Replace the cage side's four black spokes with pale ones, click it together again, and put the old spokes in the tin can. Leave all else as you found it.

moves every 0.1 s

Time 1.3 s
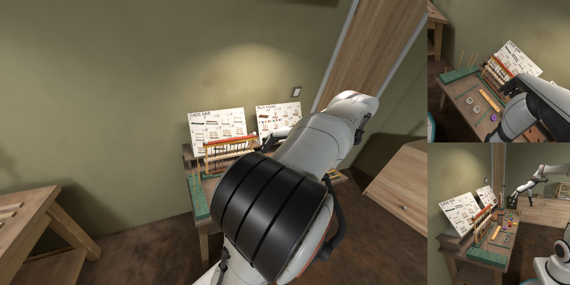C532 R570596367501600500443500582136t521485675i530648677m506649678r482650673l460647646e516537275 E465532

hold
B497496496
B491487485
B482475470
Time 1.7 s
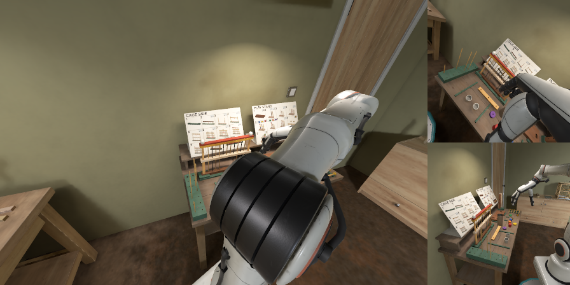C532 R570596367501600500443501582136t521485675i530649677m506649678r482650673l460647646e515537275 E465532

R503500500 B474465458
B468457449
B466454444
B465454444
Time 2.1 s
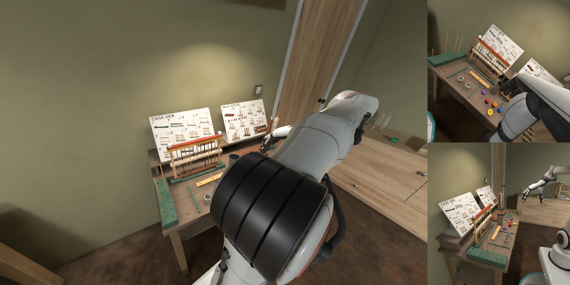C533 R570596367501600500443500582136t521484675i530648677m506649678r482650673l460647646e512537275 E465532

B469459450
B475466458
B483477471
B492489486
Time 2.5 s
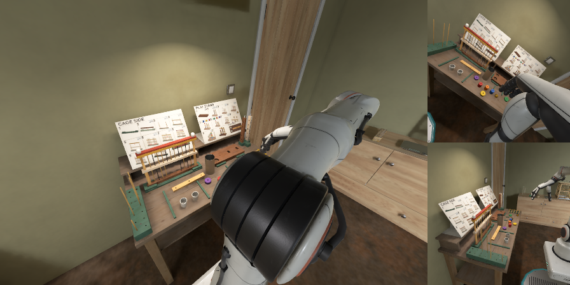C532 R569596367500600500443500582136t521484675i530648677m506649678r482650673l460647646e514537275 E465532

hold
hold
hold
hold
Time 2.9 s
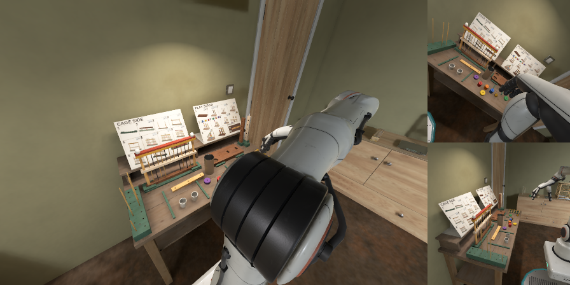C532 R570596367501600500443500582136t521484675i530649677m506649678r482650673l460647646e516537275 E465532

hold
hold
E506501
E527506
E557512
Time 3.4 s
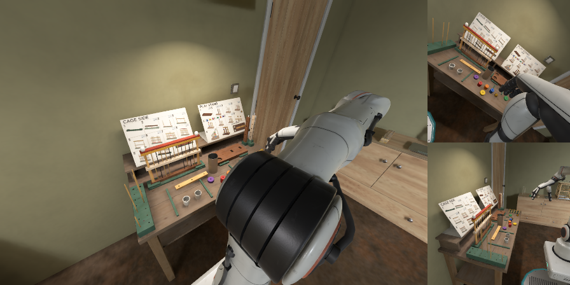C533 R578596363501600500448500585136t521484675i530649677m506649678r482650673l460647646e518536274 E469533

E582517
E592519
E578516
hold
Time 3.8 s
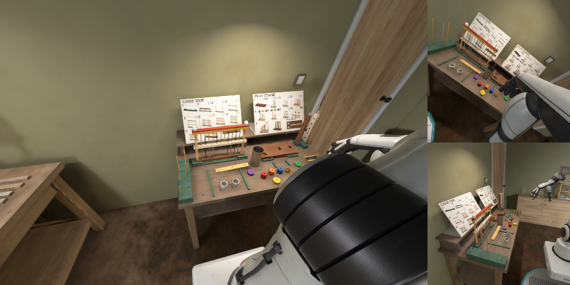C537 R620595329501600500481500598136t521484675i530649677m506649678r482650673l460647646e533535266 E489537

hold
hold
hold
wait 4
Ri501500500r500495501
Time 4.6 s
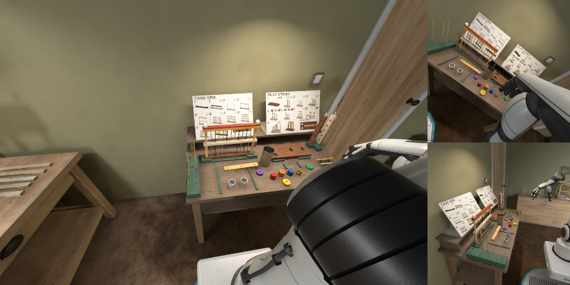C538 R624594323501600500486500599136t521484675i530649677m506649678r482650673l460647646e535535265 E492538

Ri502500500m501500500r500467498l501482507
Ri503500500m502500500r502420471l506440504
Rm503500500r503419436l510413471
Rr502452429l507434437
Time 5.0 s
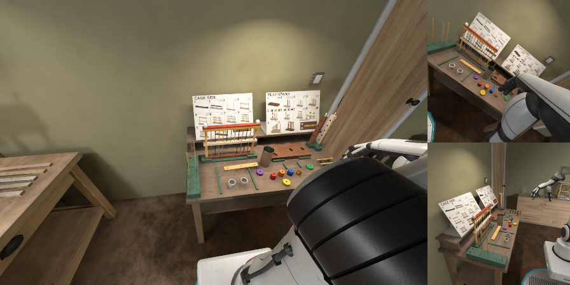C538 R624594323501600500486500599136t521484675i533648677m508649678r484568640l467581646e535535265 E492538

Rr501488460l503474441
Ri501500500r501499489l500500469
Rr501500497l501501494
R498500503t500504501i500493501m500496500r501501494l501500496
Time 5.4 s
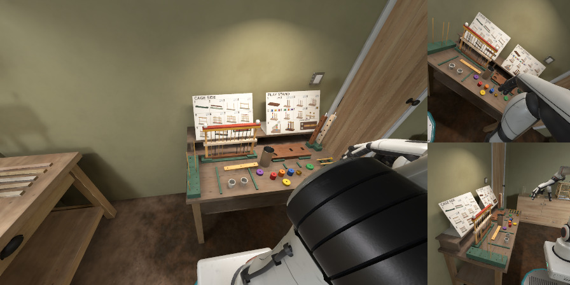C538 R624594323501600500486500599136t521484675i534648677m509649678r486556600l469555587e535535265 E492538

R494499511t500509501i500488501m500491500
R490499520t500511501i500486500m500488500r500500497
R485498529t500513500i500489500m500488500
R482498536t500512500i500488500m500488500
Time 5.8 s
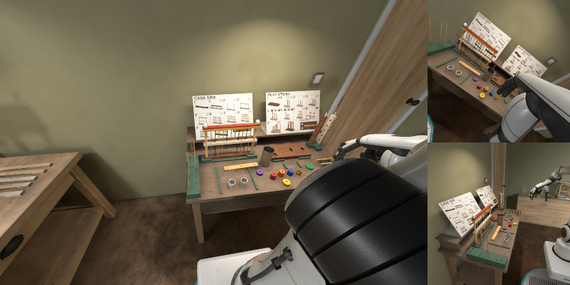C538 R621594331500600499486501599115t522497677i533632678m509636678r486557594l470555584e534535264 E492538

R480498540t500512500i500488500m500488500
R480498542t500513500i500488500m500488500
R479498542t500512500i500488500m500488500
R479498543t500511500i500488500m500488500
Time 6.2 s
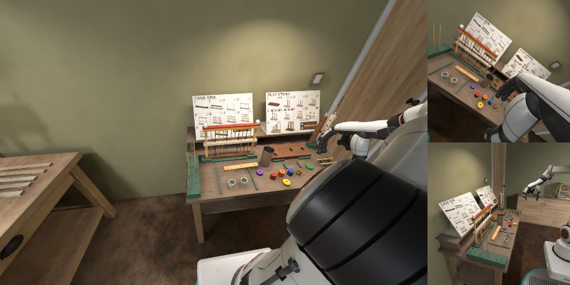C538 R612594349500600498486502599083t522513677i533616678m509620678r486557594l470555584e535535264 E492538

R479498542t500510500i500488500m500488500
R480498541t500510500i500488500m500488500
R480498542502501500500t500509500i500488500m500488500
R479498542t500509500i500490500m500488500
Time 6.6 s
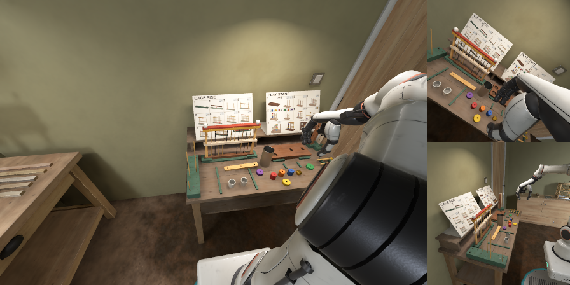C538 R604593367501600498486502599055t522526677i533600678m509605678r486557594l470555584e538535267 E492538

R479498542t500510500i500495500m500489500
R480498541t500510500i500497500m500495500
R479498543502500501500t500501500i500498500
R479498542t500508498i500494499m500495498r500501497l500501498
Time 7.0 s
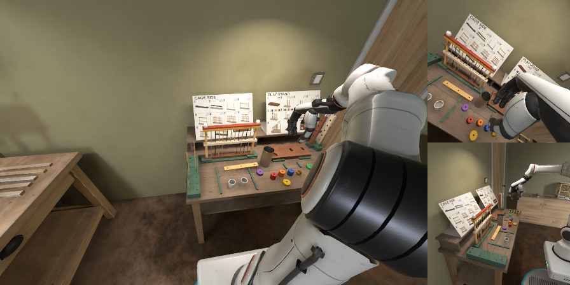C538 R595592385500600498487502599037t522536677i533594678m509595678r486557594l470555584e542535273 E492538

R480498542t500502500i500499500m500498500r499500500l500501500
R480499541t500505499i500498499m500498499r500500499
R480499541t500497501i500503500m500502501r500500501
R479498541t500500501
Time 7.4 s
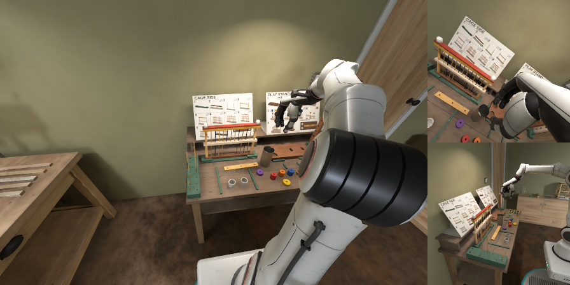C538 R587592404500600499487501599031t522540676i533591677m509593677r486557593l470556584e546537283 E492538

R480498542
R480498542t500501500
R480498542
R480498541
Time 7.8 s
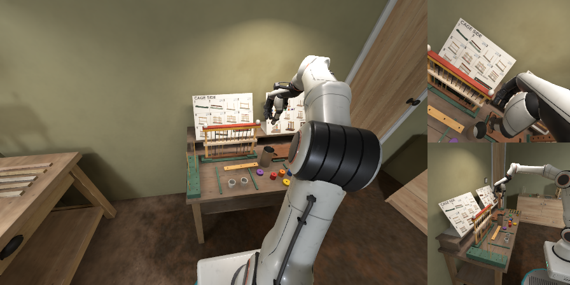C538 R578591422500600499487501599033t522539677i533594678m509594678r486557594l470556584e549542297 E492538

R481499538
R483499534
R487498527
R492498518
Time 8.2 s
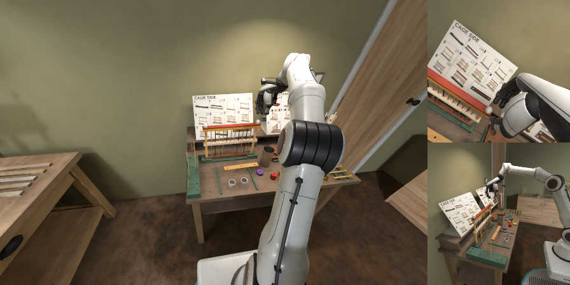C538 R571591437500600499487501599033t522539677i533594678m509594678r486557594l470556584e550548309 E492538

R496498508
R499499502
hold
hold
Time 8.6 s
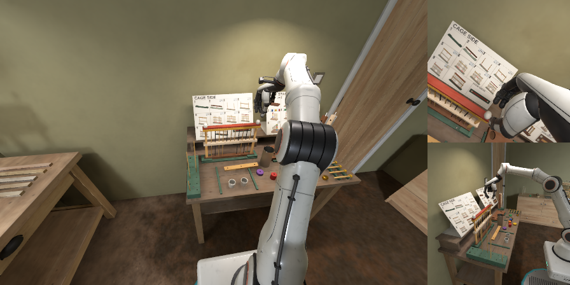C538 R570590440500600500487500599033t522539677i533594678m509594678r486557594l470556584e550550311 E492538

hold
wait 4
R500498498
hold
hold
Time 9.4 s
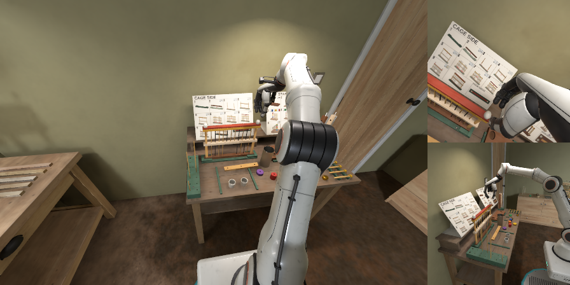C538 R570590439500600500487500599033t522539677i533594678m509594678r486557594l470556584e550549311 E492538

hold
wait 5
R499506498
R499515499
R499524499
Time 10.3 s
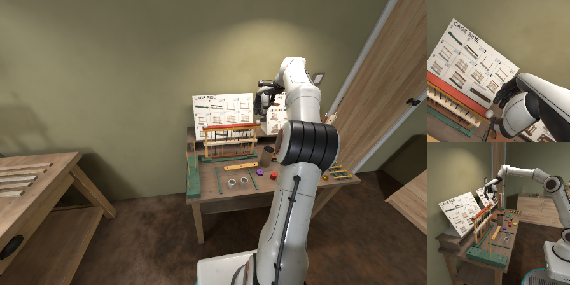C538 R570595439500600500487500599033t522539677i533594678m509594678r486557594l470556584e550549310 E492538

R499529499500501499500
R499525499
R499517499
R500508499
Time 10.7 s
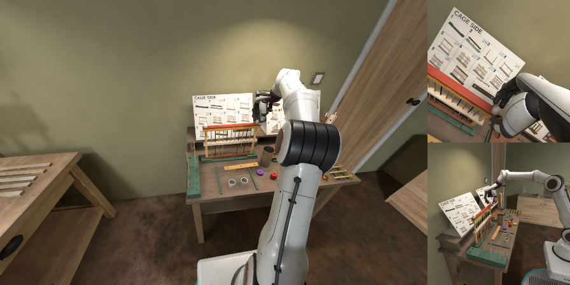C538 R569605440500600500488500599033t522539677i533594678m509594678r486557594l470556584e549548309 E492538

hold
hold
hold
Rt500505500i500497500m500495500
R500500498
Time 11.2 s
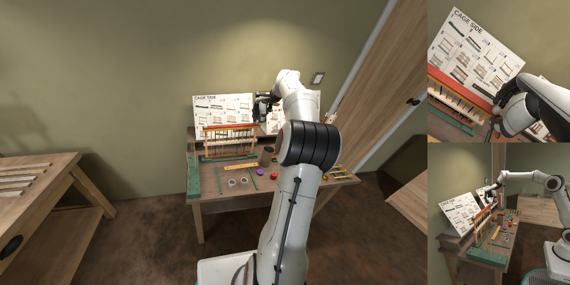C538 R569605440500600500488500599028t522542677i534592678m509591678r486557594l470556584e549548309 E492538

Rt500505500i500496500m500495500
Rt500504500i500496500m500495500
Rt499504500m500495500
Rt499504500i500496500m500495500
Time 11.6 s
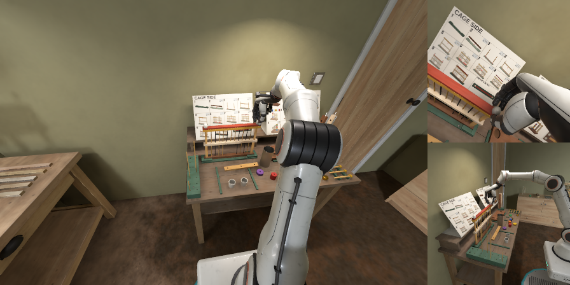C538 R569605439500600500488500599018t521547677i533588678m509585678r486557594l470556584e549548309 E492538

Rt500504500i500496500m500495500
Rt500499500m500500499
R497499499i500496500
R494499498i500496500
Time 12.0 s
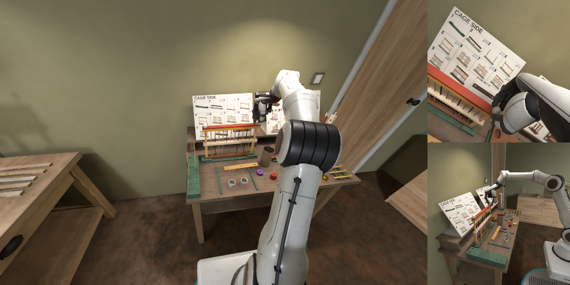C538 R569605439500600500488500599017t521546677i534583678m509585678r486557594l470556584e549548309 E492538

R492499498i500496500
R492499498i500495500
Ri500495500
Ri500495500
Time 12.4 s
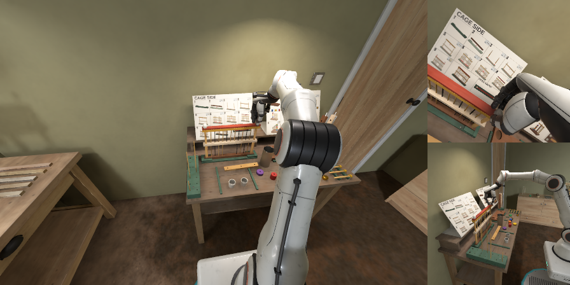C538 R566605439501600500488500599014t521545677i534577678m509585678r486557594l470556584e548547308 E492538

R503499499t500502500
R506499500t500506499i500500499m500499500r500500499
R508499500t501509498i499499499m500497499r500500496l501500497
R506499500t501510497i499498499m500495498
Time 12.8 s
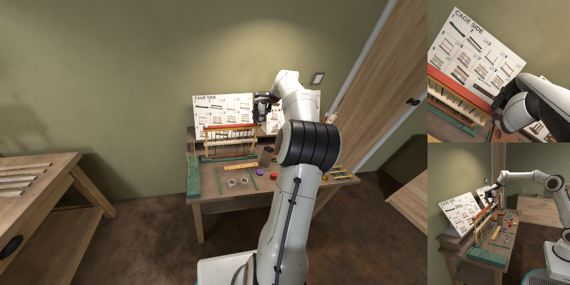C538 R569605439500600500488500599010t522549676i533575677m509586678r486557591l470556582e549548308 E492538

R504498499r500500496l501501496
R502497499t500507498i500498499m500493497r500500496l501501496
R501495499t499505499r500500496
R500495499r500501496l500501497
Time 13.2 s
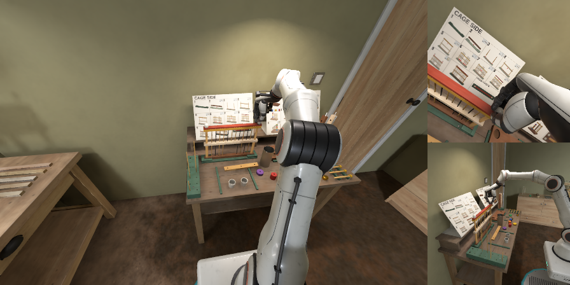C538 R570604440500600500488500599006t523551676i533573676m509585678r486557586l470557578e549548309 E492538

R500495499r500501496l500501497
R499496499r500501496l500501497
hold
R500498498i500499500r499501497l500501497
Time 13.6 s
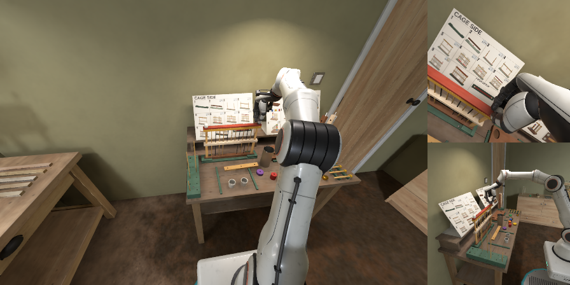C538 R569603440500600500488500599006t523551676i533572676m509585677r486558582l470558575e549548309 E492538

hold
hold
Rt498506498m500493498r500502499
hold
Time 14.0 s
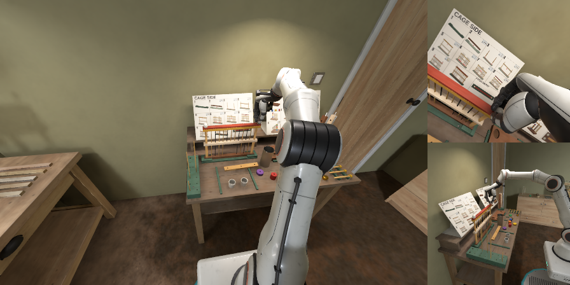C538 R570603439500600500488500599005t522551676i533572676m509585678r486560580l469559573e549548309 E492538

hold
hold
hold
R500497499
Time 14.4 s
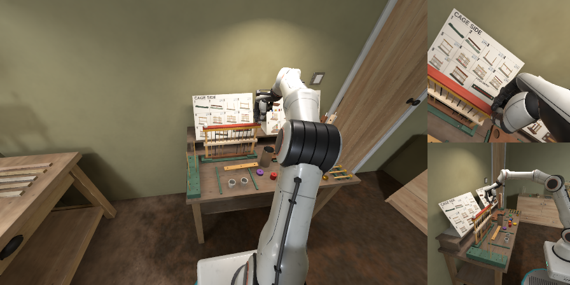C538 R570603439500600500488500599005t522551676i533572676m509584678r486560580l469559572e549548309 E492538

R500494499
R500491499
R500489499
R499483498
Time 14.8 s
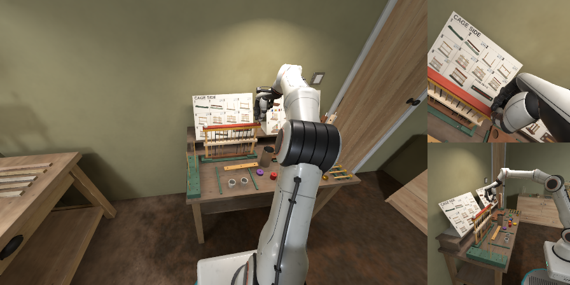C538 R570599439501600500488500599005t522551676i533572676m509584678r486560580l469559572e549548309 E492538

R497478495
R487483481
R478495467
R473510459
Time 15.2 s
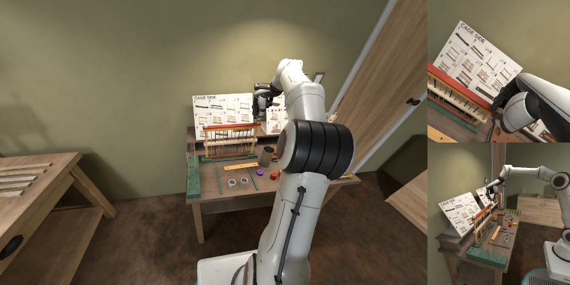C538 R563595430501600501488499599005t522551676i533572676m509584678r486560580l469559572e546543301 E492538

R473521459
R473528461
R471530463
R468531468
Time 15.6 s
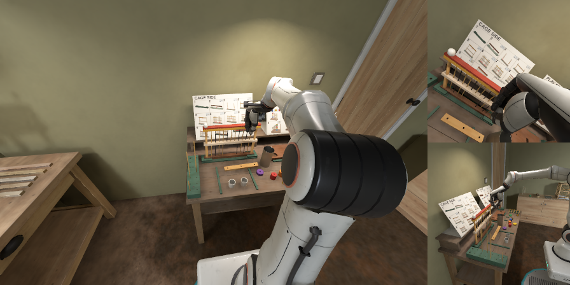C538 R551608414501600501488499599005t522551676i533571676m509584678r486560580l469559572e540537283 E492538

R466532474
R464535481
R463536486
R461536490
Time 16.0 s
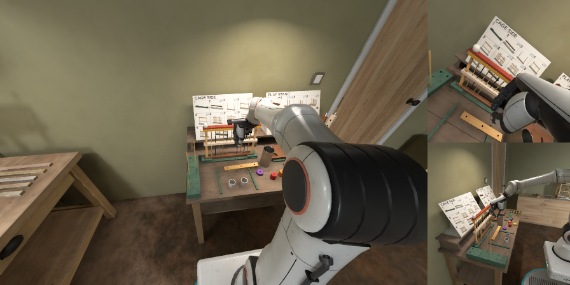C538 R535623407501600500488500599005t522551676i533571676m509584678r486560580l469559572e537535275 E492538

R461536493
R460536494
R460537494t499506499m499493497r499501499
R460536494
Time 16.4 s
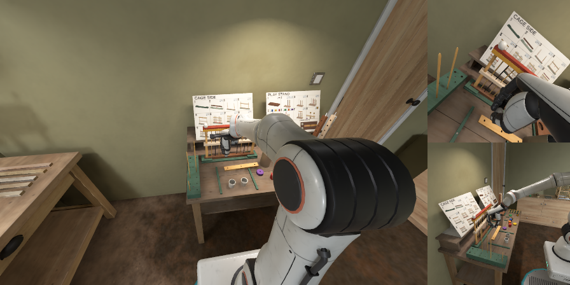C538 R518639405501600500488500599005t522551676i533571676m509584678r486561579l469559572e535536277 E492538

R461536494
R460536494
R461536494
R461538494500500501500
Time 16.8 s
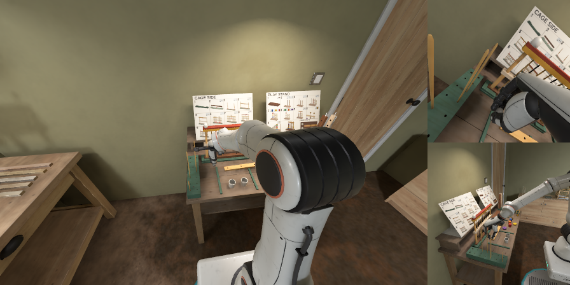C538 R500655403501600500488500599005t522551676i533571676m509584678r485561579l469559572e531537284 E492538

R465538495
R475537496t499507498i500499500m500492497
R488534497
R497525498
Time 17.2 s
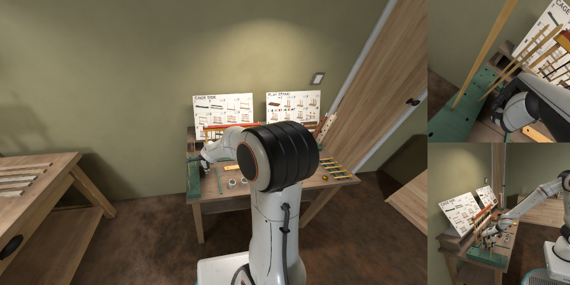C538 R491671402501600499488501599005t522551676i533571676m509584678r485561579l469559572e526540294 E492538

R500515499
R501505499500500501500
hold
R502499500
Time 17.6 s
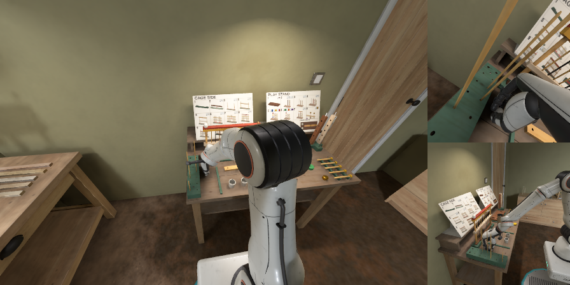C538 R491674402500600499487501599005t522551676i533571676m509584678r485561579l469559572e525541297 E492538

hold
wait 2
R502499501
hold
R502499501
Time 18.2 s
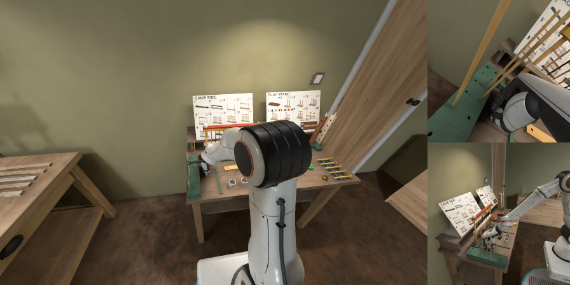C538 R491674402500600499488501599005t522551676i533571676m509584678r485561579l469559572e525541297 E492538

hold
hold
hold
Rt499503499m500496498
R500498499t501500500m500499500
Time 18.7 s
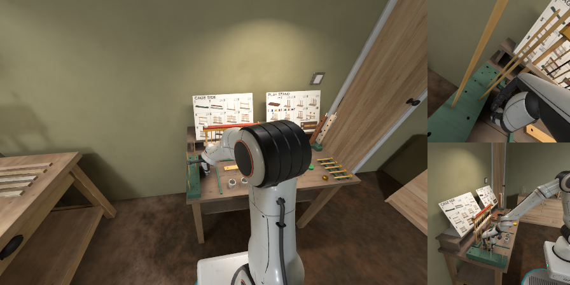C538 R491674402500600499488501599005t522550677i533571676m509584678r485561579l469559572e525542297 E492538

Rt500499500i500501500m500501500
Rt500499500i500502500m500502500
R501499499t499498500i500503500m500502500
R501497499t500497500i500504500m500503500
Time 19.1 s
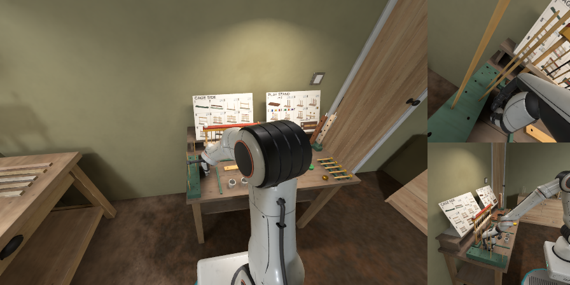C538 R491673402500600499488501599009t522548677i533572676m509586678r485561579l469559572e525541297 E492538

R501487499501500500500t499492500i501515501m500508500r500498505l501498504
R501475499t499492500i501518502m500509500l500498504
R502461496i501515502m500505500r501496506l501497508
R503451493r500499507l500499505
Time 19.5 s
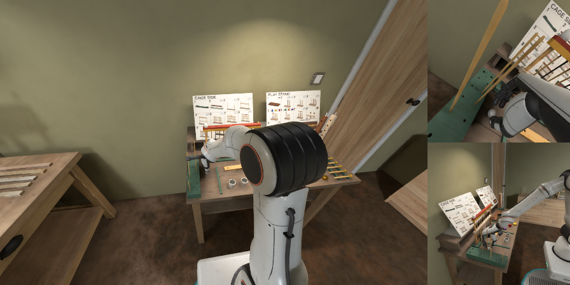C538 R492663402500600501488499599031t521540677i534590678m509595678r486558585l469557577e527539290 E492538

R503447491i500503500r500499506l500500504
R503446490r500501505l501500502
R503445490r500500503l501500502
R503445490r500500503l501500502
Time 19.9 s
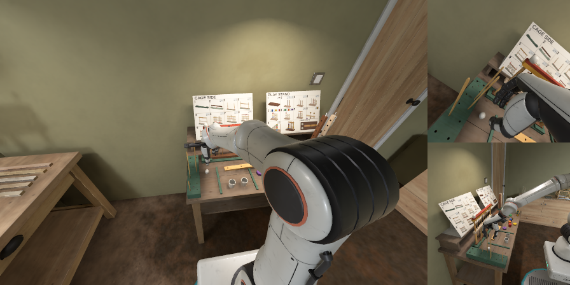C538 R493640398500600501488499599033t521539677i534593678m509594678r486557592l470556582e532535275 E492538

R503445491l500500502
R503445494
R502446503l501499501
R501449514
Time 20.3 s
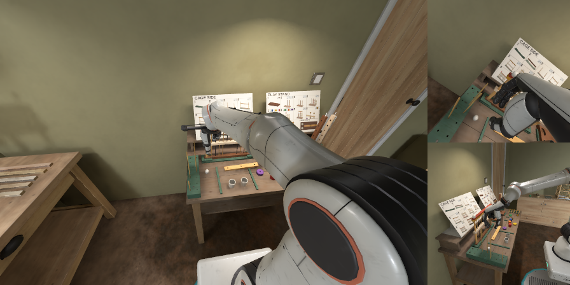C538 R494617396500600501488499599033t521539677i534593678m509594678r486557594l469556584e535535267 E492538

R499455527
R497461537
R496467543
R496471547500500499500
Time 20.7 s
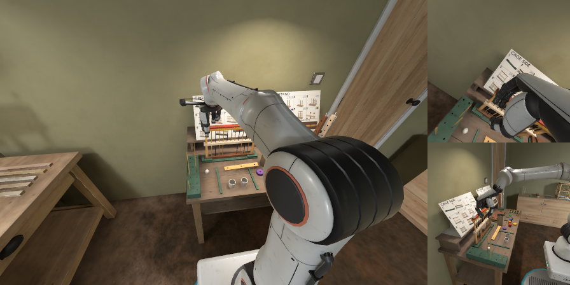C538 R493599410500600500488500599033t521539677i534593678m509594678r486557594l470555584e532536279 E492538

R496477549
R496486546
R497501533
R499512517
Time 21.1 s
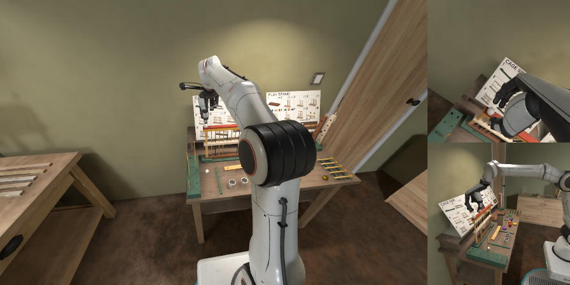C538 R491594428501600498487502599033t521539677i534593678m509594678r486557594l470555584e527542298 E492538

R501510505
R501503500
hold
R501500499
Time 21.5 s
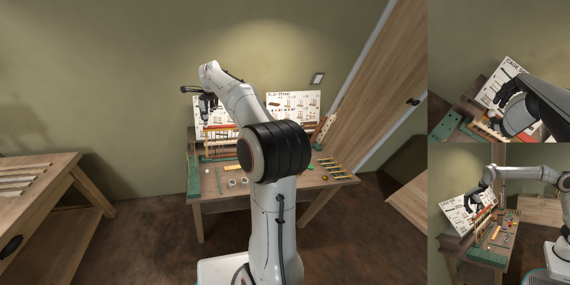C538 R491597430501600500488500599033t521539677i534593678m509594678r486557594l470555584e526542299 E492538

hold
hold
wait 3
R500499498
hold
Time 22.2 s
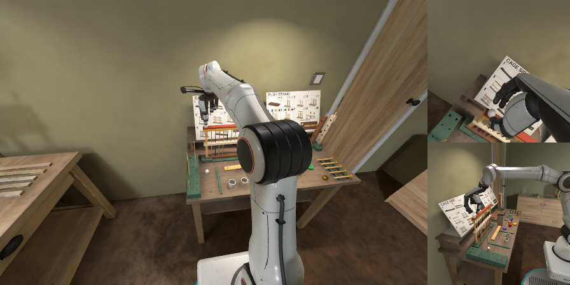C538 R491597430501600500488500599033t521539677i534593678m509594678r486557594l470555584e527542298 E492538

hold
hold
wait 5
R502507500
R502515500
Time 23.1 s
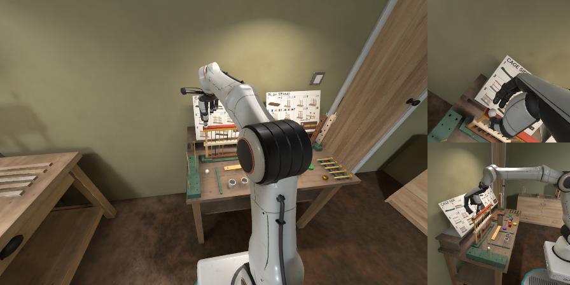C538 R491599430501600500488500599033t521539677i534593678m509594678r486557594l470555584e527542298 E492538

R502519500
R502516500
R501509499
R501502499500500501500
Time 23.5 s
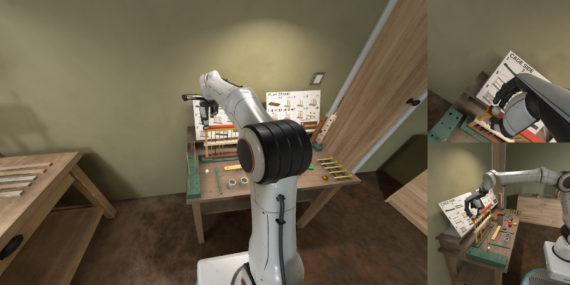C538 R491605430501600500488500599033t521539677i534593678m509594678r486557594l470555584e527542299 E492538

hold
R501499499
Rt500503500i500498500m500497500
Rt500506500i500496500m500495500
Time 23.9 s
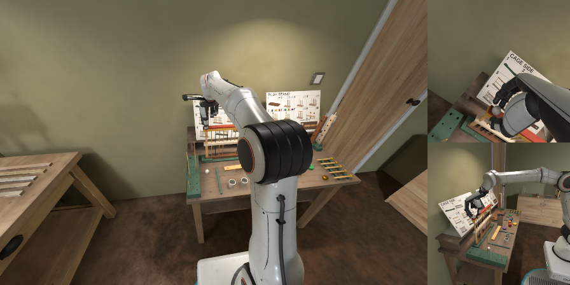C538 R491605430500600500488500599030t521541677i534592678m509593678r486557594l470555584e527542298 E492538

R501500499i500496500m500495500
Rt500505500i500495500m500494500
Rt500505500i500495500m500495500
Rt500505500i500495500m500494500
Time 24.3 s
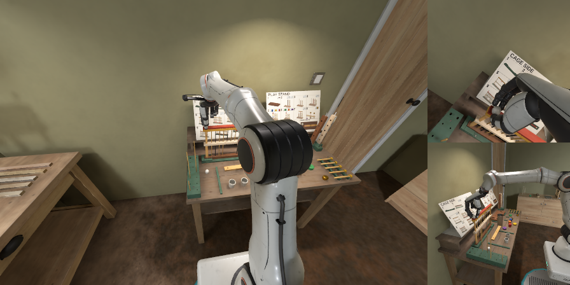C538 R491605430500600500488500599017t522548677i534586678m509586678r486557594l470555584e527542298 E492538

Rt500505500i500495500m500494500
Rt500500499i500495500m499499499
Rt500500499i500495500
R504499500t500506498i499499499m500496498
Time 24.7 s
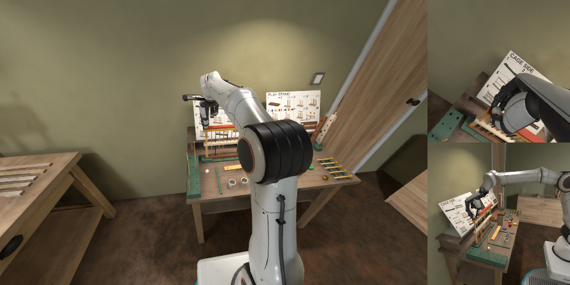C538 R491605430500600500488500599014t521547677i534581678m509584678r486557594l470555584e527542298 E492538

R507499500t501511498i499499499m500494499r500501497l500501498
R508498500r500500496l501500496
R508499499i499497499r500500496l501501496
Rm500494497r500500496l501501496
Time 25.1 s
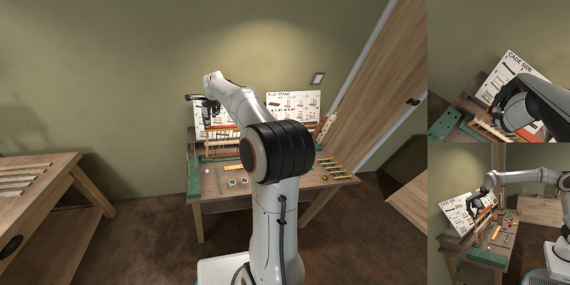C538 R494605430500600500487500599012t522550677i534583678m509584679r486557590l470556580e528542298 E492538

Rm500493497r500500496l501501496
R499500499t500509498i499496499r500501496l500501497
R495499499t500510497m499492497r500501496l500501497
R493499498t500509497m499493497r499501496l500501497
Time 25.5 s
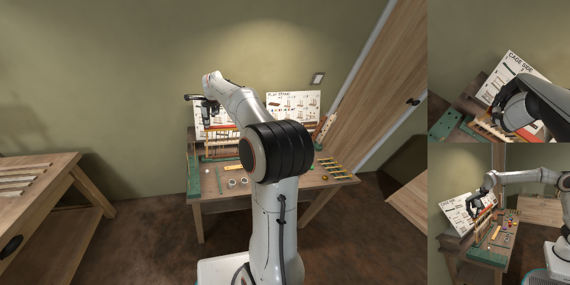C538 R492605430500600500488500599011t522550677i533582678m509583678r486558584l470558576e527542298 E492538

R494499498t500507498i500497499m499494498r499501496l500501497
Rl500501497
R500498499r500502498
R500496499t500508498r500502498
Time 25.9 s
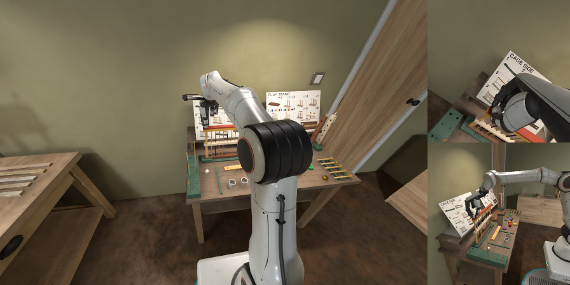C538 R491605430500600500488500599011t522550677i534582678m508582679r486559581l469559573e527542299 E492538

R500495499m500495497
R501495499r499502499
R501496499
Rm500494498
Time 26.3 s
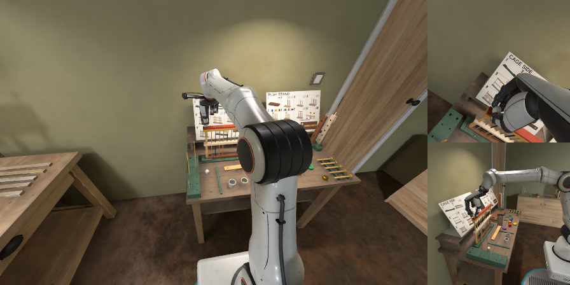C538 R491603430500600500488500599011t522550677i534582678m509582678r485561580l469559572e527542299 E492538

Rt500509498
hold
Rm500494497
hold
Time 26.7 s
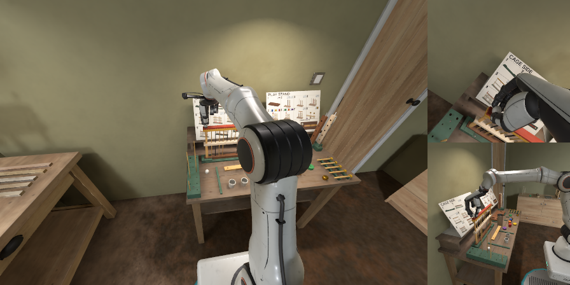C538 R491603430500600500488500599010t522550677i534582678m509583678r485561580l469559572e527542299 E492538

Ri499497499m500493497
hold
hold
R501496499t499509497
R501494499
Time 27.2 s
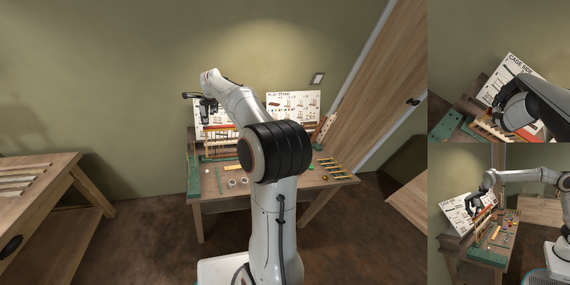C538 R491603430500600500488500599010t522550677i534582678m509583678r485561580l469559572e527542299 E492538

R501491499
R501489498
R501484496
R501483490
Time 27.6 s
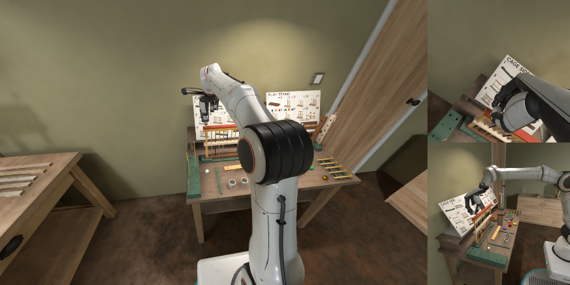C538 R491597429500600500488500599010t522550677i534582678m509583678r485561580l469559572e527542298 E492538

R502493474
R503507457
R504516448
R504518448
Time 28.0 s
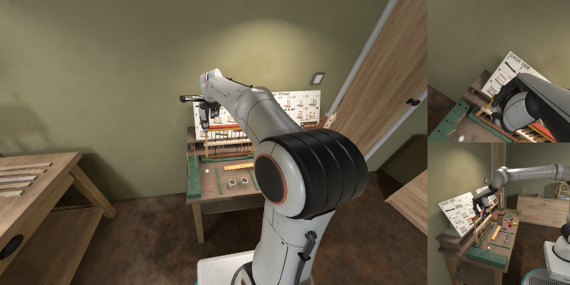C538 R492601411500600501488499599010t522550677i534582678m509582678r485561580l469559572e530537283 E492538

R503520450
R503523452
R504529457m499492496
R503536463
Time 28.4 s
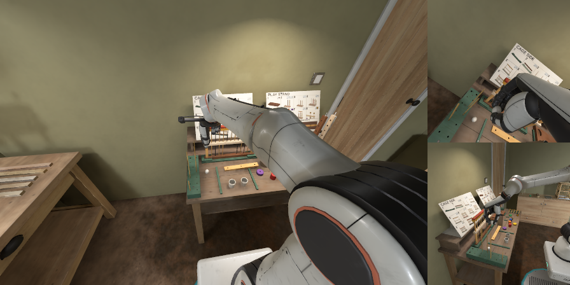C538 R493613392500600501488499599010t522550677i534582678m509582678r485561580l469559572e536535265 E492538

R502544473
R501549483
R501553491
R501553497
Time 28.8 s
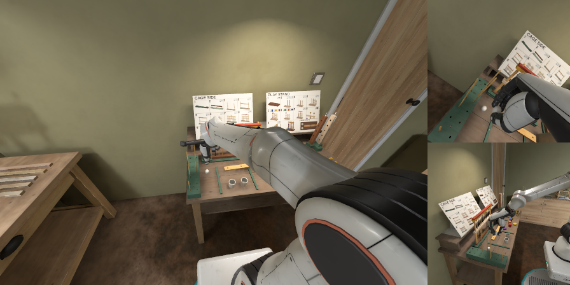C538 R493635386500600500487500599010t522550677i534582678m509582678r485561580l469559572e537535263 E492538

R501554499
R501553499
R501552499
R501551500
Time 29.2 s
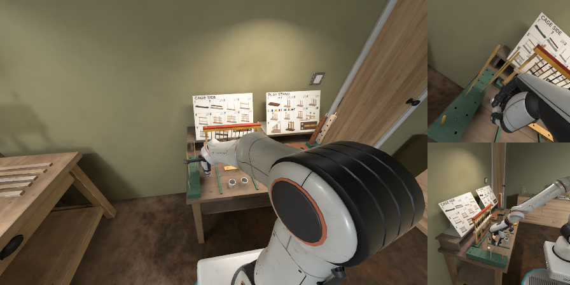C538 R493658386500600499487501599010t522550677i534582678m509582678r485561580l469559572e533535273 E492538

R501544500
R501535499
R501523499
R501514499
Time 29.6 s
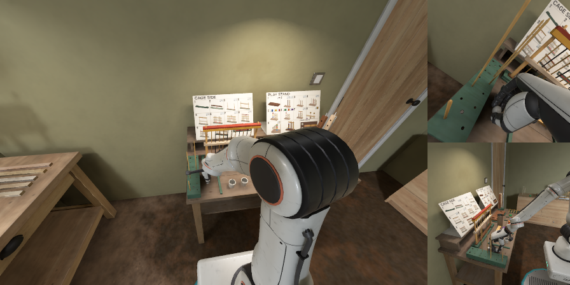C538 R493673385500600499487501599010t522550677i534582678m509582678r485561580l469559572e529537283 E492538

R501505501
Rt499506498i500499499m500495498
hold
Ri500499500
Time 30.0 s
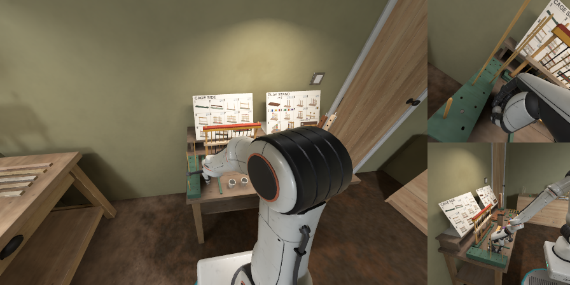C538 R493673386500600500487500599011t522550677i534582677m509582678r485561580l469559572e528537285 E492538

hold
hold
Rt499504499m500497499
R501498499t500501500i500500499m500499500
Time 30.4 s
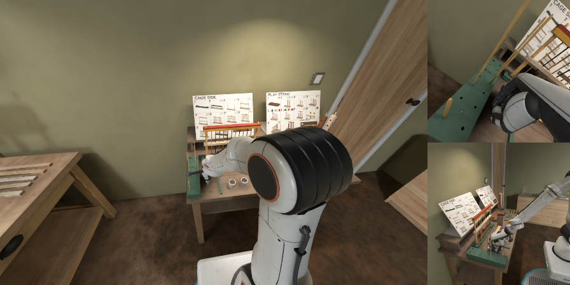C538 R493673386500600500487500599011t522550677i534582678m509582678r485561580l469559572e528537285 E492538

Rt500499500i500501500m500501500
Rt500498500i500502500m500502500
R500499500i500503500m500502499
R500497500t500498500i500503500m500503500
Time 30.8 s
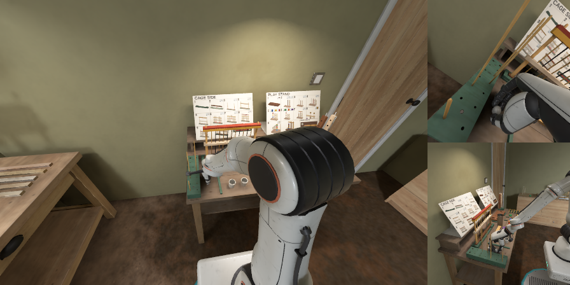C538 R493673386500600500487500599016t522547677i534585678m509585678r485561580l469559572e528537284 E492538

R501488500t500493500i500508500m500508500r500499502l501498503
R502478501t500489500i500511500m500512500r500497508l501497507
R504469502r500498505l500499506
R506465503r501496506l500499503
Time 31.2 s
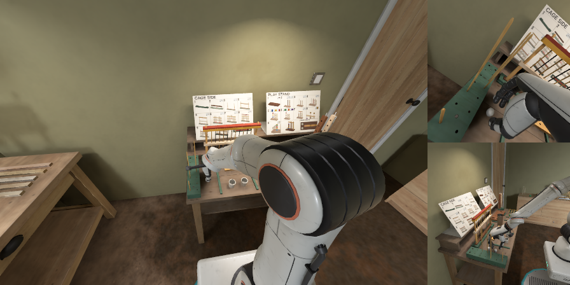C538 R494663387500600500488500599038t521537677i534596678m509597678r485559586l469557579e531536279 E492538

R510460504r501497505l500500502
R515457508l501500502
R521454511r500500503l501500502
R524456513i500501500l501500502
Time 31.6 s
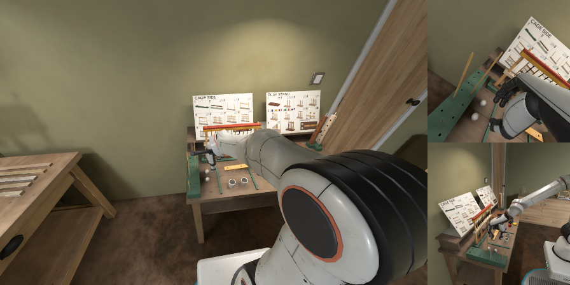C538 R501644390500600500487500599039t521536677i534596678m509597678r486556592l470556581e534535269 E492538

R527456514r500501502l500500502
R527458514l500500503
R527458515r499501502
R527458516
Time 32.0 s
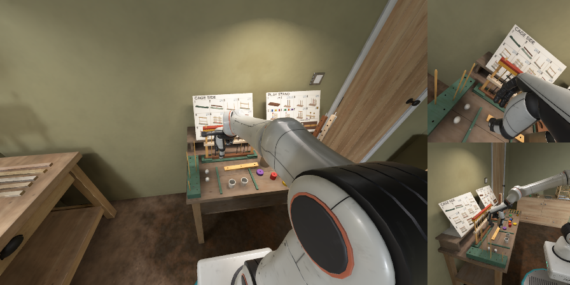C538 R513626396499600500487500599040t521536677i534597678m509597678r486557594l469556584e536535266 E492538

R526459519l501499501
R524461524
R522464530
R519467535
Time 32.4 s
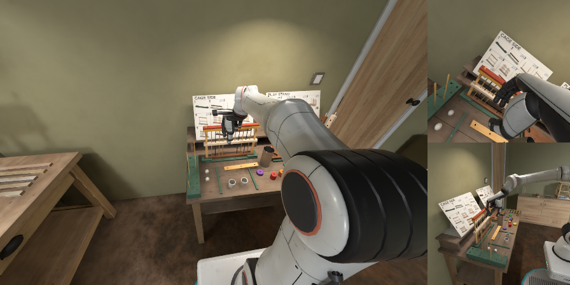C538 R522609407500600499487501599040t521536677i534597678m509597678r486557594l470555585e535535272 E492538

R516471538501500500500
R513473542
R512477544
R512482546501500499500
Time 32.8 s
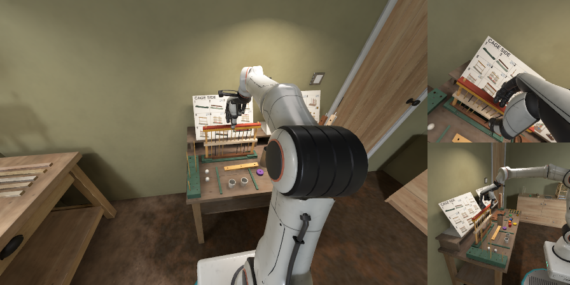C538 R528598426500600499487501599040t521536677i534597678m509597678r486557594l470555585e536538289 E492538

R510492539
R506506524
R503511511
hold
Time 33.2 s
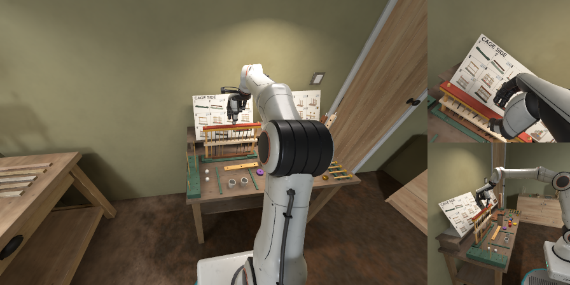C538 R531600435500600499487501599040t521536677i534597678m509597678r486557594l470555585e537543301 E492538

hold
R500499498
hold
hold
hold
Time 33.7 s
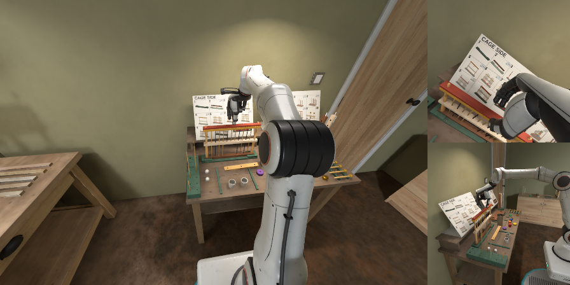C538 R530600435500600500487500599040t521536677i534597678m509597678r486557594l470555585e537542300 E492538

R500508499
R500516498
R500520498
R501517498
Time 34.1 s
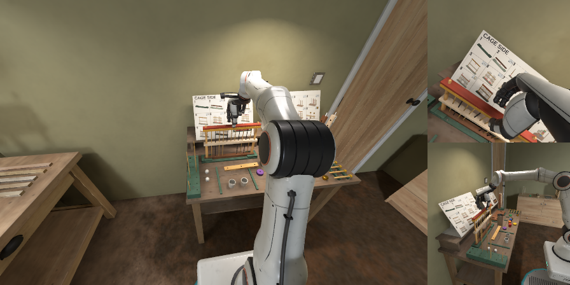C538 R530606435500600500487500599040t521536677i534597678m509597678r486557594l470555585e537542300 E492538

R501510498
hold
R500499499
R500499499
hold
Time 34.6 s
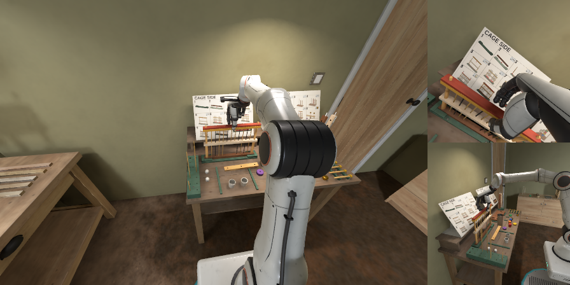C538 R530609435500600500487500599040t521536677i534597678m509597678r486557594l470555585e537542300 E492538

hold
R500500499t500505500i500496500m500495500
hold
Rt500505500i500496500m500495500
Rt500505500i500496500m500495500
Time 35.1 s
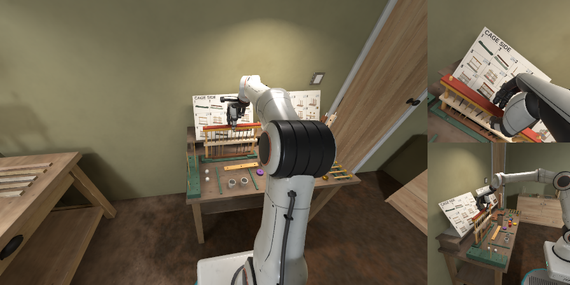C538 R530609435500600500487500599029t522541677i534593678m509592678r486557594l470555585e537542300 E492538

Ri500496500m500495500
Rt500504500i500496500m500495500
Rt500505500i500496500m500495500
Rt499500500i500496500m500501500
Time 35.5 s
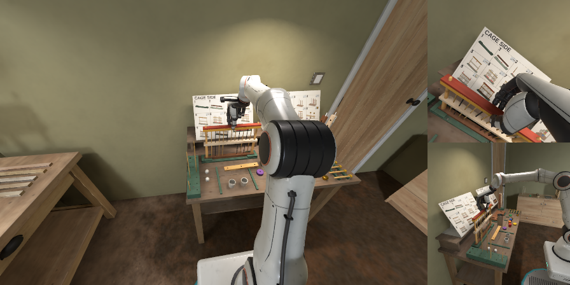C538 R530609435500600500487500599021t522545677i534588678m509587678r486557594l470555585e537542300 E492538

Ri500496500
Rt500505499i499500500m500497499r500500499
Rt501512497i499498499m500494498r500501497l500501497
Rt502517495i499496498m500492497r500500496l501500496
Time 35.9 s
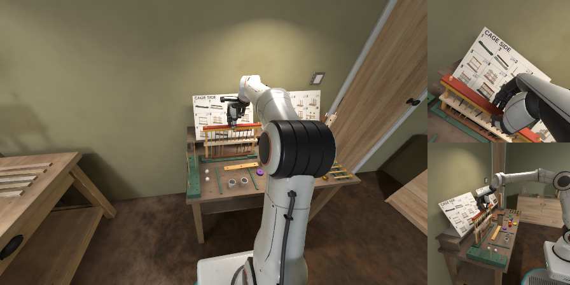C538 R530609435500600500487500599020t522546677i534588678m509587678r486557592l470556583e537542300 E492538

Rt501517495i499493498m500492497r500500496l501501496
Rt501515496m499491497r500500496l501501496
Rr500500496
Rr500501496l500501497
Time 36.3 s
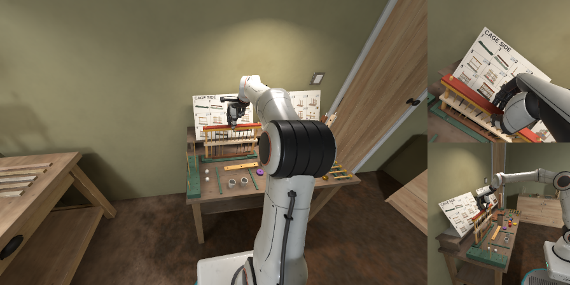C538 R530609435500600500487500599019t522547677i534587678m509587678r486557587l470557578e537542300 E492538

Rm500492497r500501496l500501497
hold
R501497499r500501496l500501497
R501494499
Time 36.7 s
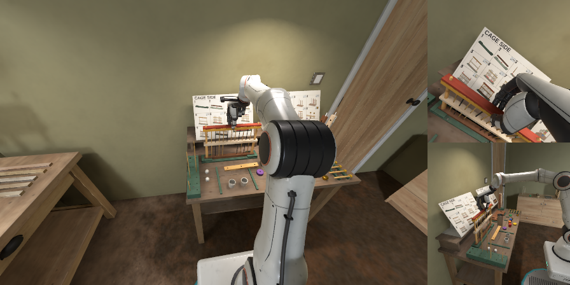C538 R530608435500600500487500599019t522547677i534587678m509587678r486558583l469559575e537542300 E492538

R500490499r500501497l500501497
R500487499r499502498
R500486499
R501485499
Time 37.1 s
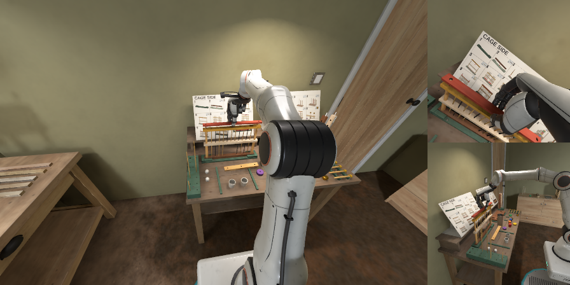C538 R530603435500600500487500599019t522547677i534587678m509587678r485560580l469559572e537542300 E492538

R505483498r500502499
R513482497
R530486495
R545493492
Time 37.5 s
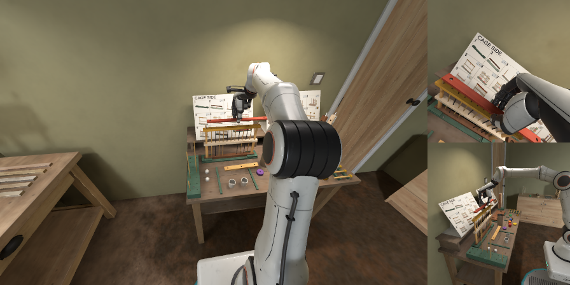C538 R539597434501600500487500599019t522547677i534587678m509587678r486561580l469559572e538542299 E492538

R552497491
R553499491
R552499491
R553499492
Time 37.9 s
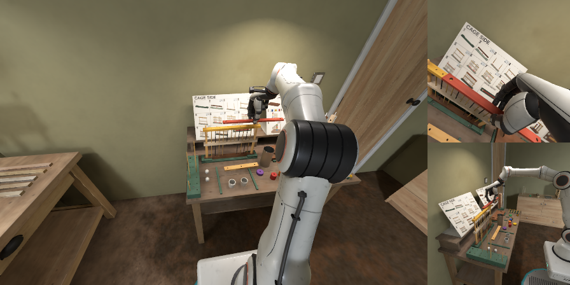C538 R562597430500600501487499599019t522547677i534587678m509587678r486561580l469559572e544542298 E492538

R554499494
R553500496
R553500498
R552500501
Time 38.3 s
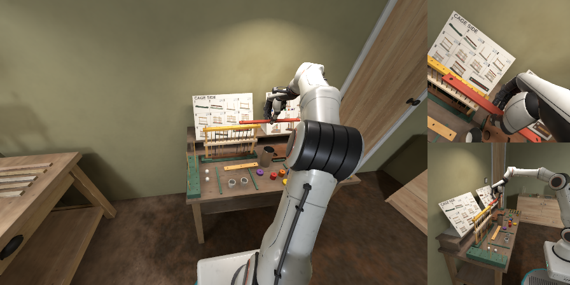C538 R585597429500600500487500599019t522547677i534587678m509587678r486561580l469559572e552545303 E492538

R553499503
R554499504
R553501505
R551503506
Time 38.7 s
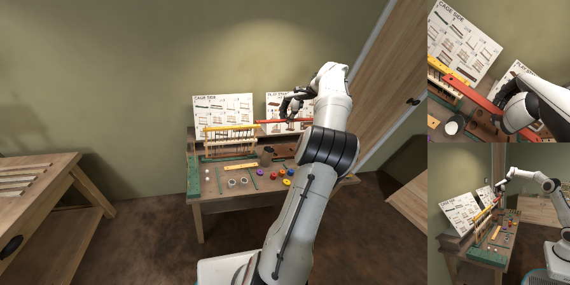C538 R608598431500600500487500599019t522547677i534587678m509587678r486561580l469559572e564554312 E492538

R548510507
R545520508
R536532510
R527541511
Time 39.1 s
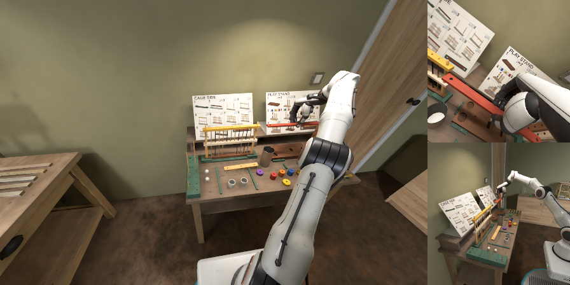C538 R626608435500600500487500599019t522547677i534587678m509587678r486561580l469559572e576570322 E492538

R518546511
R513548511
R510548511
R510550511
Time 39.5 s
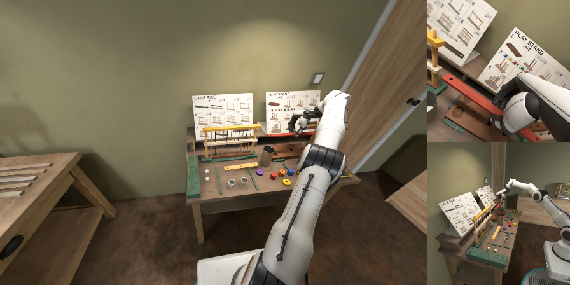C538 R632630440500600499487501599019t522547677i534587678m509587678r486561580l469559572e581579326 E492538

R511549511
R511549511
R511550511
R509549511
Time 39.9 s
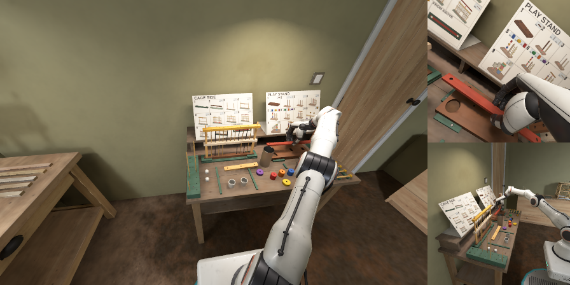C538 R638651445500600499487501599019t522547677i534587678m509587678r486561580l469559572e585591330 E492538

R506543508
R503535504
R500523502501501500500m499491496
R499514500
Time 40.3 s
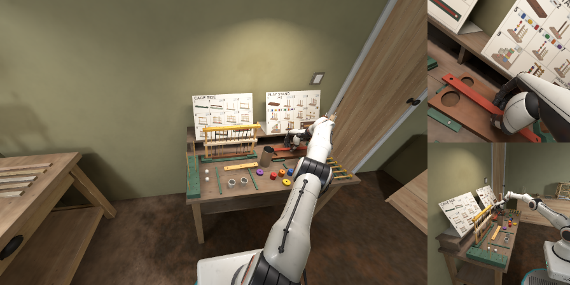C538 R639666447499600499487500599019t522547677i534587678m509586678r486561580l469559572e587600333 E492538

hold
R499501500
hold
hold
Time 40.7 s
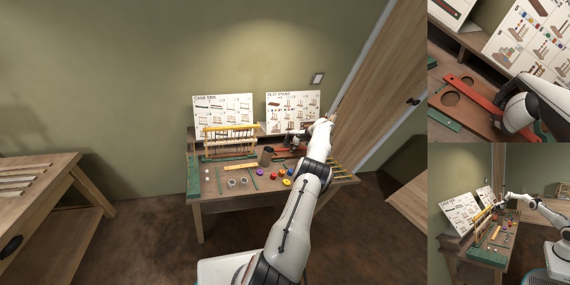C538 R639666447500600500487500599019t522546677i534587678m508586678r486561580l469559572e587600333 E492538

R499500499t500511497i499495499m500494498
Rt500504499i500498499m500498499
Rt500499500i500501500m500501500
R499498499t500498500i500501500m500501500
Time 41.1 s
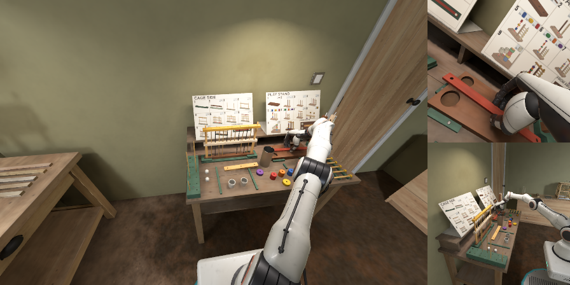C538 R639666447500600500487500599021t522546677i534589678m509588678r486561580l469559572e587599333 E492538

R498489499t500498500i500502500m500501500
R496477499t500497500i500502500m500502500
R488464498t500494500i500505500m500505500r500499502l500499502
R478458497t500492500i500508500m500508500r500500505
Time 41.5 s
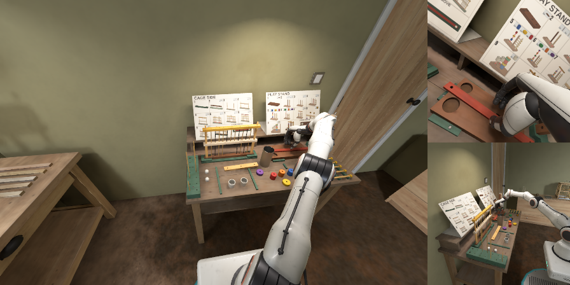C538 R636655447500600500488500599030t522540677i534593678m509592678r486560581l469559573e585594332 E492538

R470456496i500506500r500499506l501497507
R467457495i500503500r500495506l501499504
R466459495t500499500r500496506l501498507
R467459495r500499506l501499506
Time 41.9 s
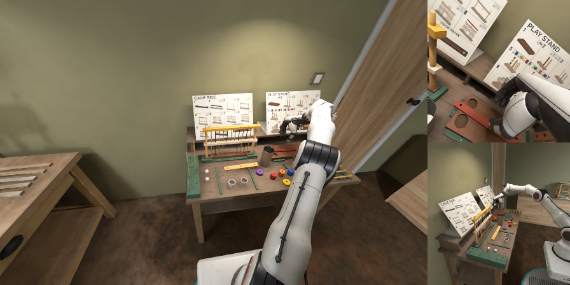C538 R622637446500600501488499599039t522536677i534597678m509597678r486556589l469556581e576576327 E492538

R467459495r500501505
R467459495r500500503
R466459495r500500502l500500501
R466458495
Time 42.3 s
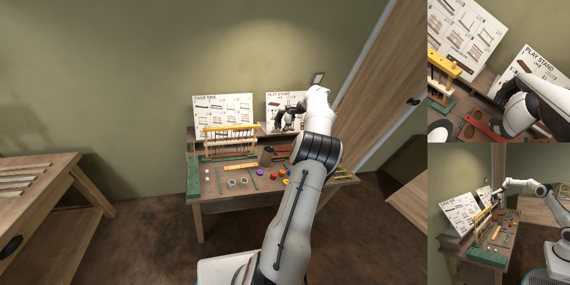C538 R608620444500600501488499599040t522536677i534597678m509597678r486557594l470556584e568564322 E492538

R464459495500499500500
R463462495
R460466495
R458468494
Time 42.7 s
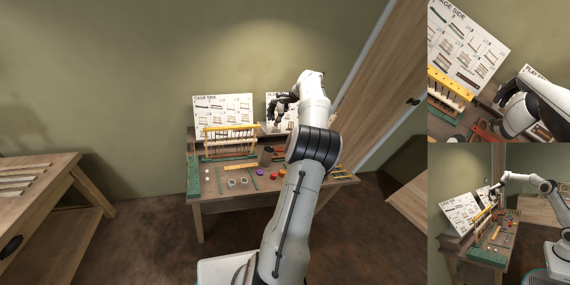C538 R592604442500600501487499599040t522536677i534597678m509597678r486557594l469556584e560556317 E492538

R456472494
R453474493
R451479493
R451484493
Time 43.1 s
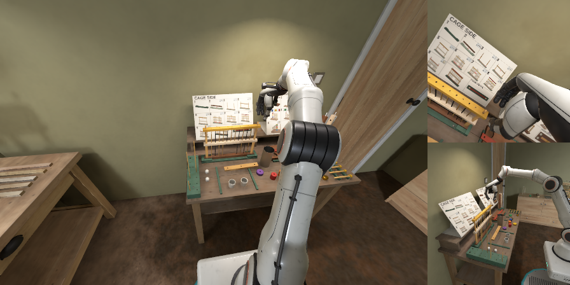C538 R571595440500600501487499599040t522536677i534597678m509597678r486557594l469556584e551550311 E492538

R449492493
R449499493
R449506493
R450512493
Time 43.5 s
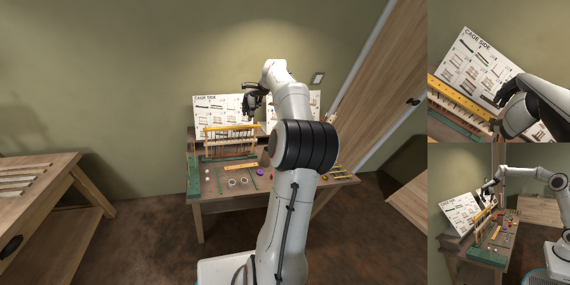C538 R550596437500600501487499599040t522536677i534597678m509597678r486557594l469556584e543545305 E492538

R452516493
R455517493
R465513494
R476509496
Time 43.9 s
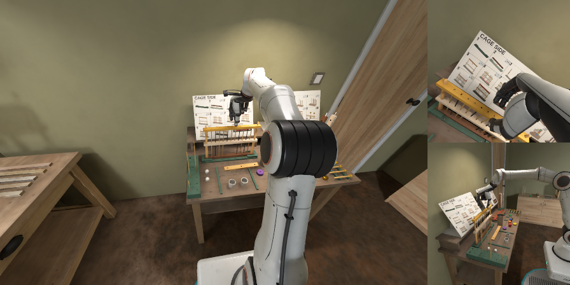C538 R532602435500600501487499599040t522536677i534597678m509597678r486557594l469556584e538542300 E492538

R488504498
hold
hold
hold
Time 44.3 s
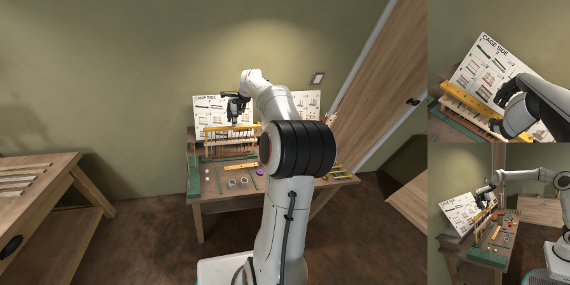C538 R530603435500600501487499599040t522536677i534597678m509597678r486557594l469556584e537542300 E492538

hold
R501507498
R501516498499500500500
R500520498
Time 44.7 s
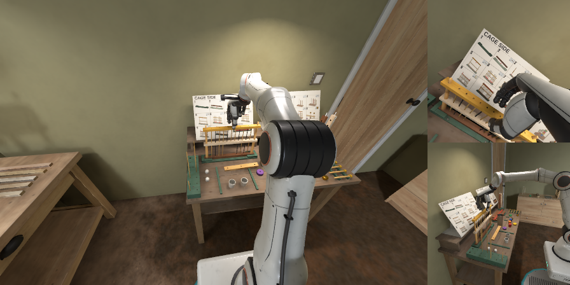C538 R531608435500600500487500599040t522536677i534597678m509597678r486557594l469556584e537542300 E492538

R500517499
R500509498
hold
hold
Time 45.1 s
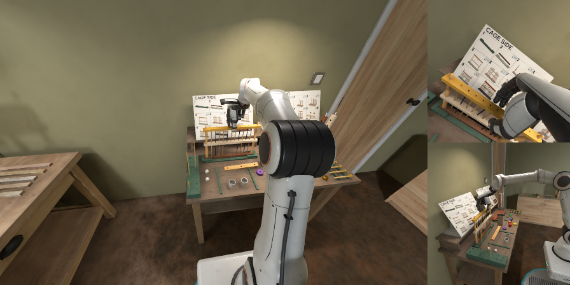C538 R530612435500600500487500599040t522536677i534597678m509597678r486557594l469556584e537542300 E492538

hold
Rt500504500i500497500m500497500
R501500500t500506500i500495500m500494500
Ri500495500
Rt499505500i500495500m500494500
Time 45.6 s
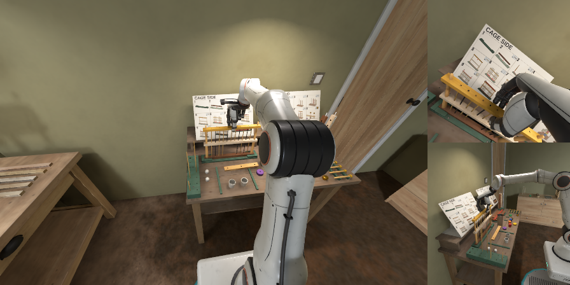C538 R530612435500600500487500599030t522541677i534593678m509592678r486557594l469556584e537542300 E492538

R500499498t499504500i500495500m500494500
Rt500504500i500495500m500494500
Rt500505500i500495500m500494500
Rt500500499i500495500m500500499
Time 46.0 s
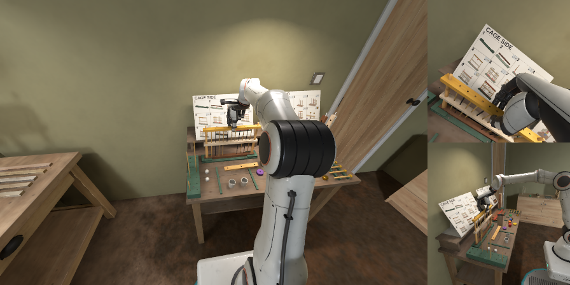C538 R530612435500600500487500599021t521544677i534587678m509586679r486557594l469556584e537542300 E492538

Rt500503499i500499500m500498499
Rt501509498i499498499m500495498r500500498l501500499
Rt501515496i499496498m500493497r500500496l501501496
Rt502517495i499493497m500491496r500500496
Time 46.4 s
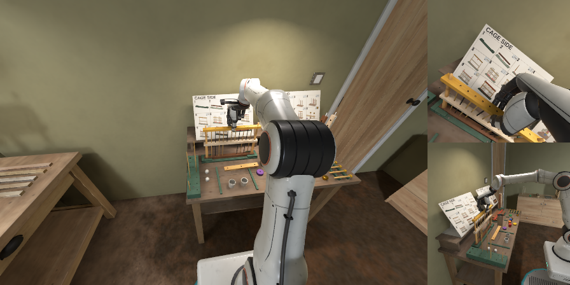C538 R530612435500600500487500599019t521545677i534586678m509586678r486557592l470556583e537542300 E492538

Rr500500496l501501496
Rt501515496r500500496l501501497
R500496499r500500496l501501497
R500493499m499492497r500501496l500501497
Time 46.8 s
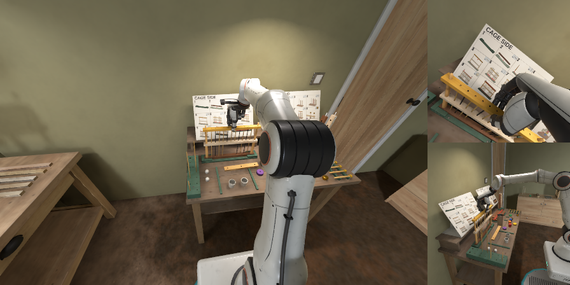C538 R530612435500600500487500599019t522545677i534586678m509585678r486557587l470557578e537542300 E492538

R500489499r500501496l500500497
R501487499r500501496l500501497
R501484499
R501483500r499501497l500501497
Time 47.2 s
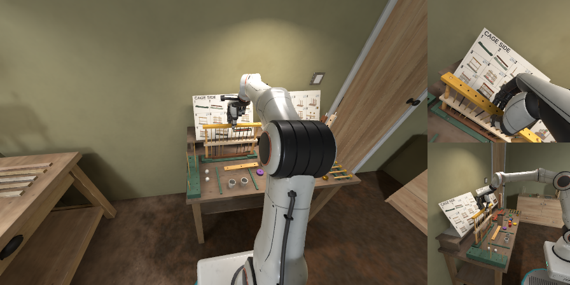C538 R530607435500600500487500599019t522545677i534586678m509585678r486558582l470559574e537542300 E492538

R500483499
R501483499r499502498
R505482498
R513482497
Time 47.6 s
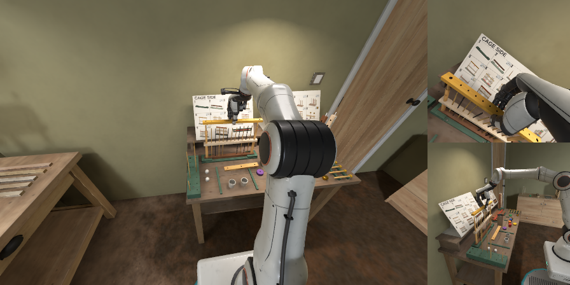C538 R531599435500600500487500599019t522545677i534586678m509585678r486560580l469559572e537542300 E492538

R529487495
R545494492
R552499491
R554500491
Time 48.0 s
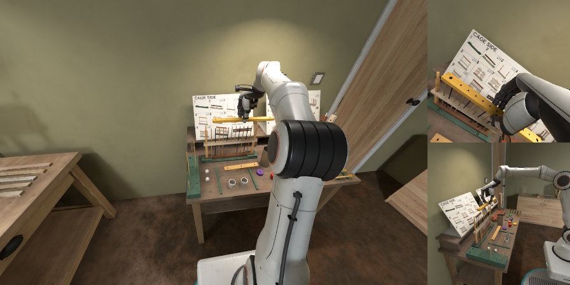C538 R548596432500600500487500599019t522545677i534586678m509585678r486560580l469559572e541542299 E492538

R554500491
R553500492
R553500494
R554500496
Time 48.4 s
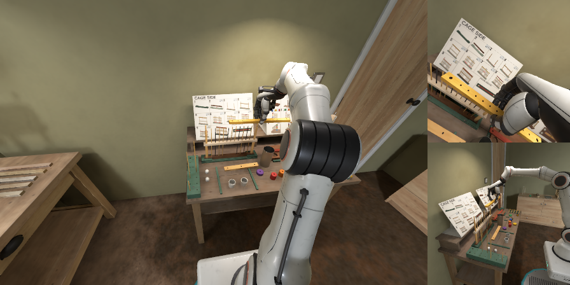C538 R571597429500600500487500599019t522545677i534586678m509585678r486560580l469559572e548543300 E492538

R553500498
R553501501
R551503504
R551507506
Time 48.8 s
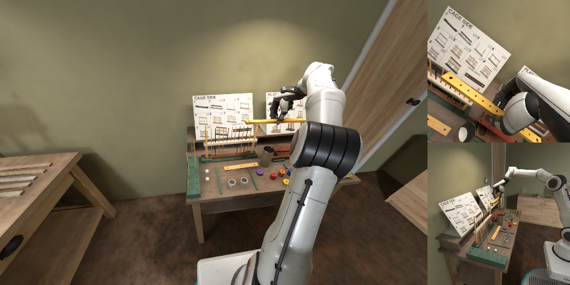C538 R594598430500600500487500599019t522545677i534586678m509585678r486560580l469559572e557549307 E492538

R548515507
R544524509
R536533510
R530539511
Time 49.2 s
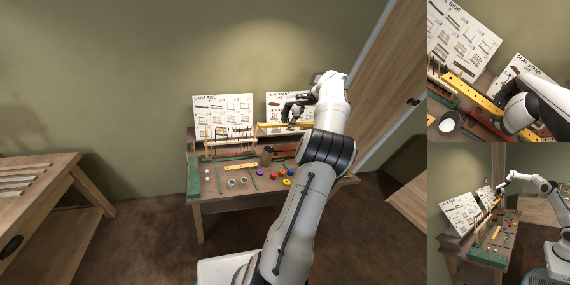C538 R613608434499600499487501599019t522545677i534586678m509585678r486560580l469559572e568559316 E492538

R525543511
R524545511
R523545512
R522544512
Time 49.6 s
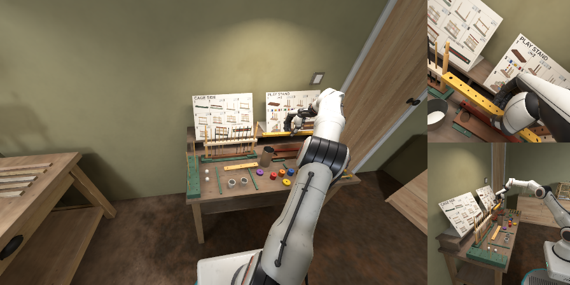C538 R624627439499600499487501599019t522545677i534586678m509585678r486560580l469559572e576571323 E492538

R523544512
R523544511
R522545512
R520545511
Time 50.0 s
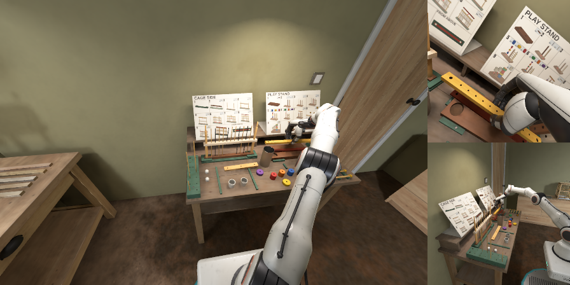C538 R635647444500600499487501599019t522545677i534586678m509585678r486560580l469559572e583588330 E492538

R514540508
R508533504
R502522502
R500513501
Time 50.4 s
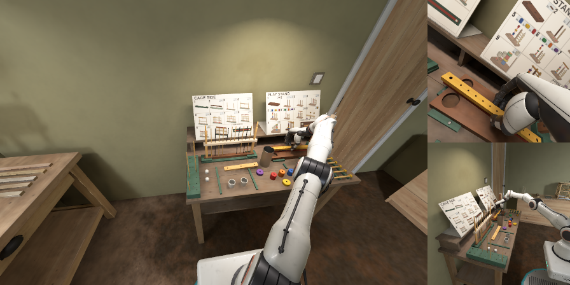C538 R639662447500600499487501599019t522545677i534586678m509585678r486560580l469559572e587599332 E492538

R499505500
hold
hold
Rt500512497i499495499m500494498r500501500
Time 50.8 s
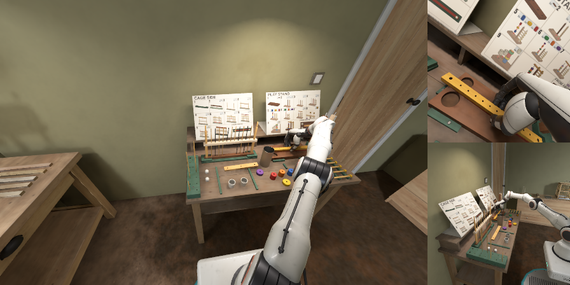C538 R639664447500600499487501599019t522545677i534586678m509585678r486560580l469559572e587599333 E492538

R499498499t500504499i500498499m500498499
Rt500499500i500501500m500501500r500499500
R499497499t500499500i500501500m500501500r500499500
R499491499t500498500i500502500m500502500
R499483498t500498500i500502500m500502500
R500477490501500500500t500495500i500506500m500507500r500500502l500499502
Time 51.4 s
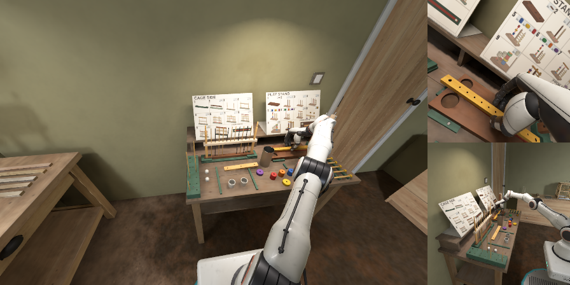C538 R639660447500600500487501599024t522542677i534589678m509588678r486559580l469559572e586598332 E492538

R501476483t500493500i500508500m500509500r500497504l501496504
R502480481r500498508l501498507
R501488485l501499505
R501495491r500500504l500500503
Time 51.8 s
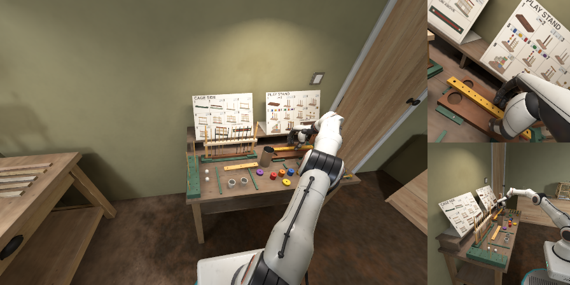C538 R640653441500600501487499599039t521536677i534596678m509597678r486557587l470556579e585585327 E492538

R499497496r500500503l500500502
Ri500501500r500500503l500500502
Rr500500503l501500502
Rr500500503l501500502
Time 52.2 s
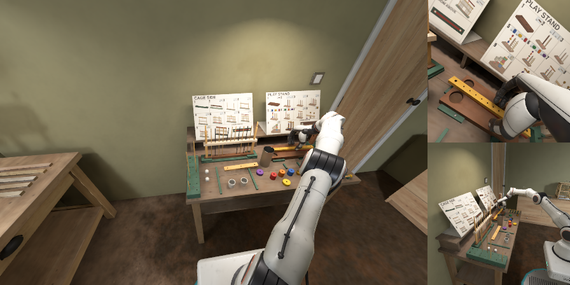C538 R640653440500600500487500599040t521535677i534597678m509597678r486557591l469556581e585585327 E492538

Rr500500503l501500503
hold
R498498498
hold
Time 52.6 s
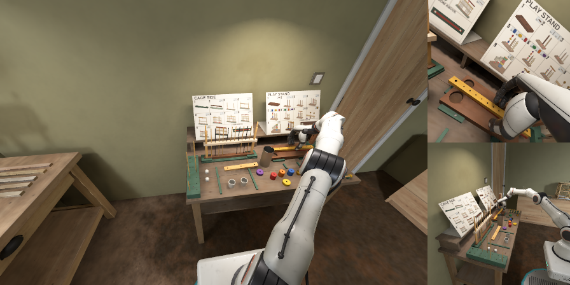C538 R640653440500600500487500599040t521535677i534597678m509597678r486557594l470556584e585584327 E492538

hold
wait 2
Rt500495501i499507502m499495496
Rt500480503i496523504m498477480
Rt499462501i492537501m499470457
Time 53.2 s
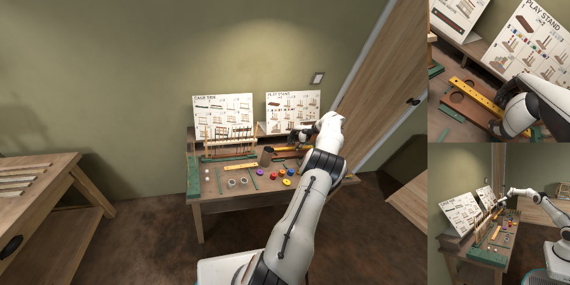C538 R640652440500600500487500599048t521528678i533608681m508587671r486557594l470556584e585584327 E492538

Rt500459498i493539497m500474443
Rt501470495i492526495m502489453
Ri495512496m501496479
Rm501499492
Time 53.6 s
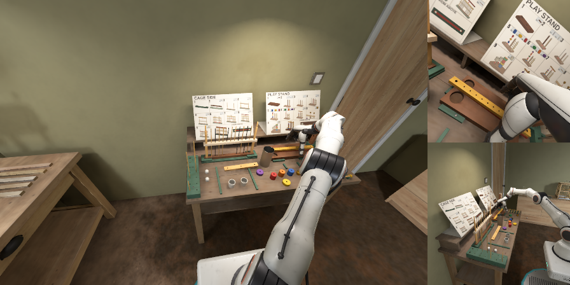C538 R640652440500600500487500599097t522485675i523646677m509561610r486557594l470556584e585584326 E492538

Rm500501496
Rt499499500m500501496
hold
hold
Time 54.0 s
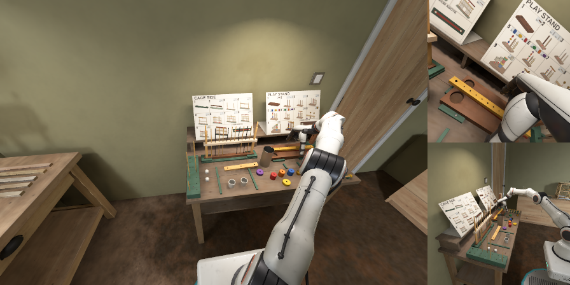C538 R640652440500600500487500599097t521484675i522643678m509562606r486557594l470556584e585584327 E492538

hold
R494493499t500503501i499500500
R488487498t500508502i499494500
R481479498t500512501i499491500
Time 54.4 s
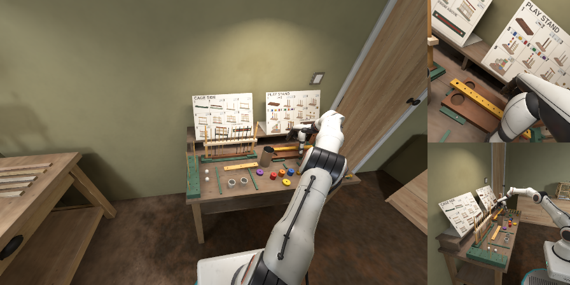C538 R637650439500600500487500599092t521488676i521640679m509562606r486557594l470556584e583581326 E492538

R477474497t500512500i500490499
R473470497t500510499i500491499
R472470497501500500500t500511500i500489500
R472469497t500513500i500487500
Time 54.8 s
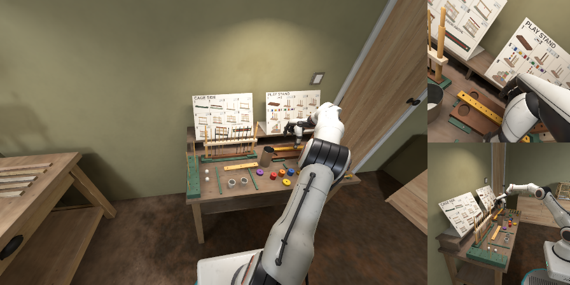C538 R627639439500600501487499599069t521503676i521626678m509562606r486557594l470556584e576570322 E492538

R472469497t500513500i500487500
R472470497t500511500i500488493
R473470497500500501500t500509498i501488485
R472469497t500509491i502488480
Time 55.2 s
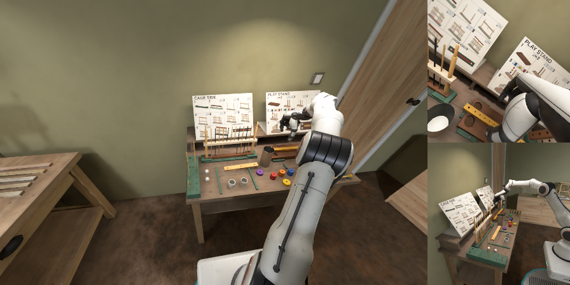C538 R615626438500600502487498599044t521518676i521607670m509562606r486557594l470556584e569561317 E492538

R472469497t501510484i502490486
R471470497500499500500t501506488i502490494
R472472497t500504491i501490499
R470472497501500501500t501507492i501488500
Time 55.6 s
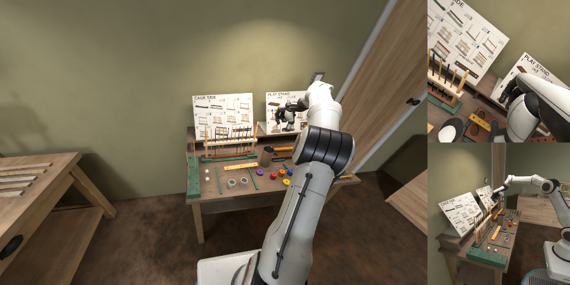C538 R603613437500600503487497599027t522529661i524593656m509561605r486557594l470556584e562555313 E492538

R470473497t502512494i501494500
R468475496i501495500
R467477496t501507499i500496500
R465478496501499500500t500507500
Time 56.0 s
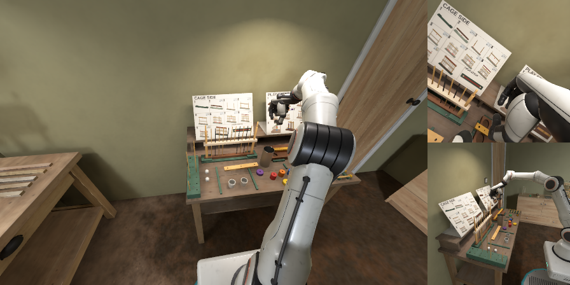C538 R589603436499600504487496599011t524541655i525585657m509561605r486557594l470556584e556549308 E492538

R465480497t500509500i500498500
R463482496t500500499i500497499m500500499r500500499
R462484496t500499500i500499500m500501500r499500500
R462487496501500500500t500503500
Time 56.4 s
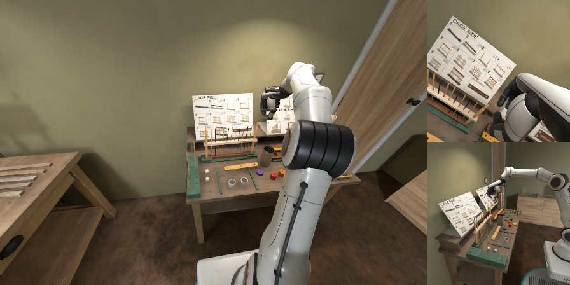C538 R574595435500600505487495599006t524545654i525583657m509561605r486557594l470556584e549545304 E492538

R461490496t501504499i501497499m500501500r500500499
R461494496501500501500t500503500i500500499m500500501r501500500
R461498496t500502500i500501500
R460503495
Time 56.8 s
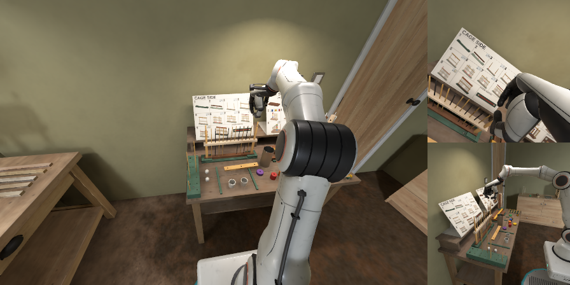C538 R557593434499600506487494599002t524549655i526583656m509562605r486557594l470556584e544542298 E492538

R460506495501500500500
R462508496r499500500
R462510496
R464511496501499501500
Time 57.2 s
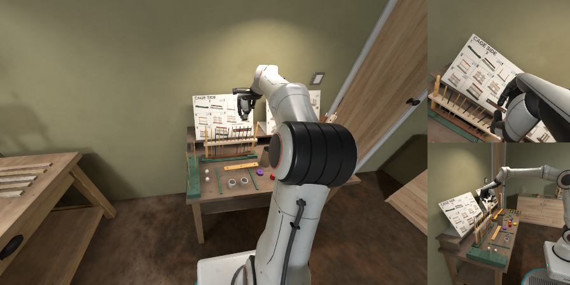C538 R540597433500600507487493599001t524550655i526584657m509562606r486557594l470556584e539540294 E492538

R467511496
R475508496501500500500
R483505497
R492502498
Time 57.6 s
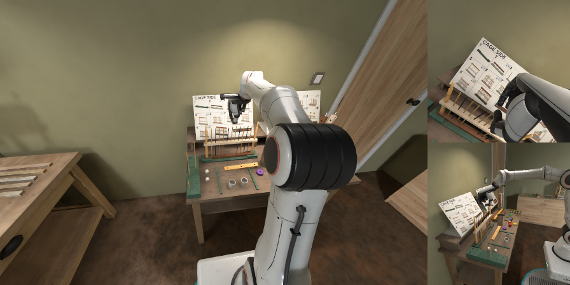C538 R529601432500600508487492599001t524550655i526584657m509562606r486557594l470556584e536539292 E492538

hold
hold
hold
hold
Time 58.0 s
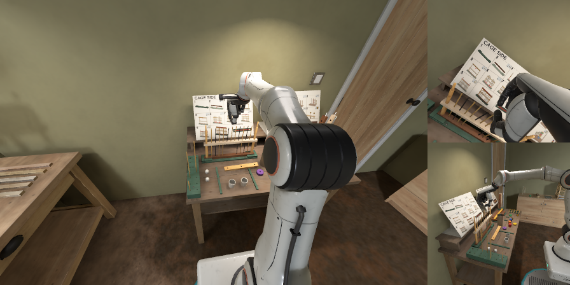C538 R528601432499600508487492599001t524550655i526584657m509562606r486557594l470556584e536539292 E492538

hold
hold
R501499499
hold
R501499499
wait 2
R499509501501500502500
R498521503502500504500
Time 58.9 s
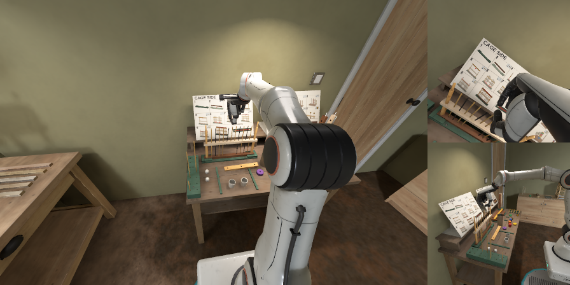C538 R528603433498600509487491599001t524550655i526584657m509562606r486557594l470556584e536539292 E492538

R497532503501500504500
R497535502501500503500
R498530501
R500519500
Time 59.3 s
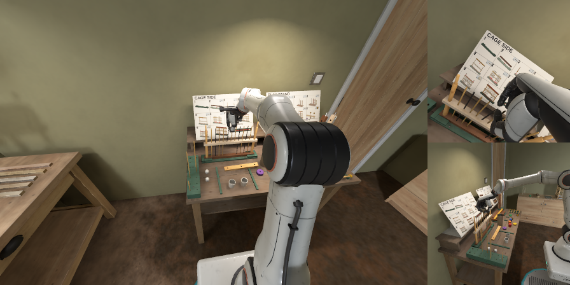C538 R526617434494599510487490599001t524550655i526584657m509562606r486557594l470556584e537540295 E492538

R500508499
R500502498
hold
hold
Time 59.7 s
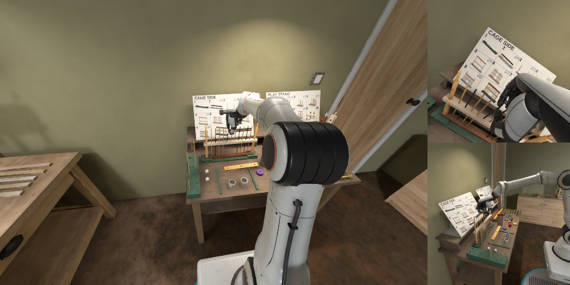C538 R526619434494599510487489599001t524550655i526584657m509562606r486557594l470556584e537540295 E492538

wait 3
R499499499
R498499498
hold
hold
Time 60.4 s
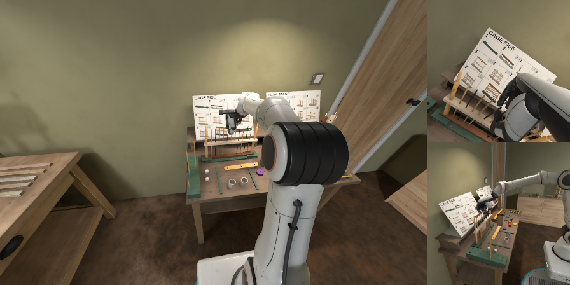C538 R526619434494599510487489599001t524550655i526584657m509562606r486557594l470556584e536540295 E492538

hold
Rt500502500i500497500
Rt500505500i500495500
Ri500495500
Rt500504500i501495500
Rt500503500i501495500
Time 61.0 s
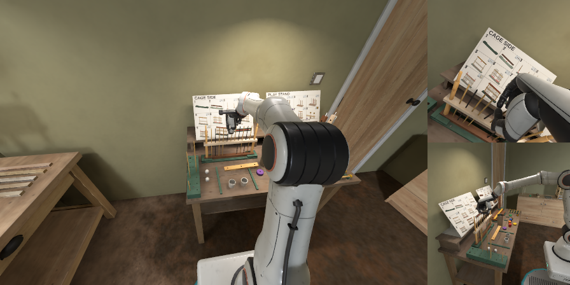C538 R526619434494599510487489599000t525555655i526579657m509562606r486557594l470556584e536540295 E492538

Rt500499500i500498500
Rt500501498i500498498m500500499r500500499
Rt500503498i500497497m500499495r500500496l500500496
Rl501500496
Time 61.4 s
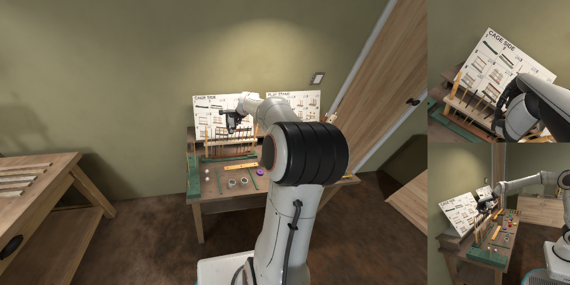C538 R526619434494599510487489599000t524555654i526577656m509562604r486557592l470556583e537540295 E492538

Rm500500495r500500496l501501496
Rt501503499m500500495r500500496l501501497
R499499500r500501496l500501497
R498498501m500500496r500501496l500501497
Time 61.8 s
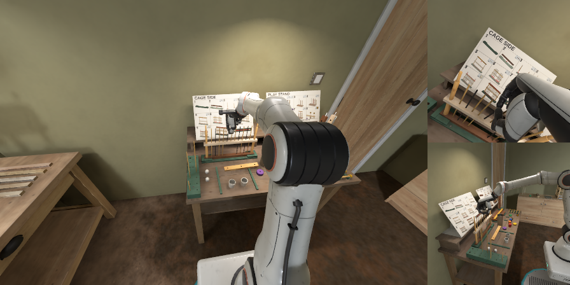C538 R525619434494599510487489599000t525555654i526577656m509561597r486557587l470557578e536540295 E492538

R498497501m500500496r500501496l500501497
R500495500
Rm500501497r500502498l500501498
hold
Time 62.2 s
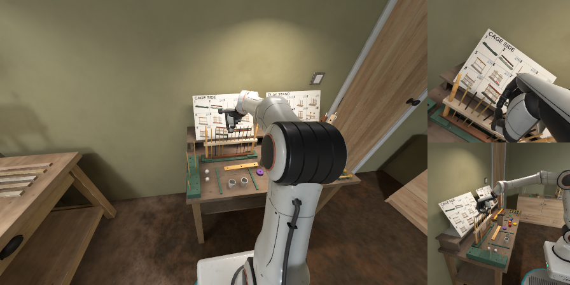C538 R525618435494599510487489599000t525555654i526577656m510562593r486558583l469558575e536540295 E492538

hold
R499490499i500497499m500501499r499502499
R500481497499500499500
R506480483
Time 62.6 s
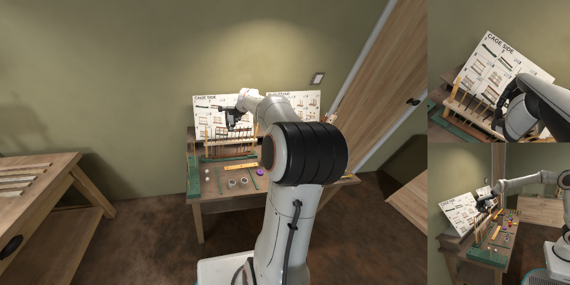C538 R525614435495599510487490599000t525555654i526577656m510563591r485560582l469559574e536540294 E492538

R515487469499500499500
R531493472
R546497485499500500500
R554501493
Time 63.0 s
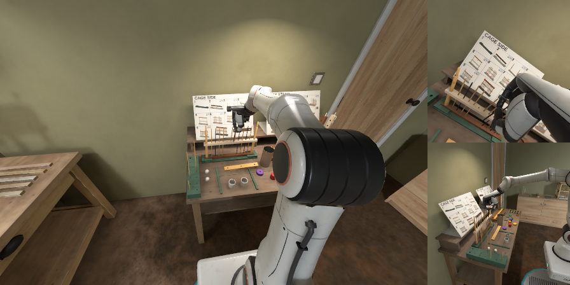C538 R537611425496599509487490599000t525555654i526577656m510563591r485560582l469559574e538537286 E492538

R556501495
R555500495
R555500495
R555499495
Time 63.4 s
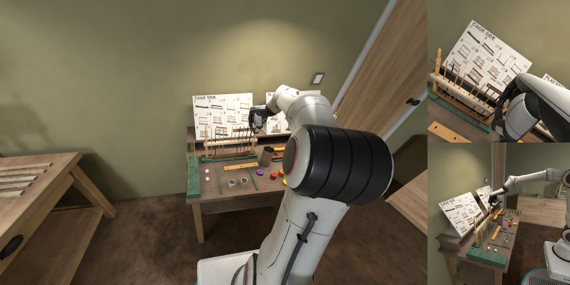C538 R560611423495600509487491599000t525555654i526577656m510563591r485560582l469559574e543538288 E492538

R555499495
R551500495
R547501495
R534505496
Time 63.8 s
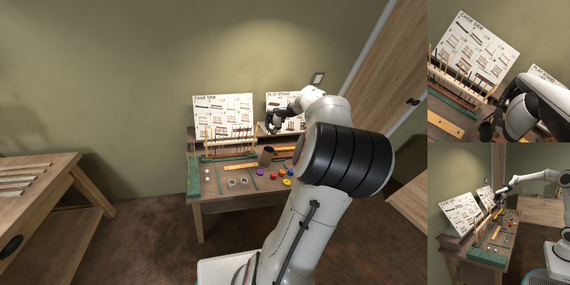C538 R583611421495600508487491599000t525555654i526577656m510563591r485560582l469559574e550540292 E492538

R519508497
R508506498
hold
hold
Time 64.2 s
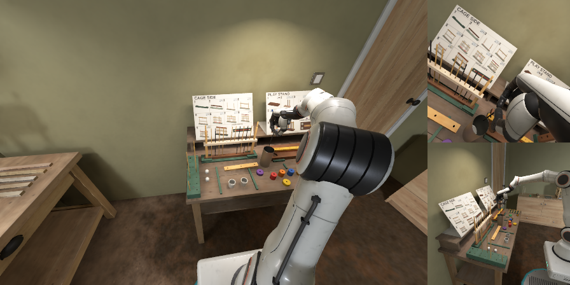C538 R588614420495600508487491599000t525555654i526577656m510563591r485560582l469559574e552541294 E492538

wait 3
R499499499
hold
R499499499
hold
hold
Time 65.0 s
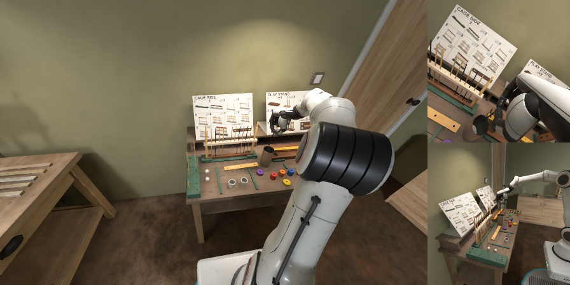C538 R588614420495600508487491599000t525555654i526577656m510563591r485560582l469559574e551541293 E492538

R499509500
R498521500
R499535499500500501500
R501544498
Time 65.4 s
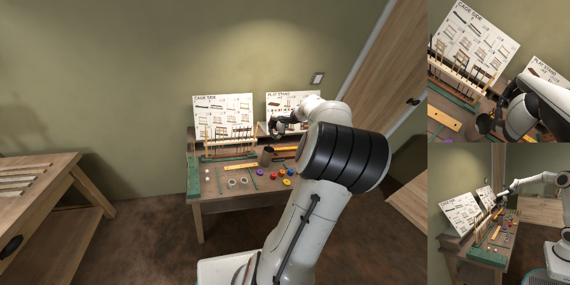C538 R588622421495600508487491599000t525555654i526577656m510563591r485560582l469559574e552542295 E492538

R502549498501501502500
R502547498501501502500
R502537498501500502500
R501525498
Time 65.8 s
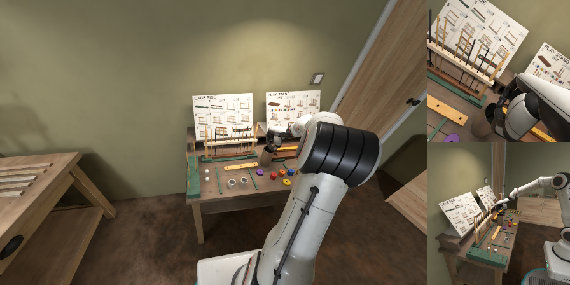C538 R588642421492599508487491599000t525555654i526577656m510563591r485560582l469559574e556545300 E492538

R501511498
hold
R499499499
R499499499
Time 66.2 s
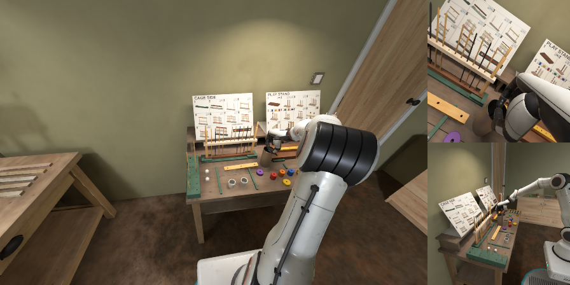C538 R589646420492599509487490599000t525555654i526577656m510563591r485560582l469559574e556545301 E492538

Ri500498499
R500500499t500501500i500499500
Rt500499500i500501500
R499501499t500498500i500501500
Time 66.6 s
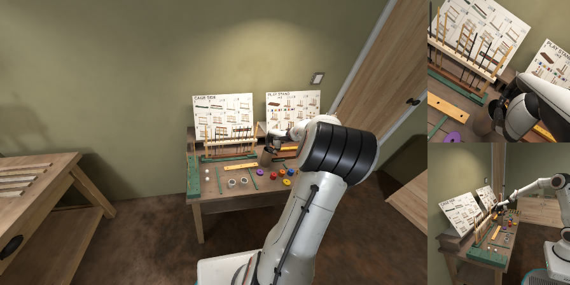C538 R589646420492599509487490599000t525555654i526577657m510563591r485560582l469559574e556545301 E492538

R499499499t500498500i500502500
R499490499t500497500i499503500
R498479499t500496500i499504500
R490468496500498500500t500498500i499504500m500501504r500497504l500499502
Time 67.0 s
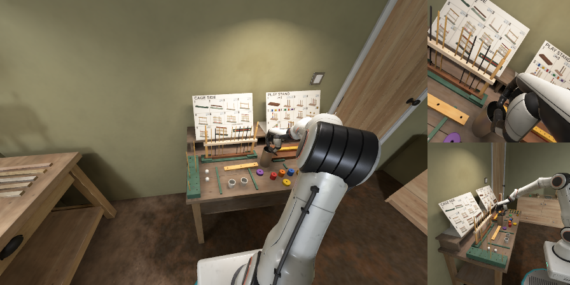C538 R588642420492599509487490599000t524551654i526581657m510563591r485560582l469559574e555544299 E492538

R481463494500496499500t500499500i500503500m499500506r500497505l501497507
R472462493500494498500m499500507r500499504l500499505
R466465493500493498500m500498509r500500503l500501504
R464467499500491499500m500498506r500500503l501500502
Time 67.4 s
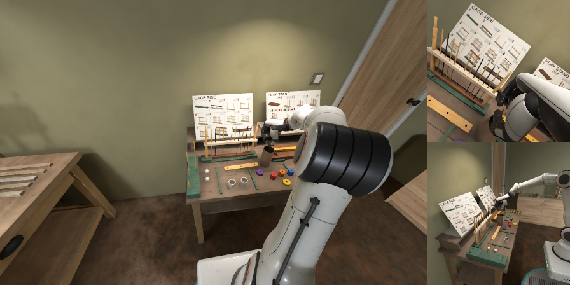C538 R577627418493599509480490597002t524550654i526584657m509562600r485558587l469557580e549540292 E492538

R464468508500490499500m500499505l501500502
R467472520499490498500m500500503r500500503l501499502
R470476529500489498500m500501502r500500503
R473482537500489499500r500500503l500499501
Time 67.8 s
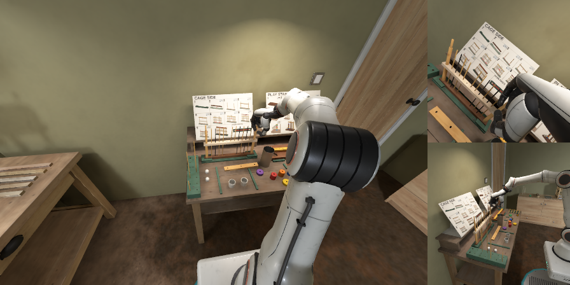C538 R563615425496600508465491593001t524550654i526584657m509561605r486558591l469557583e547541296 E492538

R477488539500490499500r500500503l501499501
R483502531501493499500l501499501
R489513521501496500500l501499501
R495517510
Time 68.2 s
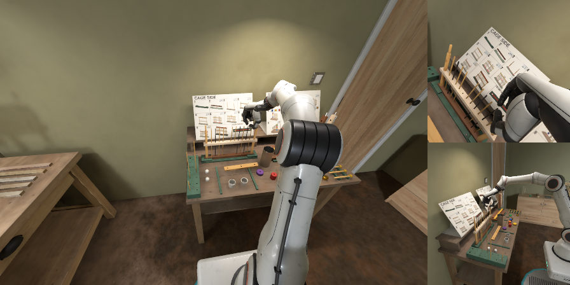C538 R556615439497600506454493589001t524550654i526584657m509562605r486557594l470555584e549548309 E492538

R500515502
R501509498502500500500
hold
R500499499
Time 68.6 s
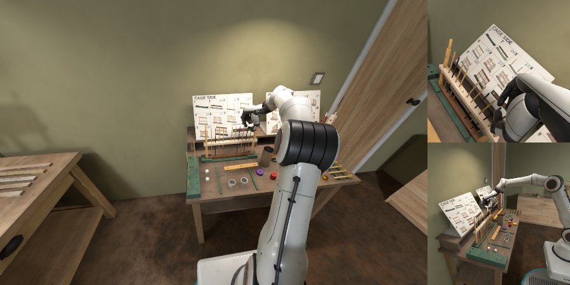C538 R556619440497600508454492588001t524550654i526584657m509562605r486557594l470555584e549548310 E492538

hold
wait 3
R501499498
R502500498
hold
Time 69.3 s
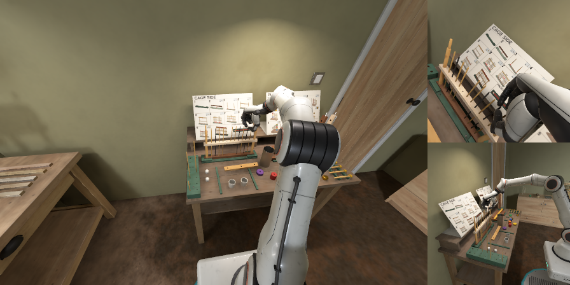C538 R556619440497600508454492588001t524550654i526584657m509562605r486557594l470555584e549548309 E492538

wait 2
Rt500505501i500495500
hold
Rt500504500i500494500
Rt500504499i501494499
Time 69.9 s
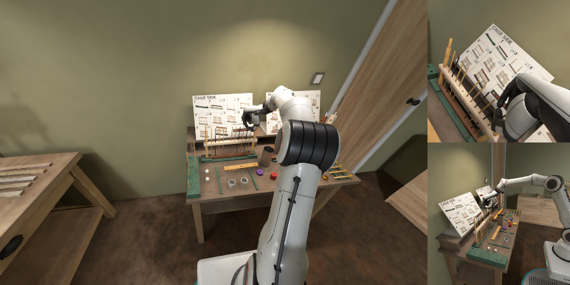C538 R556619440497600508454492588000t524555655i526580657m509562605r486557594l470555584e549548309 E492538

Ri501494499
Rt500500499i500498499
Rt501502498i501497498m500500497r500500497l500501498
Rm500500495r500500496l501500496
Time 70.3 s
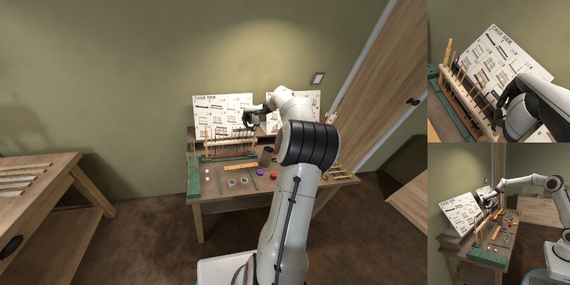C538 R556619440497600508454492588000t524555655i526577657m509562604r486557593l470555584e549548309 E492538

Rt501504498i501496498r500500496l501501496
Rm500500495r500500496l501501496
R500497498m500500496r500500496l501501496
R500493498m500500496r500501496
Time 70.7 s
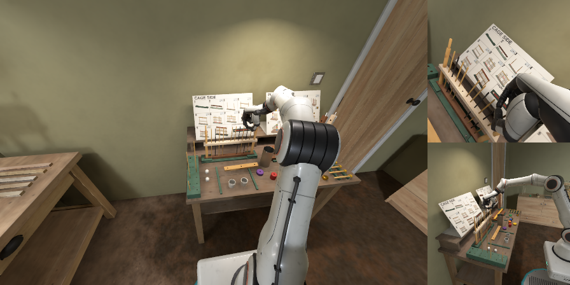C538 R556619439497600508454492588000t525555654i527576657m509562597r486557588l470557578e549548309 E492538

R500492499m500500496r500501496l500501497
hold
Rm500501497r500501497l500501498
hold
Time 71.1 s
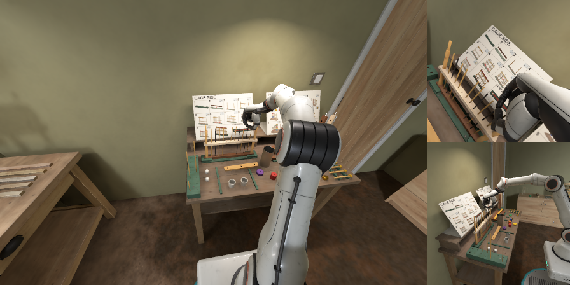C538 R556617439497600508454492588000t525555654i527576657m509563593r486558583l470558575e549548309 E492538

Rm500501498r499502498l500501499
R500494499
R500485499
R500472499
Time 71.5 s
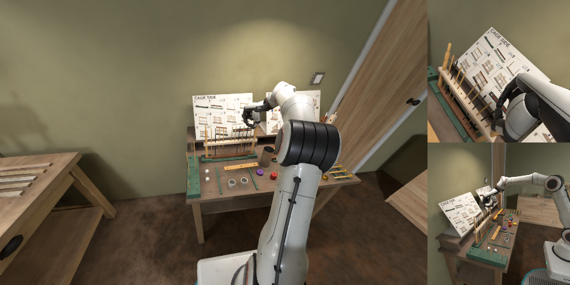C538 R556613439497600508454492588000t525555654i527576657m509563591r485560582l469559574e549548309 E492538

R500459499
R501451499
R501447499500499501500
R501448496499500501500
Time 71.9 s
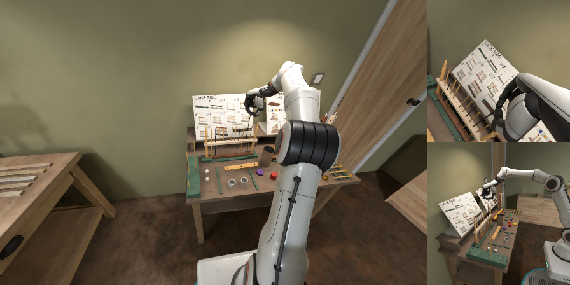C538 R556592439496600508454491588000t525555654i527576657m509563591r485560582l469559574e549548310 E492538

R502452491499502500500
R508464481500506500500
R520482469500510500500
R534496466500513500500
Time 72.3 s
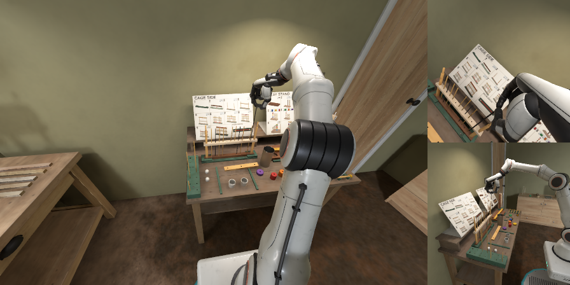C538 R563580430497600508464491593000t525555654i527576657m509563591r485560582l469559574e549545303 E492538

R545500474499514500500
R548500482499513500500
R547501486499512500500
R539503488499509499500
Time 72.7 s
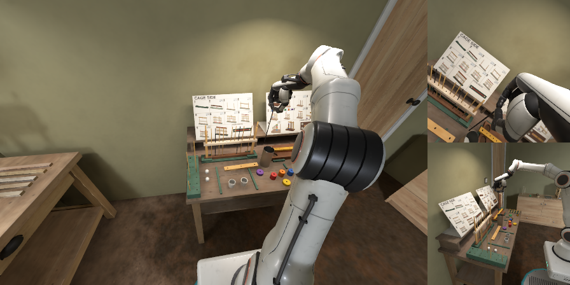C538 R583581422498600509483491598000t525555654i527576657m509563591r485560582l469559574e550541295 E492538

R526506492500506499500
R513507496500503499500
R504503498
hold
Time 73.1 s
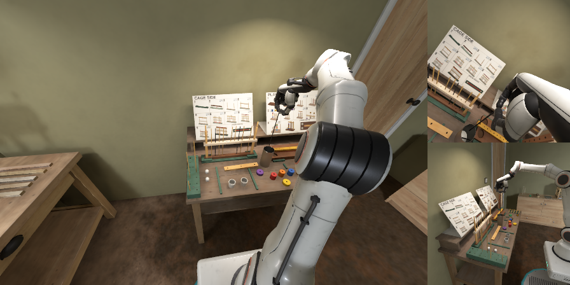C538 R588583421499600509486491599000t525555654i527576657m509563591r485560582l469559574e551541294 E492538

hold
R501508498
R503519496500501500500
R504532496
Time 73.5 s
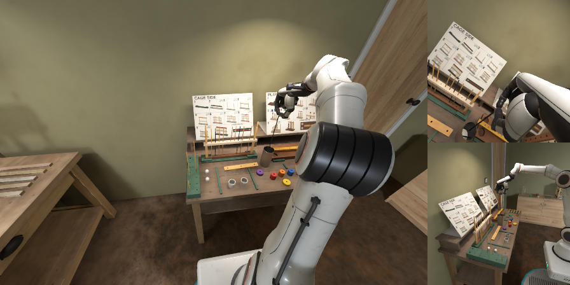C538 R589589420499600508487491599000t525555654i527576657m509563591r485560582l469559574e551541293 E492538

R503541497500500501500
R503547498501500502500
R503547498
R503546497501500501500
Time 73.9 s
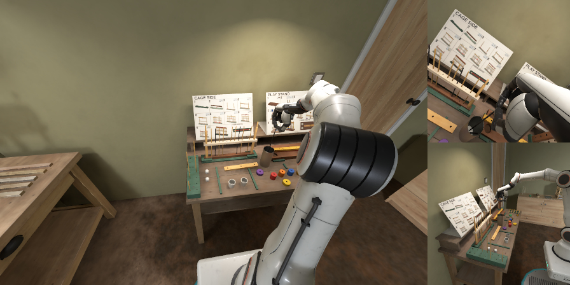C538 R590609420497600509487491599000t525555654i527576657m509563591r485560582l469559574e551541293 E492538

R503543497501500501500
R503534497
R501523498500500501500
R500510499
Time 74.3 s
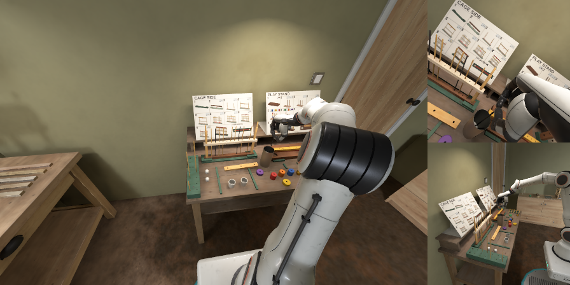C538 R591623419495599509487490599000t525555654i527576657m509563591r485560582l469559574e553542294 E492538

hold
hold
R499500499t501503499i500498499
R499501499t500501500i500499500
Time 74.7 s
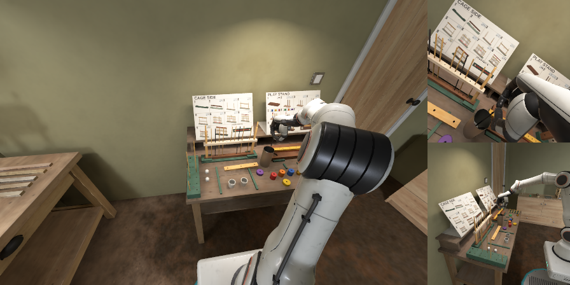C538 R591623420495599509487490599000t525555654i527577657m509563591r485560582l469559574e553542295 E492538

R499501499t500499500i500501500
R500499499t500498500i500501500
R500490499t500498500i500502500
R498479499t500497500i500502500
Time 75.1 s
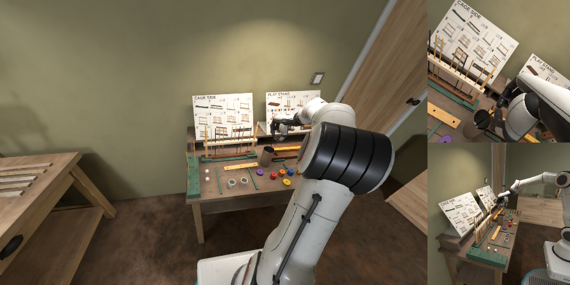C538 R591621419495599509487490599000t525553654i527579657m509563591r485560582l469559574e553542294 E492538

R491468502t500496500i500504500
R481464506t500498500i499504500m500499506r500498504l500499502
R468471511500500499500m500499510r501496505l501497507
R459483515m500499510r500498509
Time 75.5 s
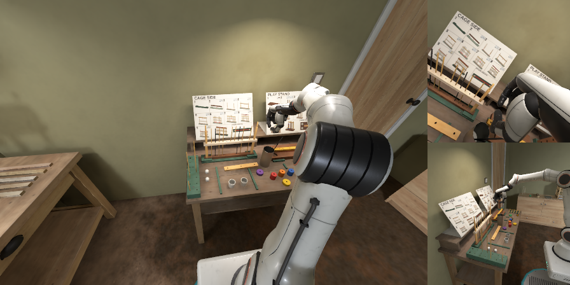C538 R581609423495599509487490599001t524550654i526583657m509562599r486557586l469556579e550541293 E492538

R454493517500500498500m499500507l500500504
R453496517500500498500r500501505l500500502
R453499516m500500503l500500502
R454500516500500499500i500500499r500500502
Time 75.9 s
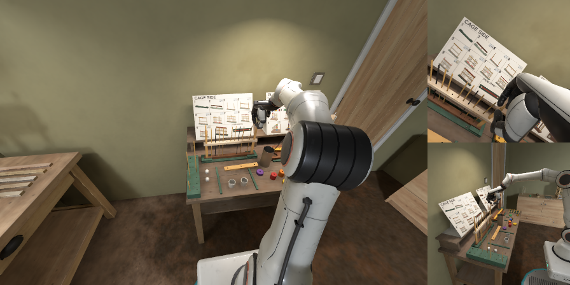C538 R561608431498600508487491599001t524550654i526583657m509562605r486557593l469556583e545540294 E492538

R454502516l501500502
R456506515501499499500
R467517511l501499501
R480525506
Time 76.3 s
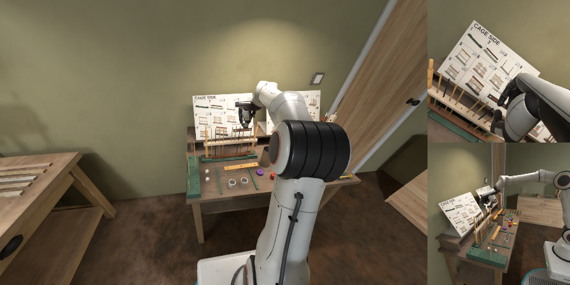C538 R545613437500600508486492599001t524550654i526584656m509562605r486557594l470556584e541542298 E492538

R492524501500500500500
R499517499
R501508499
R501503498
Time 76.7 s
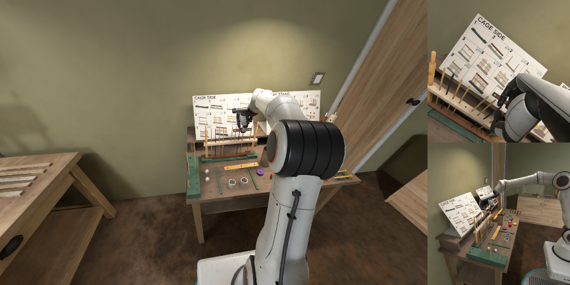C538 R544619438499600508486492599001t524550654i526584656m509562605r486557594l470555584e540542300 E492538

hold
hold
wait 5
R501499500
hold
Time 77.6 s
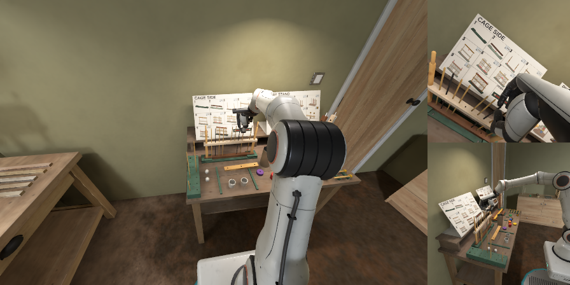C538 R544619438499600508486492599001t524550654i526584656m509562605r486557594l470555584e540542300 E492538

hold
hold
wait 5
Rt500505500i500495500
hold
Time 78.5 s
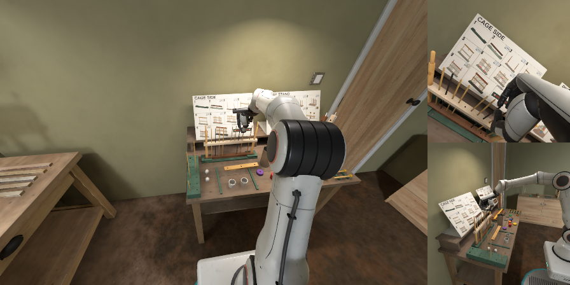C538 R544619438499600508486492599000t525553654i526581657m509562605r486557594l470555584e540542300 E492538

Ri501495500
Rt500503500i501495500
Rt500503500i501495500
Rt500500499i500499499m500500499r500500499
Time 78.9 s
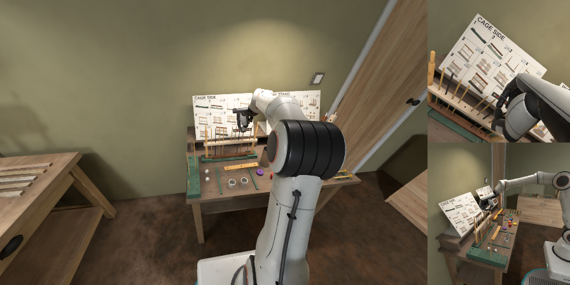C538 R544619438499600508486492599000t524555655i527577658m509562605r486557594l470555584e540542300 E492538

Rt500502498i500498498m500500496r500500496l500501497
Rm500499495l501501496
Rt500504498i500496498m500500495r500500496
Rt501504499m500500495r500500496l501501497
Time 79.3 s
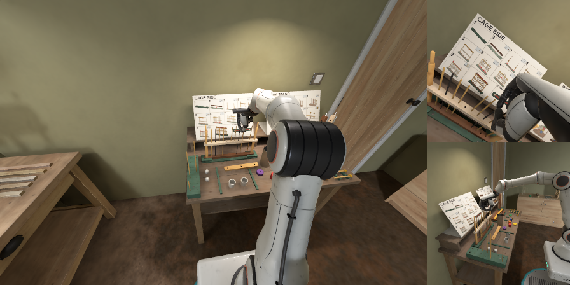C538 R544619438499600508486492599000t524555654i526577656m509562600r486557589l470556580e540542300 E492538

R500497499m500500496r500500496l500501497
R500493499m500500496r500501496l500501497
R500492499m500500496r500501496l500501497
hold
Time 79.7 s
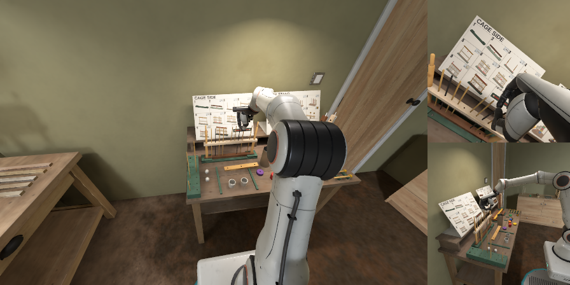C538 R544617438500600508487492599000t525556654i526577656m510562594r486558584l470558576e540542299 E492538

Rm500501497r500501497l500501497
hold
Rr499502498
R500494498
R500485498
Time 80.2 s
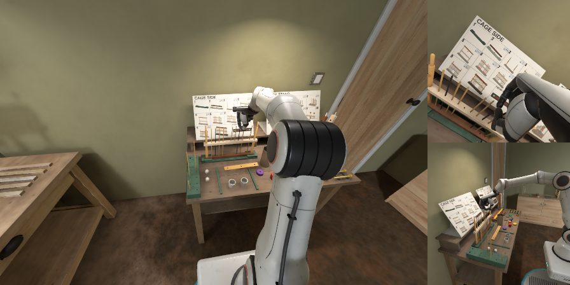C538 R544617438499600508487492599000t525556654i526577656m510563592r486559581l469559574e540542299 E492538

R500471499
R501459500
R501450500
R501446500
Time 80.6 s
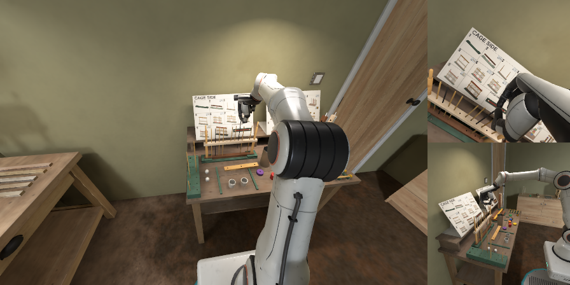C538 R544601438499600508487492599000t525556654i526577656m510563592r485559581l469559574e540542298 E492538

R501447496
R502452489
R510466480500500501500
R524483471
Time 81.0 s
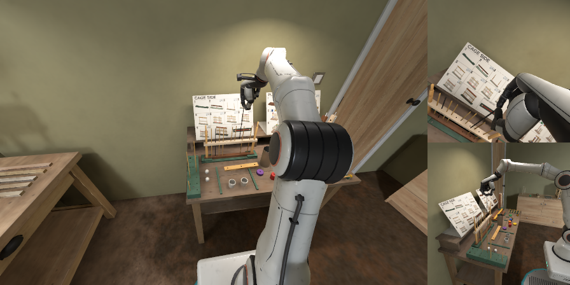C538 R546581433499600509487491599000t525556654i526577656m510563592r485559581l469559574e541541296 E492538

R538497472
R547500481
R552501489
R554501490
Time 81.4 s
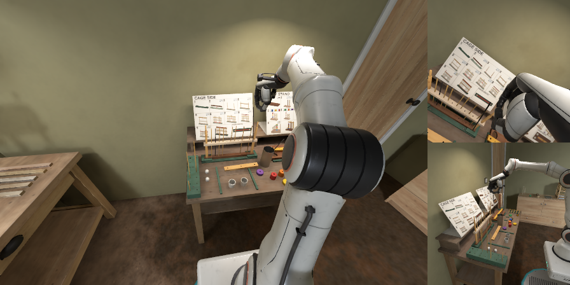C538 R564580424499600509487491599000t525557654i526576656m510563592r485559581l469559574e544539291 E492538

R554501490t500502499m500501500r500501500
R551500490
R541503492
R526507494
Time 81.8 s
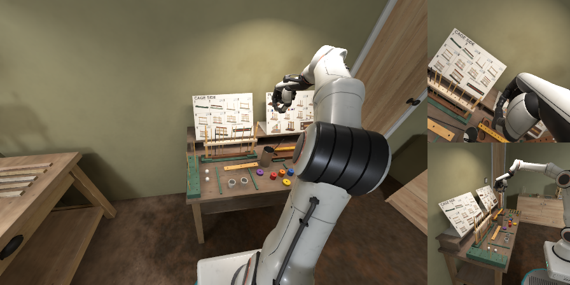C538 R585581421498600508487491599000t525557654i526576656m510563591r486560581l469559574e550541293 E492538

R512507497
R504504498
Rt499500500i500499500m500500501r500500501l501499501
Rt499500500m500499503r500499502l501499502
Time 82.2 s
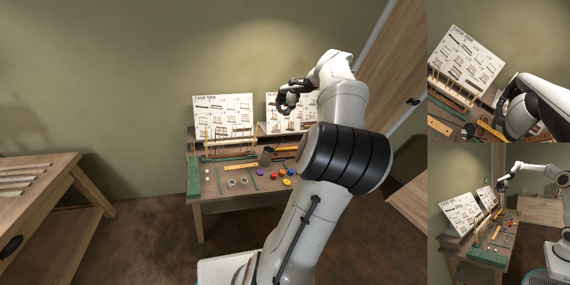C538 R589583420498600508487492599000t525557654i526576656m510563592r486560582l469559574e552541294 E492538

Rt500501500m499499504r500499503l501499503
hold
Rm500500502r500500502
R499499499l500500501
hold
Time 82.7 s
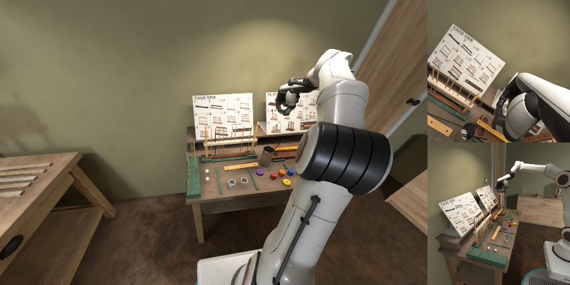C538 R589583420499600508487492599000t524557654i526576656m509562596r486559586l469557577e551541294 E492538

R499499499
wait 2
Rt500499501i500501502m500500502
Rt500490510i497516515m499498517r500499501
Rt498467522i498540523m497513552r500499502l501499502
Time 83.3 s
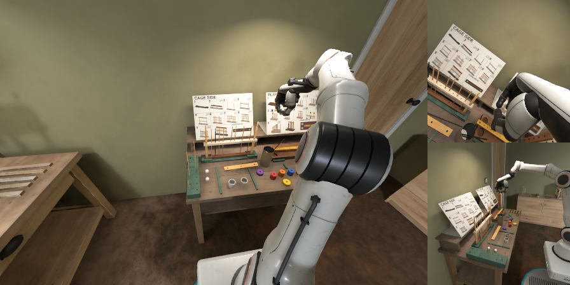C538 R589583420499600508487492599001t524550661i524587668m509560608r486558586l469557578e551541294 E492538

Rt498443521i502557518m497551573r500500503l501498503
Rt497448511i508549505m497576558r500501505l501499506
Rt499463499i508525498m502562526r500500503l500499505
Rt500483496i506513497m503530504r500500503l500500503
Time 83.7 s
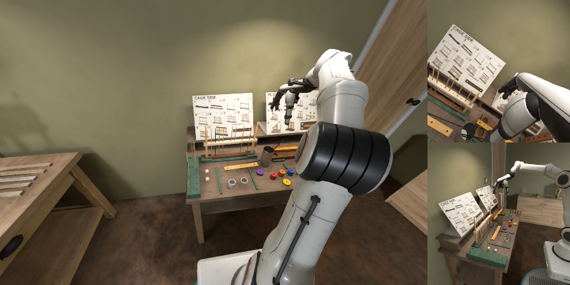C538 R589583420499600508487492599128t522490677i532643679m507635678r486559591l470555584e551541294 E492538

Rm503518499r500499502l500500501
Rt500496499m501512500
Rr500499502
Rm500502500
hold
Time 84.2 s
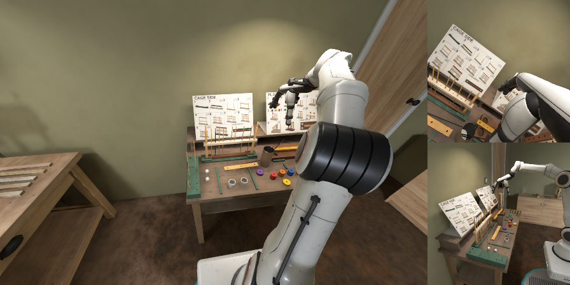C538 R589583420499600508487492599136t522484675i534649677m509649678r486557594l469556584e551541294 E492538

hold
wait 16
R494503495t499511502i500492501m500494500
R486508491t499516502i500486501m500489500
R477514486499500499500t500515501i500487500m500488500
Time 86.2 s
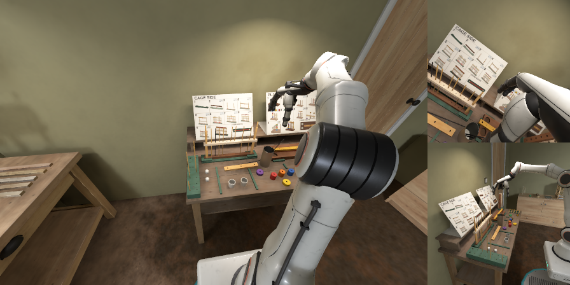C538 R585586418499600508487492599120t521497677i533637678m509640678r486557594l469556584e549540291 E492538

R472518483t500510500i500489500m500488500
R468521482499500499500t500509499i500488500m500488500
R467521481499500499500t500511500i500488500m500488500
R466521481499500499500t500512500i500489500m500488500
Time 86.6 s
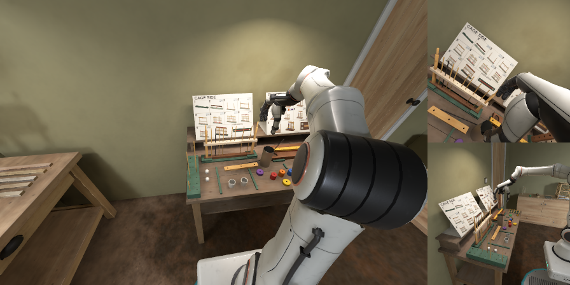C538 R572595411501600507487493599092t521510677i533622678m509625678r486557594l469556584e542536281 E492538

R467521480499500499500t500511500i500488500m500488500
R467522480t500509500i500488500m500488500
R467522481499500499500t500509500i500488500m500488500
R467522481498500499500t500509500i500488500m500488500
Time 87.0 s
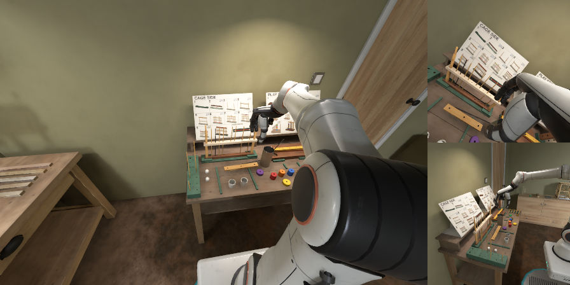C538 R557605403503600506487495599063t521523677i533606678m509609678r486557594l469556584e537535270 E492538

R468521482t500509500i500494500m500488500
R468524483499500500500t500509500i500495500m500495500
R470527485499500500500t500503500i500497500m500495500
R476532490498500499500t500501499i500496499m500498499r500500499
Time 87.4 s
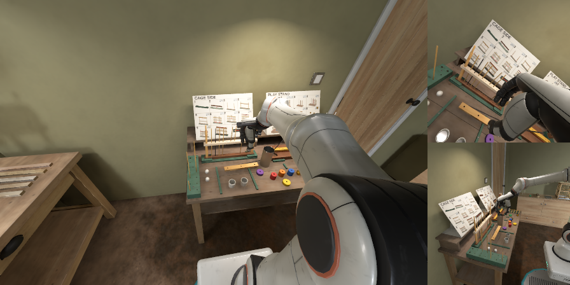C538 R544617396504600504488496599047t521531677i533599678m509600678r486557594l469556584e535535262 E492538

R483536497t500501500i500498500m500498500r499500500
R491540505499500500500t500502500
R499540511t500505500i500499500m500498500r500500498l501500498
R506538516500500500500t500503500i501500500m500499500r501500500l501500500
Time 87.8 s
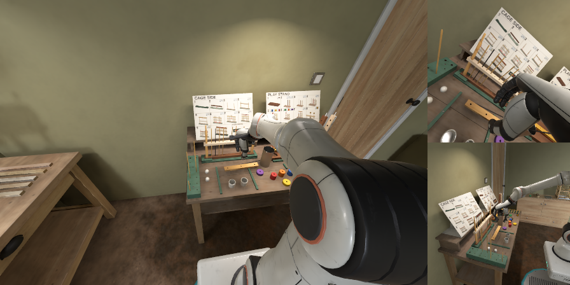C538 R541634399505600502488498599042t521534676i533597678m509598678r486557593l470556583e536535268 E492538

R510538518500500499500t500503500i500499500m500498500r500500499
R511537519t500501500i500501500m500501500r500500501
R511537519t500499500l500500501
R511536517501501499500t500499500
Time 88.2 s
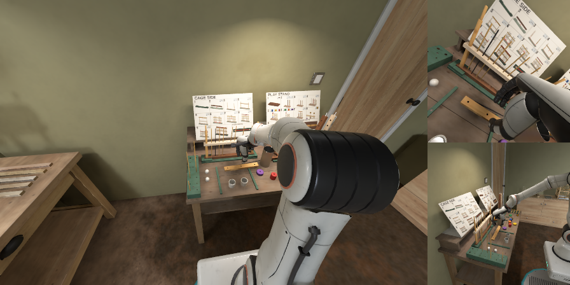C538 R545651407505600501487500599042t522535677i534598678m509598678r486557594l470555584e538537283 E492538

R509534513
R505528507501500500500
R503518503501500500500
R502508500
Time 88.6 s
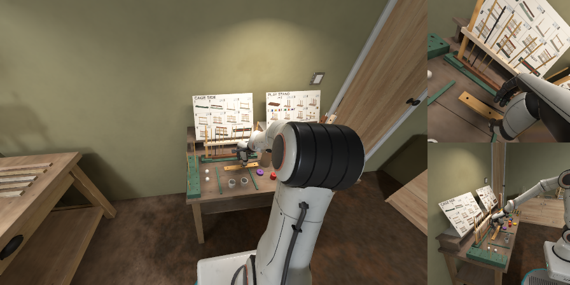C538 R547661410506600501488500599042t521535677i534598678m509598678r486557594l470555585e540540293 E492538

hold
R500499499
hold
hold
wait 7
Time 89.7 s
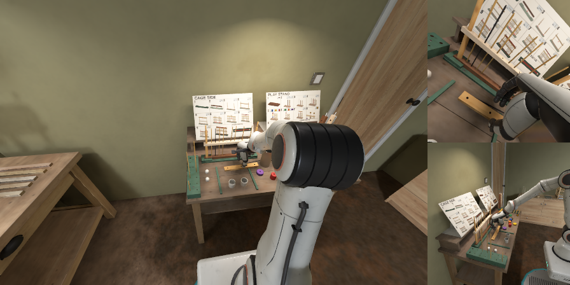C538 R547662410506600501488499599042t521535677i534598678m509598678r486557594l470555585e540540293 E492538

R500509500
R500519500
R499523500
R500519500
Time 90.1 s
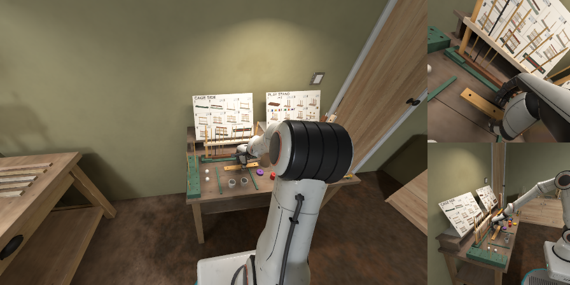C538 R547669411506600501488500599042t521535677i534598678m509598678r486557594l470555585e541541297 E492538

R500511499
R500503499
hold
hold
R500500499t500503500i500498500m500498500
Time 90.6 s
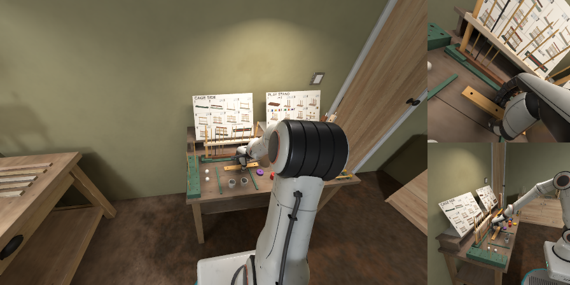C538 R547671411506600501488499599042t521535677i534598678m509598678r486557594l470555585e541542299 E492538

Rt500505500i500496500m500495500
R500500499i500496500
Rt500504500i500496500m500495500
Rt500504500i500496500m500495500
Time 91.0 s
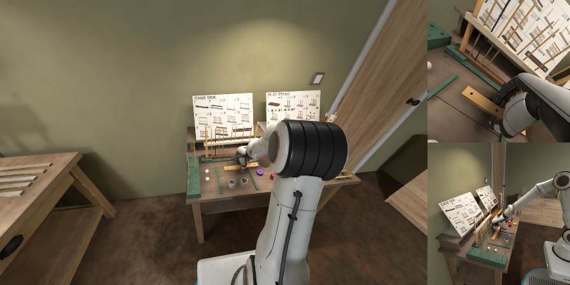C538 R547672411506600502488499599032t522540677i534594678m509593678r486557594l470555585e541542299 E492538

Rt500504500i500496500m500495500
Rt500504500i500496500m500495500
Rt499500500i500501500m500499500
Rt500505498i500498499m500498498r500500499l500500499
Rt501511497i499496499m500495498r500500496l501500496
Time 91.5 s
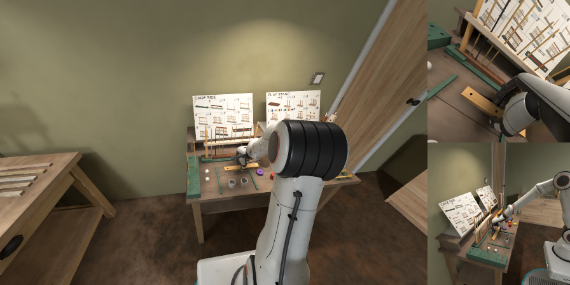C538 R547672411506600502488499599027t522542677i534591678m509590678r486557594l470555584e541542299 E492538

Rt501515496i499493498m500493497
Rr500500496l501501496
R500498499i499493498m500493497r500500496l501501496
R500490499r500500496
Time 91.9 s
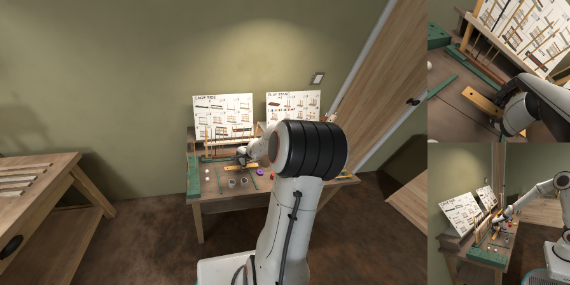C538 R547671411506600502488499599025t522543676i533590678m509589677r486557588l470556579e541542299 E492538

R499482498r500501496l500501497
R496478493m499493498r500501496l500501497
R492480485499499501500
R486487475499499502500r499501496l500501497
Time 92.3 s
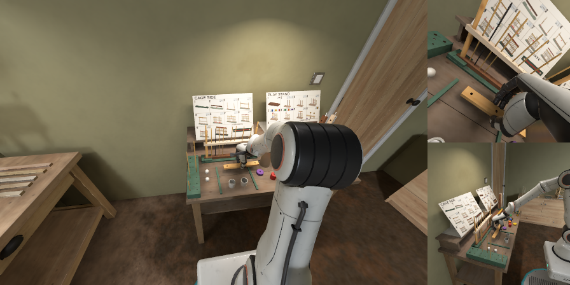C538 R545664408505600501487499599025t522543676i533590678m509589678r486558583l470558575e540539292 E492538

R483495468499500503500
R481501466499500503500
R483505470499499503500r500502499l500501499
R489513481
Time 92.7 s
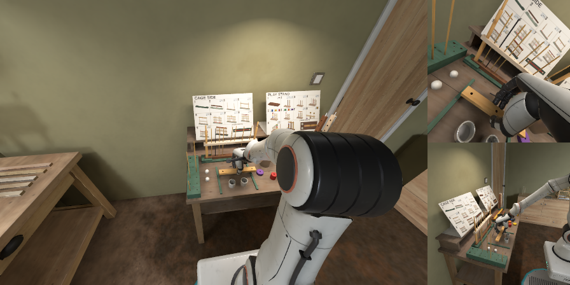C538 R537663395501600501487499599025t522543676i533590678m509589678r486559580l469559573e537536281 E492538

R496519491
R500518497498500501500r499502499
R501512499
R501506499
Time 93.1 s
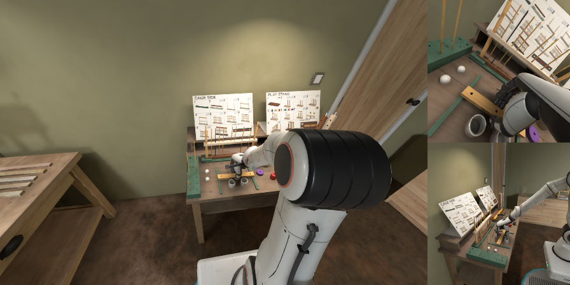C538 R536671392500600499486501599025t522543676i533590678m509589678r485561580l469559572e538537285 E492538

hold
hold
hold
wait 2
R501500500
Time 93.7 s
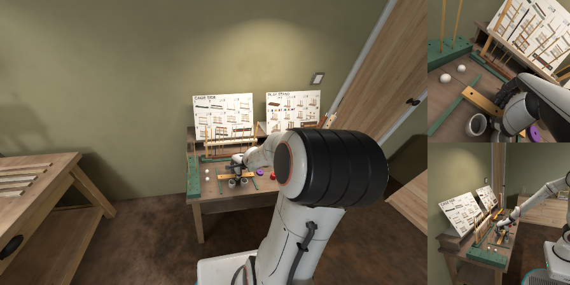C538 R536671392500600500487500599025t522543676i533590678m509589678r485561580l469559572e538537285 E492538

hold
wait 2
Rt500507498i500497499m500497498
R501499500t500499500i500499500m500499500
Ri500501500m500501500
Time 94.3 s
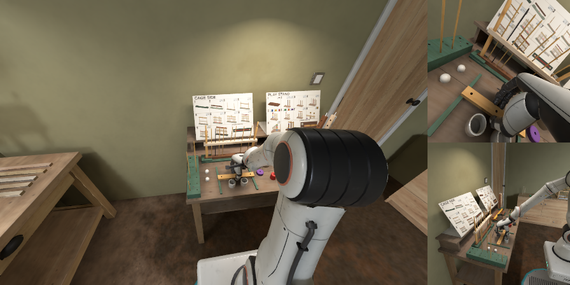C538 R536671393500600500487500599026t522542676i534590678m509590678r485561580l469559572e538537285 E492538

R500497500t500499500i500502500m500502500
R500491499t500499500i500503500m500503500
R500484500t500498500i500503500m500503500
R500477500t500497500i500503500m500504500r500499502l500499502
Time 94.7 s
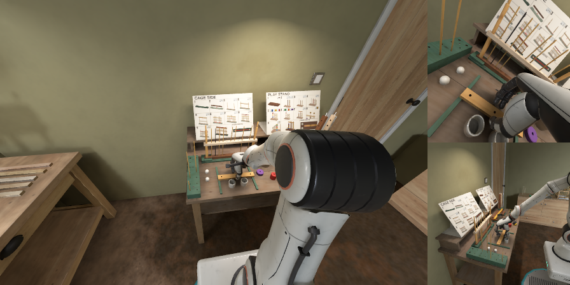C538 R536667393500600500487500599031t522540676i534593678m509593678r485561580l469559572e538537283 E492538

R499474500t500497500r500500505l500500504
R500477500i500502500m500502500r500498505l501498506
R501484499500500500500m500501500r500497509l502497508
R501491500
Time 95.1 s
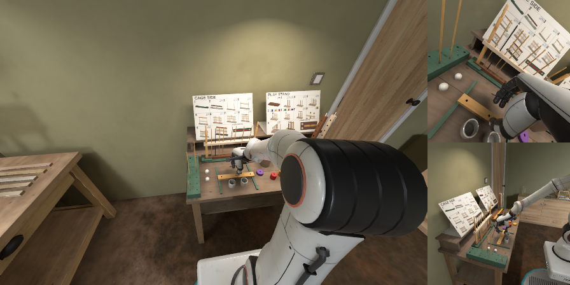C538 R536658393500600500487500599037t521537676i534596678m509596678r486559587l469557579e537535276 E492538

R500496500r500499506l501498504
Rl500500502
Rr500500503l500500502
hold
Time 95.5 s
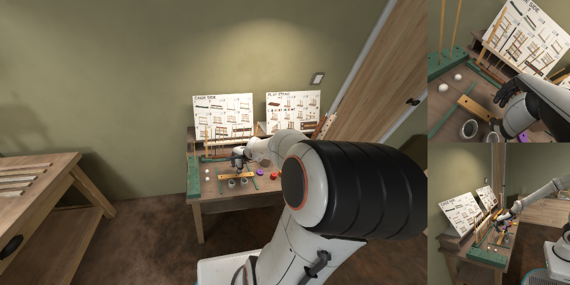C538 R536658393500600500487500599037t521537676i534596678m509596678r486557593l469556584e537535276 E492538

Rt500494501i500508502m500495497
Rt499478503i496524504m498477480
Rt500466502i495540501m499470457
Rt500457498i492540497m500475443
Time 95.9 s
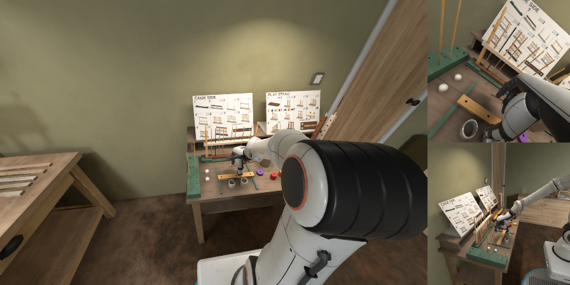C538 R536658393500600500487500599068t521509679i529630681m507567643r486557594l469556585e537535276 E492538

Rt501468496i492527495m502490454
Ri493511496m501497478
Rm501499492
Rm500500496
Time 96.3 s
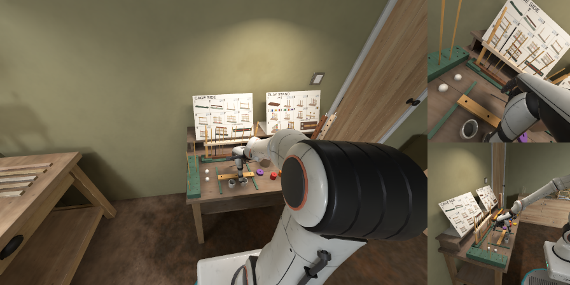C538 R536658393500600500487500599099t521484675i521648676m509561608r486557594l469556585e537535276 E492538

hold
Rt501500499i504497501m500501498
Rt503514503i504493502
Rt503517504i504493502
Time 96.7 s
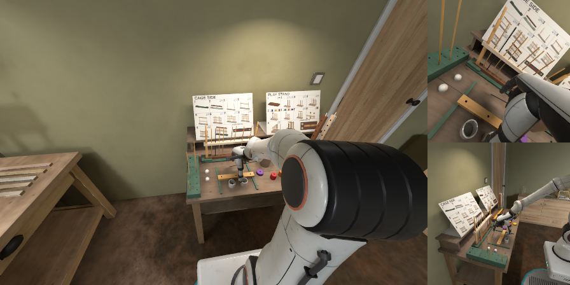C538 R536658393500600500487500599089t524492677i525643677m509562605r486557594l469556585e537535276 E492538

Rt502517503i504493502
Rt502517502i504493502
Rt502517502i503493502
Rt502516501i503492502
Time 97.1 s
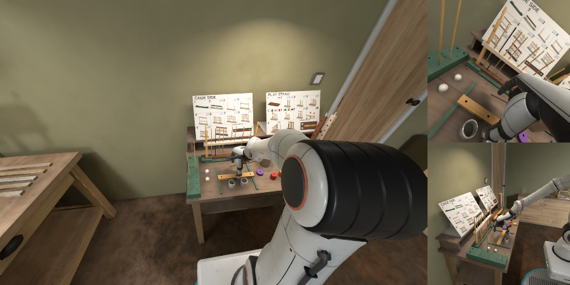C538 R536658393500600500487500599062t526514680i529634680m509562605r486557594l469556585e537535276 E492538

Rt501512500i502492501
Rt500506499i501492501
Rt500505500i500492501
Rt501505499i500492500
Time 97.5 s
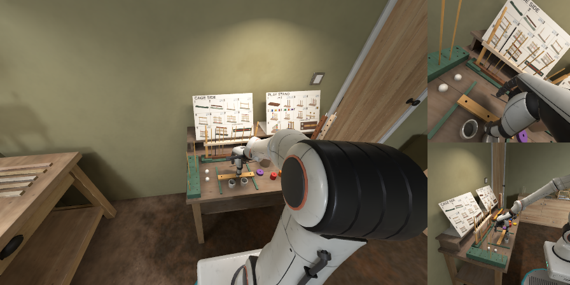C538 R536658393500600500487500599047t527524680i531623681m509562605r486557594l469556585e537535276 E492538

Rt501505499i500492500
Rt501504499i500492500
R500499501t493479498i490512497
R500500505500498500500t493484498i490509497
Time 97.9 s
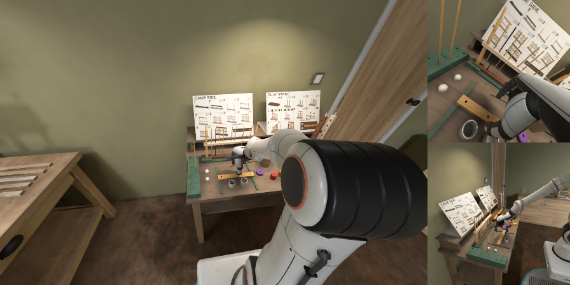C538 R536657393500600500486500599054t524517678i525624680m509562605r486557594l469556585e537535276 E492538

R500501510500497500500t495494498i493502497
R500502513500497500500t499508497i498492499
R499503516500496500500t500511492i500490500
R498503518501495500500t501512483i500488492
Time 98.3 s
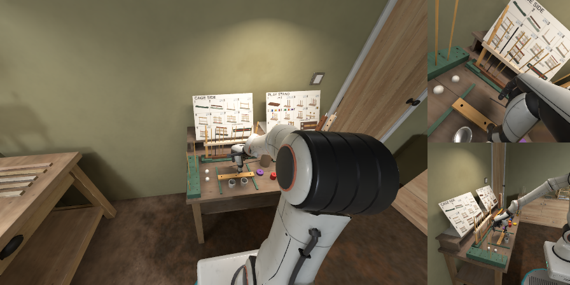C538 R536659400501600499480501598043t522524672i521616678m509562605r486557594l469556585e538537283 E492538

R499504520501495500500t500507486i500488488
R499506520501496501500i502489480
R499510518500497501500t501505493i502489486
R499513515501498500500t502511494i502490492
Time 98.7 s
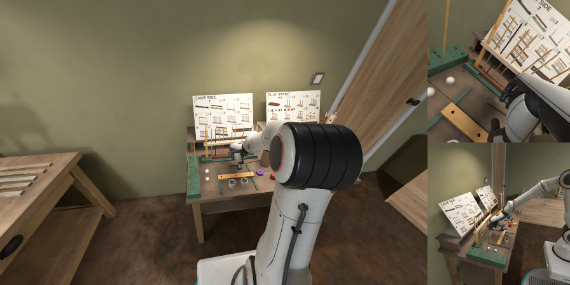C538 R535663408500600499475501597026t523532657i523599657m509562605r486557594l469556585e539539293 E492538

R498514511501499500500t502511496i502490499
R498513507i502489500
R499510505i500495500
R500507504t500503500i500495500
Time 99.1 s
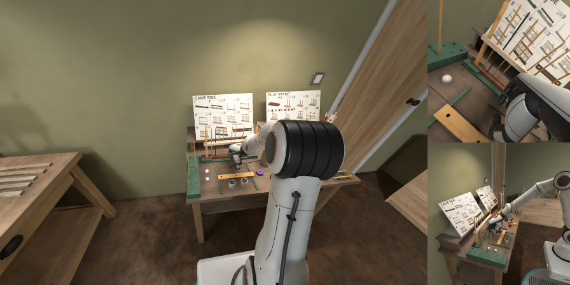C538 R535668412500600499474501597012t524541655i525589657m509562605r486557594l469556585e539542299 E492538

R500503502t500504500i500499500
Rt500499499i501496499m500500499r500500499l501500499
Rt500500499i500498500m499500500r500499500l501500500
R500499499t500501500i500499500m500500501
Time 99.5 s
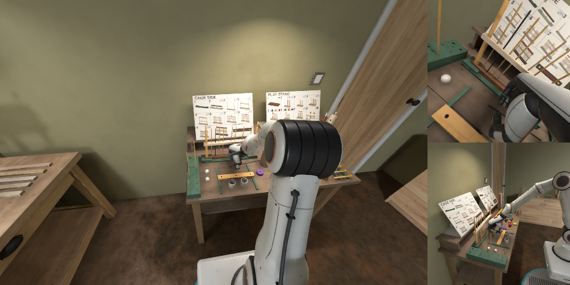C538 R534669412500600500474500597009t524543654i525586657m509562605r486557594l470555584e539542300 E492538

Rt500504499i500497499m500500499r500500499l500500499
Rt500502501i500500499m500500501r500501500l500500501
Rt500501500i500499499m500501500l500500501
Rt500504499i500496499m500500498r500500498l500500498
Rt500501500i500500501m500500501r500499500l501500500
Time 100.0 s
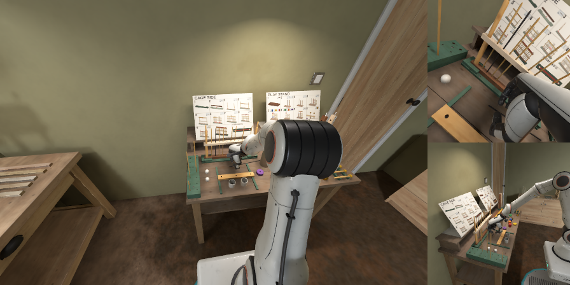C538 R534669412500600500474500597005t524546654i525584656m509562604r486557593l470555584e539542300 E492538

Rt500503499i500498499m500500499r500500499l501500499
Rt500500501i500502501m500500502r500500501l500500501
Rl500500501
Rr500500501
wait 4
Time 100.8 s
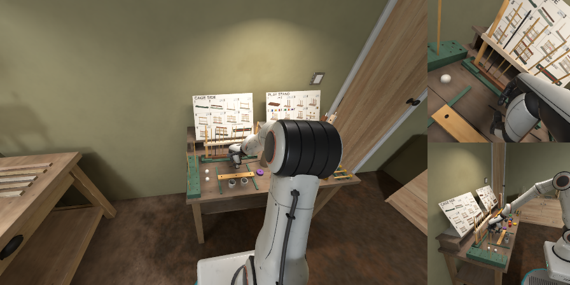C538 R534669412500600500474500597004t524548655i526585657m509561606r486557594l470555585e539542300 E492538

R499506502501499500500
R498514504502499500500
R498518505502500501500
R498516504502500501500
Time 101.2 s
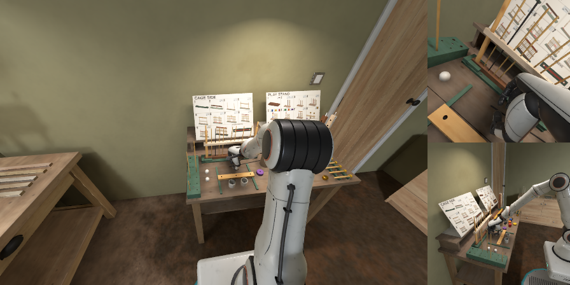C538 R533675414499600502473498596004t524548655i526585657m509561606r486557594l470555585e540544304 E492538

R499512503
R500509500
R500506499
R500505497
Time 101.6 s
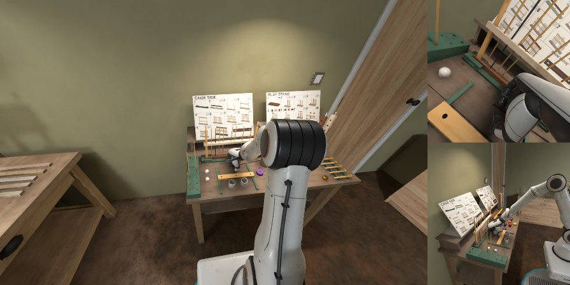C538 R533679415499600503473497596004t524548655i526585657m509561606r486557594l470555585e540546307 E492538

R501502497
R501501495
R501502496
Ri499501500
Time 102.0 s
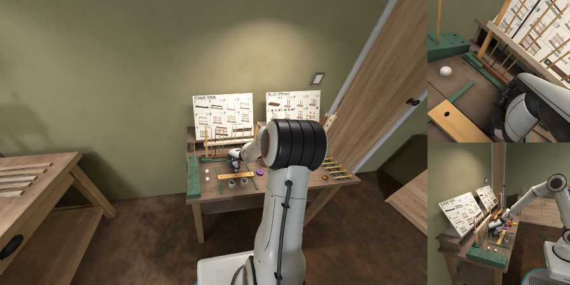C538 R533679414499600503473497596004t524548655i526585656m509561606r486557594l470555585e540546307 E492538

hold
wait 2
Rt500504500i500496501
hold
hold
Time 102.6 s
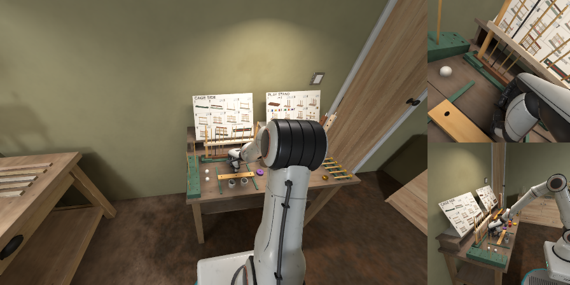C538 R533679414499600503473497596000t525551654i526583656m509561605r486557594l470555585e540546307 E492538

R500501498t500503500i501496500
Ri501496501
Rt500503500i500496500
Rt500503501i500496501
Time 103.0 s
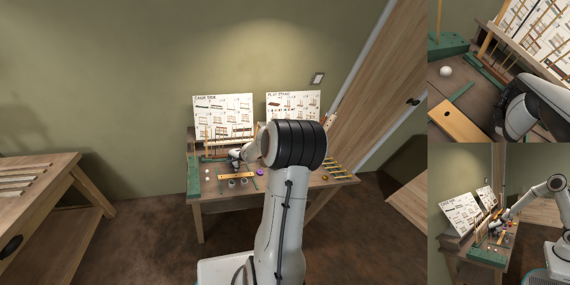C538 R533679414499600503473497596000t525554654i526579656m509561605r486557594l470555585e540546307 E492538

Rt500504500i500496500
Rt500504500i500496501
Rt500500499i500499500
Rt500502498i500498499m500500498r500500498l500500498
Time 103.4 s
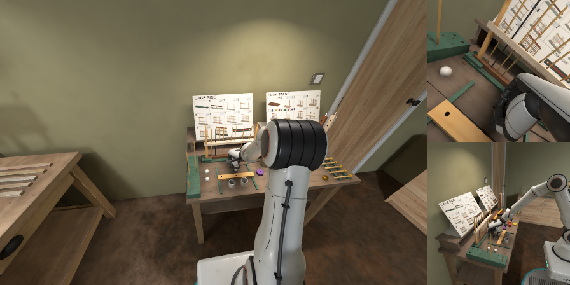C538 R533679414499600503473497596000t524556655i526576657m509561605r486557594l470555585e540546307 E492538

Rt500503498i500497498m500499495r500500496l501500496
R501499499r500500496l501501496
R501496499m500500495r500500496l501501496
R500493499m500500495r500500496l501501496
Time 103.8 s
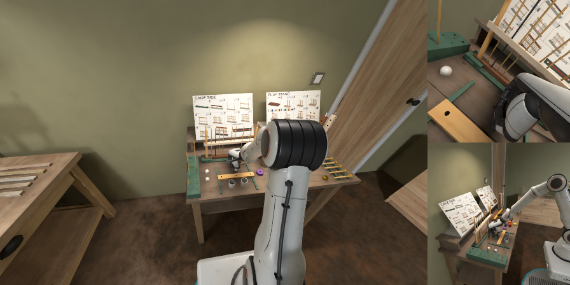C538 R533679414499600503473497596000t524557654i526576656m509561600r486557589l470556580e540546307 E492538

R500491499r500501496
R499490499m500500496r500501496l500501497
R497489499
R493489498m500501497r500501497l500501497
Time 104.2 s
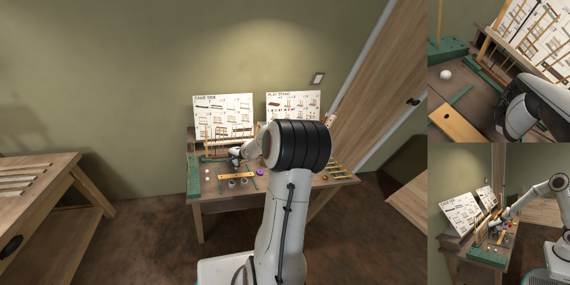C538 R533675414499600503473497596000t524557654i526576656m509561595r486558584l470557576e540544304 E492538

R489490496
R484490494m500502498r499502498
R479490493
R478491493
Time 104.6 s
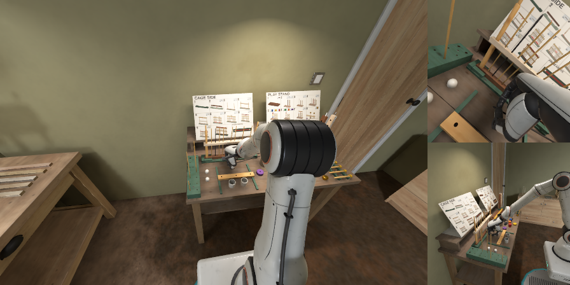C538 R526671412499600503473497596000t524557654i526576656m510563592r486559582l470558574e537542300 E492538

R480491494501499500500
R485494494
R491496496
R495498498
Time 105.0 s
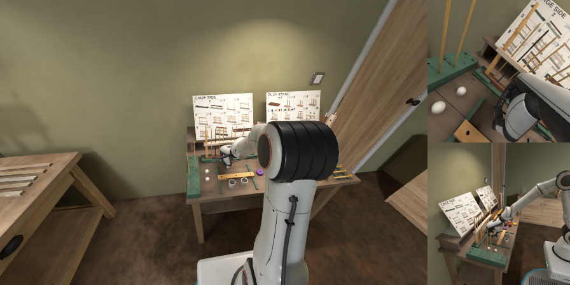C538 R519669410499600504473496596000t524557654i526576656m510563592r486559582l470558574e535541297 E492538

hold
hold
hold
hold
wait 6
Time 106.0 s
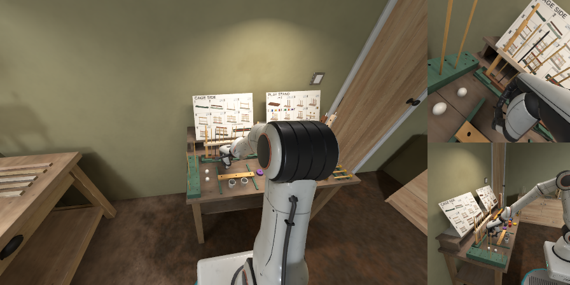C538 R519669410499600504473496596000t524557654i526576656m510563592r486559582l470558574e535541297 E492538

R501489495
R500478491
R500466487
R500461484
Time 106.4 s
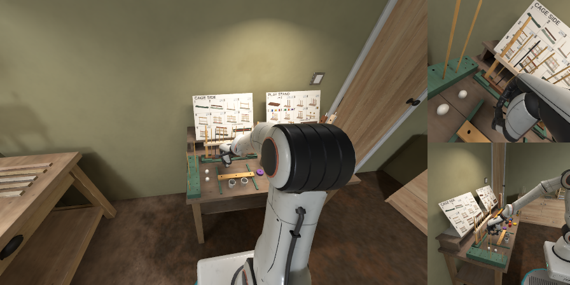C538 R519660407499600504473496596000t524557654i526576656m510563592r486559582l470558574e535538290 E492538

R501457485500501502500
R501456489500502505500
R503457497502504510500
R504459505503506514500
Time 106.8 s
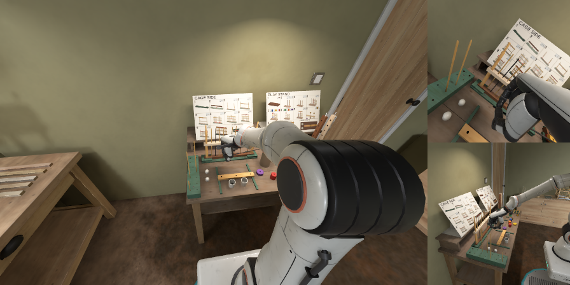C538 R519642403492599507477491597000t524557654i526576656m510563592r486559582l470558574e536535275 E492538

R504462510504507515500
R504463512505508516500
R505465512505508517500
R507466511505508517500
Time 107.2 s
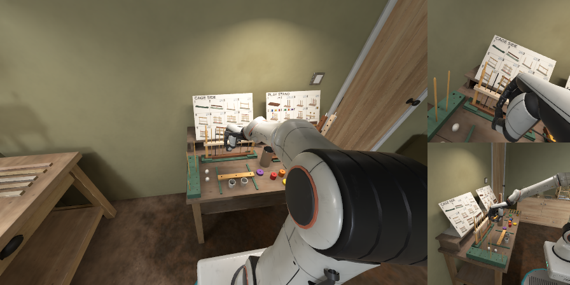C538 R519626408470594516491481598000t524557654i526576656m510563592r486559582l470558574e536535271 E492538

R511467510505508516500
R514469509505508516500
R516471509506508516500
R519472508506508516500
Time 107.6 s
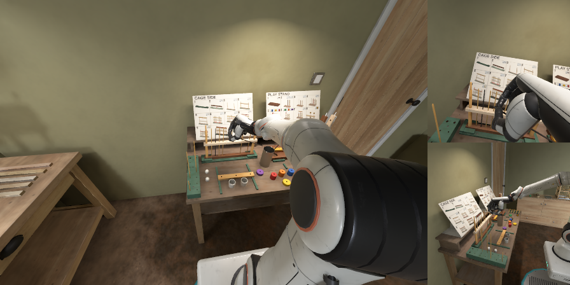C538 R524611413451583528508473596000t524557654i526576656m510563592r486559582l470558574e537535269 E492538

R521474507505508516500
R522474507505508517500
R523476507505508517500
R525478505506509517500
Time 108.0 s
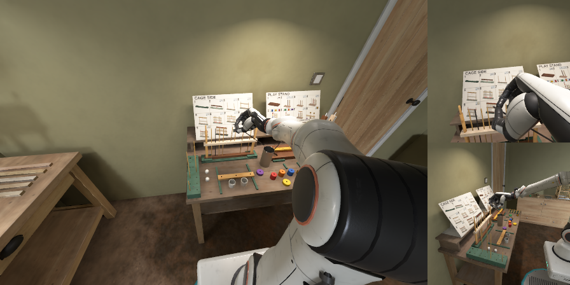C538 R532599417437567540526470592000t524557654i526576656m510563592r486559582l470558574e537535269 E492538

R527480504506509516500
R528482502505508516500
R530484502505508516500
R532485502505508517500
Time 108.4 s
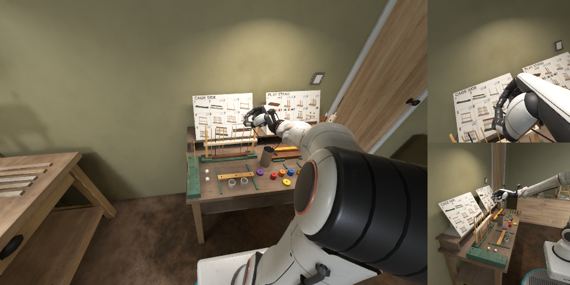C538 R544590419429547553544471585000t524557654i526576656m510563592r486559582l470558574e538535270 E492538

R532487501506508516500
R533489500506508516500
R532492498505508516500
R532495497505508517500
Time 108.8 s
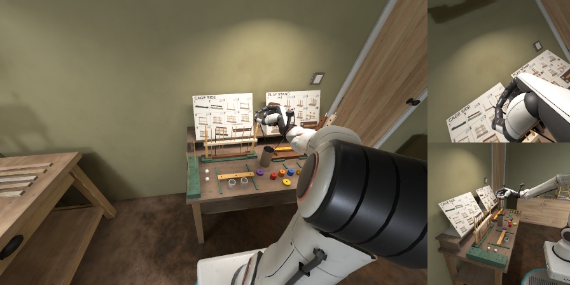C538 R558583419427524564559477577000t524557654i526576656m510563592r486559582l470558574e541535273 E492538

R534497496506508517500
R535500495505509516500
R534501495505508516500
R532501495506508516500
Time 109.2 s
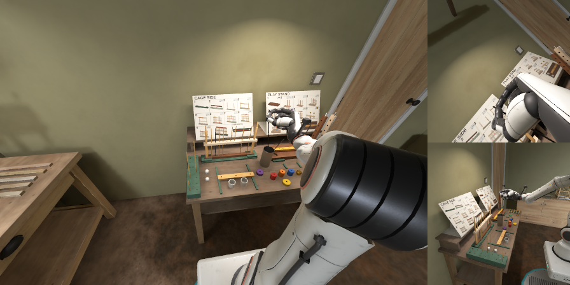C538 R573581418432502573572487568000t524557654i526576656m510563592r486559582l470558574e544536277 E492538

R528502496505507514500
R521501496503505511500
R511500497502503506500
R503500499
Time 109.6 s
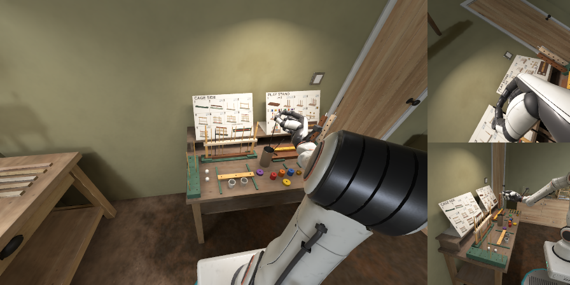C538 R583581417438487578579496562000t524557654i526576656m510563592r486559582l470558574e547537280 E492538

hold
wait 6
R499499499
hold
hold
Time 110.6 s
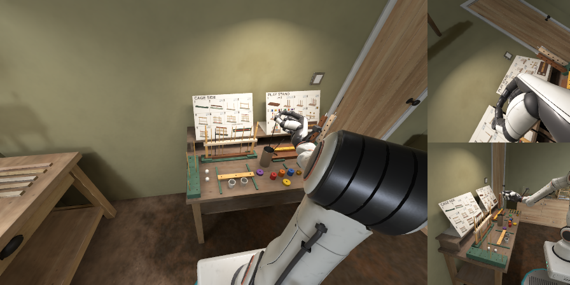C538 R583581417439487578579496561000t524557654i526576656m510563592r486559582l470558574e547537280 E492538

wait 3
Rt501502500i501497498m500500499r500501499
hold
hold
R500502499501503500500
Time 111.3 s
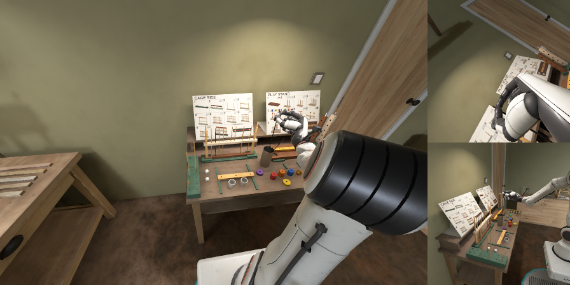C538 R583581417439487578579496561000t525557655i527576656m510563591r486560581l470558574e547537280 E492538

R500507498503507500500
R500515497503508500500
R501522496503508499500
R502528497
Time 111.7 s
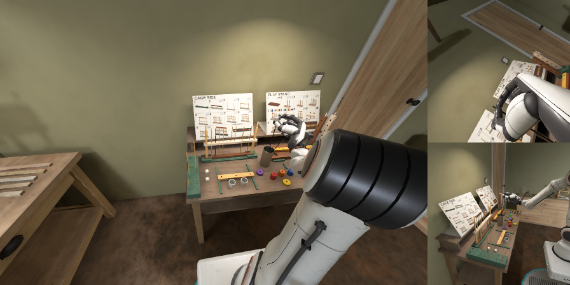C538 R584587416447484584585493552000t525557655i527575656m510563591r486560581l470558574e547537282 E492538

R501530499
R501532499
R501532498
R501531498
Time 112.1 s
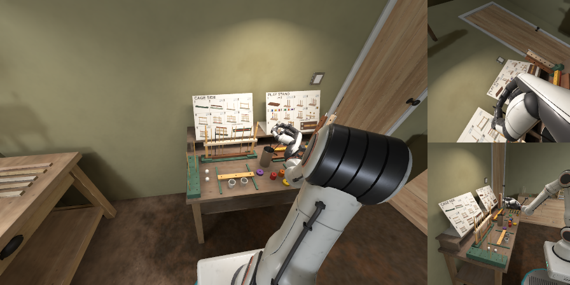C538 R585601416448484584586492551000t525557655i527576656m510563591r486560581l470558574e553541291 E492538

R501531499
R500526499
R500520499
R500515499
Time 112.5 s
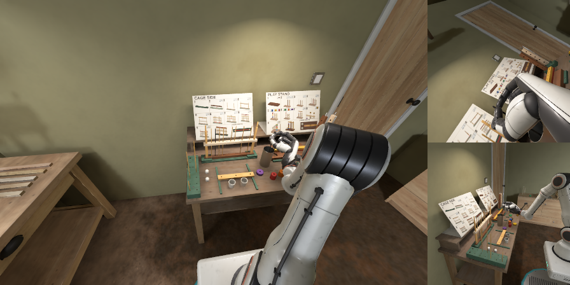C538 R585612416448483584586492551000t525557655i527576656m510563591r486560581l470558574e559545299 E492538

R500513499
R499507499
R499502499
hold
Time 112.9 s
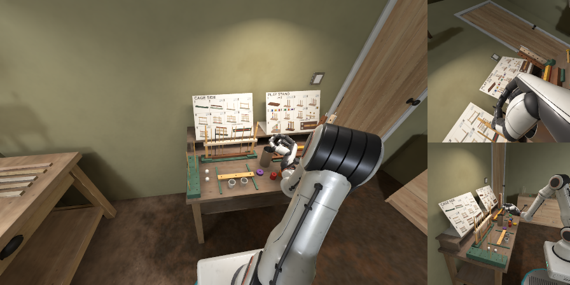C538 R585616416448483584585492551000t525557655i527576656m510563591r486560581l470558574e560547302 E492538

hold
hold
Rt500501499i500498499
R500500499t499500500i500499500
R500501499t500499500i500501500
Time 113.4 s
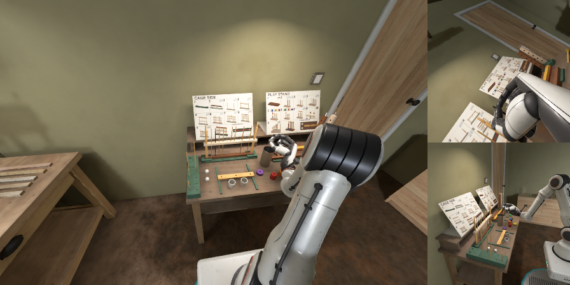C538 R585617416448483584585492551000t525557654i527576656m510563591r486560581l470558574e561547302 E492538

R500501500t500498500i500502500
R499501500t500496500i499504500m500499502r500499502l500499502
Rt500494500i499506500m500499507
Ri499505500m500499505r500496505l501498508
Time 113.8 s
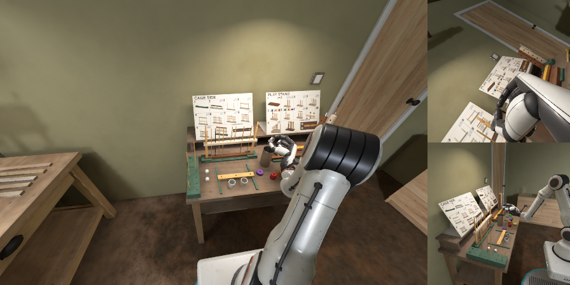C538 R585617416448483584585492551000t525553655i526580656m510562594r486559583l469557575e561547303 E492538

R500497499m500497506r500498508
R500488499i500501500m499498506
R500476499r500501505l500500503
R500464499r500500503l500500502
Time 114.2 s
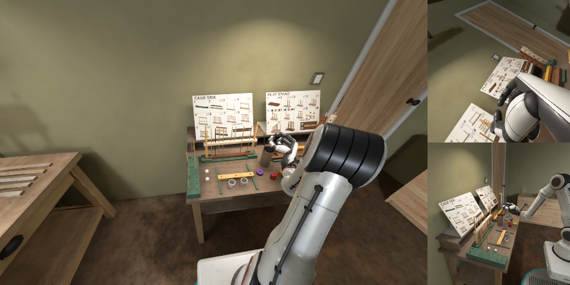C538 R585612416448483584585492551000t525550655i526583656m509560602r486557591l470556583e559545299 E492538

R499457499m500501502r500500503
R495454500498499496500m500501502
R488458501496497492500m500501502
R482470501495495489500m500501502
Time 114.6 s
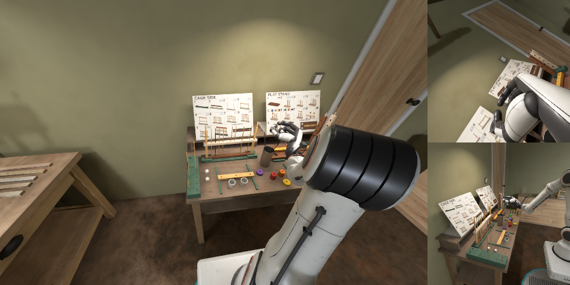C538 R583595416445489583584489554001t525550655i526583656m509560604r486557594l470556584e550538286 E492538

R477482502493494485500m500501502
R475490503493493484500
R474492503493493483500
R474494503492493483500
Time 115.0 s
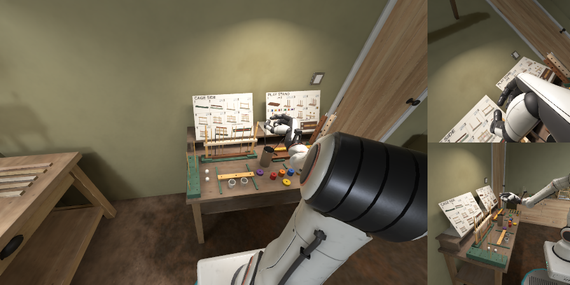C538 R572590418438510577574477563001t525550655i526583656m509561605r486557594l470556584e544536277 E492538

R474494503492492484500
R474495503492492484500
R473494504492493484500
R472495504492493483500
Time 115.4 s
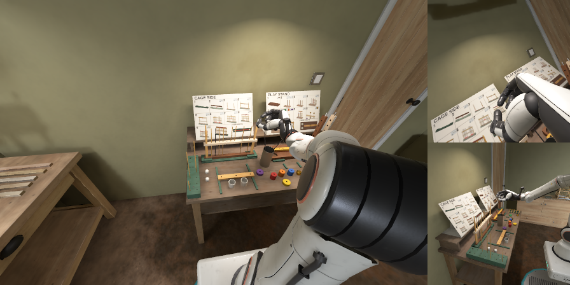C538 R560590419435535568560469574001t525550655i526583656m509561605r486557594l470556584e539535271 E492538

R472496504493492483500
R472497505493492483500
R472499506492493484500
R471500506492493484500
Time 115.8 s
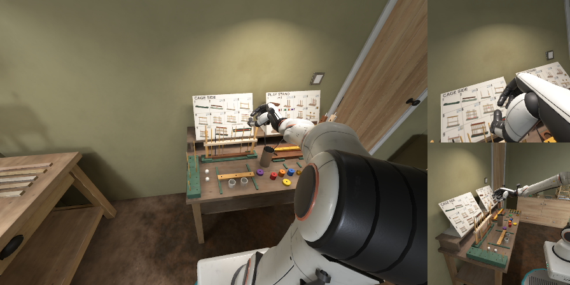C538 R548590421440558555543465583001t525550655i526583656m509561605r486557594l470556584e537535269 E492538

R470502507493492483500
R470503508493492483500
R470505509492493484500
R469507509492493484500
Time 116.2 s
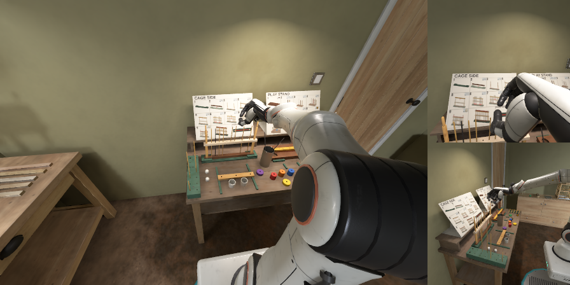C538 R536593424451577541525467591001t525550655i526583656m509561605r486557594l470556584e537535270 E492538

R468509510493492484500
R467509510493492484500
R468510510493492483500
R468510510493492483500
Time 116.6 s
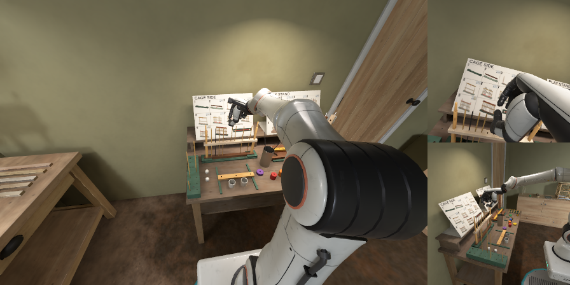C538 R523599428468591526507474596001t525550655i526583656m509561605r486557594l470556584e537536277 E492538

R468510509493493484500
R468510509493493484500
R469510509493493484500
R474509508494494486500
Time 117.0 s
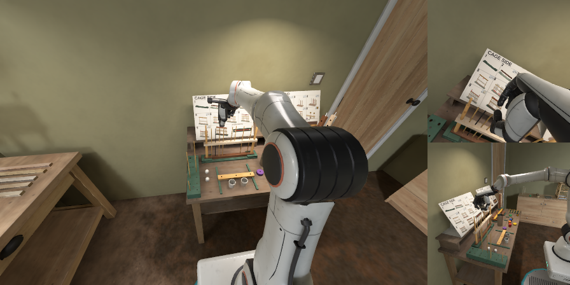C538 R510604432489599513492486599001t525550655i526583656m509561605r486557594l470556584e534538289 E492538

R479507506496495489500
R489503502498497494500
hold
hold
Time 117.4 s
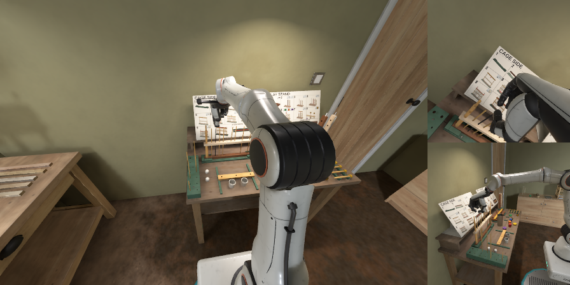C538 R505606433500600508487492599001t525550655i526583656m509561605r486557594l470556584e531540294 E492538

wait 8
R501499499
hold
hold
hold
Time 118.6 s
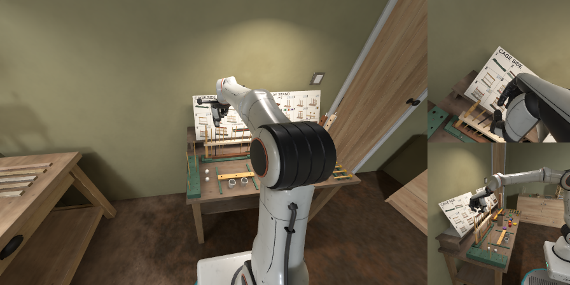C538 R505606433499600509487491599001t525550655i526583656m509561605r486557594l470556584e531540294 E492538

hold
R502507498
R504515498
R503522498
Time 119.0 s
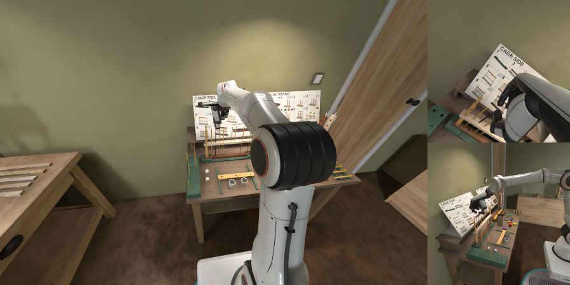C538 R506611433499600509487491599001t525550655i526583656m509561605r486557594l470556584e531540294 E492538

R502523498
R501520498
R501514499
R501507499
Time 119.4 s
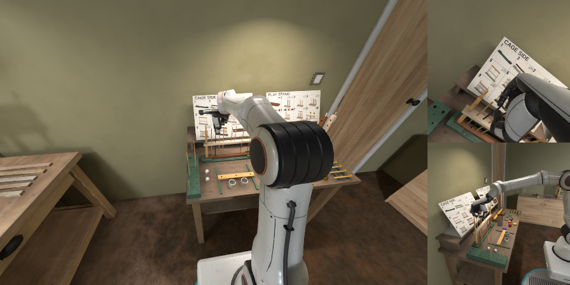C538 R506619433499600509487491599001t525550655i526583656m509561605r486557594l470556584e531540295 E492538

hold
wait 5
Rt499505500i500495500
hold
Ri500495500
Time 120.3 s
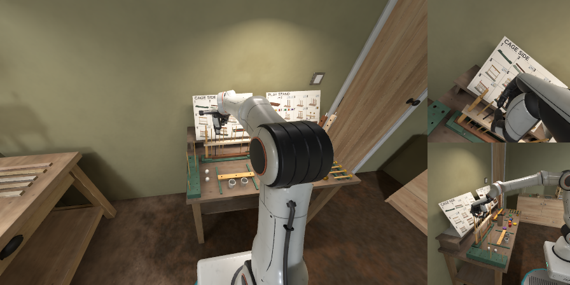C538 R506619433499600509487491599000t524554655i526580657m509561605r486557594l470556584e531540295 E492538

Rt500504500i500495500
Ri501495500
Rt500499499i500499499
Rt501501498i501498498m500501498r500501498l501500499
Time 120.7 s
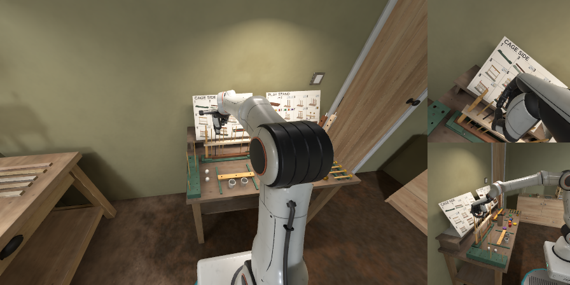C538 R506619433499600509487491599000t524555655i526578657m509561605r486557594l470556584e531540295 E492538

Rt501503498i500497498m500499495r500500496l501501496
Rm500500495r500500496
Ri500497499m500500495r500500496l501500496
R501497498m500500495r500500496l500501497
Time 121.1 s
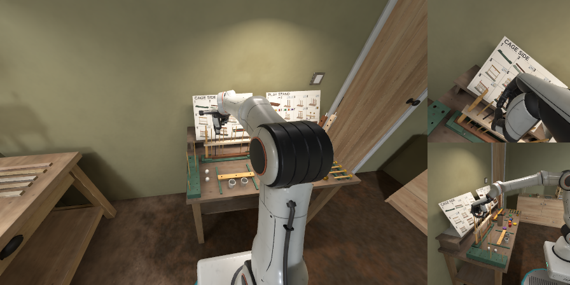C538 R506619433499600509487491599000t524555654i526577657m509562600r486557589l470557580e531540295 E492538

R501493499m500500496r500500496l500501497
R500492499m500500496r500501496l500501497
R500495499m500501496r500501496l500501497
hold
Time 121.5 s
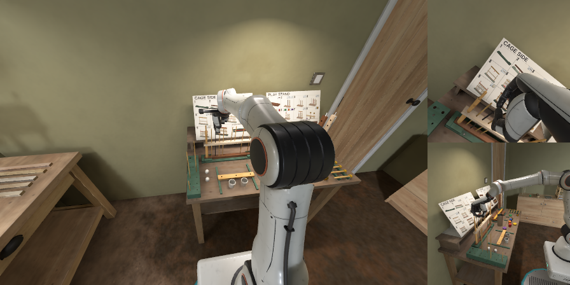C538 R506617433499600509487491599000t524555654i526577657m509562594r486558584l470558576e531540295 E492538

Rm500501497r499502498l500501498
hold
R501494499
R501486499
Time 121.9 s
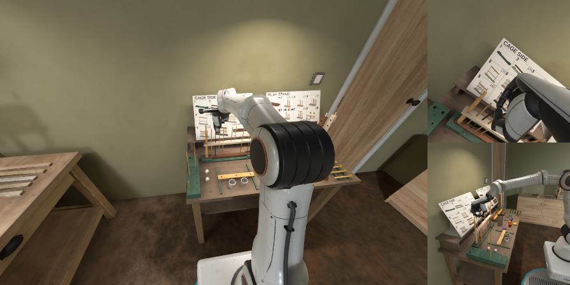C538 R506616433499600509487491599000t524555654i526577657m509563591r486559582l469559574e531540294 E492538

R501474499
R501463500
R501455501499500500500
R501450500
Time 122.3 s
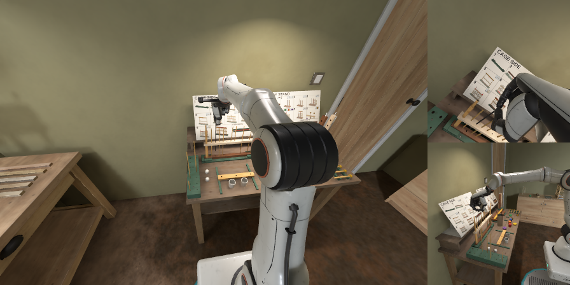C538 R507602433499600509487491599000t524555654i526577657m509563591r486559582l469559574e532540294 E492538

R501449499
R501449497
R506460488
R516479473
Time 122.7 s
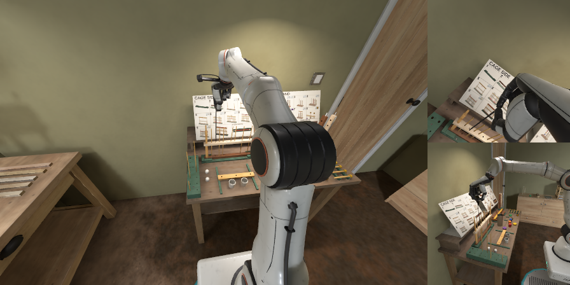C538 R508581431499600508487492599000t524555654i526577657m509563591r486559582l469559574e532540293 E492538

R529494471
R542498482
R550500495
R553501500
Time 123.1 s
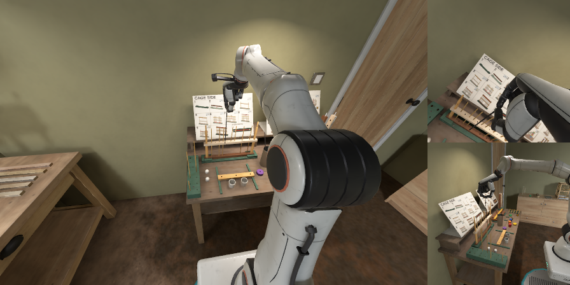C538 R524580423499600509487491599000t524555654i526577657m509563591r486559582l469559574e535537284 E492538

R552500499
R553499499
R552499499
R552499499
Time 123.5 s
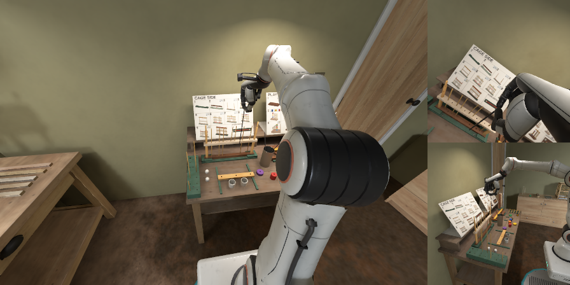C538 R546580423499600508487492599000t524555654i526577657m509563591r486559582l469559574e539537286 E492538

R551500498
R552500499
R550500499
R547500499500501500500
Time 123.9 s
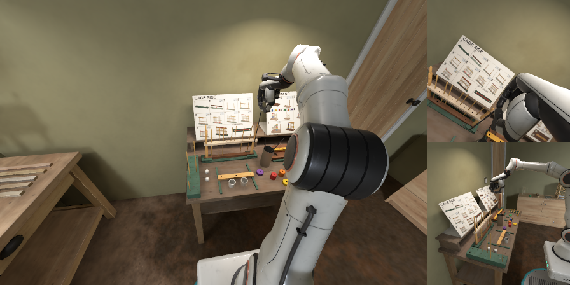C538 R568580423499600508487492599000t524555654i526577657m509563591r486559582l469559574e545539291 E492538

R538501498
R526504498
R514504499
R505502499
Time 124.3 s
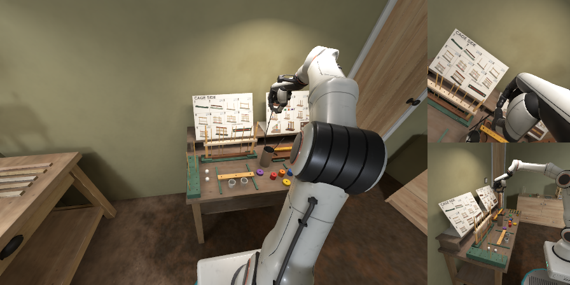C538 R580582423498600508487492599000t524555654i526577657m509563591r486559582l469559574e549541294 E492538

hold
hold
hold
hold
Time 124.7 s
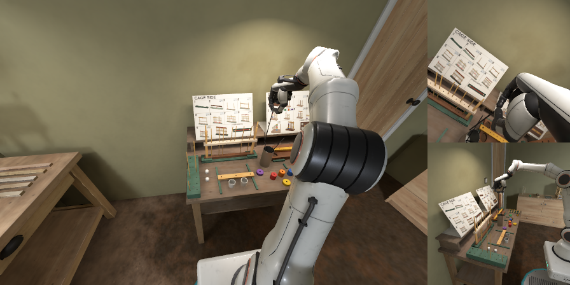C538 R580582423499600508487492599000t524555654i526577657m509563591r486559582l469559574e549541294 E492538

hold
R499499499
hold
R499499499
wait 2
R506500492502500500500
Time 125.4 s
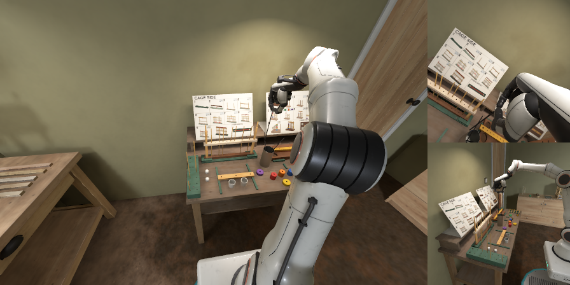C538 R580582422499600508487492599000t524555654i526577657m509563591r486559582l469559574e549541293 E492538

R513502484504500501500
R519505477506500501500
R520511477506500500500
R512526485503500500500
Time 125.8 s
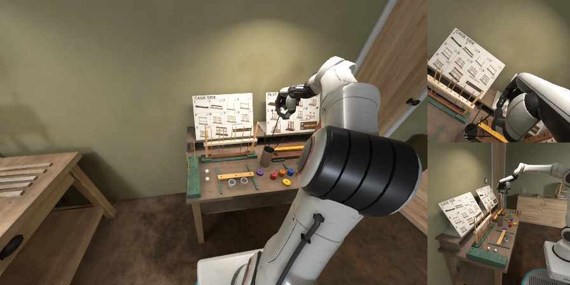C538 R588586415498599516487484598000t524555654i526577657m509563591r486559582l469559574e547538285 E492538

R504541495
R500550500i501496498r500501499
R499550500500500500500
R499549499
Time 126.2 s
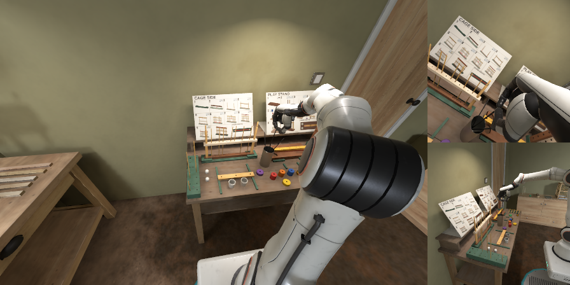C538 R588607415498599516487484598000t524555654i527577657m509563591r486560582l469559574e547538284 E492538

R499545499
R499535500
R499524500
R499511499
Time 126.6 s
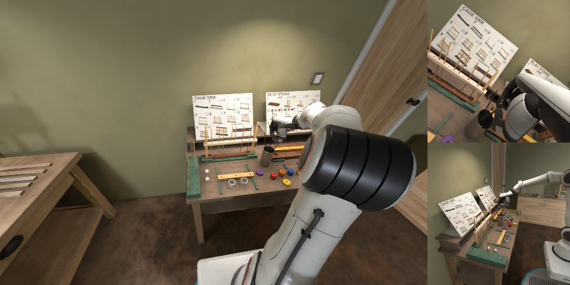C538 R588622415498599516487484598000t524555654i527577657m509563591r486560581l469559574e548539287 E492538

hold
hold
R500499499
Ri500498498
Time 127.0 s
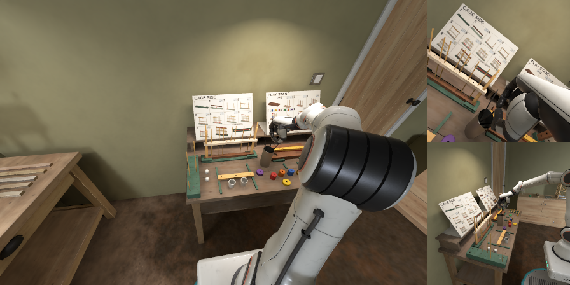C538 R588622415498599516487484598000t524555654i527577656m509563591r486560581l469559574e548539287 E492538

R500500499t500501500i500499500
R499501499t500499500i500501500
Rt500498500i500501500
R500499499t500498500i500502500
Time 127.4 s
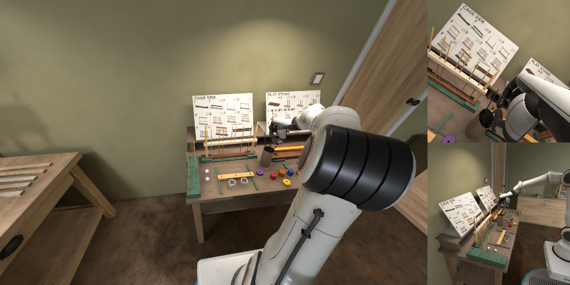C538 R587622415498599516487484598000t524553654i526578657m509563591r486560581l469559574e548539287 E492538

R500489499t500497500i500502500
R497478499t500496500i500504500
R480475494t500498500i499504500m500499506r500497504l500499502
R463481488499499500500t500499500m500499510r500496505l501496505
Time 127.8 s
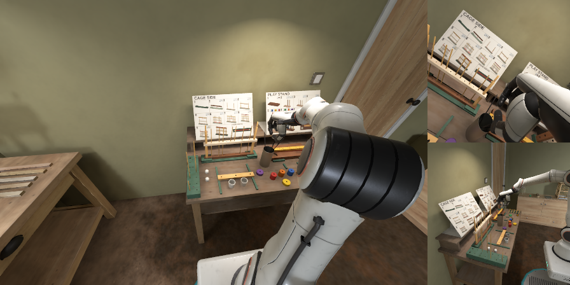C538 R582615413498599516487484598001t524550655i526583657m509562595r486558584l469558575e546538284 E492538

R452487485499498499500m500499510r500498509l500498504
R449492485498497499500m500500503
R448495484498497500500m499500503r500501505l501500502
R448495484498497500500m499500503r500500503l501500502
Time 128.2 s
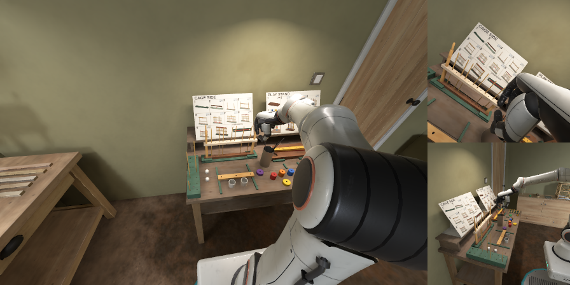C538 R560611407499599514483486598001t524550655i525583657m509561602r486557592l469556579e539535272 E492538

R449495484l501500502
R448495484499497501500m500501503l500500502
R448495484498497501500r500500501l500500502
R449495485498497501500l500500503
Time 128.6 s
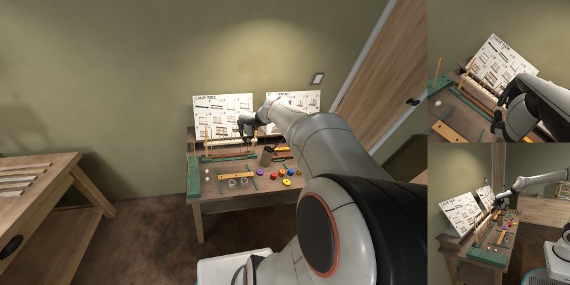C538 R538610400499599512480488597001t524550655i525584657m509562605r486557594l469556582e535535262 E492538

R449495485498497501500
R448495484499497501500
R448495484499497500500l501499501
R450495484498497500500
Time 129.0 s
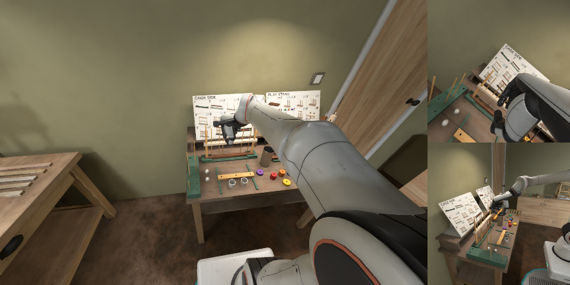C538 R516608394499599511476489597001t524550655i525584657m509562605r486557594l470556584e536535255 E492538

R449495485
R448495485498497501500
R449496484498497501500
R449496484498497501500
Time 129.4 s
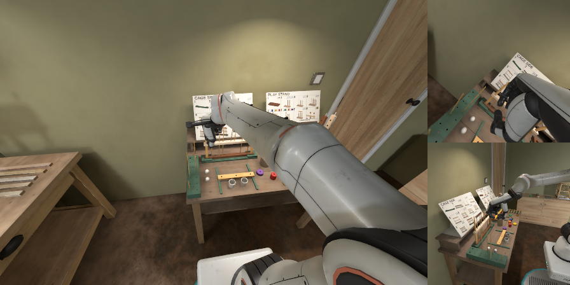C538 R493606387499600509473491596001t524550655i525584657m509562605r486557594l470555584e539535254 E492538

R450496484
R453496486499497501500
R462497488
R474497492499498501500
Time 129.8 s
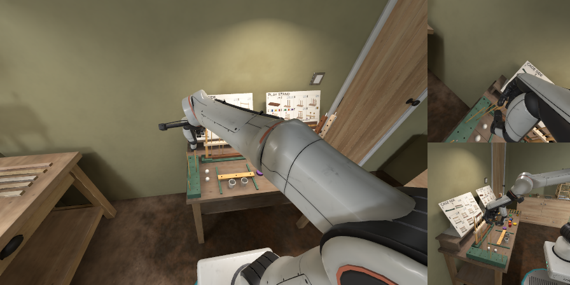C538 R475604382499600508471492595001t524550655i525584657m509562605r486557594l470555584e540535257 E492538

R487498496
hold
hold
Rm499500500
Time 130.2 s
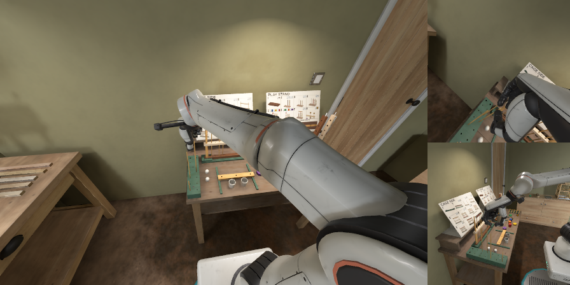C538 R473604381498600507470493595001t524550655i525584657m509562605r486557594l470555584e540535258 E492538

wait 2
Ri501500500
hold
R502499500
hold
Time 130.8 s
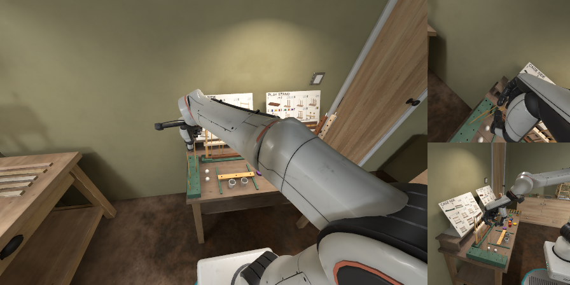C538 R473604381498600507470493595001t524550655i526584657m508562605r486557594l470555584e540535258 E492538

R502500500
hold
hold
R498509502500495501500i499500500m501500500
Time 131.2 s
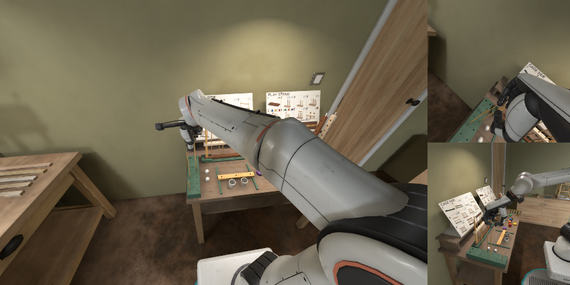C538 R473605381498600507469492595001t524550655i526584657m508562605r486557594l470555584e540535258 E492538

R495520505501490501500
R494532506501488501500
R495535505501490501500
R498532503501494501500
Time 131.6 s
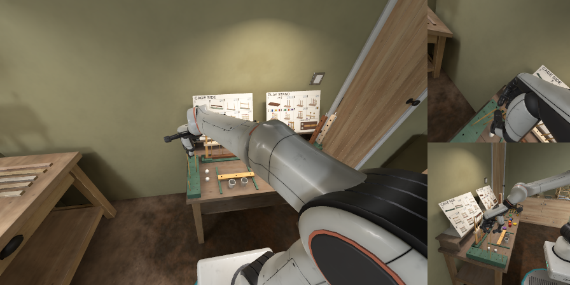C538 R470618384497600507454492589001t524550655i526584657m509562605r486557594l470555584e537535262 E492538

R500521501
R501510499
hold
hold
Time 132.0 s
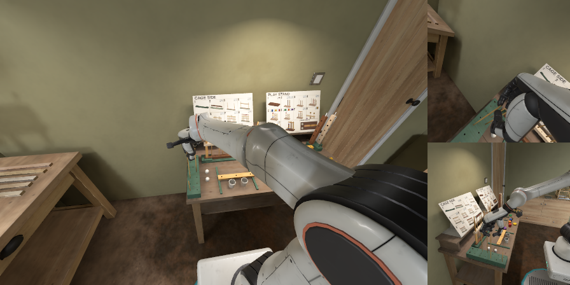C538 R470622384496600508454491588001t524550655i526584657m509562605r486557594l470555584e537535263 E492538

R501499500
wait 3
Rt500505500i500494500
hold
Ri500494499
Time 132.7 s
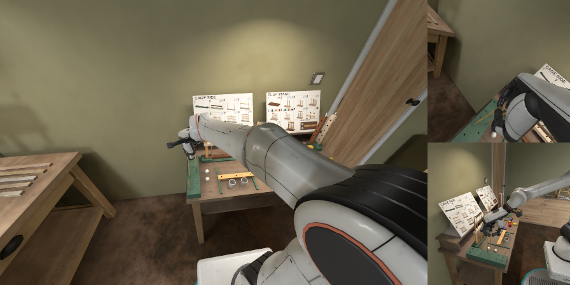C538 R470622384496600508454491588000t524554655i526579657m509562605r486557594l470555584e537535263 E492538

Rt500503500i501494499
Rt500503500
Rt500500499i500499499
Rt501502498i501498498m500500497r500501497l500501497
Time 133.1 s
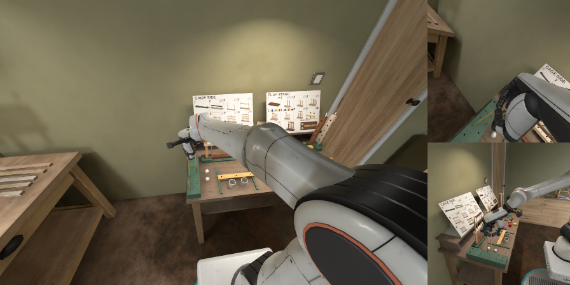C538 R470622384496600508454491588000t524554655i526577657m509562605r486557594l470555584e537535263 E492538

Rm500500495r500500496l501500496
Rt501504498i501496498r500500496l501501496
Rm500500495r500500496l501501496
R500499500m500500496r500500496
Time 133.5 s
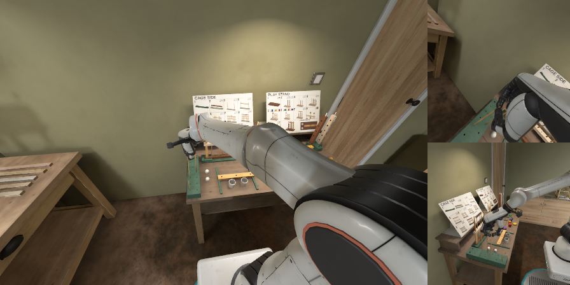C538 R470622384496600508454491588000t525555654i527576656m509562598r486557588l470557579e537535263 E492538

R499499502i500497499m500500496r500501496l500501497
R499497502m500500496r500501496l500501497
R500494501
R500493499m500501497r499501497l500501498
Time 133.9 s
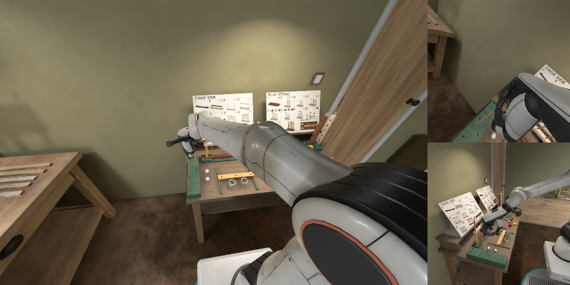C538 R469621385496600508454491588000t525555654i526576657m509562594r486558584l470558575e536535264 E492538

R501496499
Rm500501498r499502498
hold
hold
R501490500t501505498i501495497
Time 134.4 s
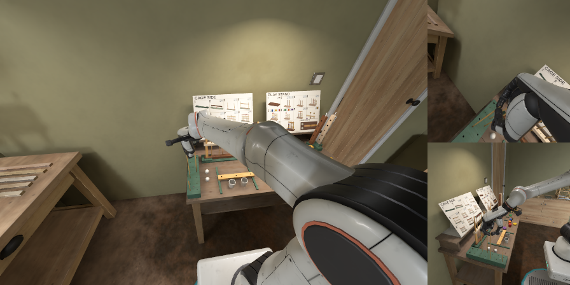C538 R469620385496600508454491588000t525555654i526576657m509563591r485559582l469559574e537535263 E492538

R500479500t501508497i501492496r500501499l500500499
R500465500m500501499r500501498
R500456500m500501498r500501498l500501498
R501449500t501508497
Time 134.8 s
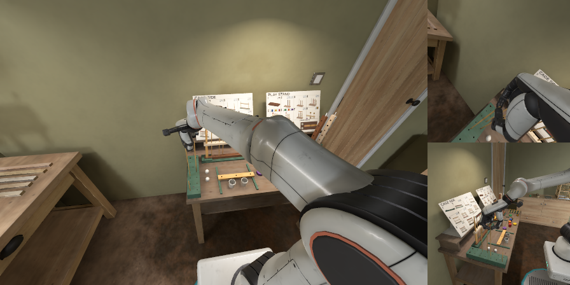C538 R469607385496600508454491588000t524556654i526576656m509564590r486560580l469559573e538535261 E492538

R501447500r500501499
R501447500
R504450502
R519465510499502500500
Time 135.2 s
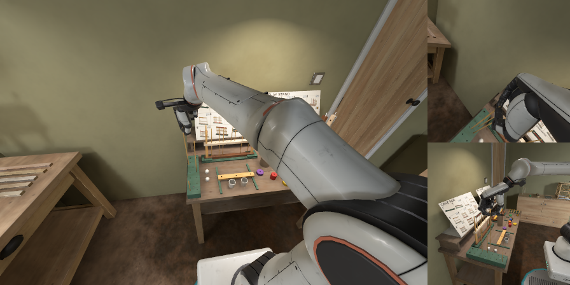C538 R470585385495600508454490589000t524556654i526576657m509564589r486561580l469560572e538535261 E492538

R536483519499504500500
R546495523499504500500
R549498524500505500500
R548500524500505499500
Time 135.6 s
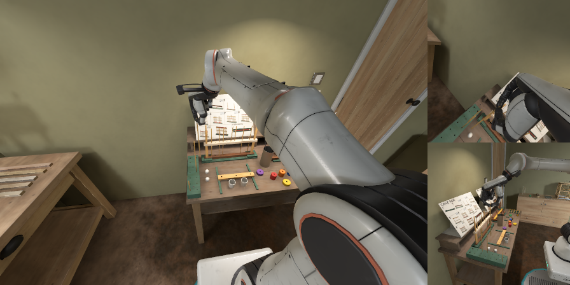C538 R487580394496600508460491591000t524556654i526576657m509564589r486561580l469560572e536535263 E492538

R547500524500505499500
R548500524500505499500
R549500524500505499500
R548500524500505499500
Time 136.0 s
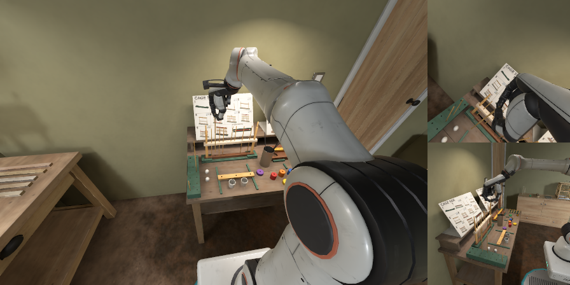C538 R508580404496600507466492594000t524556654i526576657m509564589r486561580l469560572e535535269 E492538

R548500524501506499500
R547500523501506499500
R548500523500505499500
R548500524500505499500
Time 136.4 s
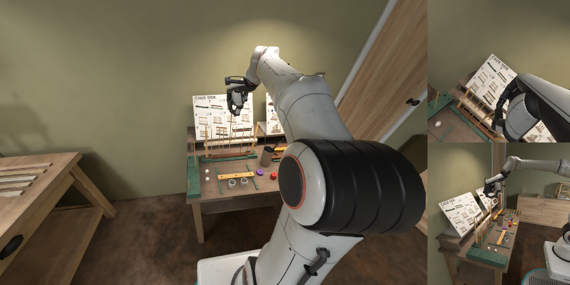C538 R529580415497600507474493596000t524556654i526576657m509564589r486561580l469560572e537536279 E492538

R547500524500505499500
R547499523501505499500
R546500523501505499500
R540500525501505499500
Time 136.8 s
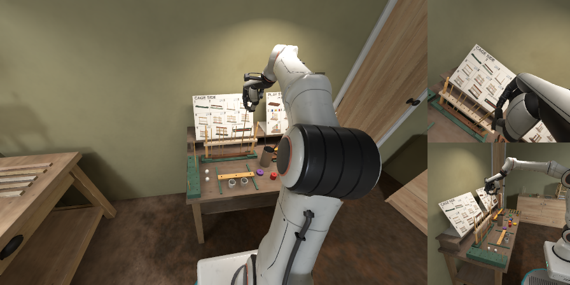C538 R549580425498600507480493598000t524556654i526576657m509564589r486561580l469560572e541539291 E492538

R529500527500505499500
R515501527501504499500
R502502524501503500500
R497505516
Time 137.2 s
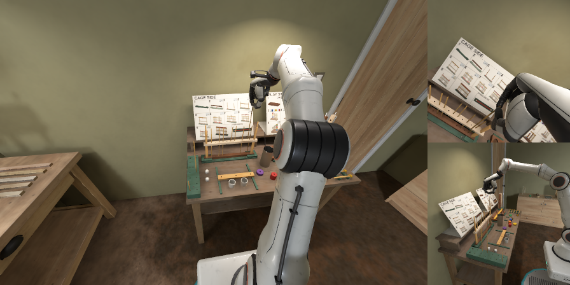C538 R557581437498600506486494599000t524556654i526576657m509564589r486561580l469560572e545544303 E492538

R497508509501501499500
R499505503
hold
hold
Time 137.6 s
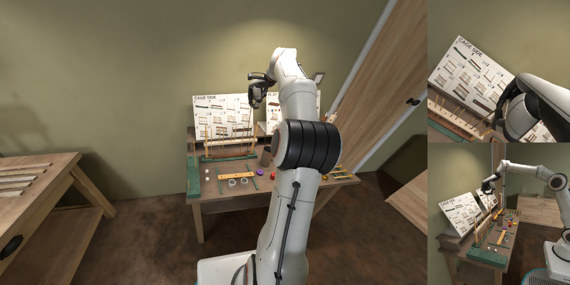C538 R557584439499600507487493599000t524556654i526576657m509564589r486561580l469560572e545545305 E492538

hold
hold
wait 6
R499499498
hold
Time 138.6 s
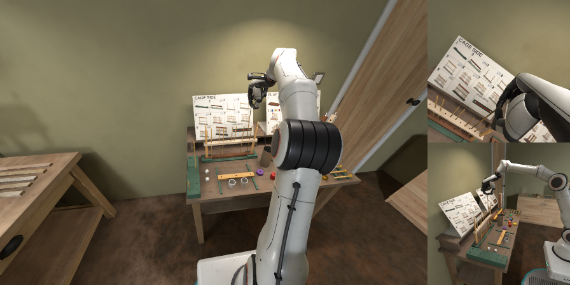C538 R556584439499600507487493599000t524556654i526576657m509564589r486561580l469560572e545545305 E492538

hold
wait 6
R502501499501500501500
R503503499501500503500
R503502499
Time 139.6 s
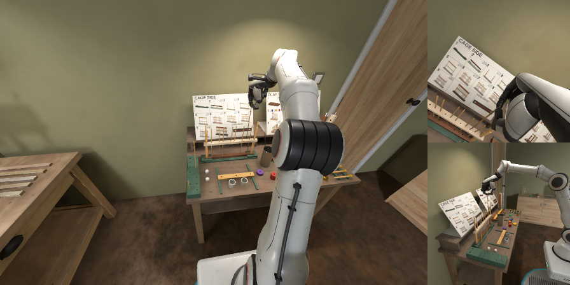C538 R557584439497600508487492599000t524556654i526576657m509564589r486561580l469560572e545545304 E492538

hold
hold
hold
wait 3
R500501499
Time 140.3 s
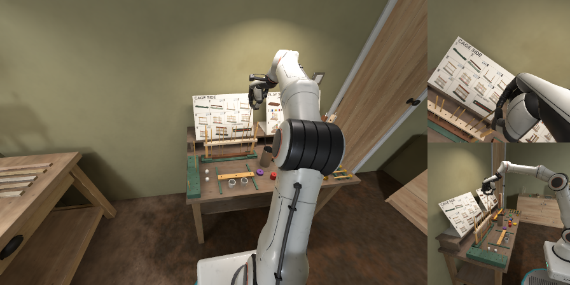C538 R557585439497600508487492599000t524556654i526576657m509564589r486561580l469560572e545545304 E492538

R500502499
R500503499
R500504499
R500505499
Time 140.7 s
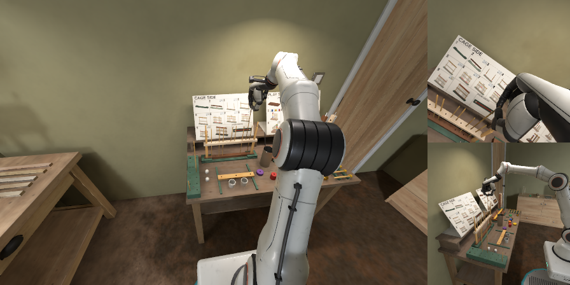C538 R557587440497600508487492599000t524556654i526576657m509564589r486561580l469560572e545545304 E492538

R500504498
R500502498
hold
hold
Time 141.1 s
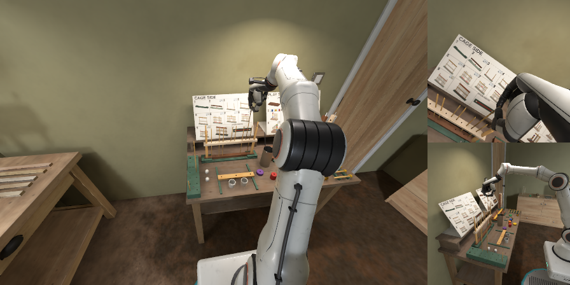C538 R557588439497600508487492599000t524556654i526576657m509564589r486561580l469560572e545544304 E492538

R500505499
R500512498
R500520498
R500527499
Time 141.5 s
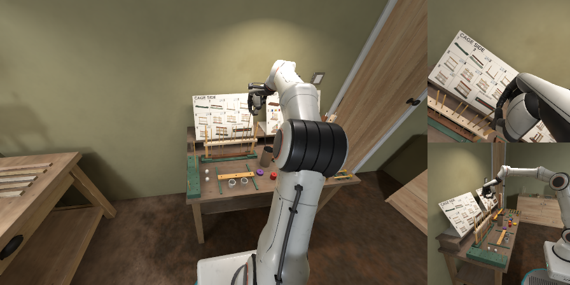C538 R557595439497600508487492599000t524556654i526576657m509564589r486561580l469560572e545544303 E492538

R500534499
R500536498
R500532498
R500527498
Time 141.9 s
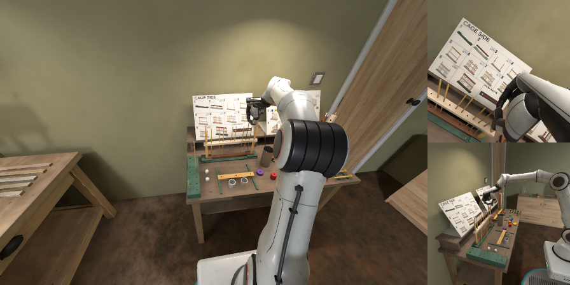C538 R557610439496600508487492599000t524556654i526576657m509564589r486561580l469560572e545544302 E492538

R500519498
R500511498
hold
hold
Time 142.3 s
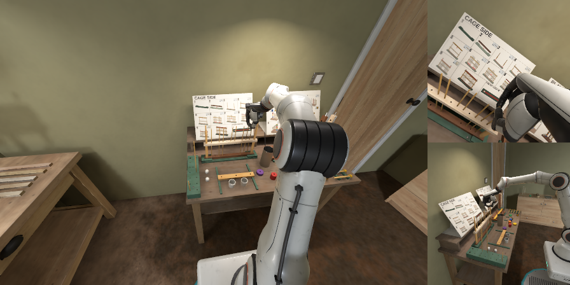C538 R557614439497600508487492599000t524556654i526576657m509564589r486561580l469560572e545544302 E492538

R500499499
hold
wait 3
R500502499
R500506500499500500500
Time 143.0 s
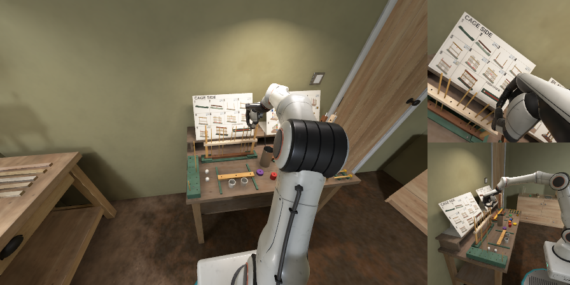C538 R557615439497600508487492599000t524556654i526576657m509564589r486561580l469560572e545544303 E492538

R500509500
R500508499
R500504498
R500500499
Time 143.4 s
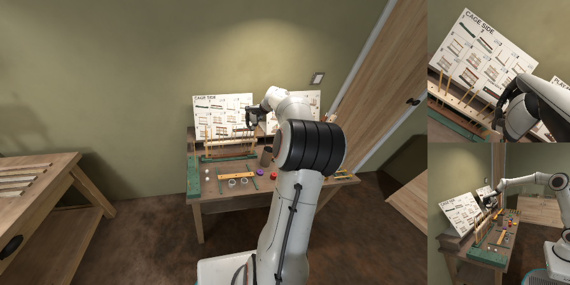C538 R557618439497600507487493599000t524556654i526576657m509564589r486561580l469560572e545544303 E492538

hold
hold
hold
R500500499t501504498i501496498
R500502499t500501500i500499500
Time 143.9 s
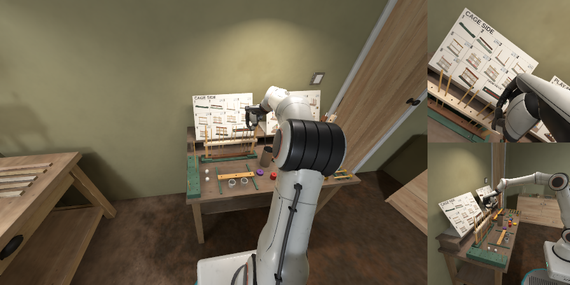C538 R557618440497600507487493599000t524556654i526576657m509564589r486561580l469560572e545544304 E492538

R500502499t500499500i500501500
R500502499t500498500i500502500
Rt500498499i500502499
R500498499t500497499i499502499
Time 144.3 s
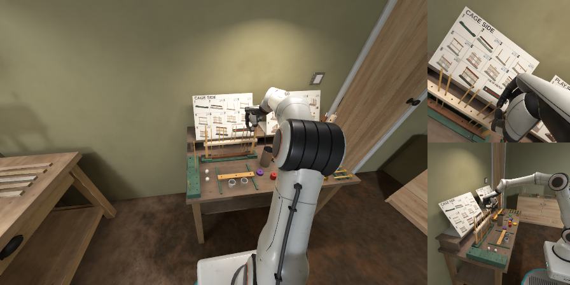C538 R557619440497600507487493599000t524553654i526579657m509564589r486561580l469560572e545545304 E492538

R500488499t500495500i499505500m500499506r500497504l501497503
R498479497t500497501m500500506r500496505l500498504
R487472491500501499500m500500507r500498508l501497508
R474472483500503499500m500500504r500499505l501500505
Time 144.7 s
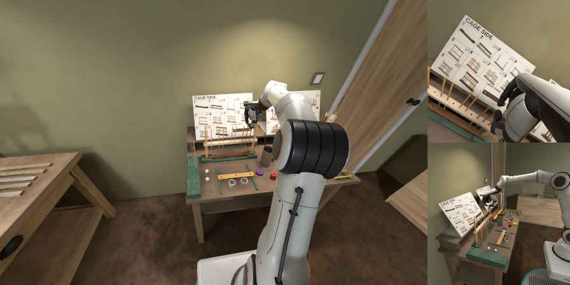C538 R553610437497600507488493599002t524550655i525584657m509563597r486557587l469556579e544543301 E492538

R464480477500504499500m500497507r500500503l501500503
R458490474500504499500r500500503l500500502
R455496472499503500500m499499505r500500503l500500502
R456497472499503500500m499501503r500500503l500500502
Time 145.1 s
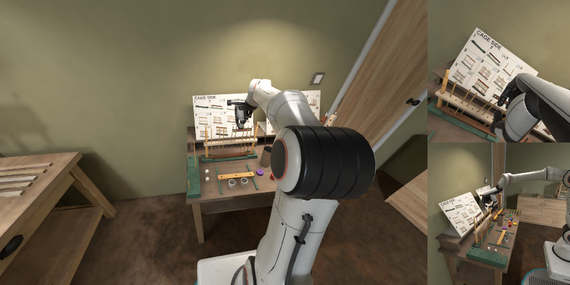C538 R536607426498600507494492600001t524550655i525584657m509561603r486557591l469557582e538538288 E492538

R456497472499504500500r500500503l501500502
R455497472499504500500m500501502r500500503
R456498472499504499500l501499502
R457498472499503499500
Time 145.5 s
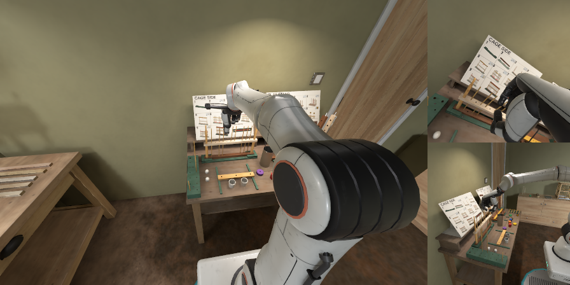C538 R516606415500600508501492600001t524550655i525584657m509561605r486557594l470556584e535535276 E492538

R456498472499503500500
R457498472499504500500
R456498472499504500500
R457498472499504500500
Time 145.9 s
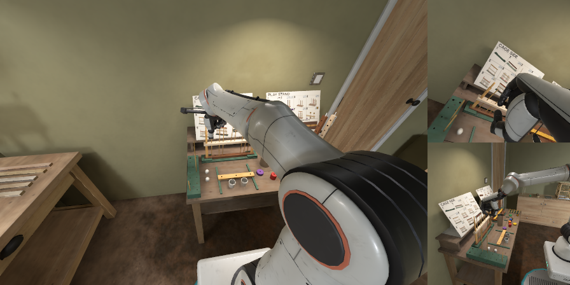C538 R497605403501600508507492599001t524550655i525584657m509562605r486557594l470556585e534535269 E492538

R457499472499504500500
R460499474498503500500
R468499480498502500500
R478499486499502501500
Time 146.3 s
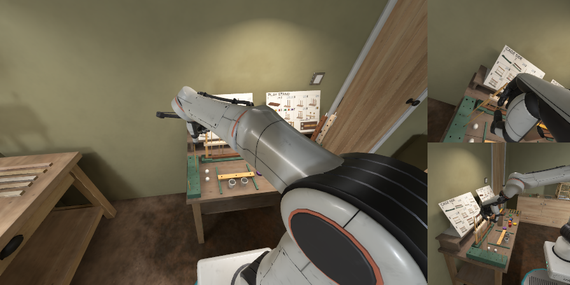C538 R482605393502600508512492599001t524550655i525584657m509562605r486557594l470556585e535535267 E492538

R489500493
R497500497
hold
hold
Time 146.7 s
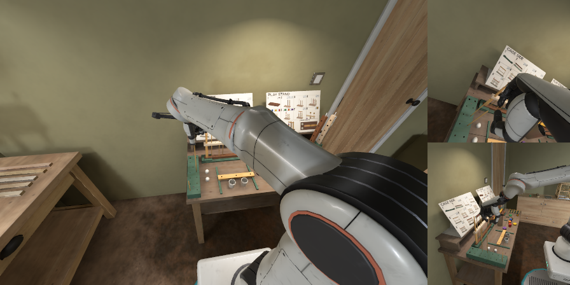C538 R480605392501600508513492599001t524550655i525584657m509562605r486557594l470556585e534535267 E492538

Ri501499500
Rm499500500
hold
Ri499500500m500500501
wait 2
R502499500
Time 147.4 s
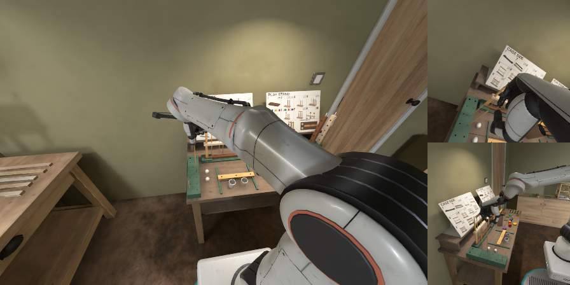C538 R480605392501600507513493599001t524550655i525584657m509561606r486557594l470556585e534535267 E492538

Ri500500499
hold
R501500500
Rm499500500
hold
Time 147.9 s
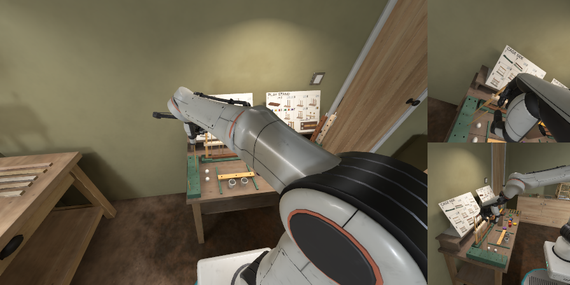C538 R480605393501600507513493599001t524550655i526584656m508561606r486557594l470556585e534535267 E492538

R500502500500502500500i501500500
R499507501500506500500
R498513502500511500500
R498518504501515501500
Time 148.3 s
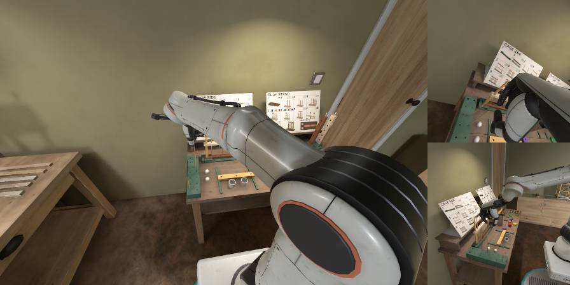C538 R479609394501600507525493597001t524550655i527584656m508561606r486557594l470556585e533535270 E492538

R498524504501515501500
R499528502500510500500
R499526501500505500500
R500520500500502500500
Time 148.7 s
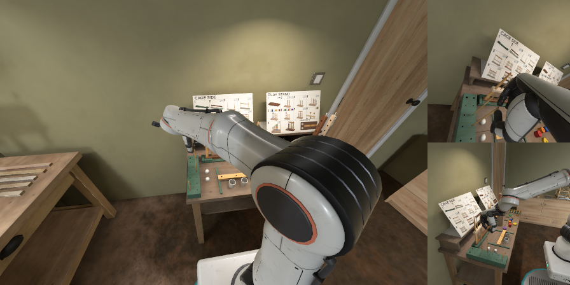C538 R478620395501600508538492592001t524550655i527584656m508561606r486557594l470556585e528536275 E492538

R501511499i499500500m501500500
R501505499
hold
hold
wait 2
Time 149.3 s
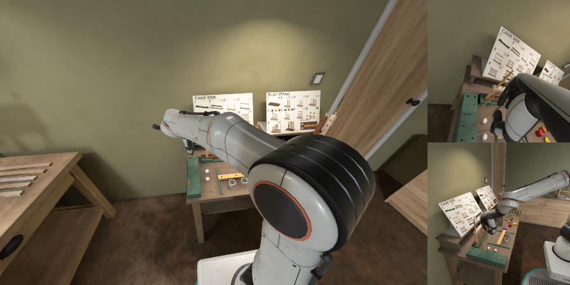C538 R478622395501600508538492592001t524550655i526584656m509561606r486557594l470556585e528536276 E492538

hold
hold
R501498500
hold
hold
R501499499
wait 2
Rt500505500i500495500
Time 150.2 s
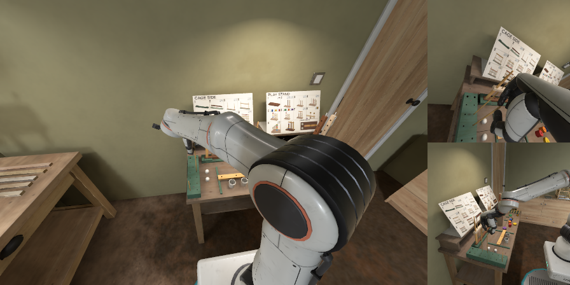C538 R478622395501600508538492592001t524550655i526584657m509561606r486557594l470556585e528536276 E492538

hold
Ri500495500
Rt500504500i500495500
Ri501495500
Rt500499499i500499499
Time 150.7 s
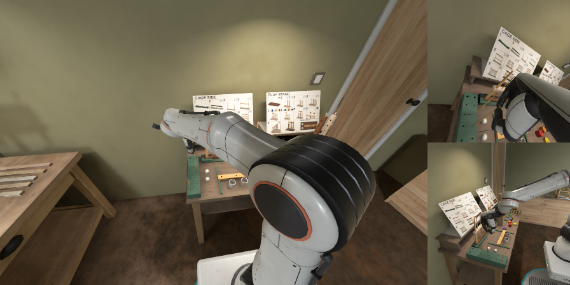C538 R478622395501600508538492592000t524556655i526578658m509561605r486557594l470556585e528536276 E492538

Rt501501498i501498498m500501498r500500498l500500499
Rt501503498i501497498m500499495r500500496l501500496
Rm500499495r500500496
Ri500497499m500500495r500500496l501501496
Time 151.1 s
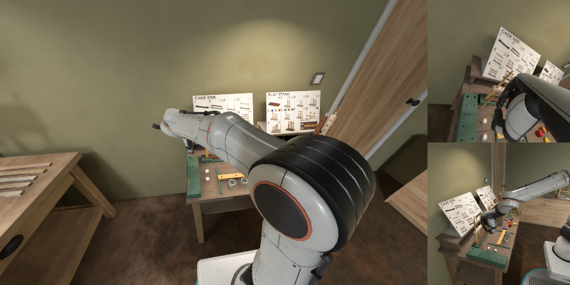C538 R478622395501600508538492592000t525556654i527577657m509561601r486557590l470556581e528536276 E492538

R500499500m500500495r500500496l501501496
R499499502m500500496r500500496
R498497502t500503499m500500496r500501496l500501497
R500494501
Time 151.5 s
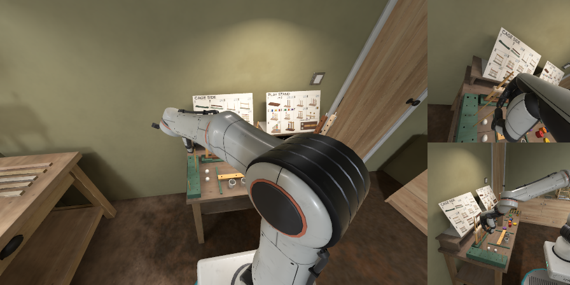C538 R477621396501600508538492592000t524556654i526577657m509561595r486557585l470557577e527536277 E492538

R501493499m500501497r499501497l500501497
R501495499
Rm500502498r499502498l500501498
hold
hold
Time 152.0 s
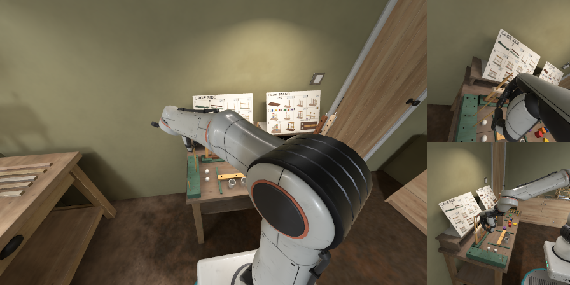C538 R477620396501600508538492592000t524556654i526577657m509563592r486559582l469559574e527536277 E492538

R501490499t501506497i501494497
R501480500t501508496i501492496m500500499r500501499
R501466500t501508496m500500498r500502498l500500499
R501458500
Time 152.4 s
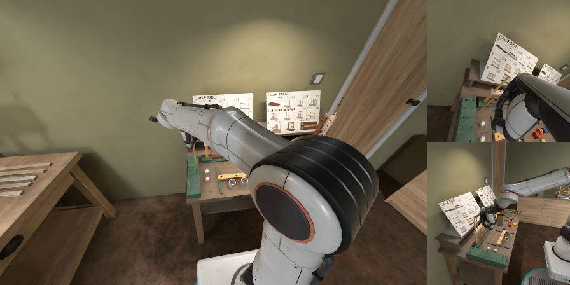C538 R477612396501600508538492592000t524556654i526576656m509563591r486560581l469559573e528536275 E492538

R501450500r500501498
R500448500
R501447501
R504451502
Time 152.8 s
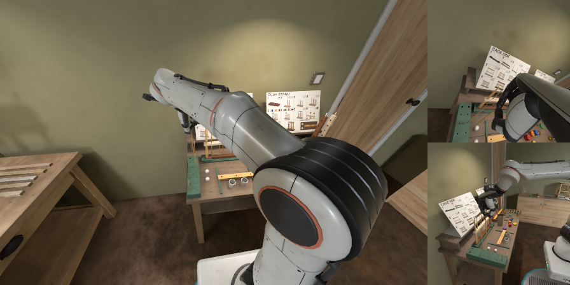C538 R477590396501600508538492592000t524556654i526576656m509563590r486561580l469559573e529536275 E492538

R520467509499496499500
R537484517499493499500
R547495522500492500500
R550497522501491501500
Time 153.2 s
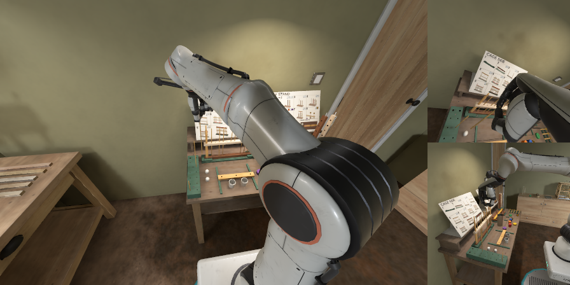C538 R490581402502600507530493595000t524556654i526576656m509563590r486561580l469559573e531535274 E492538

R550499521501491501500
R550500522501491500500
R550500522501491500500
R549500522502491500500
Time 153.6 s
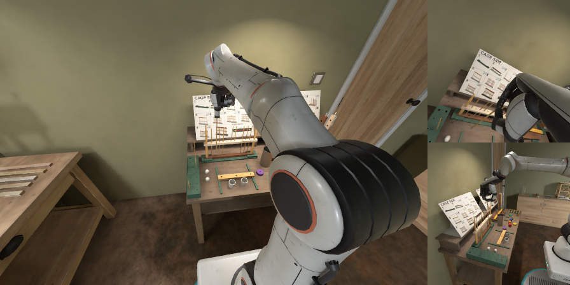C538 R511581411500600506516494599000t524556654i526576656m509563590r486561580l469559573e533535275 E492538

R550499522502492500500
R550500522501492500500
R550500522501491500500
R548500522501491500500
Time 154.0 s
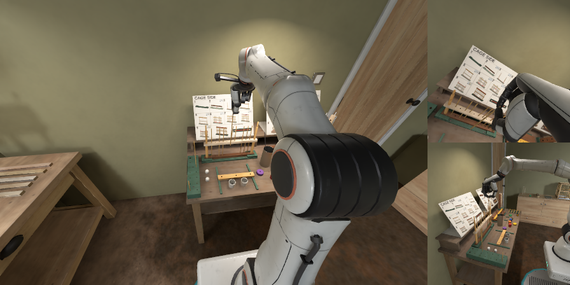C538 R531581421499600506501494600000t524556654i526576656m509563590r486561580l469559573e536537282 E492538

R540499523501492500500
R530500526501493500500
R515502526501494500500
R504504523501496500500
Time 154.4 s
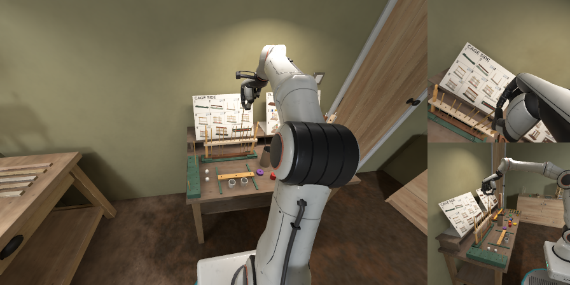C538 R544581432498600506489494599000t524556654i526576656m509563590r486561580l469559573e540541296 E492538

R498506515501498500500
R498507508
R499505503501499500500
hold
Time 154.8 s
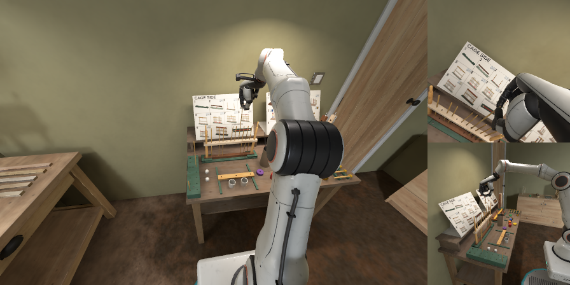C538 R544584437498600506487493599000t524556654i526576656m509563590r486561580l469559573e541543301 E492538

R500499499501500500500
R500499498
hold
hold
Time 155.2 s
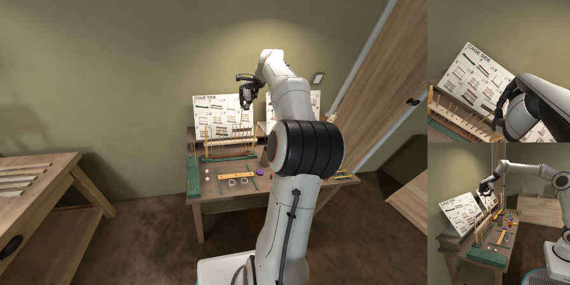C538 R544584437498600507487493599000t524556654i526576656m509563590r486561580l469559573e541542300 E492538

hold
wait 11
R501500500501500501500
R503501501
hold
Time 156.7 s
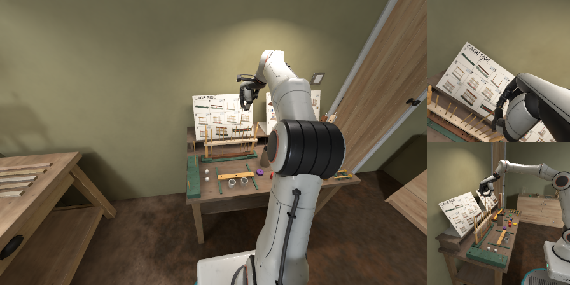C538 R544585438497600508487492599000t524556654i526576656m509563590r486561580l469559573e541542300 E492538

hold
Rt502508497i502492496m500501499l501501500
hold
hold
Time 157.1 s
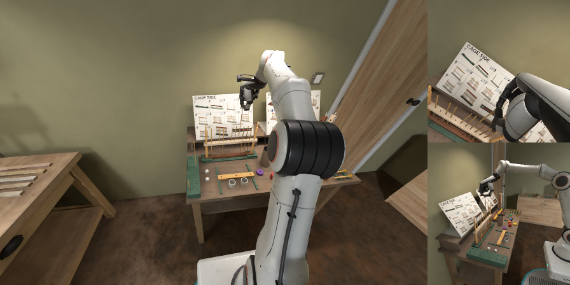C538 R544585438497600508487492599000t525556654i527576656m509564589r486561580l469560572e541543300 E492538

hold
hold
R501500499
R501501500
R501503500
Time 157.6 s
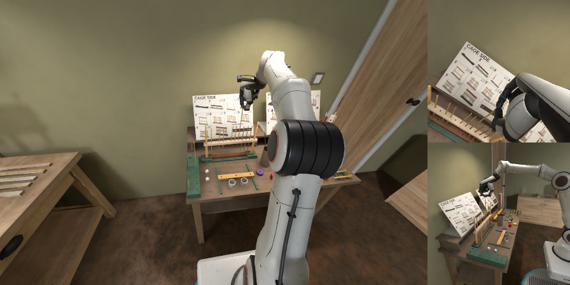C538 R545585438497600508487492599000t525557654i527576656m509564589r486561580l469560572e541543301 E492538

R500504499
R500505498
R500504498
R500503499
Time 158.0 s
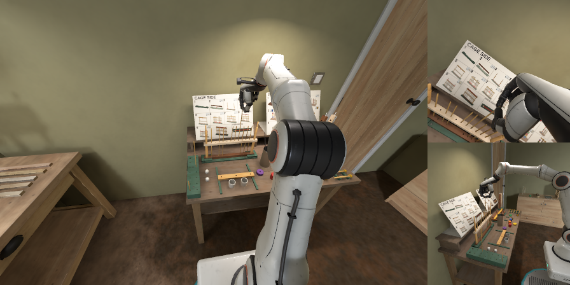C538 R545588438497600508487492599000t525557654i527576656m509564589r486561580l469560572e541542300 E492538

R500500499
hold
hold
R500504499
R500511499
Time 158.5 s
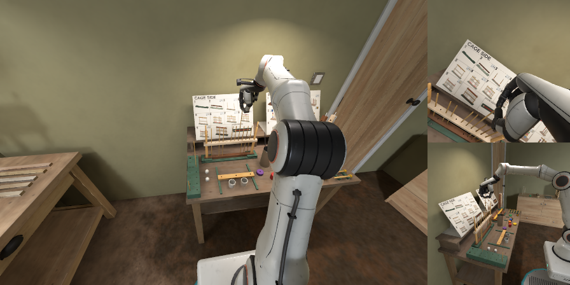C538 R545589438497600508487492599000t525557654i527576656m509564589r486561580l469560572e541542300 E492538

R500521499
R500528498
R501534498
R501535498
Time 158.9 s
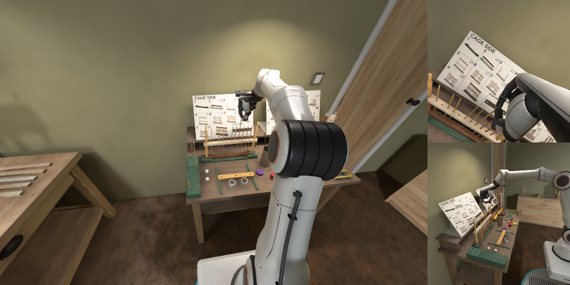C538 R545602438497600508486492599000t525557654i527576656m509564589r486561580l469560572e541542299 E492538

R501533498
R500528498
R500520498
R500511499
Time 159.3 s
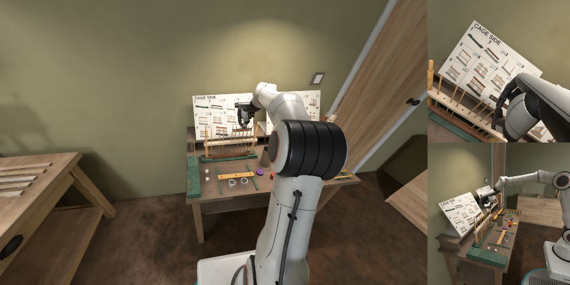C538 R545613438497600508486492599000t525557654i527576656m509564589r486561580l469560572e541542299 E492538

hold
hold
R500499499
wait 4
R500503498
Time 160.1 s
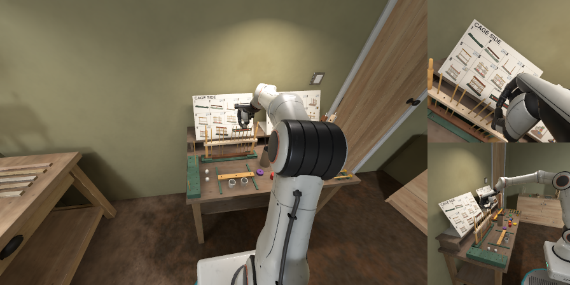C538 R545614438497600508486492599000t525557654i527576656m509564589r486561580l469560572e541542300 E492538

R499506498500500499500
R499508498
R500507499
hold
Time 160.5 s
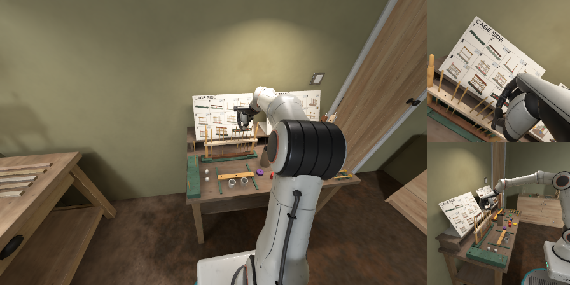C538 R544617438498600508486492599000t525557654i527576656m509564589r486561580l469560572e541542300 E492538

hold
hold
R500501498t501504499i500496498
R500502499t500500499i500499500
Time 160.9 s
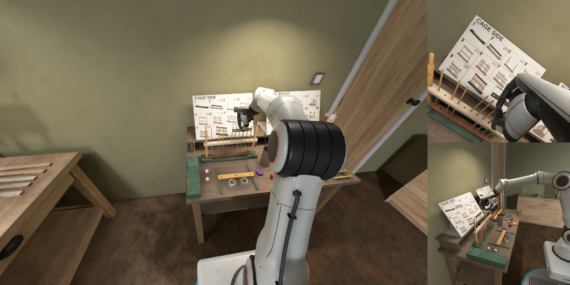C538 R545618438498600508486492599000t525556655i527577657m509564589r486561580l469560572e541542300 E492538

R500502499t500499500i500501500
R500501499t500499500i500502500
Rt500498500
R500498499t500497500i500502500
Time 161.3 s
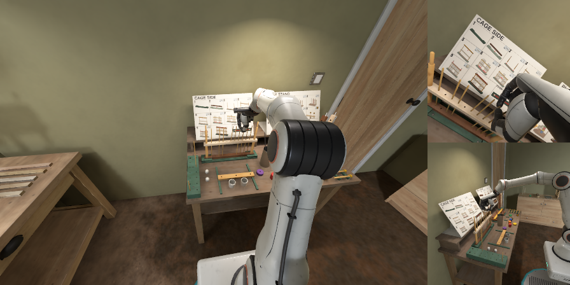C538 R544619438498600508486492599000t525554655i527579657m509564589r486561580l469560572e541542300 E492538

R500489499t500495500i499505500m500498506r500497504l501497503
R497479498t500497500m500497510r500496505l501497505
R485474492m500497511r500498509l501497508
R470477485m499500509r500499505
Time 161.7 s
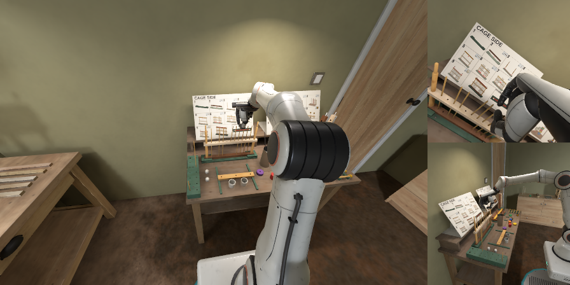C538 R540611436498600508487492599001t524550654i526584657m509561600r486558587l470556579e540541298 E492538

R459484479r500500503l501499504
R454490477500500500500m500500503r500500503l500500503
R453494477m500500502r500500503
R453494477r500500503l500500502
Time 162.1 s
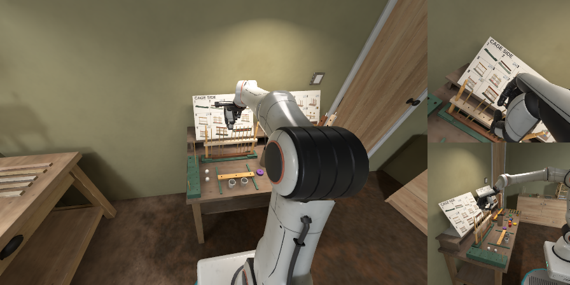C538 R520607427498600509487491599001t524550654i526584657m509561604r486557591l469555583e535538288 E492538

R454494477m500501501r500500503l501500502
R454494477
R454494477
R454494477
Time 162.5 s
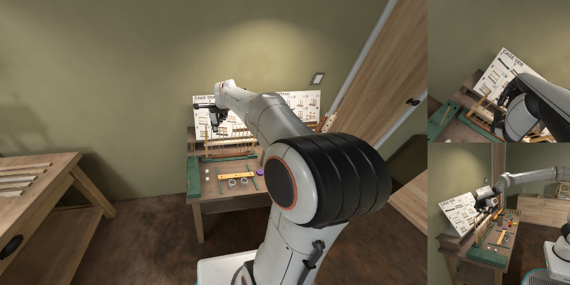C538 R500605417498600509487491599001t524550654i526584657m509562605r486557594l470555585e533536280 E492538

R454495477
R455499477
R458510478
R463522481
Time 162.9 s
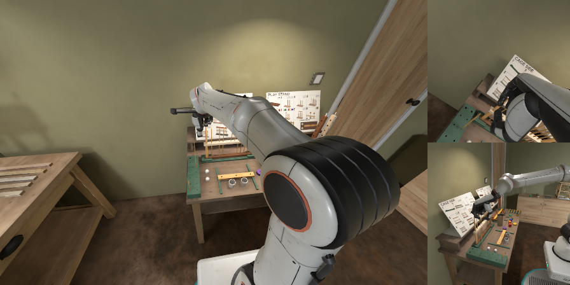C538 R481607408499600509487491599001t524550654i526584657m509562605r486557594l470555585e531536276 E492538

R476532488
R490536495
R498530498
R500519499
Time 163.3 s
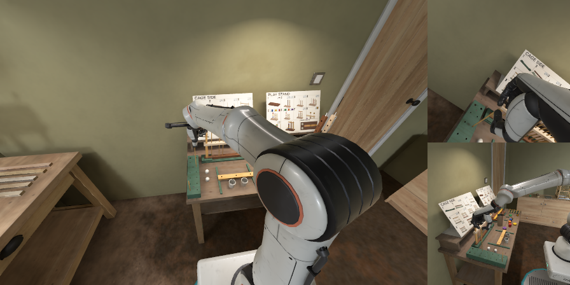C538 R476621406498600508487492599001t524550654i526584657m509562605r486557594l470555585e530536278 E492538

R501508499
R502502499
hold
hold
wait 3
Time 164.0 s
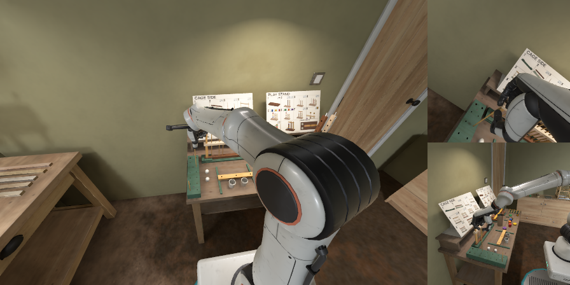C538 R476622406498600508487492599001t524550654i526584657m509562605r486557594l470555585e530536278 E492538

hold
R501500499
R502500499
R502500499
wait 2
Rt500505500i500494499
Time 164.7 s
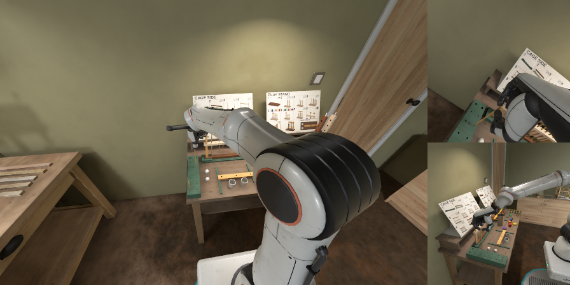C538 R477622406498600508487492599001t524550654i526584657m509562605r486557594l470555585e530536278 E492538

hold
hold
Rt500503500i501495500
Rt500503500
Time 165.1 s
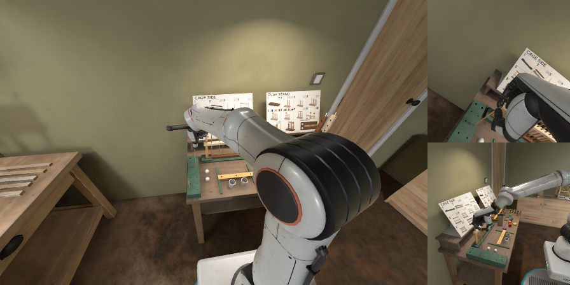C538 R477622406498600508487492599000t524555655i526579657m509562605r486557594l470555585e530536278 E492538

Rt500499500i500500499
Rt500501498i500499498m500500498r500500498l500500498
Rt500502498i500498498m500499495r500500496l501500496
Rt500503498i500497499m500500495r500500496
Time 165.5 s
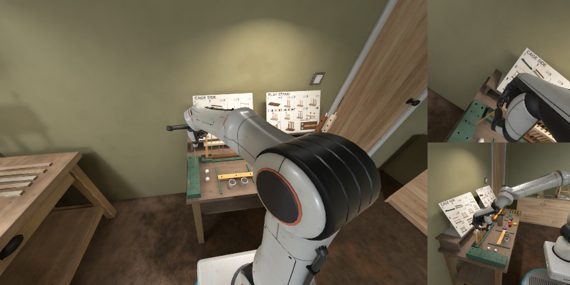C538 R477622406498600508487492599000t524555654i526578656m509562603r486557592l470555583e530536278 E492538

Rm500500495r500500496l501501496
R501499500t501503499m500500496r500500496l501501496
R499499501m500500496r500500496
R499497501m500500496r500501496l500501497
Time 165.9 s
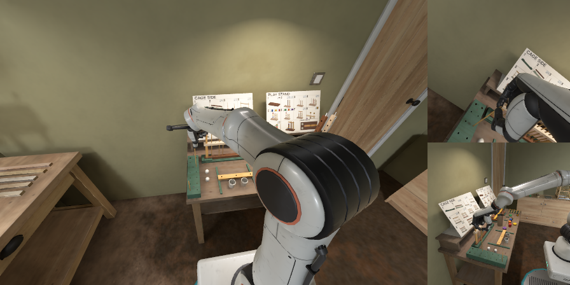C538 R476622406498600508487492599000t525555654i526577656m509562597r486557586l471556578e529536279 E492538

R499494500m500500496r500501496l500501497
R500493500
R501495500m500501497r499502498l500501498
hold
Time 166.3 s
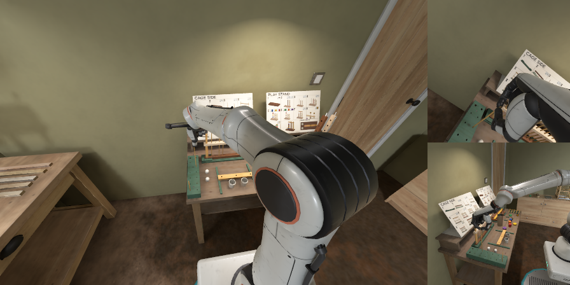C538 R476620407498600508487492599000t525555654i526577656m509562592r486558582l470558575e529536279 E492538

R501499499
hold
R501495499t501505498i501495498m500500501
R501487499t501508497i501492496m500501500r500501499
R501475500m500501499r500501498l500501499
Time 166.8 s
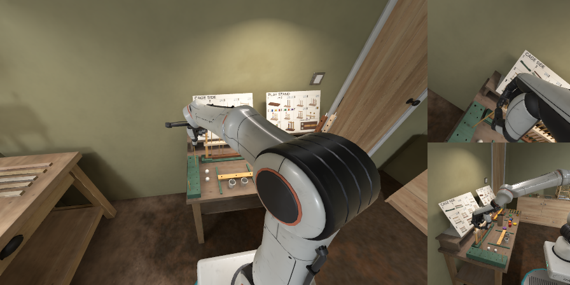C538 R476618407498600508487491599000t525556654i526577656m509563592r486560582l469558574e530536278 E492538

R501463500m500501498
R501455500l500501499
R501452500r500501499
R500450500m500500499
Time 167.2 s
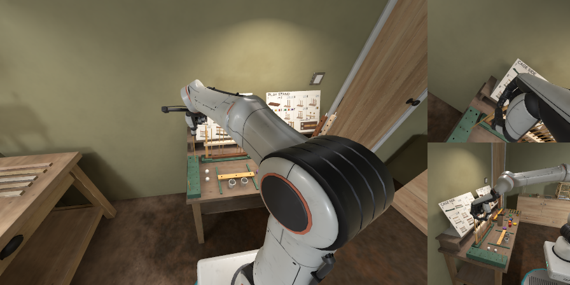C538 R476600407498600509487491599000t525556654i526577656m509564590r486561580l469560573e531536276 E492538

R500449500
R508456503
R522469510
R534484517
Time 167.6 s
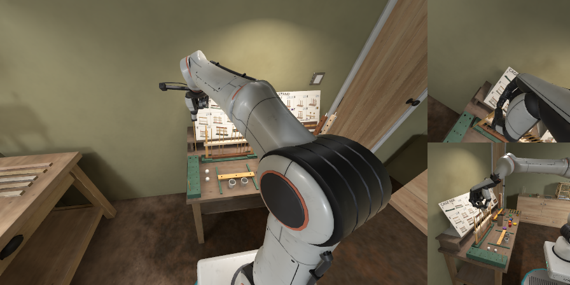C538 R480582409498600509487491599000t525556654i526577656m509564589r486561580l469560573e531536277 E492538

R542493521
R545499521
R546500522
R540500523
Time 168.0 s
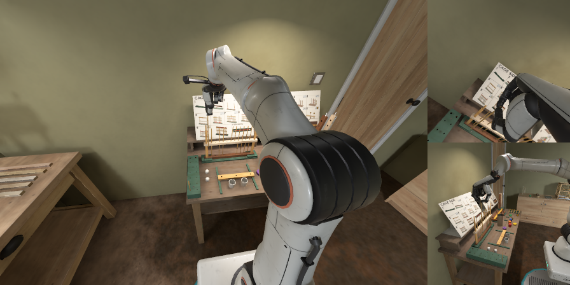C538 R498581418498600508487492599000t525556654i526577656m509564589r486561580l469560573e532536282 E492538

R529500525
R516500526500500499500
R506502525
R500505518
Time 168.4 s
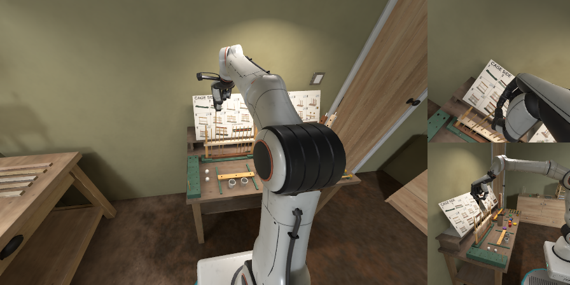C538 R506581429498600507486493599000t525556654i526577656m509564589r486561580l469560573e532539292 E492538

R499508510501501500500
R499507504
hold
hold
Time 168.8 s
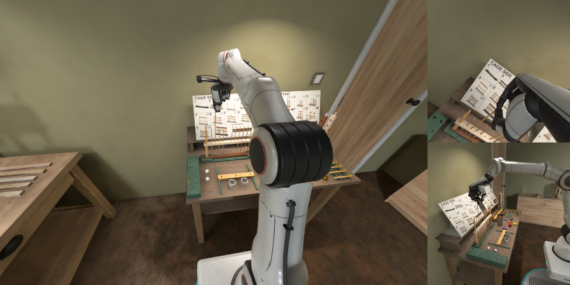C538 R506584432498600507487493599000t525556654i526577656m509564589r486561580l469560573e531540295 E492538

hold
hold
hold
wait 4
R502499499501500500500
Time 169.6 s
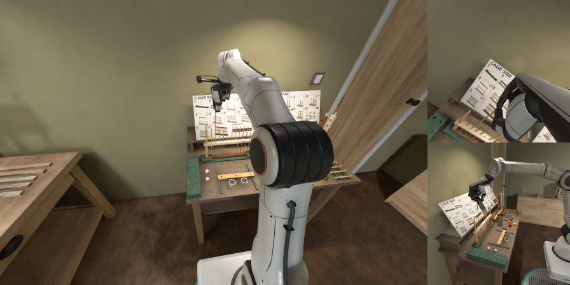C538 R506584432498600508487492599000t525556654i526577656m509564589r486561580l469560573e531540295 E492538

R503500500
R503500499501500500500
R501499499
hold
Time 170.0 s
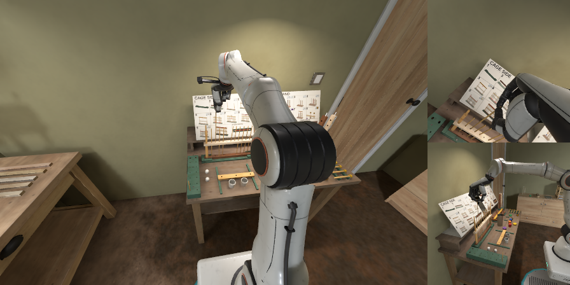C538 R507584433498600509487491599000t525556654i526577656m509564589r486561580l469560573e532540294 E492538

hold
hold
R501499499
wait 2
R501500500
R500502500
R500503500
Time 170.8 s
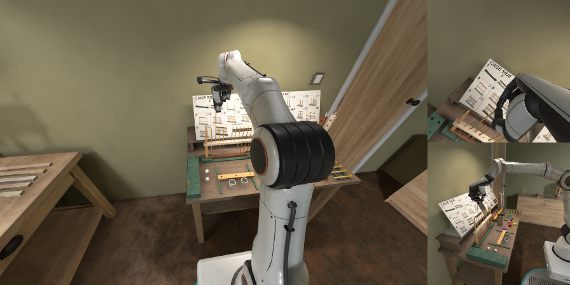C538 R507585433498600509487491599000t525556654i526577656m509564589r486561580l469560573e532540295 E492538

R500504499
R501505498
R501505498
hold
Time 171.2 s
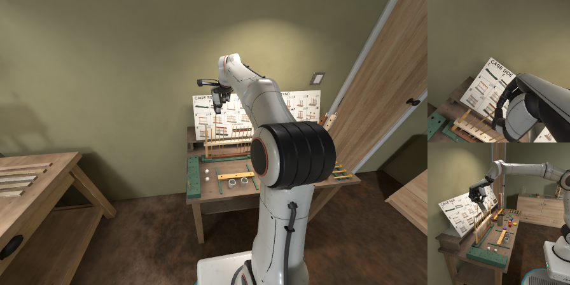C538 R506587433498600509487491599000t525556654i526577656m509564589r486561580l469560573e532540294 E492538

hold
hold
R501504498
R501511498
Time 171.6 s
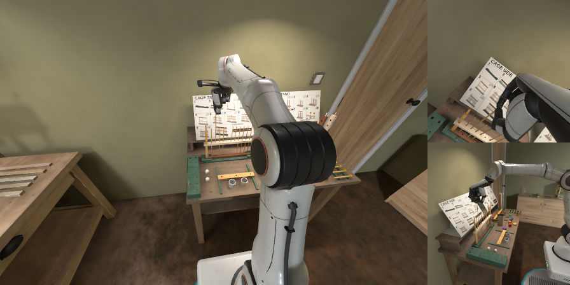C538 R506588433498600509487491599000t525556654i526577656m509564589r486561580l469560573e532540294 E492538

R501521498
R501528498501500501500
R501533498
R502534498
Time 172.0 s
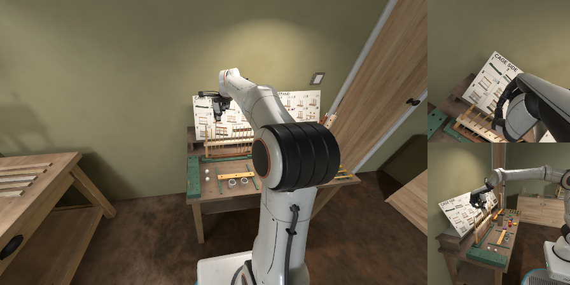C538 R507600433498600509487491599000t525556654i526577656m509564589r486561580l469560573e532540293 E492538

R501532498
R501528498
R500520498
R501512499
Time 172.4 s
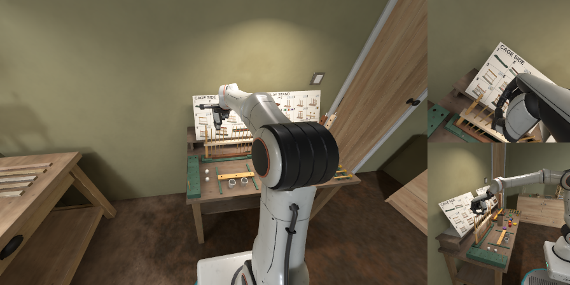C538 R507613433498600509487491599000t525556654i526577656m509564589r486561580l469560573e532540293 E492538

hold
hold
hold
hold
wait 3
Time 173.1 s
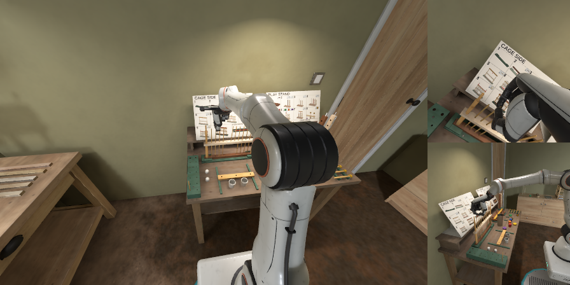C538 R507614433498600509487490599000t525556654i526577656m509564589r486561580l469560573e532540294 E492538

R499502499500500499500
R499505499
R499506499500500499500
R501505499
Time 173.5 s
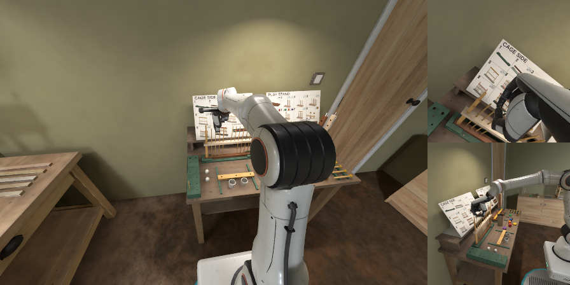C538 R506616433499600509487491599000t525556654i526577656m509564589r486561580l469560573e531540294 E492538

R501505499
R501505499
hold
hold
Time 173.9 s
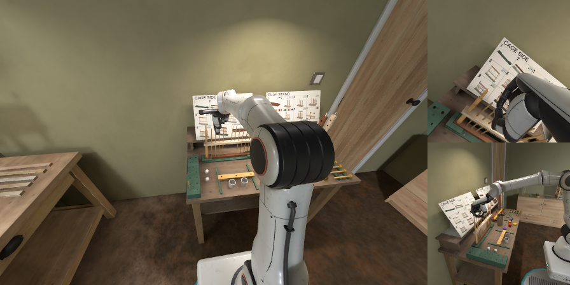C538 R506618433499600509487491599000t525556654i526577656m509564589r486561580l469560573e531540295 E492538

hold
R501500498t501504499i501496498
R501502499t500499500i500499500
R501502499i500501500
R500502499t500499500i500502500
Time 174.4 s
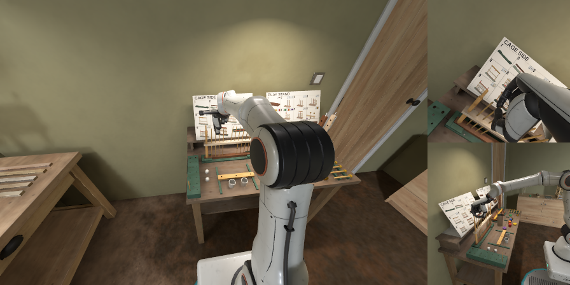C538 R506619433499600509487491599000t524555654i526578657m509564589r486561580l469560573e531540295 E492538

Rt500498499i500502499
R501498499t500497500i499503500
R501490499t500496500i499503500
R503481499t500498500i499503500m500498506r500499502l501497503
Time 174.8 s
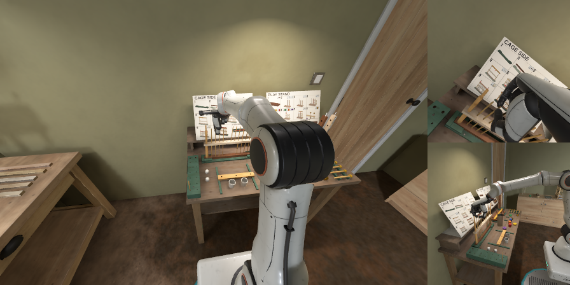C538 R506618433499600509487491599000t524552654i526581656m509564589r486561580l469560573e531540294 E492538

R512474499t500498500i500502500m500499508r500495505l500498504
R523472500499500500500m499499508r500497508l501497508
R535476500m500500503r500499505l500499505
R542482501499500500500m500500503r500500503
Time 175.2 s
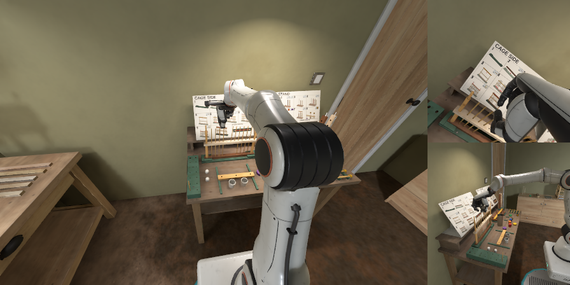C538 R515607433499600509487491599001t524550654i526583656m509562597r486557588l469556580e534539293 E492538

R544485501m500500503r500500503l501500502
R541486500499500500500l501500502
R532489500m500500503r500500503l501500502
R522493500m500500503r500500503l500500502
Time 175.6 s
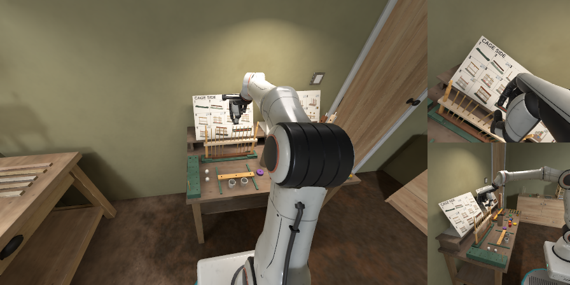C538 R532602433499600508487492599001t524550654i526583656m509562601r486557591l470556582e537540294 E492538

R510497499m500500503r500500503l500500502
R503499499m500500503
Rm500500503l501499501
hold
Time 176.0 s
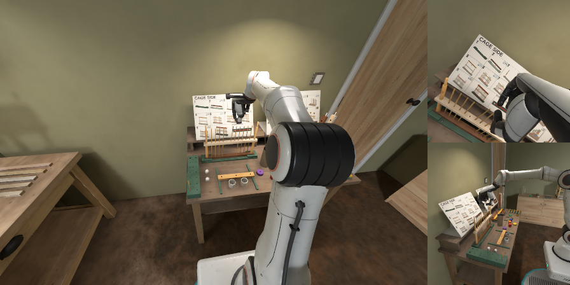C538 R535601433499600507487493599001t524550654i526583656m509562605r486557594l470555584e538540294 E492538

hold
R500509505497500502500
R499520510494500504500
R498532512494501504500
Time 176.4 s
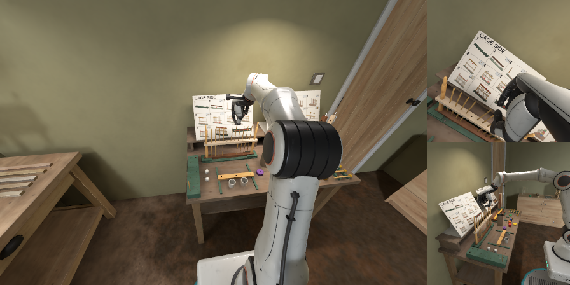C538 R534607436496600501487498599001t524550654i526583656m509562605r486557594l470555585e538542299 E492538

R498536509495501503500
R498531504497500502500
R499520499
R499508497
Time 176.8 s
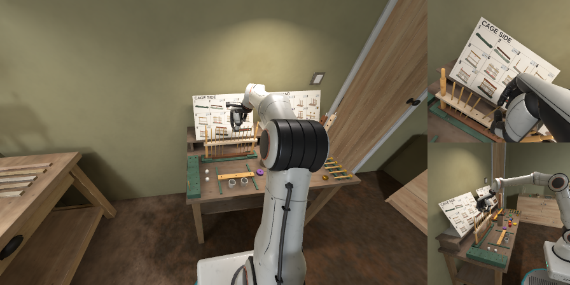C538 R533619438493600497487502599001t524550654i526583656m509562605r486557594l470555585e539545305 E492538

R500502498
hold
hold
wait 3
R500498501
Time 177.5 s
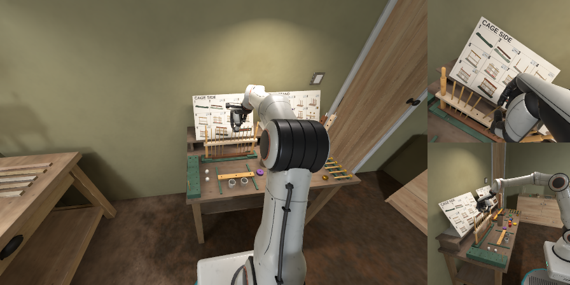C538 R533619438493600498487501599001t524550654i526583656m509562605r486557594l470555585e539545305 E492538

R500498502
hold
hold
hold
Rt500505500i500495500
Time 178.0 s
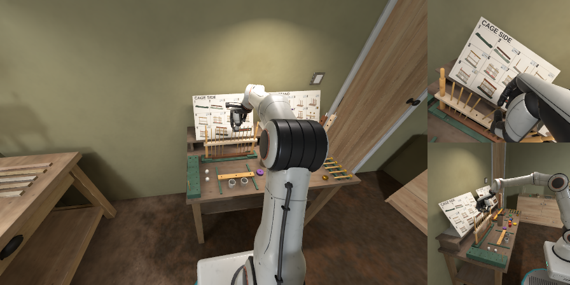C538 R533619439493600498487501599001t524550654i526583656m509562605r486557594l470555585e539545306 E492538

hold
Ri500495500
Rt500503500i501495500
Ri501495500
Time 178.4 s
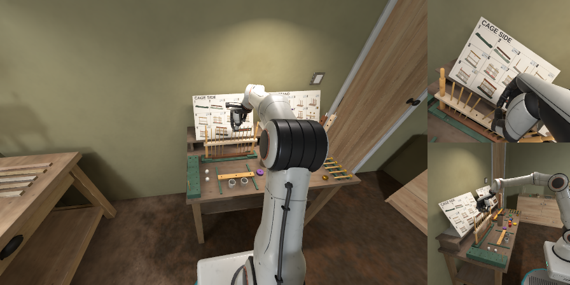C538 R533619439493600498487501599000t524555654i526577657m509562605r486557594l470555585e539545305 E492538

Rt500499500i500499499
Rt500501499i500498498m500500497r500500498l500501498
Rt500503498m500499495r500500496l501500496
Rt501504498i501497498r500500496l501501496
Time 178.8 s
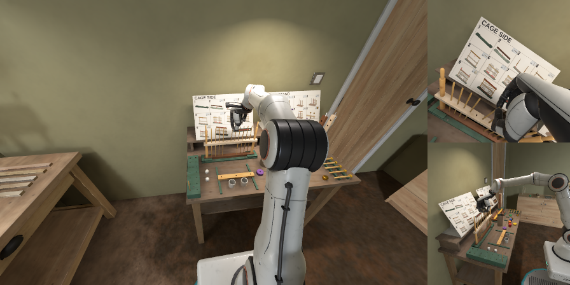C538 R533619439493600498487501599000t524555654i526577656m509561602r486557591l470556582e539545305 E492538

Rm500500495r500500496l501501496
R500499498t501503499m500500495r500500496l500501496
R499499497i500497499m500500496r500500496
R498497497m500500496r499501496l500501497
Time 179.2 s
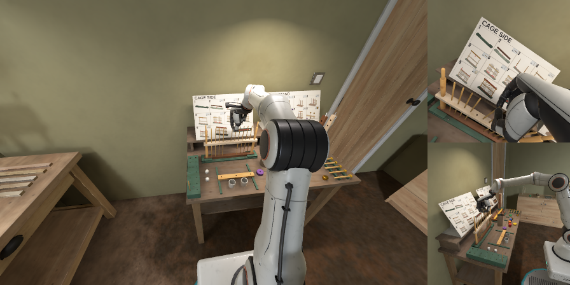C538 R533619438493600498487501599000t525555654i526577656m510561596r486557586l470557577e539545305 E492538

R499496498m500501496r499501497l500501497
R500496499
Rm500502498r500502498l500501498
hold
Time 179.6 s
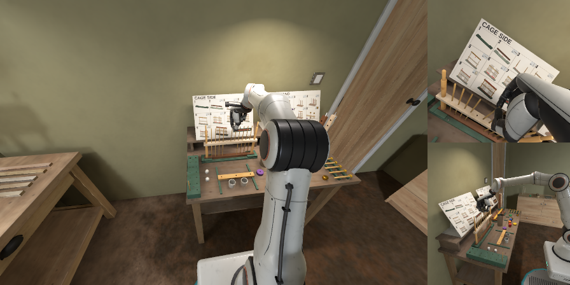C538 R533618438493600498487501599000t525555654i526577656m510563592r486559582l469558574e539544305 E492538

hold
R500492497502500499500t501505498i501495498
R499484494504500498500t501508496i501493496m500500499r499501499
R498481484506500497500i501492496m500500498r499502498l500500499
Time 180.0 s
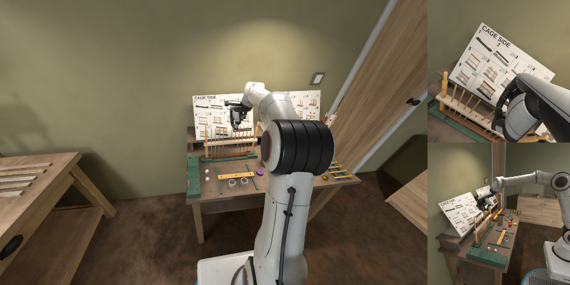C538 R532614436495600502487498599000t525556653i526576656m510564591r486560582l469559574e538543302 E492538

R497485473506500496500t501508497
R492491467504500497500r500501498l500501499
R485497468m500500499
R479500475
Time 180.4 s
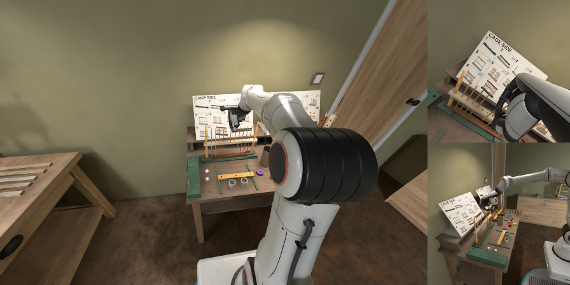C538 R528611424498600508487492599000t525556654i526576656m510564590r486561580l468560572e536537286 E492538

R476500481
R475499485
R475499485
R475499485
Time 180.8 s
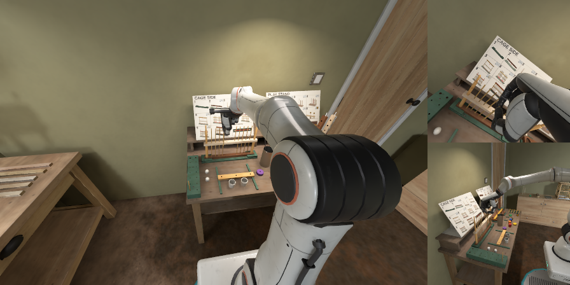C538 R517611417499600507487493599000t525556654i526576656m510564589r486561580l468560572e535536280 E492538

R474500485
R475499486
R475499485
R474498485
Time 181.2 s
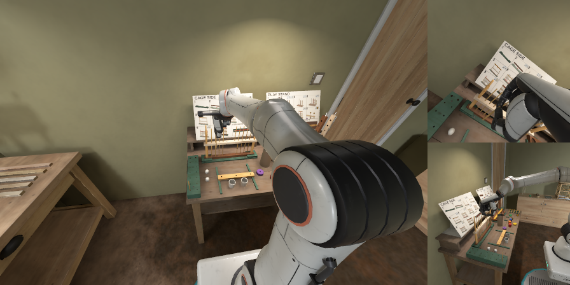C538 R506611412499600507488493599000t525556654i526576656m510564589r486561580l468560572e534535275 E492538

R474500485
R475499485
R476499485
R475500485
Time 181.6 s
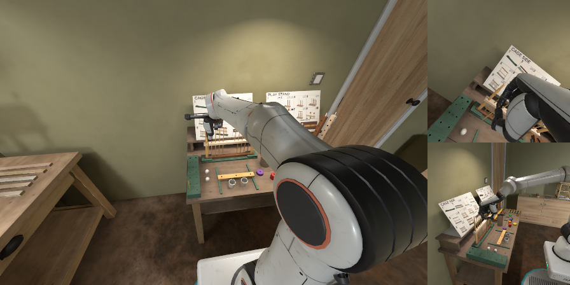C538 R495611406499600507488493599000t525556654i526576656m510564589r486561580l468560572e534535272 E492538

R475500486
R475499486
R475499485
R475503485
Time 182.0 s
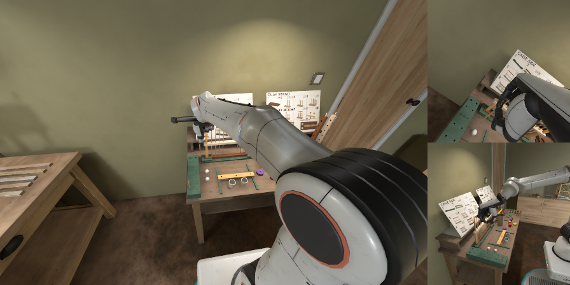C538 R483611400499600507488493599000t525556654i526576656m510564589r486561580l468560572e534535270 E492538

R476508486
R483520490
R492531494
R498539497
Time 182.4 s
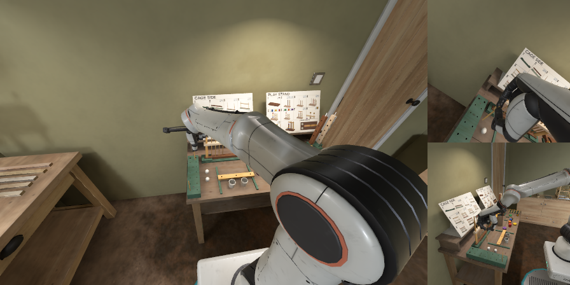C538 R477622396499600507488493599000t525556654i526576656m510564589r486561580l468560572e533535271 E492538

R500540498t501507497i501493497
R501538499t501508496i501493496
R502537499
R502530499
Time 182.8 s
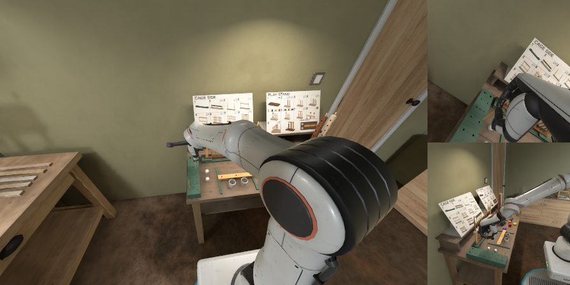C538 R477639396499600506487494599000t525556654i526576656m510564589r486561580l468560572e530535275 E492538

R501522499
R501510499
Rt501505498i501495498
Rt501502499i501497499
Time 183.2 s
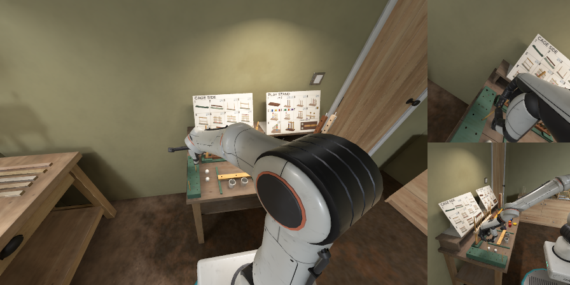C538 R477643396498600507487493599000t525556654i526576657m510564589r486561580l468560572e529536277 E492538

hold
hold
Ri500497498m499500501
hold
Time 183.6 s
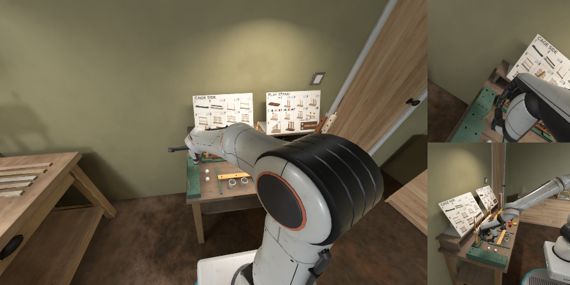C538 R477643396498600507487493599000t525555654i526576657m509564590r486561580l468560572e529536277 E492538

hold
hold
hold
hold
R501500500
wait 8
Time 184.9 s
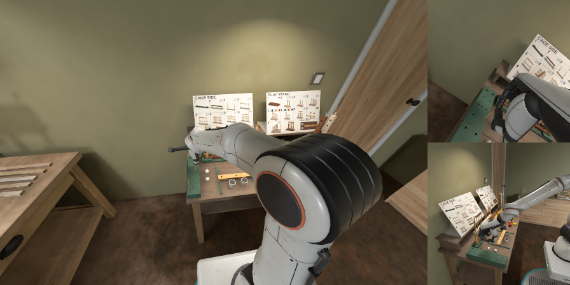C538 R477643396498600507487493599000t525555654i526576657m509563590r486561580l468560572e529536277 E492538

R503500501502500500500
R503501501504500500500
R502501500
hold
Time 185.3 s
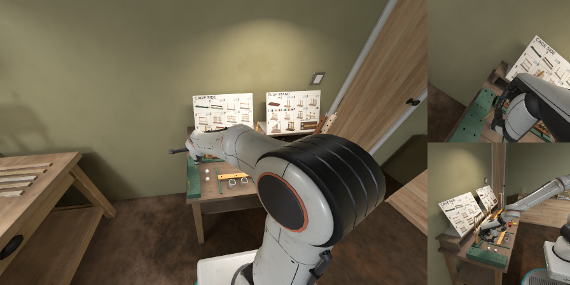C538 R478643397498599510487490599000t525555654i526576657m509563590r486561580l468560572e530536277 E492538

hold
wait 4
R501500500
R501502500
R501503500
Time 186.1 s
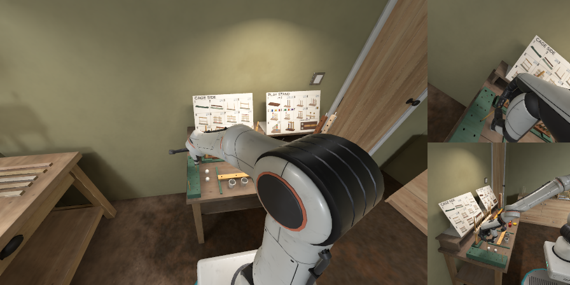C538 R478644397499599510487490599000t525555654i526576657m509563590r486561580l468560572e529536277 E492538

R501504499
R500505499
R500505499
hold
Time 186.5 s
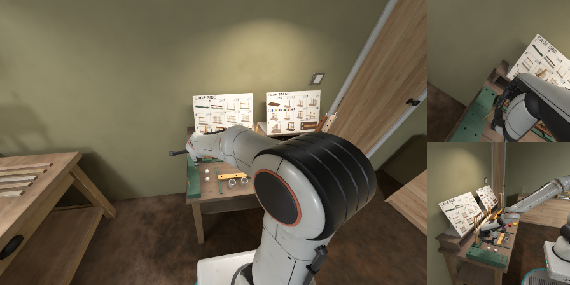C538 R478646397499599510487490599000t525555654i526576657m509563590r486561580l468560572e529536278 E492538

R501500500
hold
hold
R501503499
R501508499
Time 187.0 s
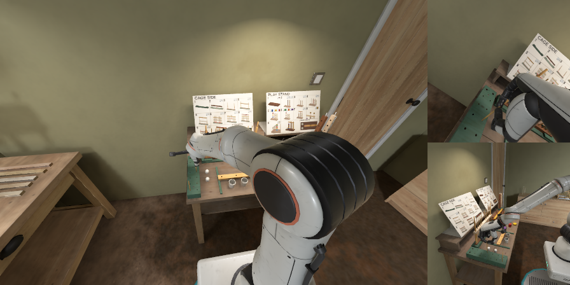C538 R478647397499599510487489599000t525555654i526576657m509563590r486561580l468560572e529536279 E492538

R502512499
R502512499
R501507499
hold
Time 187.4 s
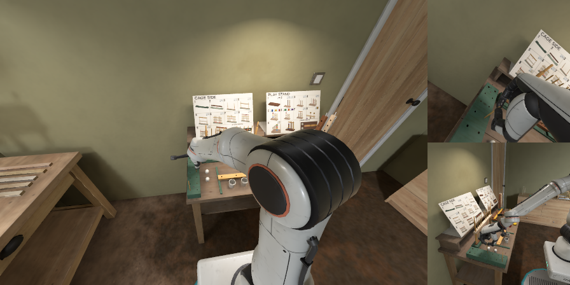C538 R478652397499599510487490599000t525555654i526576657m509563590r486561580l468560572e528537281 E492538

hold
R501500499t500503499i500498499r500500501
R501502499500500501500t500501500i500499500r500499500
R501503499t500499500i500501500r500500499
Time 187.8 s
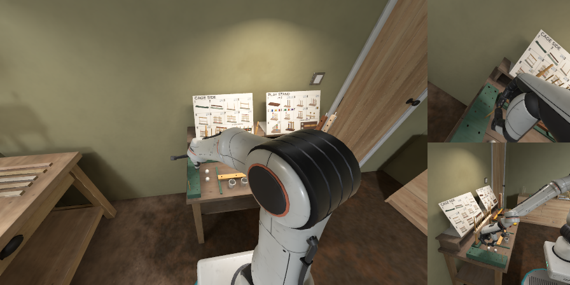C538 R478652397498599510487489599000t525555654i526577657m509564590r486561580l468560573e528537281 E492538

R501502500t500498500r500500499
Rt500498500i500502500
R501497500t500497500i499502500
R501487499t500496500i499504500
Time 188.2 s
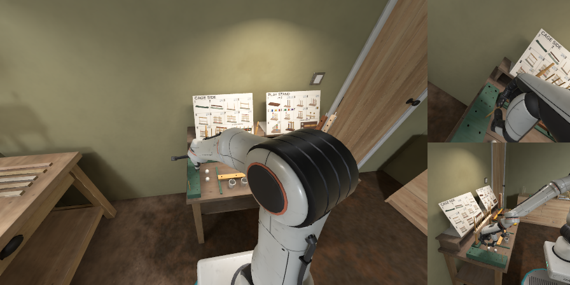C538 R478653397498599510487489599000t525553654i526579657m509564590r486561580l468560572e527537281 E492538

R503476500t500498500i499504500m500498505r500497504l500500503
R515467505t500499500m500497506r500497509l501497507
R529464511m500496507r500497509l502495506
R539465515m500500509r500499503l501498506
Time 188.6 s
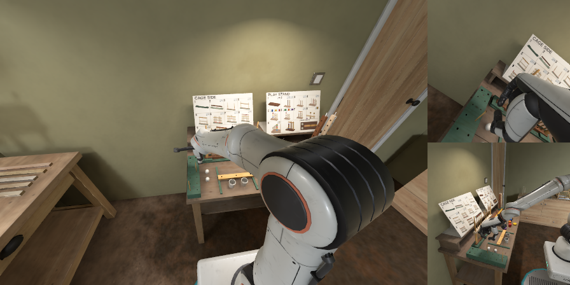C538 R484640399498599511488489599000t524550654i525583657m509560596r486557588l469556579e531535276 E492538

R544468515i500500499r500500503l500501504
R545470516499500499500m500502505r500500503l500501504
R545470516m500501503
R545471517r500500503l501499501
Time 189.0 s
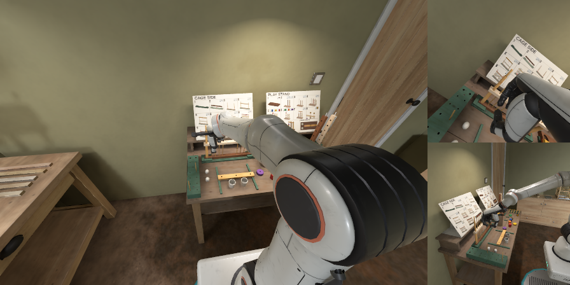C538 R503627406498600509487491599001t524550654i525584657m509561604r486557591l469556584e534535272 E492538

R545471517m500501502l501499501
R543472520499500499500r500500502
R542472523
R539474527
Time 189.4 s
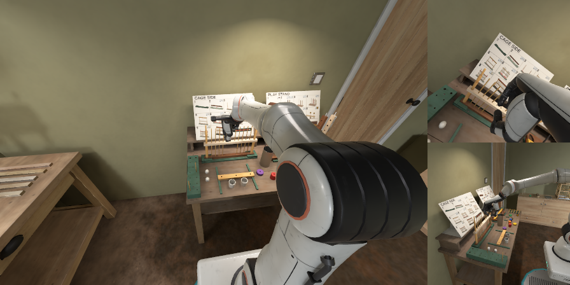C538 R521615415498600508487492599001t524550654i525584657m509562605r486557594l470555585e535535276 E492538

R538474531500500499500
R535475534
R531478534500500499500
R525482528
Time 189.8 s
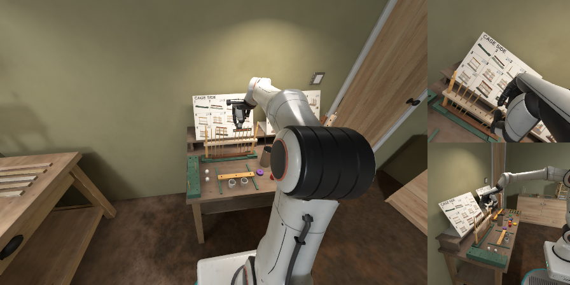C538 R536604429498600507486493599001t524550654i525584657m509562605r486557594l470555585e538538290 E492538

R518487520
R509492510
hold
hold
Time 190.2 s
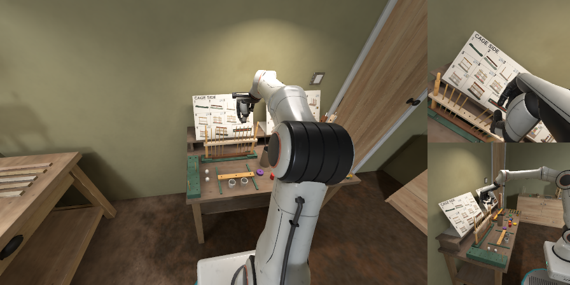C538 R541601434499600507487493599001t524550654i525584657m509562605r486557594l470555585e539541296 E492538

hold
hold
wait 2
R500499498
R499499498
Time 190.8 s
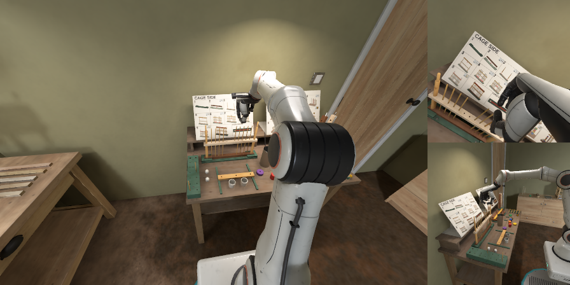C538 R541601434499600507487493599001t524550654i525584657m509562605r486557594l470555585e539540295 E492538

hold
hold
hold
R498509504497500501500
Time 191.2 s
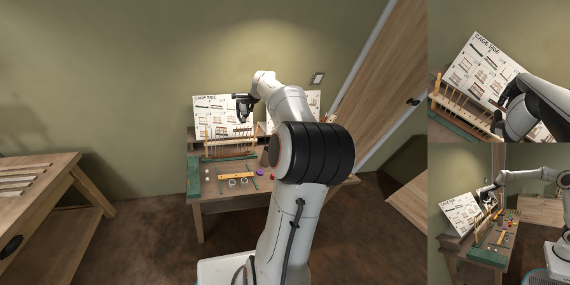C538 R541601435499600507487493599001t524550654i525584657m509562605r486557594l470555585e539540295 E492538

R496520510495500502500
R495533512494500502500
R495537509495500502500
R497531503
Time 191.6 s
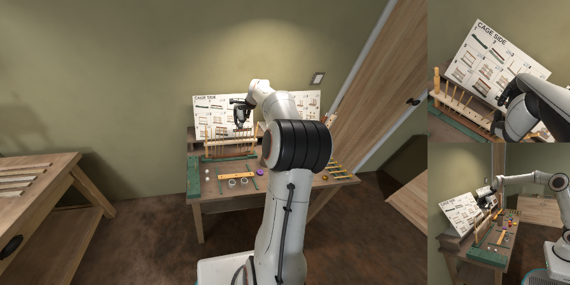C538 R538615439496600498487501599001t524550654i525584657m509562605r486557594l470555585e540544304 E492538

R499520499
R500508497
hold
R501499499500500500500
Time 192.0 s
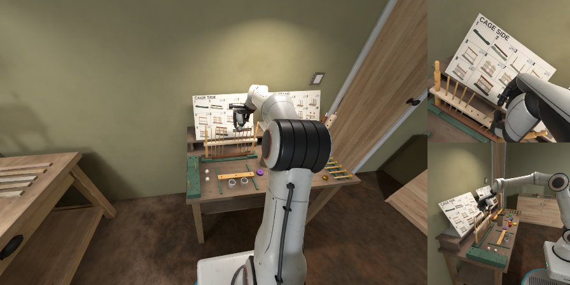C538 R538619438496600499487500599001t524550654i525584656m509562605r486557594l470555585e540545305 E492538

hold
hold
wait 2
R500498500
R501498501
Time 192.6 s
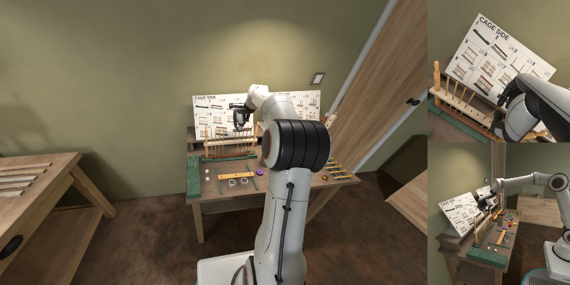C538 R538619439496600499487501599001t524550654i525584656m509562605r486557594l470555585e540545305 E492538

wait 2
Rm499500500
hold
Rt500502500i501497500
Rt500505500i501495500
Ri501495500
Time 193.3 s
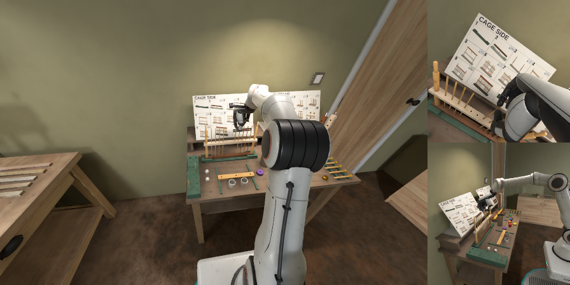C538 R539619439496600499487501599000t525552654i526581657m508562605r486557594l470555585e540545306 E492538

Rt500504500i501495500
Rt500503500i501495500
Rt500499500i500499500
Rt500501499i500498498m500500499r500500499l500500499
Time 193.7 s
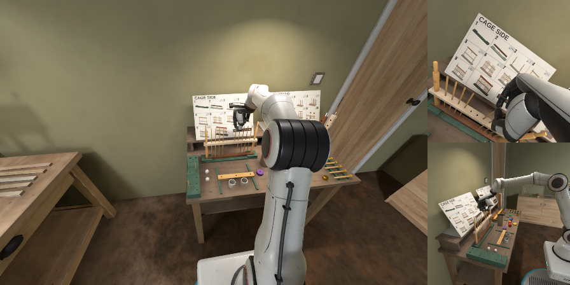C538 R539619439496600499487501599000t524555655i527578657m508562605r486557594l470555585e540545306 E492538

Rt500502498m501500495r500500496l501500496
hold
Rt501504499i500497499m501500495r500500496l501501496
Rt501503499m500500496r500500496l501501496
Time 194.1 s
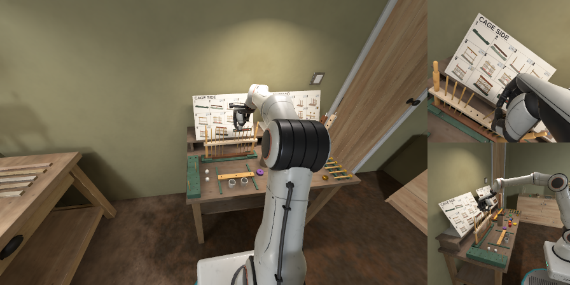C538 R539619439496600499487501599000t524555654i527577656m509562600r486557589l470556580e540545306 E492538

R499499497m500500496r500500496
R499499496m500500496r500501496l500501497
R499497497m500500496r500501497l500501497
R500495498
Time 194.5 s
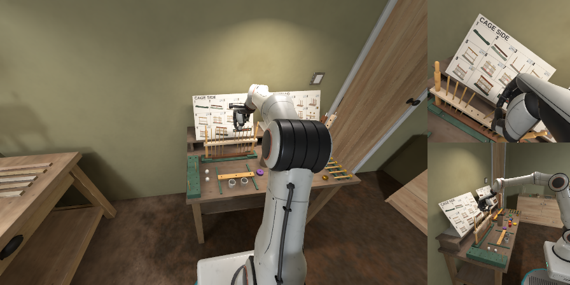C538 R538619438496600499487501599000t525555654i527577657m509562594r486557584l470557576e540545305 E492538

Rt500503499m500501497r499502498l500501498
hold
hold
R500490498501500500500t500504498i500496498r500502499
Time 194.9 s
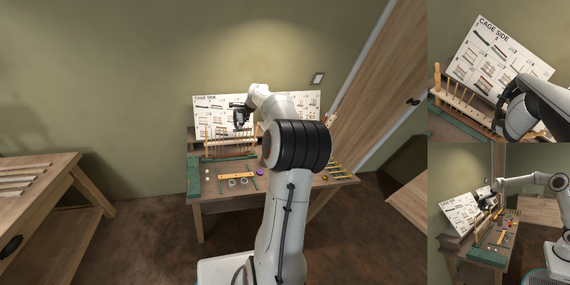C538 R538618438496600499487501599000t524555654i527577657m509563592r486559583l469558574e540544305 E492538

R499482494503501499500t501507497i501493497
R499481479504503498500t501508496i501492496m500501499r500501498l500500499
R498487465504506498500m500501498l500501499
R491492464503507499500r499501498l500501499
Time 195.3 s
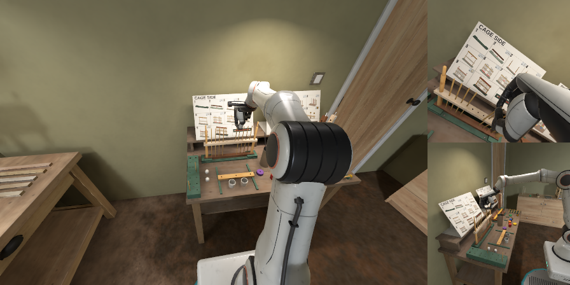C538 R538612430498600504492496600000t524556654i526576656m509564590r486560581l469559573e538539293 E492538

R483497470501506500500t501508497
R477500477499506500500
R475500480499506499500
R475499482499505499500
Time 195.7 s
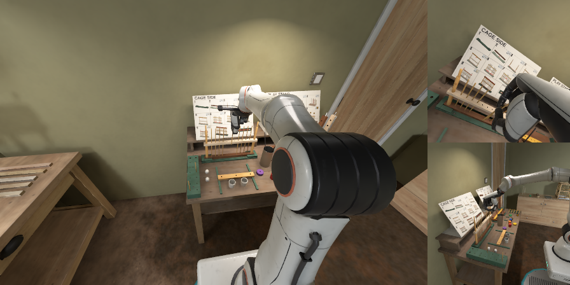C538 R529611420499600506502494600000t524556654i526577656m509564590r485561580l469560573e536536281 E492538

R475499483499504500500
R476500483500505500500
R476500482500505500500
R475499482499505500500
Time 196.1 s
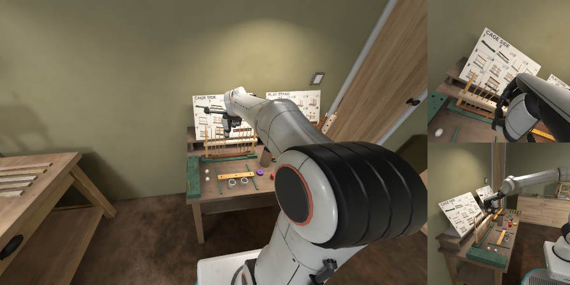C538 R518611413499600507509493599000t524556654i526577656m509564590r485561580l469560573e535535274 E492538

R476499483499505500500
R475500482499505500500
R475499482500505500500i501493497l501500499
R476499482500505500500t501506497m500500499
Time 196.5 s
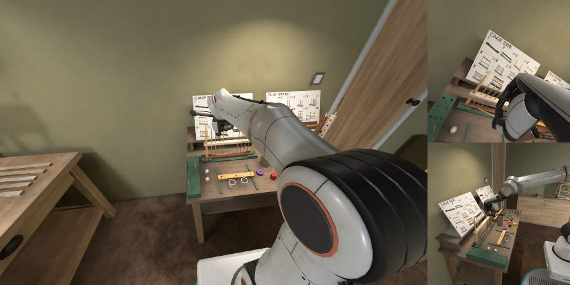C538 R508611406500600507518493598000t524558653i527575656m509564589r485561580l469560573e534535269 E492538

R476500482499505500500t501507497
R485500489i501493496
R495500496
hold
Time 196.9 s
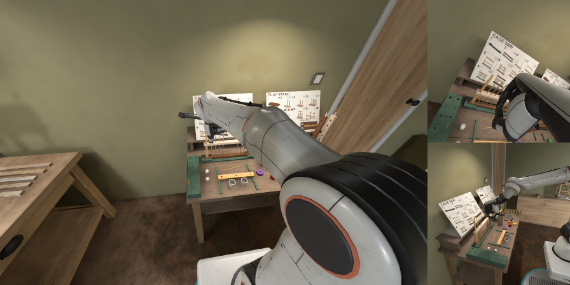C538 R501611401500600507522493597000t524558654i527574656m509564589r485561580l469560572e535535268 E492538

R501499499500500500500r500501499
Rt501502499i501498499m500501497r500501497l499501498
R503502500500499500500t501500500i500500499m500501498
R509509502500497500500t500496500i500504500m500499503r501499502l500499502
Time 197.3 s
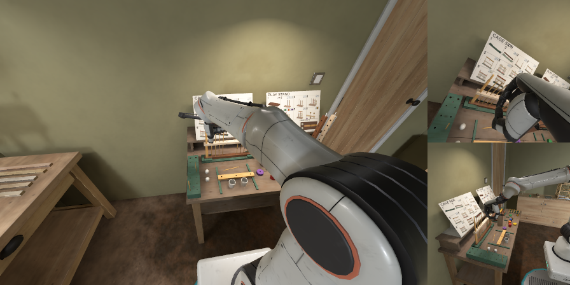C538 R501611401501600507522493597000t525558654i527575656m509565586r485562577l468560570e535535268 E492538

R516518503499495500500t500491501i499509501m500495511r501496510l501497507
R524527504499492500500t500490501i499511501m500498511r500498511l502496512
R530533505499490500500m500500509r500498507
R533536506499490500500i500503500m499501509
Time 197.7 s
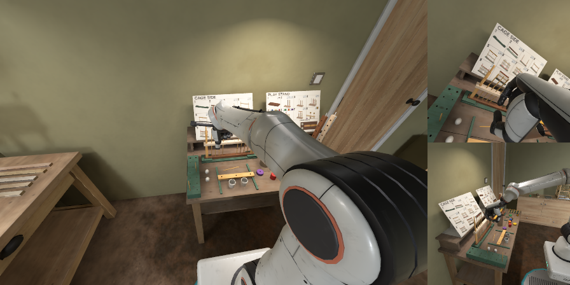C538 R510623403501600504510496599005t524548655i526586657m509561598r486558589l469556582e535535269 E492538

R533536506500490500500r500500503l501500502
R534536506500490500500i500499500m500500503r499500503l501500502
R534535505500490500500t500501500i499499500m500501501r499500503
R531534505500490500500r500499502
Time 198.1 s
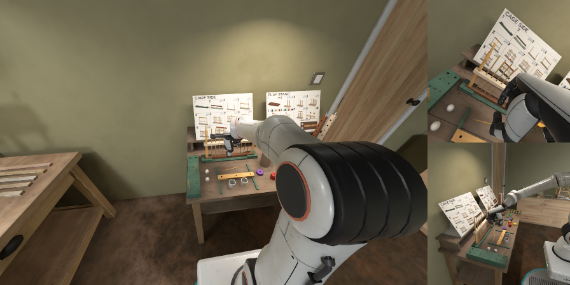C538 R524639405500600502494498600006t524547655i525586657m509562605r486558592l470556584e535535276 E492538

R529533505499491500500r500499502
R530533505499491500500m500500501
R530533505500491500500
R528536504500491500500
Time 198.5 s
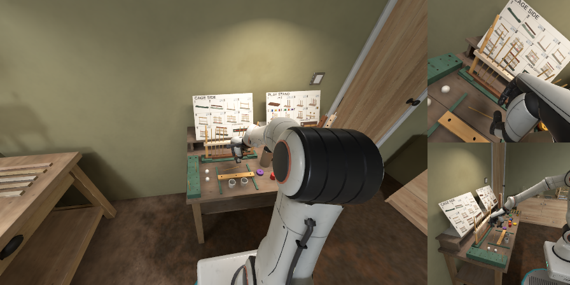C538 R536653408500600500479500598005t525548655i525586657m509562605r486557594l470556585e538538288 E492538

R524537504500492500500
R516533502500495499500
R507524500
R501512499
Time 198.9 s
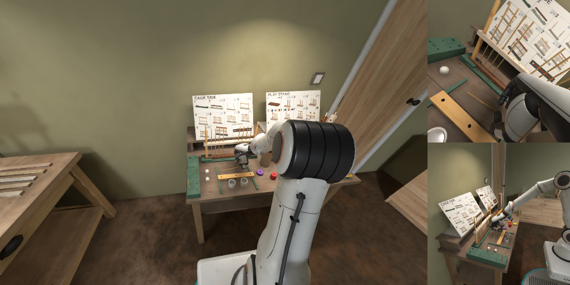C538 R543668409500600500471500596005t524548655i525586657m509562605r486557594l470556585e542542298 E492538

R500504499
hold
hold
hold
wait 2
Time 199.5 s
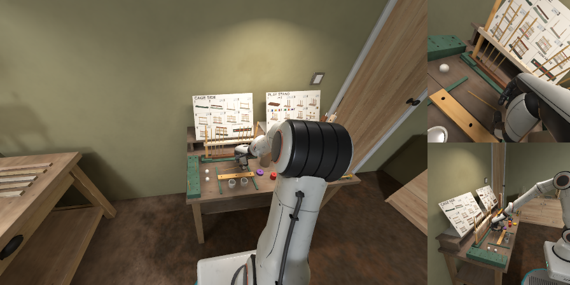C538 R543669409500600500471500596005t524548655i525586657m509562605r486557594l470556585e542542299 E492538

R498504503
R497510507500499500500
R497513510
R497512509500499500500
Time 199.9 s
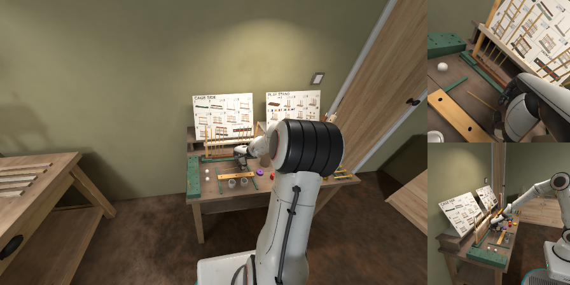C538 R542672412500600500471500596005t524548655i525586657m509562605r486557594l470556585e543544303 E492538

R497511505
R499509502
R500507500
R500507499
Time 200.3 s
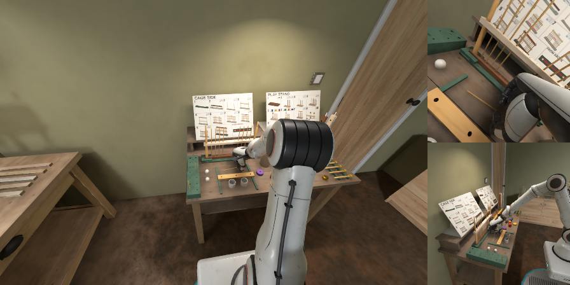C538 R542677414501600500470501595005t524548655i525586657m509562605r486557594l470556585e543546307 E492538

R500507499
R501506499
R501503499
hold
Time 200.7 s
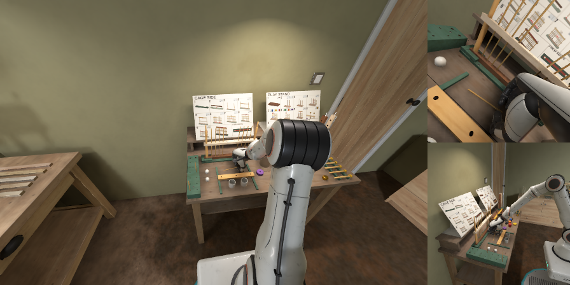C538 R542679414500600500470500595005t524548655i525586656m509562605r486557594l470556585e543547309 E492538

hold
Rt500505500i500496501
R500501498
R500500498
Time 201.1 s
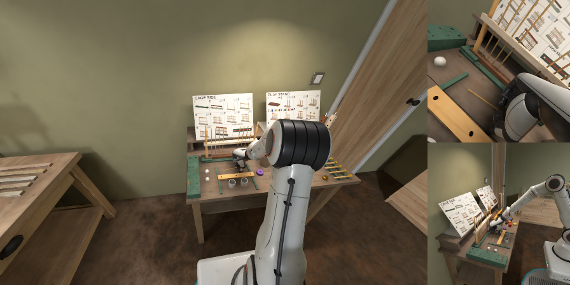C538 R542679414500600500470500595000t525551655i525583656m509562605r486557594l470556585e543547308 E492538

Rt500503500i501496500
Rt500503500i501496500
Rt500503500i501496500
Rt500504500i500496501
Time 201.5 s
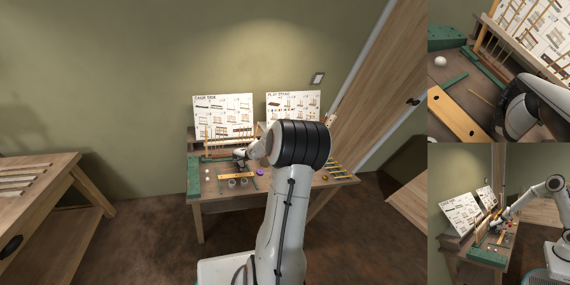C538 R542679414500600500470500595000t525555655i527579656m509562606r486557594l470556585e543547308 E492538

Rt500504500i500496501
R500499499t500504500
R501496499t500502499i500498499m500500499r500500499l500500499
R501493499t500503498i500497498m500499495r500500496l500500496
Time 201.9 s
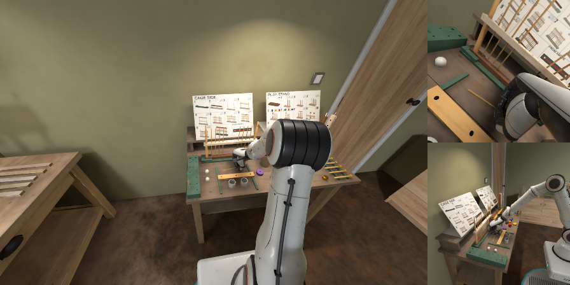C538 R542679414500600500470500595000t524558655i526576657m509562605r486557593l470556584e543546308 E492538

R500491499l501500496
R500490500t501504498i501495498m500500495r500500496l501501496
R500490499m500500495r500500496l501501496
R500489499i501496498r500501496
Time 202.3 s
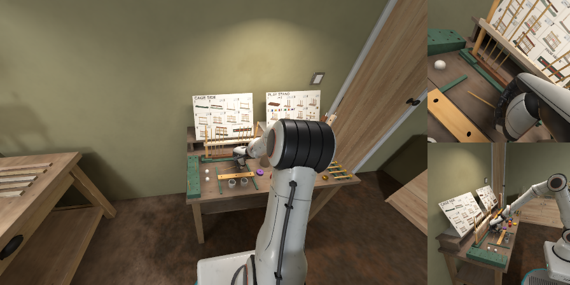C538 R542675414500600500470500595000t525558655i527575657m509561599r486557588l470557579e543545306 E492538

R500488498t500504498m500500496r500501496l500501497
R500487496m500500496r500501497l500501497
R501486494
R501486492m500501497r500502498l500501498
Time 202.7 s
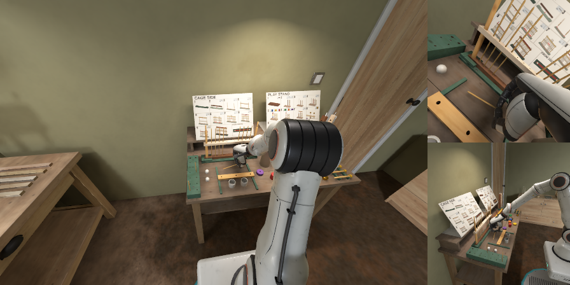C538 R542670412501600500470500595000t525558655i527575657m509561594r486558584l469558575e542543302 E492538

R501487491
R501490492
R501492493m500501499r499501499
R501495495
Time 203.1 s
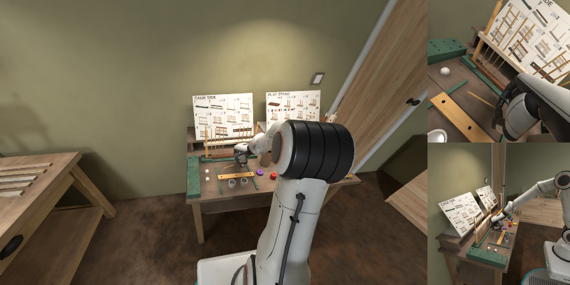C538 R542666409501600500470500595000t525558655i527575657m509563592r486559582l469559574e542541297 E492538

hold
hold
hold
R500499499500500501500
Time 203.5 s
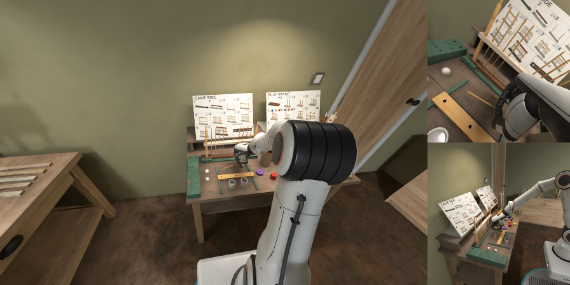C538 R542665409501600500470500595000t525558655i527575657m509563591r485560582l469559574e542541297 E492538

hold
hold
hold
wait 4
R497489498
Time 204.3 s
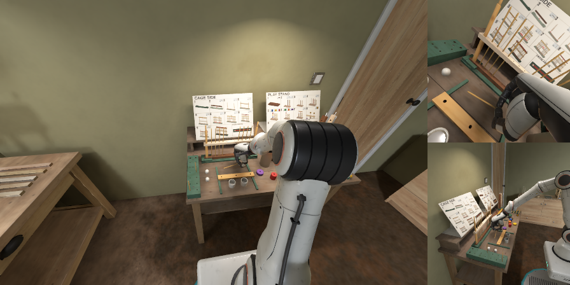C538 R542665409500600500470500595000t525558655i527575657m509563591r485560582l469559574e542541297 E492538

R493478497
R490467495
R488461494
R486458493500499499500
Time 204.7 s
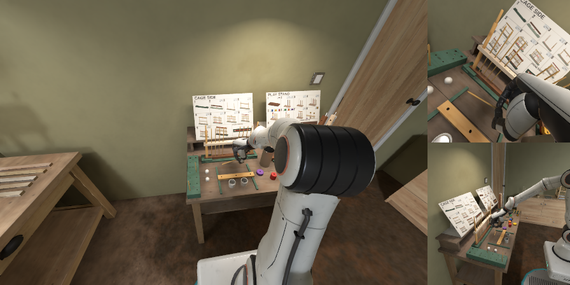C538 R538653407500600500470500595000t525558655i527575657m509563591r485560582l469559574e539538288 E492538

R484458493500499498500
R479461494501500495500
R475465495502500493500
R470468495502500490500
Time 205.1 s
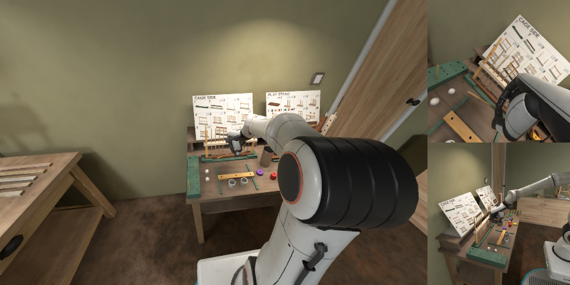C538 R530636405507600503470499595000t525558655i527575657m509563591r485560582l469559574e536536277 E492538

R468472495503500488500
R466476497504500487500
R466478497504499486500
R466480497503500485500
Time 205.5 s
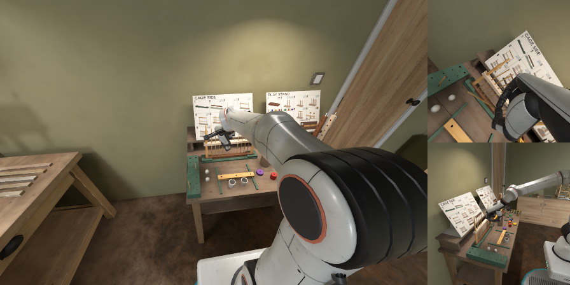C538 R517625404526596508471500596000t525558655i527575657m509563591r485560582l469559574e534535271 E492538

R467482497504500485500
R466485498505500483500
R467489498505500482500
R467493499505500482500
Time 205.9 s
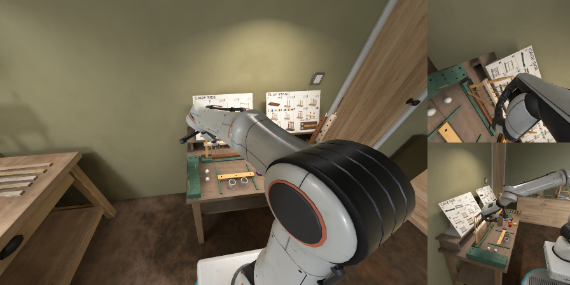C538 R504618403548586514472500596000t525558655i527575657m509563591r485560582l469559574e531535274 E492538

R470497500505500482500
R472500500505500482500
R473502500505500481500
R474504500505500481500
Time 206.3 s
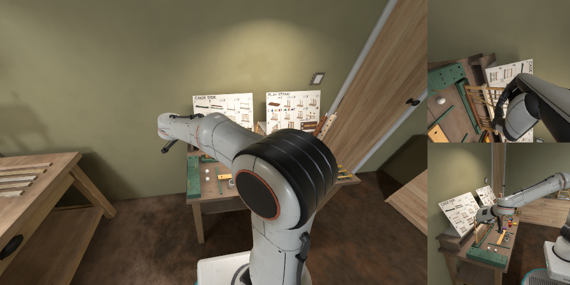C538 R492616404569570520472499596000t525558655i527575657m509563591r485560582l469559574e522538283 E492538

R475507501505500481500
R475507501505500481500
R476508501505500481500
R477509501505501481500
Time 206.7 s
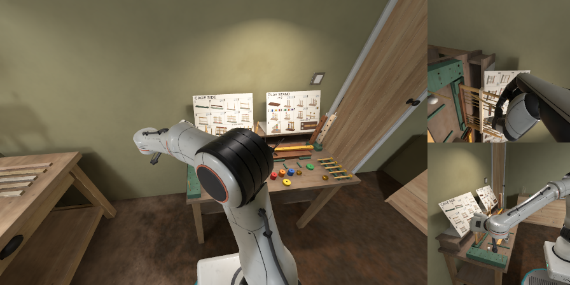C538 R481617405585547525472498596000t525558655i527575657m509563591r485560582l469559574e508544292 E492538

R477512501505501481500
R478516501504500481500
R479523501504500481500
R484530501504501485500
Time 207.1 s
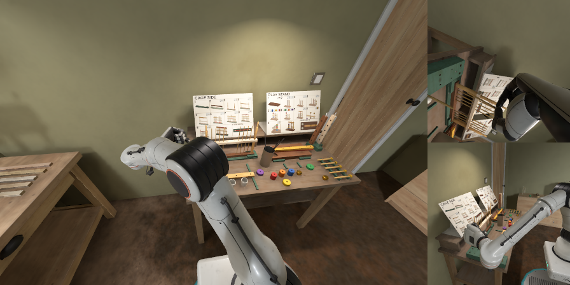C538 R471622406594522527473498596000t525558655i527575657m509563591r485560582l469559574e492555300 E492538

R492536500502501490500
R500534500
R502527499
R502519499
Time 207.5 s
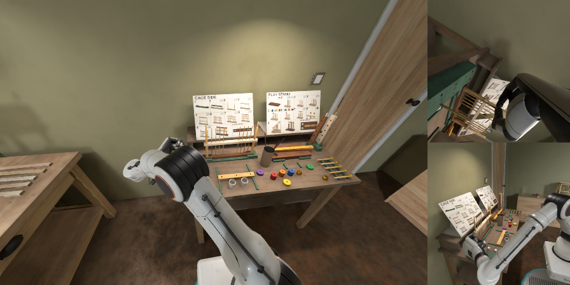C538 R468635406596512526474498596000t525558655i527575657m509563591r485560582l469559574e484564305 E492538

R502515499
R502511499
hold
hold
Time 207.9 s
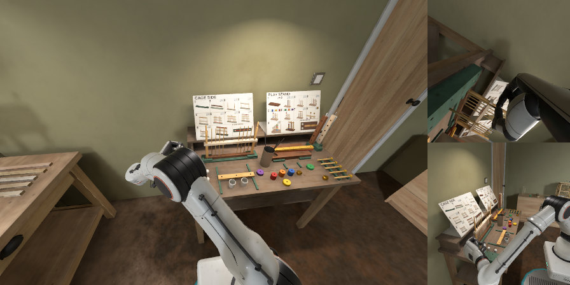C538 R468640406596513526474499596000t525558655i527575657m509563591r485560582l469559574e482566306 E492538

hold
hold
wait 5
R502499500
hold
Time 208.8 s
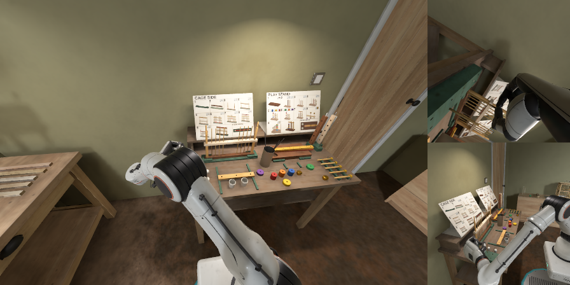C538 R468640406596513526474499596000t525558655i527575657m509563591r485560582l469559574e482566306 E492538

hold
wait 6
R500499499499500502500
R499499499498500504500
R499499499497500504500
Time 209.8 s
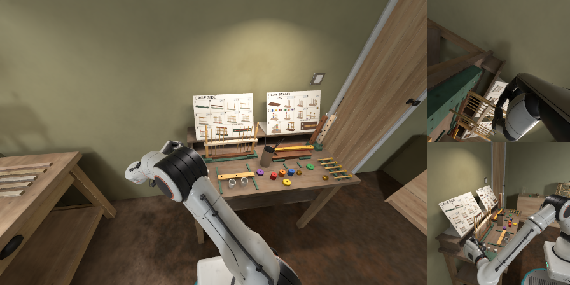C538 R468640406595517526474500596000t525558655i527575657m509563591r485560582l469559574e483566306 E492538

R499500499497500504500
R499501499498500504500
R500502499498500504500
hold
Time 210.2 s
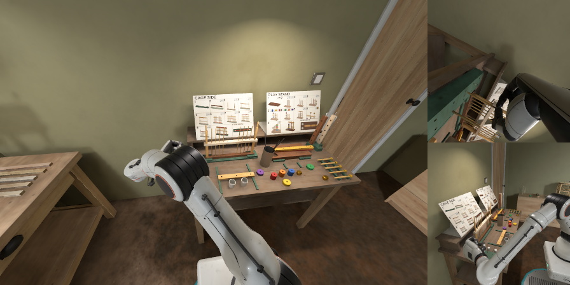C538 R467641406594522525473502596000t525558655i527575657m509563591r485560582l469559574e484564305 E492538

R501500499
hold
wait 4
R501501499
R501504500
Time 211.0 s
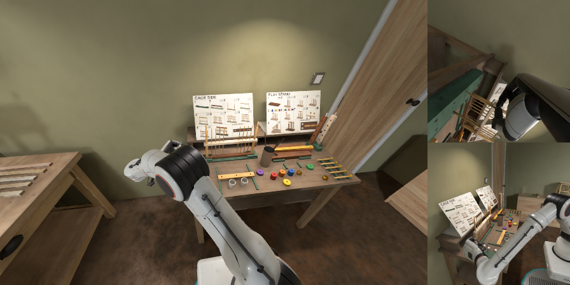C538 R467642406594522526473502596000t525558655i527575657m509563591r485560582l469559574e484564305 E492538

R501505500
R502504499
R502502499
R501500499
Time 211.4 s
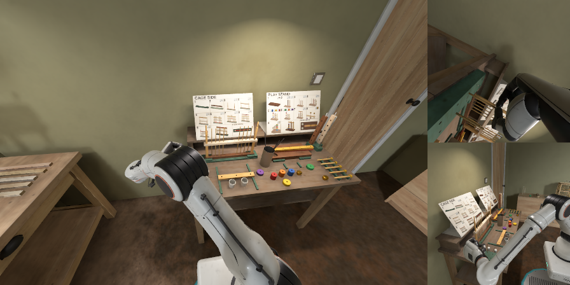C538 R467644406594522526473502596000t525558655i527575657m509563591r485560582l469559574e483565306 E492538

hold
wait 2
R501505499
R501511499
R501514499
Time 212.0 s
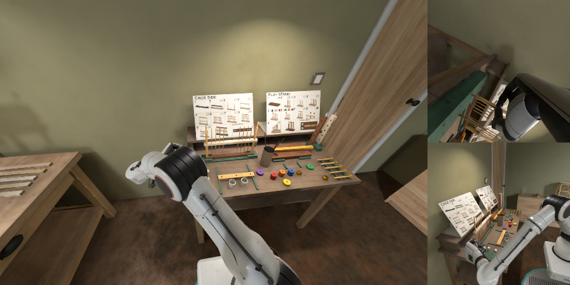C538 R467647406594522525473502596000t525558655i527575657m509563591r485560582l469559574e483566307 E492538

R501511499
R502507499
hold
hold
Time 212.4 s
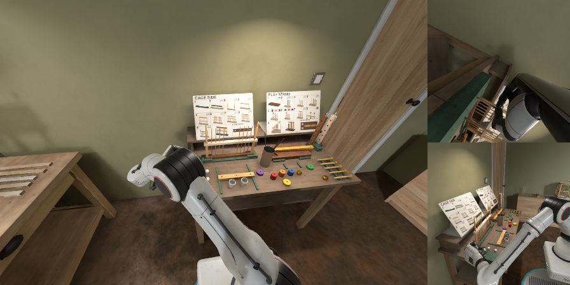C538 R467650406594522526473502596000t525558655i527575657m509563591r485560582l469559574e482568307 E492538

hold
R501499500t500502499i500498499
R501500500t500500501i500500501
Rt500499500i500501500
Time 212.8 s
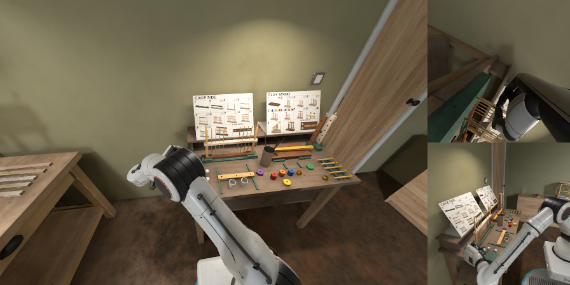C538 R467650406594522526473502596000t524557655i527576657m509563591r485560582l469559574e481568307 E492538

Rt500498500i500502500
Rt500497500i500503500
Rt500497500i499503500
Rt500494500i499506500m500499505r500498503l500499502
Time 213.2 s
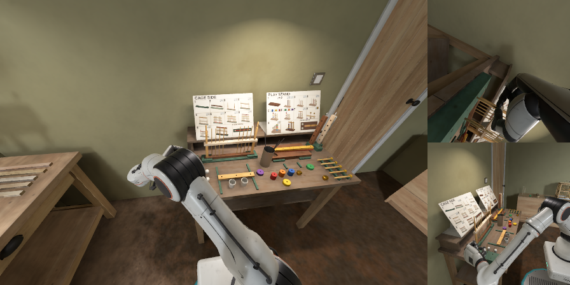C538 R467651406594522526473502596000t524554655i526579657m509563591r485560582l469559574e481568307 E492538

R500498498m500500508r501496505l501496505
R492496496m500499508r500498508l501497505
R483493494m499501505r500500506l501500503
R477486493500500502500t500500499m500500503r500501505l501500502
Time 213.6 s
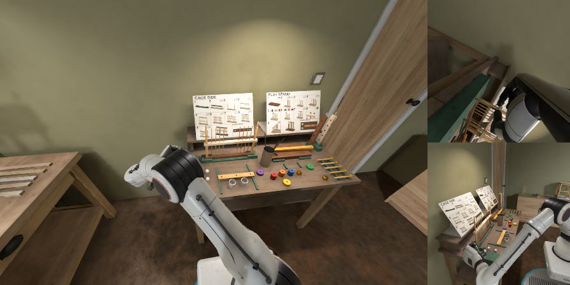C538 R463649405594522526473502596002t524550655i526584657m509562600r486557589l469556579e480569307 E492538

R478476493499501504500m500500503r500500503l501499503
R486461495498501508500m500500503r500500503l501499504
R495451497498501512500m500500503
R506450496497502516500m500500503l500500502
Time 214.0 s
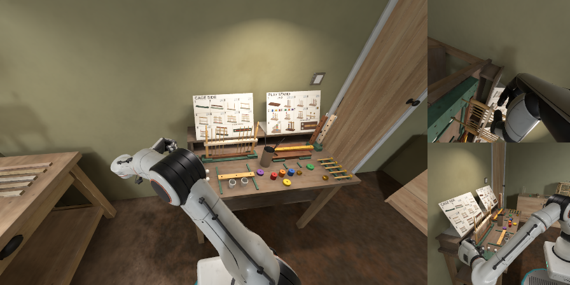C538 R457635403591533524474501597002t524550654i526584657m509562603r486557593l470555583e484563302 E492538

R515460494496502518500
R521468493497502519500
R525474493497503519500
R527478493496503519500
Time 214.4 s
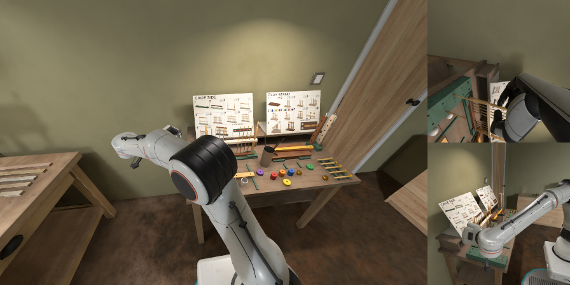C538 R464622400579558519477499597002t524550654i526584657m509562605r486557594l470555584e499548295 E492538

R529480494496502519500
R531480495497502519500
R533480497497502519500
R535481499496502519500
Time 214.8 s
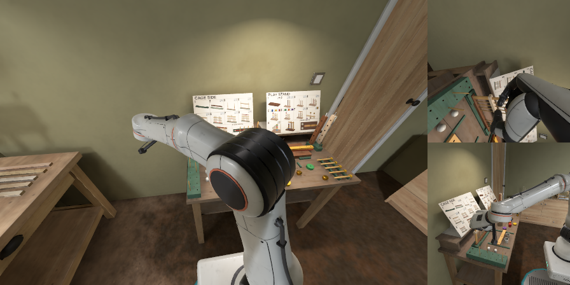C538 R476615398561578514479499598002t524550654i526584657m509562605r486557594l470555584e517539285 E492538

R538483502496503519500
R540484505496503519500
R542484506496502519500
R543484507497502518500
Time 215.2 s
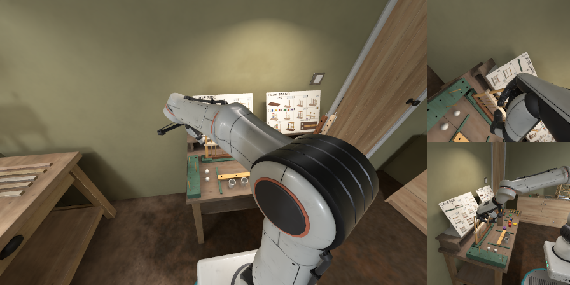C538 R491610400537592507482500598002t524550654i526584657m509562605r486557594l470555584e529536275 E492538

R544484507497503519500
R543485507497503519500
R541486507497502518500
R536488506498502515500
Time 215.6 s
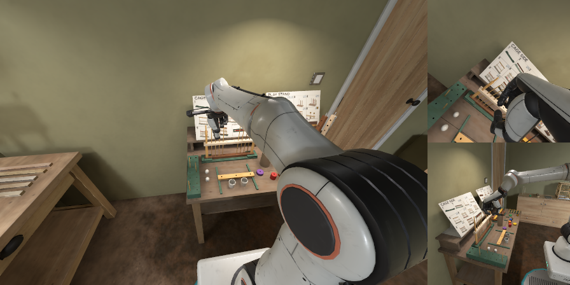C538 R507604402511599501485500599002t524550654i526584657m509562605r486557594l470555584e535535270 E492538

R528491505499502512500
R514495502
R504498500
hold
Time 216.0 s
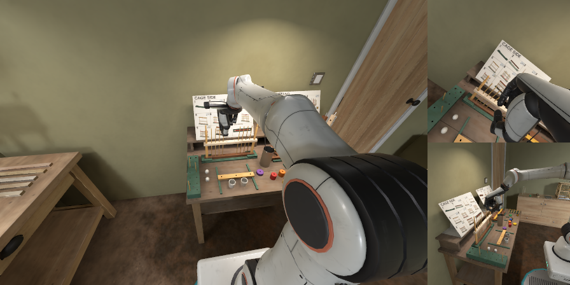C538 R514602404500600500486500599002t524550654i526584657m509562605r486557594l470555584e535535269 E492538

R500500499500500500500
hold
hold
hold
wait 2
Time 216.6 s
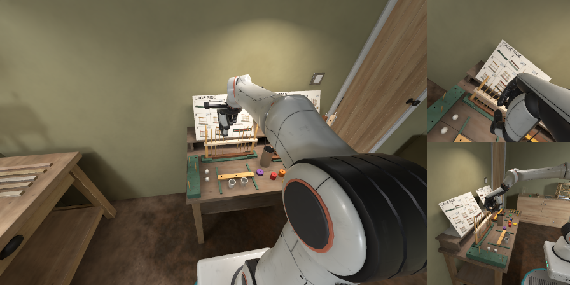C538 R514602404500600500486500599002t524550654i526584657m509562605r486557594l470555584e535535269 E492538

R500500499
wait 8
Rt500499502i499502502m500500501
Rt500489511i498515514m499501516
Rt500472521i499537521m497514544
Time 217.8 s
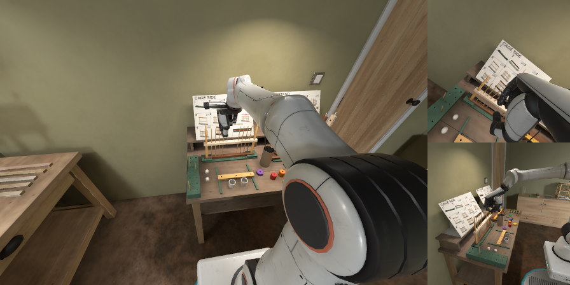C538 R514602404500600500486500599014t524543662i524595668m509562617r486557594l470555584e535535269 E492538

Rt498447519i505552516m497553565
Rt499452509i507541505m497573551
Rt498466499i508520499m503561523
Ri505510498m504537503
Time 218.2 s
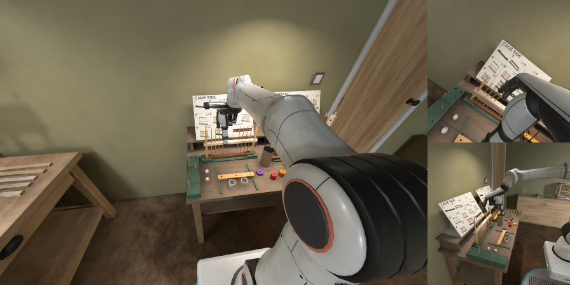C538 R514602404500600500486500599131t522487676i532643678m507637678r486557594l470555584e535535269 E492538

Rm503517500
hold
hold
R512500500t500509501i500495501m500493500
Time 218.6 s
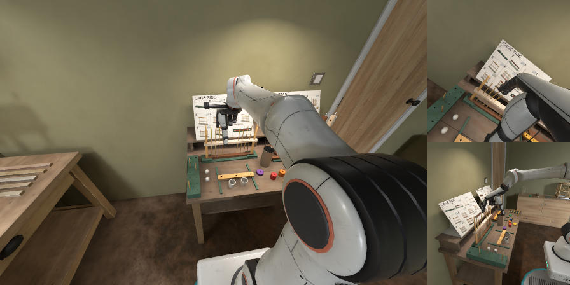C538 R514602404500600500486500599136t522485675i533648677m509648678r486557594l470555584e535535269 E492538

R525500502t500511501i500489501m500489500
R540501503t500513501i500489500m500488500
R549501504t499512500m500488500
R554502505500501500500t499512500i501493499m500488500
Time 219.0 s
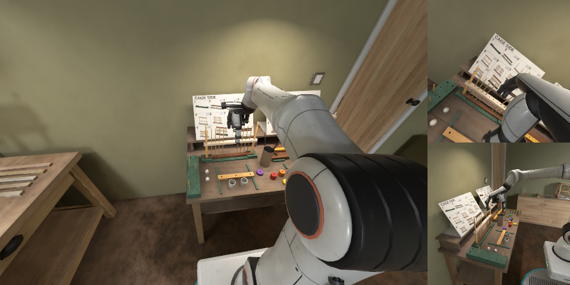C538 R532603405500600500486500599109t521502677i533635678m509632678r486557594l470555584e536535270 E492538

R555502505t500511500i500488500m500488500
R554502505t500512500i500488500m500488500
R554501506t500511500i500488500m500488500
R554502507t500510500i500488500m500488500
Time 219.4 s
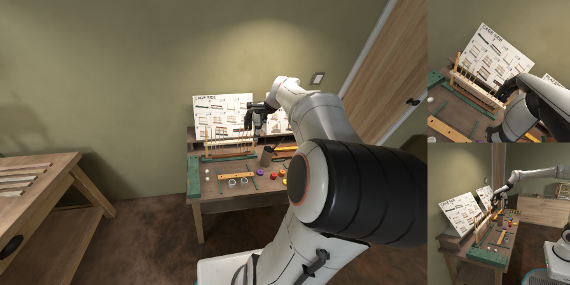C538 R556604408499600500486500599079t521517677i534619678m509616678r486557594l470555584e538535275 E492538

R555502509t500509500i500488500m500488500
R553501511t500509500i500488500m500488500
R552501513t500509500i500488500m500488500
R553500515t500509500i500488500m500495500
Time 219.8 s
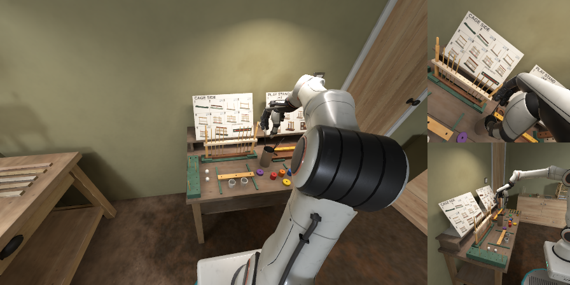C538 R578605413499600500486500599052t521528677i533602678m509601678r486557594l470555584e545538286 E492538

R551500517t500509500i500495500m500495500
R551500517t500503500i500497500
R551500517t500503500
R551500517t500503499i500497499m500498499r500500499l500501499
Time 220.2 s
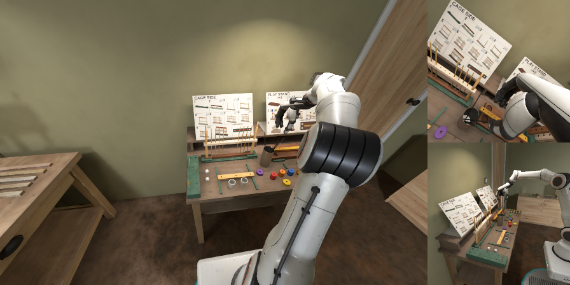C538 R601605421500600499486501599042t521534677i533598678m509597678r486557594l470555584e556545299 E492538

R549503518t500502500i500499500m500499500r500500501l500501500
R547511519r500500501
R544519520m500501500l501500501
R537530520
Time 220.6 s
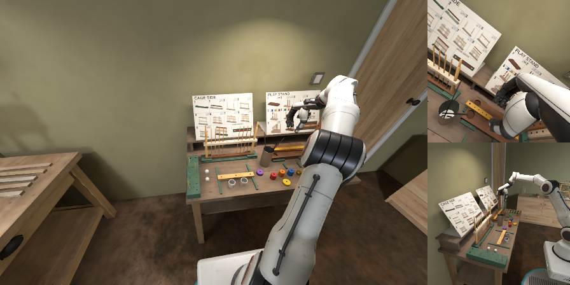C538 R621611429500600499486501599040t521536677i534597678m509597678r486557594l470556584e570558313 E492538

R530538519r500500499
R521544518
R517547518
R515547518
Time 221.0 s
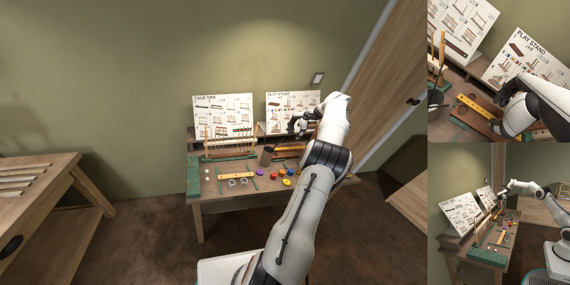C538 R631630437499600499486501599040t521536677i534597678m509598678r486557594l470556585e579572322 E492538

R515547517
R514547517
R514545517
R511536514
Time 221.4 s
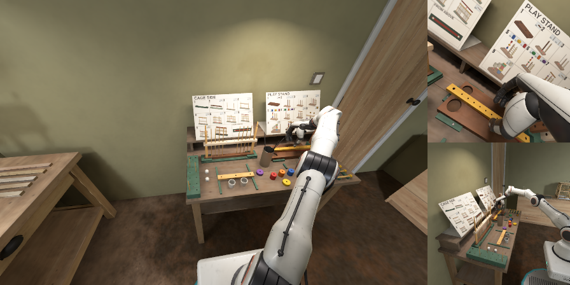C538 R638650444500600499486501599040t521536677i534597678m509598678r486557594l470556585e585590330 E492538

R507526510
R503511505
hold
hold
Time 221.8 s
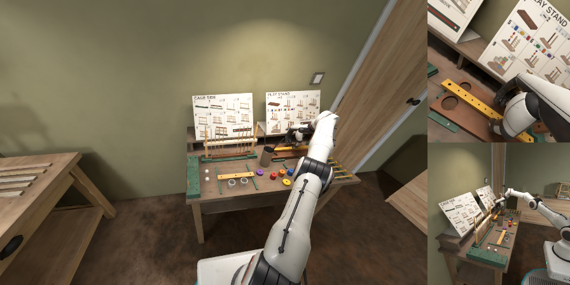C538 R639655447500600500487500599040t521536677i534597678m509598678r486557594l470556585e587599332 E492538

R499499500
hold
hold
hold
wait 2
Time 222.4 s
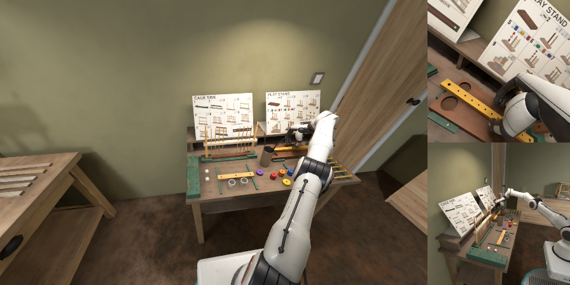C538 R639655447500600500487500599040t521536677i534597678m509598678r486557594l470556585e587599332 E492538

R498498499
R498497499
hold
hold
hold
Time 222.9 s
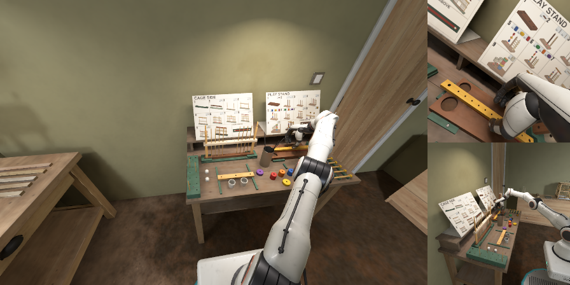C538 R639655447500600500487500599040t521536677i534597678m509598678r486557594l470556585e586599332 E492538

R499507497500501500500
R500515497
R500518497500501500500
R500516498
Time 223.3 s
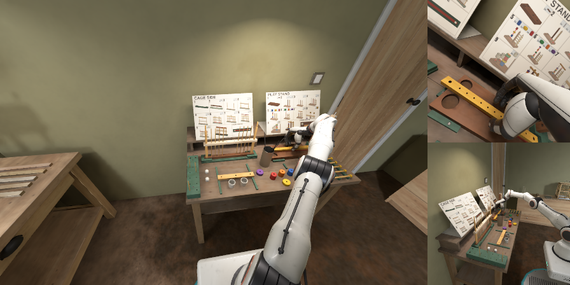C538 R639661446500600499488501599040t521536677i534597678m509598678r486557594l470556585e586596332 E492538

R499509498
hold
hold
R499499499t500504500i500497500m500498500
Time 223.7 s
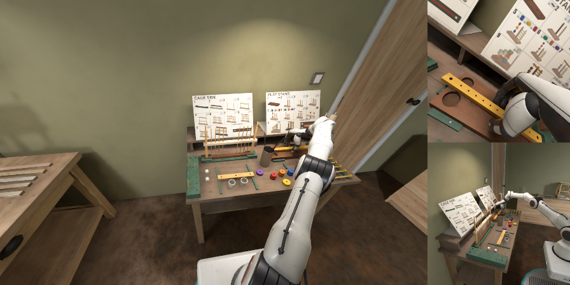C538 R639663446500600500488500599040t521536677i534597678m509598678r486557594l470556585e586596332 E492538

R499500499t500506500i500495500m500495500
Ri500495500
Rt500505500i500495500m500495500
Rt500505500i500495500m500495500
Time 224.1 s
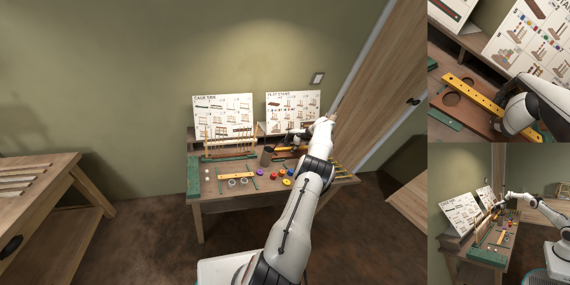C538 R639664446500600500488500599028t521542677i534591678m509592678r486557594l470556585e586596332 E492538

Ri500495500m500495500
Rt500505500i500494500m500495500
Rt500500499i500499500m500495500
Rt500505498i500497499m500498499
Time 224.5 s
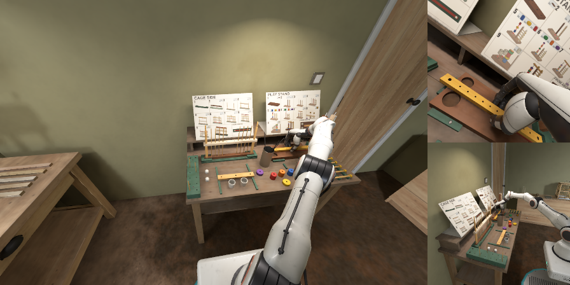C538 R639664446500600500488500599021t521544677i534587679m509587678r486557594l470556585e586596332 E492538

Rt501515495i499493497m500495497r500501497l500500497
Rt502525492i498489496m499492495r500500496
Rt503526492i498488496m499490496r500500496l501501496
Rt503524493m499490496r500500496l501501496
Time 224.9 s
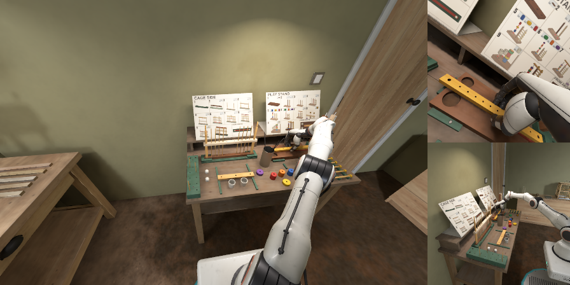C538 R639664446500600500488500599018t521547676i534586678m509587677r486557590l470556581e586596332 E492538

R499496499r500500496
R499492499r500501496l500501497
R499484499r500501496l500501497
R499475498
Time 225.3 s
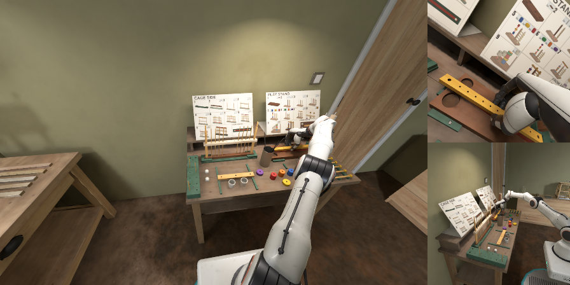C538 R639661446500600500488500599018t521547676i534586678m509587677r486558585l470558577e586595331 E492538

R498463494t503523492r499501496l500501497
R497453489
R495448485r499501497l500501497
R494449482
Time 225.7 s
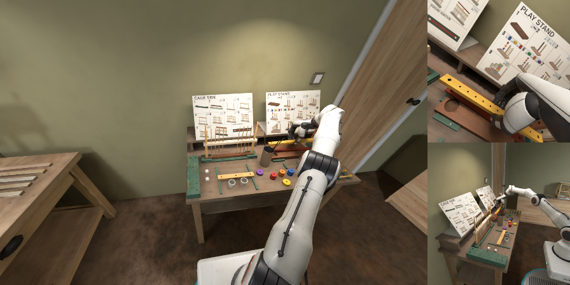C538 R638643443500600500488500599018t521547676i534586678m509587677r486559581l469559574e584587328 E492538

R493449482r500502498
R493448484
R492448486
R490448488
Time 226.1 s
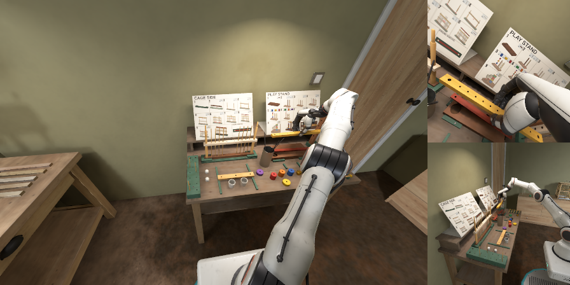C538 R636621436500600500488500599018t521547676i534586678m509587677r486560579l469559572e582577324 E492538

R484450492
R476453495
R467458499
R460463501
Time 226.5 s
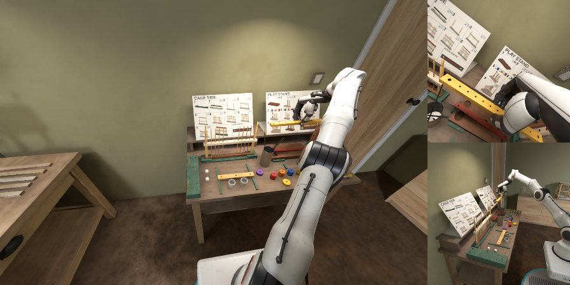C538 R626601435500600500489500599018t521547676i534586678m509587677r486560579l469559572e579574324 E492538

R456474501
R453483500500499500500
R449490499
R447495499
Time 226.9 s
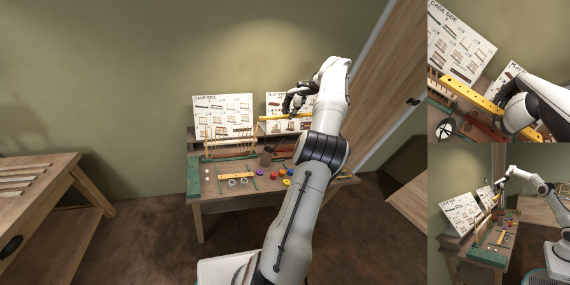C538 R607593435500600500488500599018t521547676i534586678m509587677r486560579l469559572e567560318 E492538

R446498499501499500500
R446498499
R446497498
R447497498500499500500
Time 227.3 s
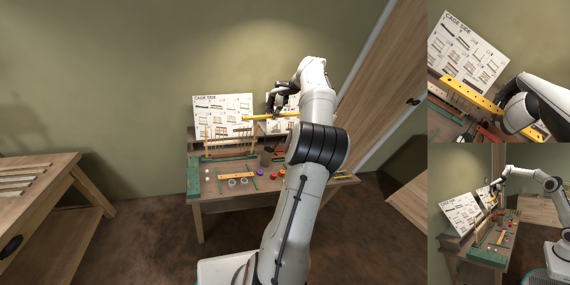C538 R584593436500600501487499599018t521547676i534586678m509587677r486560579l469559572e554549310 E492538

R446498499
R446498499501499500500
R446498499
R447498498
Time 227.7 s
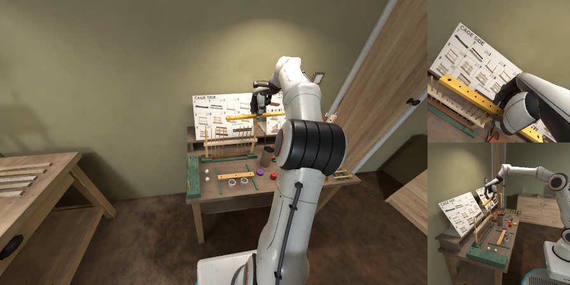C538 R561593436501600502486499599018t521547676i534586678m509587677r486560579l469559572e545545304 E492538

R446499499500499500500
R447499499
R449503499
R454509499501499500500
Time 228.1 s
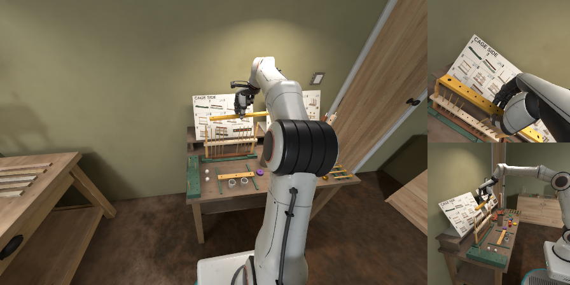C538 R538593436502600501486499599018t521547676i534586678m509587677r486560579l469559572e539543301 E492538

R467514499
R485516498
R498511498
hold
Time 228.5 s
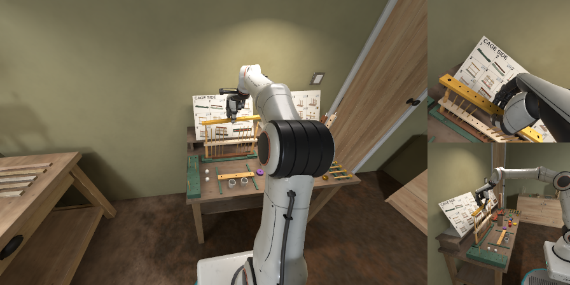C538 R529600436502600502485498599018t521547676i534586678m509587677r486560579l469559572e536542300 E492538

R501499499
hold
hold
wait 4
Rt504523492i497487495m500489495r500501500
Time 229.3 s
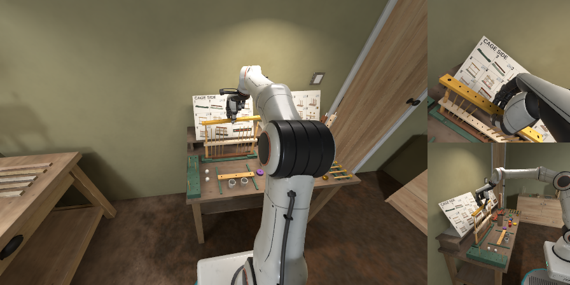C538 R529600436501600502485498599018t521547676i534586678m509587677r486560579l469559572e536542300 E492538

hold
R501499499
hold
hold
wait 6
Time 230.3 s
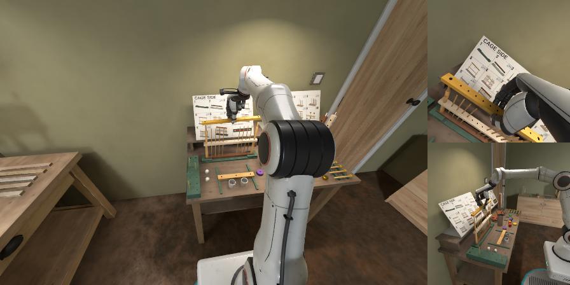C538 R529600436501600502485498599018t522547676i533587678m509587677r486561580l469559572e537542300 E492538

R503503498500501502500
R505506496500502503500
hold
R501500498
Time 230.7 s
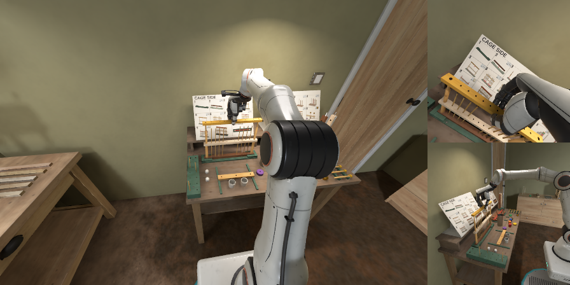C538 R530602435499600502486498599018t522547676i533587678m509587677r486561580l469559572e537542299 E492538

hold
hold
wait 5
R501501499
R501504499
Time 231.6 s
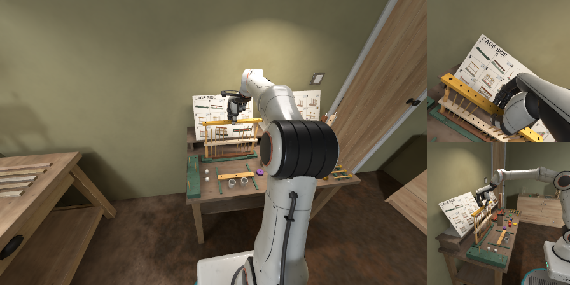C538 R530602435499600502486498599018t522547676i533587678m509587677r486561580l469559572e537542299 E492538

R501505499t502522493i499487496
R500504499
R500502499
hold
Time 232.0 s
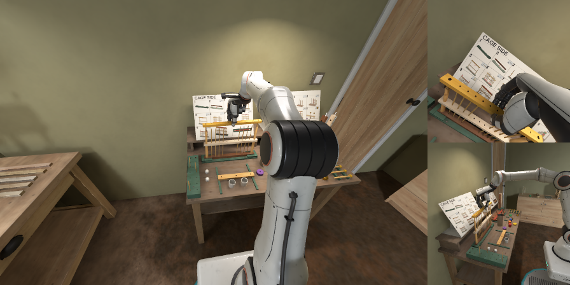C538 R530604436499600502486498599018t522547676i534586678m509587677r486561580l469559572e537542299 E492538

hold
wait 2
R500503499
R500507499
R501510499
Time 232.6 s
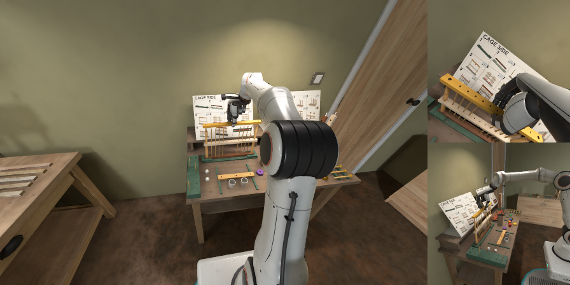C538 R530606436499600502486498599018t522547676i534586678m509587677r486561580l469559572e537542299 E492538

R501510498
R501509499
R500508499
R500509499
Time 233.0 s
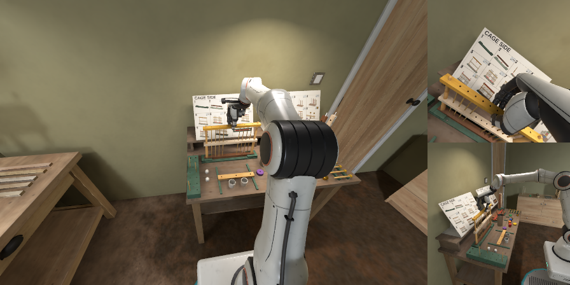C538 R530611436499600502486498599018t522547676i534586678m509587677r486561580l469559572e537542299 E492538

R500508499
hold
R501501498
hold
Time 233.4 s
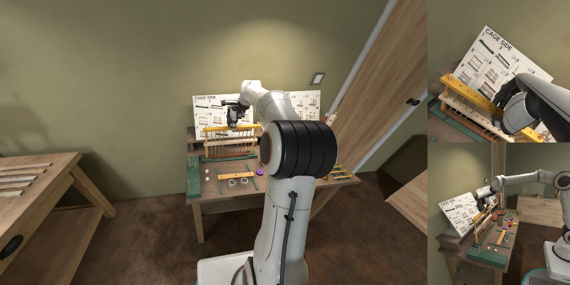C538 R530612436499600502486498599018t522547676i534586678m509587677r486561580l469559572e537542299 E492538

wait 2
R500501499t501512497i499494498m499495498
Rt500499500i500499500m500499500
R500500499i500501500m500501500
R501498499t500499500i500502500m500502500
R501489499t500499500i500503500m500503500
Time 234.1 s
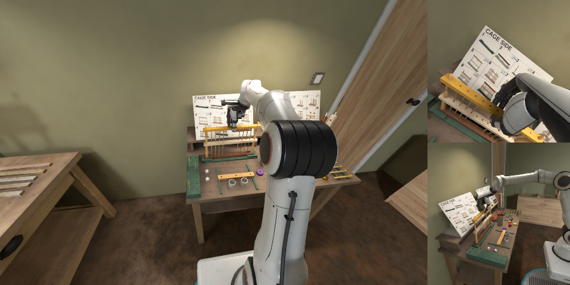C538 R531612436499600502486498599023t522545677i534589678m509589677r486561580l469559572e537542300 E492538

R500479499t500498500i500503500m500503500
R500473499t500491500i500508500m500508500r500499502l501498504
R500475499t500492500m500506500r500497509l500498504
R500485499r500499507l501497505
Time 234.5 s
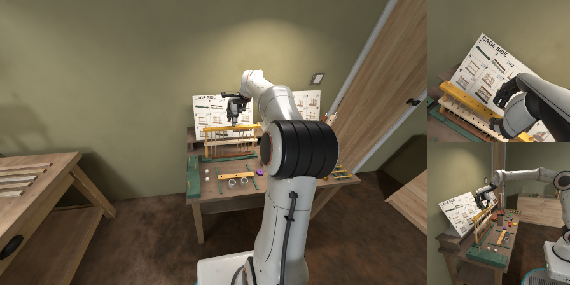C538 R530602436499600502486497599038t521537677i534597678m509596677r486558585l469557576e537542299 E492538

Rm500501501r500499504l501498507
Rr500500503l501500505
R501499499m500501500l500500504
Rr500500503l500500503
Rr500500503
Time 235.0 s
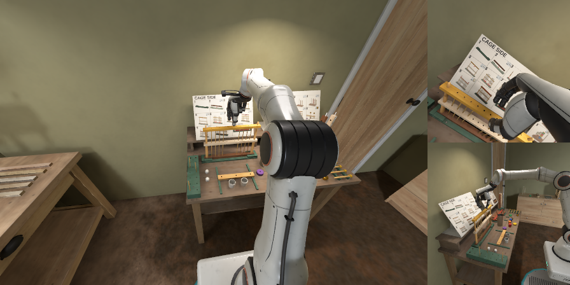C538 R530602436499600502486498599040t521536677i534597678m509597678r486558590l469556583e537542299 E492538

Rt500498501i499503501m500499500
Rt500488502i498515503m499489495
Rt500470503i494533503m498470468
Rt500458499i492536499m499468445r500499501
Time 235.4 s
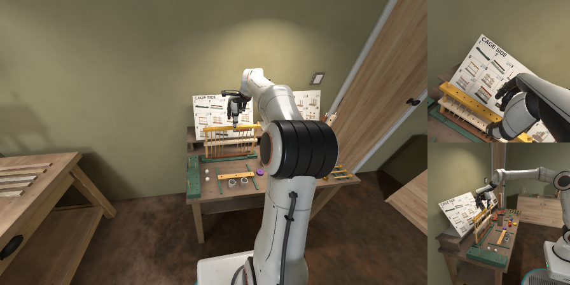C538 R530602436499600502486498599063t521514680i530623682m507572655r486558592l469556584e537542299 E492538

Rt501467497i493530496m500483444r500499502
Rt500478496i493519495m502495464
Rm501499485
Rm501499494
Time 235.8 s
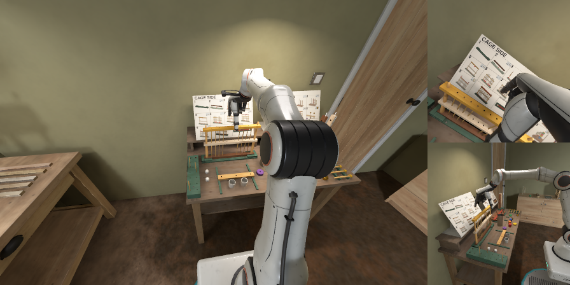C538 R530602436499600502486498599097t521485675i522646677m509562607r486557594l469556584e537542299 E492538

hold
Rm500500499
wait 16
R500493498t500508502i500497501
R499487495t500513501i500492501
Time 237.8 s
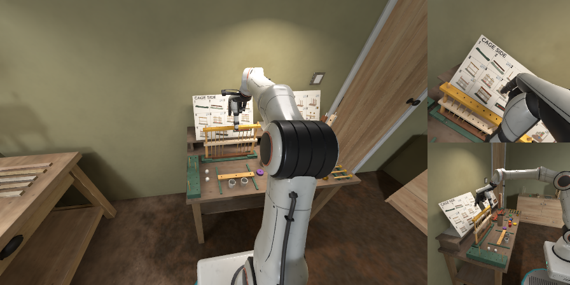C538 R530600435499600502486498599093t521489676i521644678m509562606r486557594l469556584e537542299 E492538

R497483487t500516501i500488501
R495484479t500512500i500488500
R493490472t500512500i500489500
R492499468t500513500i500489500
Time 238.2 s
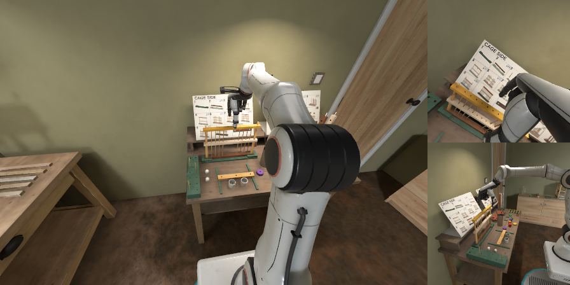C538 R528595426499600503486497599066t521507677i522628678m509562606r486557594l469556584e536539291 E492538

R491505467500500500500t500513500i500489500
R491507466t500511500i500489500
R492508466500500500500t500509496i500489496
R493508467t500509489i500489489
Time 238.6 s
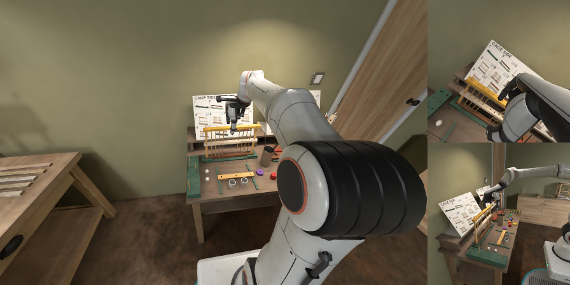C538 R524599412499600504487496599043t521522674i522612676m509562606r486557594l469556584e536535276 E492538

R492508467t501510483i501488481
R492509467t501505488i502489483
R492509468500500500500t501503491i502490491
R491509469t501507494i501490497
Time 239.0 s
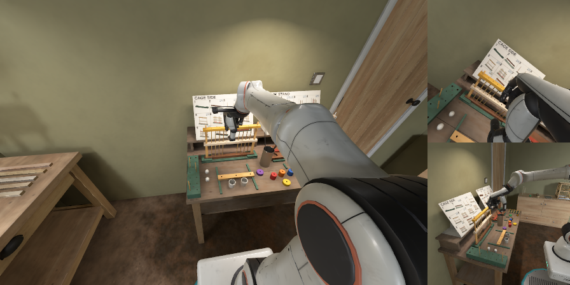C538 R520603398499600505487495599027t523530658i524597657m509562606r486557594l469556584e536535262 E492538

R488511469t501512495i501489499
R486513470t501510498i501488500
R484514473t501506499i501495500
R483514476500500500500t501505500i501496500
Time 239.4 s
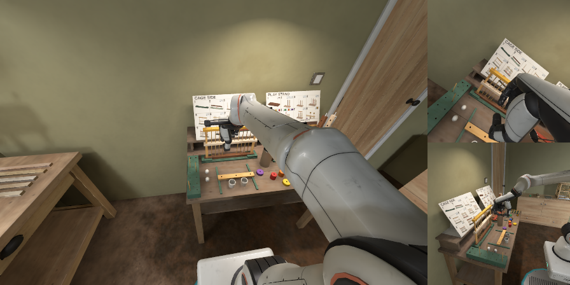C538 R514609386499600505487495599010t524542655i525586657m509562605r486557594l469556584e537536251 E492538

R481516478t500508500
R479518480t500498499i500498499
R477519483t501502498i501493497m500500497r500500497l501500498
R476519486t500502500i499499500m500501500r499500500l501500501
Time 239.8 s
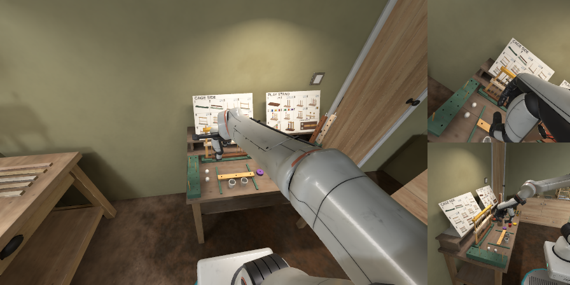C538 R504617379499600506487494599005t525545653i526581655m509562604r486557592l470556583e541537245 E492538

R476520487500500500500t500505501i499501501m500500501
R476520487t500502500i500500501r500500501l500500501
R475520487t501505497i501494497m500500497r500500497l500501497
R475520487t500501500i500499500m499500500r501500500l501500500
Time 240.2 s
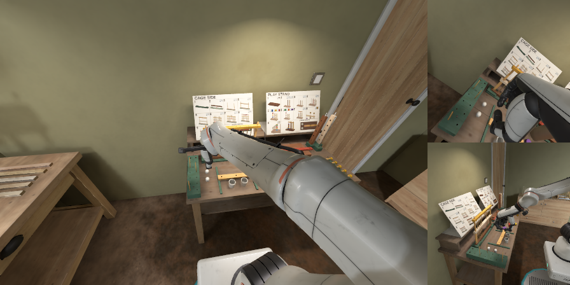C538 R493626373500600506487494599000t525551653i526580655m509562603r486557592l470556583e544537246 E492538

R475520488i499503501m500500501r500500501l500500501
R476520488i499504502
R476520487
R476520487
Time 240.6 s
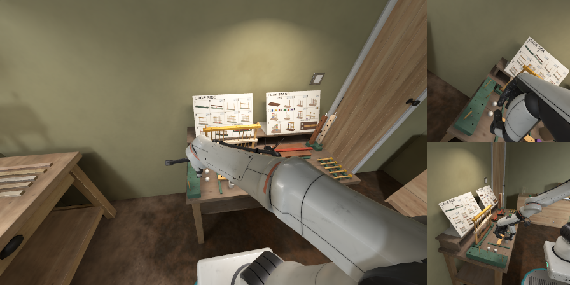C538 R483635368500600506487494599001t525550654i525583657m509562605r486557594l469556585e545536251 E492538

R476520487501500500500
R477521488
R480523490
R485525492
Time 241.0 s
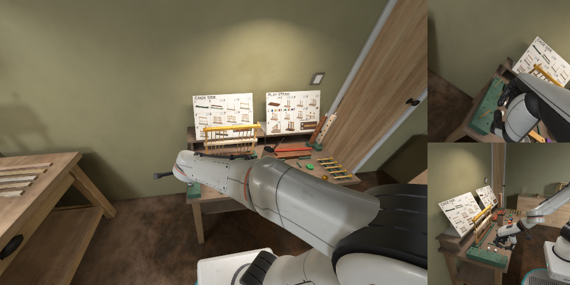C538 R473644364500600507488493599001t525550654i525583657m509562605r486557594l469556585e542535257 E492538

R493522495
R499518498
R501513499
R501511499
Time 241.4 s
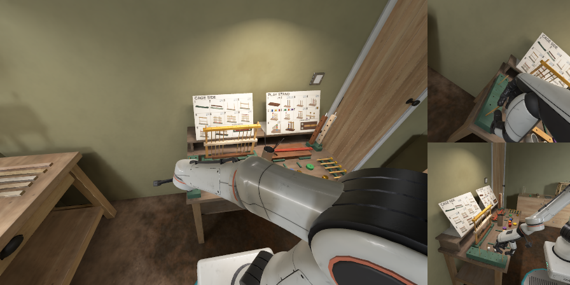C538 R472652363500600507488493599001t525550654i525583657m509562605r486557594l469556585e539535261 E492538

hold
R501501500
hold
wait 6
R501500501
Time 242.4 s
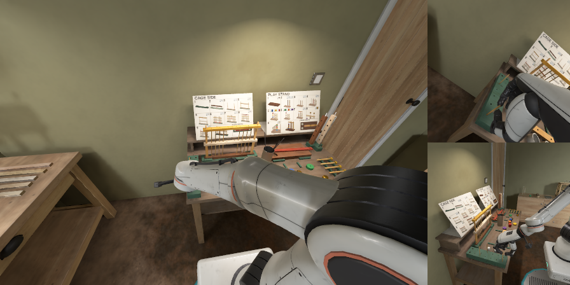C538 R472653363500600507487493599001t525550654i525583657m509562605r486557594l469556585e538535262 E492538

hold
hold
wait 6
R499498501
R498497502
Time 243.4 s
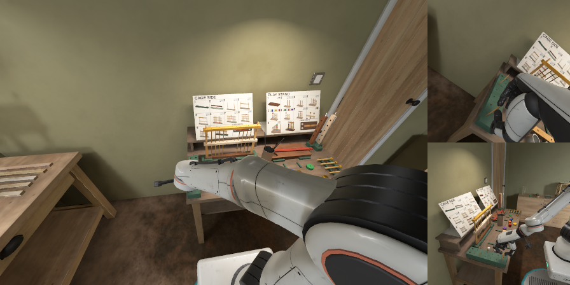C538 R471653364500600507488493599001t525550654i525583657m509562605r486557594l469556585e538535262 E492538

R499497502
hold
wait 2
Rt500506500i501495500
hold
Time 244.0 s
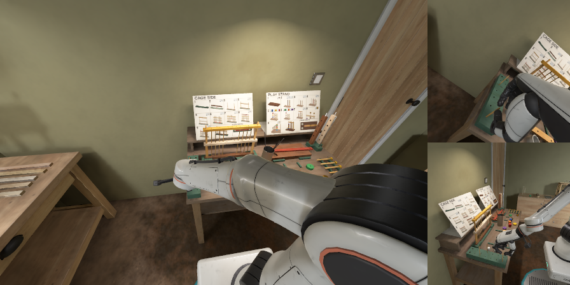C538 R471652364500600507488493599000t525551654i526582657m509562605r486557594l469556585e538535263 E492538

Ri501495500
Rt500503500i500495500
Rt500499500i500499499
Rt500501499i500498498m500500498r500500498l501500498
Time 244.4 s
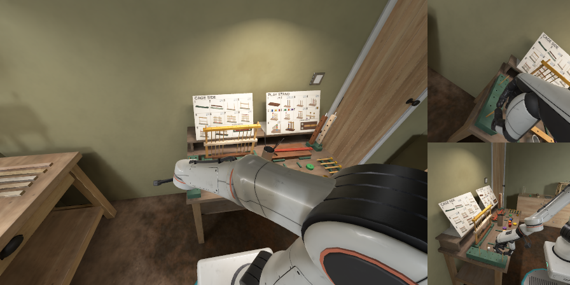C538 R471652364500600507487493599000t524555655i526578657m509562605r486557594l469556585e538535263 E492538

Rt500502498i500497498m500499495r500500496l501501496
Rt500504498r500500496
Rm500500495r500500496l501501496
Rm500500495r500500496l501501497
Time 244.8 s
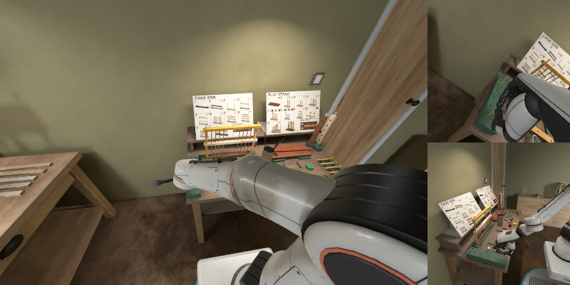C538 R471652364500600507488493599000t524555654i526577656m509561600r486557589l470557580e538535263 E492538

R500498500t501503499i501497499r500501496l500501497
R500494500m500500496r500501496l500501497
R500493499
R501495499m500501497r499501497l500501497
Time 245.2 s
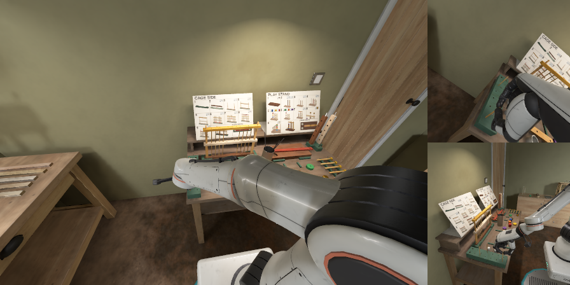C538 R471651364500600507488493599000t525555654i527577657m509561594r486558584l470558576e539535262 E492538

R501498500
Rm500502498r500502498
hold
R501494500t501506498i501494497r500501499
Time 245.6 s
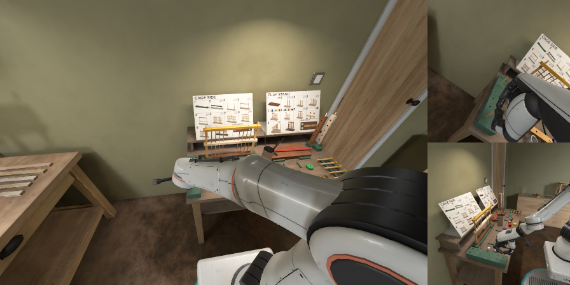C538 R471650364500600507487493599000t525555654i527577657m509563592r486560582l469559574e539535262 E492538

R501483500t501508497i501492496m500500499
R503471504t501508496m500500498r499501498l500500499
R508462511t501508496i501492496
R515460520l500500499
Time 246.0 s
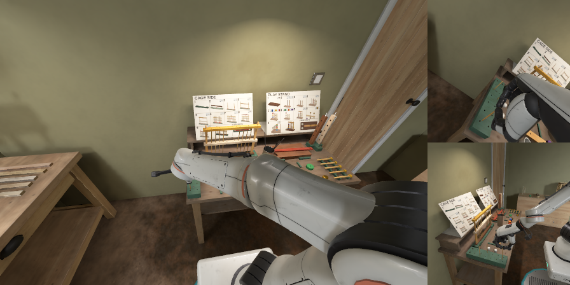C538 R472639366500600508488492599000t525556654i526576656m509563590r485561580l469559573e542535257 E492538

R522464529r500501499
R526468535
R528470536500500500500
R527470535
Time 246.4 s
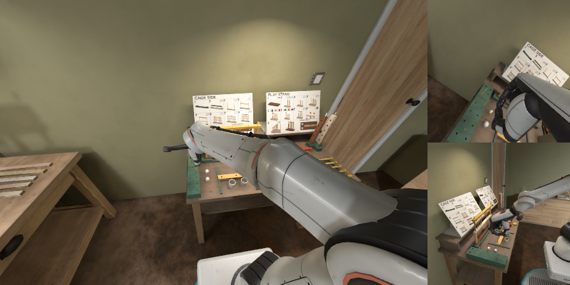C538 R483625379499600506487494599000t525556654i526576656m509563590r486561580l469559573e540535257 E492538

R528469536
R527470535
R528470535
R527470534
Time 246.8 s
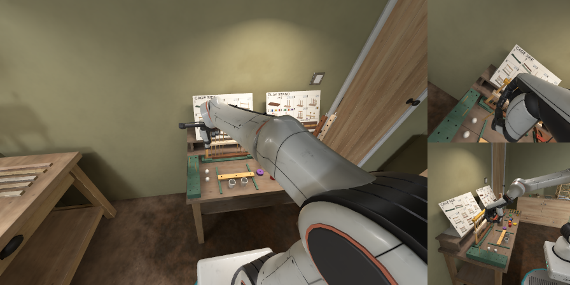C538 R494612395499600506487494599000t525556654i526576656m509563590r486561580l469559573e537535262 E492538

R527469535
R527470535
R527470535
R528470535502500500500
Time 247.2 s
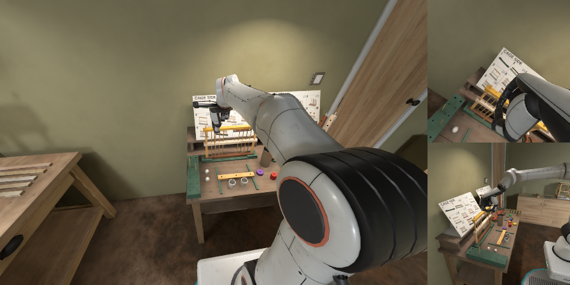C538 R506599410499600506487494599000t525556654i526576656m509563590r486561580l469559573e534535273 E492538

R527469535
R527470534
R528470535
R527477535
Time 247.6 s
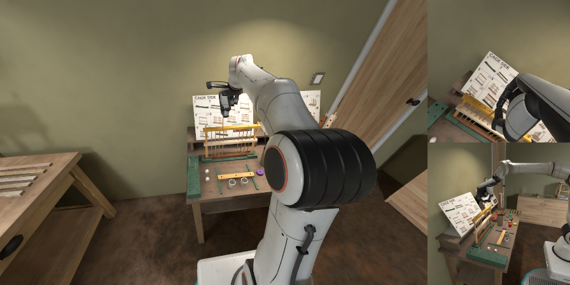C538 R517586425499600507487493599000t525556654i526576656m509563590r486561580l469559573e534538287 E492538

R525489533
R519502523
R510511510
R502512501
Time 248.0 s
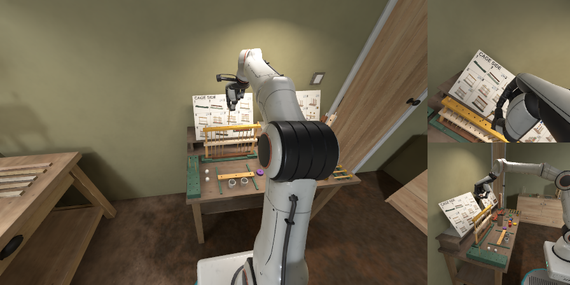C538 R525585435499600506487494599000t525556654i526576656m509563590r486561580l469559573e536541297 E492538

hold
hold
hold
hold
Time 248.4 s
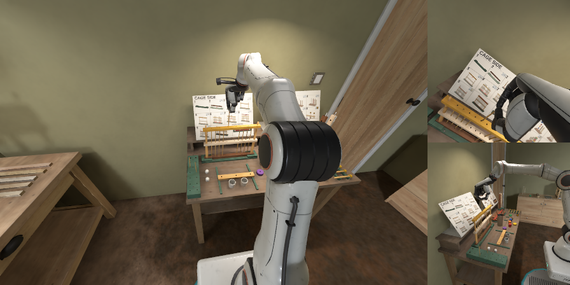C538 R525587435499600507487493599000t525556654i526576656m509563590r486561580l469559573e536541297 E492538

hold
hold
hold
hold
hold
hold
R500499498
hold
R500499498
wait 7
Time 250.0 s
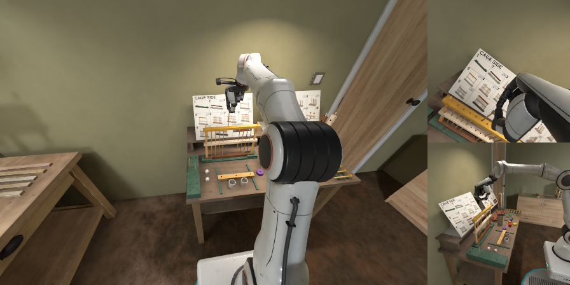C538 R525587435499600507487493599000t525556654i526576656m509563590r486561580l469559573e536541296 E492538

R500500498501500500500
R500501498503500500500
hold
hold
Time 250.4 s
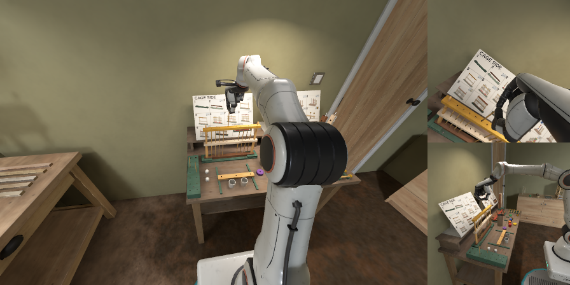C538 R525587435500599510487490599000t525556654i526576656m509563590r486561580l469559573e536540294 E492538

hold
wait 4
R501500499
R501501500
R501503500
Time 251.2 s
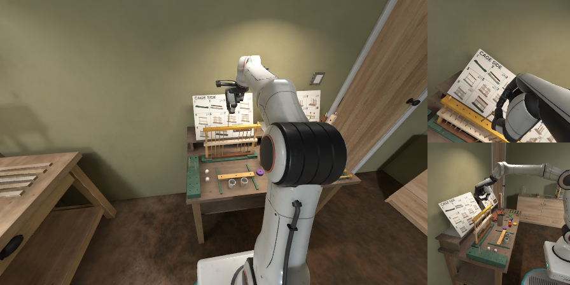C538 R525588435499600510487490599000t525556654i526576656m509563590r486561580l469559573e536540295 E492538

R501504499
R501505498
R500506498
R500506499
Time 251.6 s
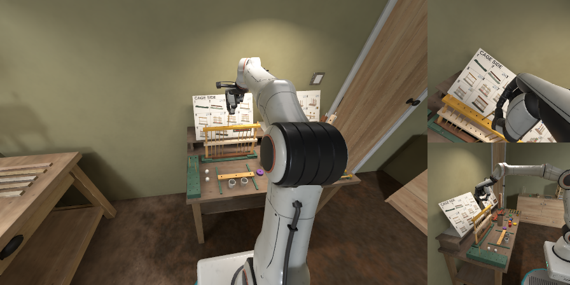C538 R525589435499599510487490599000t524557653i526576656m509563590r486561580l469559573e536540294 E492538

hold
R501504499
hold
hold
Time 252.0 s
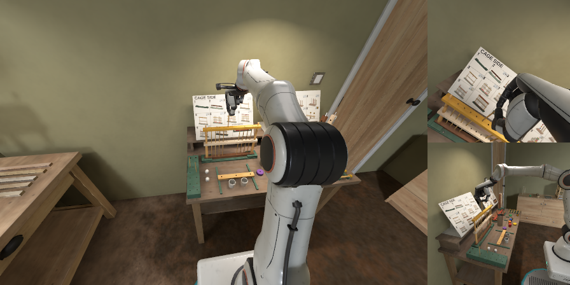C538 R525591435499600510487490599000t525556654i526577657m509563590r486561580l469559573e536540294 E492538

hold
hold
hold
hold
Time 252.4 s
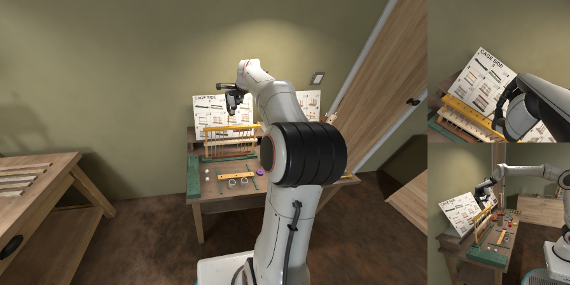C538 R525591435499600510487490599000t525556654i526577657m509563590r486561580l469559573e536540294 E492538

R501505498t501507498m500501499r500500499
R501513498t501505498i501493496
R500525498501500500500i501494497
R500533498t501504498i501495497
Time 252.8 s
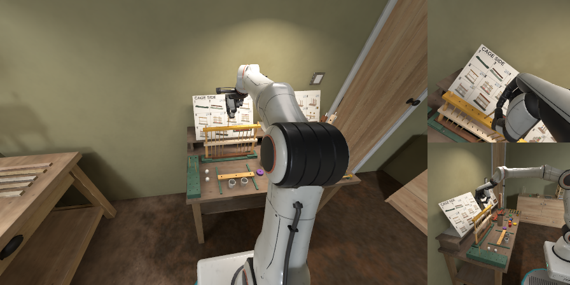C538 R525597435500599510487490599000t525556654i526577657m509564589r486561579l469559573e536540294 E492538

R500536498t501503499
R501534498
R501525498i501496498
R501514499
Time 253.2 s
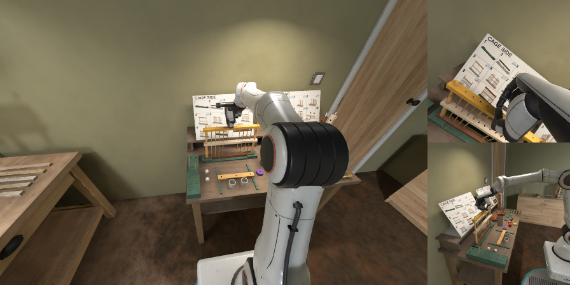C538 R525611435499599510487490599000t525556654i526577657m509564589r486561579l469559573e536540294 E492538

Rm500500501
R500500499m500499501r500500501
Rt500503499
Rl501500501
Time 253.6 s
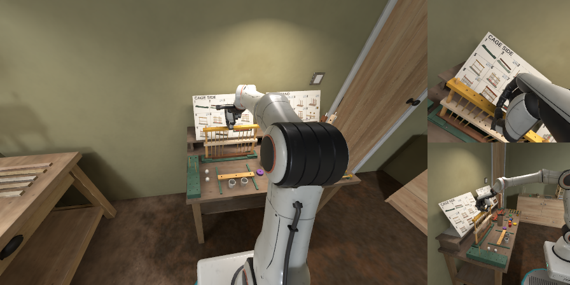C538 R525612435499599511487489599000t525556654i527577657m509564590r486561580l469559573e536540294 E492538

Rm500500501
hold
hold
Rt500501500i500498499
Rt501500500i500499500m500500499
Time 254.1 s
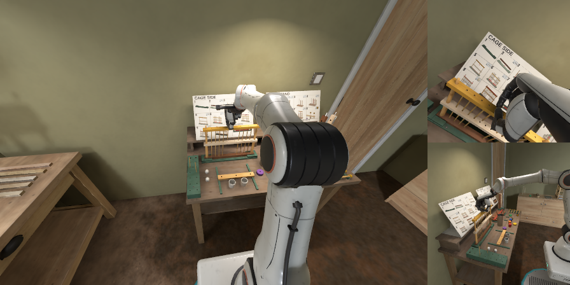C538 R525612435499599511487489599000t524555654i526577657m509564591r486561581l469559573e536540294 E492538

Rt500499500i500501500
Rt500498500i500502500
Ri500502499
Rt500497500i500503500
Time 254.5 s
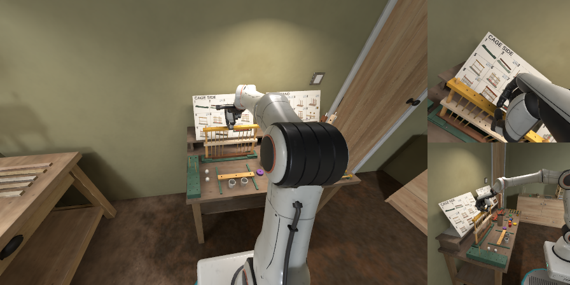C538 R525612435499599511487489599000t524553655i526579657m509563590r486561581l469559573e536540294 E492538

Rt500497500i499505500m500499503r500499502l500499502
Rm500499508r500497505l501497504
Rm499499508r500499504l500499503
Rt500499500m499500509r500496505l502497505
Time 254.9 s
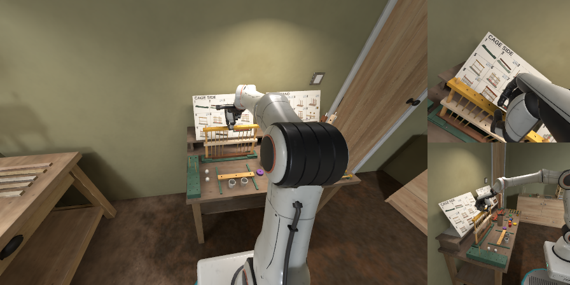C538 R525612435499599511487489599001t524551654i525584657m509562597r486559585l469557577e536540294 E492538

Rm500500508r500497505l501497504
Rm500499505r500497505l501498504
Rm500500503r500500503
Rr500501502l501501502
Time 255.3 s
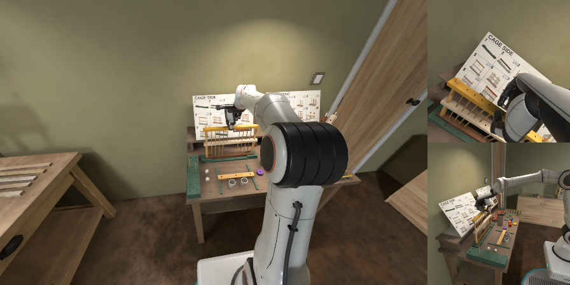C538 R525612435499599511487489599001t524550654i525584657m509561604r486556591l470554582e536540294 E492538

Rr500501502
R501494499r500501502l500501502
R501485499m500500501r500501502
R497483489l500500502
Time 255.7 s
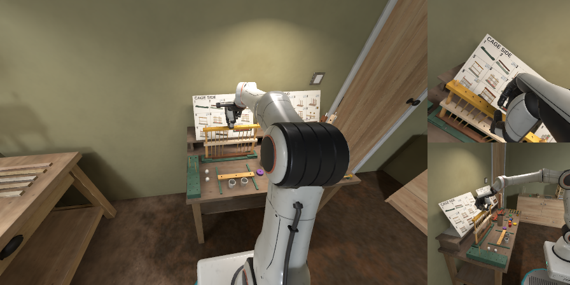C538 R525609435499599511487489599002t524550655i525584657m509561605r486557593l470555584e536540294 E492538

R490491472
R485502459499500500500
R483509455
R482515457
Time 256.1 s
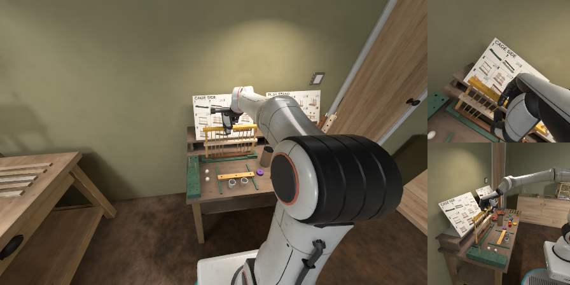C538 R518610418499599511487489599002t524550655i525584657m509561605r486557594l470555585e535536280 E492538

R479519459498500500500
R474522463
R469525469
R465526476498500500500
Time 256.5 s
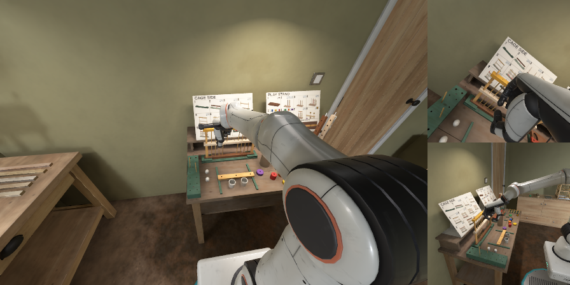C538 R507621404500600510487490599002t524550655i525584657m509561605r486557594l470555585e535535268 E492538

R462528482
R461529487
R461529490
R461528491499499501500
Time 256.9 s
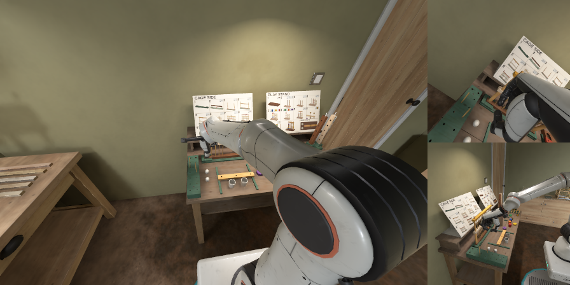C538 R490633399500600508488492599002t524550655i525584657m509561605r486557594l470555585e534535271 E492538

R461530491
R467531492499500501500
R478533493
R489530496
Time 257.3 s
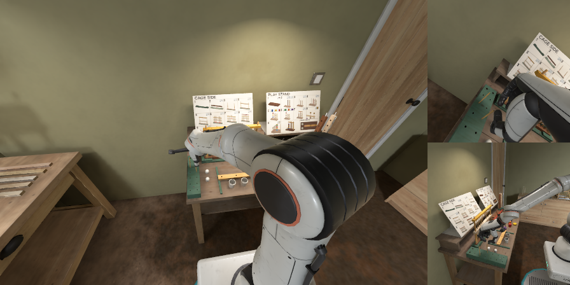C538 R477647396500600507487493599002t524550655i525584657m509561605r486557594l470555585e529536278 E492538

R497523498
R501512499
R502504499
hold
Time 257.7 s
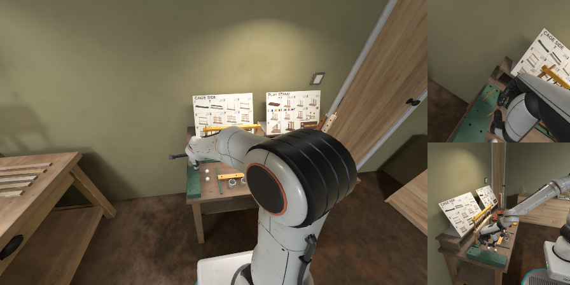C538 R477652396499600507487493599002t524550655i525584657m509561605r486557594l470555585e527537282 E492538

hold
hold
hold
hold
hold
hold
hold
R501500500
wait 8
R501500499
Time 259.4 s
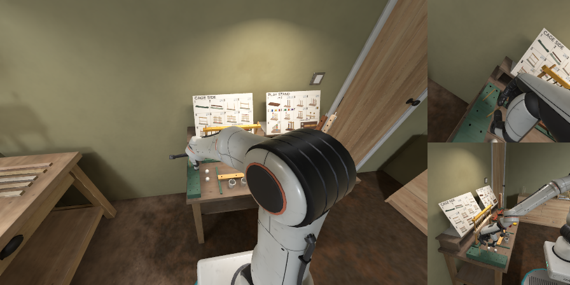C538 R477652396499600507487492599002t524550655i525584657m509561605r486557594l470555585e527537282 E492538

R501501499
hold
R501500500
hold
hold
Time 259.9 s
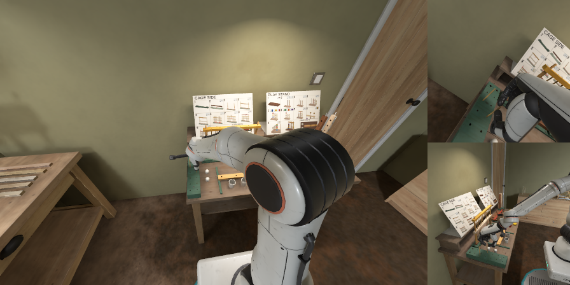C538 R477653396499600507487493599002t524550655i525584657m509561605r486557594l470555585e527537282 E492538

R501499499t500503500i500496499
Rt500505500i501494499
hold
Rt500504500i501495500
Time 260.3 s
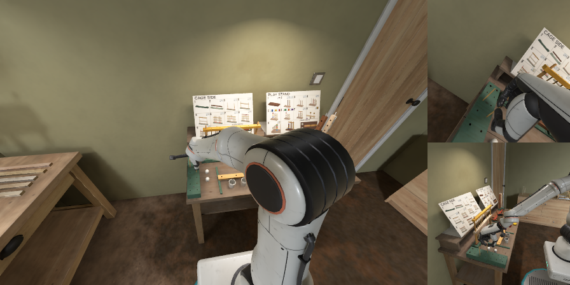C538 R477653396499600507487492599000t524554655i526579657m509561605r486557594l470555585e527537282 E492538

Rt500503500i500495500
Rt500499500i499500500
Rt500501498i500499498m500501499r500500499l500501498
Rt501502498i501497498m500499495r500500496l501500496
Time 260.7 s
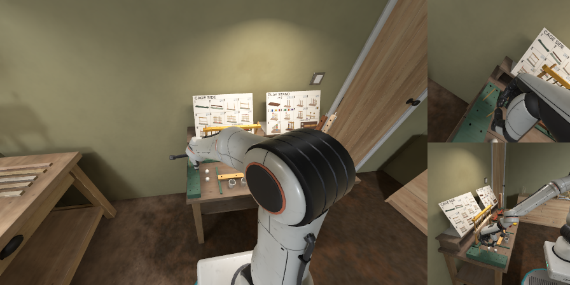C538 R477653396499600507487492599000t524555654i526578656m509562604r486557593l470556584e527537282 E492538

Rm500499495l501501496
Rt500503499m500500495r500500496l501501496
Rt500503499m500500495r500500496l501501496
R501499500m500500496r500500496
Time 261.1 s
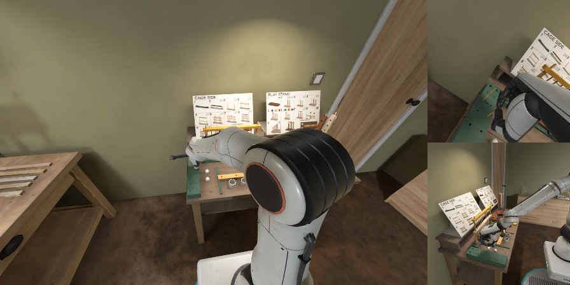C538 R477653396499600507487492599000t524555654i527577656m509561597r486557587l470556578e527537282 E492538

Rm500500496r500501496l500501497
R502495500i500497499m500501496r499501496l500501497
R501492500
Rm500501498r499501498l500501498
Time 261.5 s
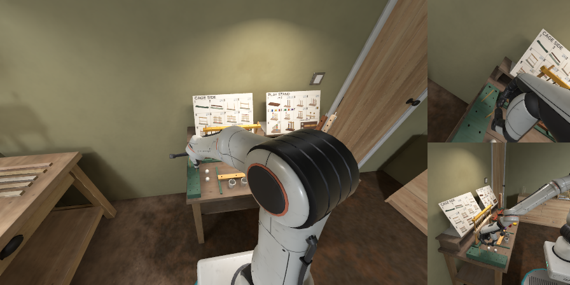C538 R477651397499600508487492599000t524555654i526577656m509562593r486558583l470558575e527537281 E492538

R501498499
Rm500501499r500502498
hold
R501498499t501504499i501496498
R501489499t501507497i501493496
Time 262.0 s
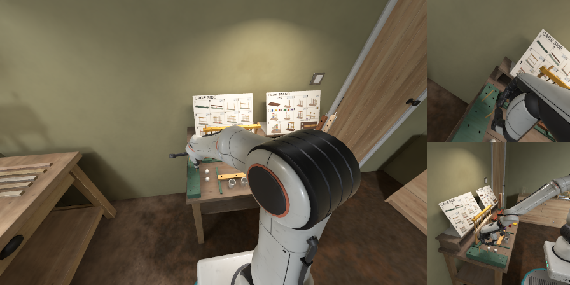C538 R477650396499600507487493599000t525555654i526577656m509563592r486560581l469558574e528537281 E492538

R501478500t501509497i501492496m500500499r500501499
R503464502m500501498l500501499
R507456503r499501498
R516452507t501508496
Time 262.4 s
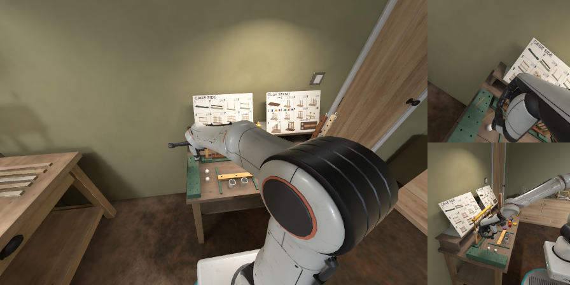C538 R479634397499600508487492599000t524556654i526577656m509564590r486561580l469559573e531535275 E492538

R524456511m500500499l500500499
R530461514
R534463515
R537466516
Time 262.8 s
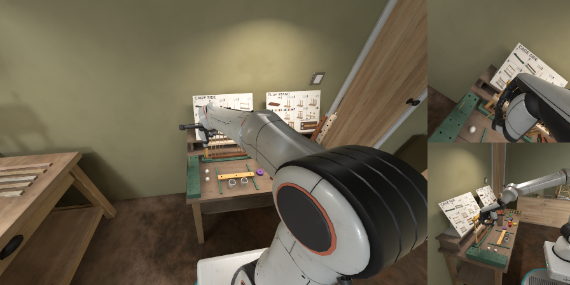C538 R492618403499600507487493599000t524556654i526577656m509564589r485561580l468559572e534535271 E492538

R537466516
R536467516
R536466517
R536467519
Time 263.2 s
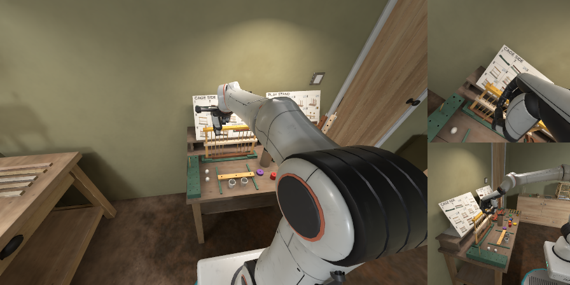C538 R508603411499600507487493599000t524556654i526577656m509564589r485561579l468559572e534535272 E492538

R535468522
R532470525
R530471528
R529473531501500499500
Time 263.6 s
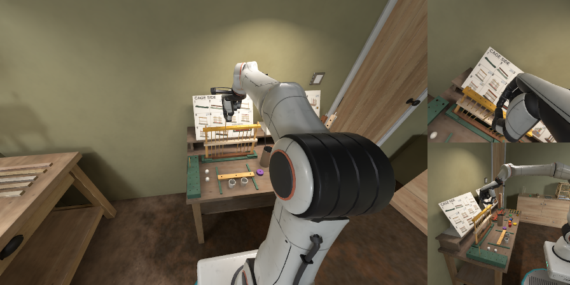C538 R521591422499600507487493599000t524556654i526577656m509564589r485561579l468559572e535536281 E492538

R527475533
R525481533
R521490529
R513502517
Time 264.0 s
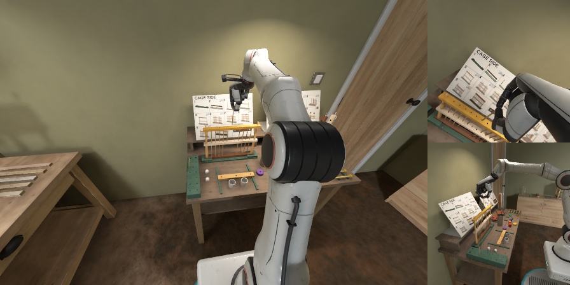C538 R531584435499600507487493599000t524556654i526577656m509564589r485561579l468559572e537541296 E492538

R504510504
R500508498
hold
hold
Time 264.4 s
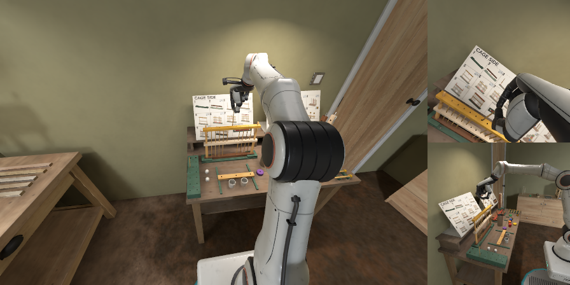C538 R531587436499600507487493599000t524556654i526577656m509564589r485561579l468559572e537541297 E492538

hold
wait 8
R500499498
hold
hold
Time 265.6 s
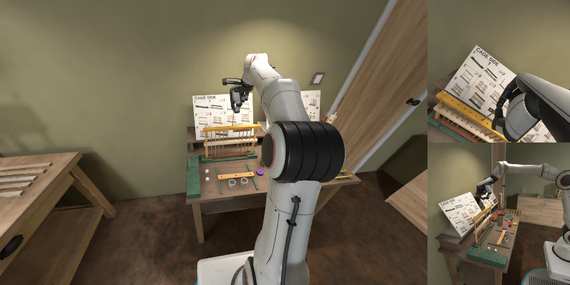C538 R531587435500600507487493599000t524556654i526577656m509564589r485561579l468559572e537541297 E492538

hold
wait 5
R501500501500500501500
R502501502
R502501501500500501500
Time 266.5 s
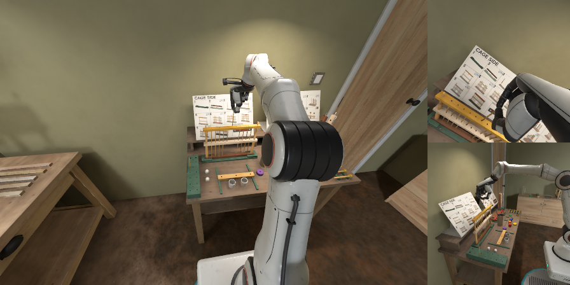C538 R532588436499600507487493599000t524556654i526577656m509564589r485561579l468559572e537541298 E492538

hold
Rt502507497i502491495
R500499499
hold
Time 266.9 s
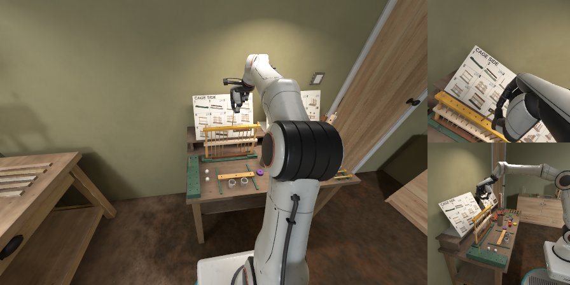C538 R532588436498600507487492599000t525556654i527576656m509564589r485561579l468559572e537541298 E492538

hold
hold
R501500499
R501502500
R501504500
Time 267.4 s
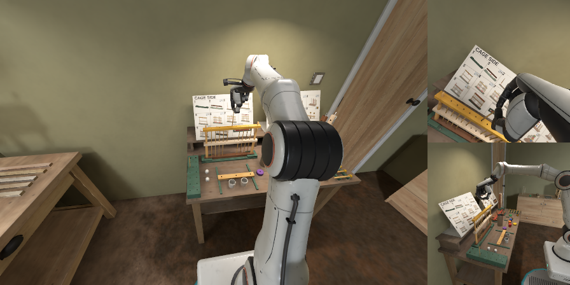C538 R532588437498600507487492599000t525556654i527576656m509564589r485561579l468559572e537541298 E492538

R500504499
R500504498
R500506498
hold
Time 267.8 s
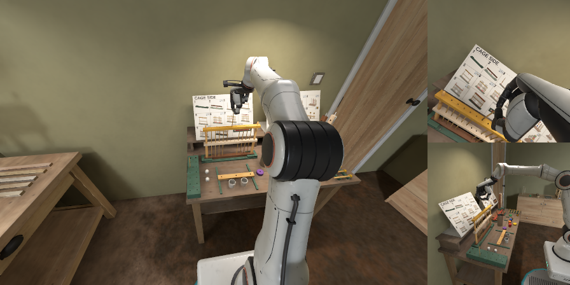C538 R532590437498600508487492599000t525556654i527576656m509564589r485561579l468559572e537541298 E492538

R501505499500500500500
hold
hold
R500503499
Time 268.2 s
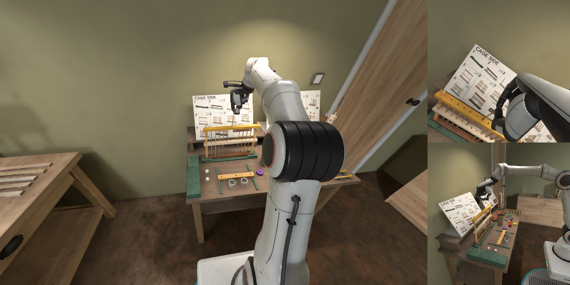C538 R532590437498600508487492599000t525556654i527576655m509564589r485561579l468559572e537541297 E492538

R500500499
R500497499
R500494499
R500492499
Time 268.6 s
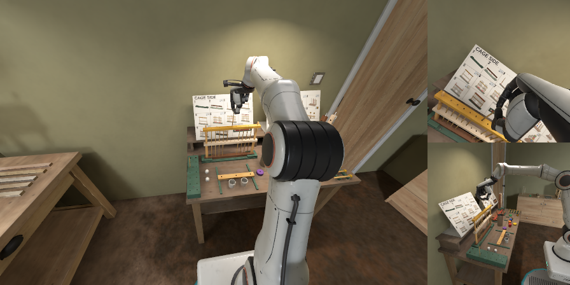C538 R532589436498600508487492599000t525556654i527576656m509564589r485561579l468559572e537541297 E492538

R500493499
hold
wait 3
R501499499
hold
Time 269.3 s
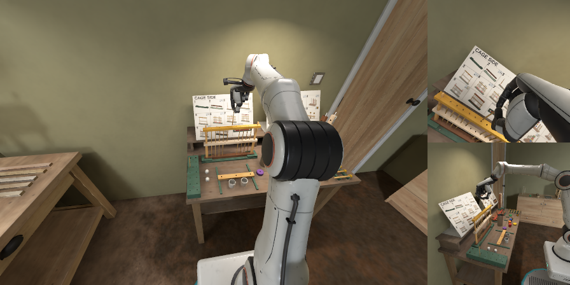C538 R532587437498600508487492599000t525556654i527576656m509564589r485561579l468559572e537541298 E492538

hold
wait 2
R500501497
R500503496
R500504497
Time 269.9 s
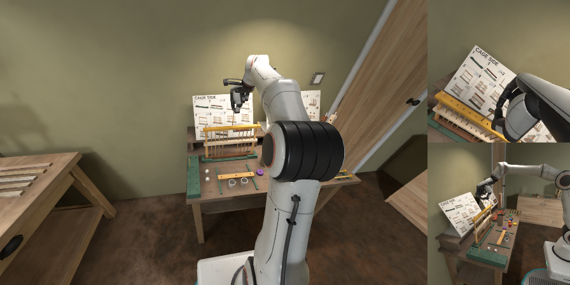C538 R532588436498600508487492599000t525556654i527576656m509564589r485561579l468559572e537541297 E492538

R500504499
R500505499
R500505498
hold
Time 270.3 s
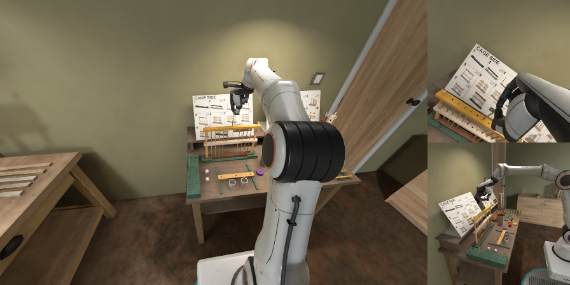C538 R532591436498600508487492599000t525556654i527576656m509564589r485561579l468559572e537541297 E492538

Ri501493496
hold
R501499499
R501500499
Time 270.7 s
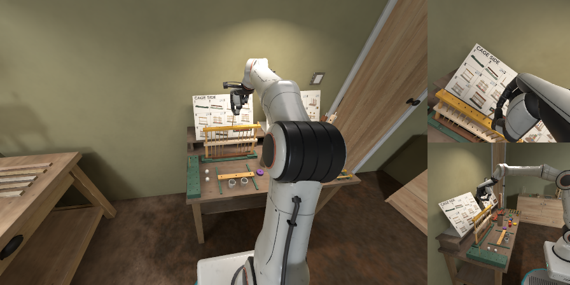C538 R532591436498600508487492599000t525556654i526576656m509564589r485561579l468559572e537541297 E492538

R500506499499500500500t501506497i501494497
R499513500499500499500t501505498i501495498
R499525500499500499500t501504498i501496498
R500533498
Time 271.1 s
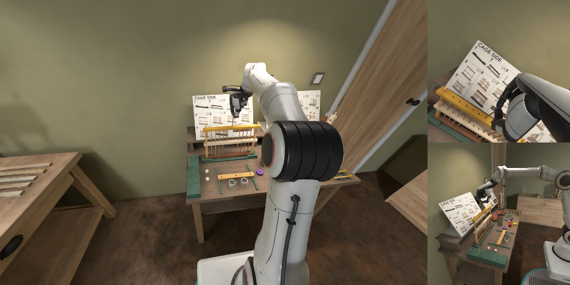C538 R531597436499600506487494599000t525556654i527576656m509564589r485561579l468559572e537541297 E492538

R501536498
R501533498t501504498i500497498
R501524498
R500514498t501503499m500500501
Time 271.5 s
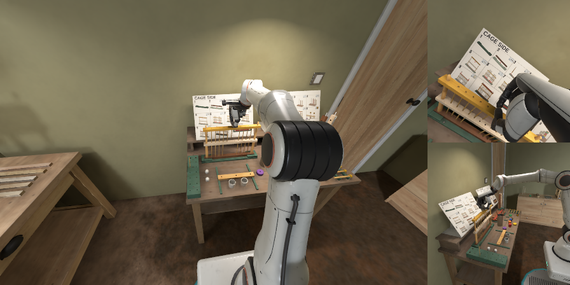C538 R531611436499600506487494599000t525556654i526577656m509564589r485561579l468559572e537541297 E492538

R500505499l501500501
Ri501497499r500500501
hold
Rm500500501
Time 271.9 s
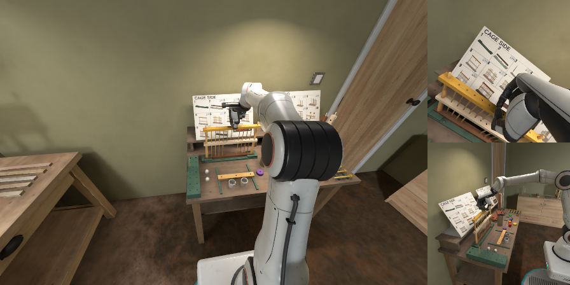C538 R531613436499600506487494599000t525555655i527577656m509564590r485560580l469559573e537541298 E492538

hold
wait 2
Rt500502499i500498499
Rt499500500i500499500
Rt500499500i500501500
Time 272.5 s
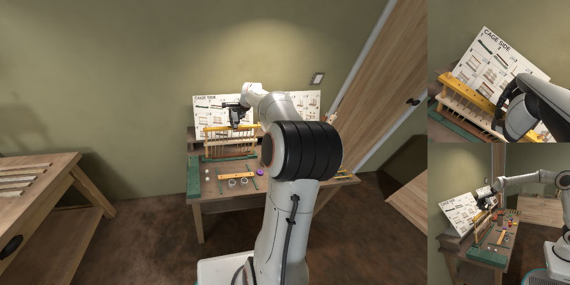C538 R531613436499600506487494599000t524555655i527577657m509564591r485560581l469559573e537541298 E492538

Rt500498500i500502500
Rt501498500i500503500
Rt501497500i500503500
Rt500497500i499504500m500499504r500499502l500499502
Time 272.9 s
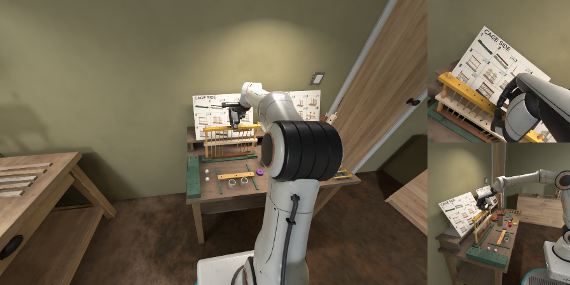C538 R531613436499600506487494599000t525552655i527580657m509564591r485560581l469559573e537541298 E492538

Rm500499508r501496505
Ri499502500m499498510r500498509l501497505
Rm499499508r500499508l501499504
Rm500499505r500500506l502497505
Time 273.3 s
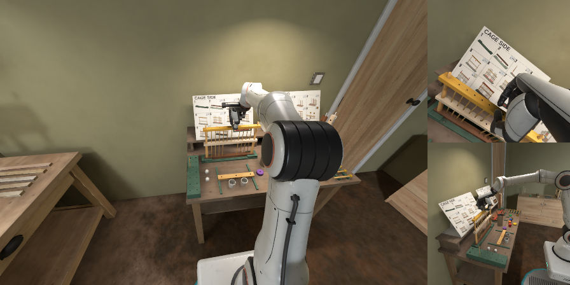C538 R531613436499600506487494599001t525550655i526584657m509562601r486558589l469557578e537541298 E492538

Rm500500503l501498504
Rm500501503r500500503l501498504
Rm500501502
Rl500501502
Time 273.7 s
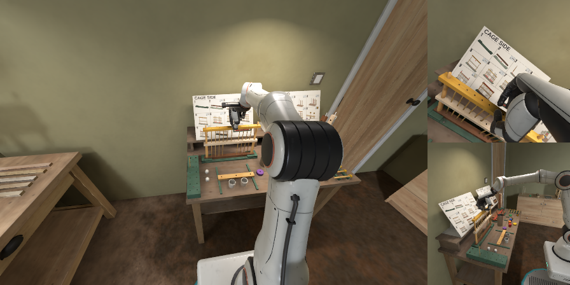C538 R531613436499600506487494599001t525550655i525584657m509562605r486557594l470554583e537541298 E492538

R500493499
R500483498l500501501
R490479492
R474484482
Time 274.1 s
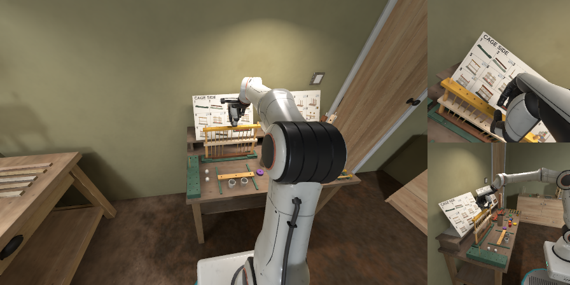C538 R528607434499600506487493599001t525550655i525584657m509562605r486557594l470555584e537540296 E492538

R461492474
R456497471499500500500
R455501470
R455502470
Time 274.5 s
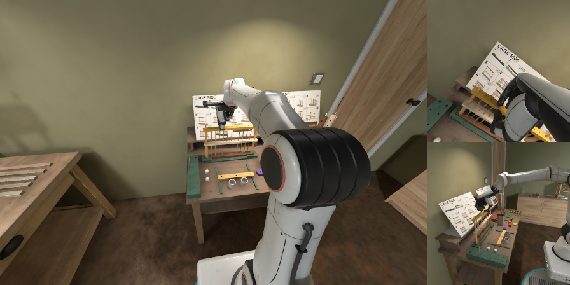C538 R510606422499600506487494599001t525550655i525584657m509562605r486557594l470555584e533537285 E492538

R456502470
R456502470499499501500
R456505472
R455510474498500501500
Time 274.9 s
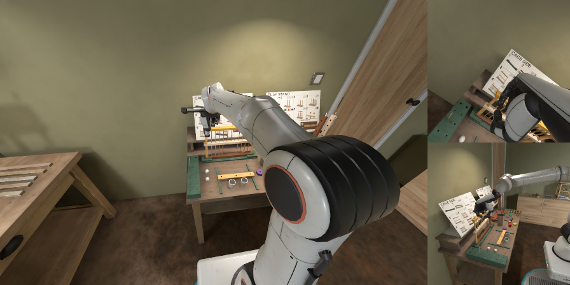C538 R490608410499600506487494599001t525550655i525584657m509562605r486557594l470555584e532536277 E492538

R458518478
R462528485
R468538492
R474544498
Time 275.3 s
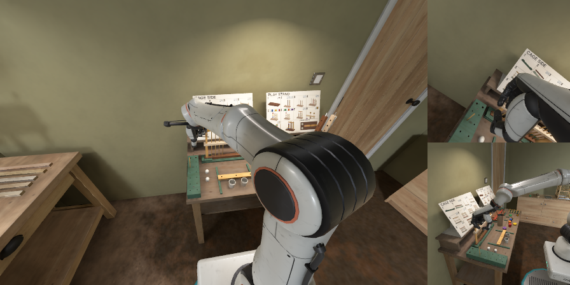C538 R474622405499600505488495599001t525550655i525584657m509562605r486557594l470555584e529536279 E492538

R480547502
R484550502
R489549501500500502500
R494545500
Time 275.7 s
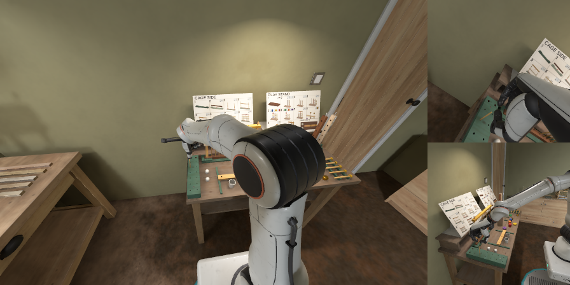C538 R467643406498600504488496599001t525550655i525584657m509562605r486557594l470555584e523539288 E492538

R498536500
R500525499
R501513499
R502505499
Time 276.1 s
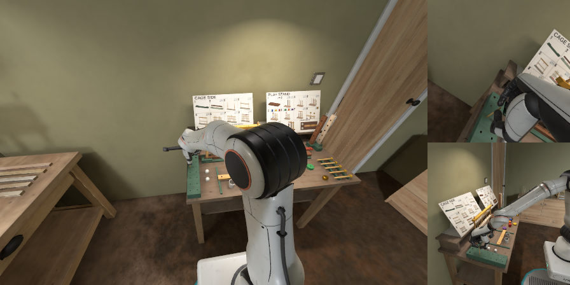C538 R466653406497600504487495599001t525550655i525584657m509562605r486557594l470555584e521540292 E492538

R502500499500500500500
hold
hold
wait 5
R502499500
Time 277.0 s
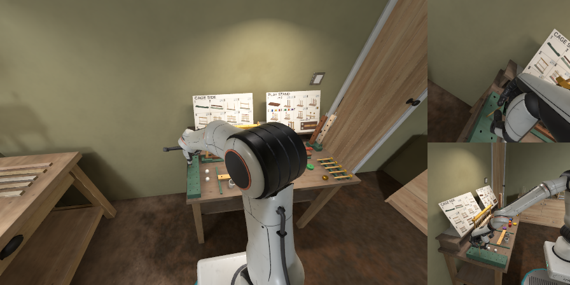C538 R467653406497600504487496599001t525550655i525584657m509562605r486557594l470555584e521540292 E492538

hold
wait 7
Rt500505500i501495500
hold
Ri501495500
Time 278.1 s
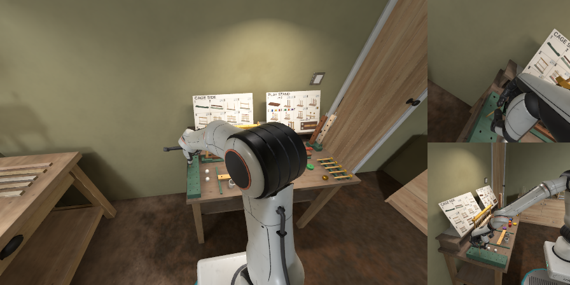C538 R467653406497600504487496599000t525554655i526580657m509562605r486557594l470555584e521540292 E492538

Rt500504500i500495500
Ri500495500
Rt500500499i500499499
Rt500502497i500497497m500500497r500500496l501501497
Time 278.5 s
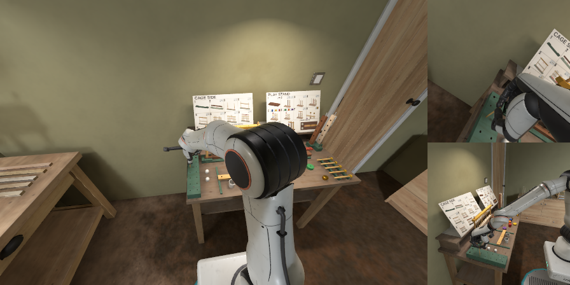C538 R467653406497600504487496599000t524555655i526577658m509562605r486557594l470555584e521540292 E492538

Rm500500495l501501496
Rt501504498i501496498r500500496
Rm500500495r500500496l500501497
Rm500500496r500500496l500501497
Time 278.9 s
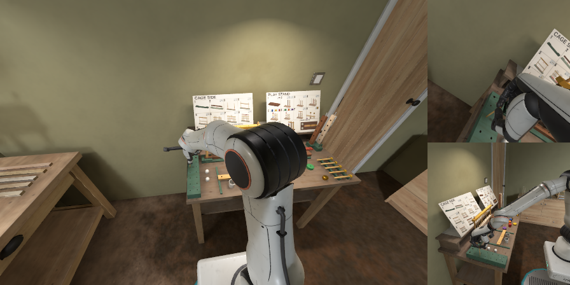C538 R467653406497600504487496599000t525555654i527577656m509562599r486557589l470557580e521540292 E492538

R500499498i500497499m500500496r500501496l500501497
R499497497t500503499m500500496r500501496l500501497
R500493497
R501492499m500501496r499501497l500501497
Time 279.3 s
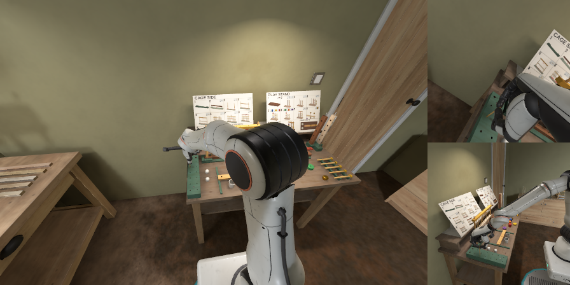C538 R466652406497600504488495599000t524555654i526577657m509562594r486558584l469558576e521540291 E492538

hold
Rr500502498
hold
hold
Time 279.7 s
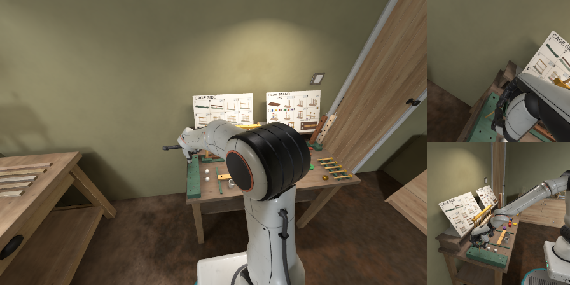C538 R466651406497600504487496599000t524555654i526577657m509563591r486560581l469559574e521540291 E492538

R501488499t501506498i501495497
R501476499t501509497i501492496
R504462500m500500499r499501499
R510455500t501508496i502492496m500501498r499501498l500500499
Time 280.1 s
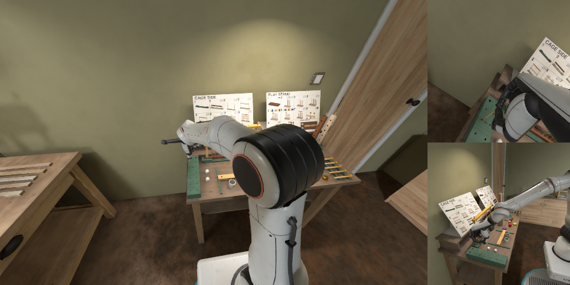C538 R467640406497600505488495599000t524556654i526577657m509563591r486561581l469559574e523539288 E492538

R520453501
R530457501
R537464501500500500500
R541467502
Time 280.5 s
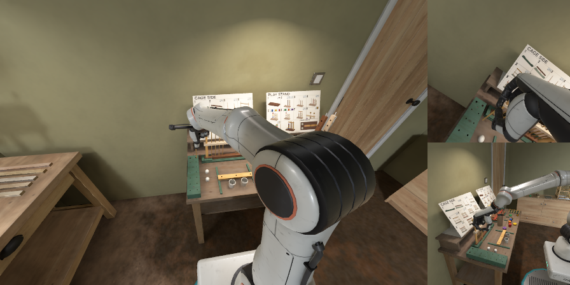C538 R480622406497600505487495599000t524557654i527577657m509564589r485561580l468559573e529536279 E492538

R543469502
R545469502500500500500
R545469502
R544470502
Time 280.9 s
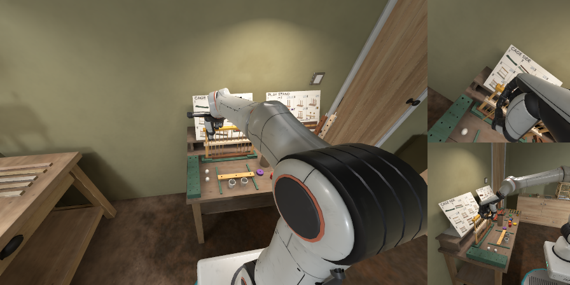C538 R499609407496600505487494599000t524557654i527577657m509564589r485561580l468559573e534535273 E492538

R544470504500500499500
R542470507501500499500
R540471513
R539472520
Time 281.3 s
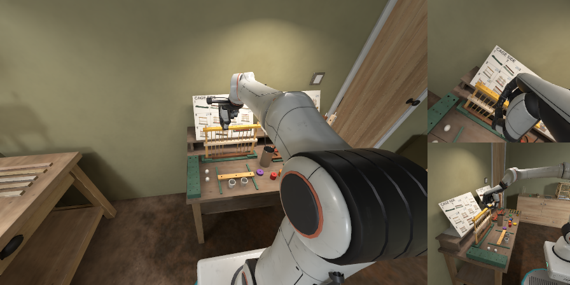C538 R517596411497600506487493599000t524557654i527577657m509564589r485561580l468559573e535535272 E492538

R535475527
R532476532
R529477536
R527480538501500500500
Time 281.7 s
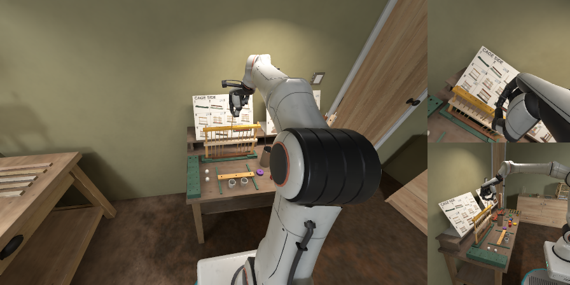C538 R530586426497600505487494599000t524557654i527577657m509564589r485561580l468559573e537537286 E492538

R525486537
R521494532
R512504519
R504511506502501500500
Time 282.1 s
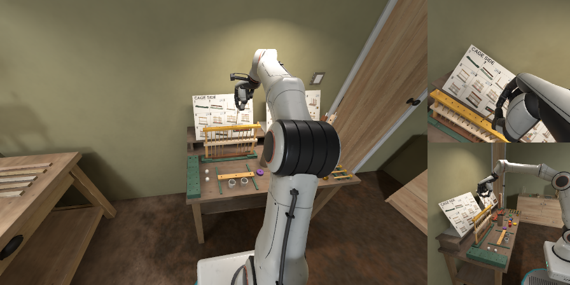C538 R537585437497600505487494599000t524557654i527577657m509564589r485561580l468559573e539543300 E492538

R500509498
hold
R500499499
hold
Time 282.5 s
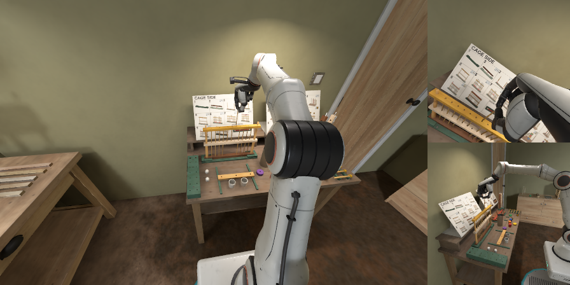C538 R538587437497600507487493599000t524557654i527577657m509564589r485561580l468559573e539542299 E492538

hold
hold
Rt502507497i501491495
hold
hold
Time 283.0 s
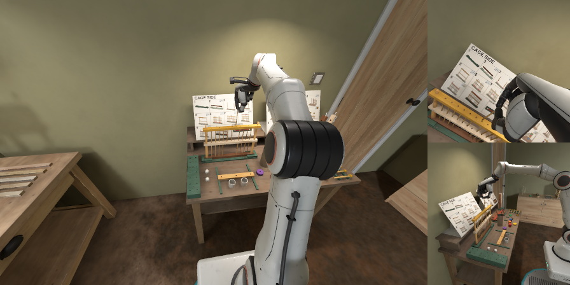C538 R538587437497600507487493599000t525556654i527576656m509564589r485561580l468559573e539542299 E492538

hold
hold
R500499498
hold
hold
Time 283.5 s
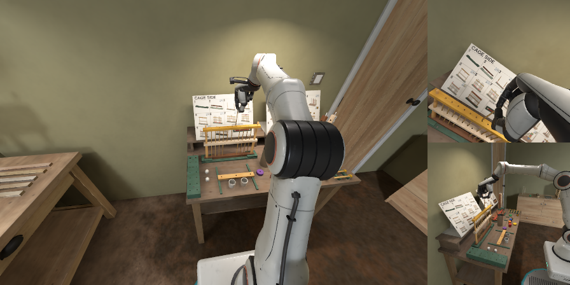C538 R537587437497600507487493599000t525556654i527576656m509564589r485561580l468559573e539542299 E492538

hold
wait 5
R500501499501500498500
R501502499501500497500
R500501499501500498500
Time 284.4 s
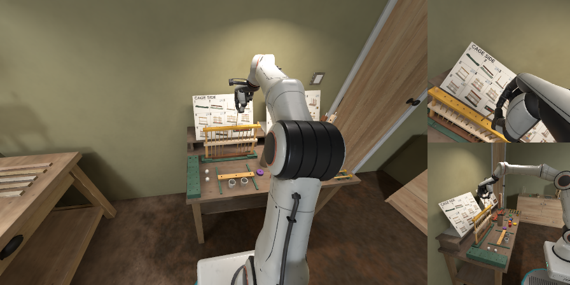C538 R538588437499600508487492599000t525556654i527576656m509564589r485561580l468559573e539541298 E492538

hold
hold
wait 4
R501499499
R502501499
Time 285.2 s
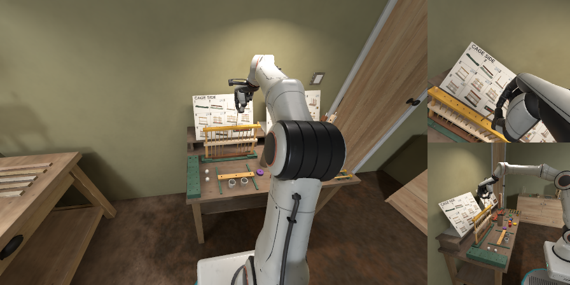C538 R538588437500600508487492599000t525556654i527576656m509564589r485561580l468559573e539541298 E492538

R501503499
R500504499
R500504499
R500504498
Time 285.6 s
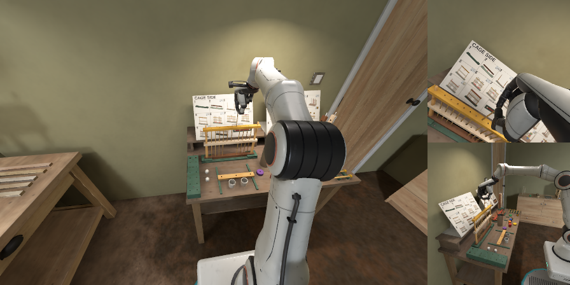C538 R538590437500600508487492599000t525556654i527576656m509564589r485561580l468559573e539541298 E492538

R501502498
hold
hold
hold
R500506499t502506497i501493496
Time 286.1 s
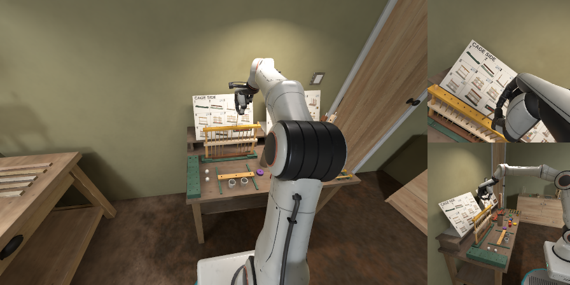C538 R538591437500600508487492599000t525556654i527576656m509564589r485561580l468559573e539541298 E492538

R500514498t502505498i501494497
R500525498t502504498i501495497
R500532498t501504499i501495498
R500537498i501496498
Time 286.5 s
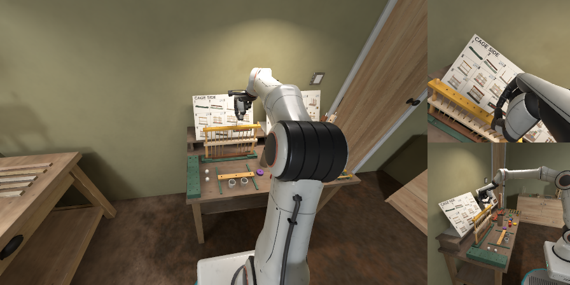C538 R538601437500600508487492599000t525556654i526576656m509564589r485561580l468559573e539541297 E492538

R500534498t501503499
R501524498
R501513499i500496498
R501505499l501500500
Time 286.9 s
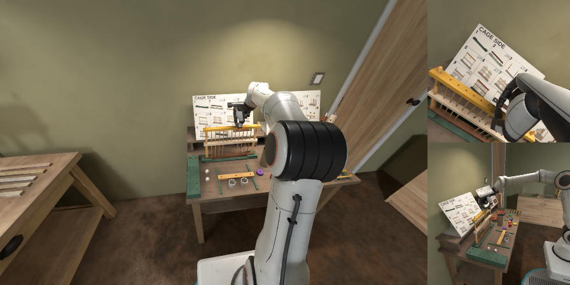C538 R538612437500600508487492599000t525555655i527577657m509564589r485561580l468559573e539541297 E492538

Rm500499501
Rr500500501
Rt500503499l501500501
hold
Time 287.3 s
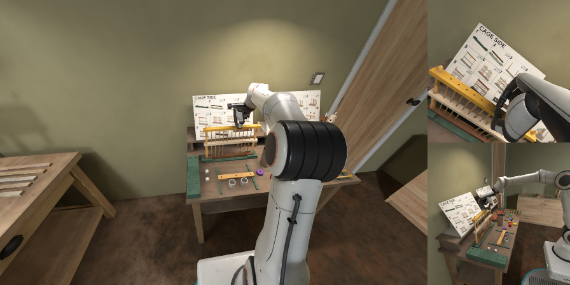C538 R538613437500600508487492599000t525555655i526577657m510563590r486561581l469559573e539541297 E492538

hold
hold
Rt500502499i500498499
Rt501500500i500499500
Rt500499500i500501500
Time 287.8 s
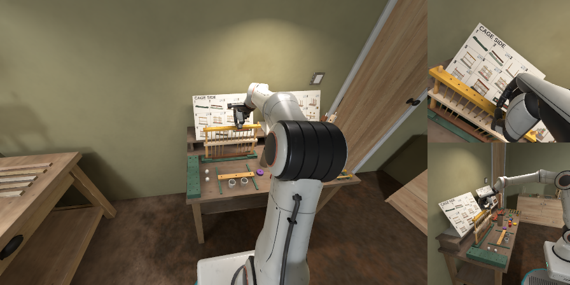C538 R538613437500600508487492599000t525555655i526577657m510563590r486561581l469559573e539541297 E492538

Rt500498500i500502500
Rt500498500i500502500
Rt500497500i499503500
Rt500497500i499505500m500499506r500499502l500499502
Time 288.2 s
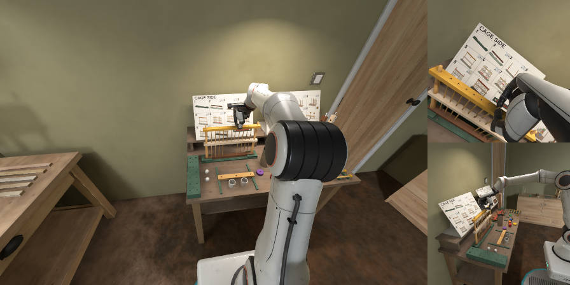C538 R538613437500600508487492599000t525552655i526580657m510563590r486561581l469559573e539541297 E492538

Rm500498510r501495505l501497507
Rr500496506l500499505
Ri500500499m499501505r500497505l500500505
Rm499500503l500500502
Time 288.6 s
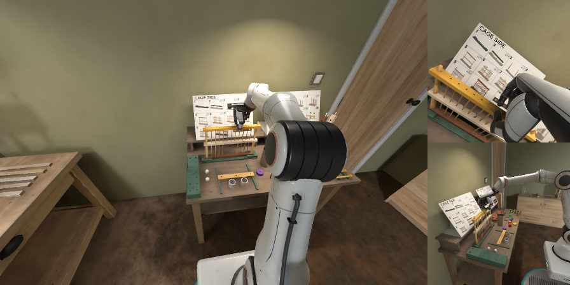C538 R538613437500600508487492599001t525550655i525584657m509561600r486556587l469557580e539541298 E492538

Rm500500503r500500503l500500502
Rm500500503r500500503l501500502
Rm500500503r500500503l501500502
Rm500501503r500500502
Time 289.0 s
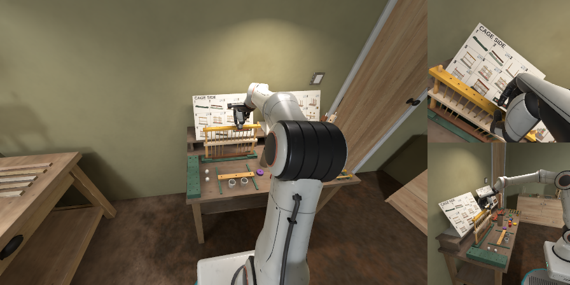C538 R538613437500600508487492599001t525550655i525584656m509561604r486556591l469557582e539541298 E492538

R500495499t499494500i499505500r500501502l500499501
R500489499t499488501i498511500r500501502l500499501
R504486499i499510500
R513488500498500500500t500493500i499506500l501499501
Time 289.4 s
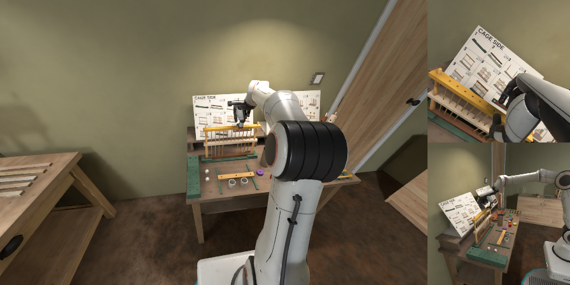C538 R539609437500600508487492599016t524540656i524593657m509562606r486557593l469556584e539541297 E492538

R518495501496500500500t500498499
R517501502496500500500
R510503501
hold
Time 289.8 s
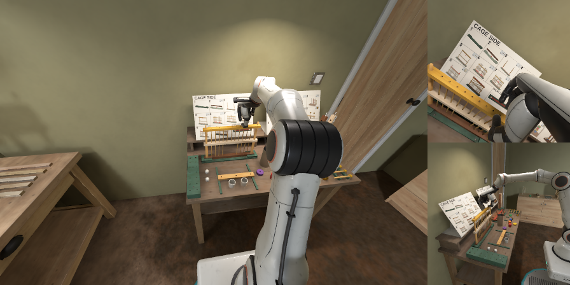C538 R545609437500600503487497599019t524538655i524595657m509562606r486557594l470555584e541543301 E492538

hold
hold
R500500499
hold
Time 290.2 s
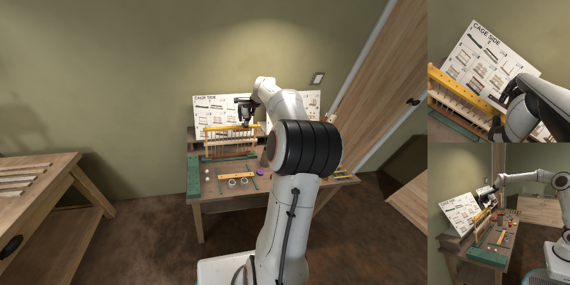C538 R545609438500600504487496599019t524538655i524595657m509562606r486557594l470555584e541543301 E492538

hold
hold
R500507499499500500500
R499514499
R499518499
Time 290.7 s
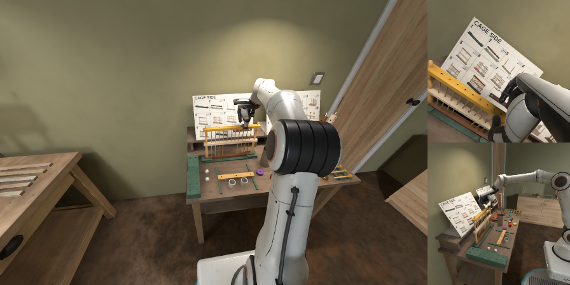C538 R545613438500600502487498599019t524538655i524595657m509562606r486557594l470555584e541543302 E492538

R500515499
R500509499
hold
hold
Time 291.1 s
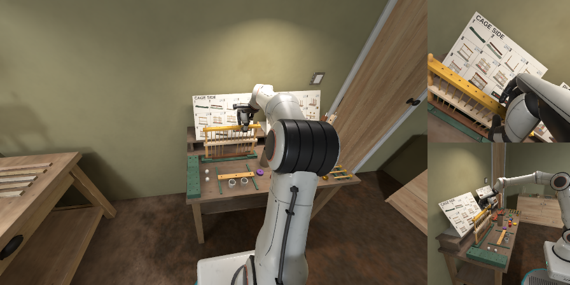C538 R545617438500600503487497599019t524538655i524595657m509562606r486557594l470555584e541543302 E492538

hold
Rt501507500i501495500
hold
Ri500495500
Rt500501500i501495500
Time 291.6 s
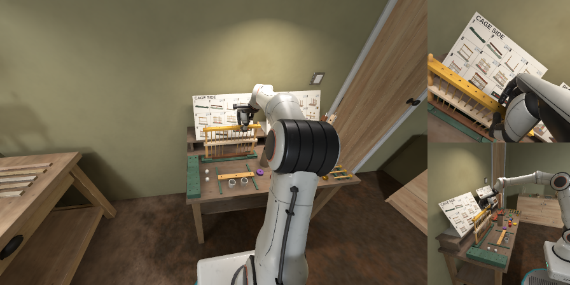C538 R545617438500600503487497599010t525544655i525590657m509562606r486557594l470555584e541543302 E492538

Ri501495500
Rt500501500i501495500
Rt500500499i500498499
Rt500505497i500495497m500500497r500501497l500501498
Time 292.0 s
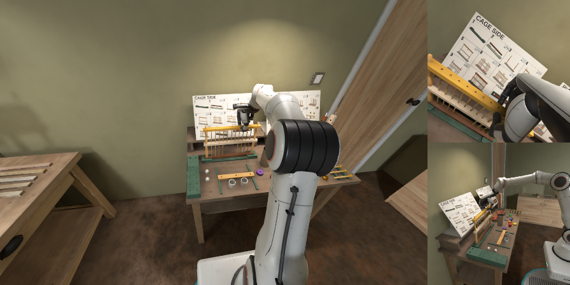C538 R545617438500600503487497599009t525544655i525586657m509562605r486557594l470555584e541543302 E492538

Rt500509495i501492495m500499495r500500496l501500496
Rt501510496i502491496r500500496l501501496
Rt501511497i502490496m500500495r500500496l501501496
R497499498t501510497m500500495r500500496l501501496
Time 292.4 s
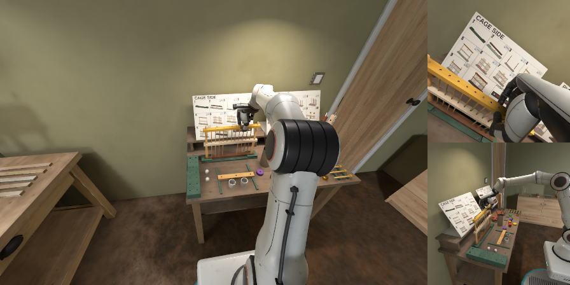C538 R545617438500600503487497599006t525546654i526585656m509562599r486557588l470557579e541543302 E492538

R496499498m500500496r500501496
R496498498t501510496i501489495m500500496r500501496l500501497
R497499499m500500496r500501496l500501497
Rm500500496r499501496l500501497
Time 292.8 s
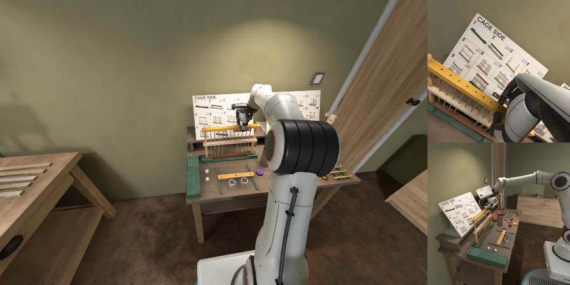C538 R543617437500600503487497599006t525546654i525585656m509562593r486558583l470558575e540543302 E492538

R501499499m500501496l500501497
R503499499r499502498
R505499499
R505499500m500501499r500502499l500501499
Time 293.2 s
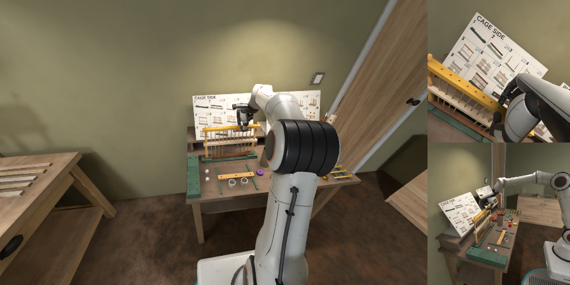C538 R544617438500600503487497599007t525546654i525585656m509563590r486559580l469559573e541543302 E492538

hold
R501499499m500501499r500502499
hold
hold
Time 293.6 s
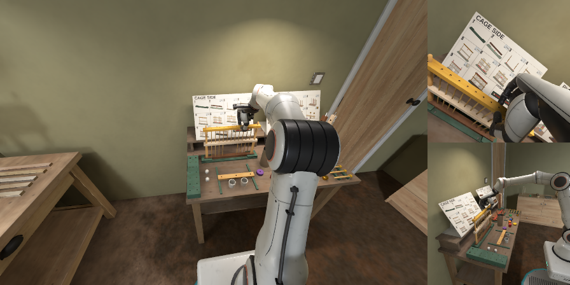C538 R545617438500600503487497599007t525546654i525585656m509564589r486561580l469560572e541543302 E492538

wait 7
R500498499t501505498i501495498
Rt499500500i500499500
R500498499t500499500i500501500
R500496499t500498500i500502500
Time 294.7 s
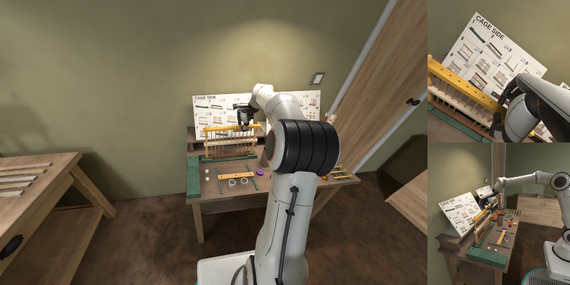C538 R545617438500600503487497599010t524544654i525587657m509564589r486561580l469560572e541543302 E492538

R501487499t500498500
R504476499t500497500i500502500
R517467501t500494500i499508500m500499506r500497504l501498504
R531465503t500495500m500499508r500496505l500498504
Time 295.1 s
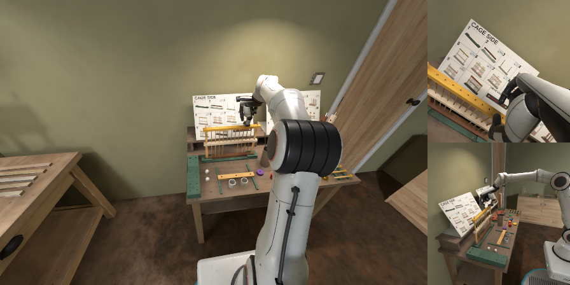C538 R550606438500600503487497599017t524539654i525593657m509563593r486559582l469558574e542543302 E492538

R543469505m500499508r500498508l501497508
R549477505499500500500m499500508r500499505l500499504
R552487505m499499508r500500504
R554492505r500500503l500500502
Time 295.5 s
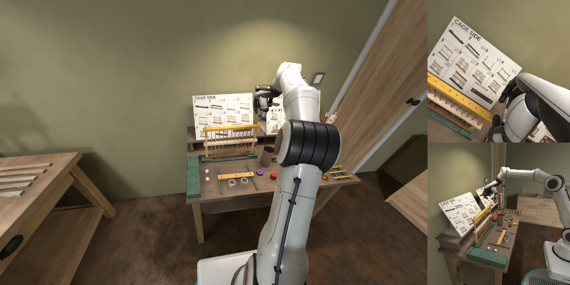C538 R570597440500600502487498599020t524537654i524596657m508562603r486557589l469557579e549548309 E492538

R554497505r500500503
R555500505500500500500m500500501r500500503l501500502
R552506505r500500503l501500502
R551512505l501500502
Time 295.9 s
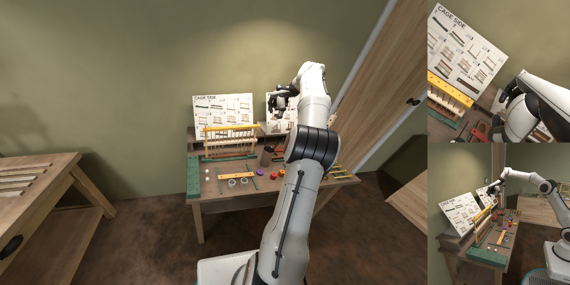C538 R594599443500600501487498599020t524537654i524596657m508562605r486557593l469557582e559557317 E492538

R547522504
R543531504499500500500l500499501
R535539503l500499501
R530545502500501499500m500500501
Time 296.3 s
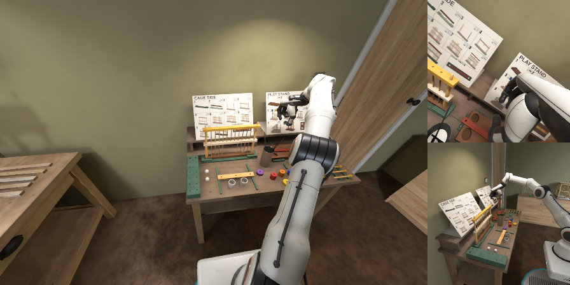C538 R611614445499600500486500599020t524537654i524596657m508562605r486557593l469556584e570568324 E492538

R527546502l501500501
R526545502
R526546502
R526546502
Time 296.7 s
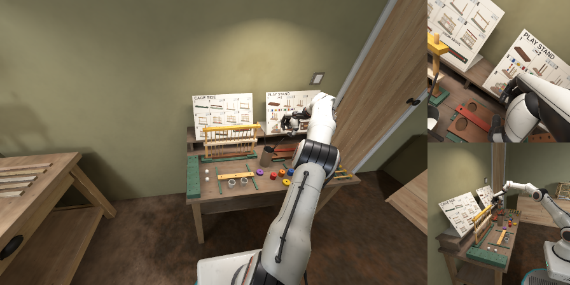C538 R623634446500600500487500599020t524537654i524596657m508561605r486557593l470556585e576575327 E492538

R526545502
R526546502
R526545502
R524543502500500500500
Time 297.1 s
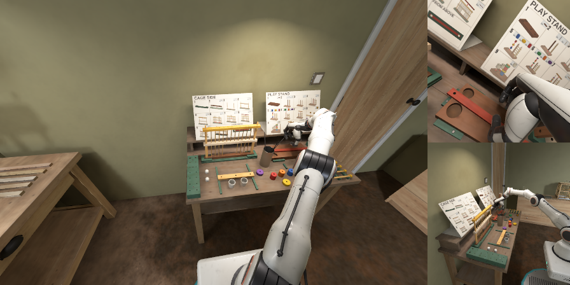C538 R635654447499600500487500599020t524537654i524596657m508561605r486557593l470556585e583589331 E492538

R519534501
R513525501
R507510500
hold
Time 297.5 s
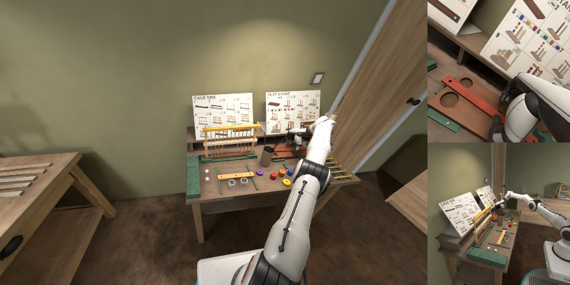C538 R640663447499600500487500599020t524537654i524596657m508561605r486557593l470556585e587603333 E492538

hold
hold
hold
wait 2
R498498499
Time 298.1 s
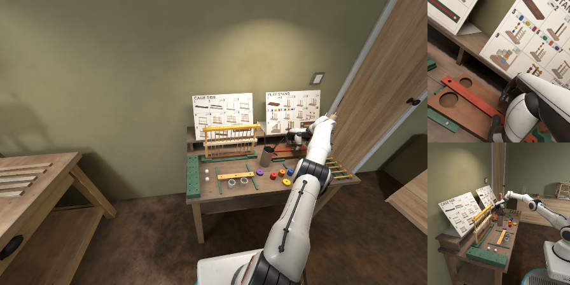C538 R640663448500600500487500599020t524537654i524596657m508561605r486557593l470556585e587602333 E492538

hold
hold
R499499499
hold
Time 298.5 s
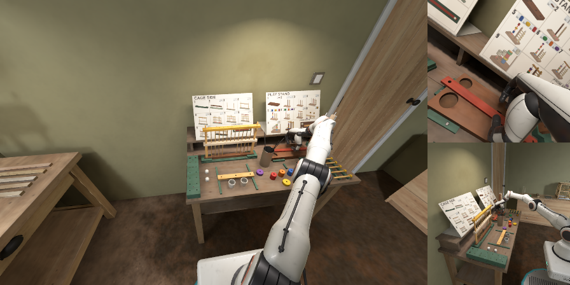C538 R640663448500600500487500599020t524537654i524596657m508561605r486557593l470556585e587602333 E492538

hold
R500507498500502500500
R501516496500503499500
R501520496500502499500
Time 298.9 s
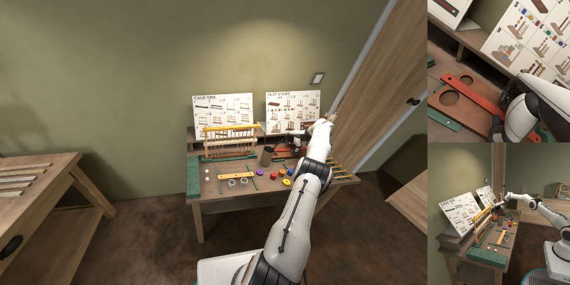C538 R640668447500600499490501599020t524537654i524596657m508561605r486557593l470556585e587600333 E492538

R500516498
R500510498501501500500
R500503499
hold
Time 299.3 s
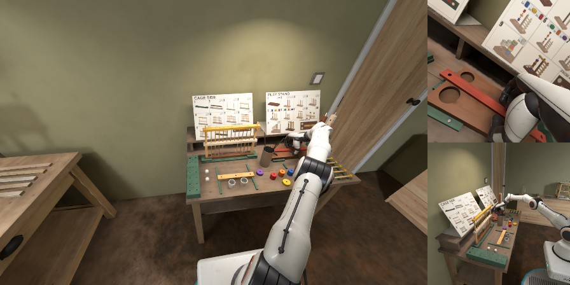C538 R640672447500600500491500600020t524537654i524595656m508561605r486557593l470556585e587598332 E492538

hold
Rt500503500i500498500
R499501498t500505500i500496500
hold
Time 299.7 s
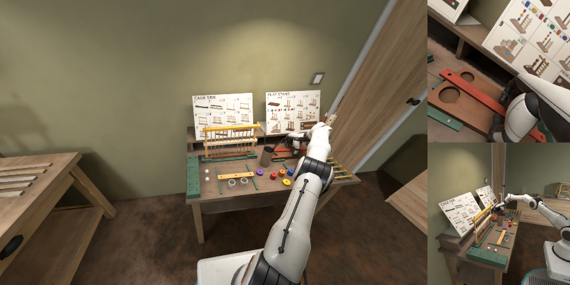C538 R640672447500600501491499600015t524541654i524593656m508561605r486557593l470556585e587598332 E492538

Rt500503500i500496501
Ri500496501
Rt500502500i500496501
Rt500502500i501495500
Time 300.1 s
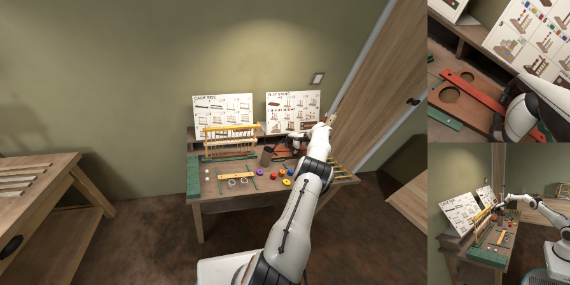C538 R640672447500600501491499600011t525543654i525590656m509561605r486557593l470556585e587598332 E492538

Rt500503500i501495500
Rt500503500
Rt500499500i499500500
Rt500504498i500495498m500501498r500500498l500500498
Rt501510496i501490496m500500495r500500496l500500496
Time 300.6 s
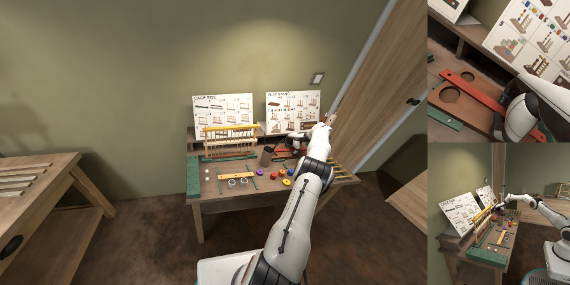C538 R640672447500600501491499600007t524545654i525586655m509562604r486557592l470556583e587598332 E492538

Rt501514494i502487494r500500496l501500496
R499500499m500500495r500500496l501501496
Rt501514495i502487495m500500496r500500496l501501496
Rm500500496r500501496
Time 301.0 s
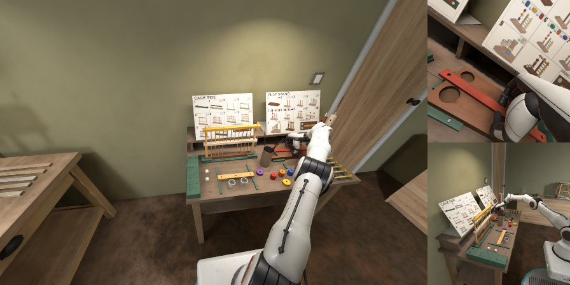C538 R640672447500600501491499600006t524546654i525586656m509562598r486557587l470557578e587598332 E492538

R499499499m500500496r500501496l500501497
R499497499m500500496r499501496l500501497
R499493499m500500496r499501496l500501497
R499483499t502514494m500501496r499501497l500501497
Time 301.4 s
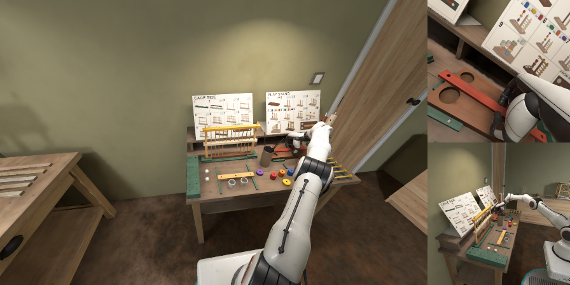C538 R640670447500600500491500600006t524546654i525586656m509562592r486558582l469558574e587598332 E492538

R499473498
R498461494i503487493m500502498r500502498l500501498
R497453489
R496448484
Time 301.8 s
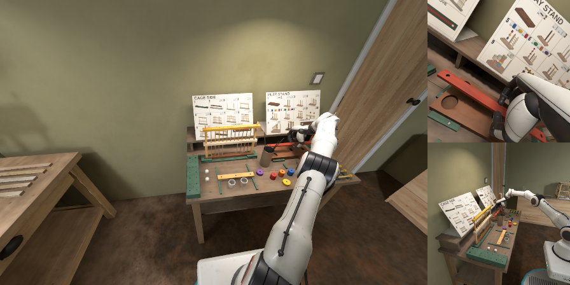C538 R640653444500600501491499600007t525546654i526586656m509564590r486560580l469559572e585590330 E492538

R494448481
R493447481
R493448483
R493448484
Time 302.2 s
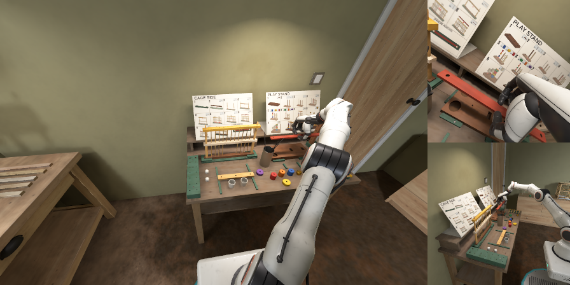C538 R637631437500600501491499600007t525546654i526586656m509564590r486560580l469559572e582576323 E492538

R491446486
R486448489
R480451493
R471454498
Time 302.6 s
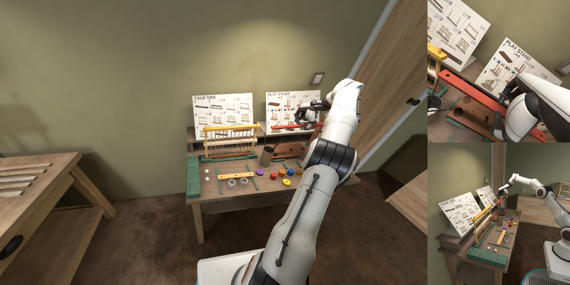C538 R631610433500600501491499600007t525546654i526586656m509564590r486560580l469559572e578570320 E492538

R463459501
R454469502499499500500
R450479501
R447488500
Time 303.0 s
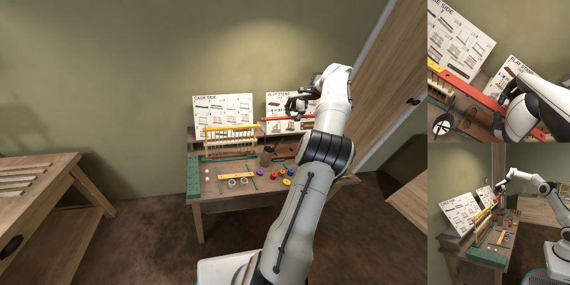C538 R611598435500600500490500600007t525546654i526586656m509564590r486560580l469559572e569560317 E492538

R447494499
R446497499500499500500
R445498499
R445498499500499500500
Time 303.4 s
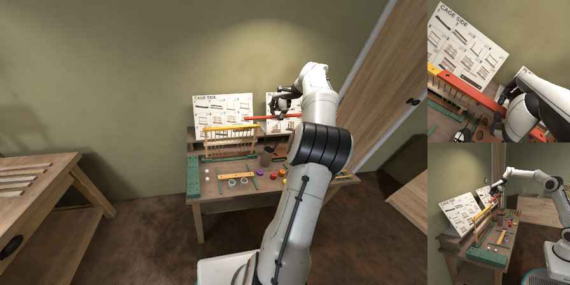C538 R588598435501600500490500599007t525546654i526586656m509564590r486560580l469559572e557550310 E492538

R445498499
R445498499500499500500
R446498499
R445499499500499500500
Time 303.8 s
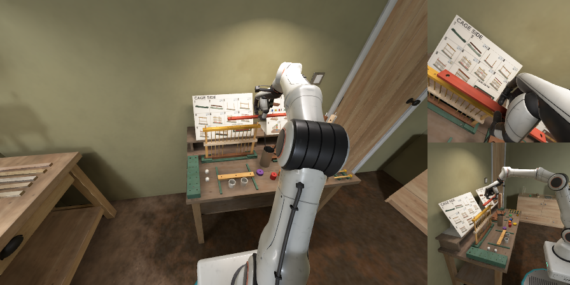C538 R564598435501600500489500599007t525546654i526586656m509564590r486560580l469559572e547545304 E492538

R446499499
R447499500500499500500
R446500500
R449504499500499501500
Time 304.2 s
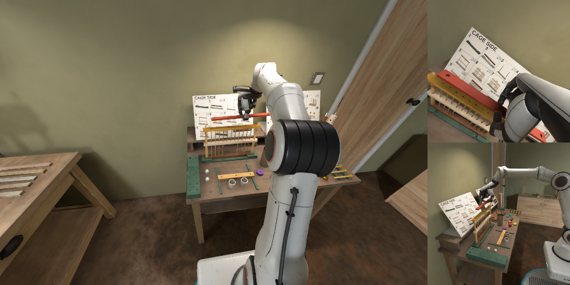C538 R541598436501600500488500599007t525546654i526586656m509564590r486560580l469559572e540543301 E492538

R453510498500498501500
R470515499
R489516499
R499510499
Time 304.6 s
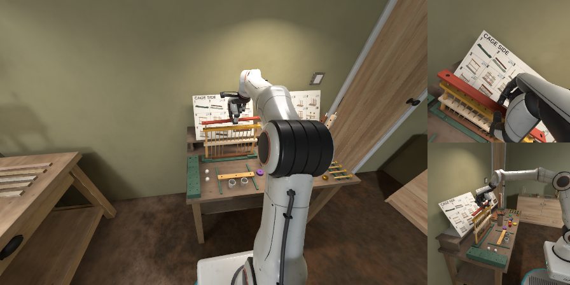C538 R530605436501600500486500599007t525546654i526586656m509564590r486560580l469559572e537542301 E492538

hold
hold
R501499499
hold
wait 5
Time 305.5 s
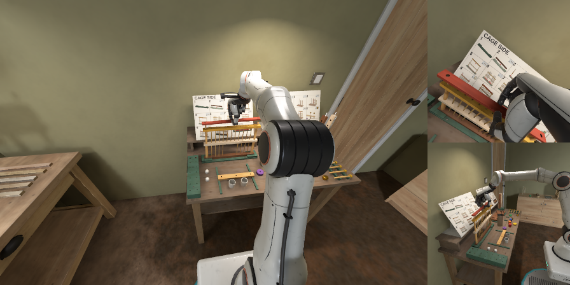C538 R530605436501600500486500599007t525546654i526586656m509564590r486560580l469559572e537542301 E492538

hold
R501499499
R502500499
hold
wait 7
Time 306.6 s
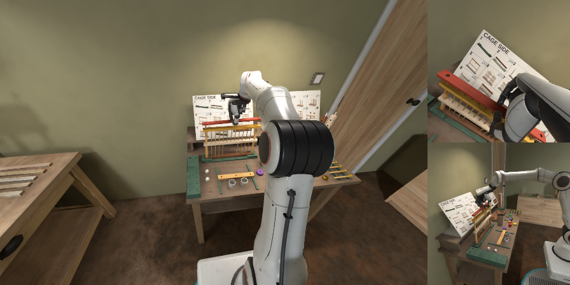C538 R531605436501600500486500599007t525546654i526586656m509564590r486560580l469559572e537542301 E492538

R501501499501502500500
R502504499501503501500
R502503499
hold
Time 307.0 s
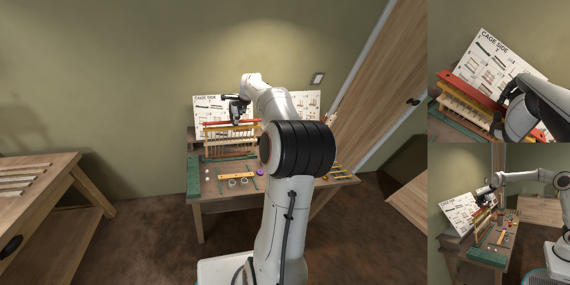C538 R531607436500600501489499599007t525546654i526586656m509564590r486560580l469559572e537542300 E492538

hold
hold
Rt503514494m500500499r499501499
hold
hold
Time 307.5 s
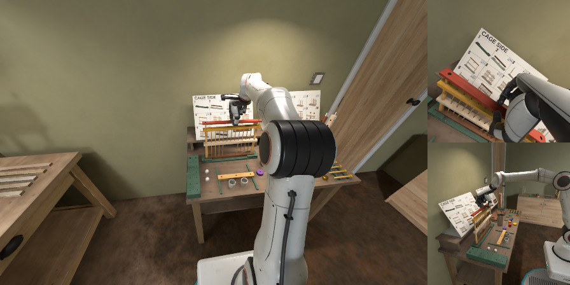C538 R531607436500600501489499599007t526546654i526585656m509564589r485561579l469559572e537542300 E492538

hold
hold
R501499499500499500500
R501498499499498501500
hold
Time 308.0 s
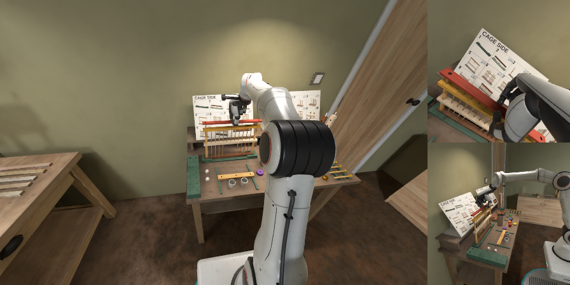C538 R531607436499600500487500599007t526546654i526585656m509564589r485561579l469559572e537542301 E492538

R501499499
hold
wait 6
R500499499500499499500
R500499499500498498500
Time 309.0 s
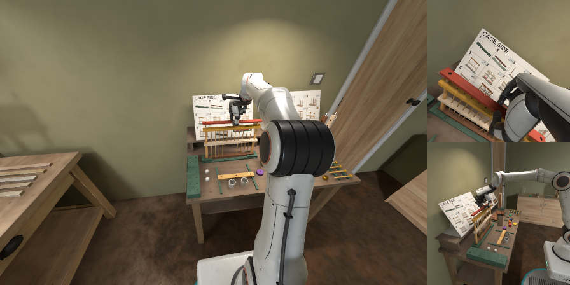C538 R532607436500600500487500599007t526546654i526585656m509564589r485561579l469559572e537543301 E492538

hold
hold
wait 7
R500501500
R500503500
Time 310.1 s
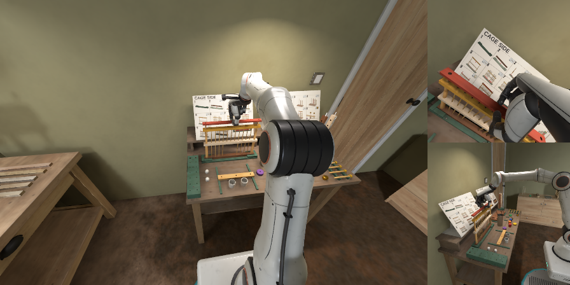C538 R532607436501600500485500599007t526546654i526585656m509564589r485561579l469559572e537543301 E492538

R500504499
R500503498
R500503499
R501502499
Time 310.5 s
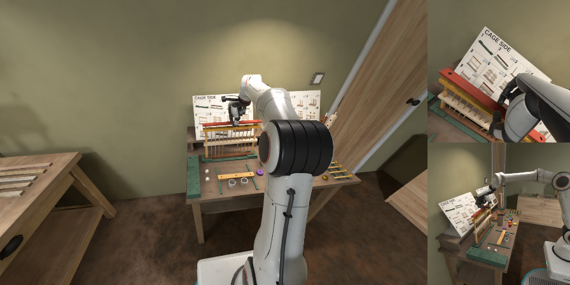C538 R531609436501600500485500599007t526546654i526585656m509564589r485561579l469559572e537543301 E492538

R501501499
hold
R500499499
hold
hold
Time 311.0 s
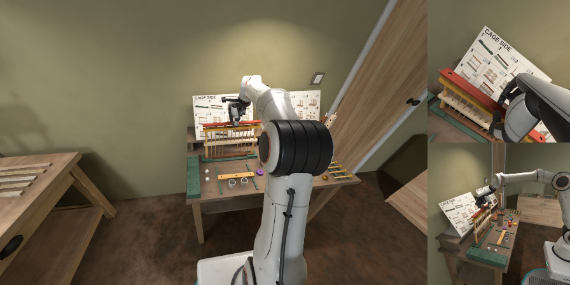C538 R532609436501600500485500599007t526546654i526585656m509564589r485561579l469559572e537543301 E492538

R500504499
R500509499
R500511499
R501509499
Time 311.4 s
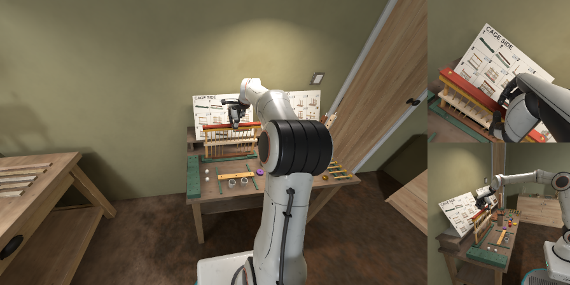C538 R531613436501600500485500599007t526546654i526585656m509564589r485561579l469559572e537543302 E492538

R501505499
hold
hold
hold
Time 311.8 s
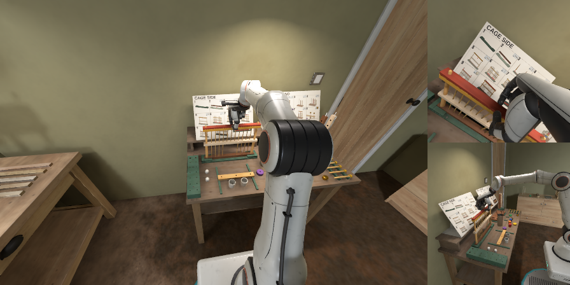C538 R532614436501600500485500599007t526546654i526585656m509564589r485561579l469559572e537543302 E492538

hold
Rt501507497i501493497
R500500498t500500501i500499500
Rt500499500i500501500
R500498499t500498500i500502500
R501489499i500502500
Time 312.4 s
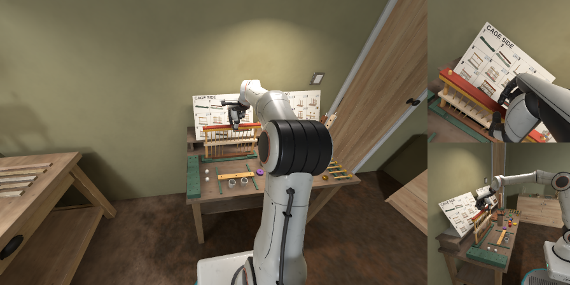C538 R531613436501600500485500599010t526544655i526588656m509564589r485561579l469559572e537543302 E492538

R501478499t500498500i500502500
R501472499t499494500i499507500m500499506r500498505l501498505
R500475499i498507500m500499508l500498504
R500486499t499496500m500499508r501496506l501497508
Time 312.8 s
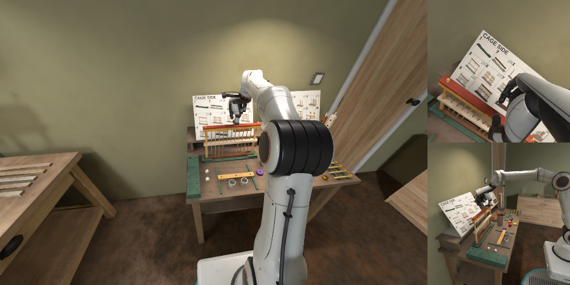C538 R532603436501600500485500599019t525538654i525595656m509563595r485559584l469557576e537543301 E492538

Rt499499500m500500509r500499507l501499505
R500499499m500500508r500499506l501500505
Rm500500506r500501505l501500502
Ri500500501r500500502l500500502
Rt500496505i499506508m500500506l500499501
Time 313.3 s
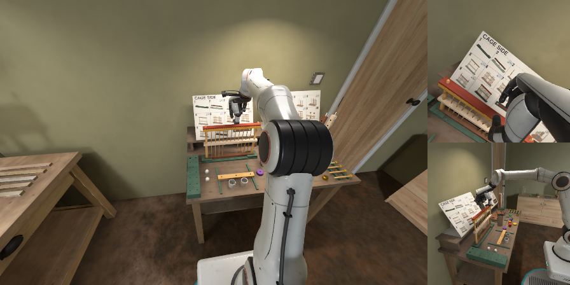C538 R532603436501600500485500599020t524538655i524596656m509562605r486557591l469556582e537543301 E492538

Rt500483517i497522518m499502527l501499501
Rt501464522i504539520m498530559r500500501l501499501
Rt501457514i509540511m500576563r500500502l501500502
Rt498466503i508523502m501572539
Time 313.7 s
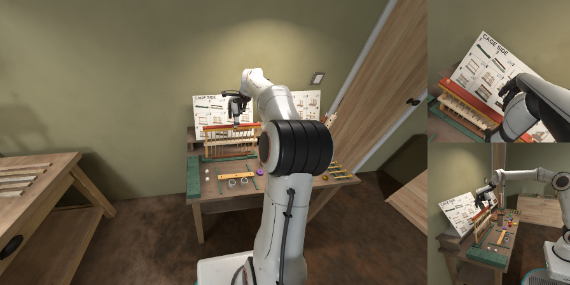C538 R532603436501600500485500599093t525502677i527637679m507595668r486557593l470555584e537543301 E492538

Rt497483498i506510498m502546510
Rt497494498i503505499m501522500
hold
Ri501502500
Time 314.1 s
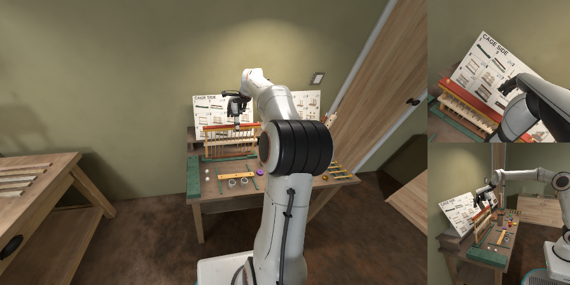C538 R532603436501600500485500599136t522485675i533649677m509648678r486557594l470555585e537543301 E492538

Rm500501500
hold
hold
hold
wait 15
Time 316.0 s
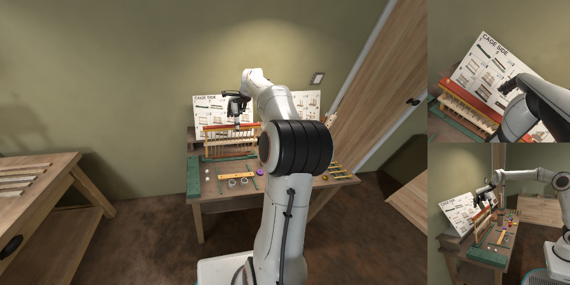C538 R532603436501600500485500599136t521485675i533647678m509649678r486557594l470555585e537543301 E492538

R500492498t500509502i500497501m500497500
R498485496t500515502i500492501m500492500
R493480489t500517501i500489500m500488500
R488480482t500512500i500491499m500488500
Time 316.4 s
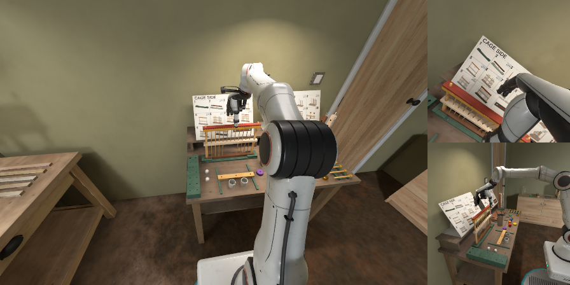C538 R530597433501600500486500599114t521502677i533636679m509639678r486557594l470555585e537542299 E492538

R483487475t500510500i500492499m500488500
R480495471t500512500i500489500m500488500
R480502469t500514500i501488500m500488500
R479504468t500511500i501488500m500488500
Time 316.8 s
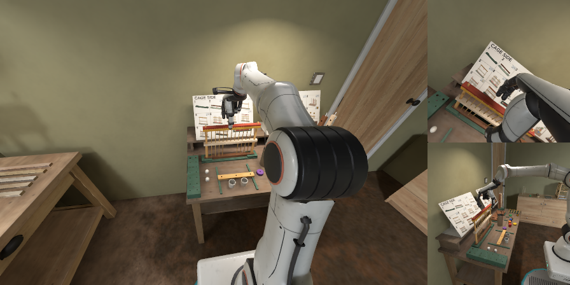C538 R521596421501600501486500599084t521517677i534622678m509623678r486557594l470555585e535538288 E492538

R479506468t500509500i500488500m500488500
R479507469t500508500i500488500m500488500
R480507469t500508500i500488500m500488500
R480506469t500508500i500488500m500488500
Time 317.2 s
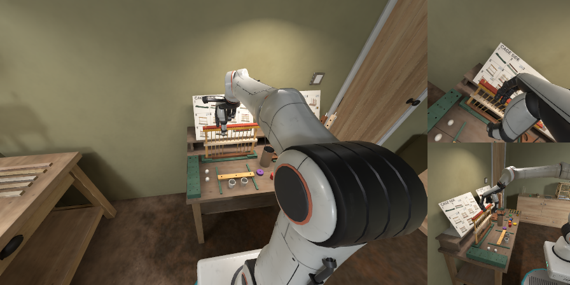C538 R512599408501600501486499599058t521527677i534606678m509607678r486557594l470555585e535535275 E492538

R480507469499501501500t500509500i500488500m500488500
R479508470t500509500i500489500m500489500
R480512471t500509500i500494500m500495500
R481517474t500504500i500497500m500496500
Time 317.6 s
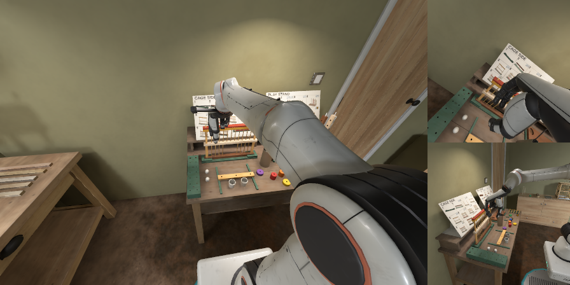C538 R503604396500600501487499599036t521538677i534594678m509596678r486557594l470555585e536535264 E492538

R483524480t500500499i500499500m500499500
R487530487t500503499i500497499m500496499r500500499l500500499
R491534495t500501500i500499500m500499500r500500501l501500500
R495536501l500500501
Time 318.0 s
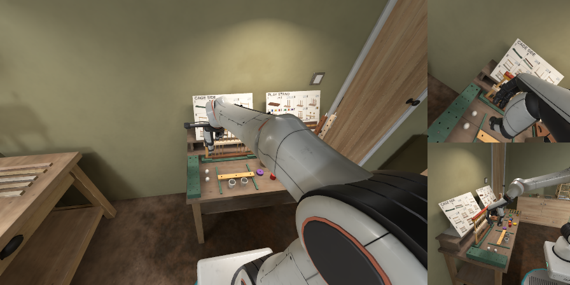C538 R497617392500600500487500599032t522539676i534593678m509593678r486557594l470555584e537535262 E492538

R498536506i500501500r500500501l500500501
R499536507
R500536508
R500535509
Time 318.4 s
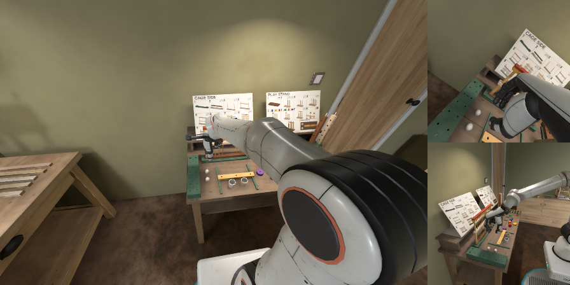C538 R496633395500600499486501599033t521539677i534593678m509593678r486557594l470555585e534535269 E492538

R500536509
R500536508501501500500
R500535508
R499535508
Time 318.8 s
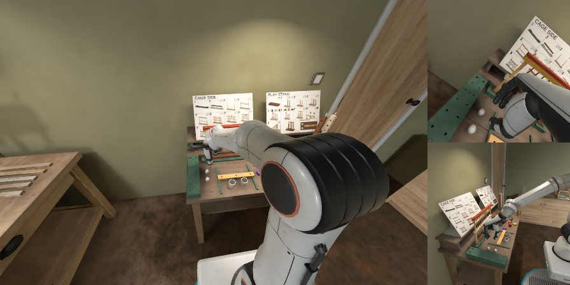C538 R496649399501600499487501599033t521539677i534593678m509593678r486557594l470555585e532536279 E492538

R500533508
R500530507
R501523506
R501515504
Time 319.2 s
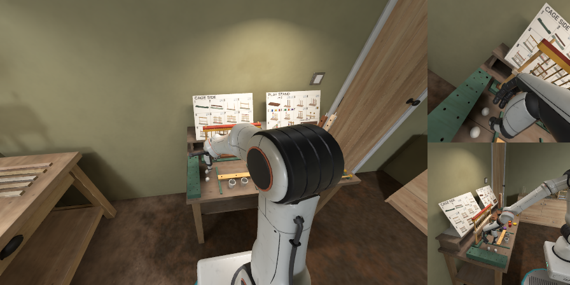C538 R496661402501600499487501599033t521539677i534593678m509593678r486557594l470555585e529538288 E492538

R501507502
hold
hold
hold
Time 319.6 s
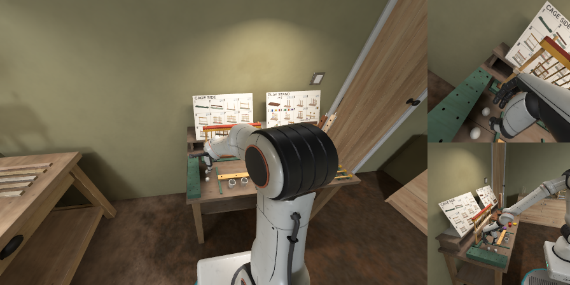C538 R496663402500600500487500599033t521539677i534593678m509593678r486557594l470555585e528539290 E492538

hold
hold
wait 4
R496506498
R492514498
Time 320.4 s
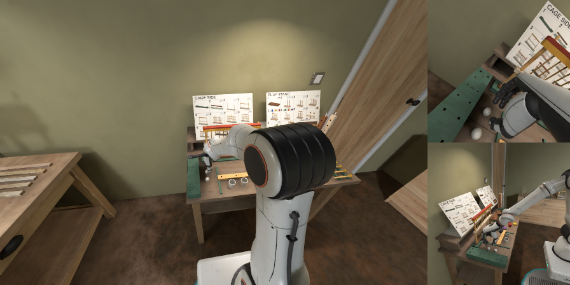C538 R494664402500600500487500599033t521539677i534593678m509593678r486557594l470555585e528539290 E492538

R491521498
R493522498
R496518498500500501500
R499512498
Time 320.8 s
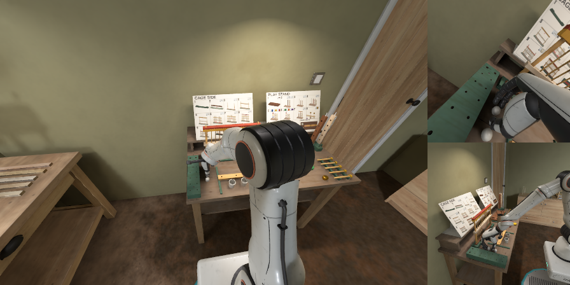C538 R491673402500600500487500599033t521539677i534593678m509593678r486557594l470555585e526541296 E492538

R501506499
Rt500501500
hold
Rm501501500
Rt500503500i500498500m501498500
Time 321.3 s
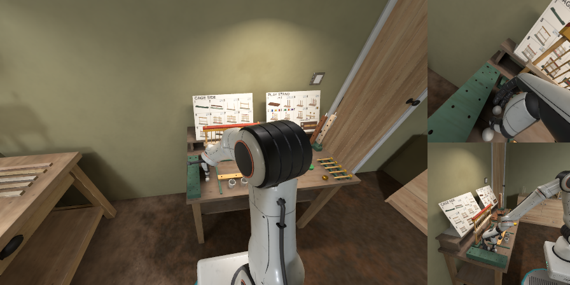C538 R491674402500600500487500599033t521539677i534593678m509593678r486557594l470555585e525541297 E492538

Rt500505500i500496500m500495500
R501502500t500505500
Rt500506500i500496500m500495500
Ri500496500m500495500
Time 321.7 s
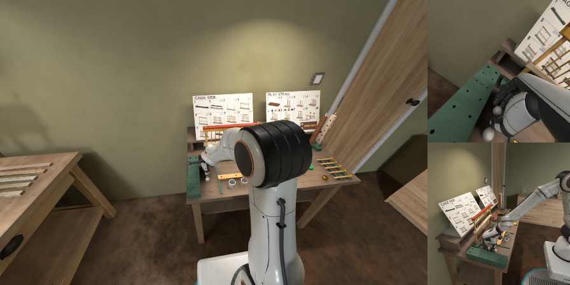C538 R491674402500600499487501599025t520541677i534588678m509587678r486557594l470555585e525541297 E492538

Rt501507499i500496500m500495500
Rt501508499i500496500m500495500
Ri500496500m500495500
Ri500496500m500495500
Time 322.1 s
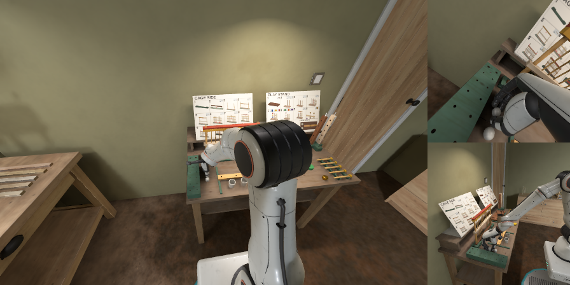C538 R491674402500600499487501599018t519542677i534583678m509581678r486557594l470555585e525541297 E492538

R503503502t502508499i500496500m500495500
Rt502509499i500496500m500495500
Ri500495500m500495500
Rt502505499i500495500m500499500
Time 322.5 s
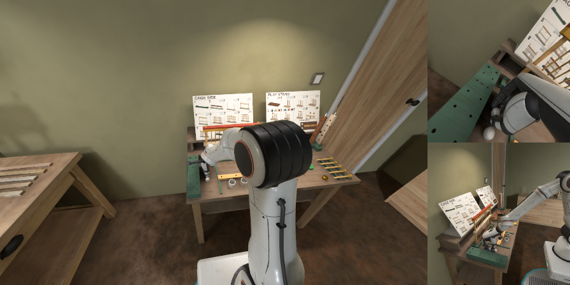C538 R491674402500600499487501599013t519543678i534579678m509575678r486557594l470555585e525541297 E492538

R503501502t502509498i499499499m500498499r500500499l500500499
R503493502t503514497i499498499m500497498r500500496l501501497
R504481503t503518496i498496498m499494497l501501496
R508463503t501514497i498493498r500500496l501501496
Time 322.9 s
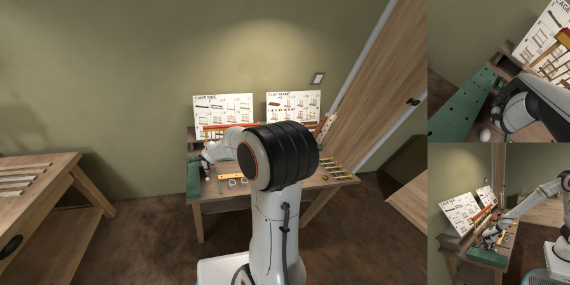C538 R492668402500600500487500599009t521548677i534580678m509576678r486557591l470556582e526540294 E492538

R513454501t500511497i498493497r500500496l501501496
R521453502501500500500t500510497r500500496
R528457504t500510497r500501496l500501497
R534462504i499494498r500501496l500501497
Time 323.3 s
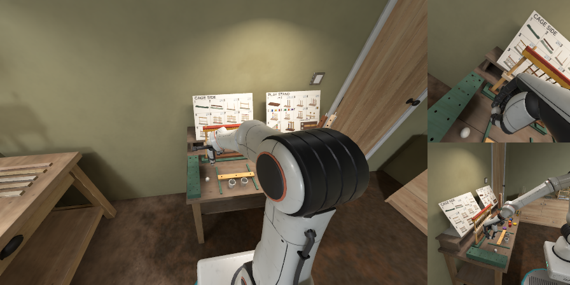C538 R502649403500600501487499599008t521547677i533579678m508575678r486558586l470558577e531537283 E492538

R538464505500500500500t499510497m500495497r500501496l500501497
R541466505r500501496l500501497
R541467506
R541468505500500500500i499495498r499501497l500501497
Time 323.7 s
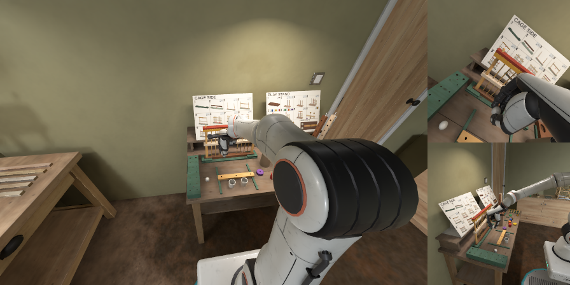C538 R519635405499600501487499599009t520547677i534579678m509576678r486559581l469559574e535536277 E492538

R541468505
R541468505501500499500r499502498
R541468506
R540468508
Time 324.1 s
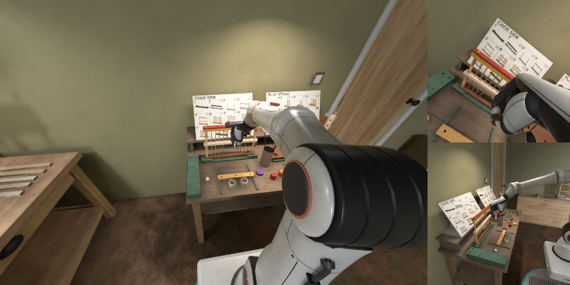C538 R536621408500600503487497599009t520547677i534579678m509576678r485560579l469560572e536535274 E492538

R540468511
R538470516500500500500
R536470522
R532472528
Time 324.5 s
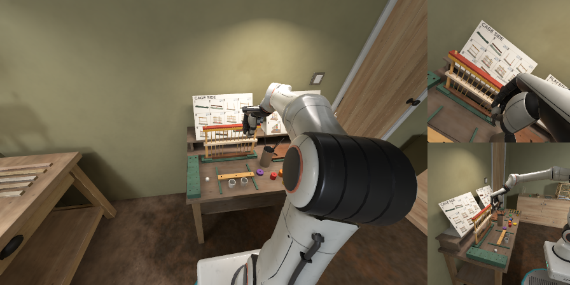C538 R552608416499600503487497599008t520547677i534579678m509576678r485560579l469560572e539536280 E492538

R530474533501501499500
R528476536t498509498r500501500
R525477536502500500500
R526481538
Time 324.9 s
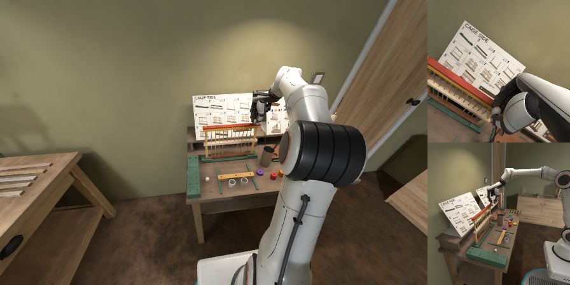C538 R564598431499600503487497599009t519547677i534578677m509576678r486561579l469560572e545541296 E492538

R525488536
R516502524
R508512511
R502510502
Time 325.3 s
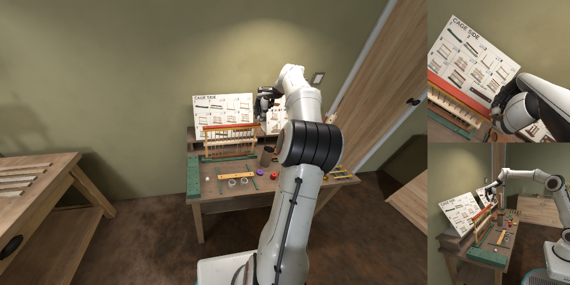C538 R570600440499600503487497599009t519547677i534578677m509576678r486561579l469560572e549548308 E492538

hold
R499499499
Rt500507498i499498499m500496498
Rl500500501
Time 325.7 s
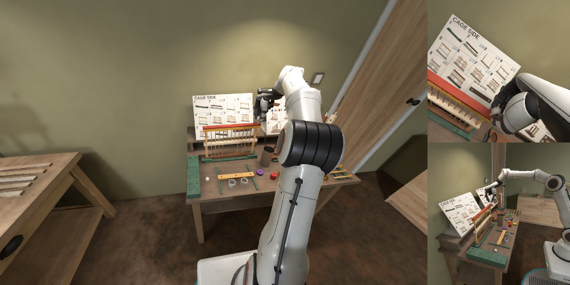C538 R570600441499600504487496599009t519547677i534579677m509576678r486561579l469560572e549547308 E492538

hold
hold
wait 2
R499503499
R499506499
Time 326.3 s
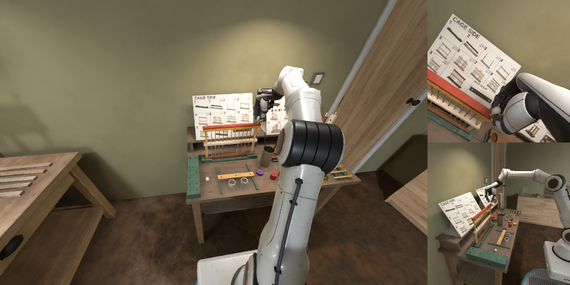C538 R570601441499600504487496599009t519547677i533579677m509576678r486561580l468560573e549547308 E492538

R499508500
R500507499
R500506499
R500504499
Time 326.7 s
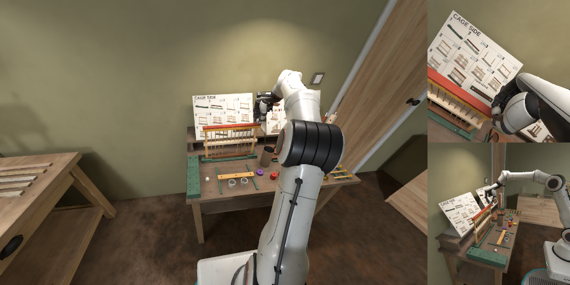C538 R570604441500600504487496599009t519547677i533579677m509576678r486561580l468560573e549547308 E492538

R500503499
hold
hold
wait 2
Rt500503499i500499500m500497499
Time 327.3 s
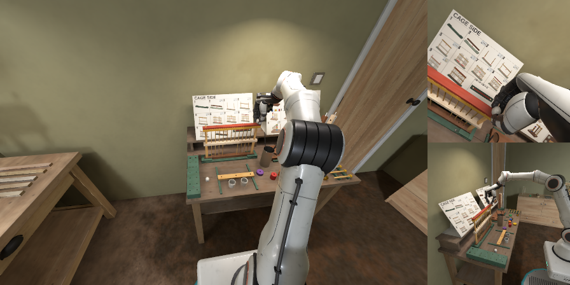C538 R570605441499600504487496599009t519547677i533579677m509576678r486561580l468560573e549547308 E492538

R499500499t501500500i500499500m500499500
Rt500499500i500501500m500501500
Rt500499500i500502500m500502500
Rt499498500i500503500m500503500
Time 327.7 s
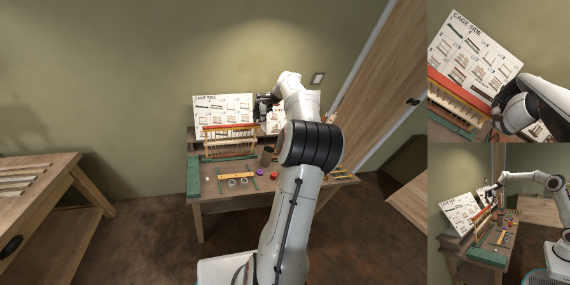C538 R570605441499600504487496599012t520545677i534581678m509577678r486561580l468560573e549547308 E492538

Rt499497500i500503500m500503500
Rt500493500i500508500m500512500r500497504l501497503
R500498498t501497500i500508500m500512500r500496505l501498504
R500495498t502500500r500498508l501498507
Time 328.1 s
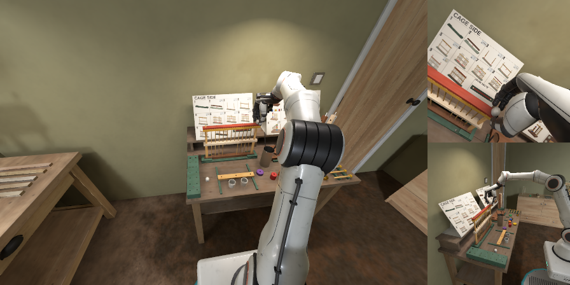C538 R570605441499600504487496599027t519540677i534588678m509588678r486558583l469557575e549547308 E492538

R500491499r500499506
R500489498
R500489497498500499500r500500503l500500502
R500488496497500499500r500500503l500500502
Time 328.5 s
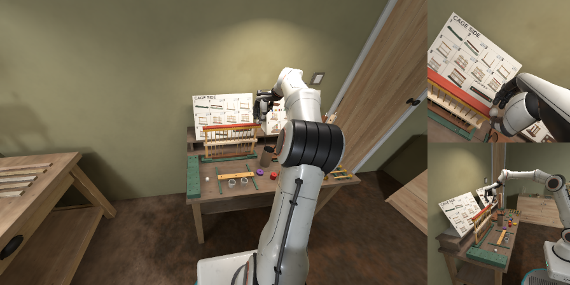C538 R570601440500600503487497599028t521541677i534591678m509591678r486557589l469557581e549547308 E492538

R499489496497500499500r500500503l501500502
R500493496498500499500r500500503l501500502
R500497498499500500500
R500499499l500499502
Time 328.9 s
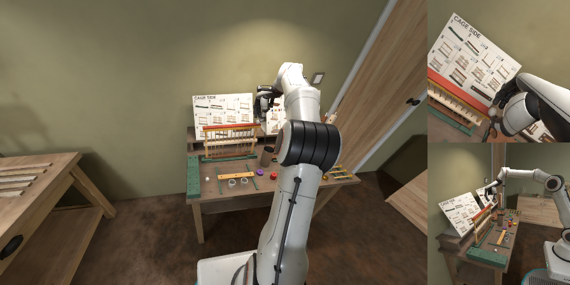C538 R570598439501600500487500599028t521542677i534591678m509591678r486557593l470557583e549548309 E492538

hold
Rt501504500i500498501m500497500l501499501
Rt501506500i500496501m500495500
R499500499t500506500i500495500m500495500
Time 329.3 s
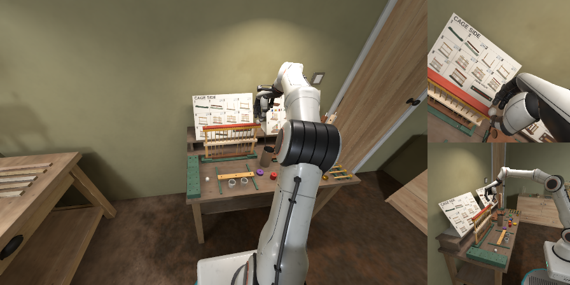C538 R570598439501600500487500599022t521545677i534589679m509589678r486557594l470555585e549548309 E492538

R499501499t500506500i500493500m500495500
Rt500505500i500493500m500495500
Rt500505500i500494500m500495500
Rt500505500i500493500m500494500
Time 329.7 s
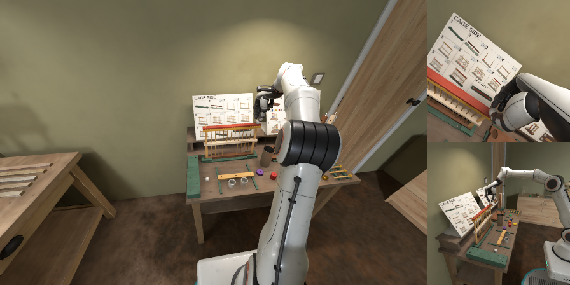C538 R570599439501600500487500599008t522552677i534580679m509582678r486557594l470555585e549548309 E492538

Rt500505500i500493500m500494500
Rt500506499i500494499m500494499
R500500499t500502499m500499499
R500501499t500505498i499497499m500498499r500500499l500500499
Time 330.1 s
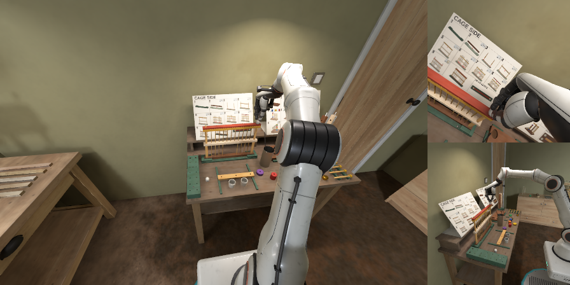C538 R570599439501600500487500599000t522558676i534573678m509576677r486557594l470555585e549548309 E492538

R500503498t501509497i498495498m500496498r500500496l500500496
R500504498t501514495i498493497m499493497l501500496
R500504499t501510497i499495498m499497499r500500496l501501496
R500506499t500501500i500499500m500501501r500500496l501501496
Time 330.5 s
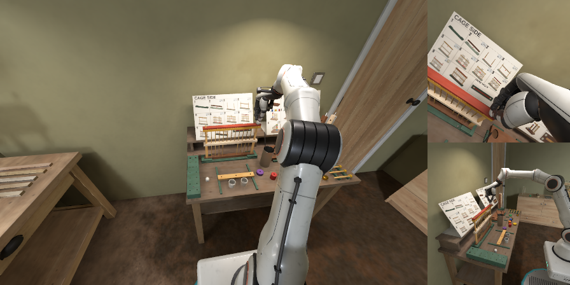C538 R570600439501600500487500599000t521560675i534572678m508572676r486557589l470556580e549548309 E492538

R500508499t501503499i499498499r500500496
R500511499t501509497i498495498m500499500r500501496l500501497
R500512499t502513495i498493497m500497499r500501496l500501497
R500513499m500498500r500501496l500501497
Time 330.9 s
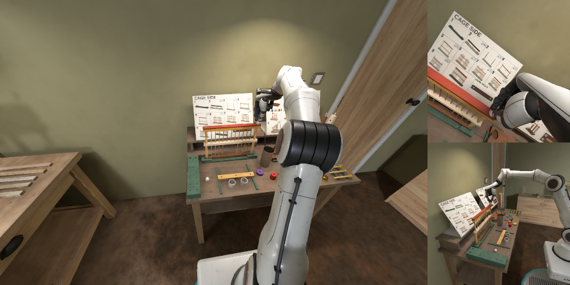C538 R570601440501600501487499599000t521560676i533572678m508571675r486558584l470557576e549548309 E492538

R501514499l500501497
R501515499r499501497l500501498
R500515499r499502498l500501498
R500514499l500501499
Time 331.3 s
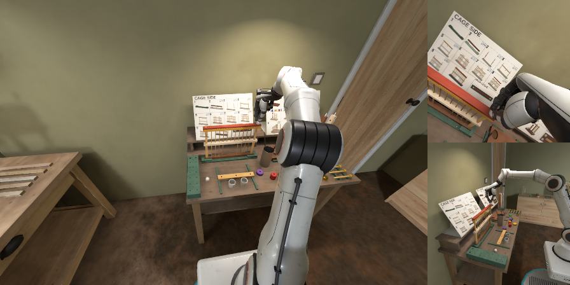C538 R570601440501600502487498599000t521559675i534572677m508571674r486559581l469559573e549547309 E492538

R500509499r500502499
R500504499
R500498500
R500494499
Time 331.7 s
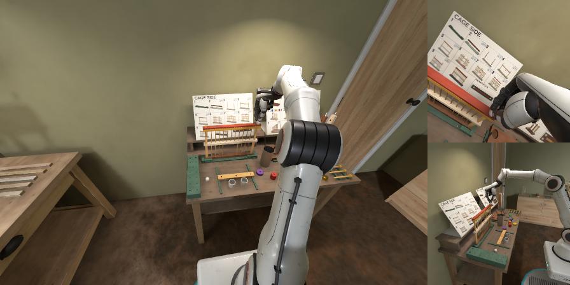C538 R570600439501600500487500599000t521560675i534572677m508572675r486560580l469559572e549548309 E492538

R500494499
R500495499t501510497i498495498m500498499r499501499
Rt501512497i498494498m500497499
hold
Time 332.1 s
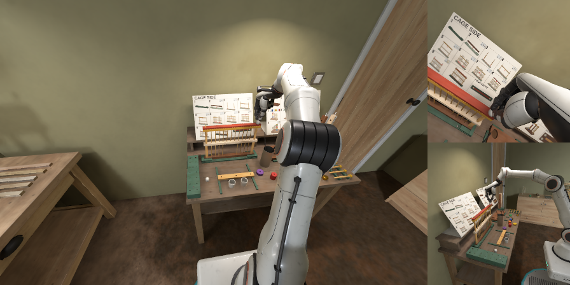C538 R570599439501600500487500599000t521560675i533572678m509573676r485561579l469559572e549548309 E492538

Rt502512496
Rm500496498
hold
R500498499t501503498i499500499m500502500r500499502l501499502
Rt500490500i502513501m500512501r500497509l501497508
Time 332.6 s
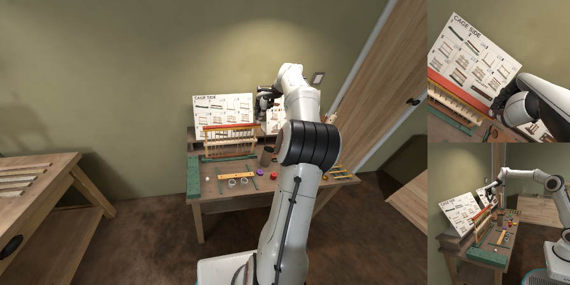C538 R570599439501600500487500599000t522561676i533573678m509573676r485561580l469559573e549548309 E492538

R500498499t499481501i501518501m500518502r501499509l500498508
Ri501514501r501499506l500499505
Rt500490501i499507500r500500503l501500502
R499500499i499502499r499500503l501500502
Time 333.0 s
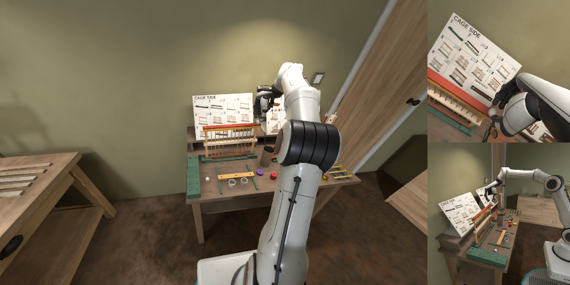C538 R570599439501600500487500599026t521543677i534590679m509591678r486558589l469557580e549548309 E492538

R499502500r499500503l501500502
R499505500l500500502
R500508500r500499502l500499502
R500509499
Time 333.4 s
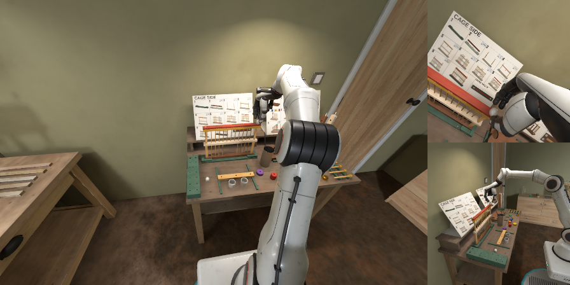C538 R570601440501600500487500599028t521542677i533591678m509591678r485558592l469556583e549548309 E492538

R500509499l501499501
R500508499r500499501
R500505499
R500501499
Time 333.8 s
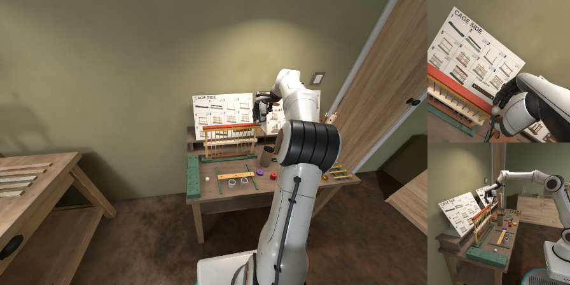C538 R570605440501600500487500599028t521542677i533591678m509591678r486557594l470555584e549548309 E492538

hold
hold
R500500499t500504500i500498500m500496499
Rt500505500i500496500m500494499
R500500498t500505500i500496500m500494500
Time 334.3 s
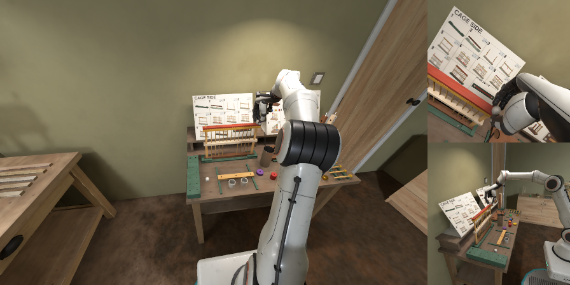C538 R570605440501600500487500599020t521546677i533588678m509587678r486557594l470555584e549548309 E492538

Rt500505500i500496500m500495500
Rt500504500i500496500m500495500
Rt500499500i500496500m500499500
Ri500495500
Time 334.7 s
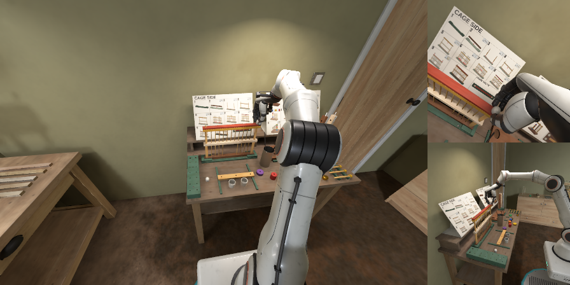C538 R570605440501600500487500599016t521547677i534584678m509584678r486557594l470555584e549548309 E492538

Rt500505499i500500499m500498499r500500499
R500498499t501510498i500500499m500496499r500500496l501501497
R500497499t500507499i500501500m500497499l501501496
R499496499i499499500r500500496
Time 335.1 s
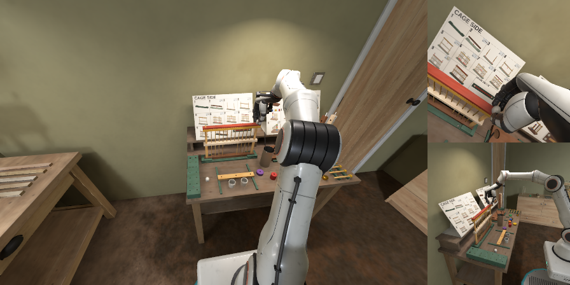C538 R570605440501600500487500599014t522549677i534585678m509584679r486557590l470556581e549548309 E492538

R499496499i499497499r500501496l500501497
Rl500501497
Rt500505498i500498499r500501497l500501497
Rr500501497
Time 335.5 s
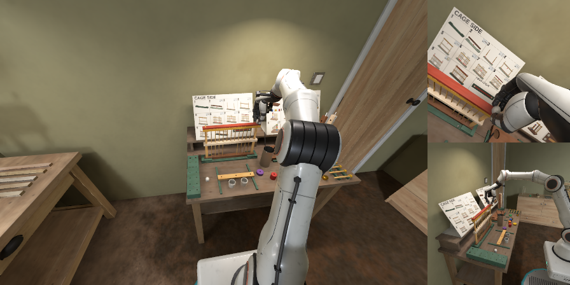C538 R570604440501600500487500599014t522549677i534585678m509584678r486558586l469558577e549548309 E492538

hold
hold
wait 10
R500500498
R500502498
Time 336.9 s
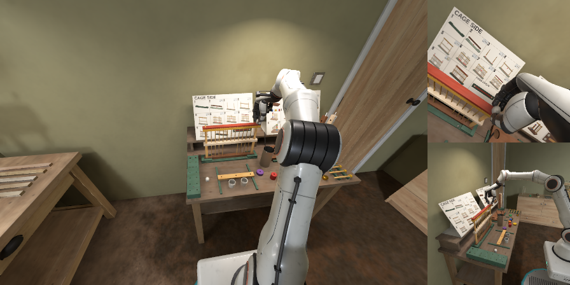C538 R570605440501600500487500599014t522549676i534585678m509584678r486558585l469558577e549548309 E492538

R500502499
hold
R499499499
hold
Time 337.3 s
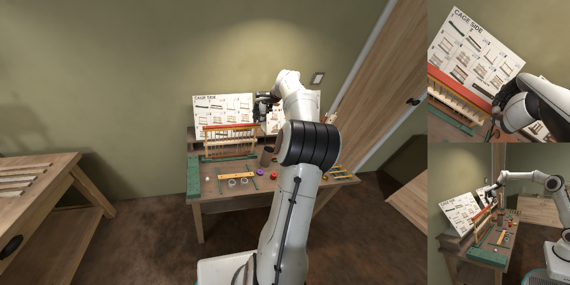C538 R570605440501600500487500599014t522549676i534585678m509584678r486558585l469558577e549548309 E492538

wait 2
R500498499t500502500i500499500m500498499
Rt500499500i500499500m500499500
Ri500501500m500501500
R500496498t500499500i500502500m500502500
R500487498t500498500i500503500m500503500
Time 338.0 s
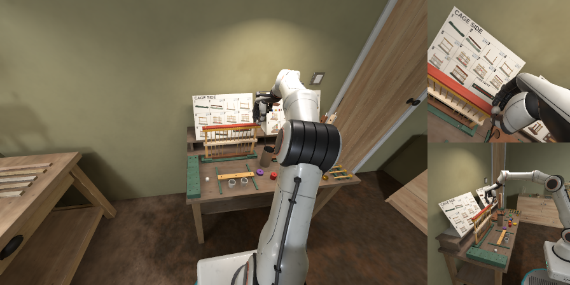C538 R570604440501600500487500599018t521547677i534587678m509586678r486558585l469558577e549548309 E492538

R498476497t500497500i500503500m500503500
R491470488t500493500i500507500m500509500r500500503l500500502
R482473477i500505500m500507500r500501504
R475491468r500501505l500499502
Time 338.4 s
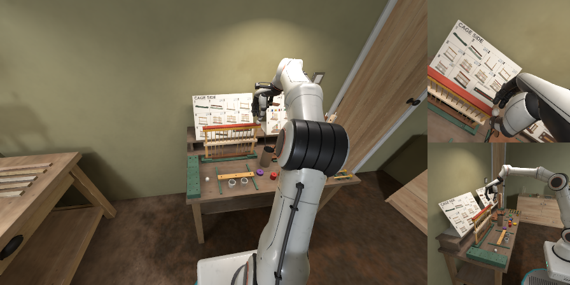C538 R565594433501600501487499599031t521540677i534593678m509593678r486559588l469558579e547545304 E492538

R471513464r500500503l500500502
R470526464i500501500r500500503l500500502
R470528465r500499502l501500502
R468530466r500499502l501500502
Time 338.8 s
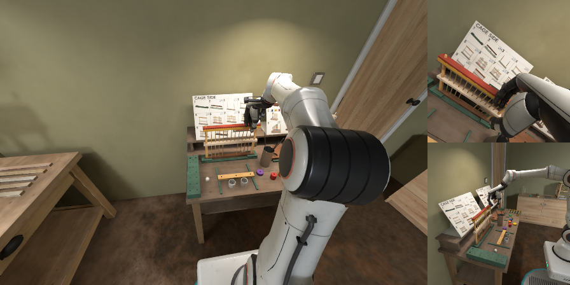C538 R551605418501600501487499599032t521540677i534594678m509594678r486558592l469557581e540538287 E492538

R467531469r500499502l501500502
R466531473r500499502l500499502
R465532475
R464533477l500499501
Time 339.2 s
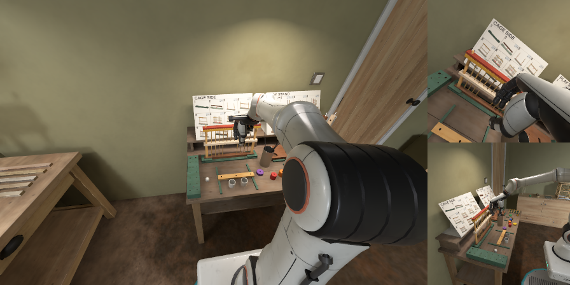C538 R536619407501600501487499599033t521540677i534594678m509594678r486557594l469556583e537535275 E492538

R464533479l501499501
R462534479499500501500
R463533479
R463533479
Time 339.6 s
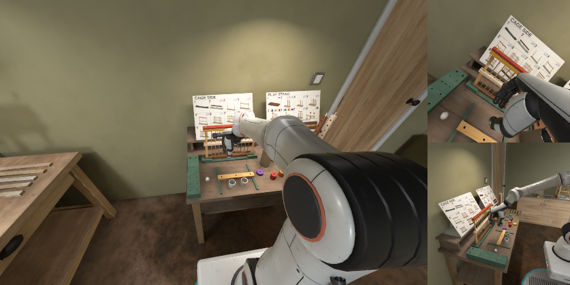C538 R520634399501600500488500599033t521540677i534594678m509594678r486557594l470555584e535535270 E492538

R463533479
R463534479
R464534479
R465535480
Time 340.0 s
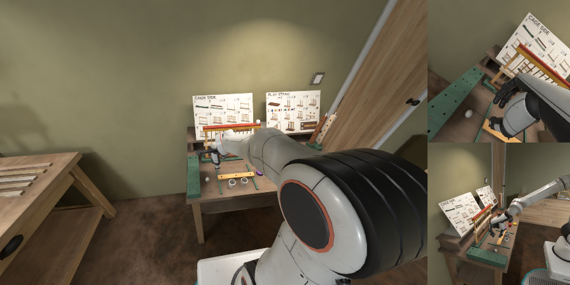C538 R504649390501600500487500599033t521540677i534594678m509594678r486557594l470555584e535535270 E492538

R469535483
R477531487
R488523492
R496512496
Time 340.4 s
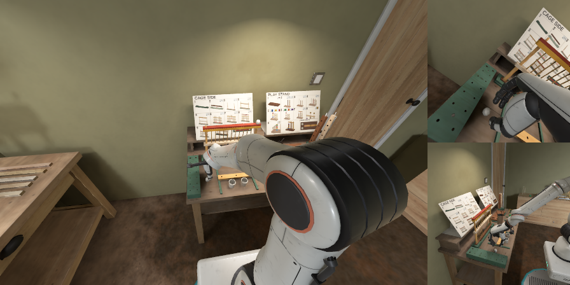C538 R496661386501600500487500599033t521540677i534594678m509594678r486557594l470555584e532535276 E492538

R500504499
R501500500500500501500
hold
hold
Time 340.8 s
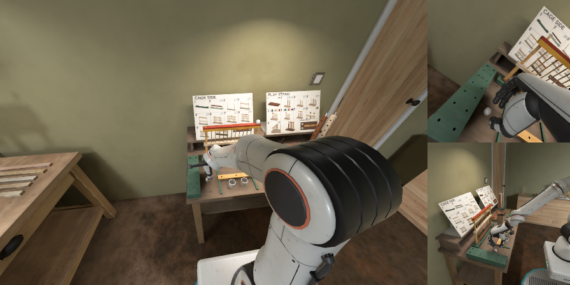C538 R496662386500600500487500599033t521540677i534594678m509594678r486557594l470555584e532536276 E492538

hold
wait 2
R502499501
hold
R501500500
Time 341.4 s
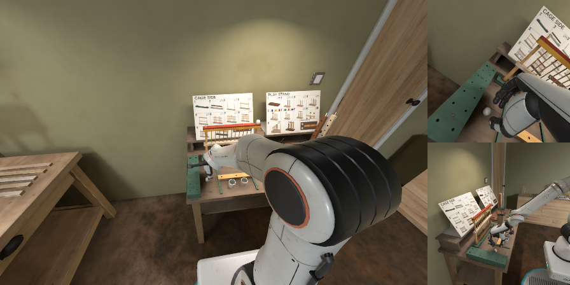C538 R496662386500600500487500599033t521540677i534594678m509594678r486557594l470555584e532536277 E492538

hold
hold
hold
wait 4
R497507500
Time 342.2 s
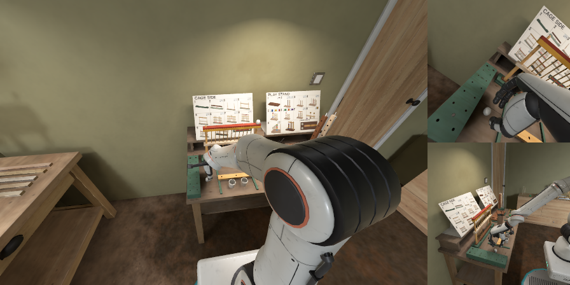C538 R496662386500600500487500599033t521540677i534594678m509594678r486557594l470555584e532536277 E492538

R493515500
R493521500
R495521500
R497518499
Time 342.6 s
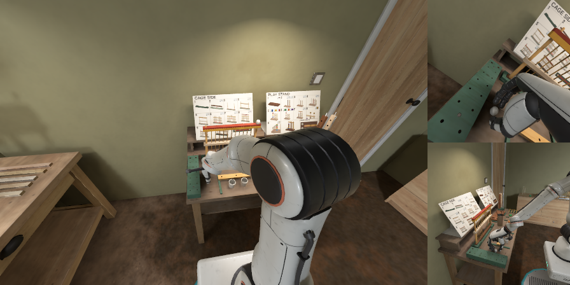C538 R493671387500600500487500599033t521540677i534594678m509594678r486557594l470555584e529537283 E492538

R499512499
R501505499
R501501499500500500500
hold
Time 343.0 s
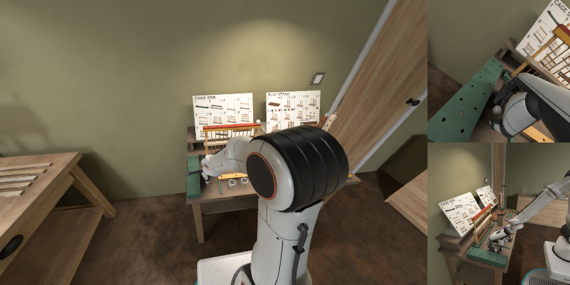C538 R493674387500600500487500599032t521540677i534594678m509594678r486557594l470555584e528538286 E492538

hold
Rt500503500i500498500m500497500
R501501499t500506500i500496500m500494500
Ri500496500
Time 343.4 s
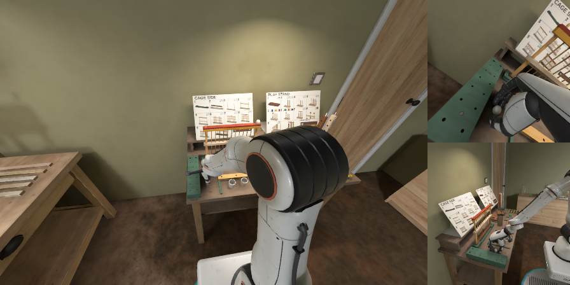C538 R493674387500600500487500599026t521542677i534591678m509589678r486557594l470555584e528538286 E492538

Rt500506500i500496500m500494500
Rt500506499i500496500m500494499
Rt500507499i500496500m500494499
Rt500507499i500495500m500495500
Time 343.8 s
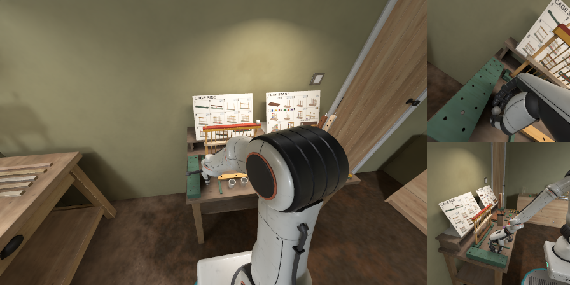C538 R492674386500600500487501599018t521545677i534586678m509582677r486557594l470555584e528538286 E492538

Ri500495500m500496500
Rt501507499i500495500m500496500
Rt501505499i500495500m500495500
Ri500499500m499500500
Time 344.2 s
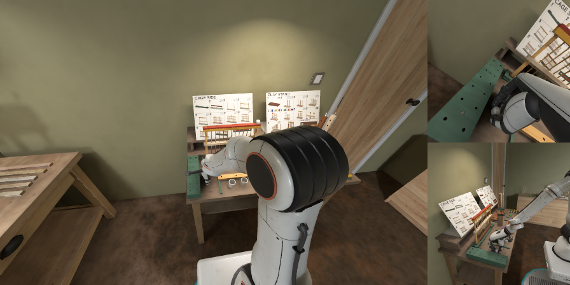C538 R492674387500600500487500599012t521546677i534581678m509578678r486557594l470555584e528538286 E492538

Rt501511498i499497499m499498499r500500498l500500499
R502499501t501516496i498495498m499496497r500500496l501500496
R502490502t502517495m500495497r500500496l501501496
R502477502t502514496i499493498m500494498r500500496l501501496
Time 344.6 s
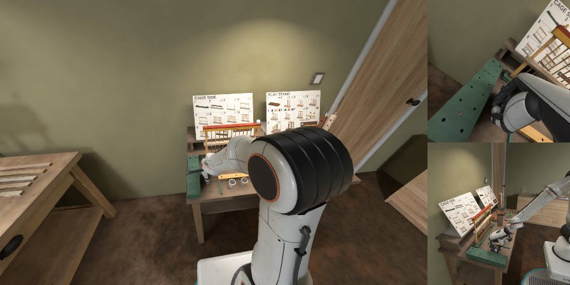C538 R493671387500600500487500599008t521550676i534582678m509578677r486557590l470556580e528537284 E492538

R501464501t501511497m500495498r500500496l501501496
R500457500r500500496
R499452500r500501496l500501497
R499448500r500501496l500501497
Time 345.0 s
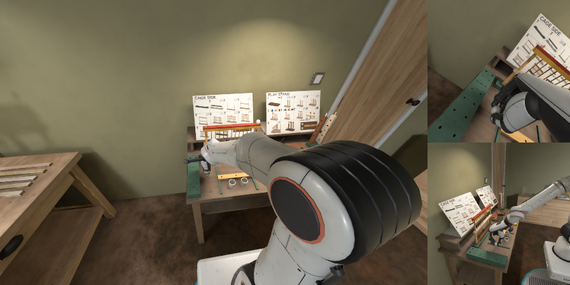C538 R493652387500600500487500599008t521549677i534581678m509577677r486557585l470557576e533535273 E492538

R500446500m500496498r499501496l500501497
R500445501t501510497r499501496l500501497
R500445504
R499446508r500502498l500501499
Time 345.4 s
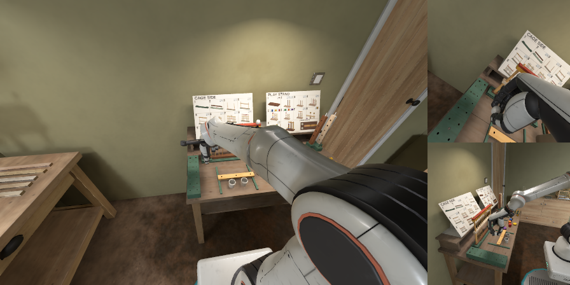C538 R493629388500600500487500599009t521549677i534581678m509577677r486558581l469558573e536535264 E492538

R499449517500500500500
R499455527
R499461536501500500500r499502499
R498468543
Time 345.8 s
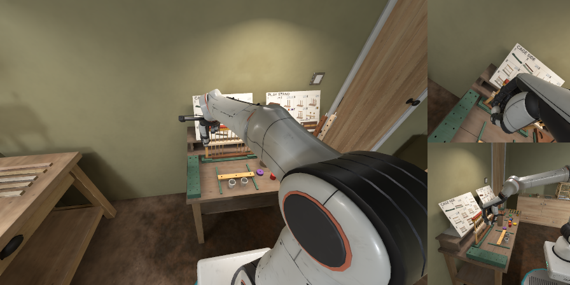C538 R492610400500600501487499599009t521549677i534581678m509577677r486560580l469559572e534535269 E492538

R498474546501500500500
R498476548502500500500
R499476548503500500500
R499477548
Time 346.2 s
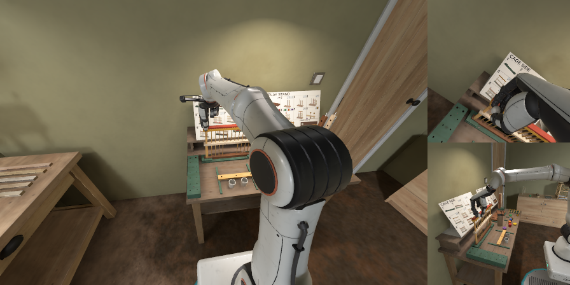C538 R491600421500600502487498599009t521549677i534581678m509577677r485561580l469559572e529538286 E492538

R499488537502500500500
R500502524
R500508510
hold
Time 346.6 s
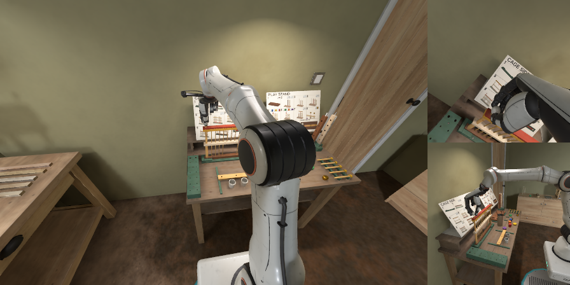C538 R491600430501600503487498599009t521549677i534581678m509577677r485561580l469559572e527541297 E492538

R501499499502500500500
hold
hold
hold
hold
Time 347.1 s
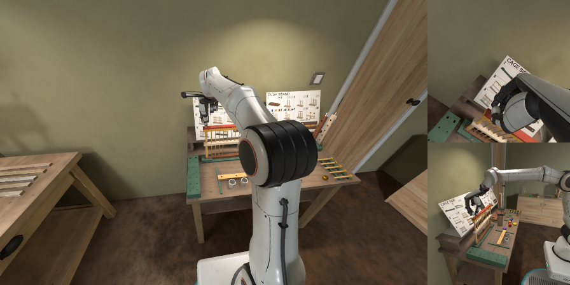C538 R491600430501600504487496599009t521549677i534581678m509577677r485561580l469559572e527541296 E492538

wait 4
R501499498
hold
hold
R500499499
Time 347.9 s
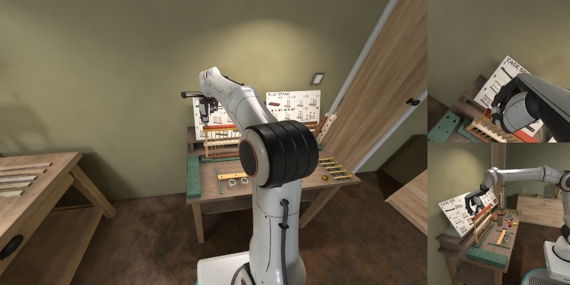C538 R491600430501600504487496599009t521549677i534581678m509577677r485561580l469559572e527541296 E492538

hold
hold
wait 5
R503502500
R504506501
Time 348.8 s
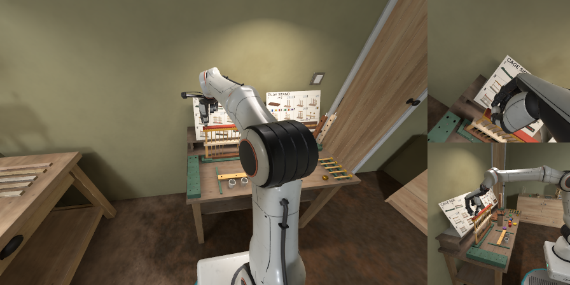C538 R491601431501600504487496599009t521549677i534581678m509577677r485561580l469559572e527541296 E492538

R503507500
R502506499
R502505499
R501505499
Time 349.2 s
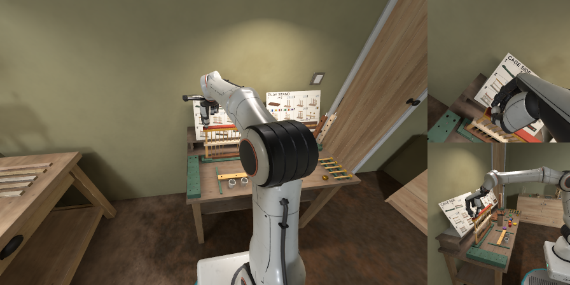C538 R492604431501600504487496599009t521549677i534581678m509577677r485561580l469559572e527541296 E492538

hold
R501500499
hold
R501499499
Rt502510497i498493497
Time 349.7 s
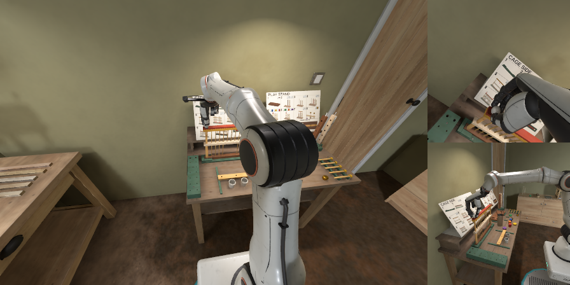C538 R492605431501600504487496599009t521549677i534581678m509577677r485561580l469559572e527541296 E492538

hold
hold
hold
Rt501505499i499496499m500498500
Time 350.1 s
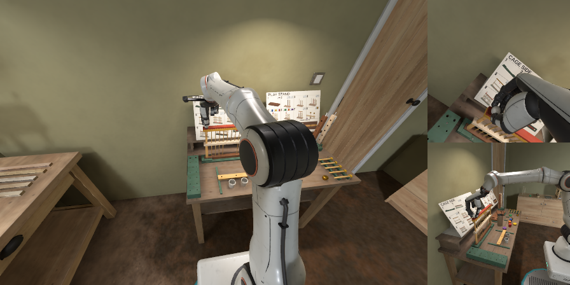C538 R492605431501600504487496599009t521549677i534581678m509577677r485561580l469559572e527541296 E492538

R501500499t499500500i500499500m500500501
Rt500499500i500501500m500501500
Rt500499500i500502500m500502499
Rt500498499m500503499
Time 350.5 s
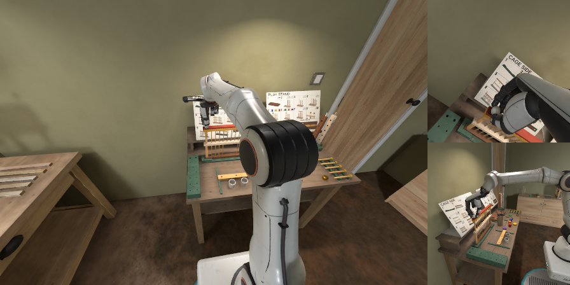C538 R492605431501600504487496599012t521547677i534583678m509578677r485561580l469559572e527541296 E492538

Rt500498500i500503500m500503500
Rt500493500i500508500m500511501r500498505l501498503
Rt500496500l501496505
R501495499m500508500r501496506l501498507
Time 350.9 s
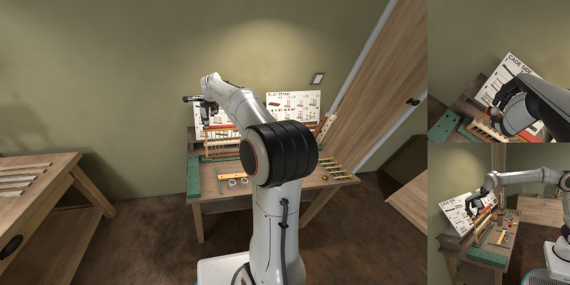C538 R492605431501600504487496599026t521541677i534590678m509588678r486559584l469557576e527541296 E492538

R501491499m500503500r500499507l500499504
R500488498i499500500r500499506l500500503
R500488497499500501500r500501505l500500502
R499488496497500501500r500500503l501500502
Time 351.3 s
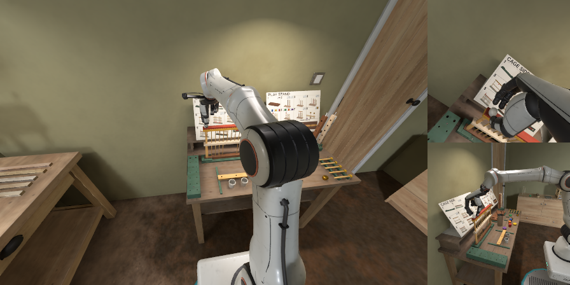C538 R491601430500600504487496599028t521541676i533591678m509591678r486557591l469556581e527541296 E492538

R500489496497500500500r500500503l501500502
R500493497l501500503
hold
hold
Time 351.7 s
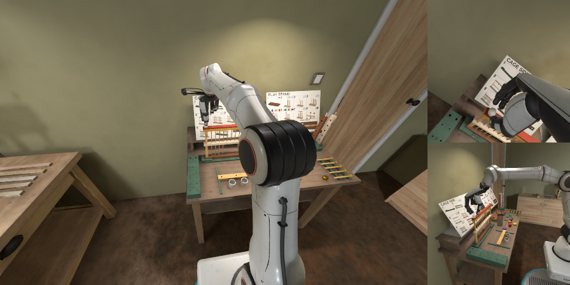C538 R491598429500600501487499599028t521541676i533591678m509591678r486557594l470556584e527541297 E492538

hold
Rt500505500i500495500m500495500
R501500499
Ri500494500m500495500
R501500499t500504500i500494500m500495500
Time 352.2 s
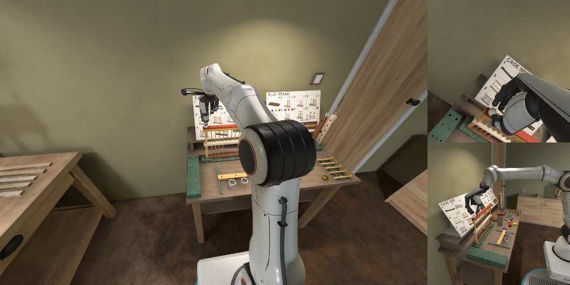C538 R491598429500600501487499599018t521546676i533585678m509586678r486557594l470556584e527541297 E492538

Rt500504500i500494500m500495500
Rt500504500i500494500m500495500
Rt500504500i500494500m500495500
R501500499t500504500i500494500m500495500
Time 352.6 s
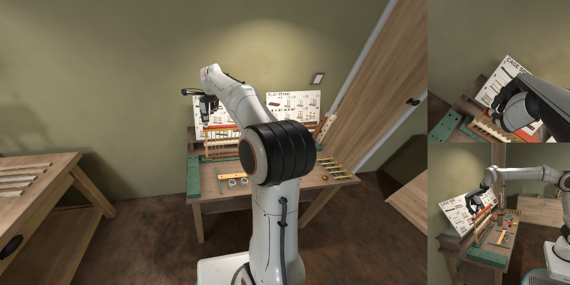C538 R491599429500600501487499599005t521551676i534577679m509579678r486557594l470556584e527541297 E492538

Rt500504500i500495499m500495500
R500501499t500504500m500495500
R500502499t500504500
R501503499t500504500
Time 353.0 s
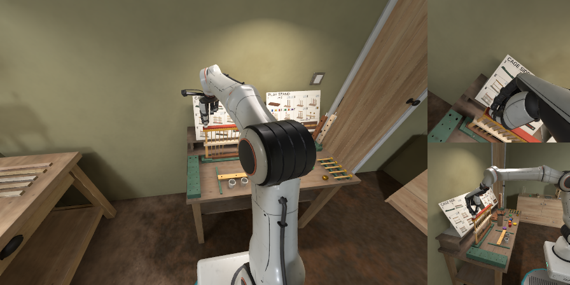C538 R491600429500600501487499599000t521556677i533573678m509573678r486557594l470556584e527541297 E492538

R501504499t500501500
R501507499t500504498i500498499m500498499r500500498l500500499
R501509498499500500500t501509497i499496499m500496498r500500496l500500496
R501511498t501510497r500500496l501501496
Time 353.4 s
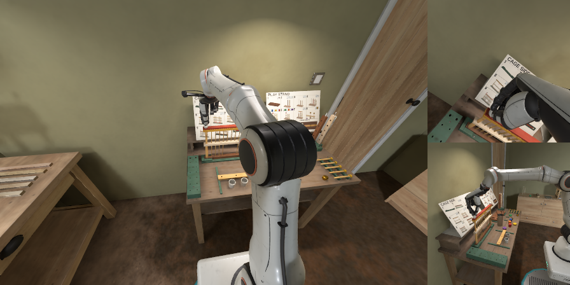C538 R491600429500600501487499599000t521557676i533571677m509570676r486557591l470556582e527541297 E492538

R501513499t500503500i500501501m500501501r500500496l501501496
R501514499r500500496l501501497
R501513499t501505499i500499500m500502502r500501496l500501497
R501514498t501511496i499495498m500499500
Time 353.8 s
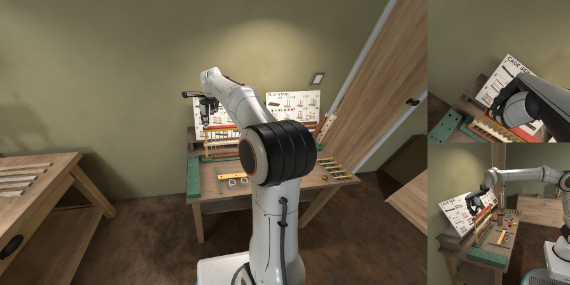C538 R491601430500600502487498599000t521557677i534572678m508569675r486558586l470557577e527541298 E492538

Rt501515495i498493498m500498500r500501497l500501497
Rr499501496l500501497
R501508499m500498500l500501497
R501503499i498494497r500501497l500501498
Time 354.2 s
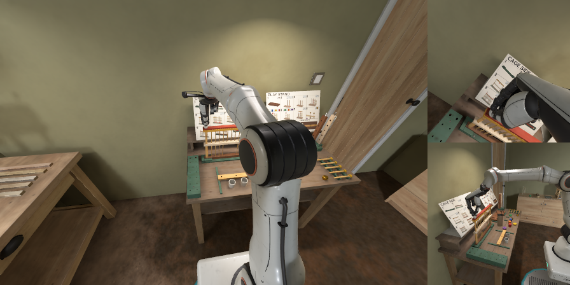C538 R491601429500600501487499599000t522558676i533572678m509569675r486559582l469559574e527541297 E492538

R501497500r500502497l500501498
R500493499t501514495
R501493499r499502498
Rt501512496i499495498
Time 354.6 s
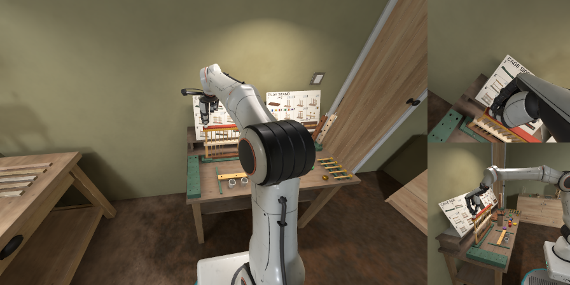C538 R491599429500600500487500599000t522559676i533572677m509570676r486561580l469560572e527542297 E492538

R501498499t501513495i499494498
hold
hold
R501498499t501510496i498497498m500498499r500500501l501499501
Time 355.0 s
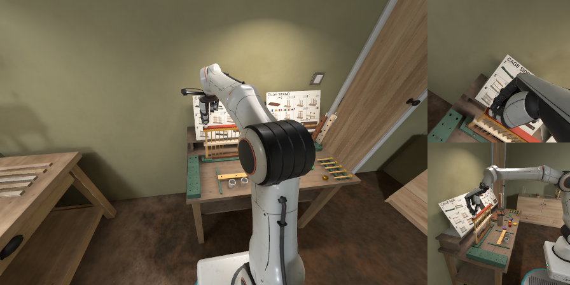C538 R491599429500600500487500599000t522559676i534571678m509570676r485561579l469560572e527542297 E492538

Rt500499499i500506500m500507501r501497504l501498505
R501498499t500487501i502515501m500517502r500499507l501497509
Rt499483501i502517501m500518502r500498508l501497509
Ri500513500m500513501
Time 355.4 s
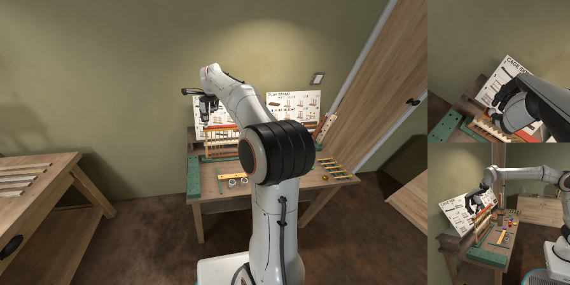C538 R491598429500600500487500599020t521546677i535587678m509588678r486558588l469556582e527542298 E492538

R501500499t500493500r500500503l501499504
R501502500i499502500r500500503
R500505501r500500503
R500508501
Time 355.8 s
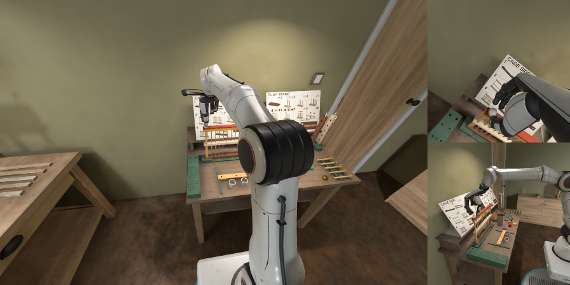C538 R491600430500600500487500599028t521542676i534591678m509591678r486558592l470555585e527542298 E492538

R501510499r500499502
R501509498
R501507499
R501505499
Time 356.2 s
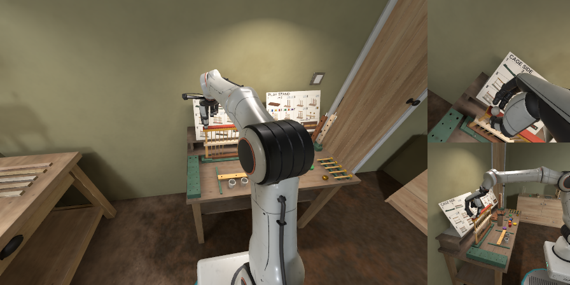C538 R491604430500600500487500599028t521542676i534591678m509591678r486557593l470555585e527542298 E492538

R501502499
R501500499
hold
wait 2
Rt500504500i500495500m500495500
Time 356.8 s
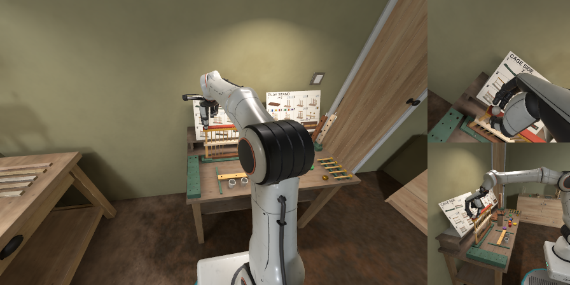C538 R491605430500600500487500599027t521542676i534591678m509591678r486557593l470555585e527542298 E492538

R501500499
Rt500504500i500495500m500495500
Rt500504500i500495500m500494500
Ri500495500
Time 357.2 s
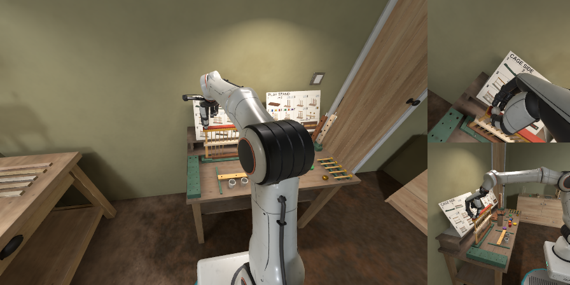C538 R491605430500600500487500599016t522546677i534584678m509584679r486557593l470555585e527542298 E492538

Rt500499500i500494500m500499500
Rt500502500i499499500m500498499
Rt500507498i499498499m500497498r500500498l500501498
R501498499t500506499i499500499r500500496l501500496
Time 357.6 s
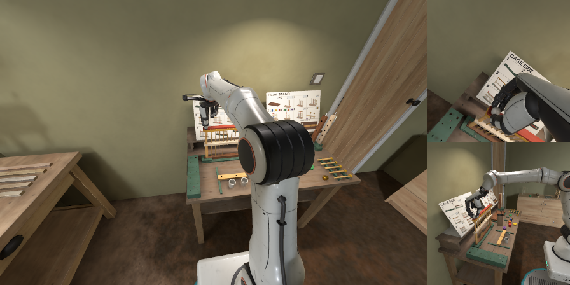C538 R491605430500600500487500599014t521547677i534582678m509583678r486557592l470556583e527542298 E492538

R501497499i500499499r500500496l501500496
R501496499i500498499r500500496l501501496
R500496499r500501496
Rl500501497
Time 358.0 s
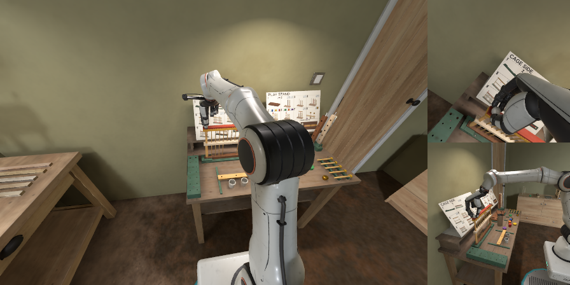C538 R491604430500600500487500599014t521547677i534583678m509583678r486558587l470557579e527542298 E492538

Rr500501497l500501498
R501498499r499502498l500501498
Rt500505498
Rr500501499
hold
Rr500500499l500500499
hold
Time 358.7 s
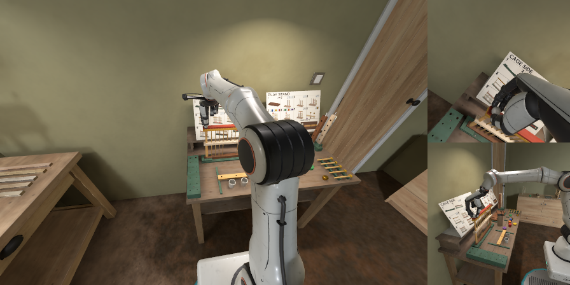C538 R491604430500600500487500599014t522547676i534583678m509583678r486559583l469558576e527542298 E492538

Rt500506499r499501499
Rr500501499l501500499
Rr500501499
Ri499497499
Rr500500499
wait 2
R501501499
R501503499
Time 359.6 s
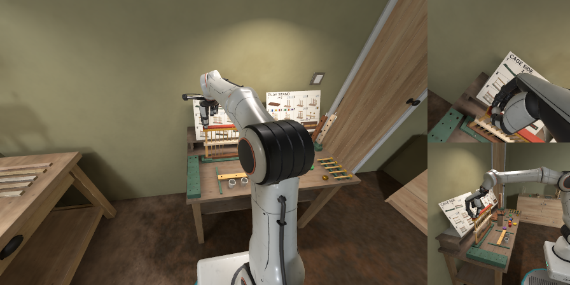C538 R491605430500600500487500599014t521547676i534583678m509583678r486560582l470558575e527542298 E492538

hold
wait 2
Rt500503499i500499499m500498499
R501498499t500501500i500499500m500499500
Rt500499500i500501500m500501500
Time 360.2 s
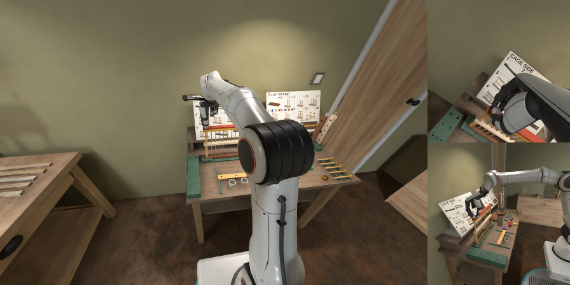C538 R491605430500600500487500599015t521547677i534583678m509583678r486560582l470558575e527542298 E492538

R501496499t500498500i500502500m500502500
R501487499t500498500i500503500m500503500
R501476499t500497500i500503500m500503500
R505464495t500492500i500509500m500509500r500499503l500499502
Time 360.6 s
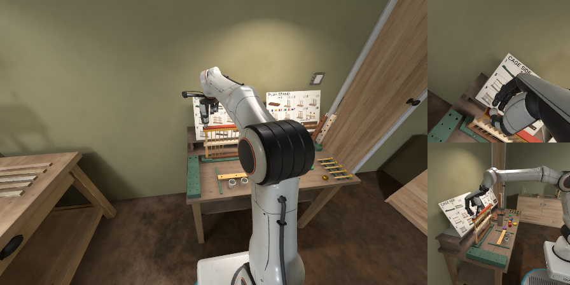C538 R491600430500600500487500599021t521544677i534586678m509587678r486560582l470558575e527542298 E492538

R512460490t500491500i500511500m500511500
R523478481t500494500r500496505l501498508
R532506474r500497505
R536525471r500498505
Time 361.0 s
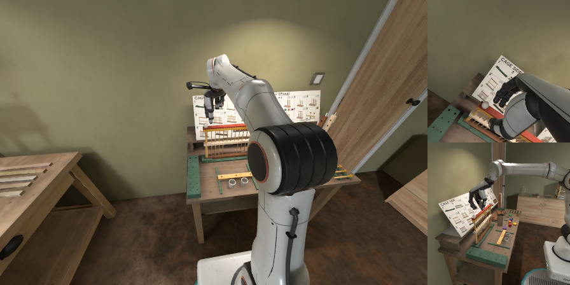C538 R500592422500600501487499599039t521536677i534597678m509597678r486556588l470555582e531538290 E492538

R534530472l500500503
R532533472499501500500r500500502
R532533472r500501502
R533533473r500501502
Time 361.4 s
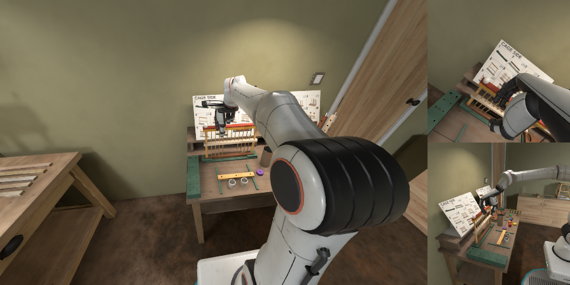C538 R514606411500600501488499599040t521536677i534597678m509597678r486556592l470555585e535535276 E492538

R533533473
R532533473r500501502
R531534473
R528537476
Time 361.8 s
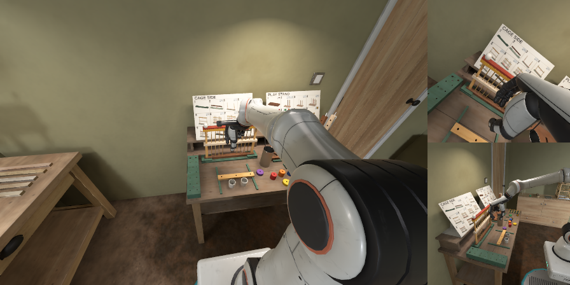C538 R527621400500600501487499599040t521536677i534597678m509598678r486557594l470556585e536535267 E492538

R526541478499501500500
R520544483
R515548487
R509551492
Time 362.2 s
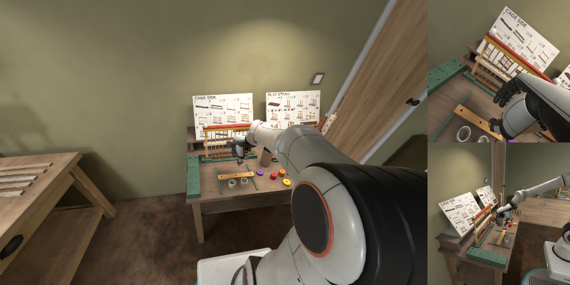C538 R536641392499600500488500599040t521536677i534597678m509598678r486557594l470556585e536535267 E492538

R505550496
R501540498
R500528499500501499500
R500512499
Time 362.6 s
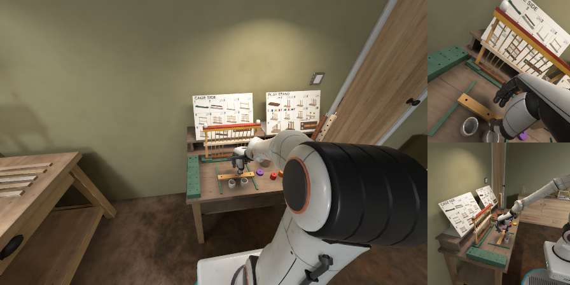C538 R537658391500600499488501599040t521536677i534597678m509598678r486557594l470556585e537535275 E492538

hold
R500499499
hold
hold
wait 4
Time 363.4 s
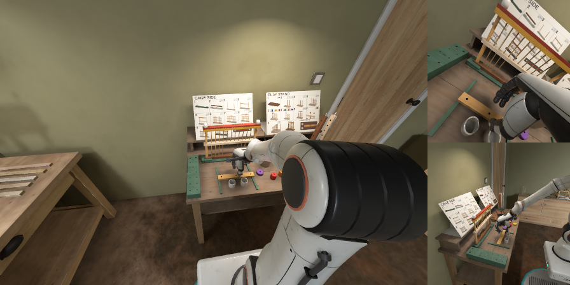C538 R537659391500600499489501599040t521536677i534597678m509598678r486557594l470556585e537535276 E492538

R500500501
hold
hold
R500499499
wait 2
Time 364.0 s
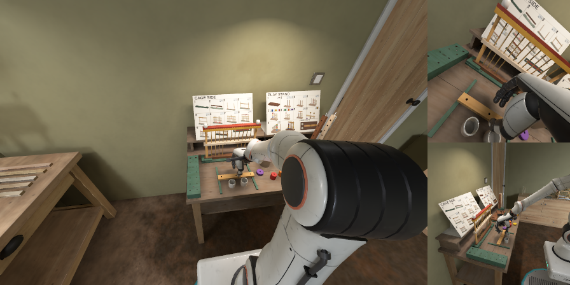C538 R537659392500600499489501599040t521536677i534597678m509598678r486557594l470556585e537535276 E492538

hold
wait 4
R499510499
R499522499501499500500
R499527499
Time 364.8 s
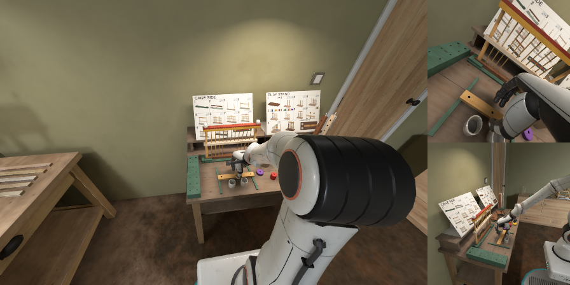C538 R536666392500600500488500599040t521536677i534597678m509598678r486557594l470556585e537536279 E492538

R500523499500500500500
R500513498
hold
R501499499
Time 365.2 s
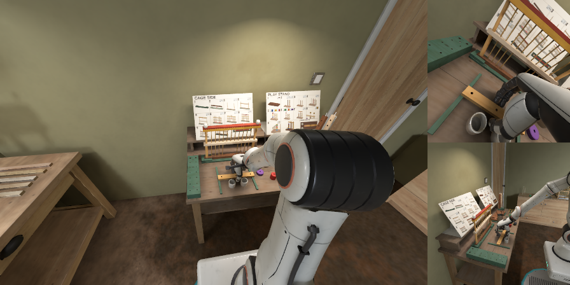C538 R536670391500600500488500599040t521536677i534597678m509598678r486557594l470556585e538537284 E492538

hold
hold
R500500500t500503500i500497500m500496500
Rt500505500i500495500m500494500
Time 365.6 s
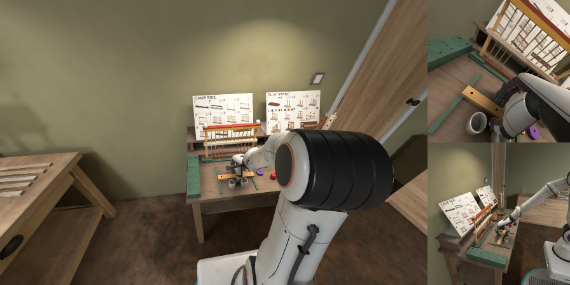C538 R536671391500600500488500599037t521537677i534595678m509595678r486557594l470556585e538537284 E492538

Rt500505500i500495500m500494500
Rt500505500i500495500m500494500
Rt500504500i500495500m500494500
Rt500499500i500495500m500499499
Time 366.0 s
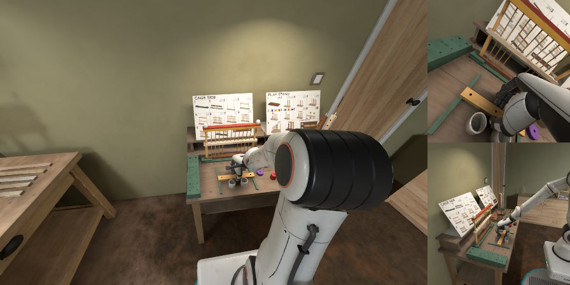C538 R536671392500600500488500599027t521541677i534590678m509589679r486557594l470556585e538537284 E492538

R500500499t500503499i500499500m500497499
Rt501510498i499498499m500495498r500500497l500500498
Rt501516496i499496498m499493498r500500496l501500496
Rt502517496i499494498m499493497r500500496l501501496
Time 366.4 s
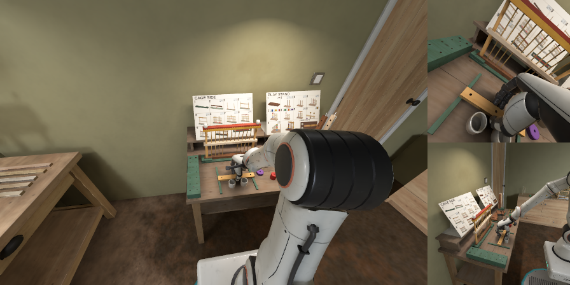C538 R536671391500600500488500599025t521542677i534589678m509589678r486557591l470556582e538537284 E492538

Ri499493498m499492497r500500496l501501496
Rr499500496l501501496
Rt501512497i499494499m500494498l501500498
Rt500504499i500498499m500498499r500500501l500500501
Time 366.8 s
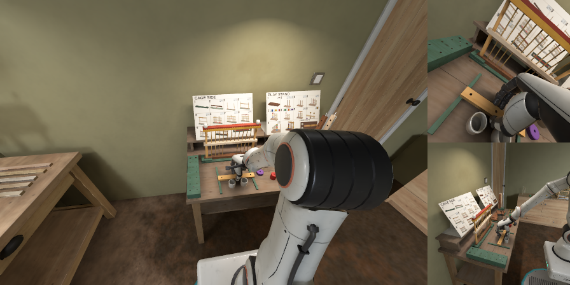C538 R536671391500600500488500599025t521542677i533589678m509589678r486557587l470557578e538537284 E492538

R500501500t500499500i500501500m500501500r501500503l500499502
Rt500499500i500502500m500501500l500500502
R500501499t500499500i500502500m500502500r500500501
R501501499t500498500i500503500m500503500
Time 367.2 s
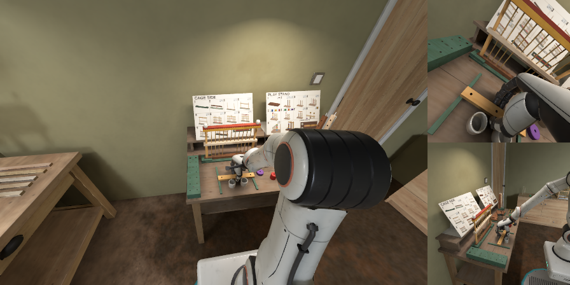C538 R536671391500600500488500599029t521540677i534591678m509591678r487557589l470556580e538537285 E492538

R501501499t500497500m500503500
Rt500498500m500503500r500500501l500500501
Ri500501500r500500503l500500502
Rt500501500l500500502
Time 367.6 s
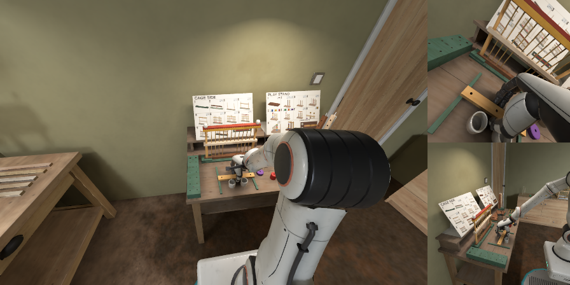C538 R536672391500600500488500599034t521538677i534593678m509594678r487557591l470556582e538537285 E492538

Rr499500503l500500502
Rt500504500i500497500m500497500l501499502
R500500500t500506500i500495500m500494500
hold
Rt500500499i500499500m500494500
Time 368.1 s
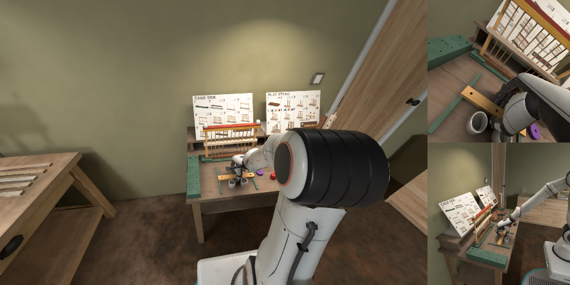C538 R536672391500600500488500599027t521542677i534590678m509590679r486557594l470556584e538537285 E492538

R500500499t501505499i500498500m500498499
Rt501511497i499496499m500496498r500501497l500500497
Rt501517496i499494498m500495497r500500496l501500496
Ri499493498m500494497r500500496
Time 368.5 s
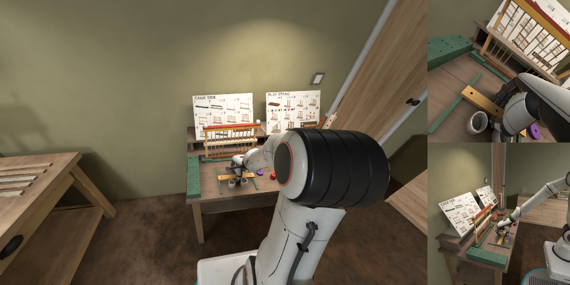C538 R536672391500600500488500599025t521543676i534590678m509590678r486557591l470556582e538537285 E492538

Rt501516496m499493497r500500496l501501496
Rr500500496
Rr500501496l501501497
Rr500501496l500501497
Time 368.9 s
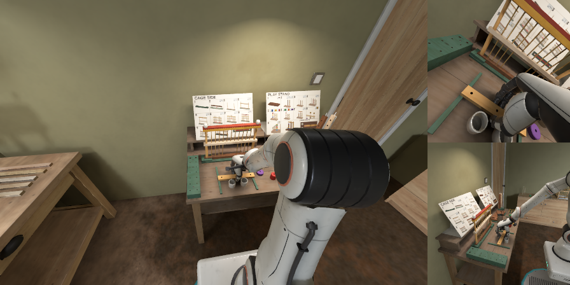C538 R536672391500600500488500599025t521543677i534590678m509590678r486557586l470557577e538537285 E492538

hold
Rr500501496l500501497
hold
Ri499492498r499501497l500501498
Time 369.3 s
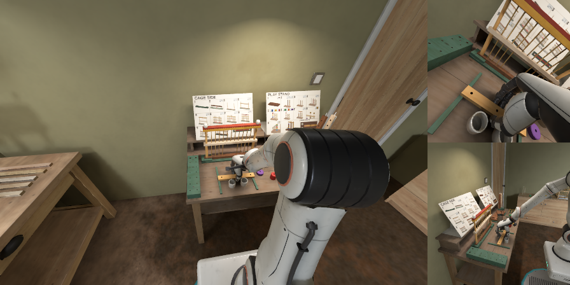C538 R536672391500600500488500599025t521543677i534590678m509590678r486558582l470558574e538537285 E492538

hold
Rr499502498l500501499
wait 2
R500490500
R501480502
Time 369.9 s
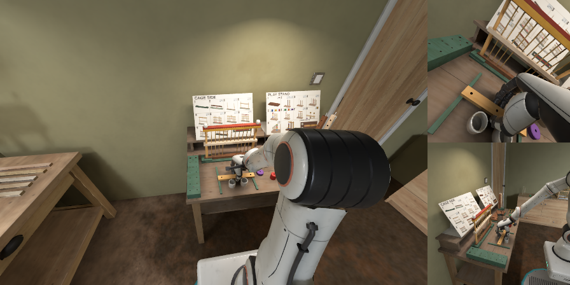C538 R536671391500600500488500599025t521543677i534590678m509590678r485560580l469559572e538537284 E492538

R505476510501500499500
R511481520500500498500
R516489530500500497500
R518497535501500497500
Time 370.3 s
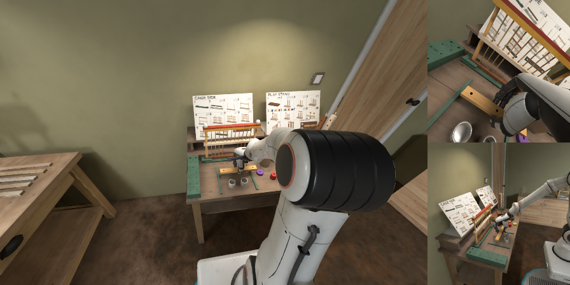C538 R541663400502600500488500599025t521543677i534590678m509590678r485560580l469559572e538537285 E492538

R517508534501500497500
R515515528501500497500
R509519516
R503518505
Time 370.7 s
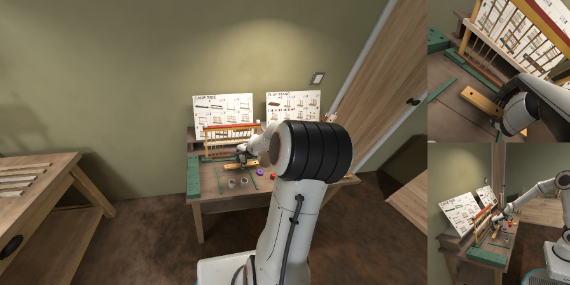C538 R547668411506600500488501599025t521543677i534589678m509590678r485560580l469559572e541541298 E492538

R500514499
R499509498
hold
R500501499
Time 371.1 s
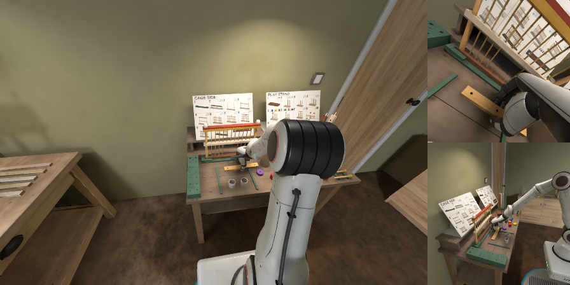C538 R547673412506600501488500599025t521543677i534589678m508590678r485560580l469559572e541543301 E492538

hold
hold
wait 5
R500500499t501508498i499496499m500497499
R499499499t500501500i500499500m500499500
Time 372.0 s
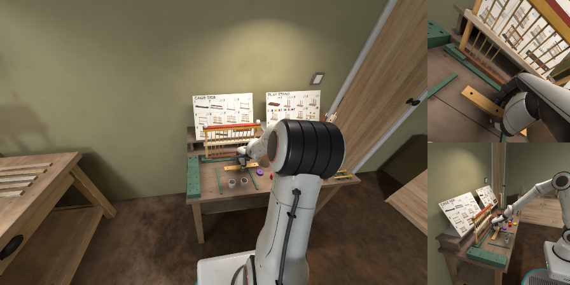C538 R547673412506600501488500599025t521543677i534589678m509590678r485560580l469559572e541543301 E492538

Rt500499500i500501500m500501500
R500499499t500499500i500502500m500502500
Rt500498500i500502500m500502500
R500497499t500498500i500503500m500503500
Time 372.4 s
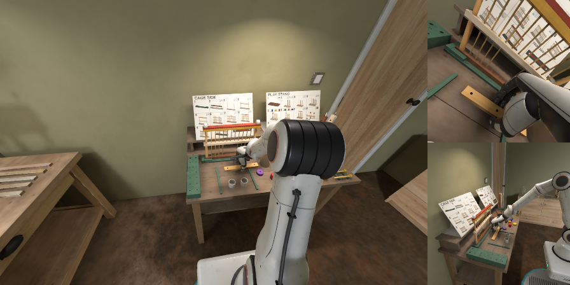C538 R547673411506600501488500599030t520540677i534592678m509592678r485560580l469559572e541542300 E492538

R500489500t500492500i500508500m500507500r500500504l501497503
R500478500t501494500i500507500r500498505l501497505
R500468498r501496506l501497508
R500462495r500498508
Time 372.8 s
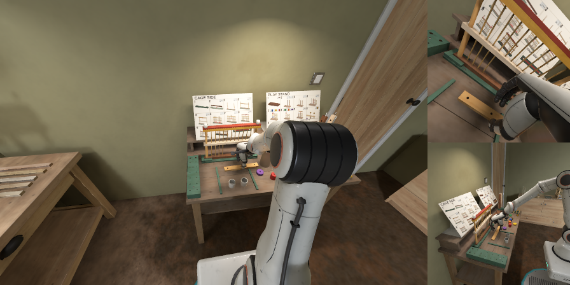C538 R547662411506600501488499599043t521534677i534599678m509599678r486556586l469556579e540540295 E492538

R499455491500500501500l501499504
R499452486499500502500r500501505l501500503
R499449484499499502500r500500503
R498449483499499502500l500500502
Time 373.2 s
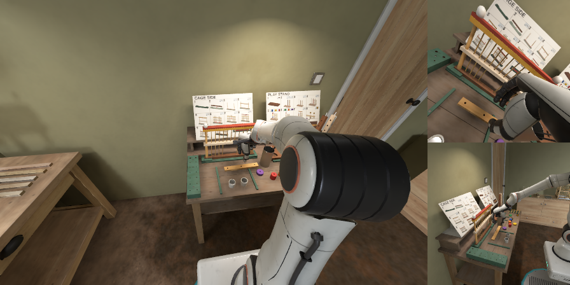C538 R546642405504600502488499599044t521534677i534599678m509599678r486557593l470555583e538536281 E492538

R498449483r500500502l500500502
R499448483498500502500
R499448484498499502500
R499451485498499502500
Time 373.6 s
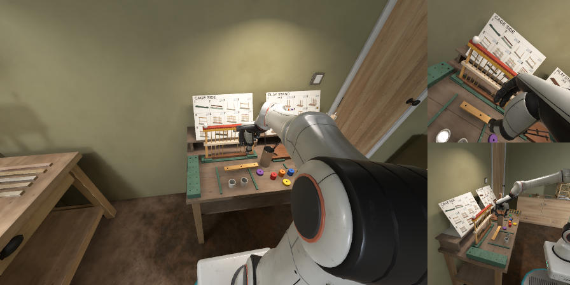C538 R545620398502600501487499599044t521534677i534599678m509599678r486557594l470555585e536535267 E492538

R499460488
R499473491499500502500
R499487495
hold
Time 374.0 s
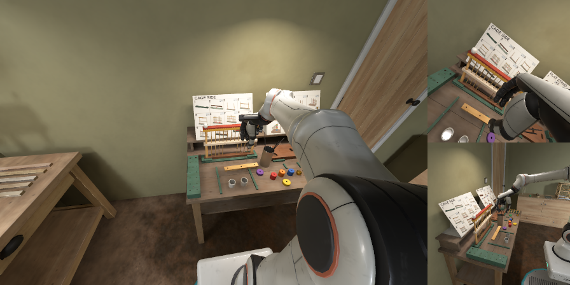C538 R545610395500600501487499599044t521534677i534599678m509599678r486557594l470555585e535535262 E492538

R500500500
hold
hold
hold
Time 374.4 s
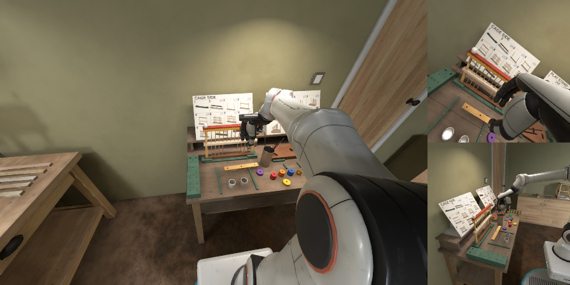C538 R545610395500600500487500599044t521534677i534599678m509599678r486557594l470555585e535535262 E492538

hold
hold
hold
hold
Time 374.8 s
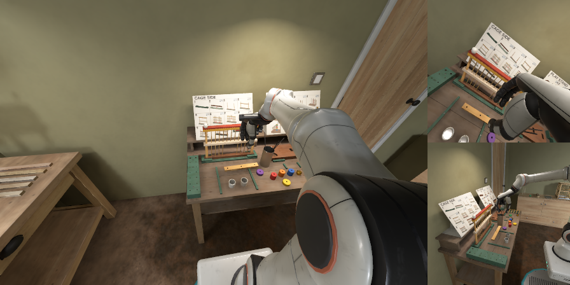C538 R545610395500600500487500599044t521534677i534599678m509599678r486557594l470555585e535535262 E492538

hold
hold
hold
hold
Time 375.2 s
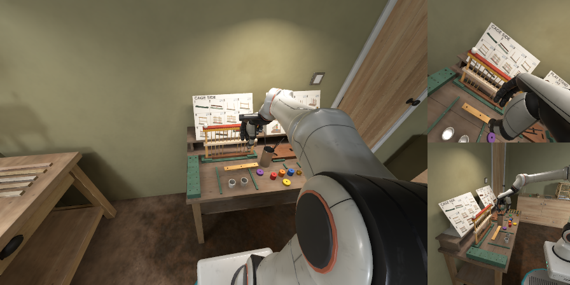C538 R545610395500600500487500599044t521534677i534599678m509599678r486557594l470555585e535535262 E492538

done
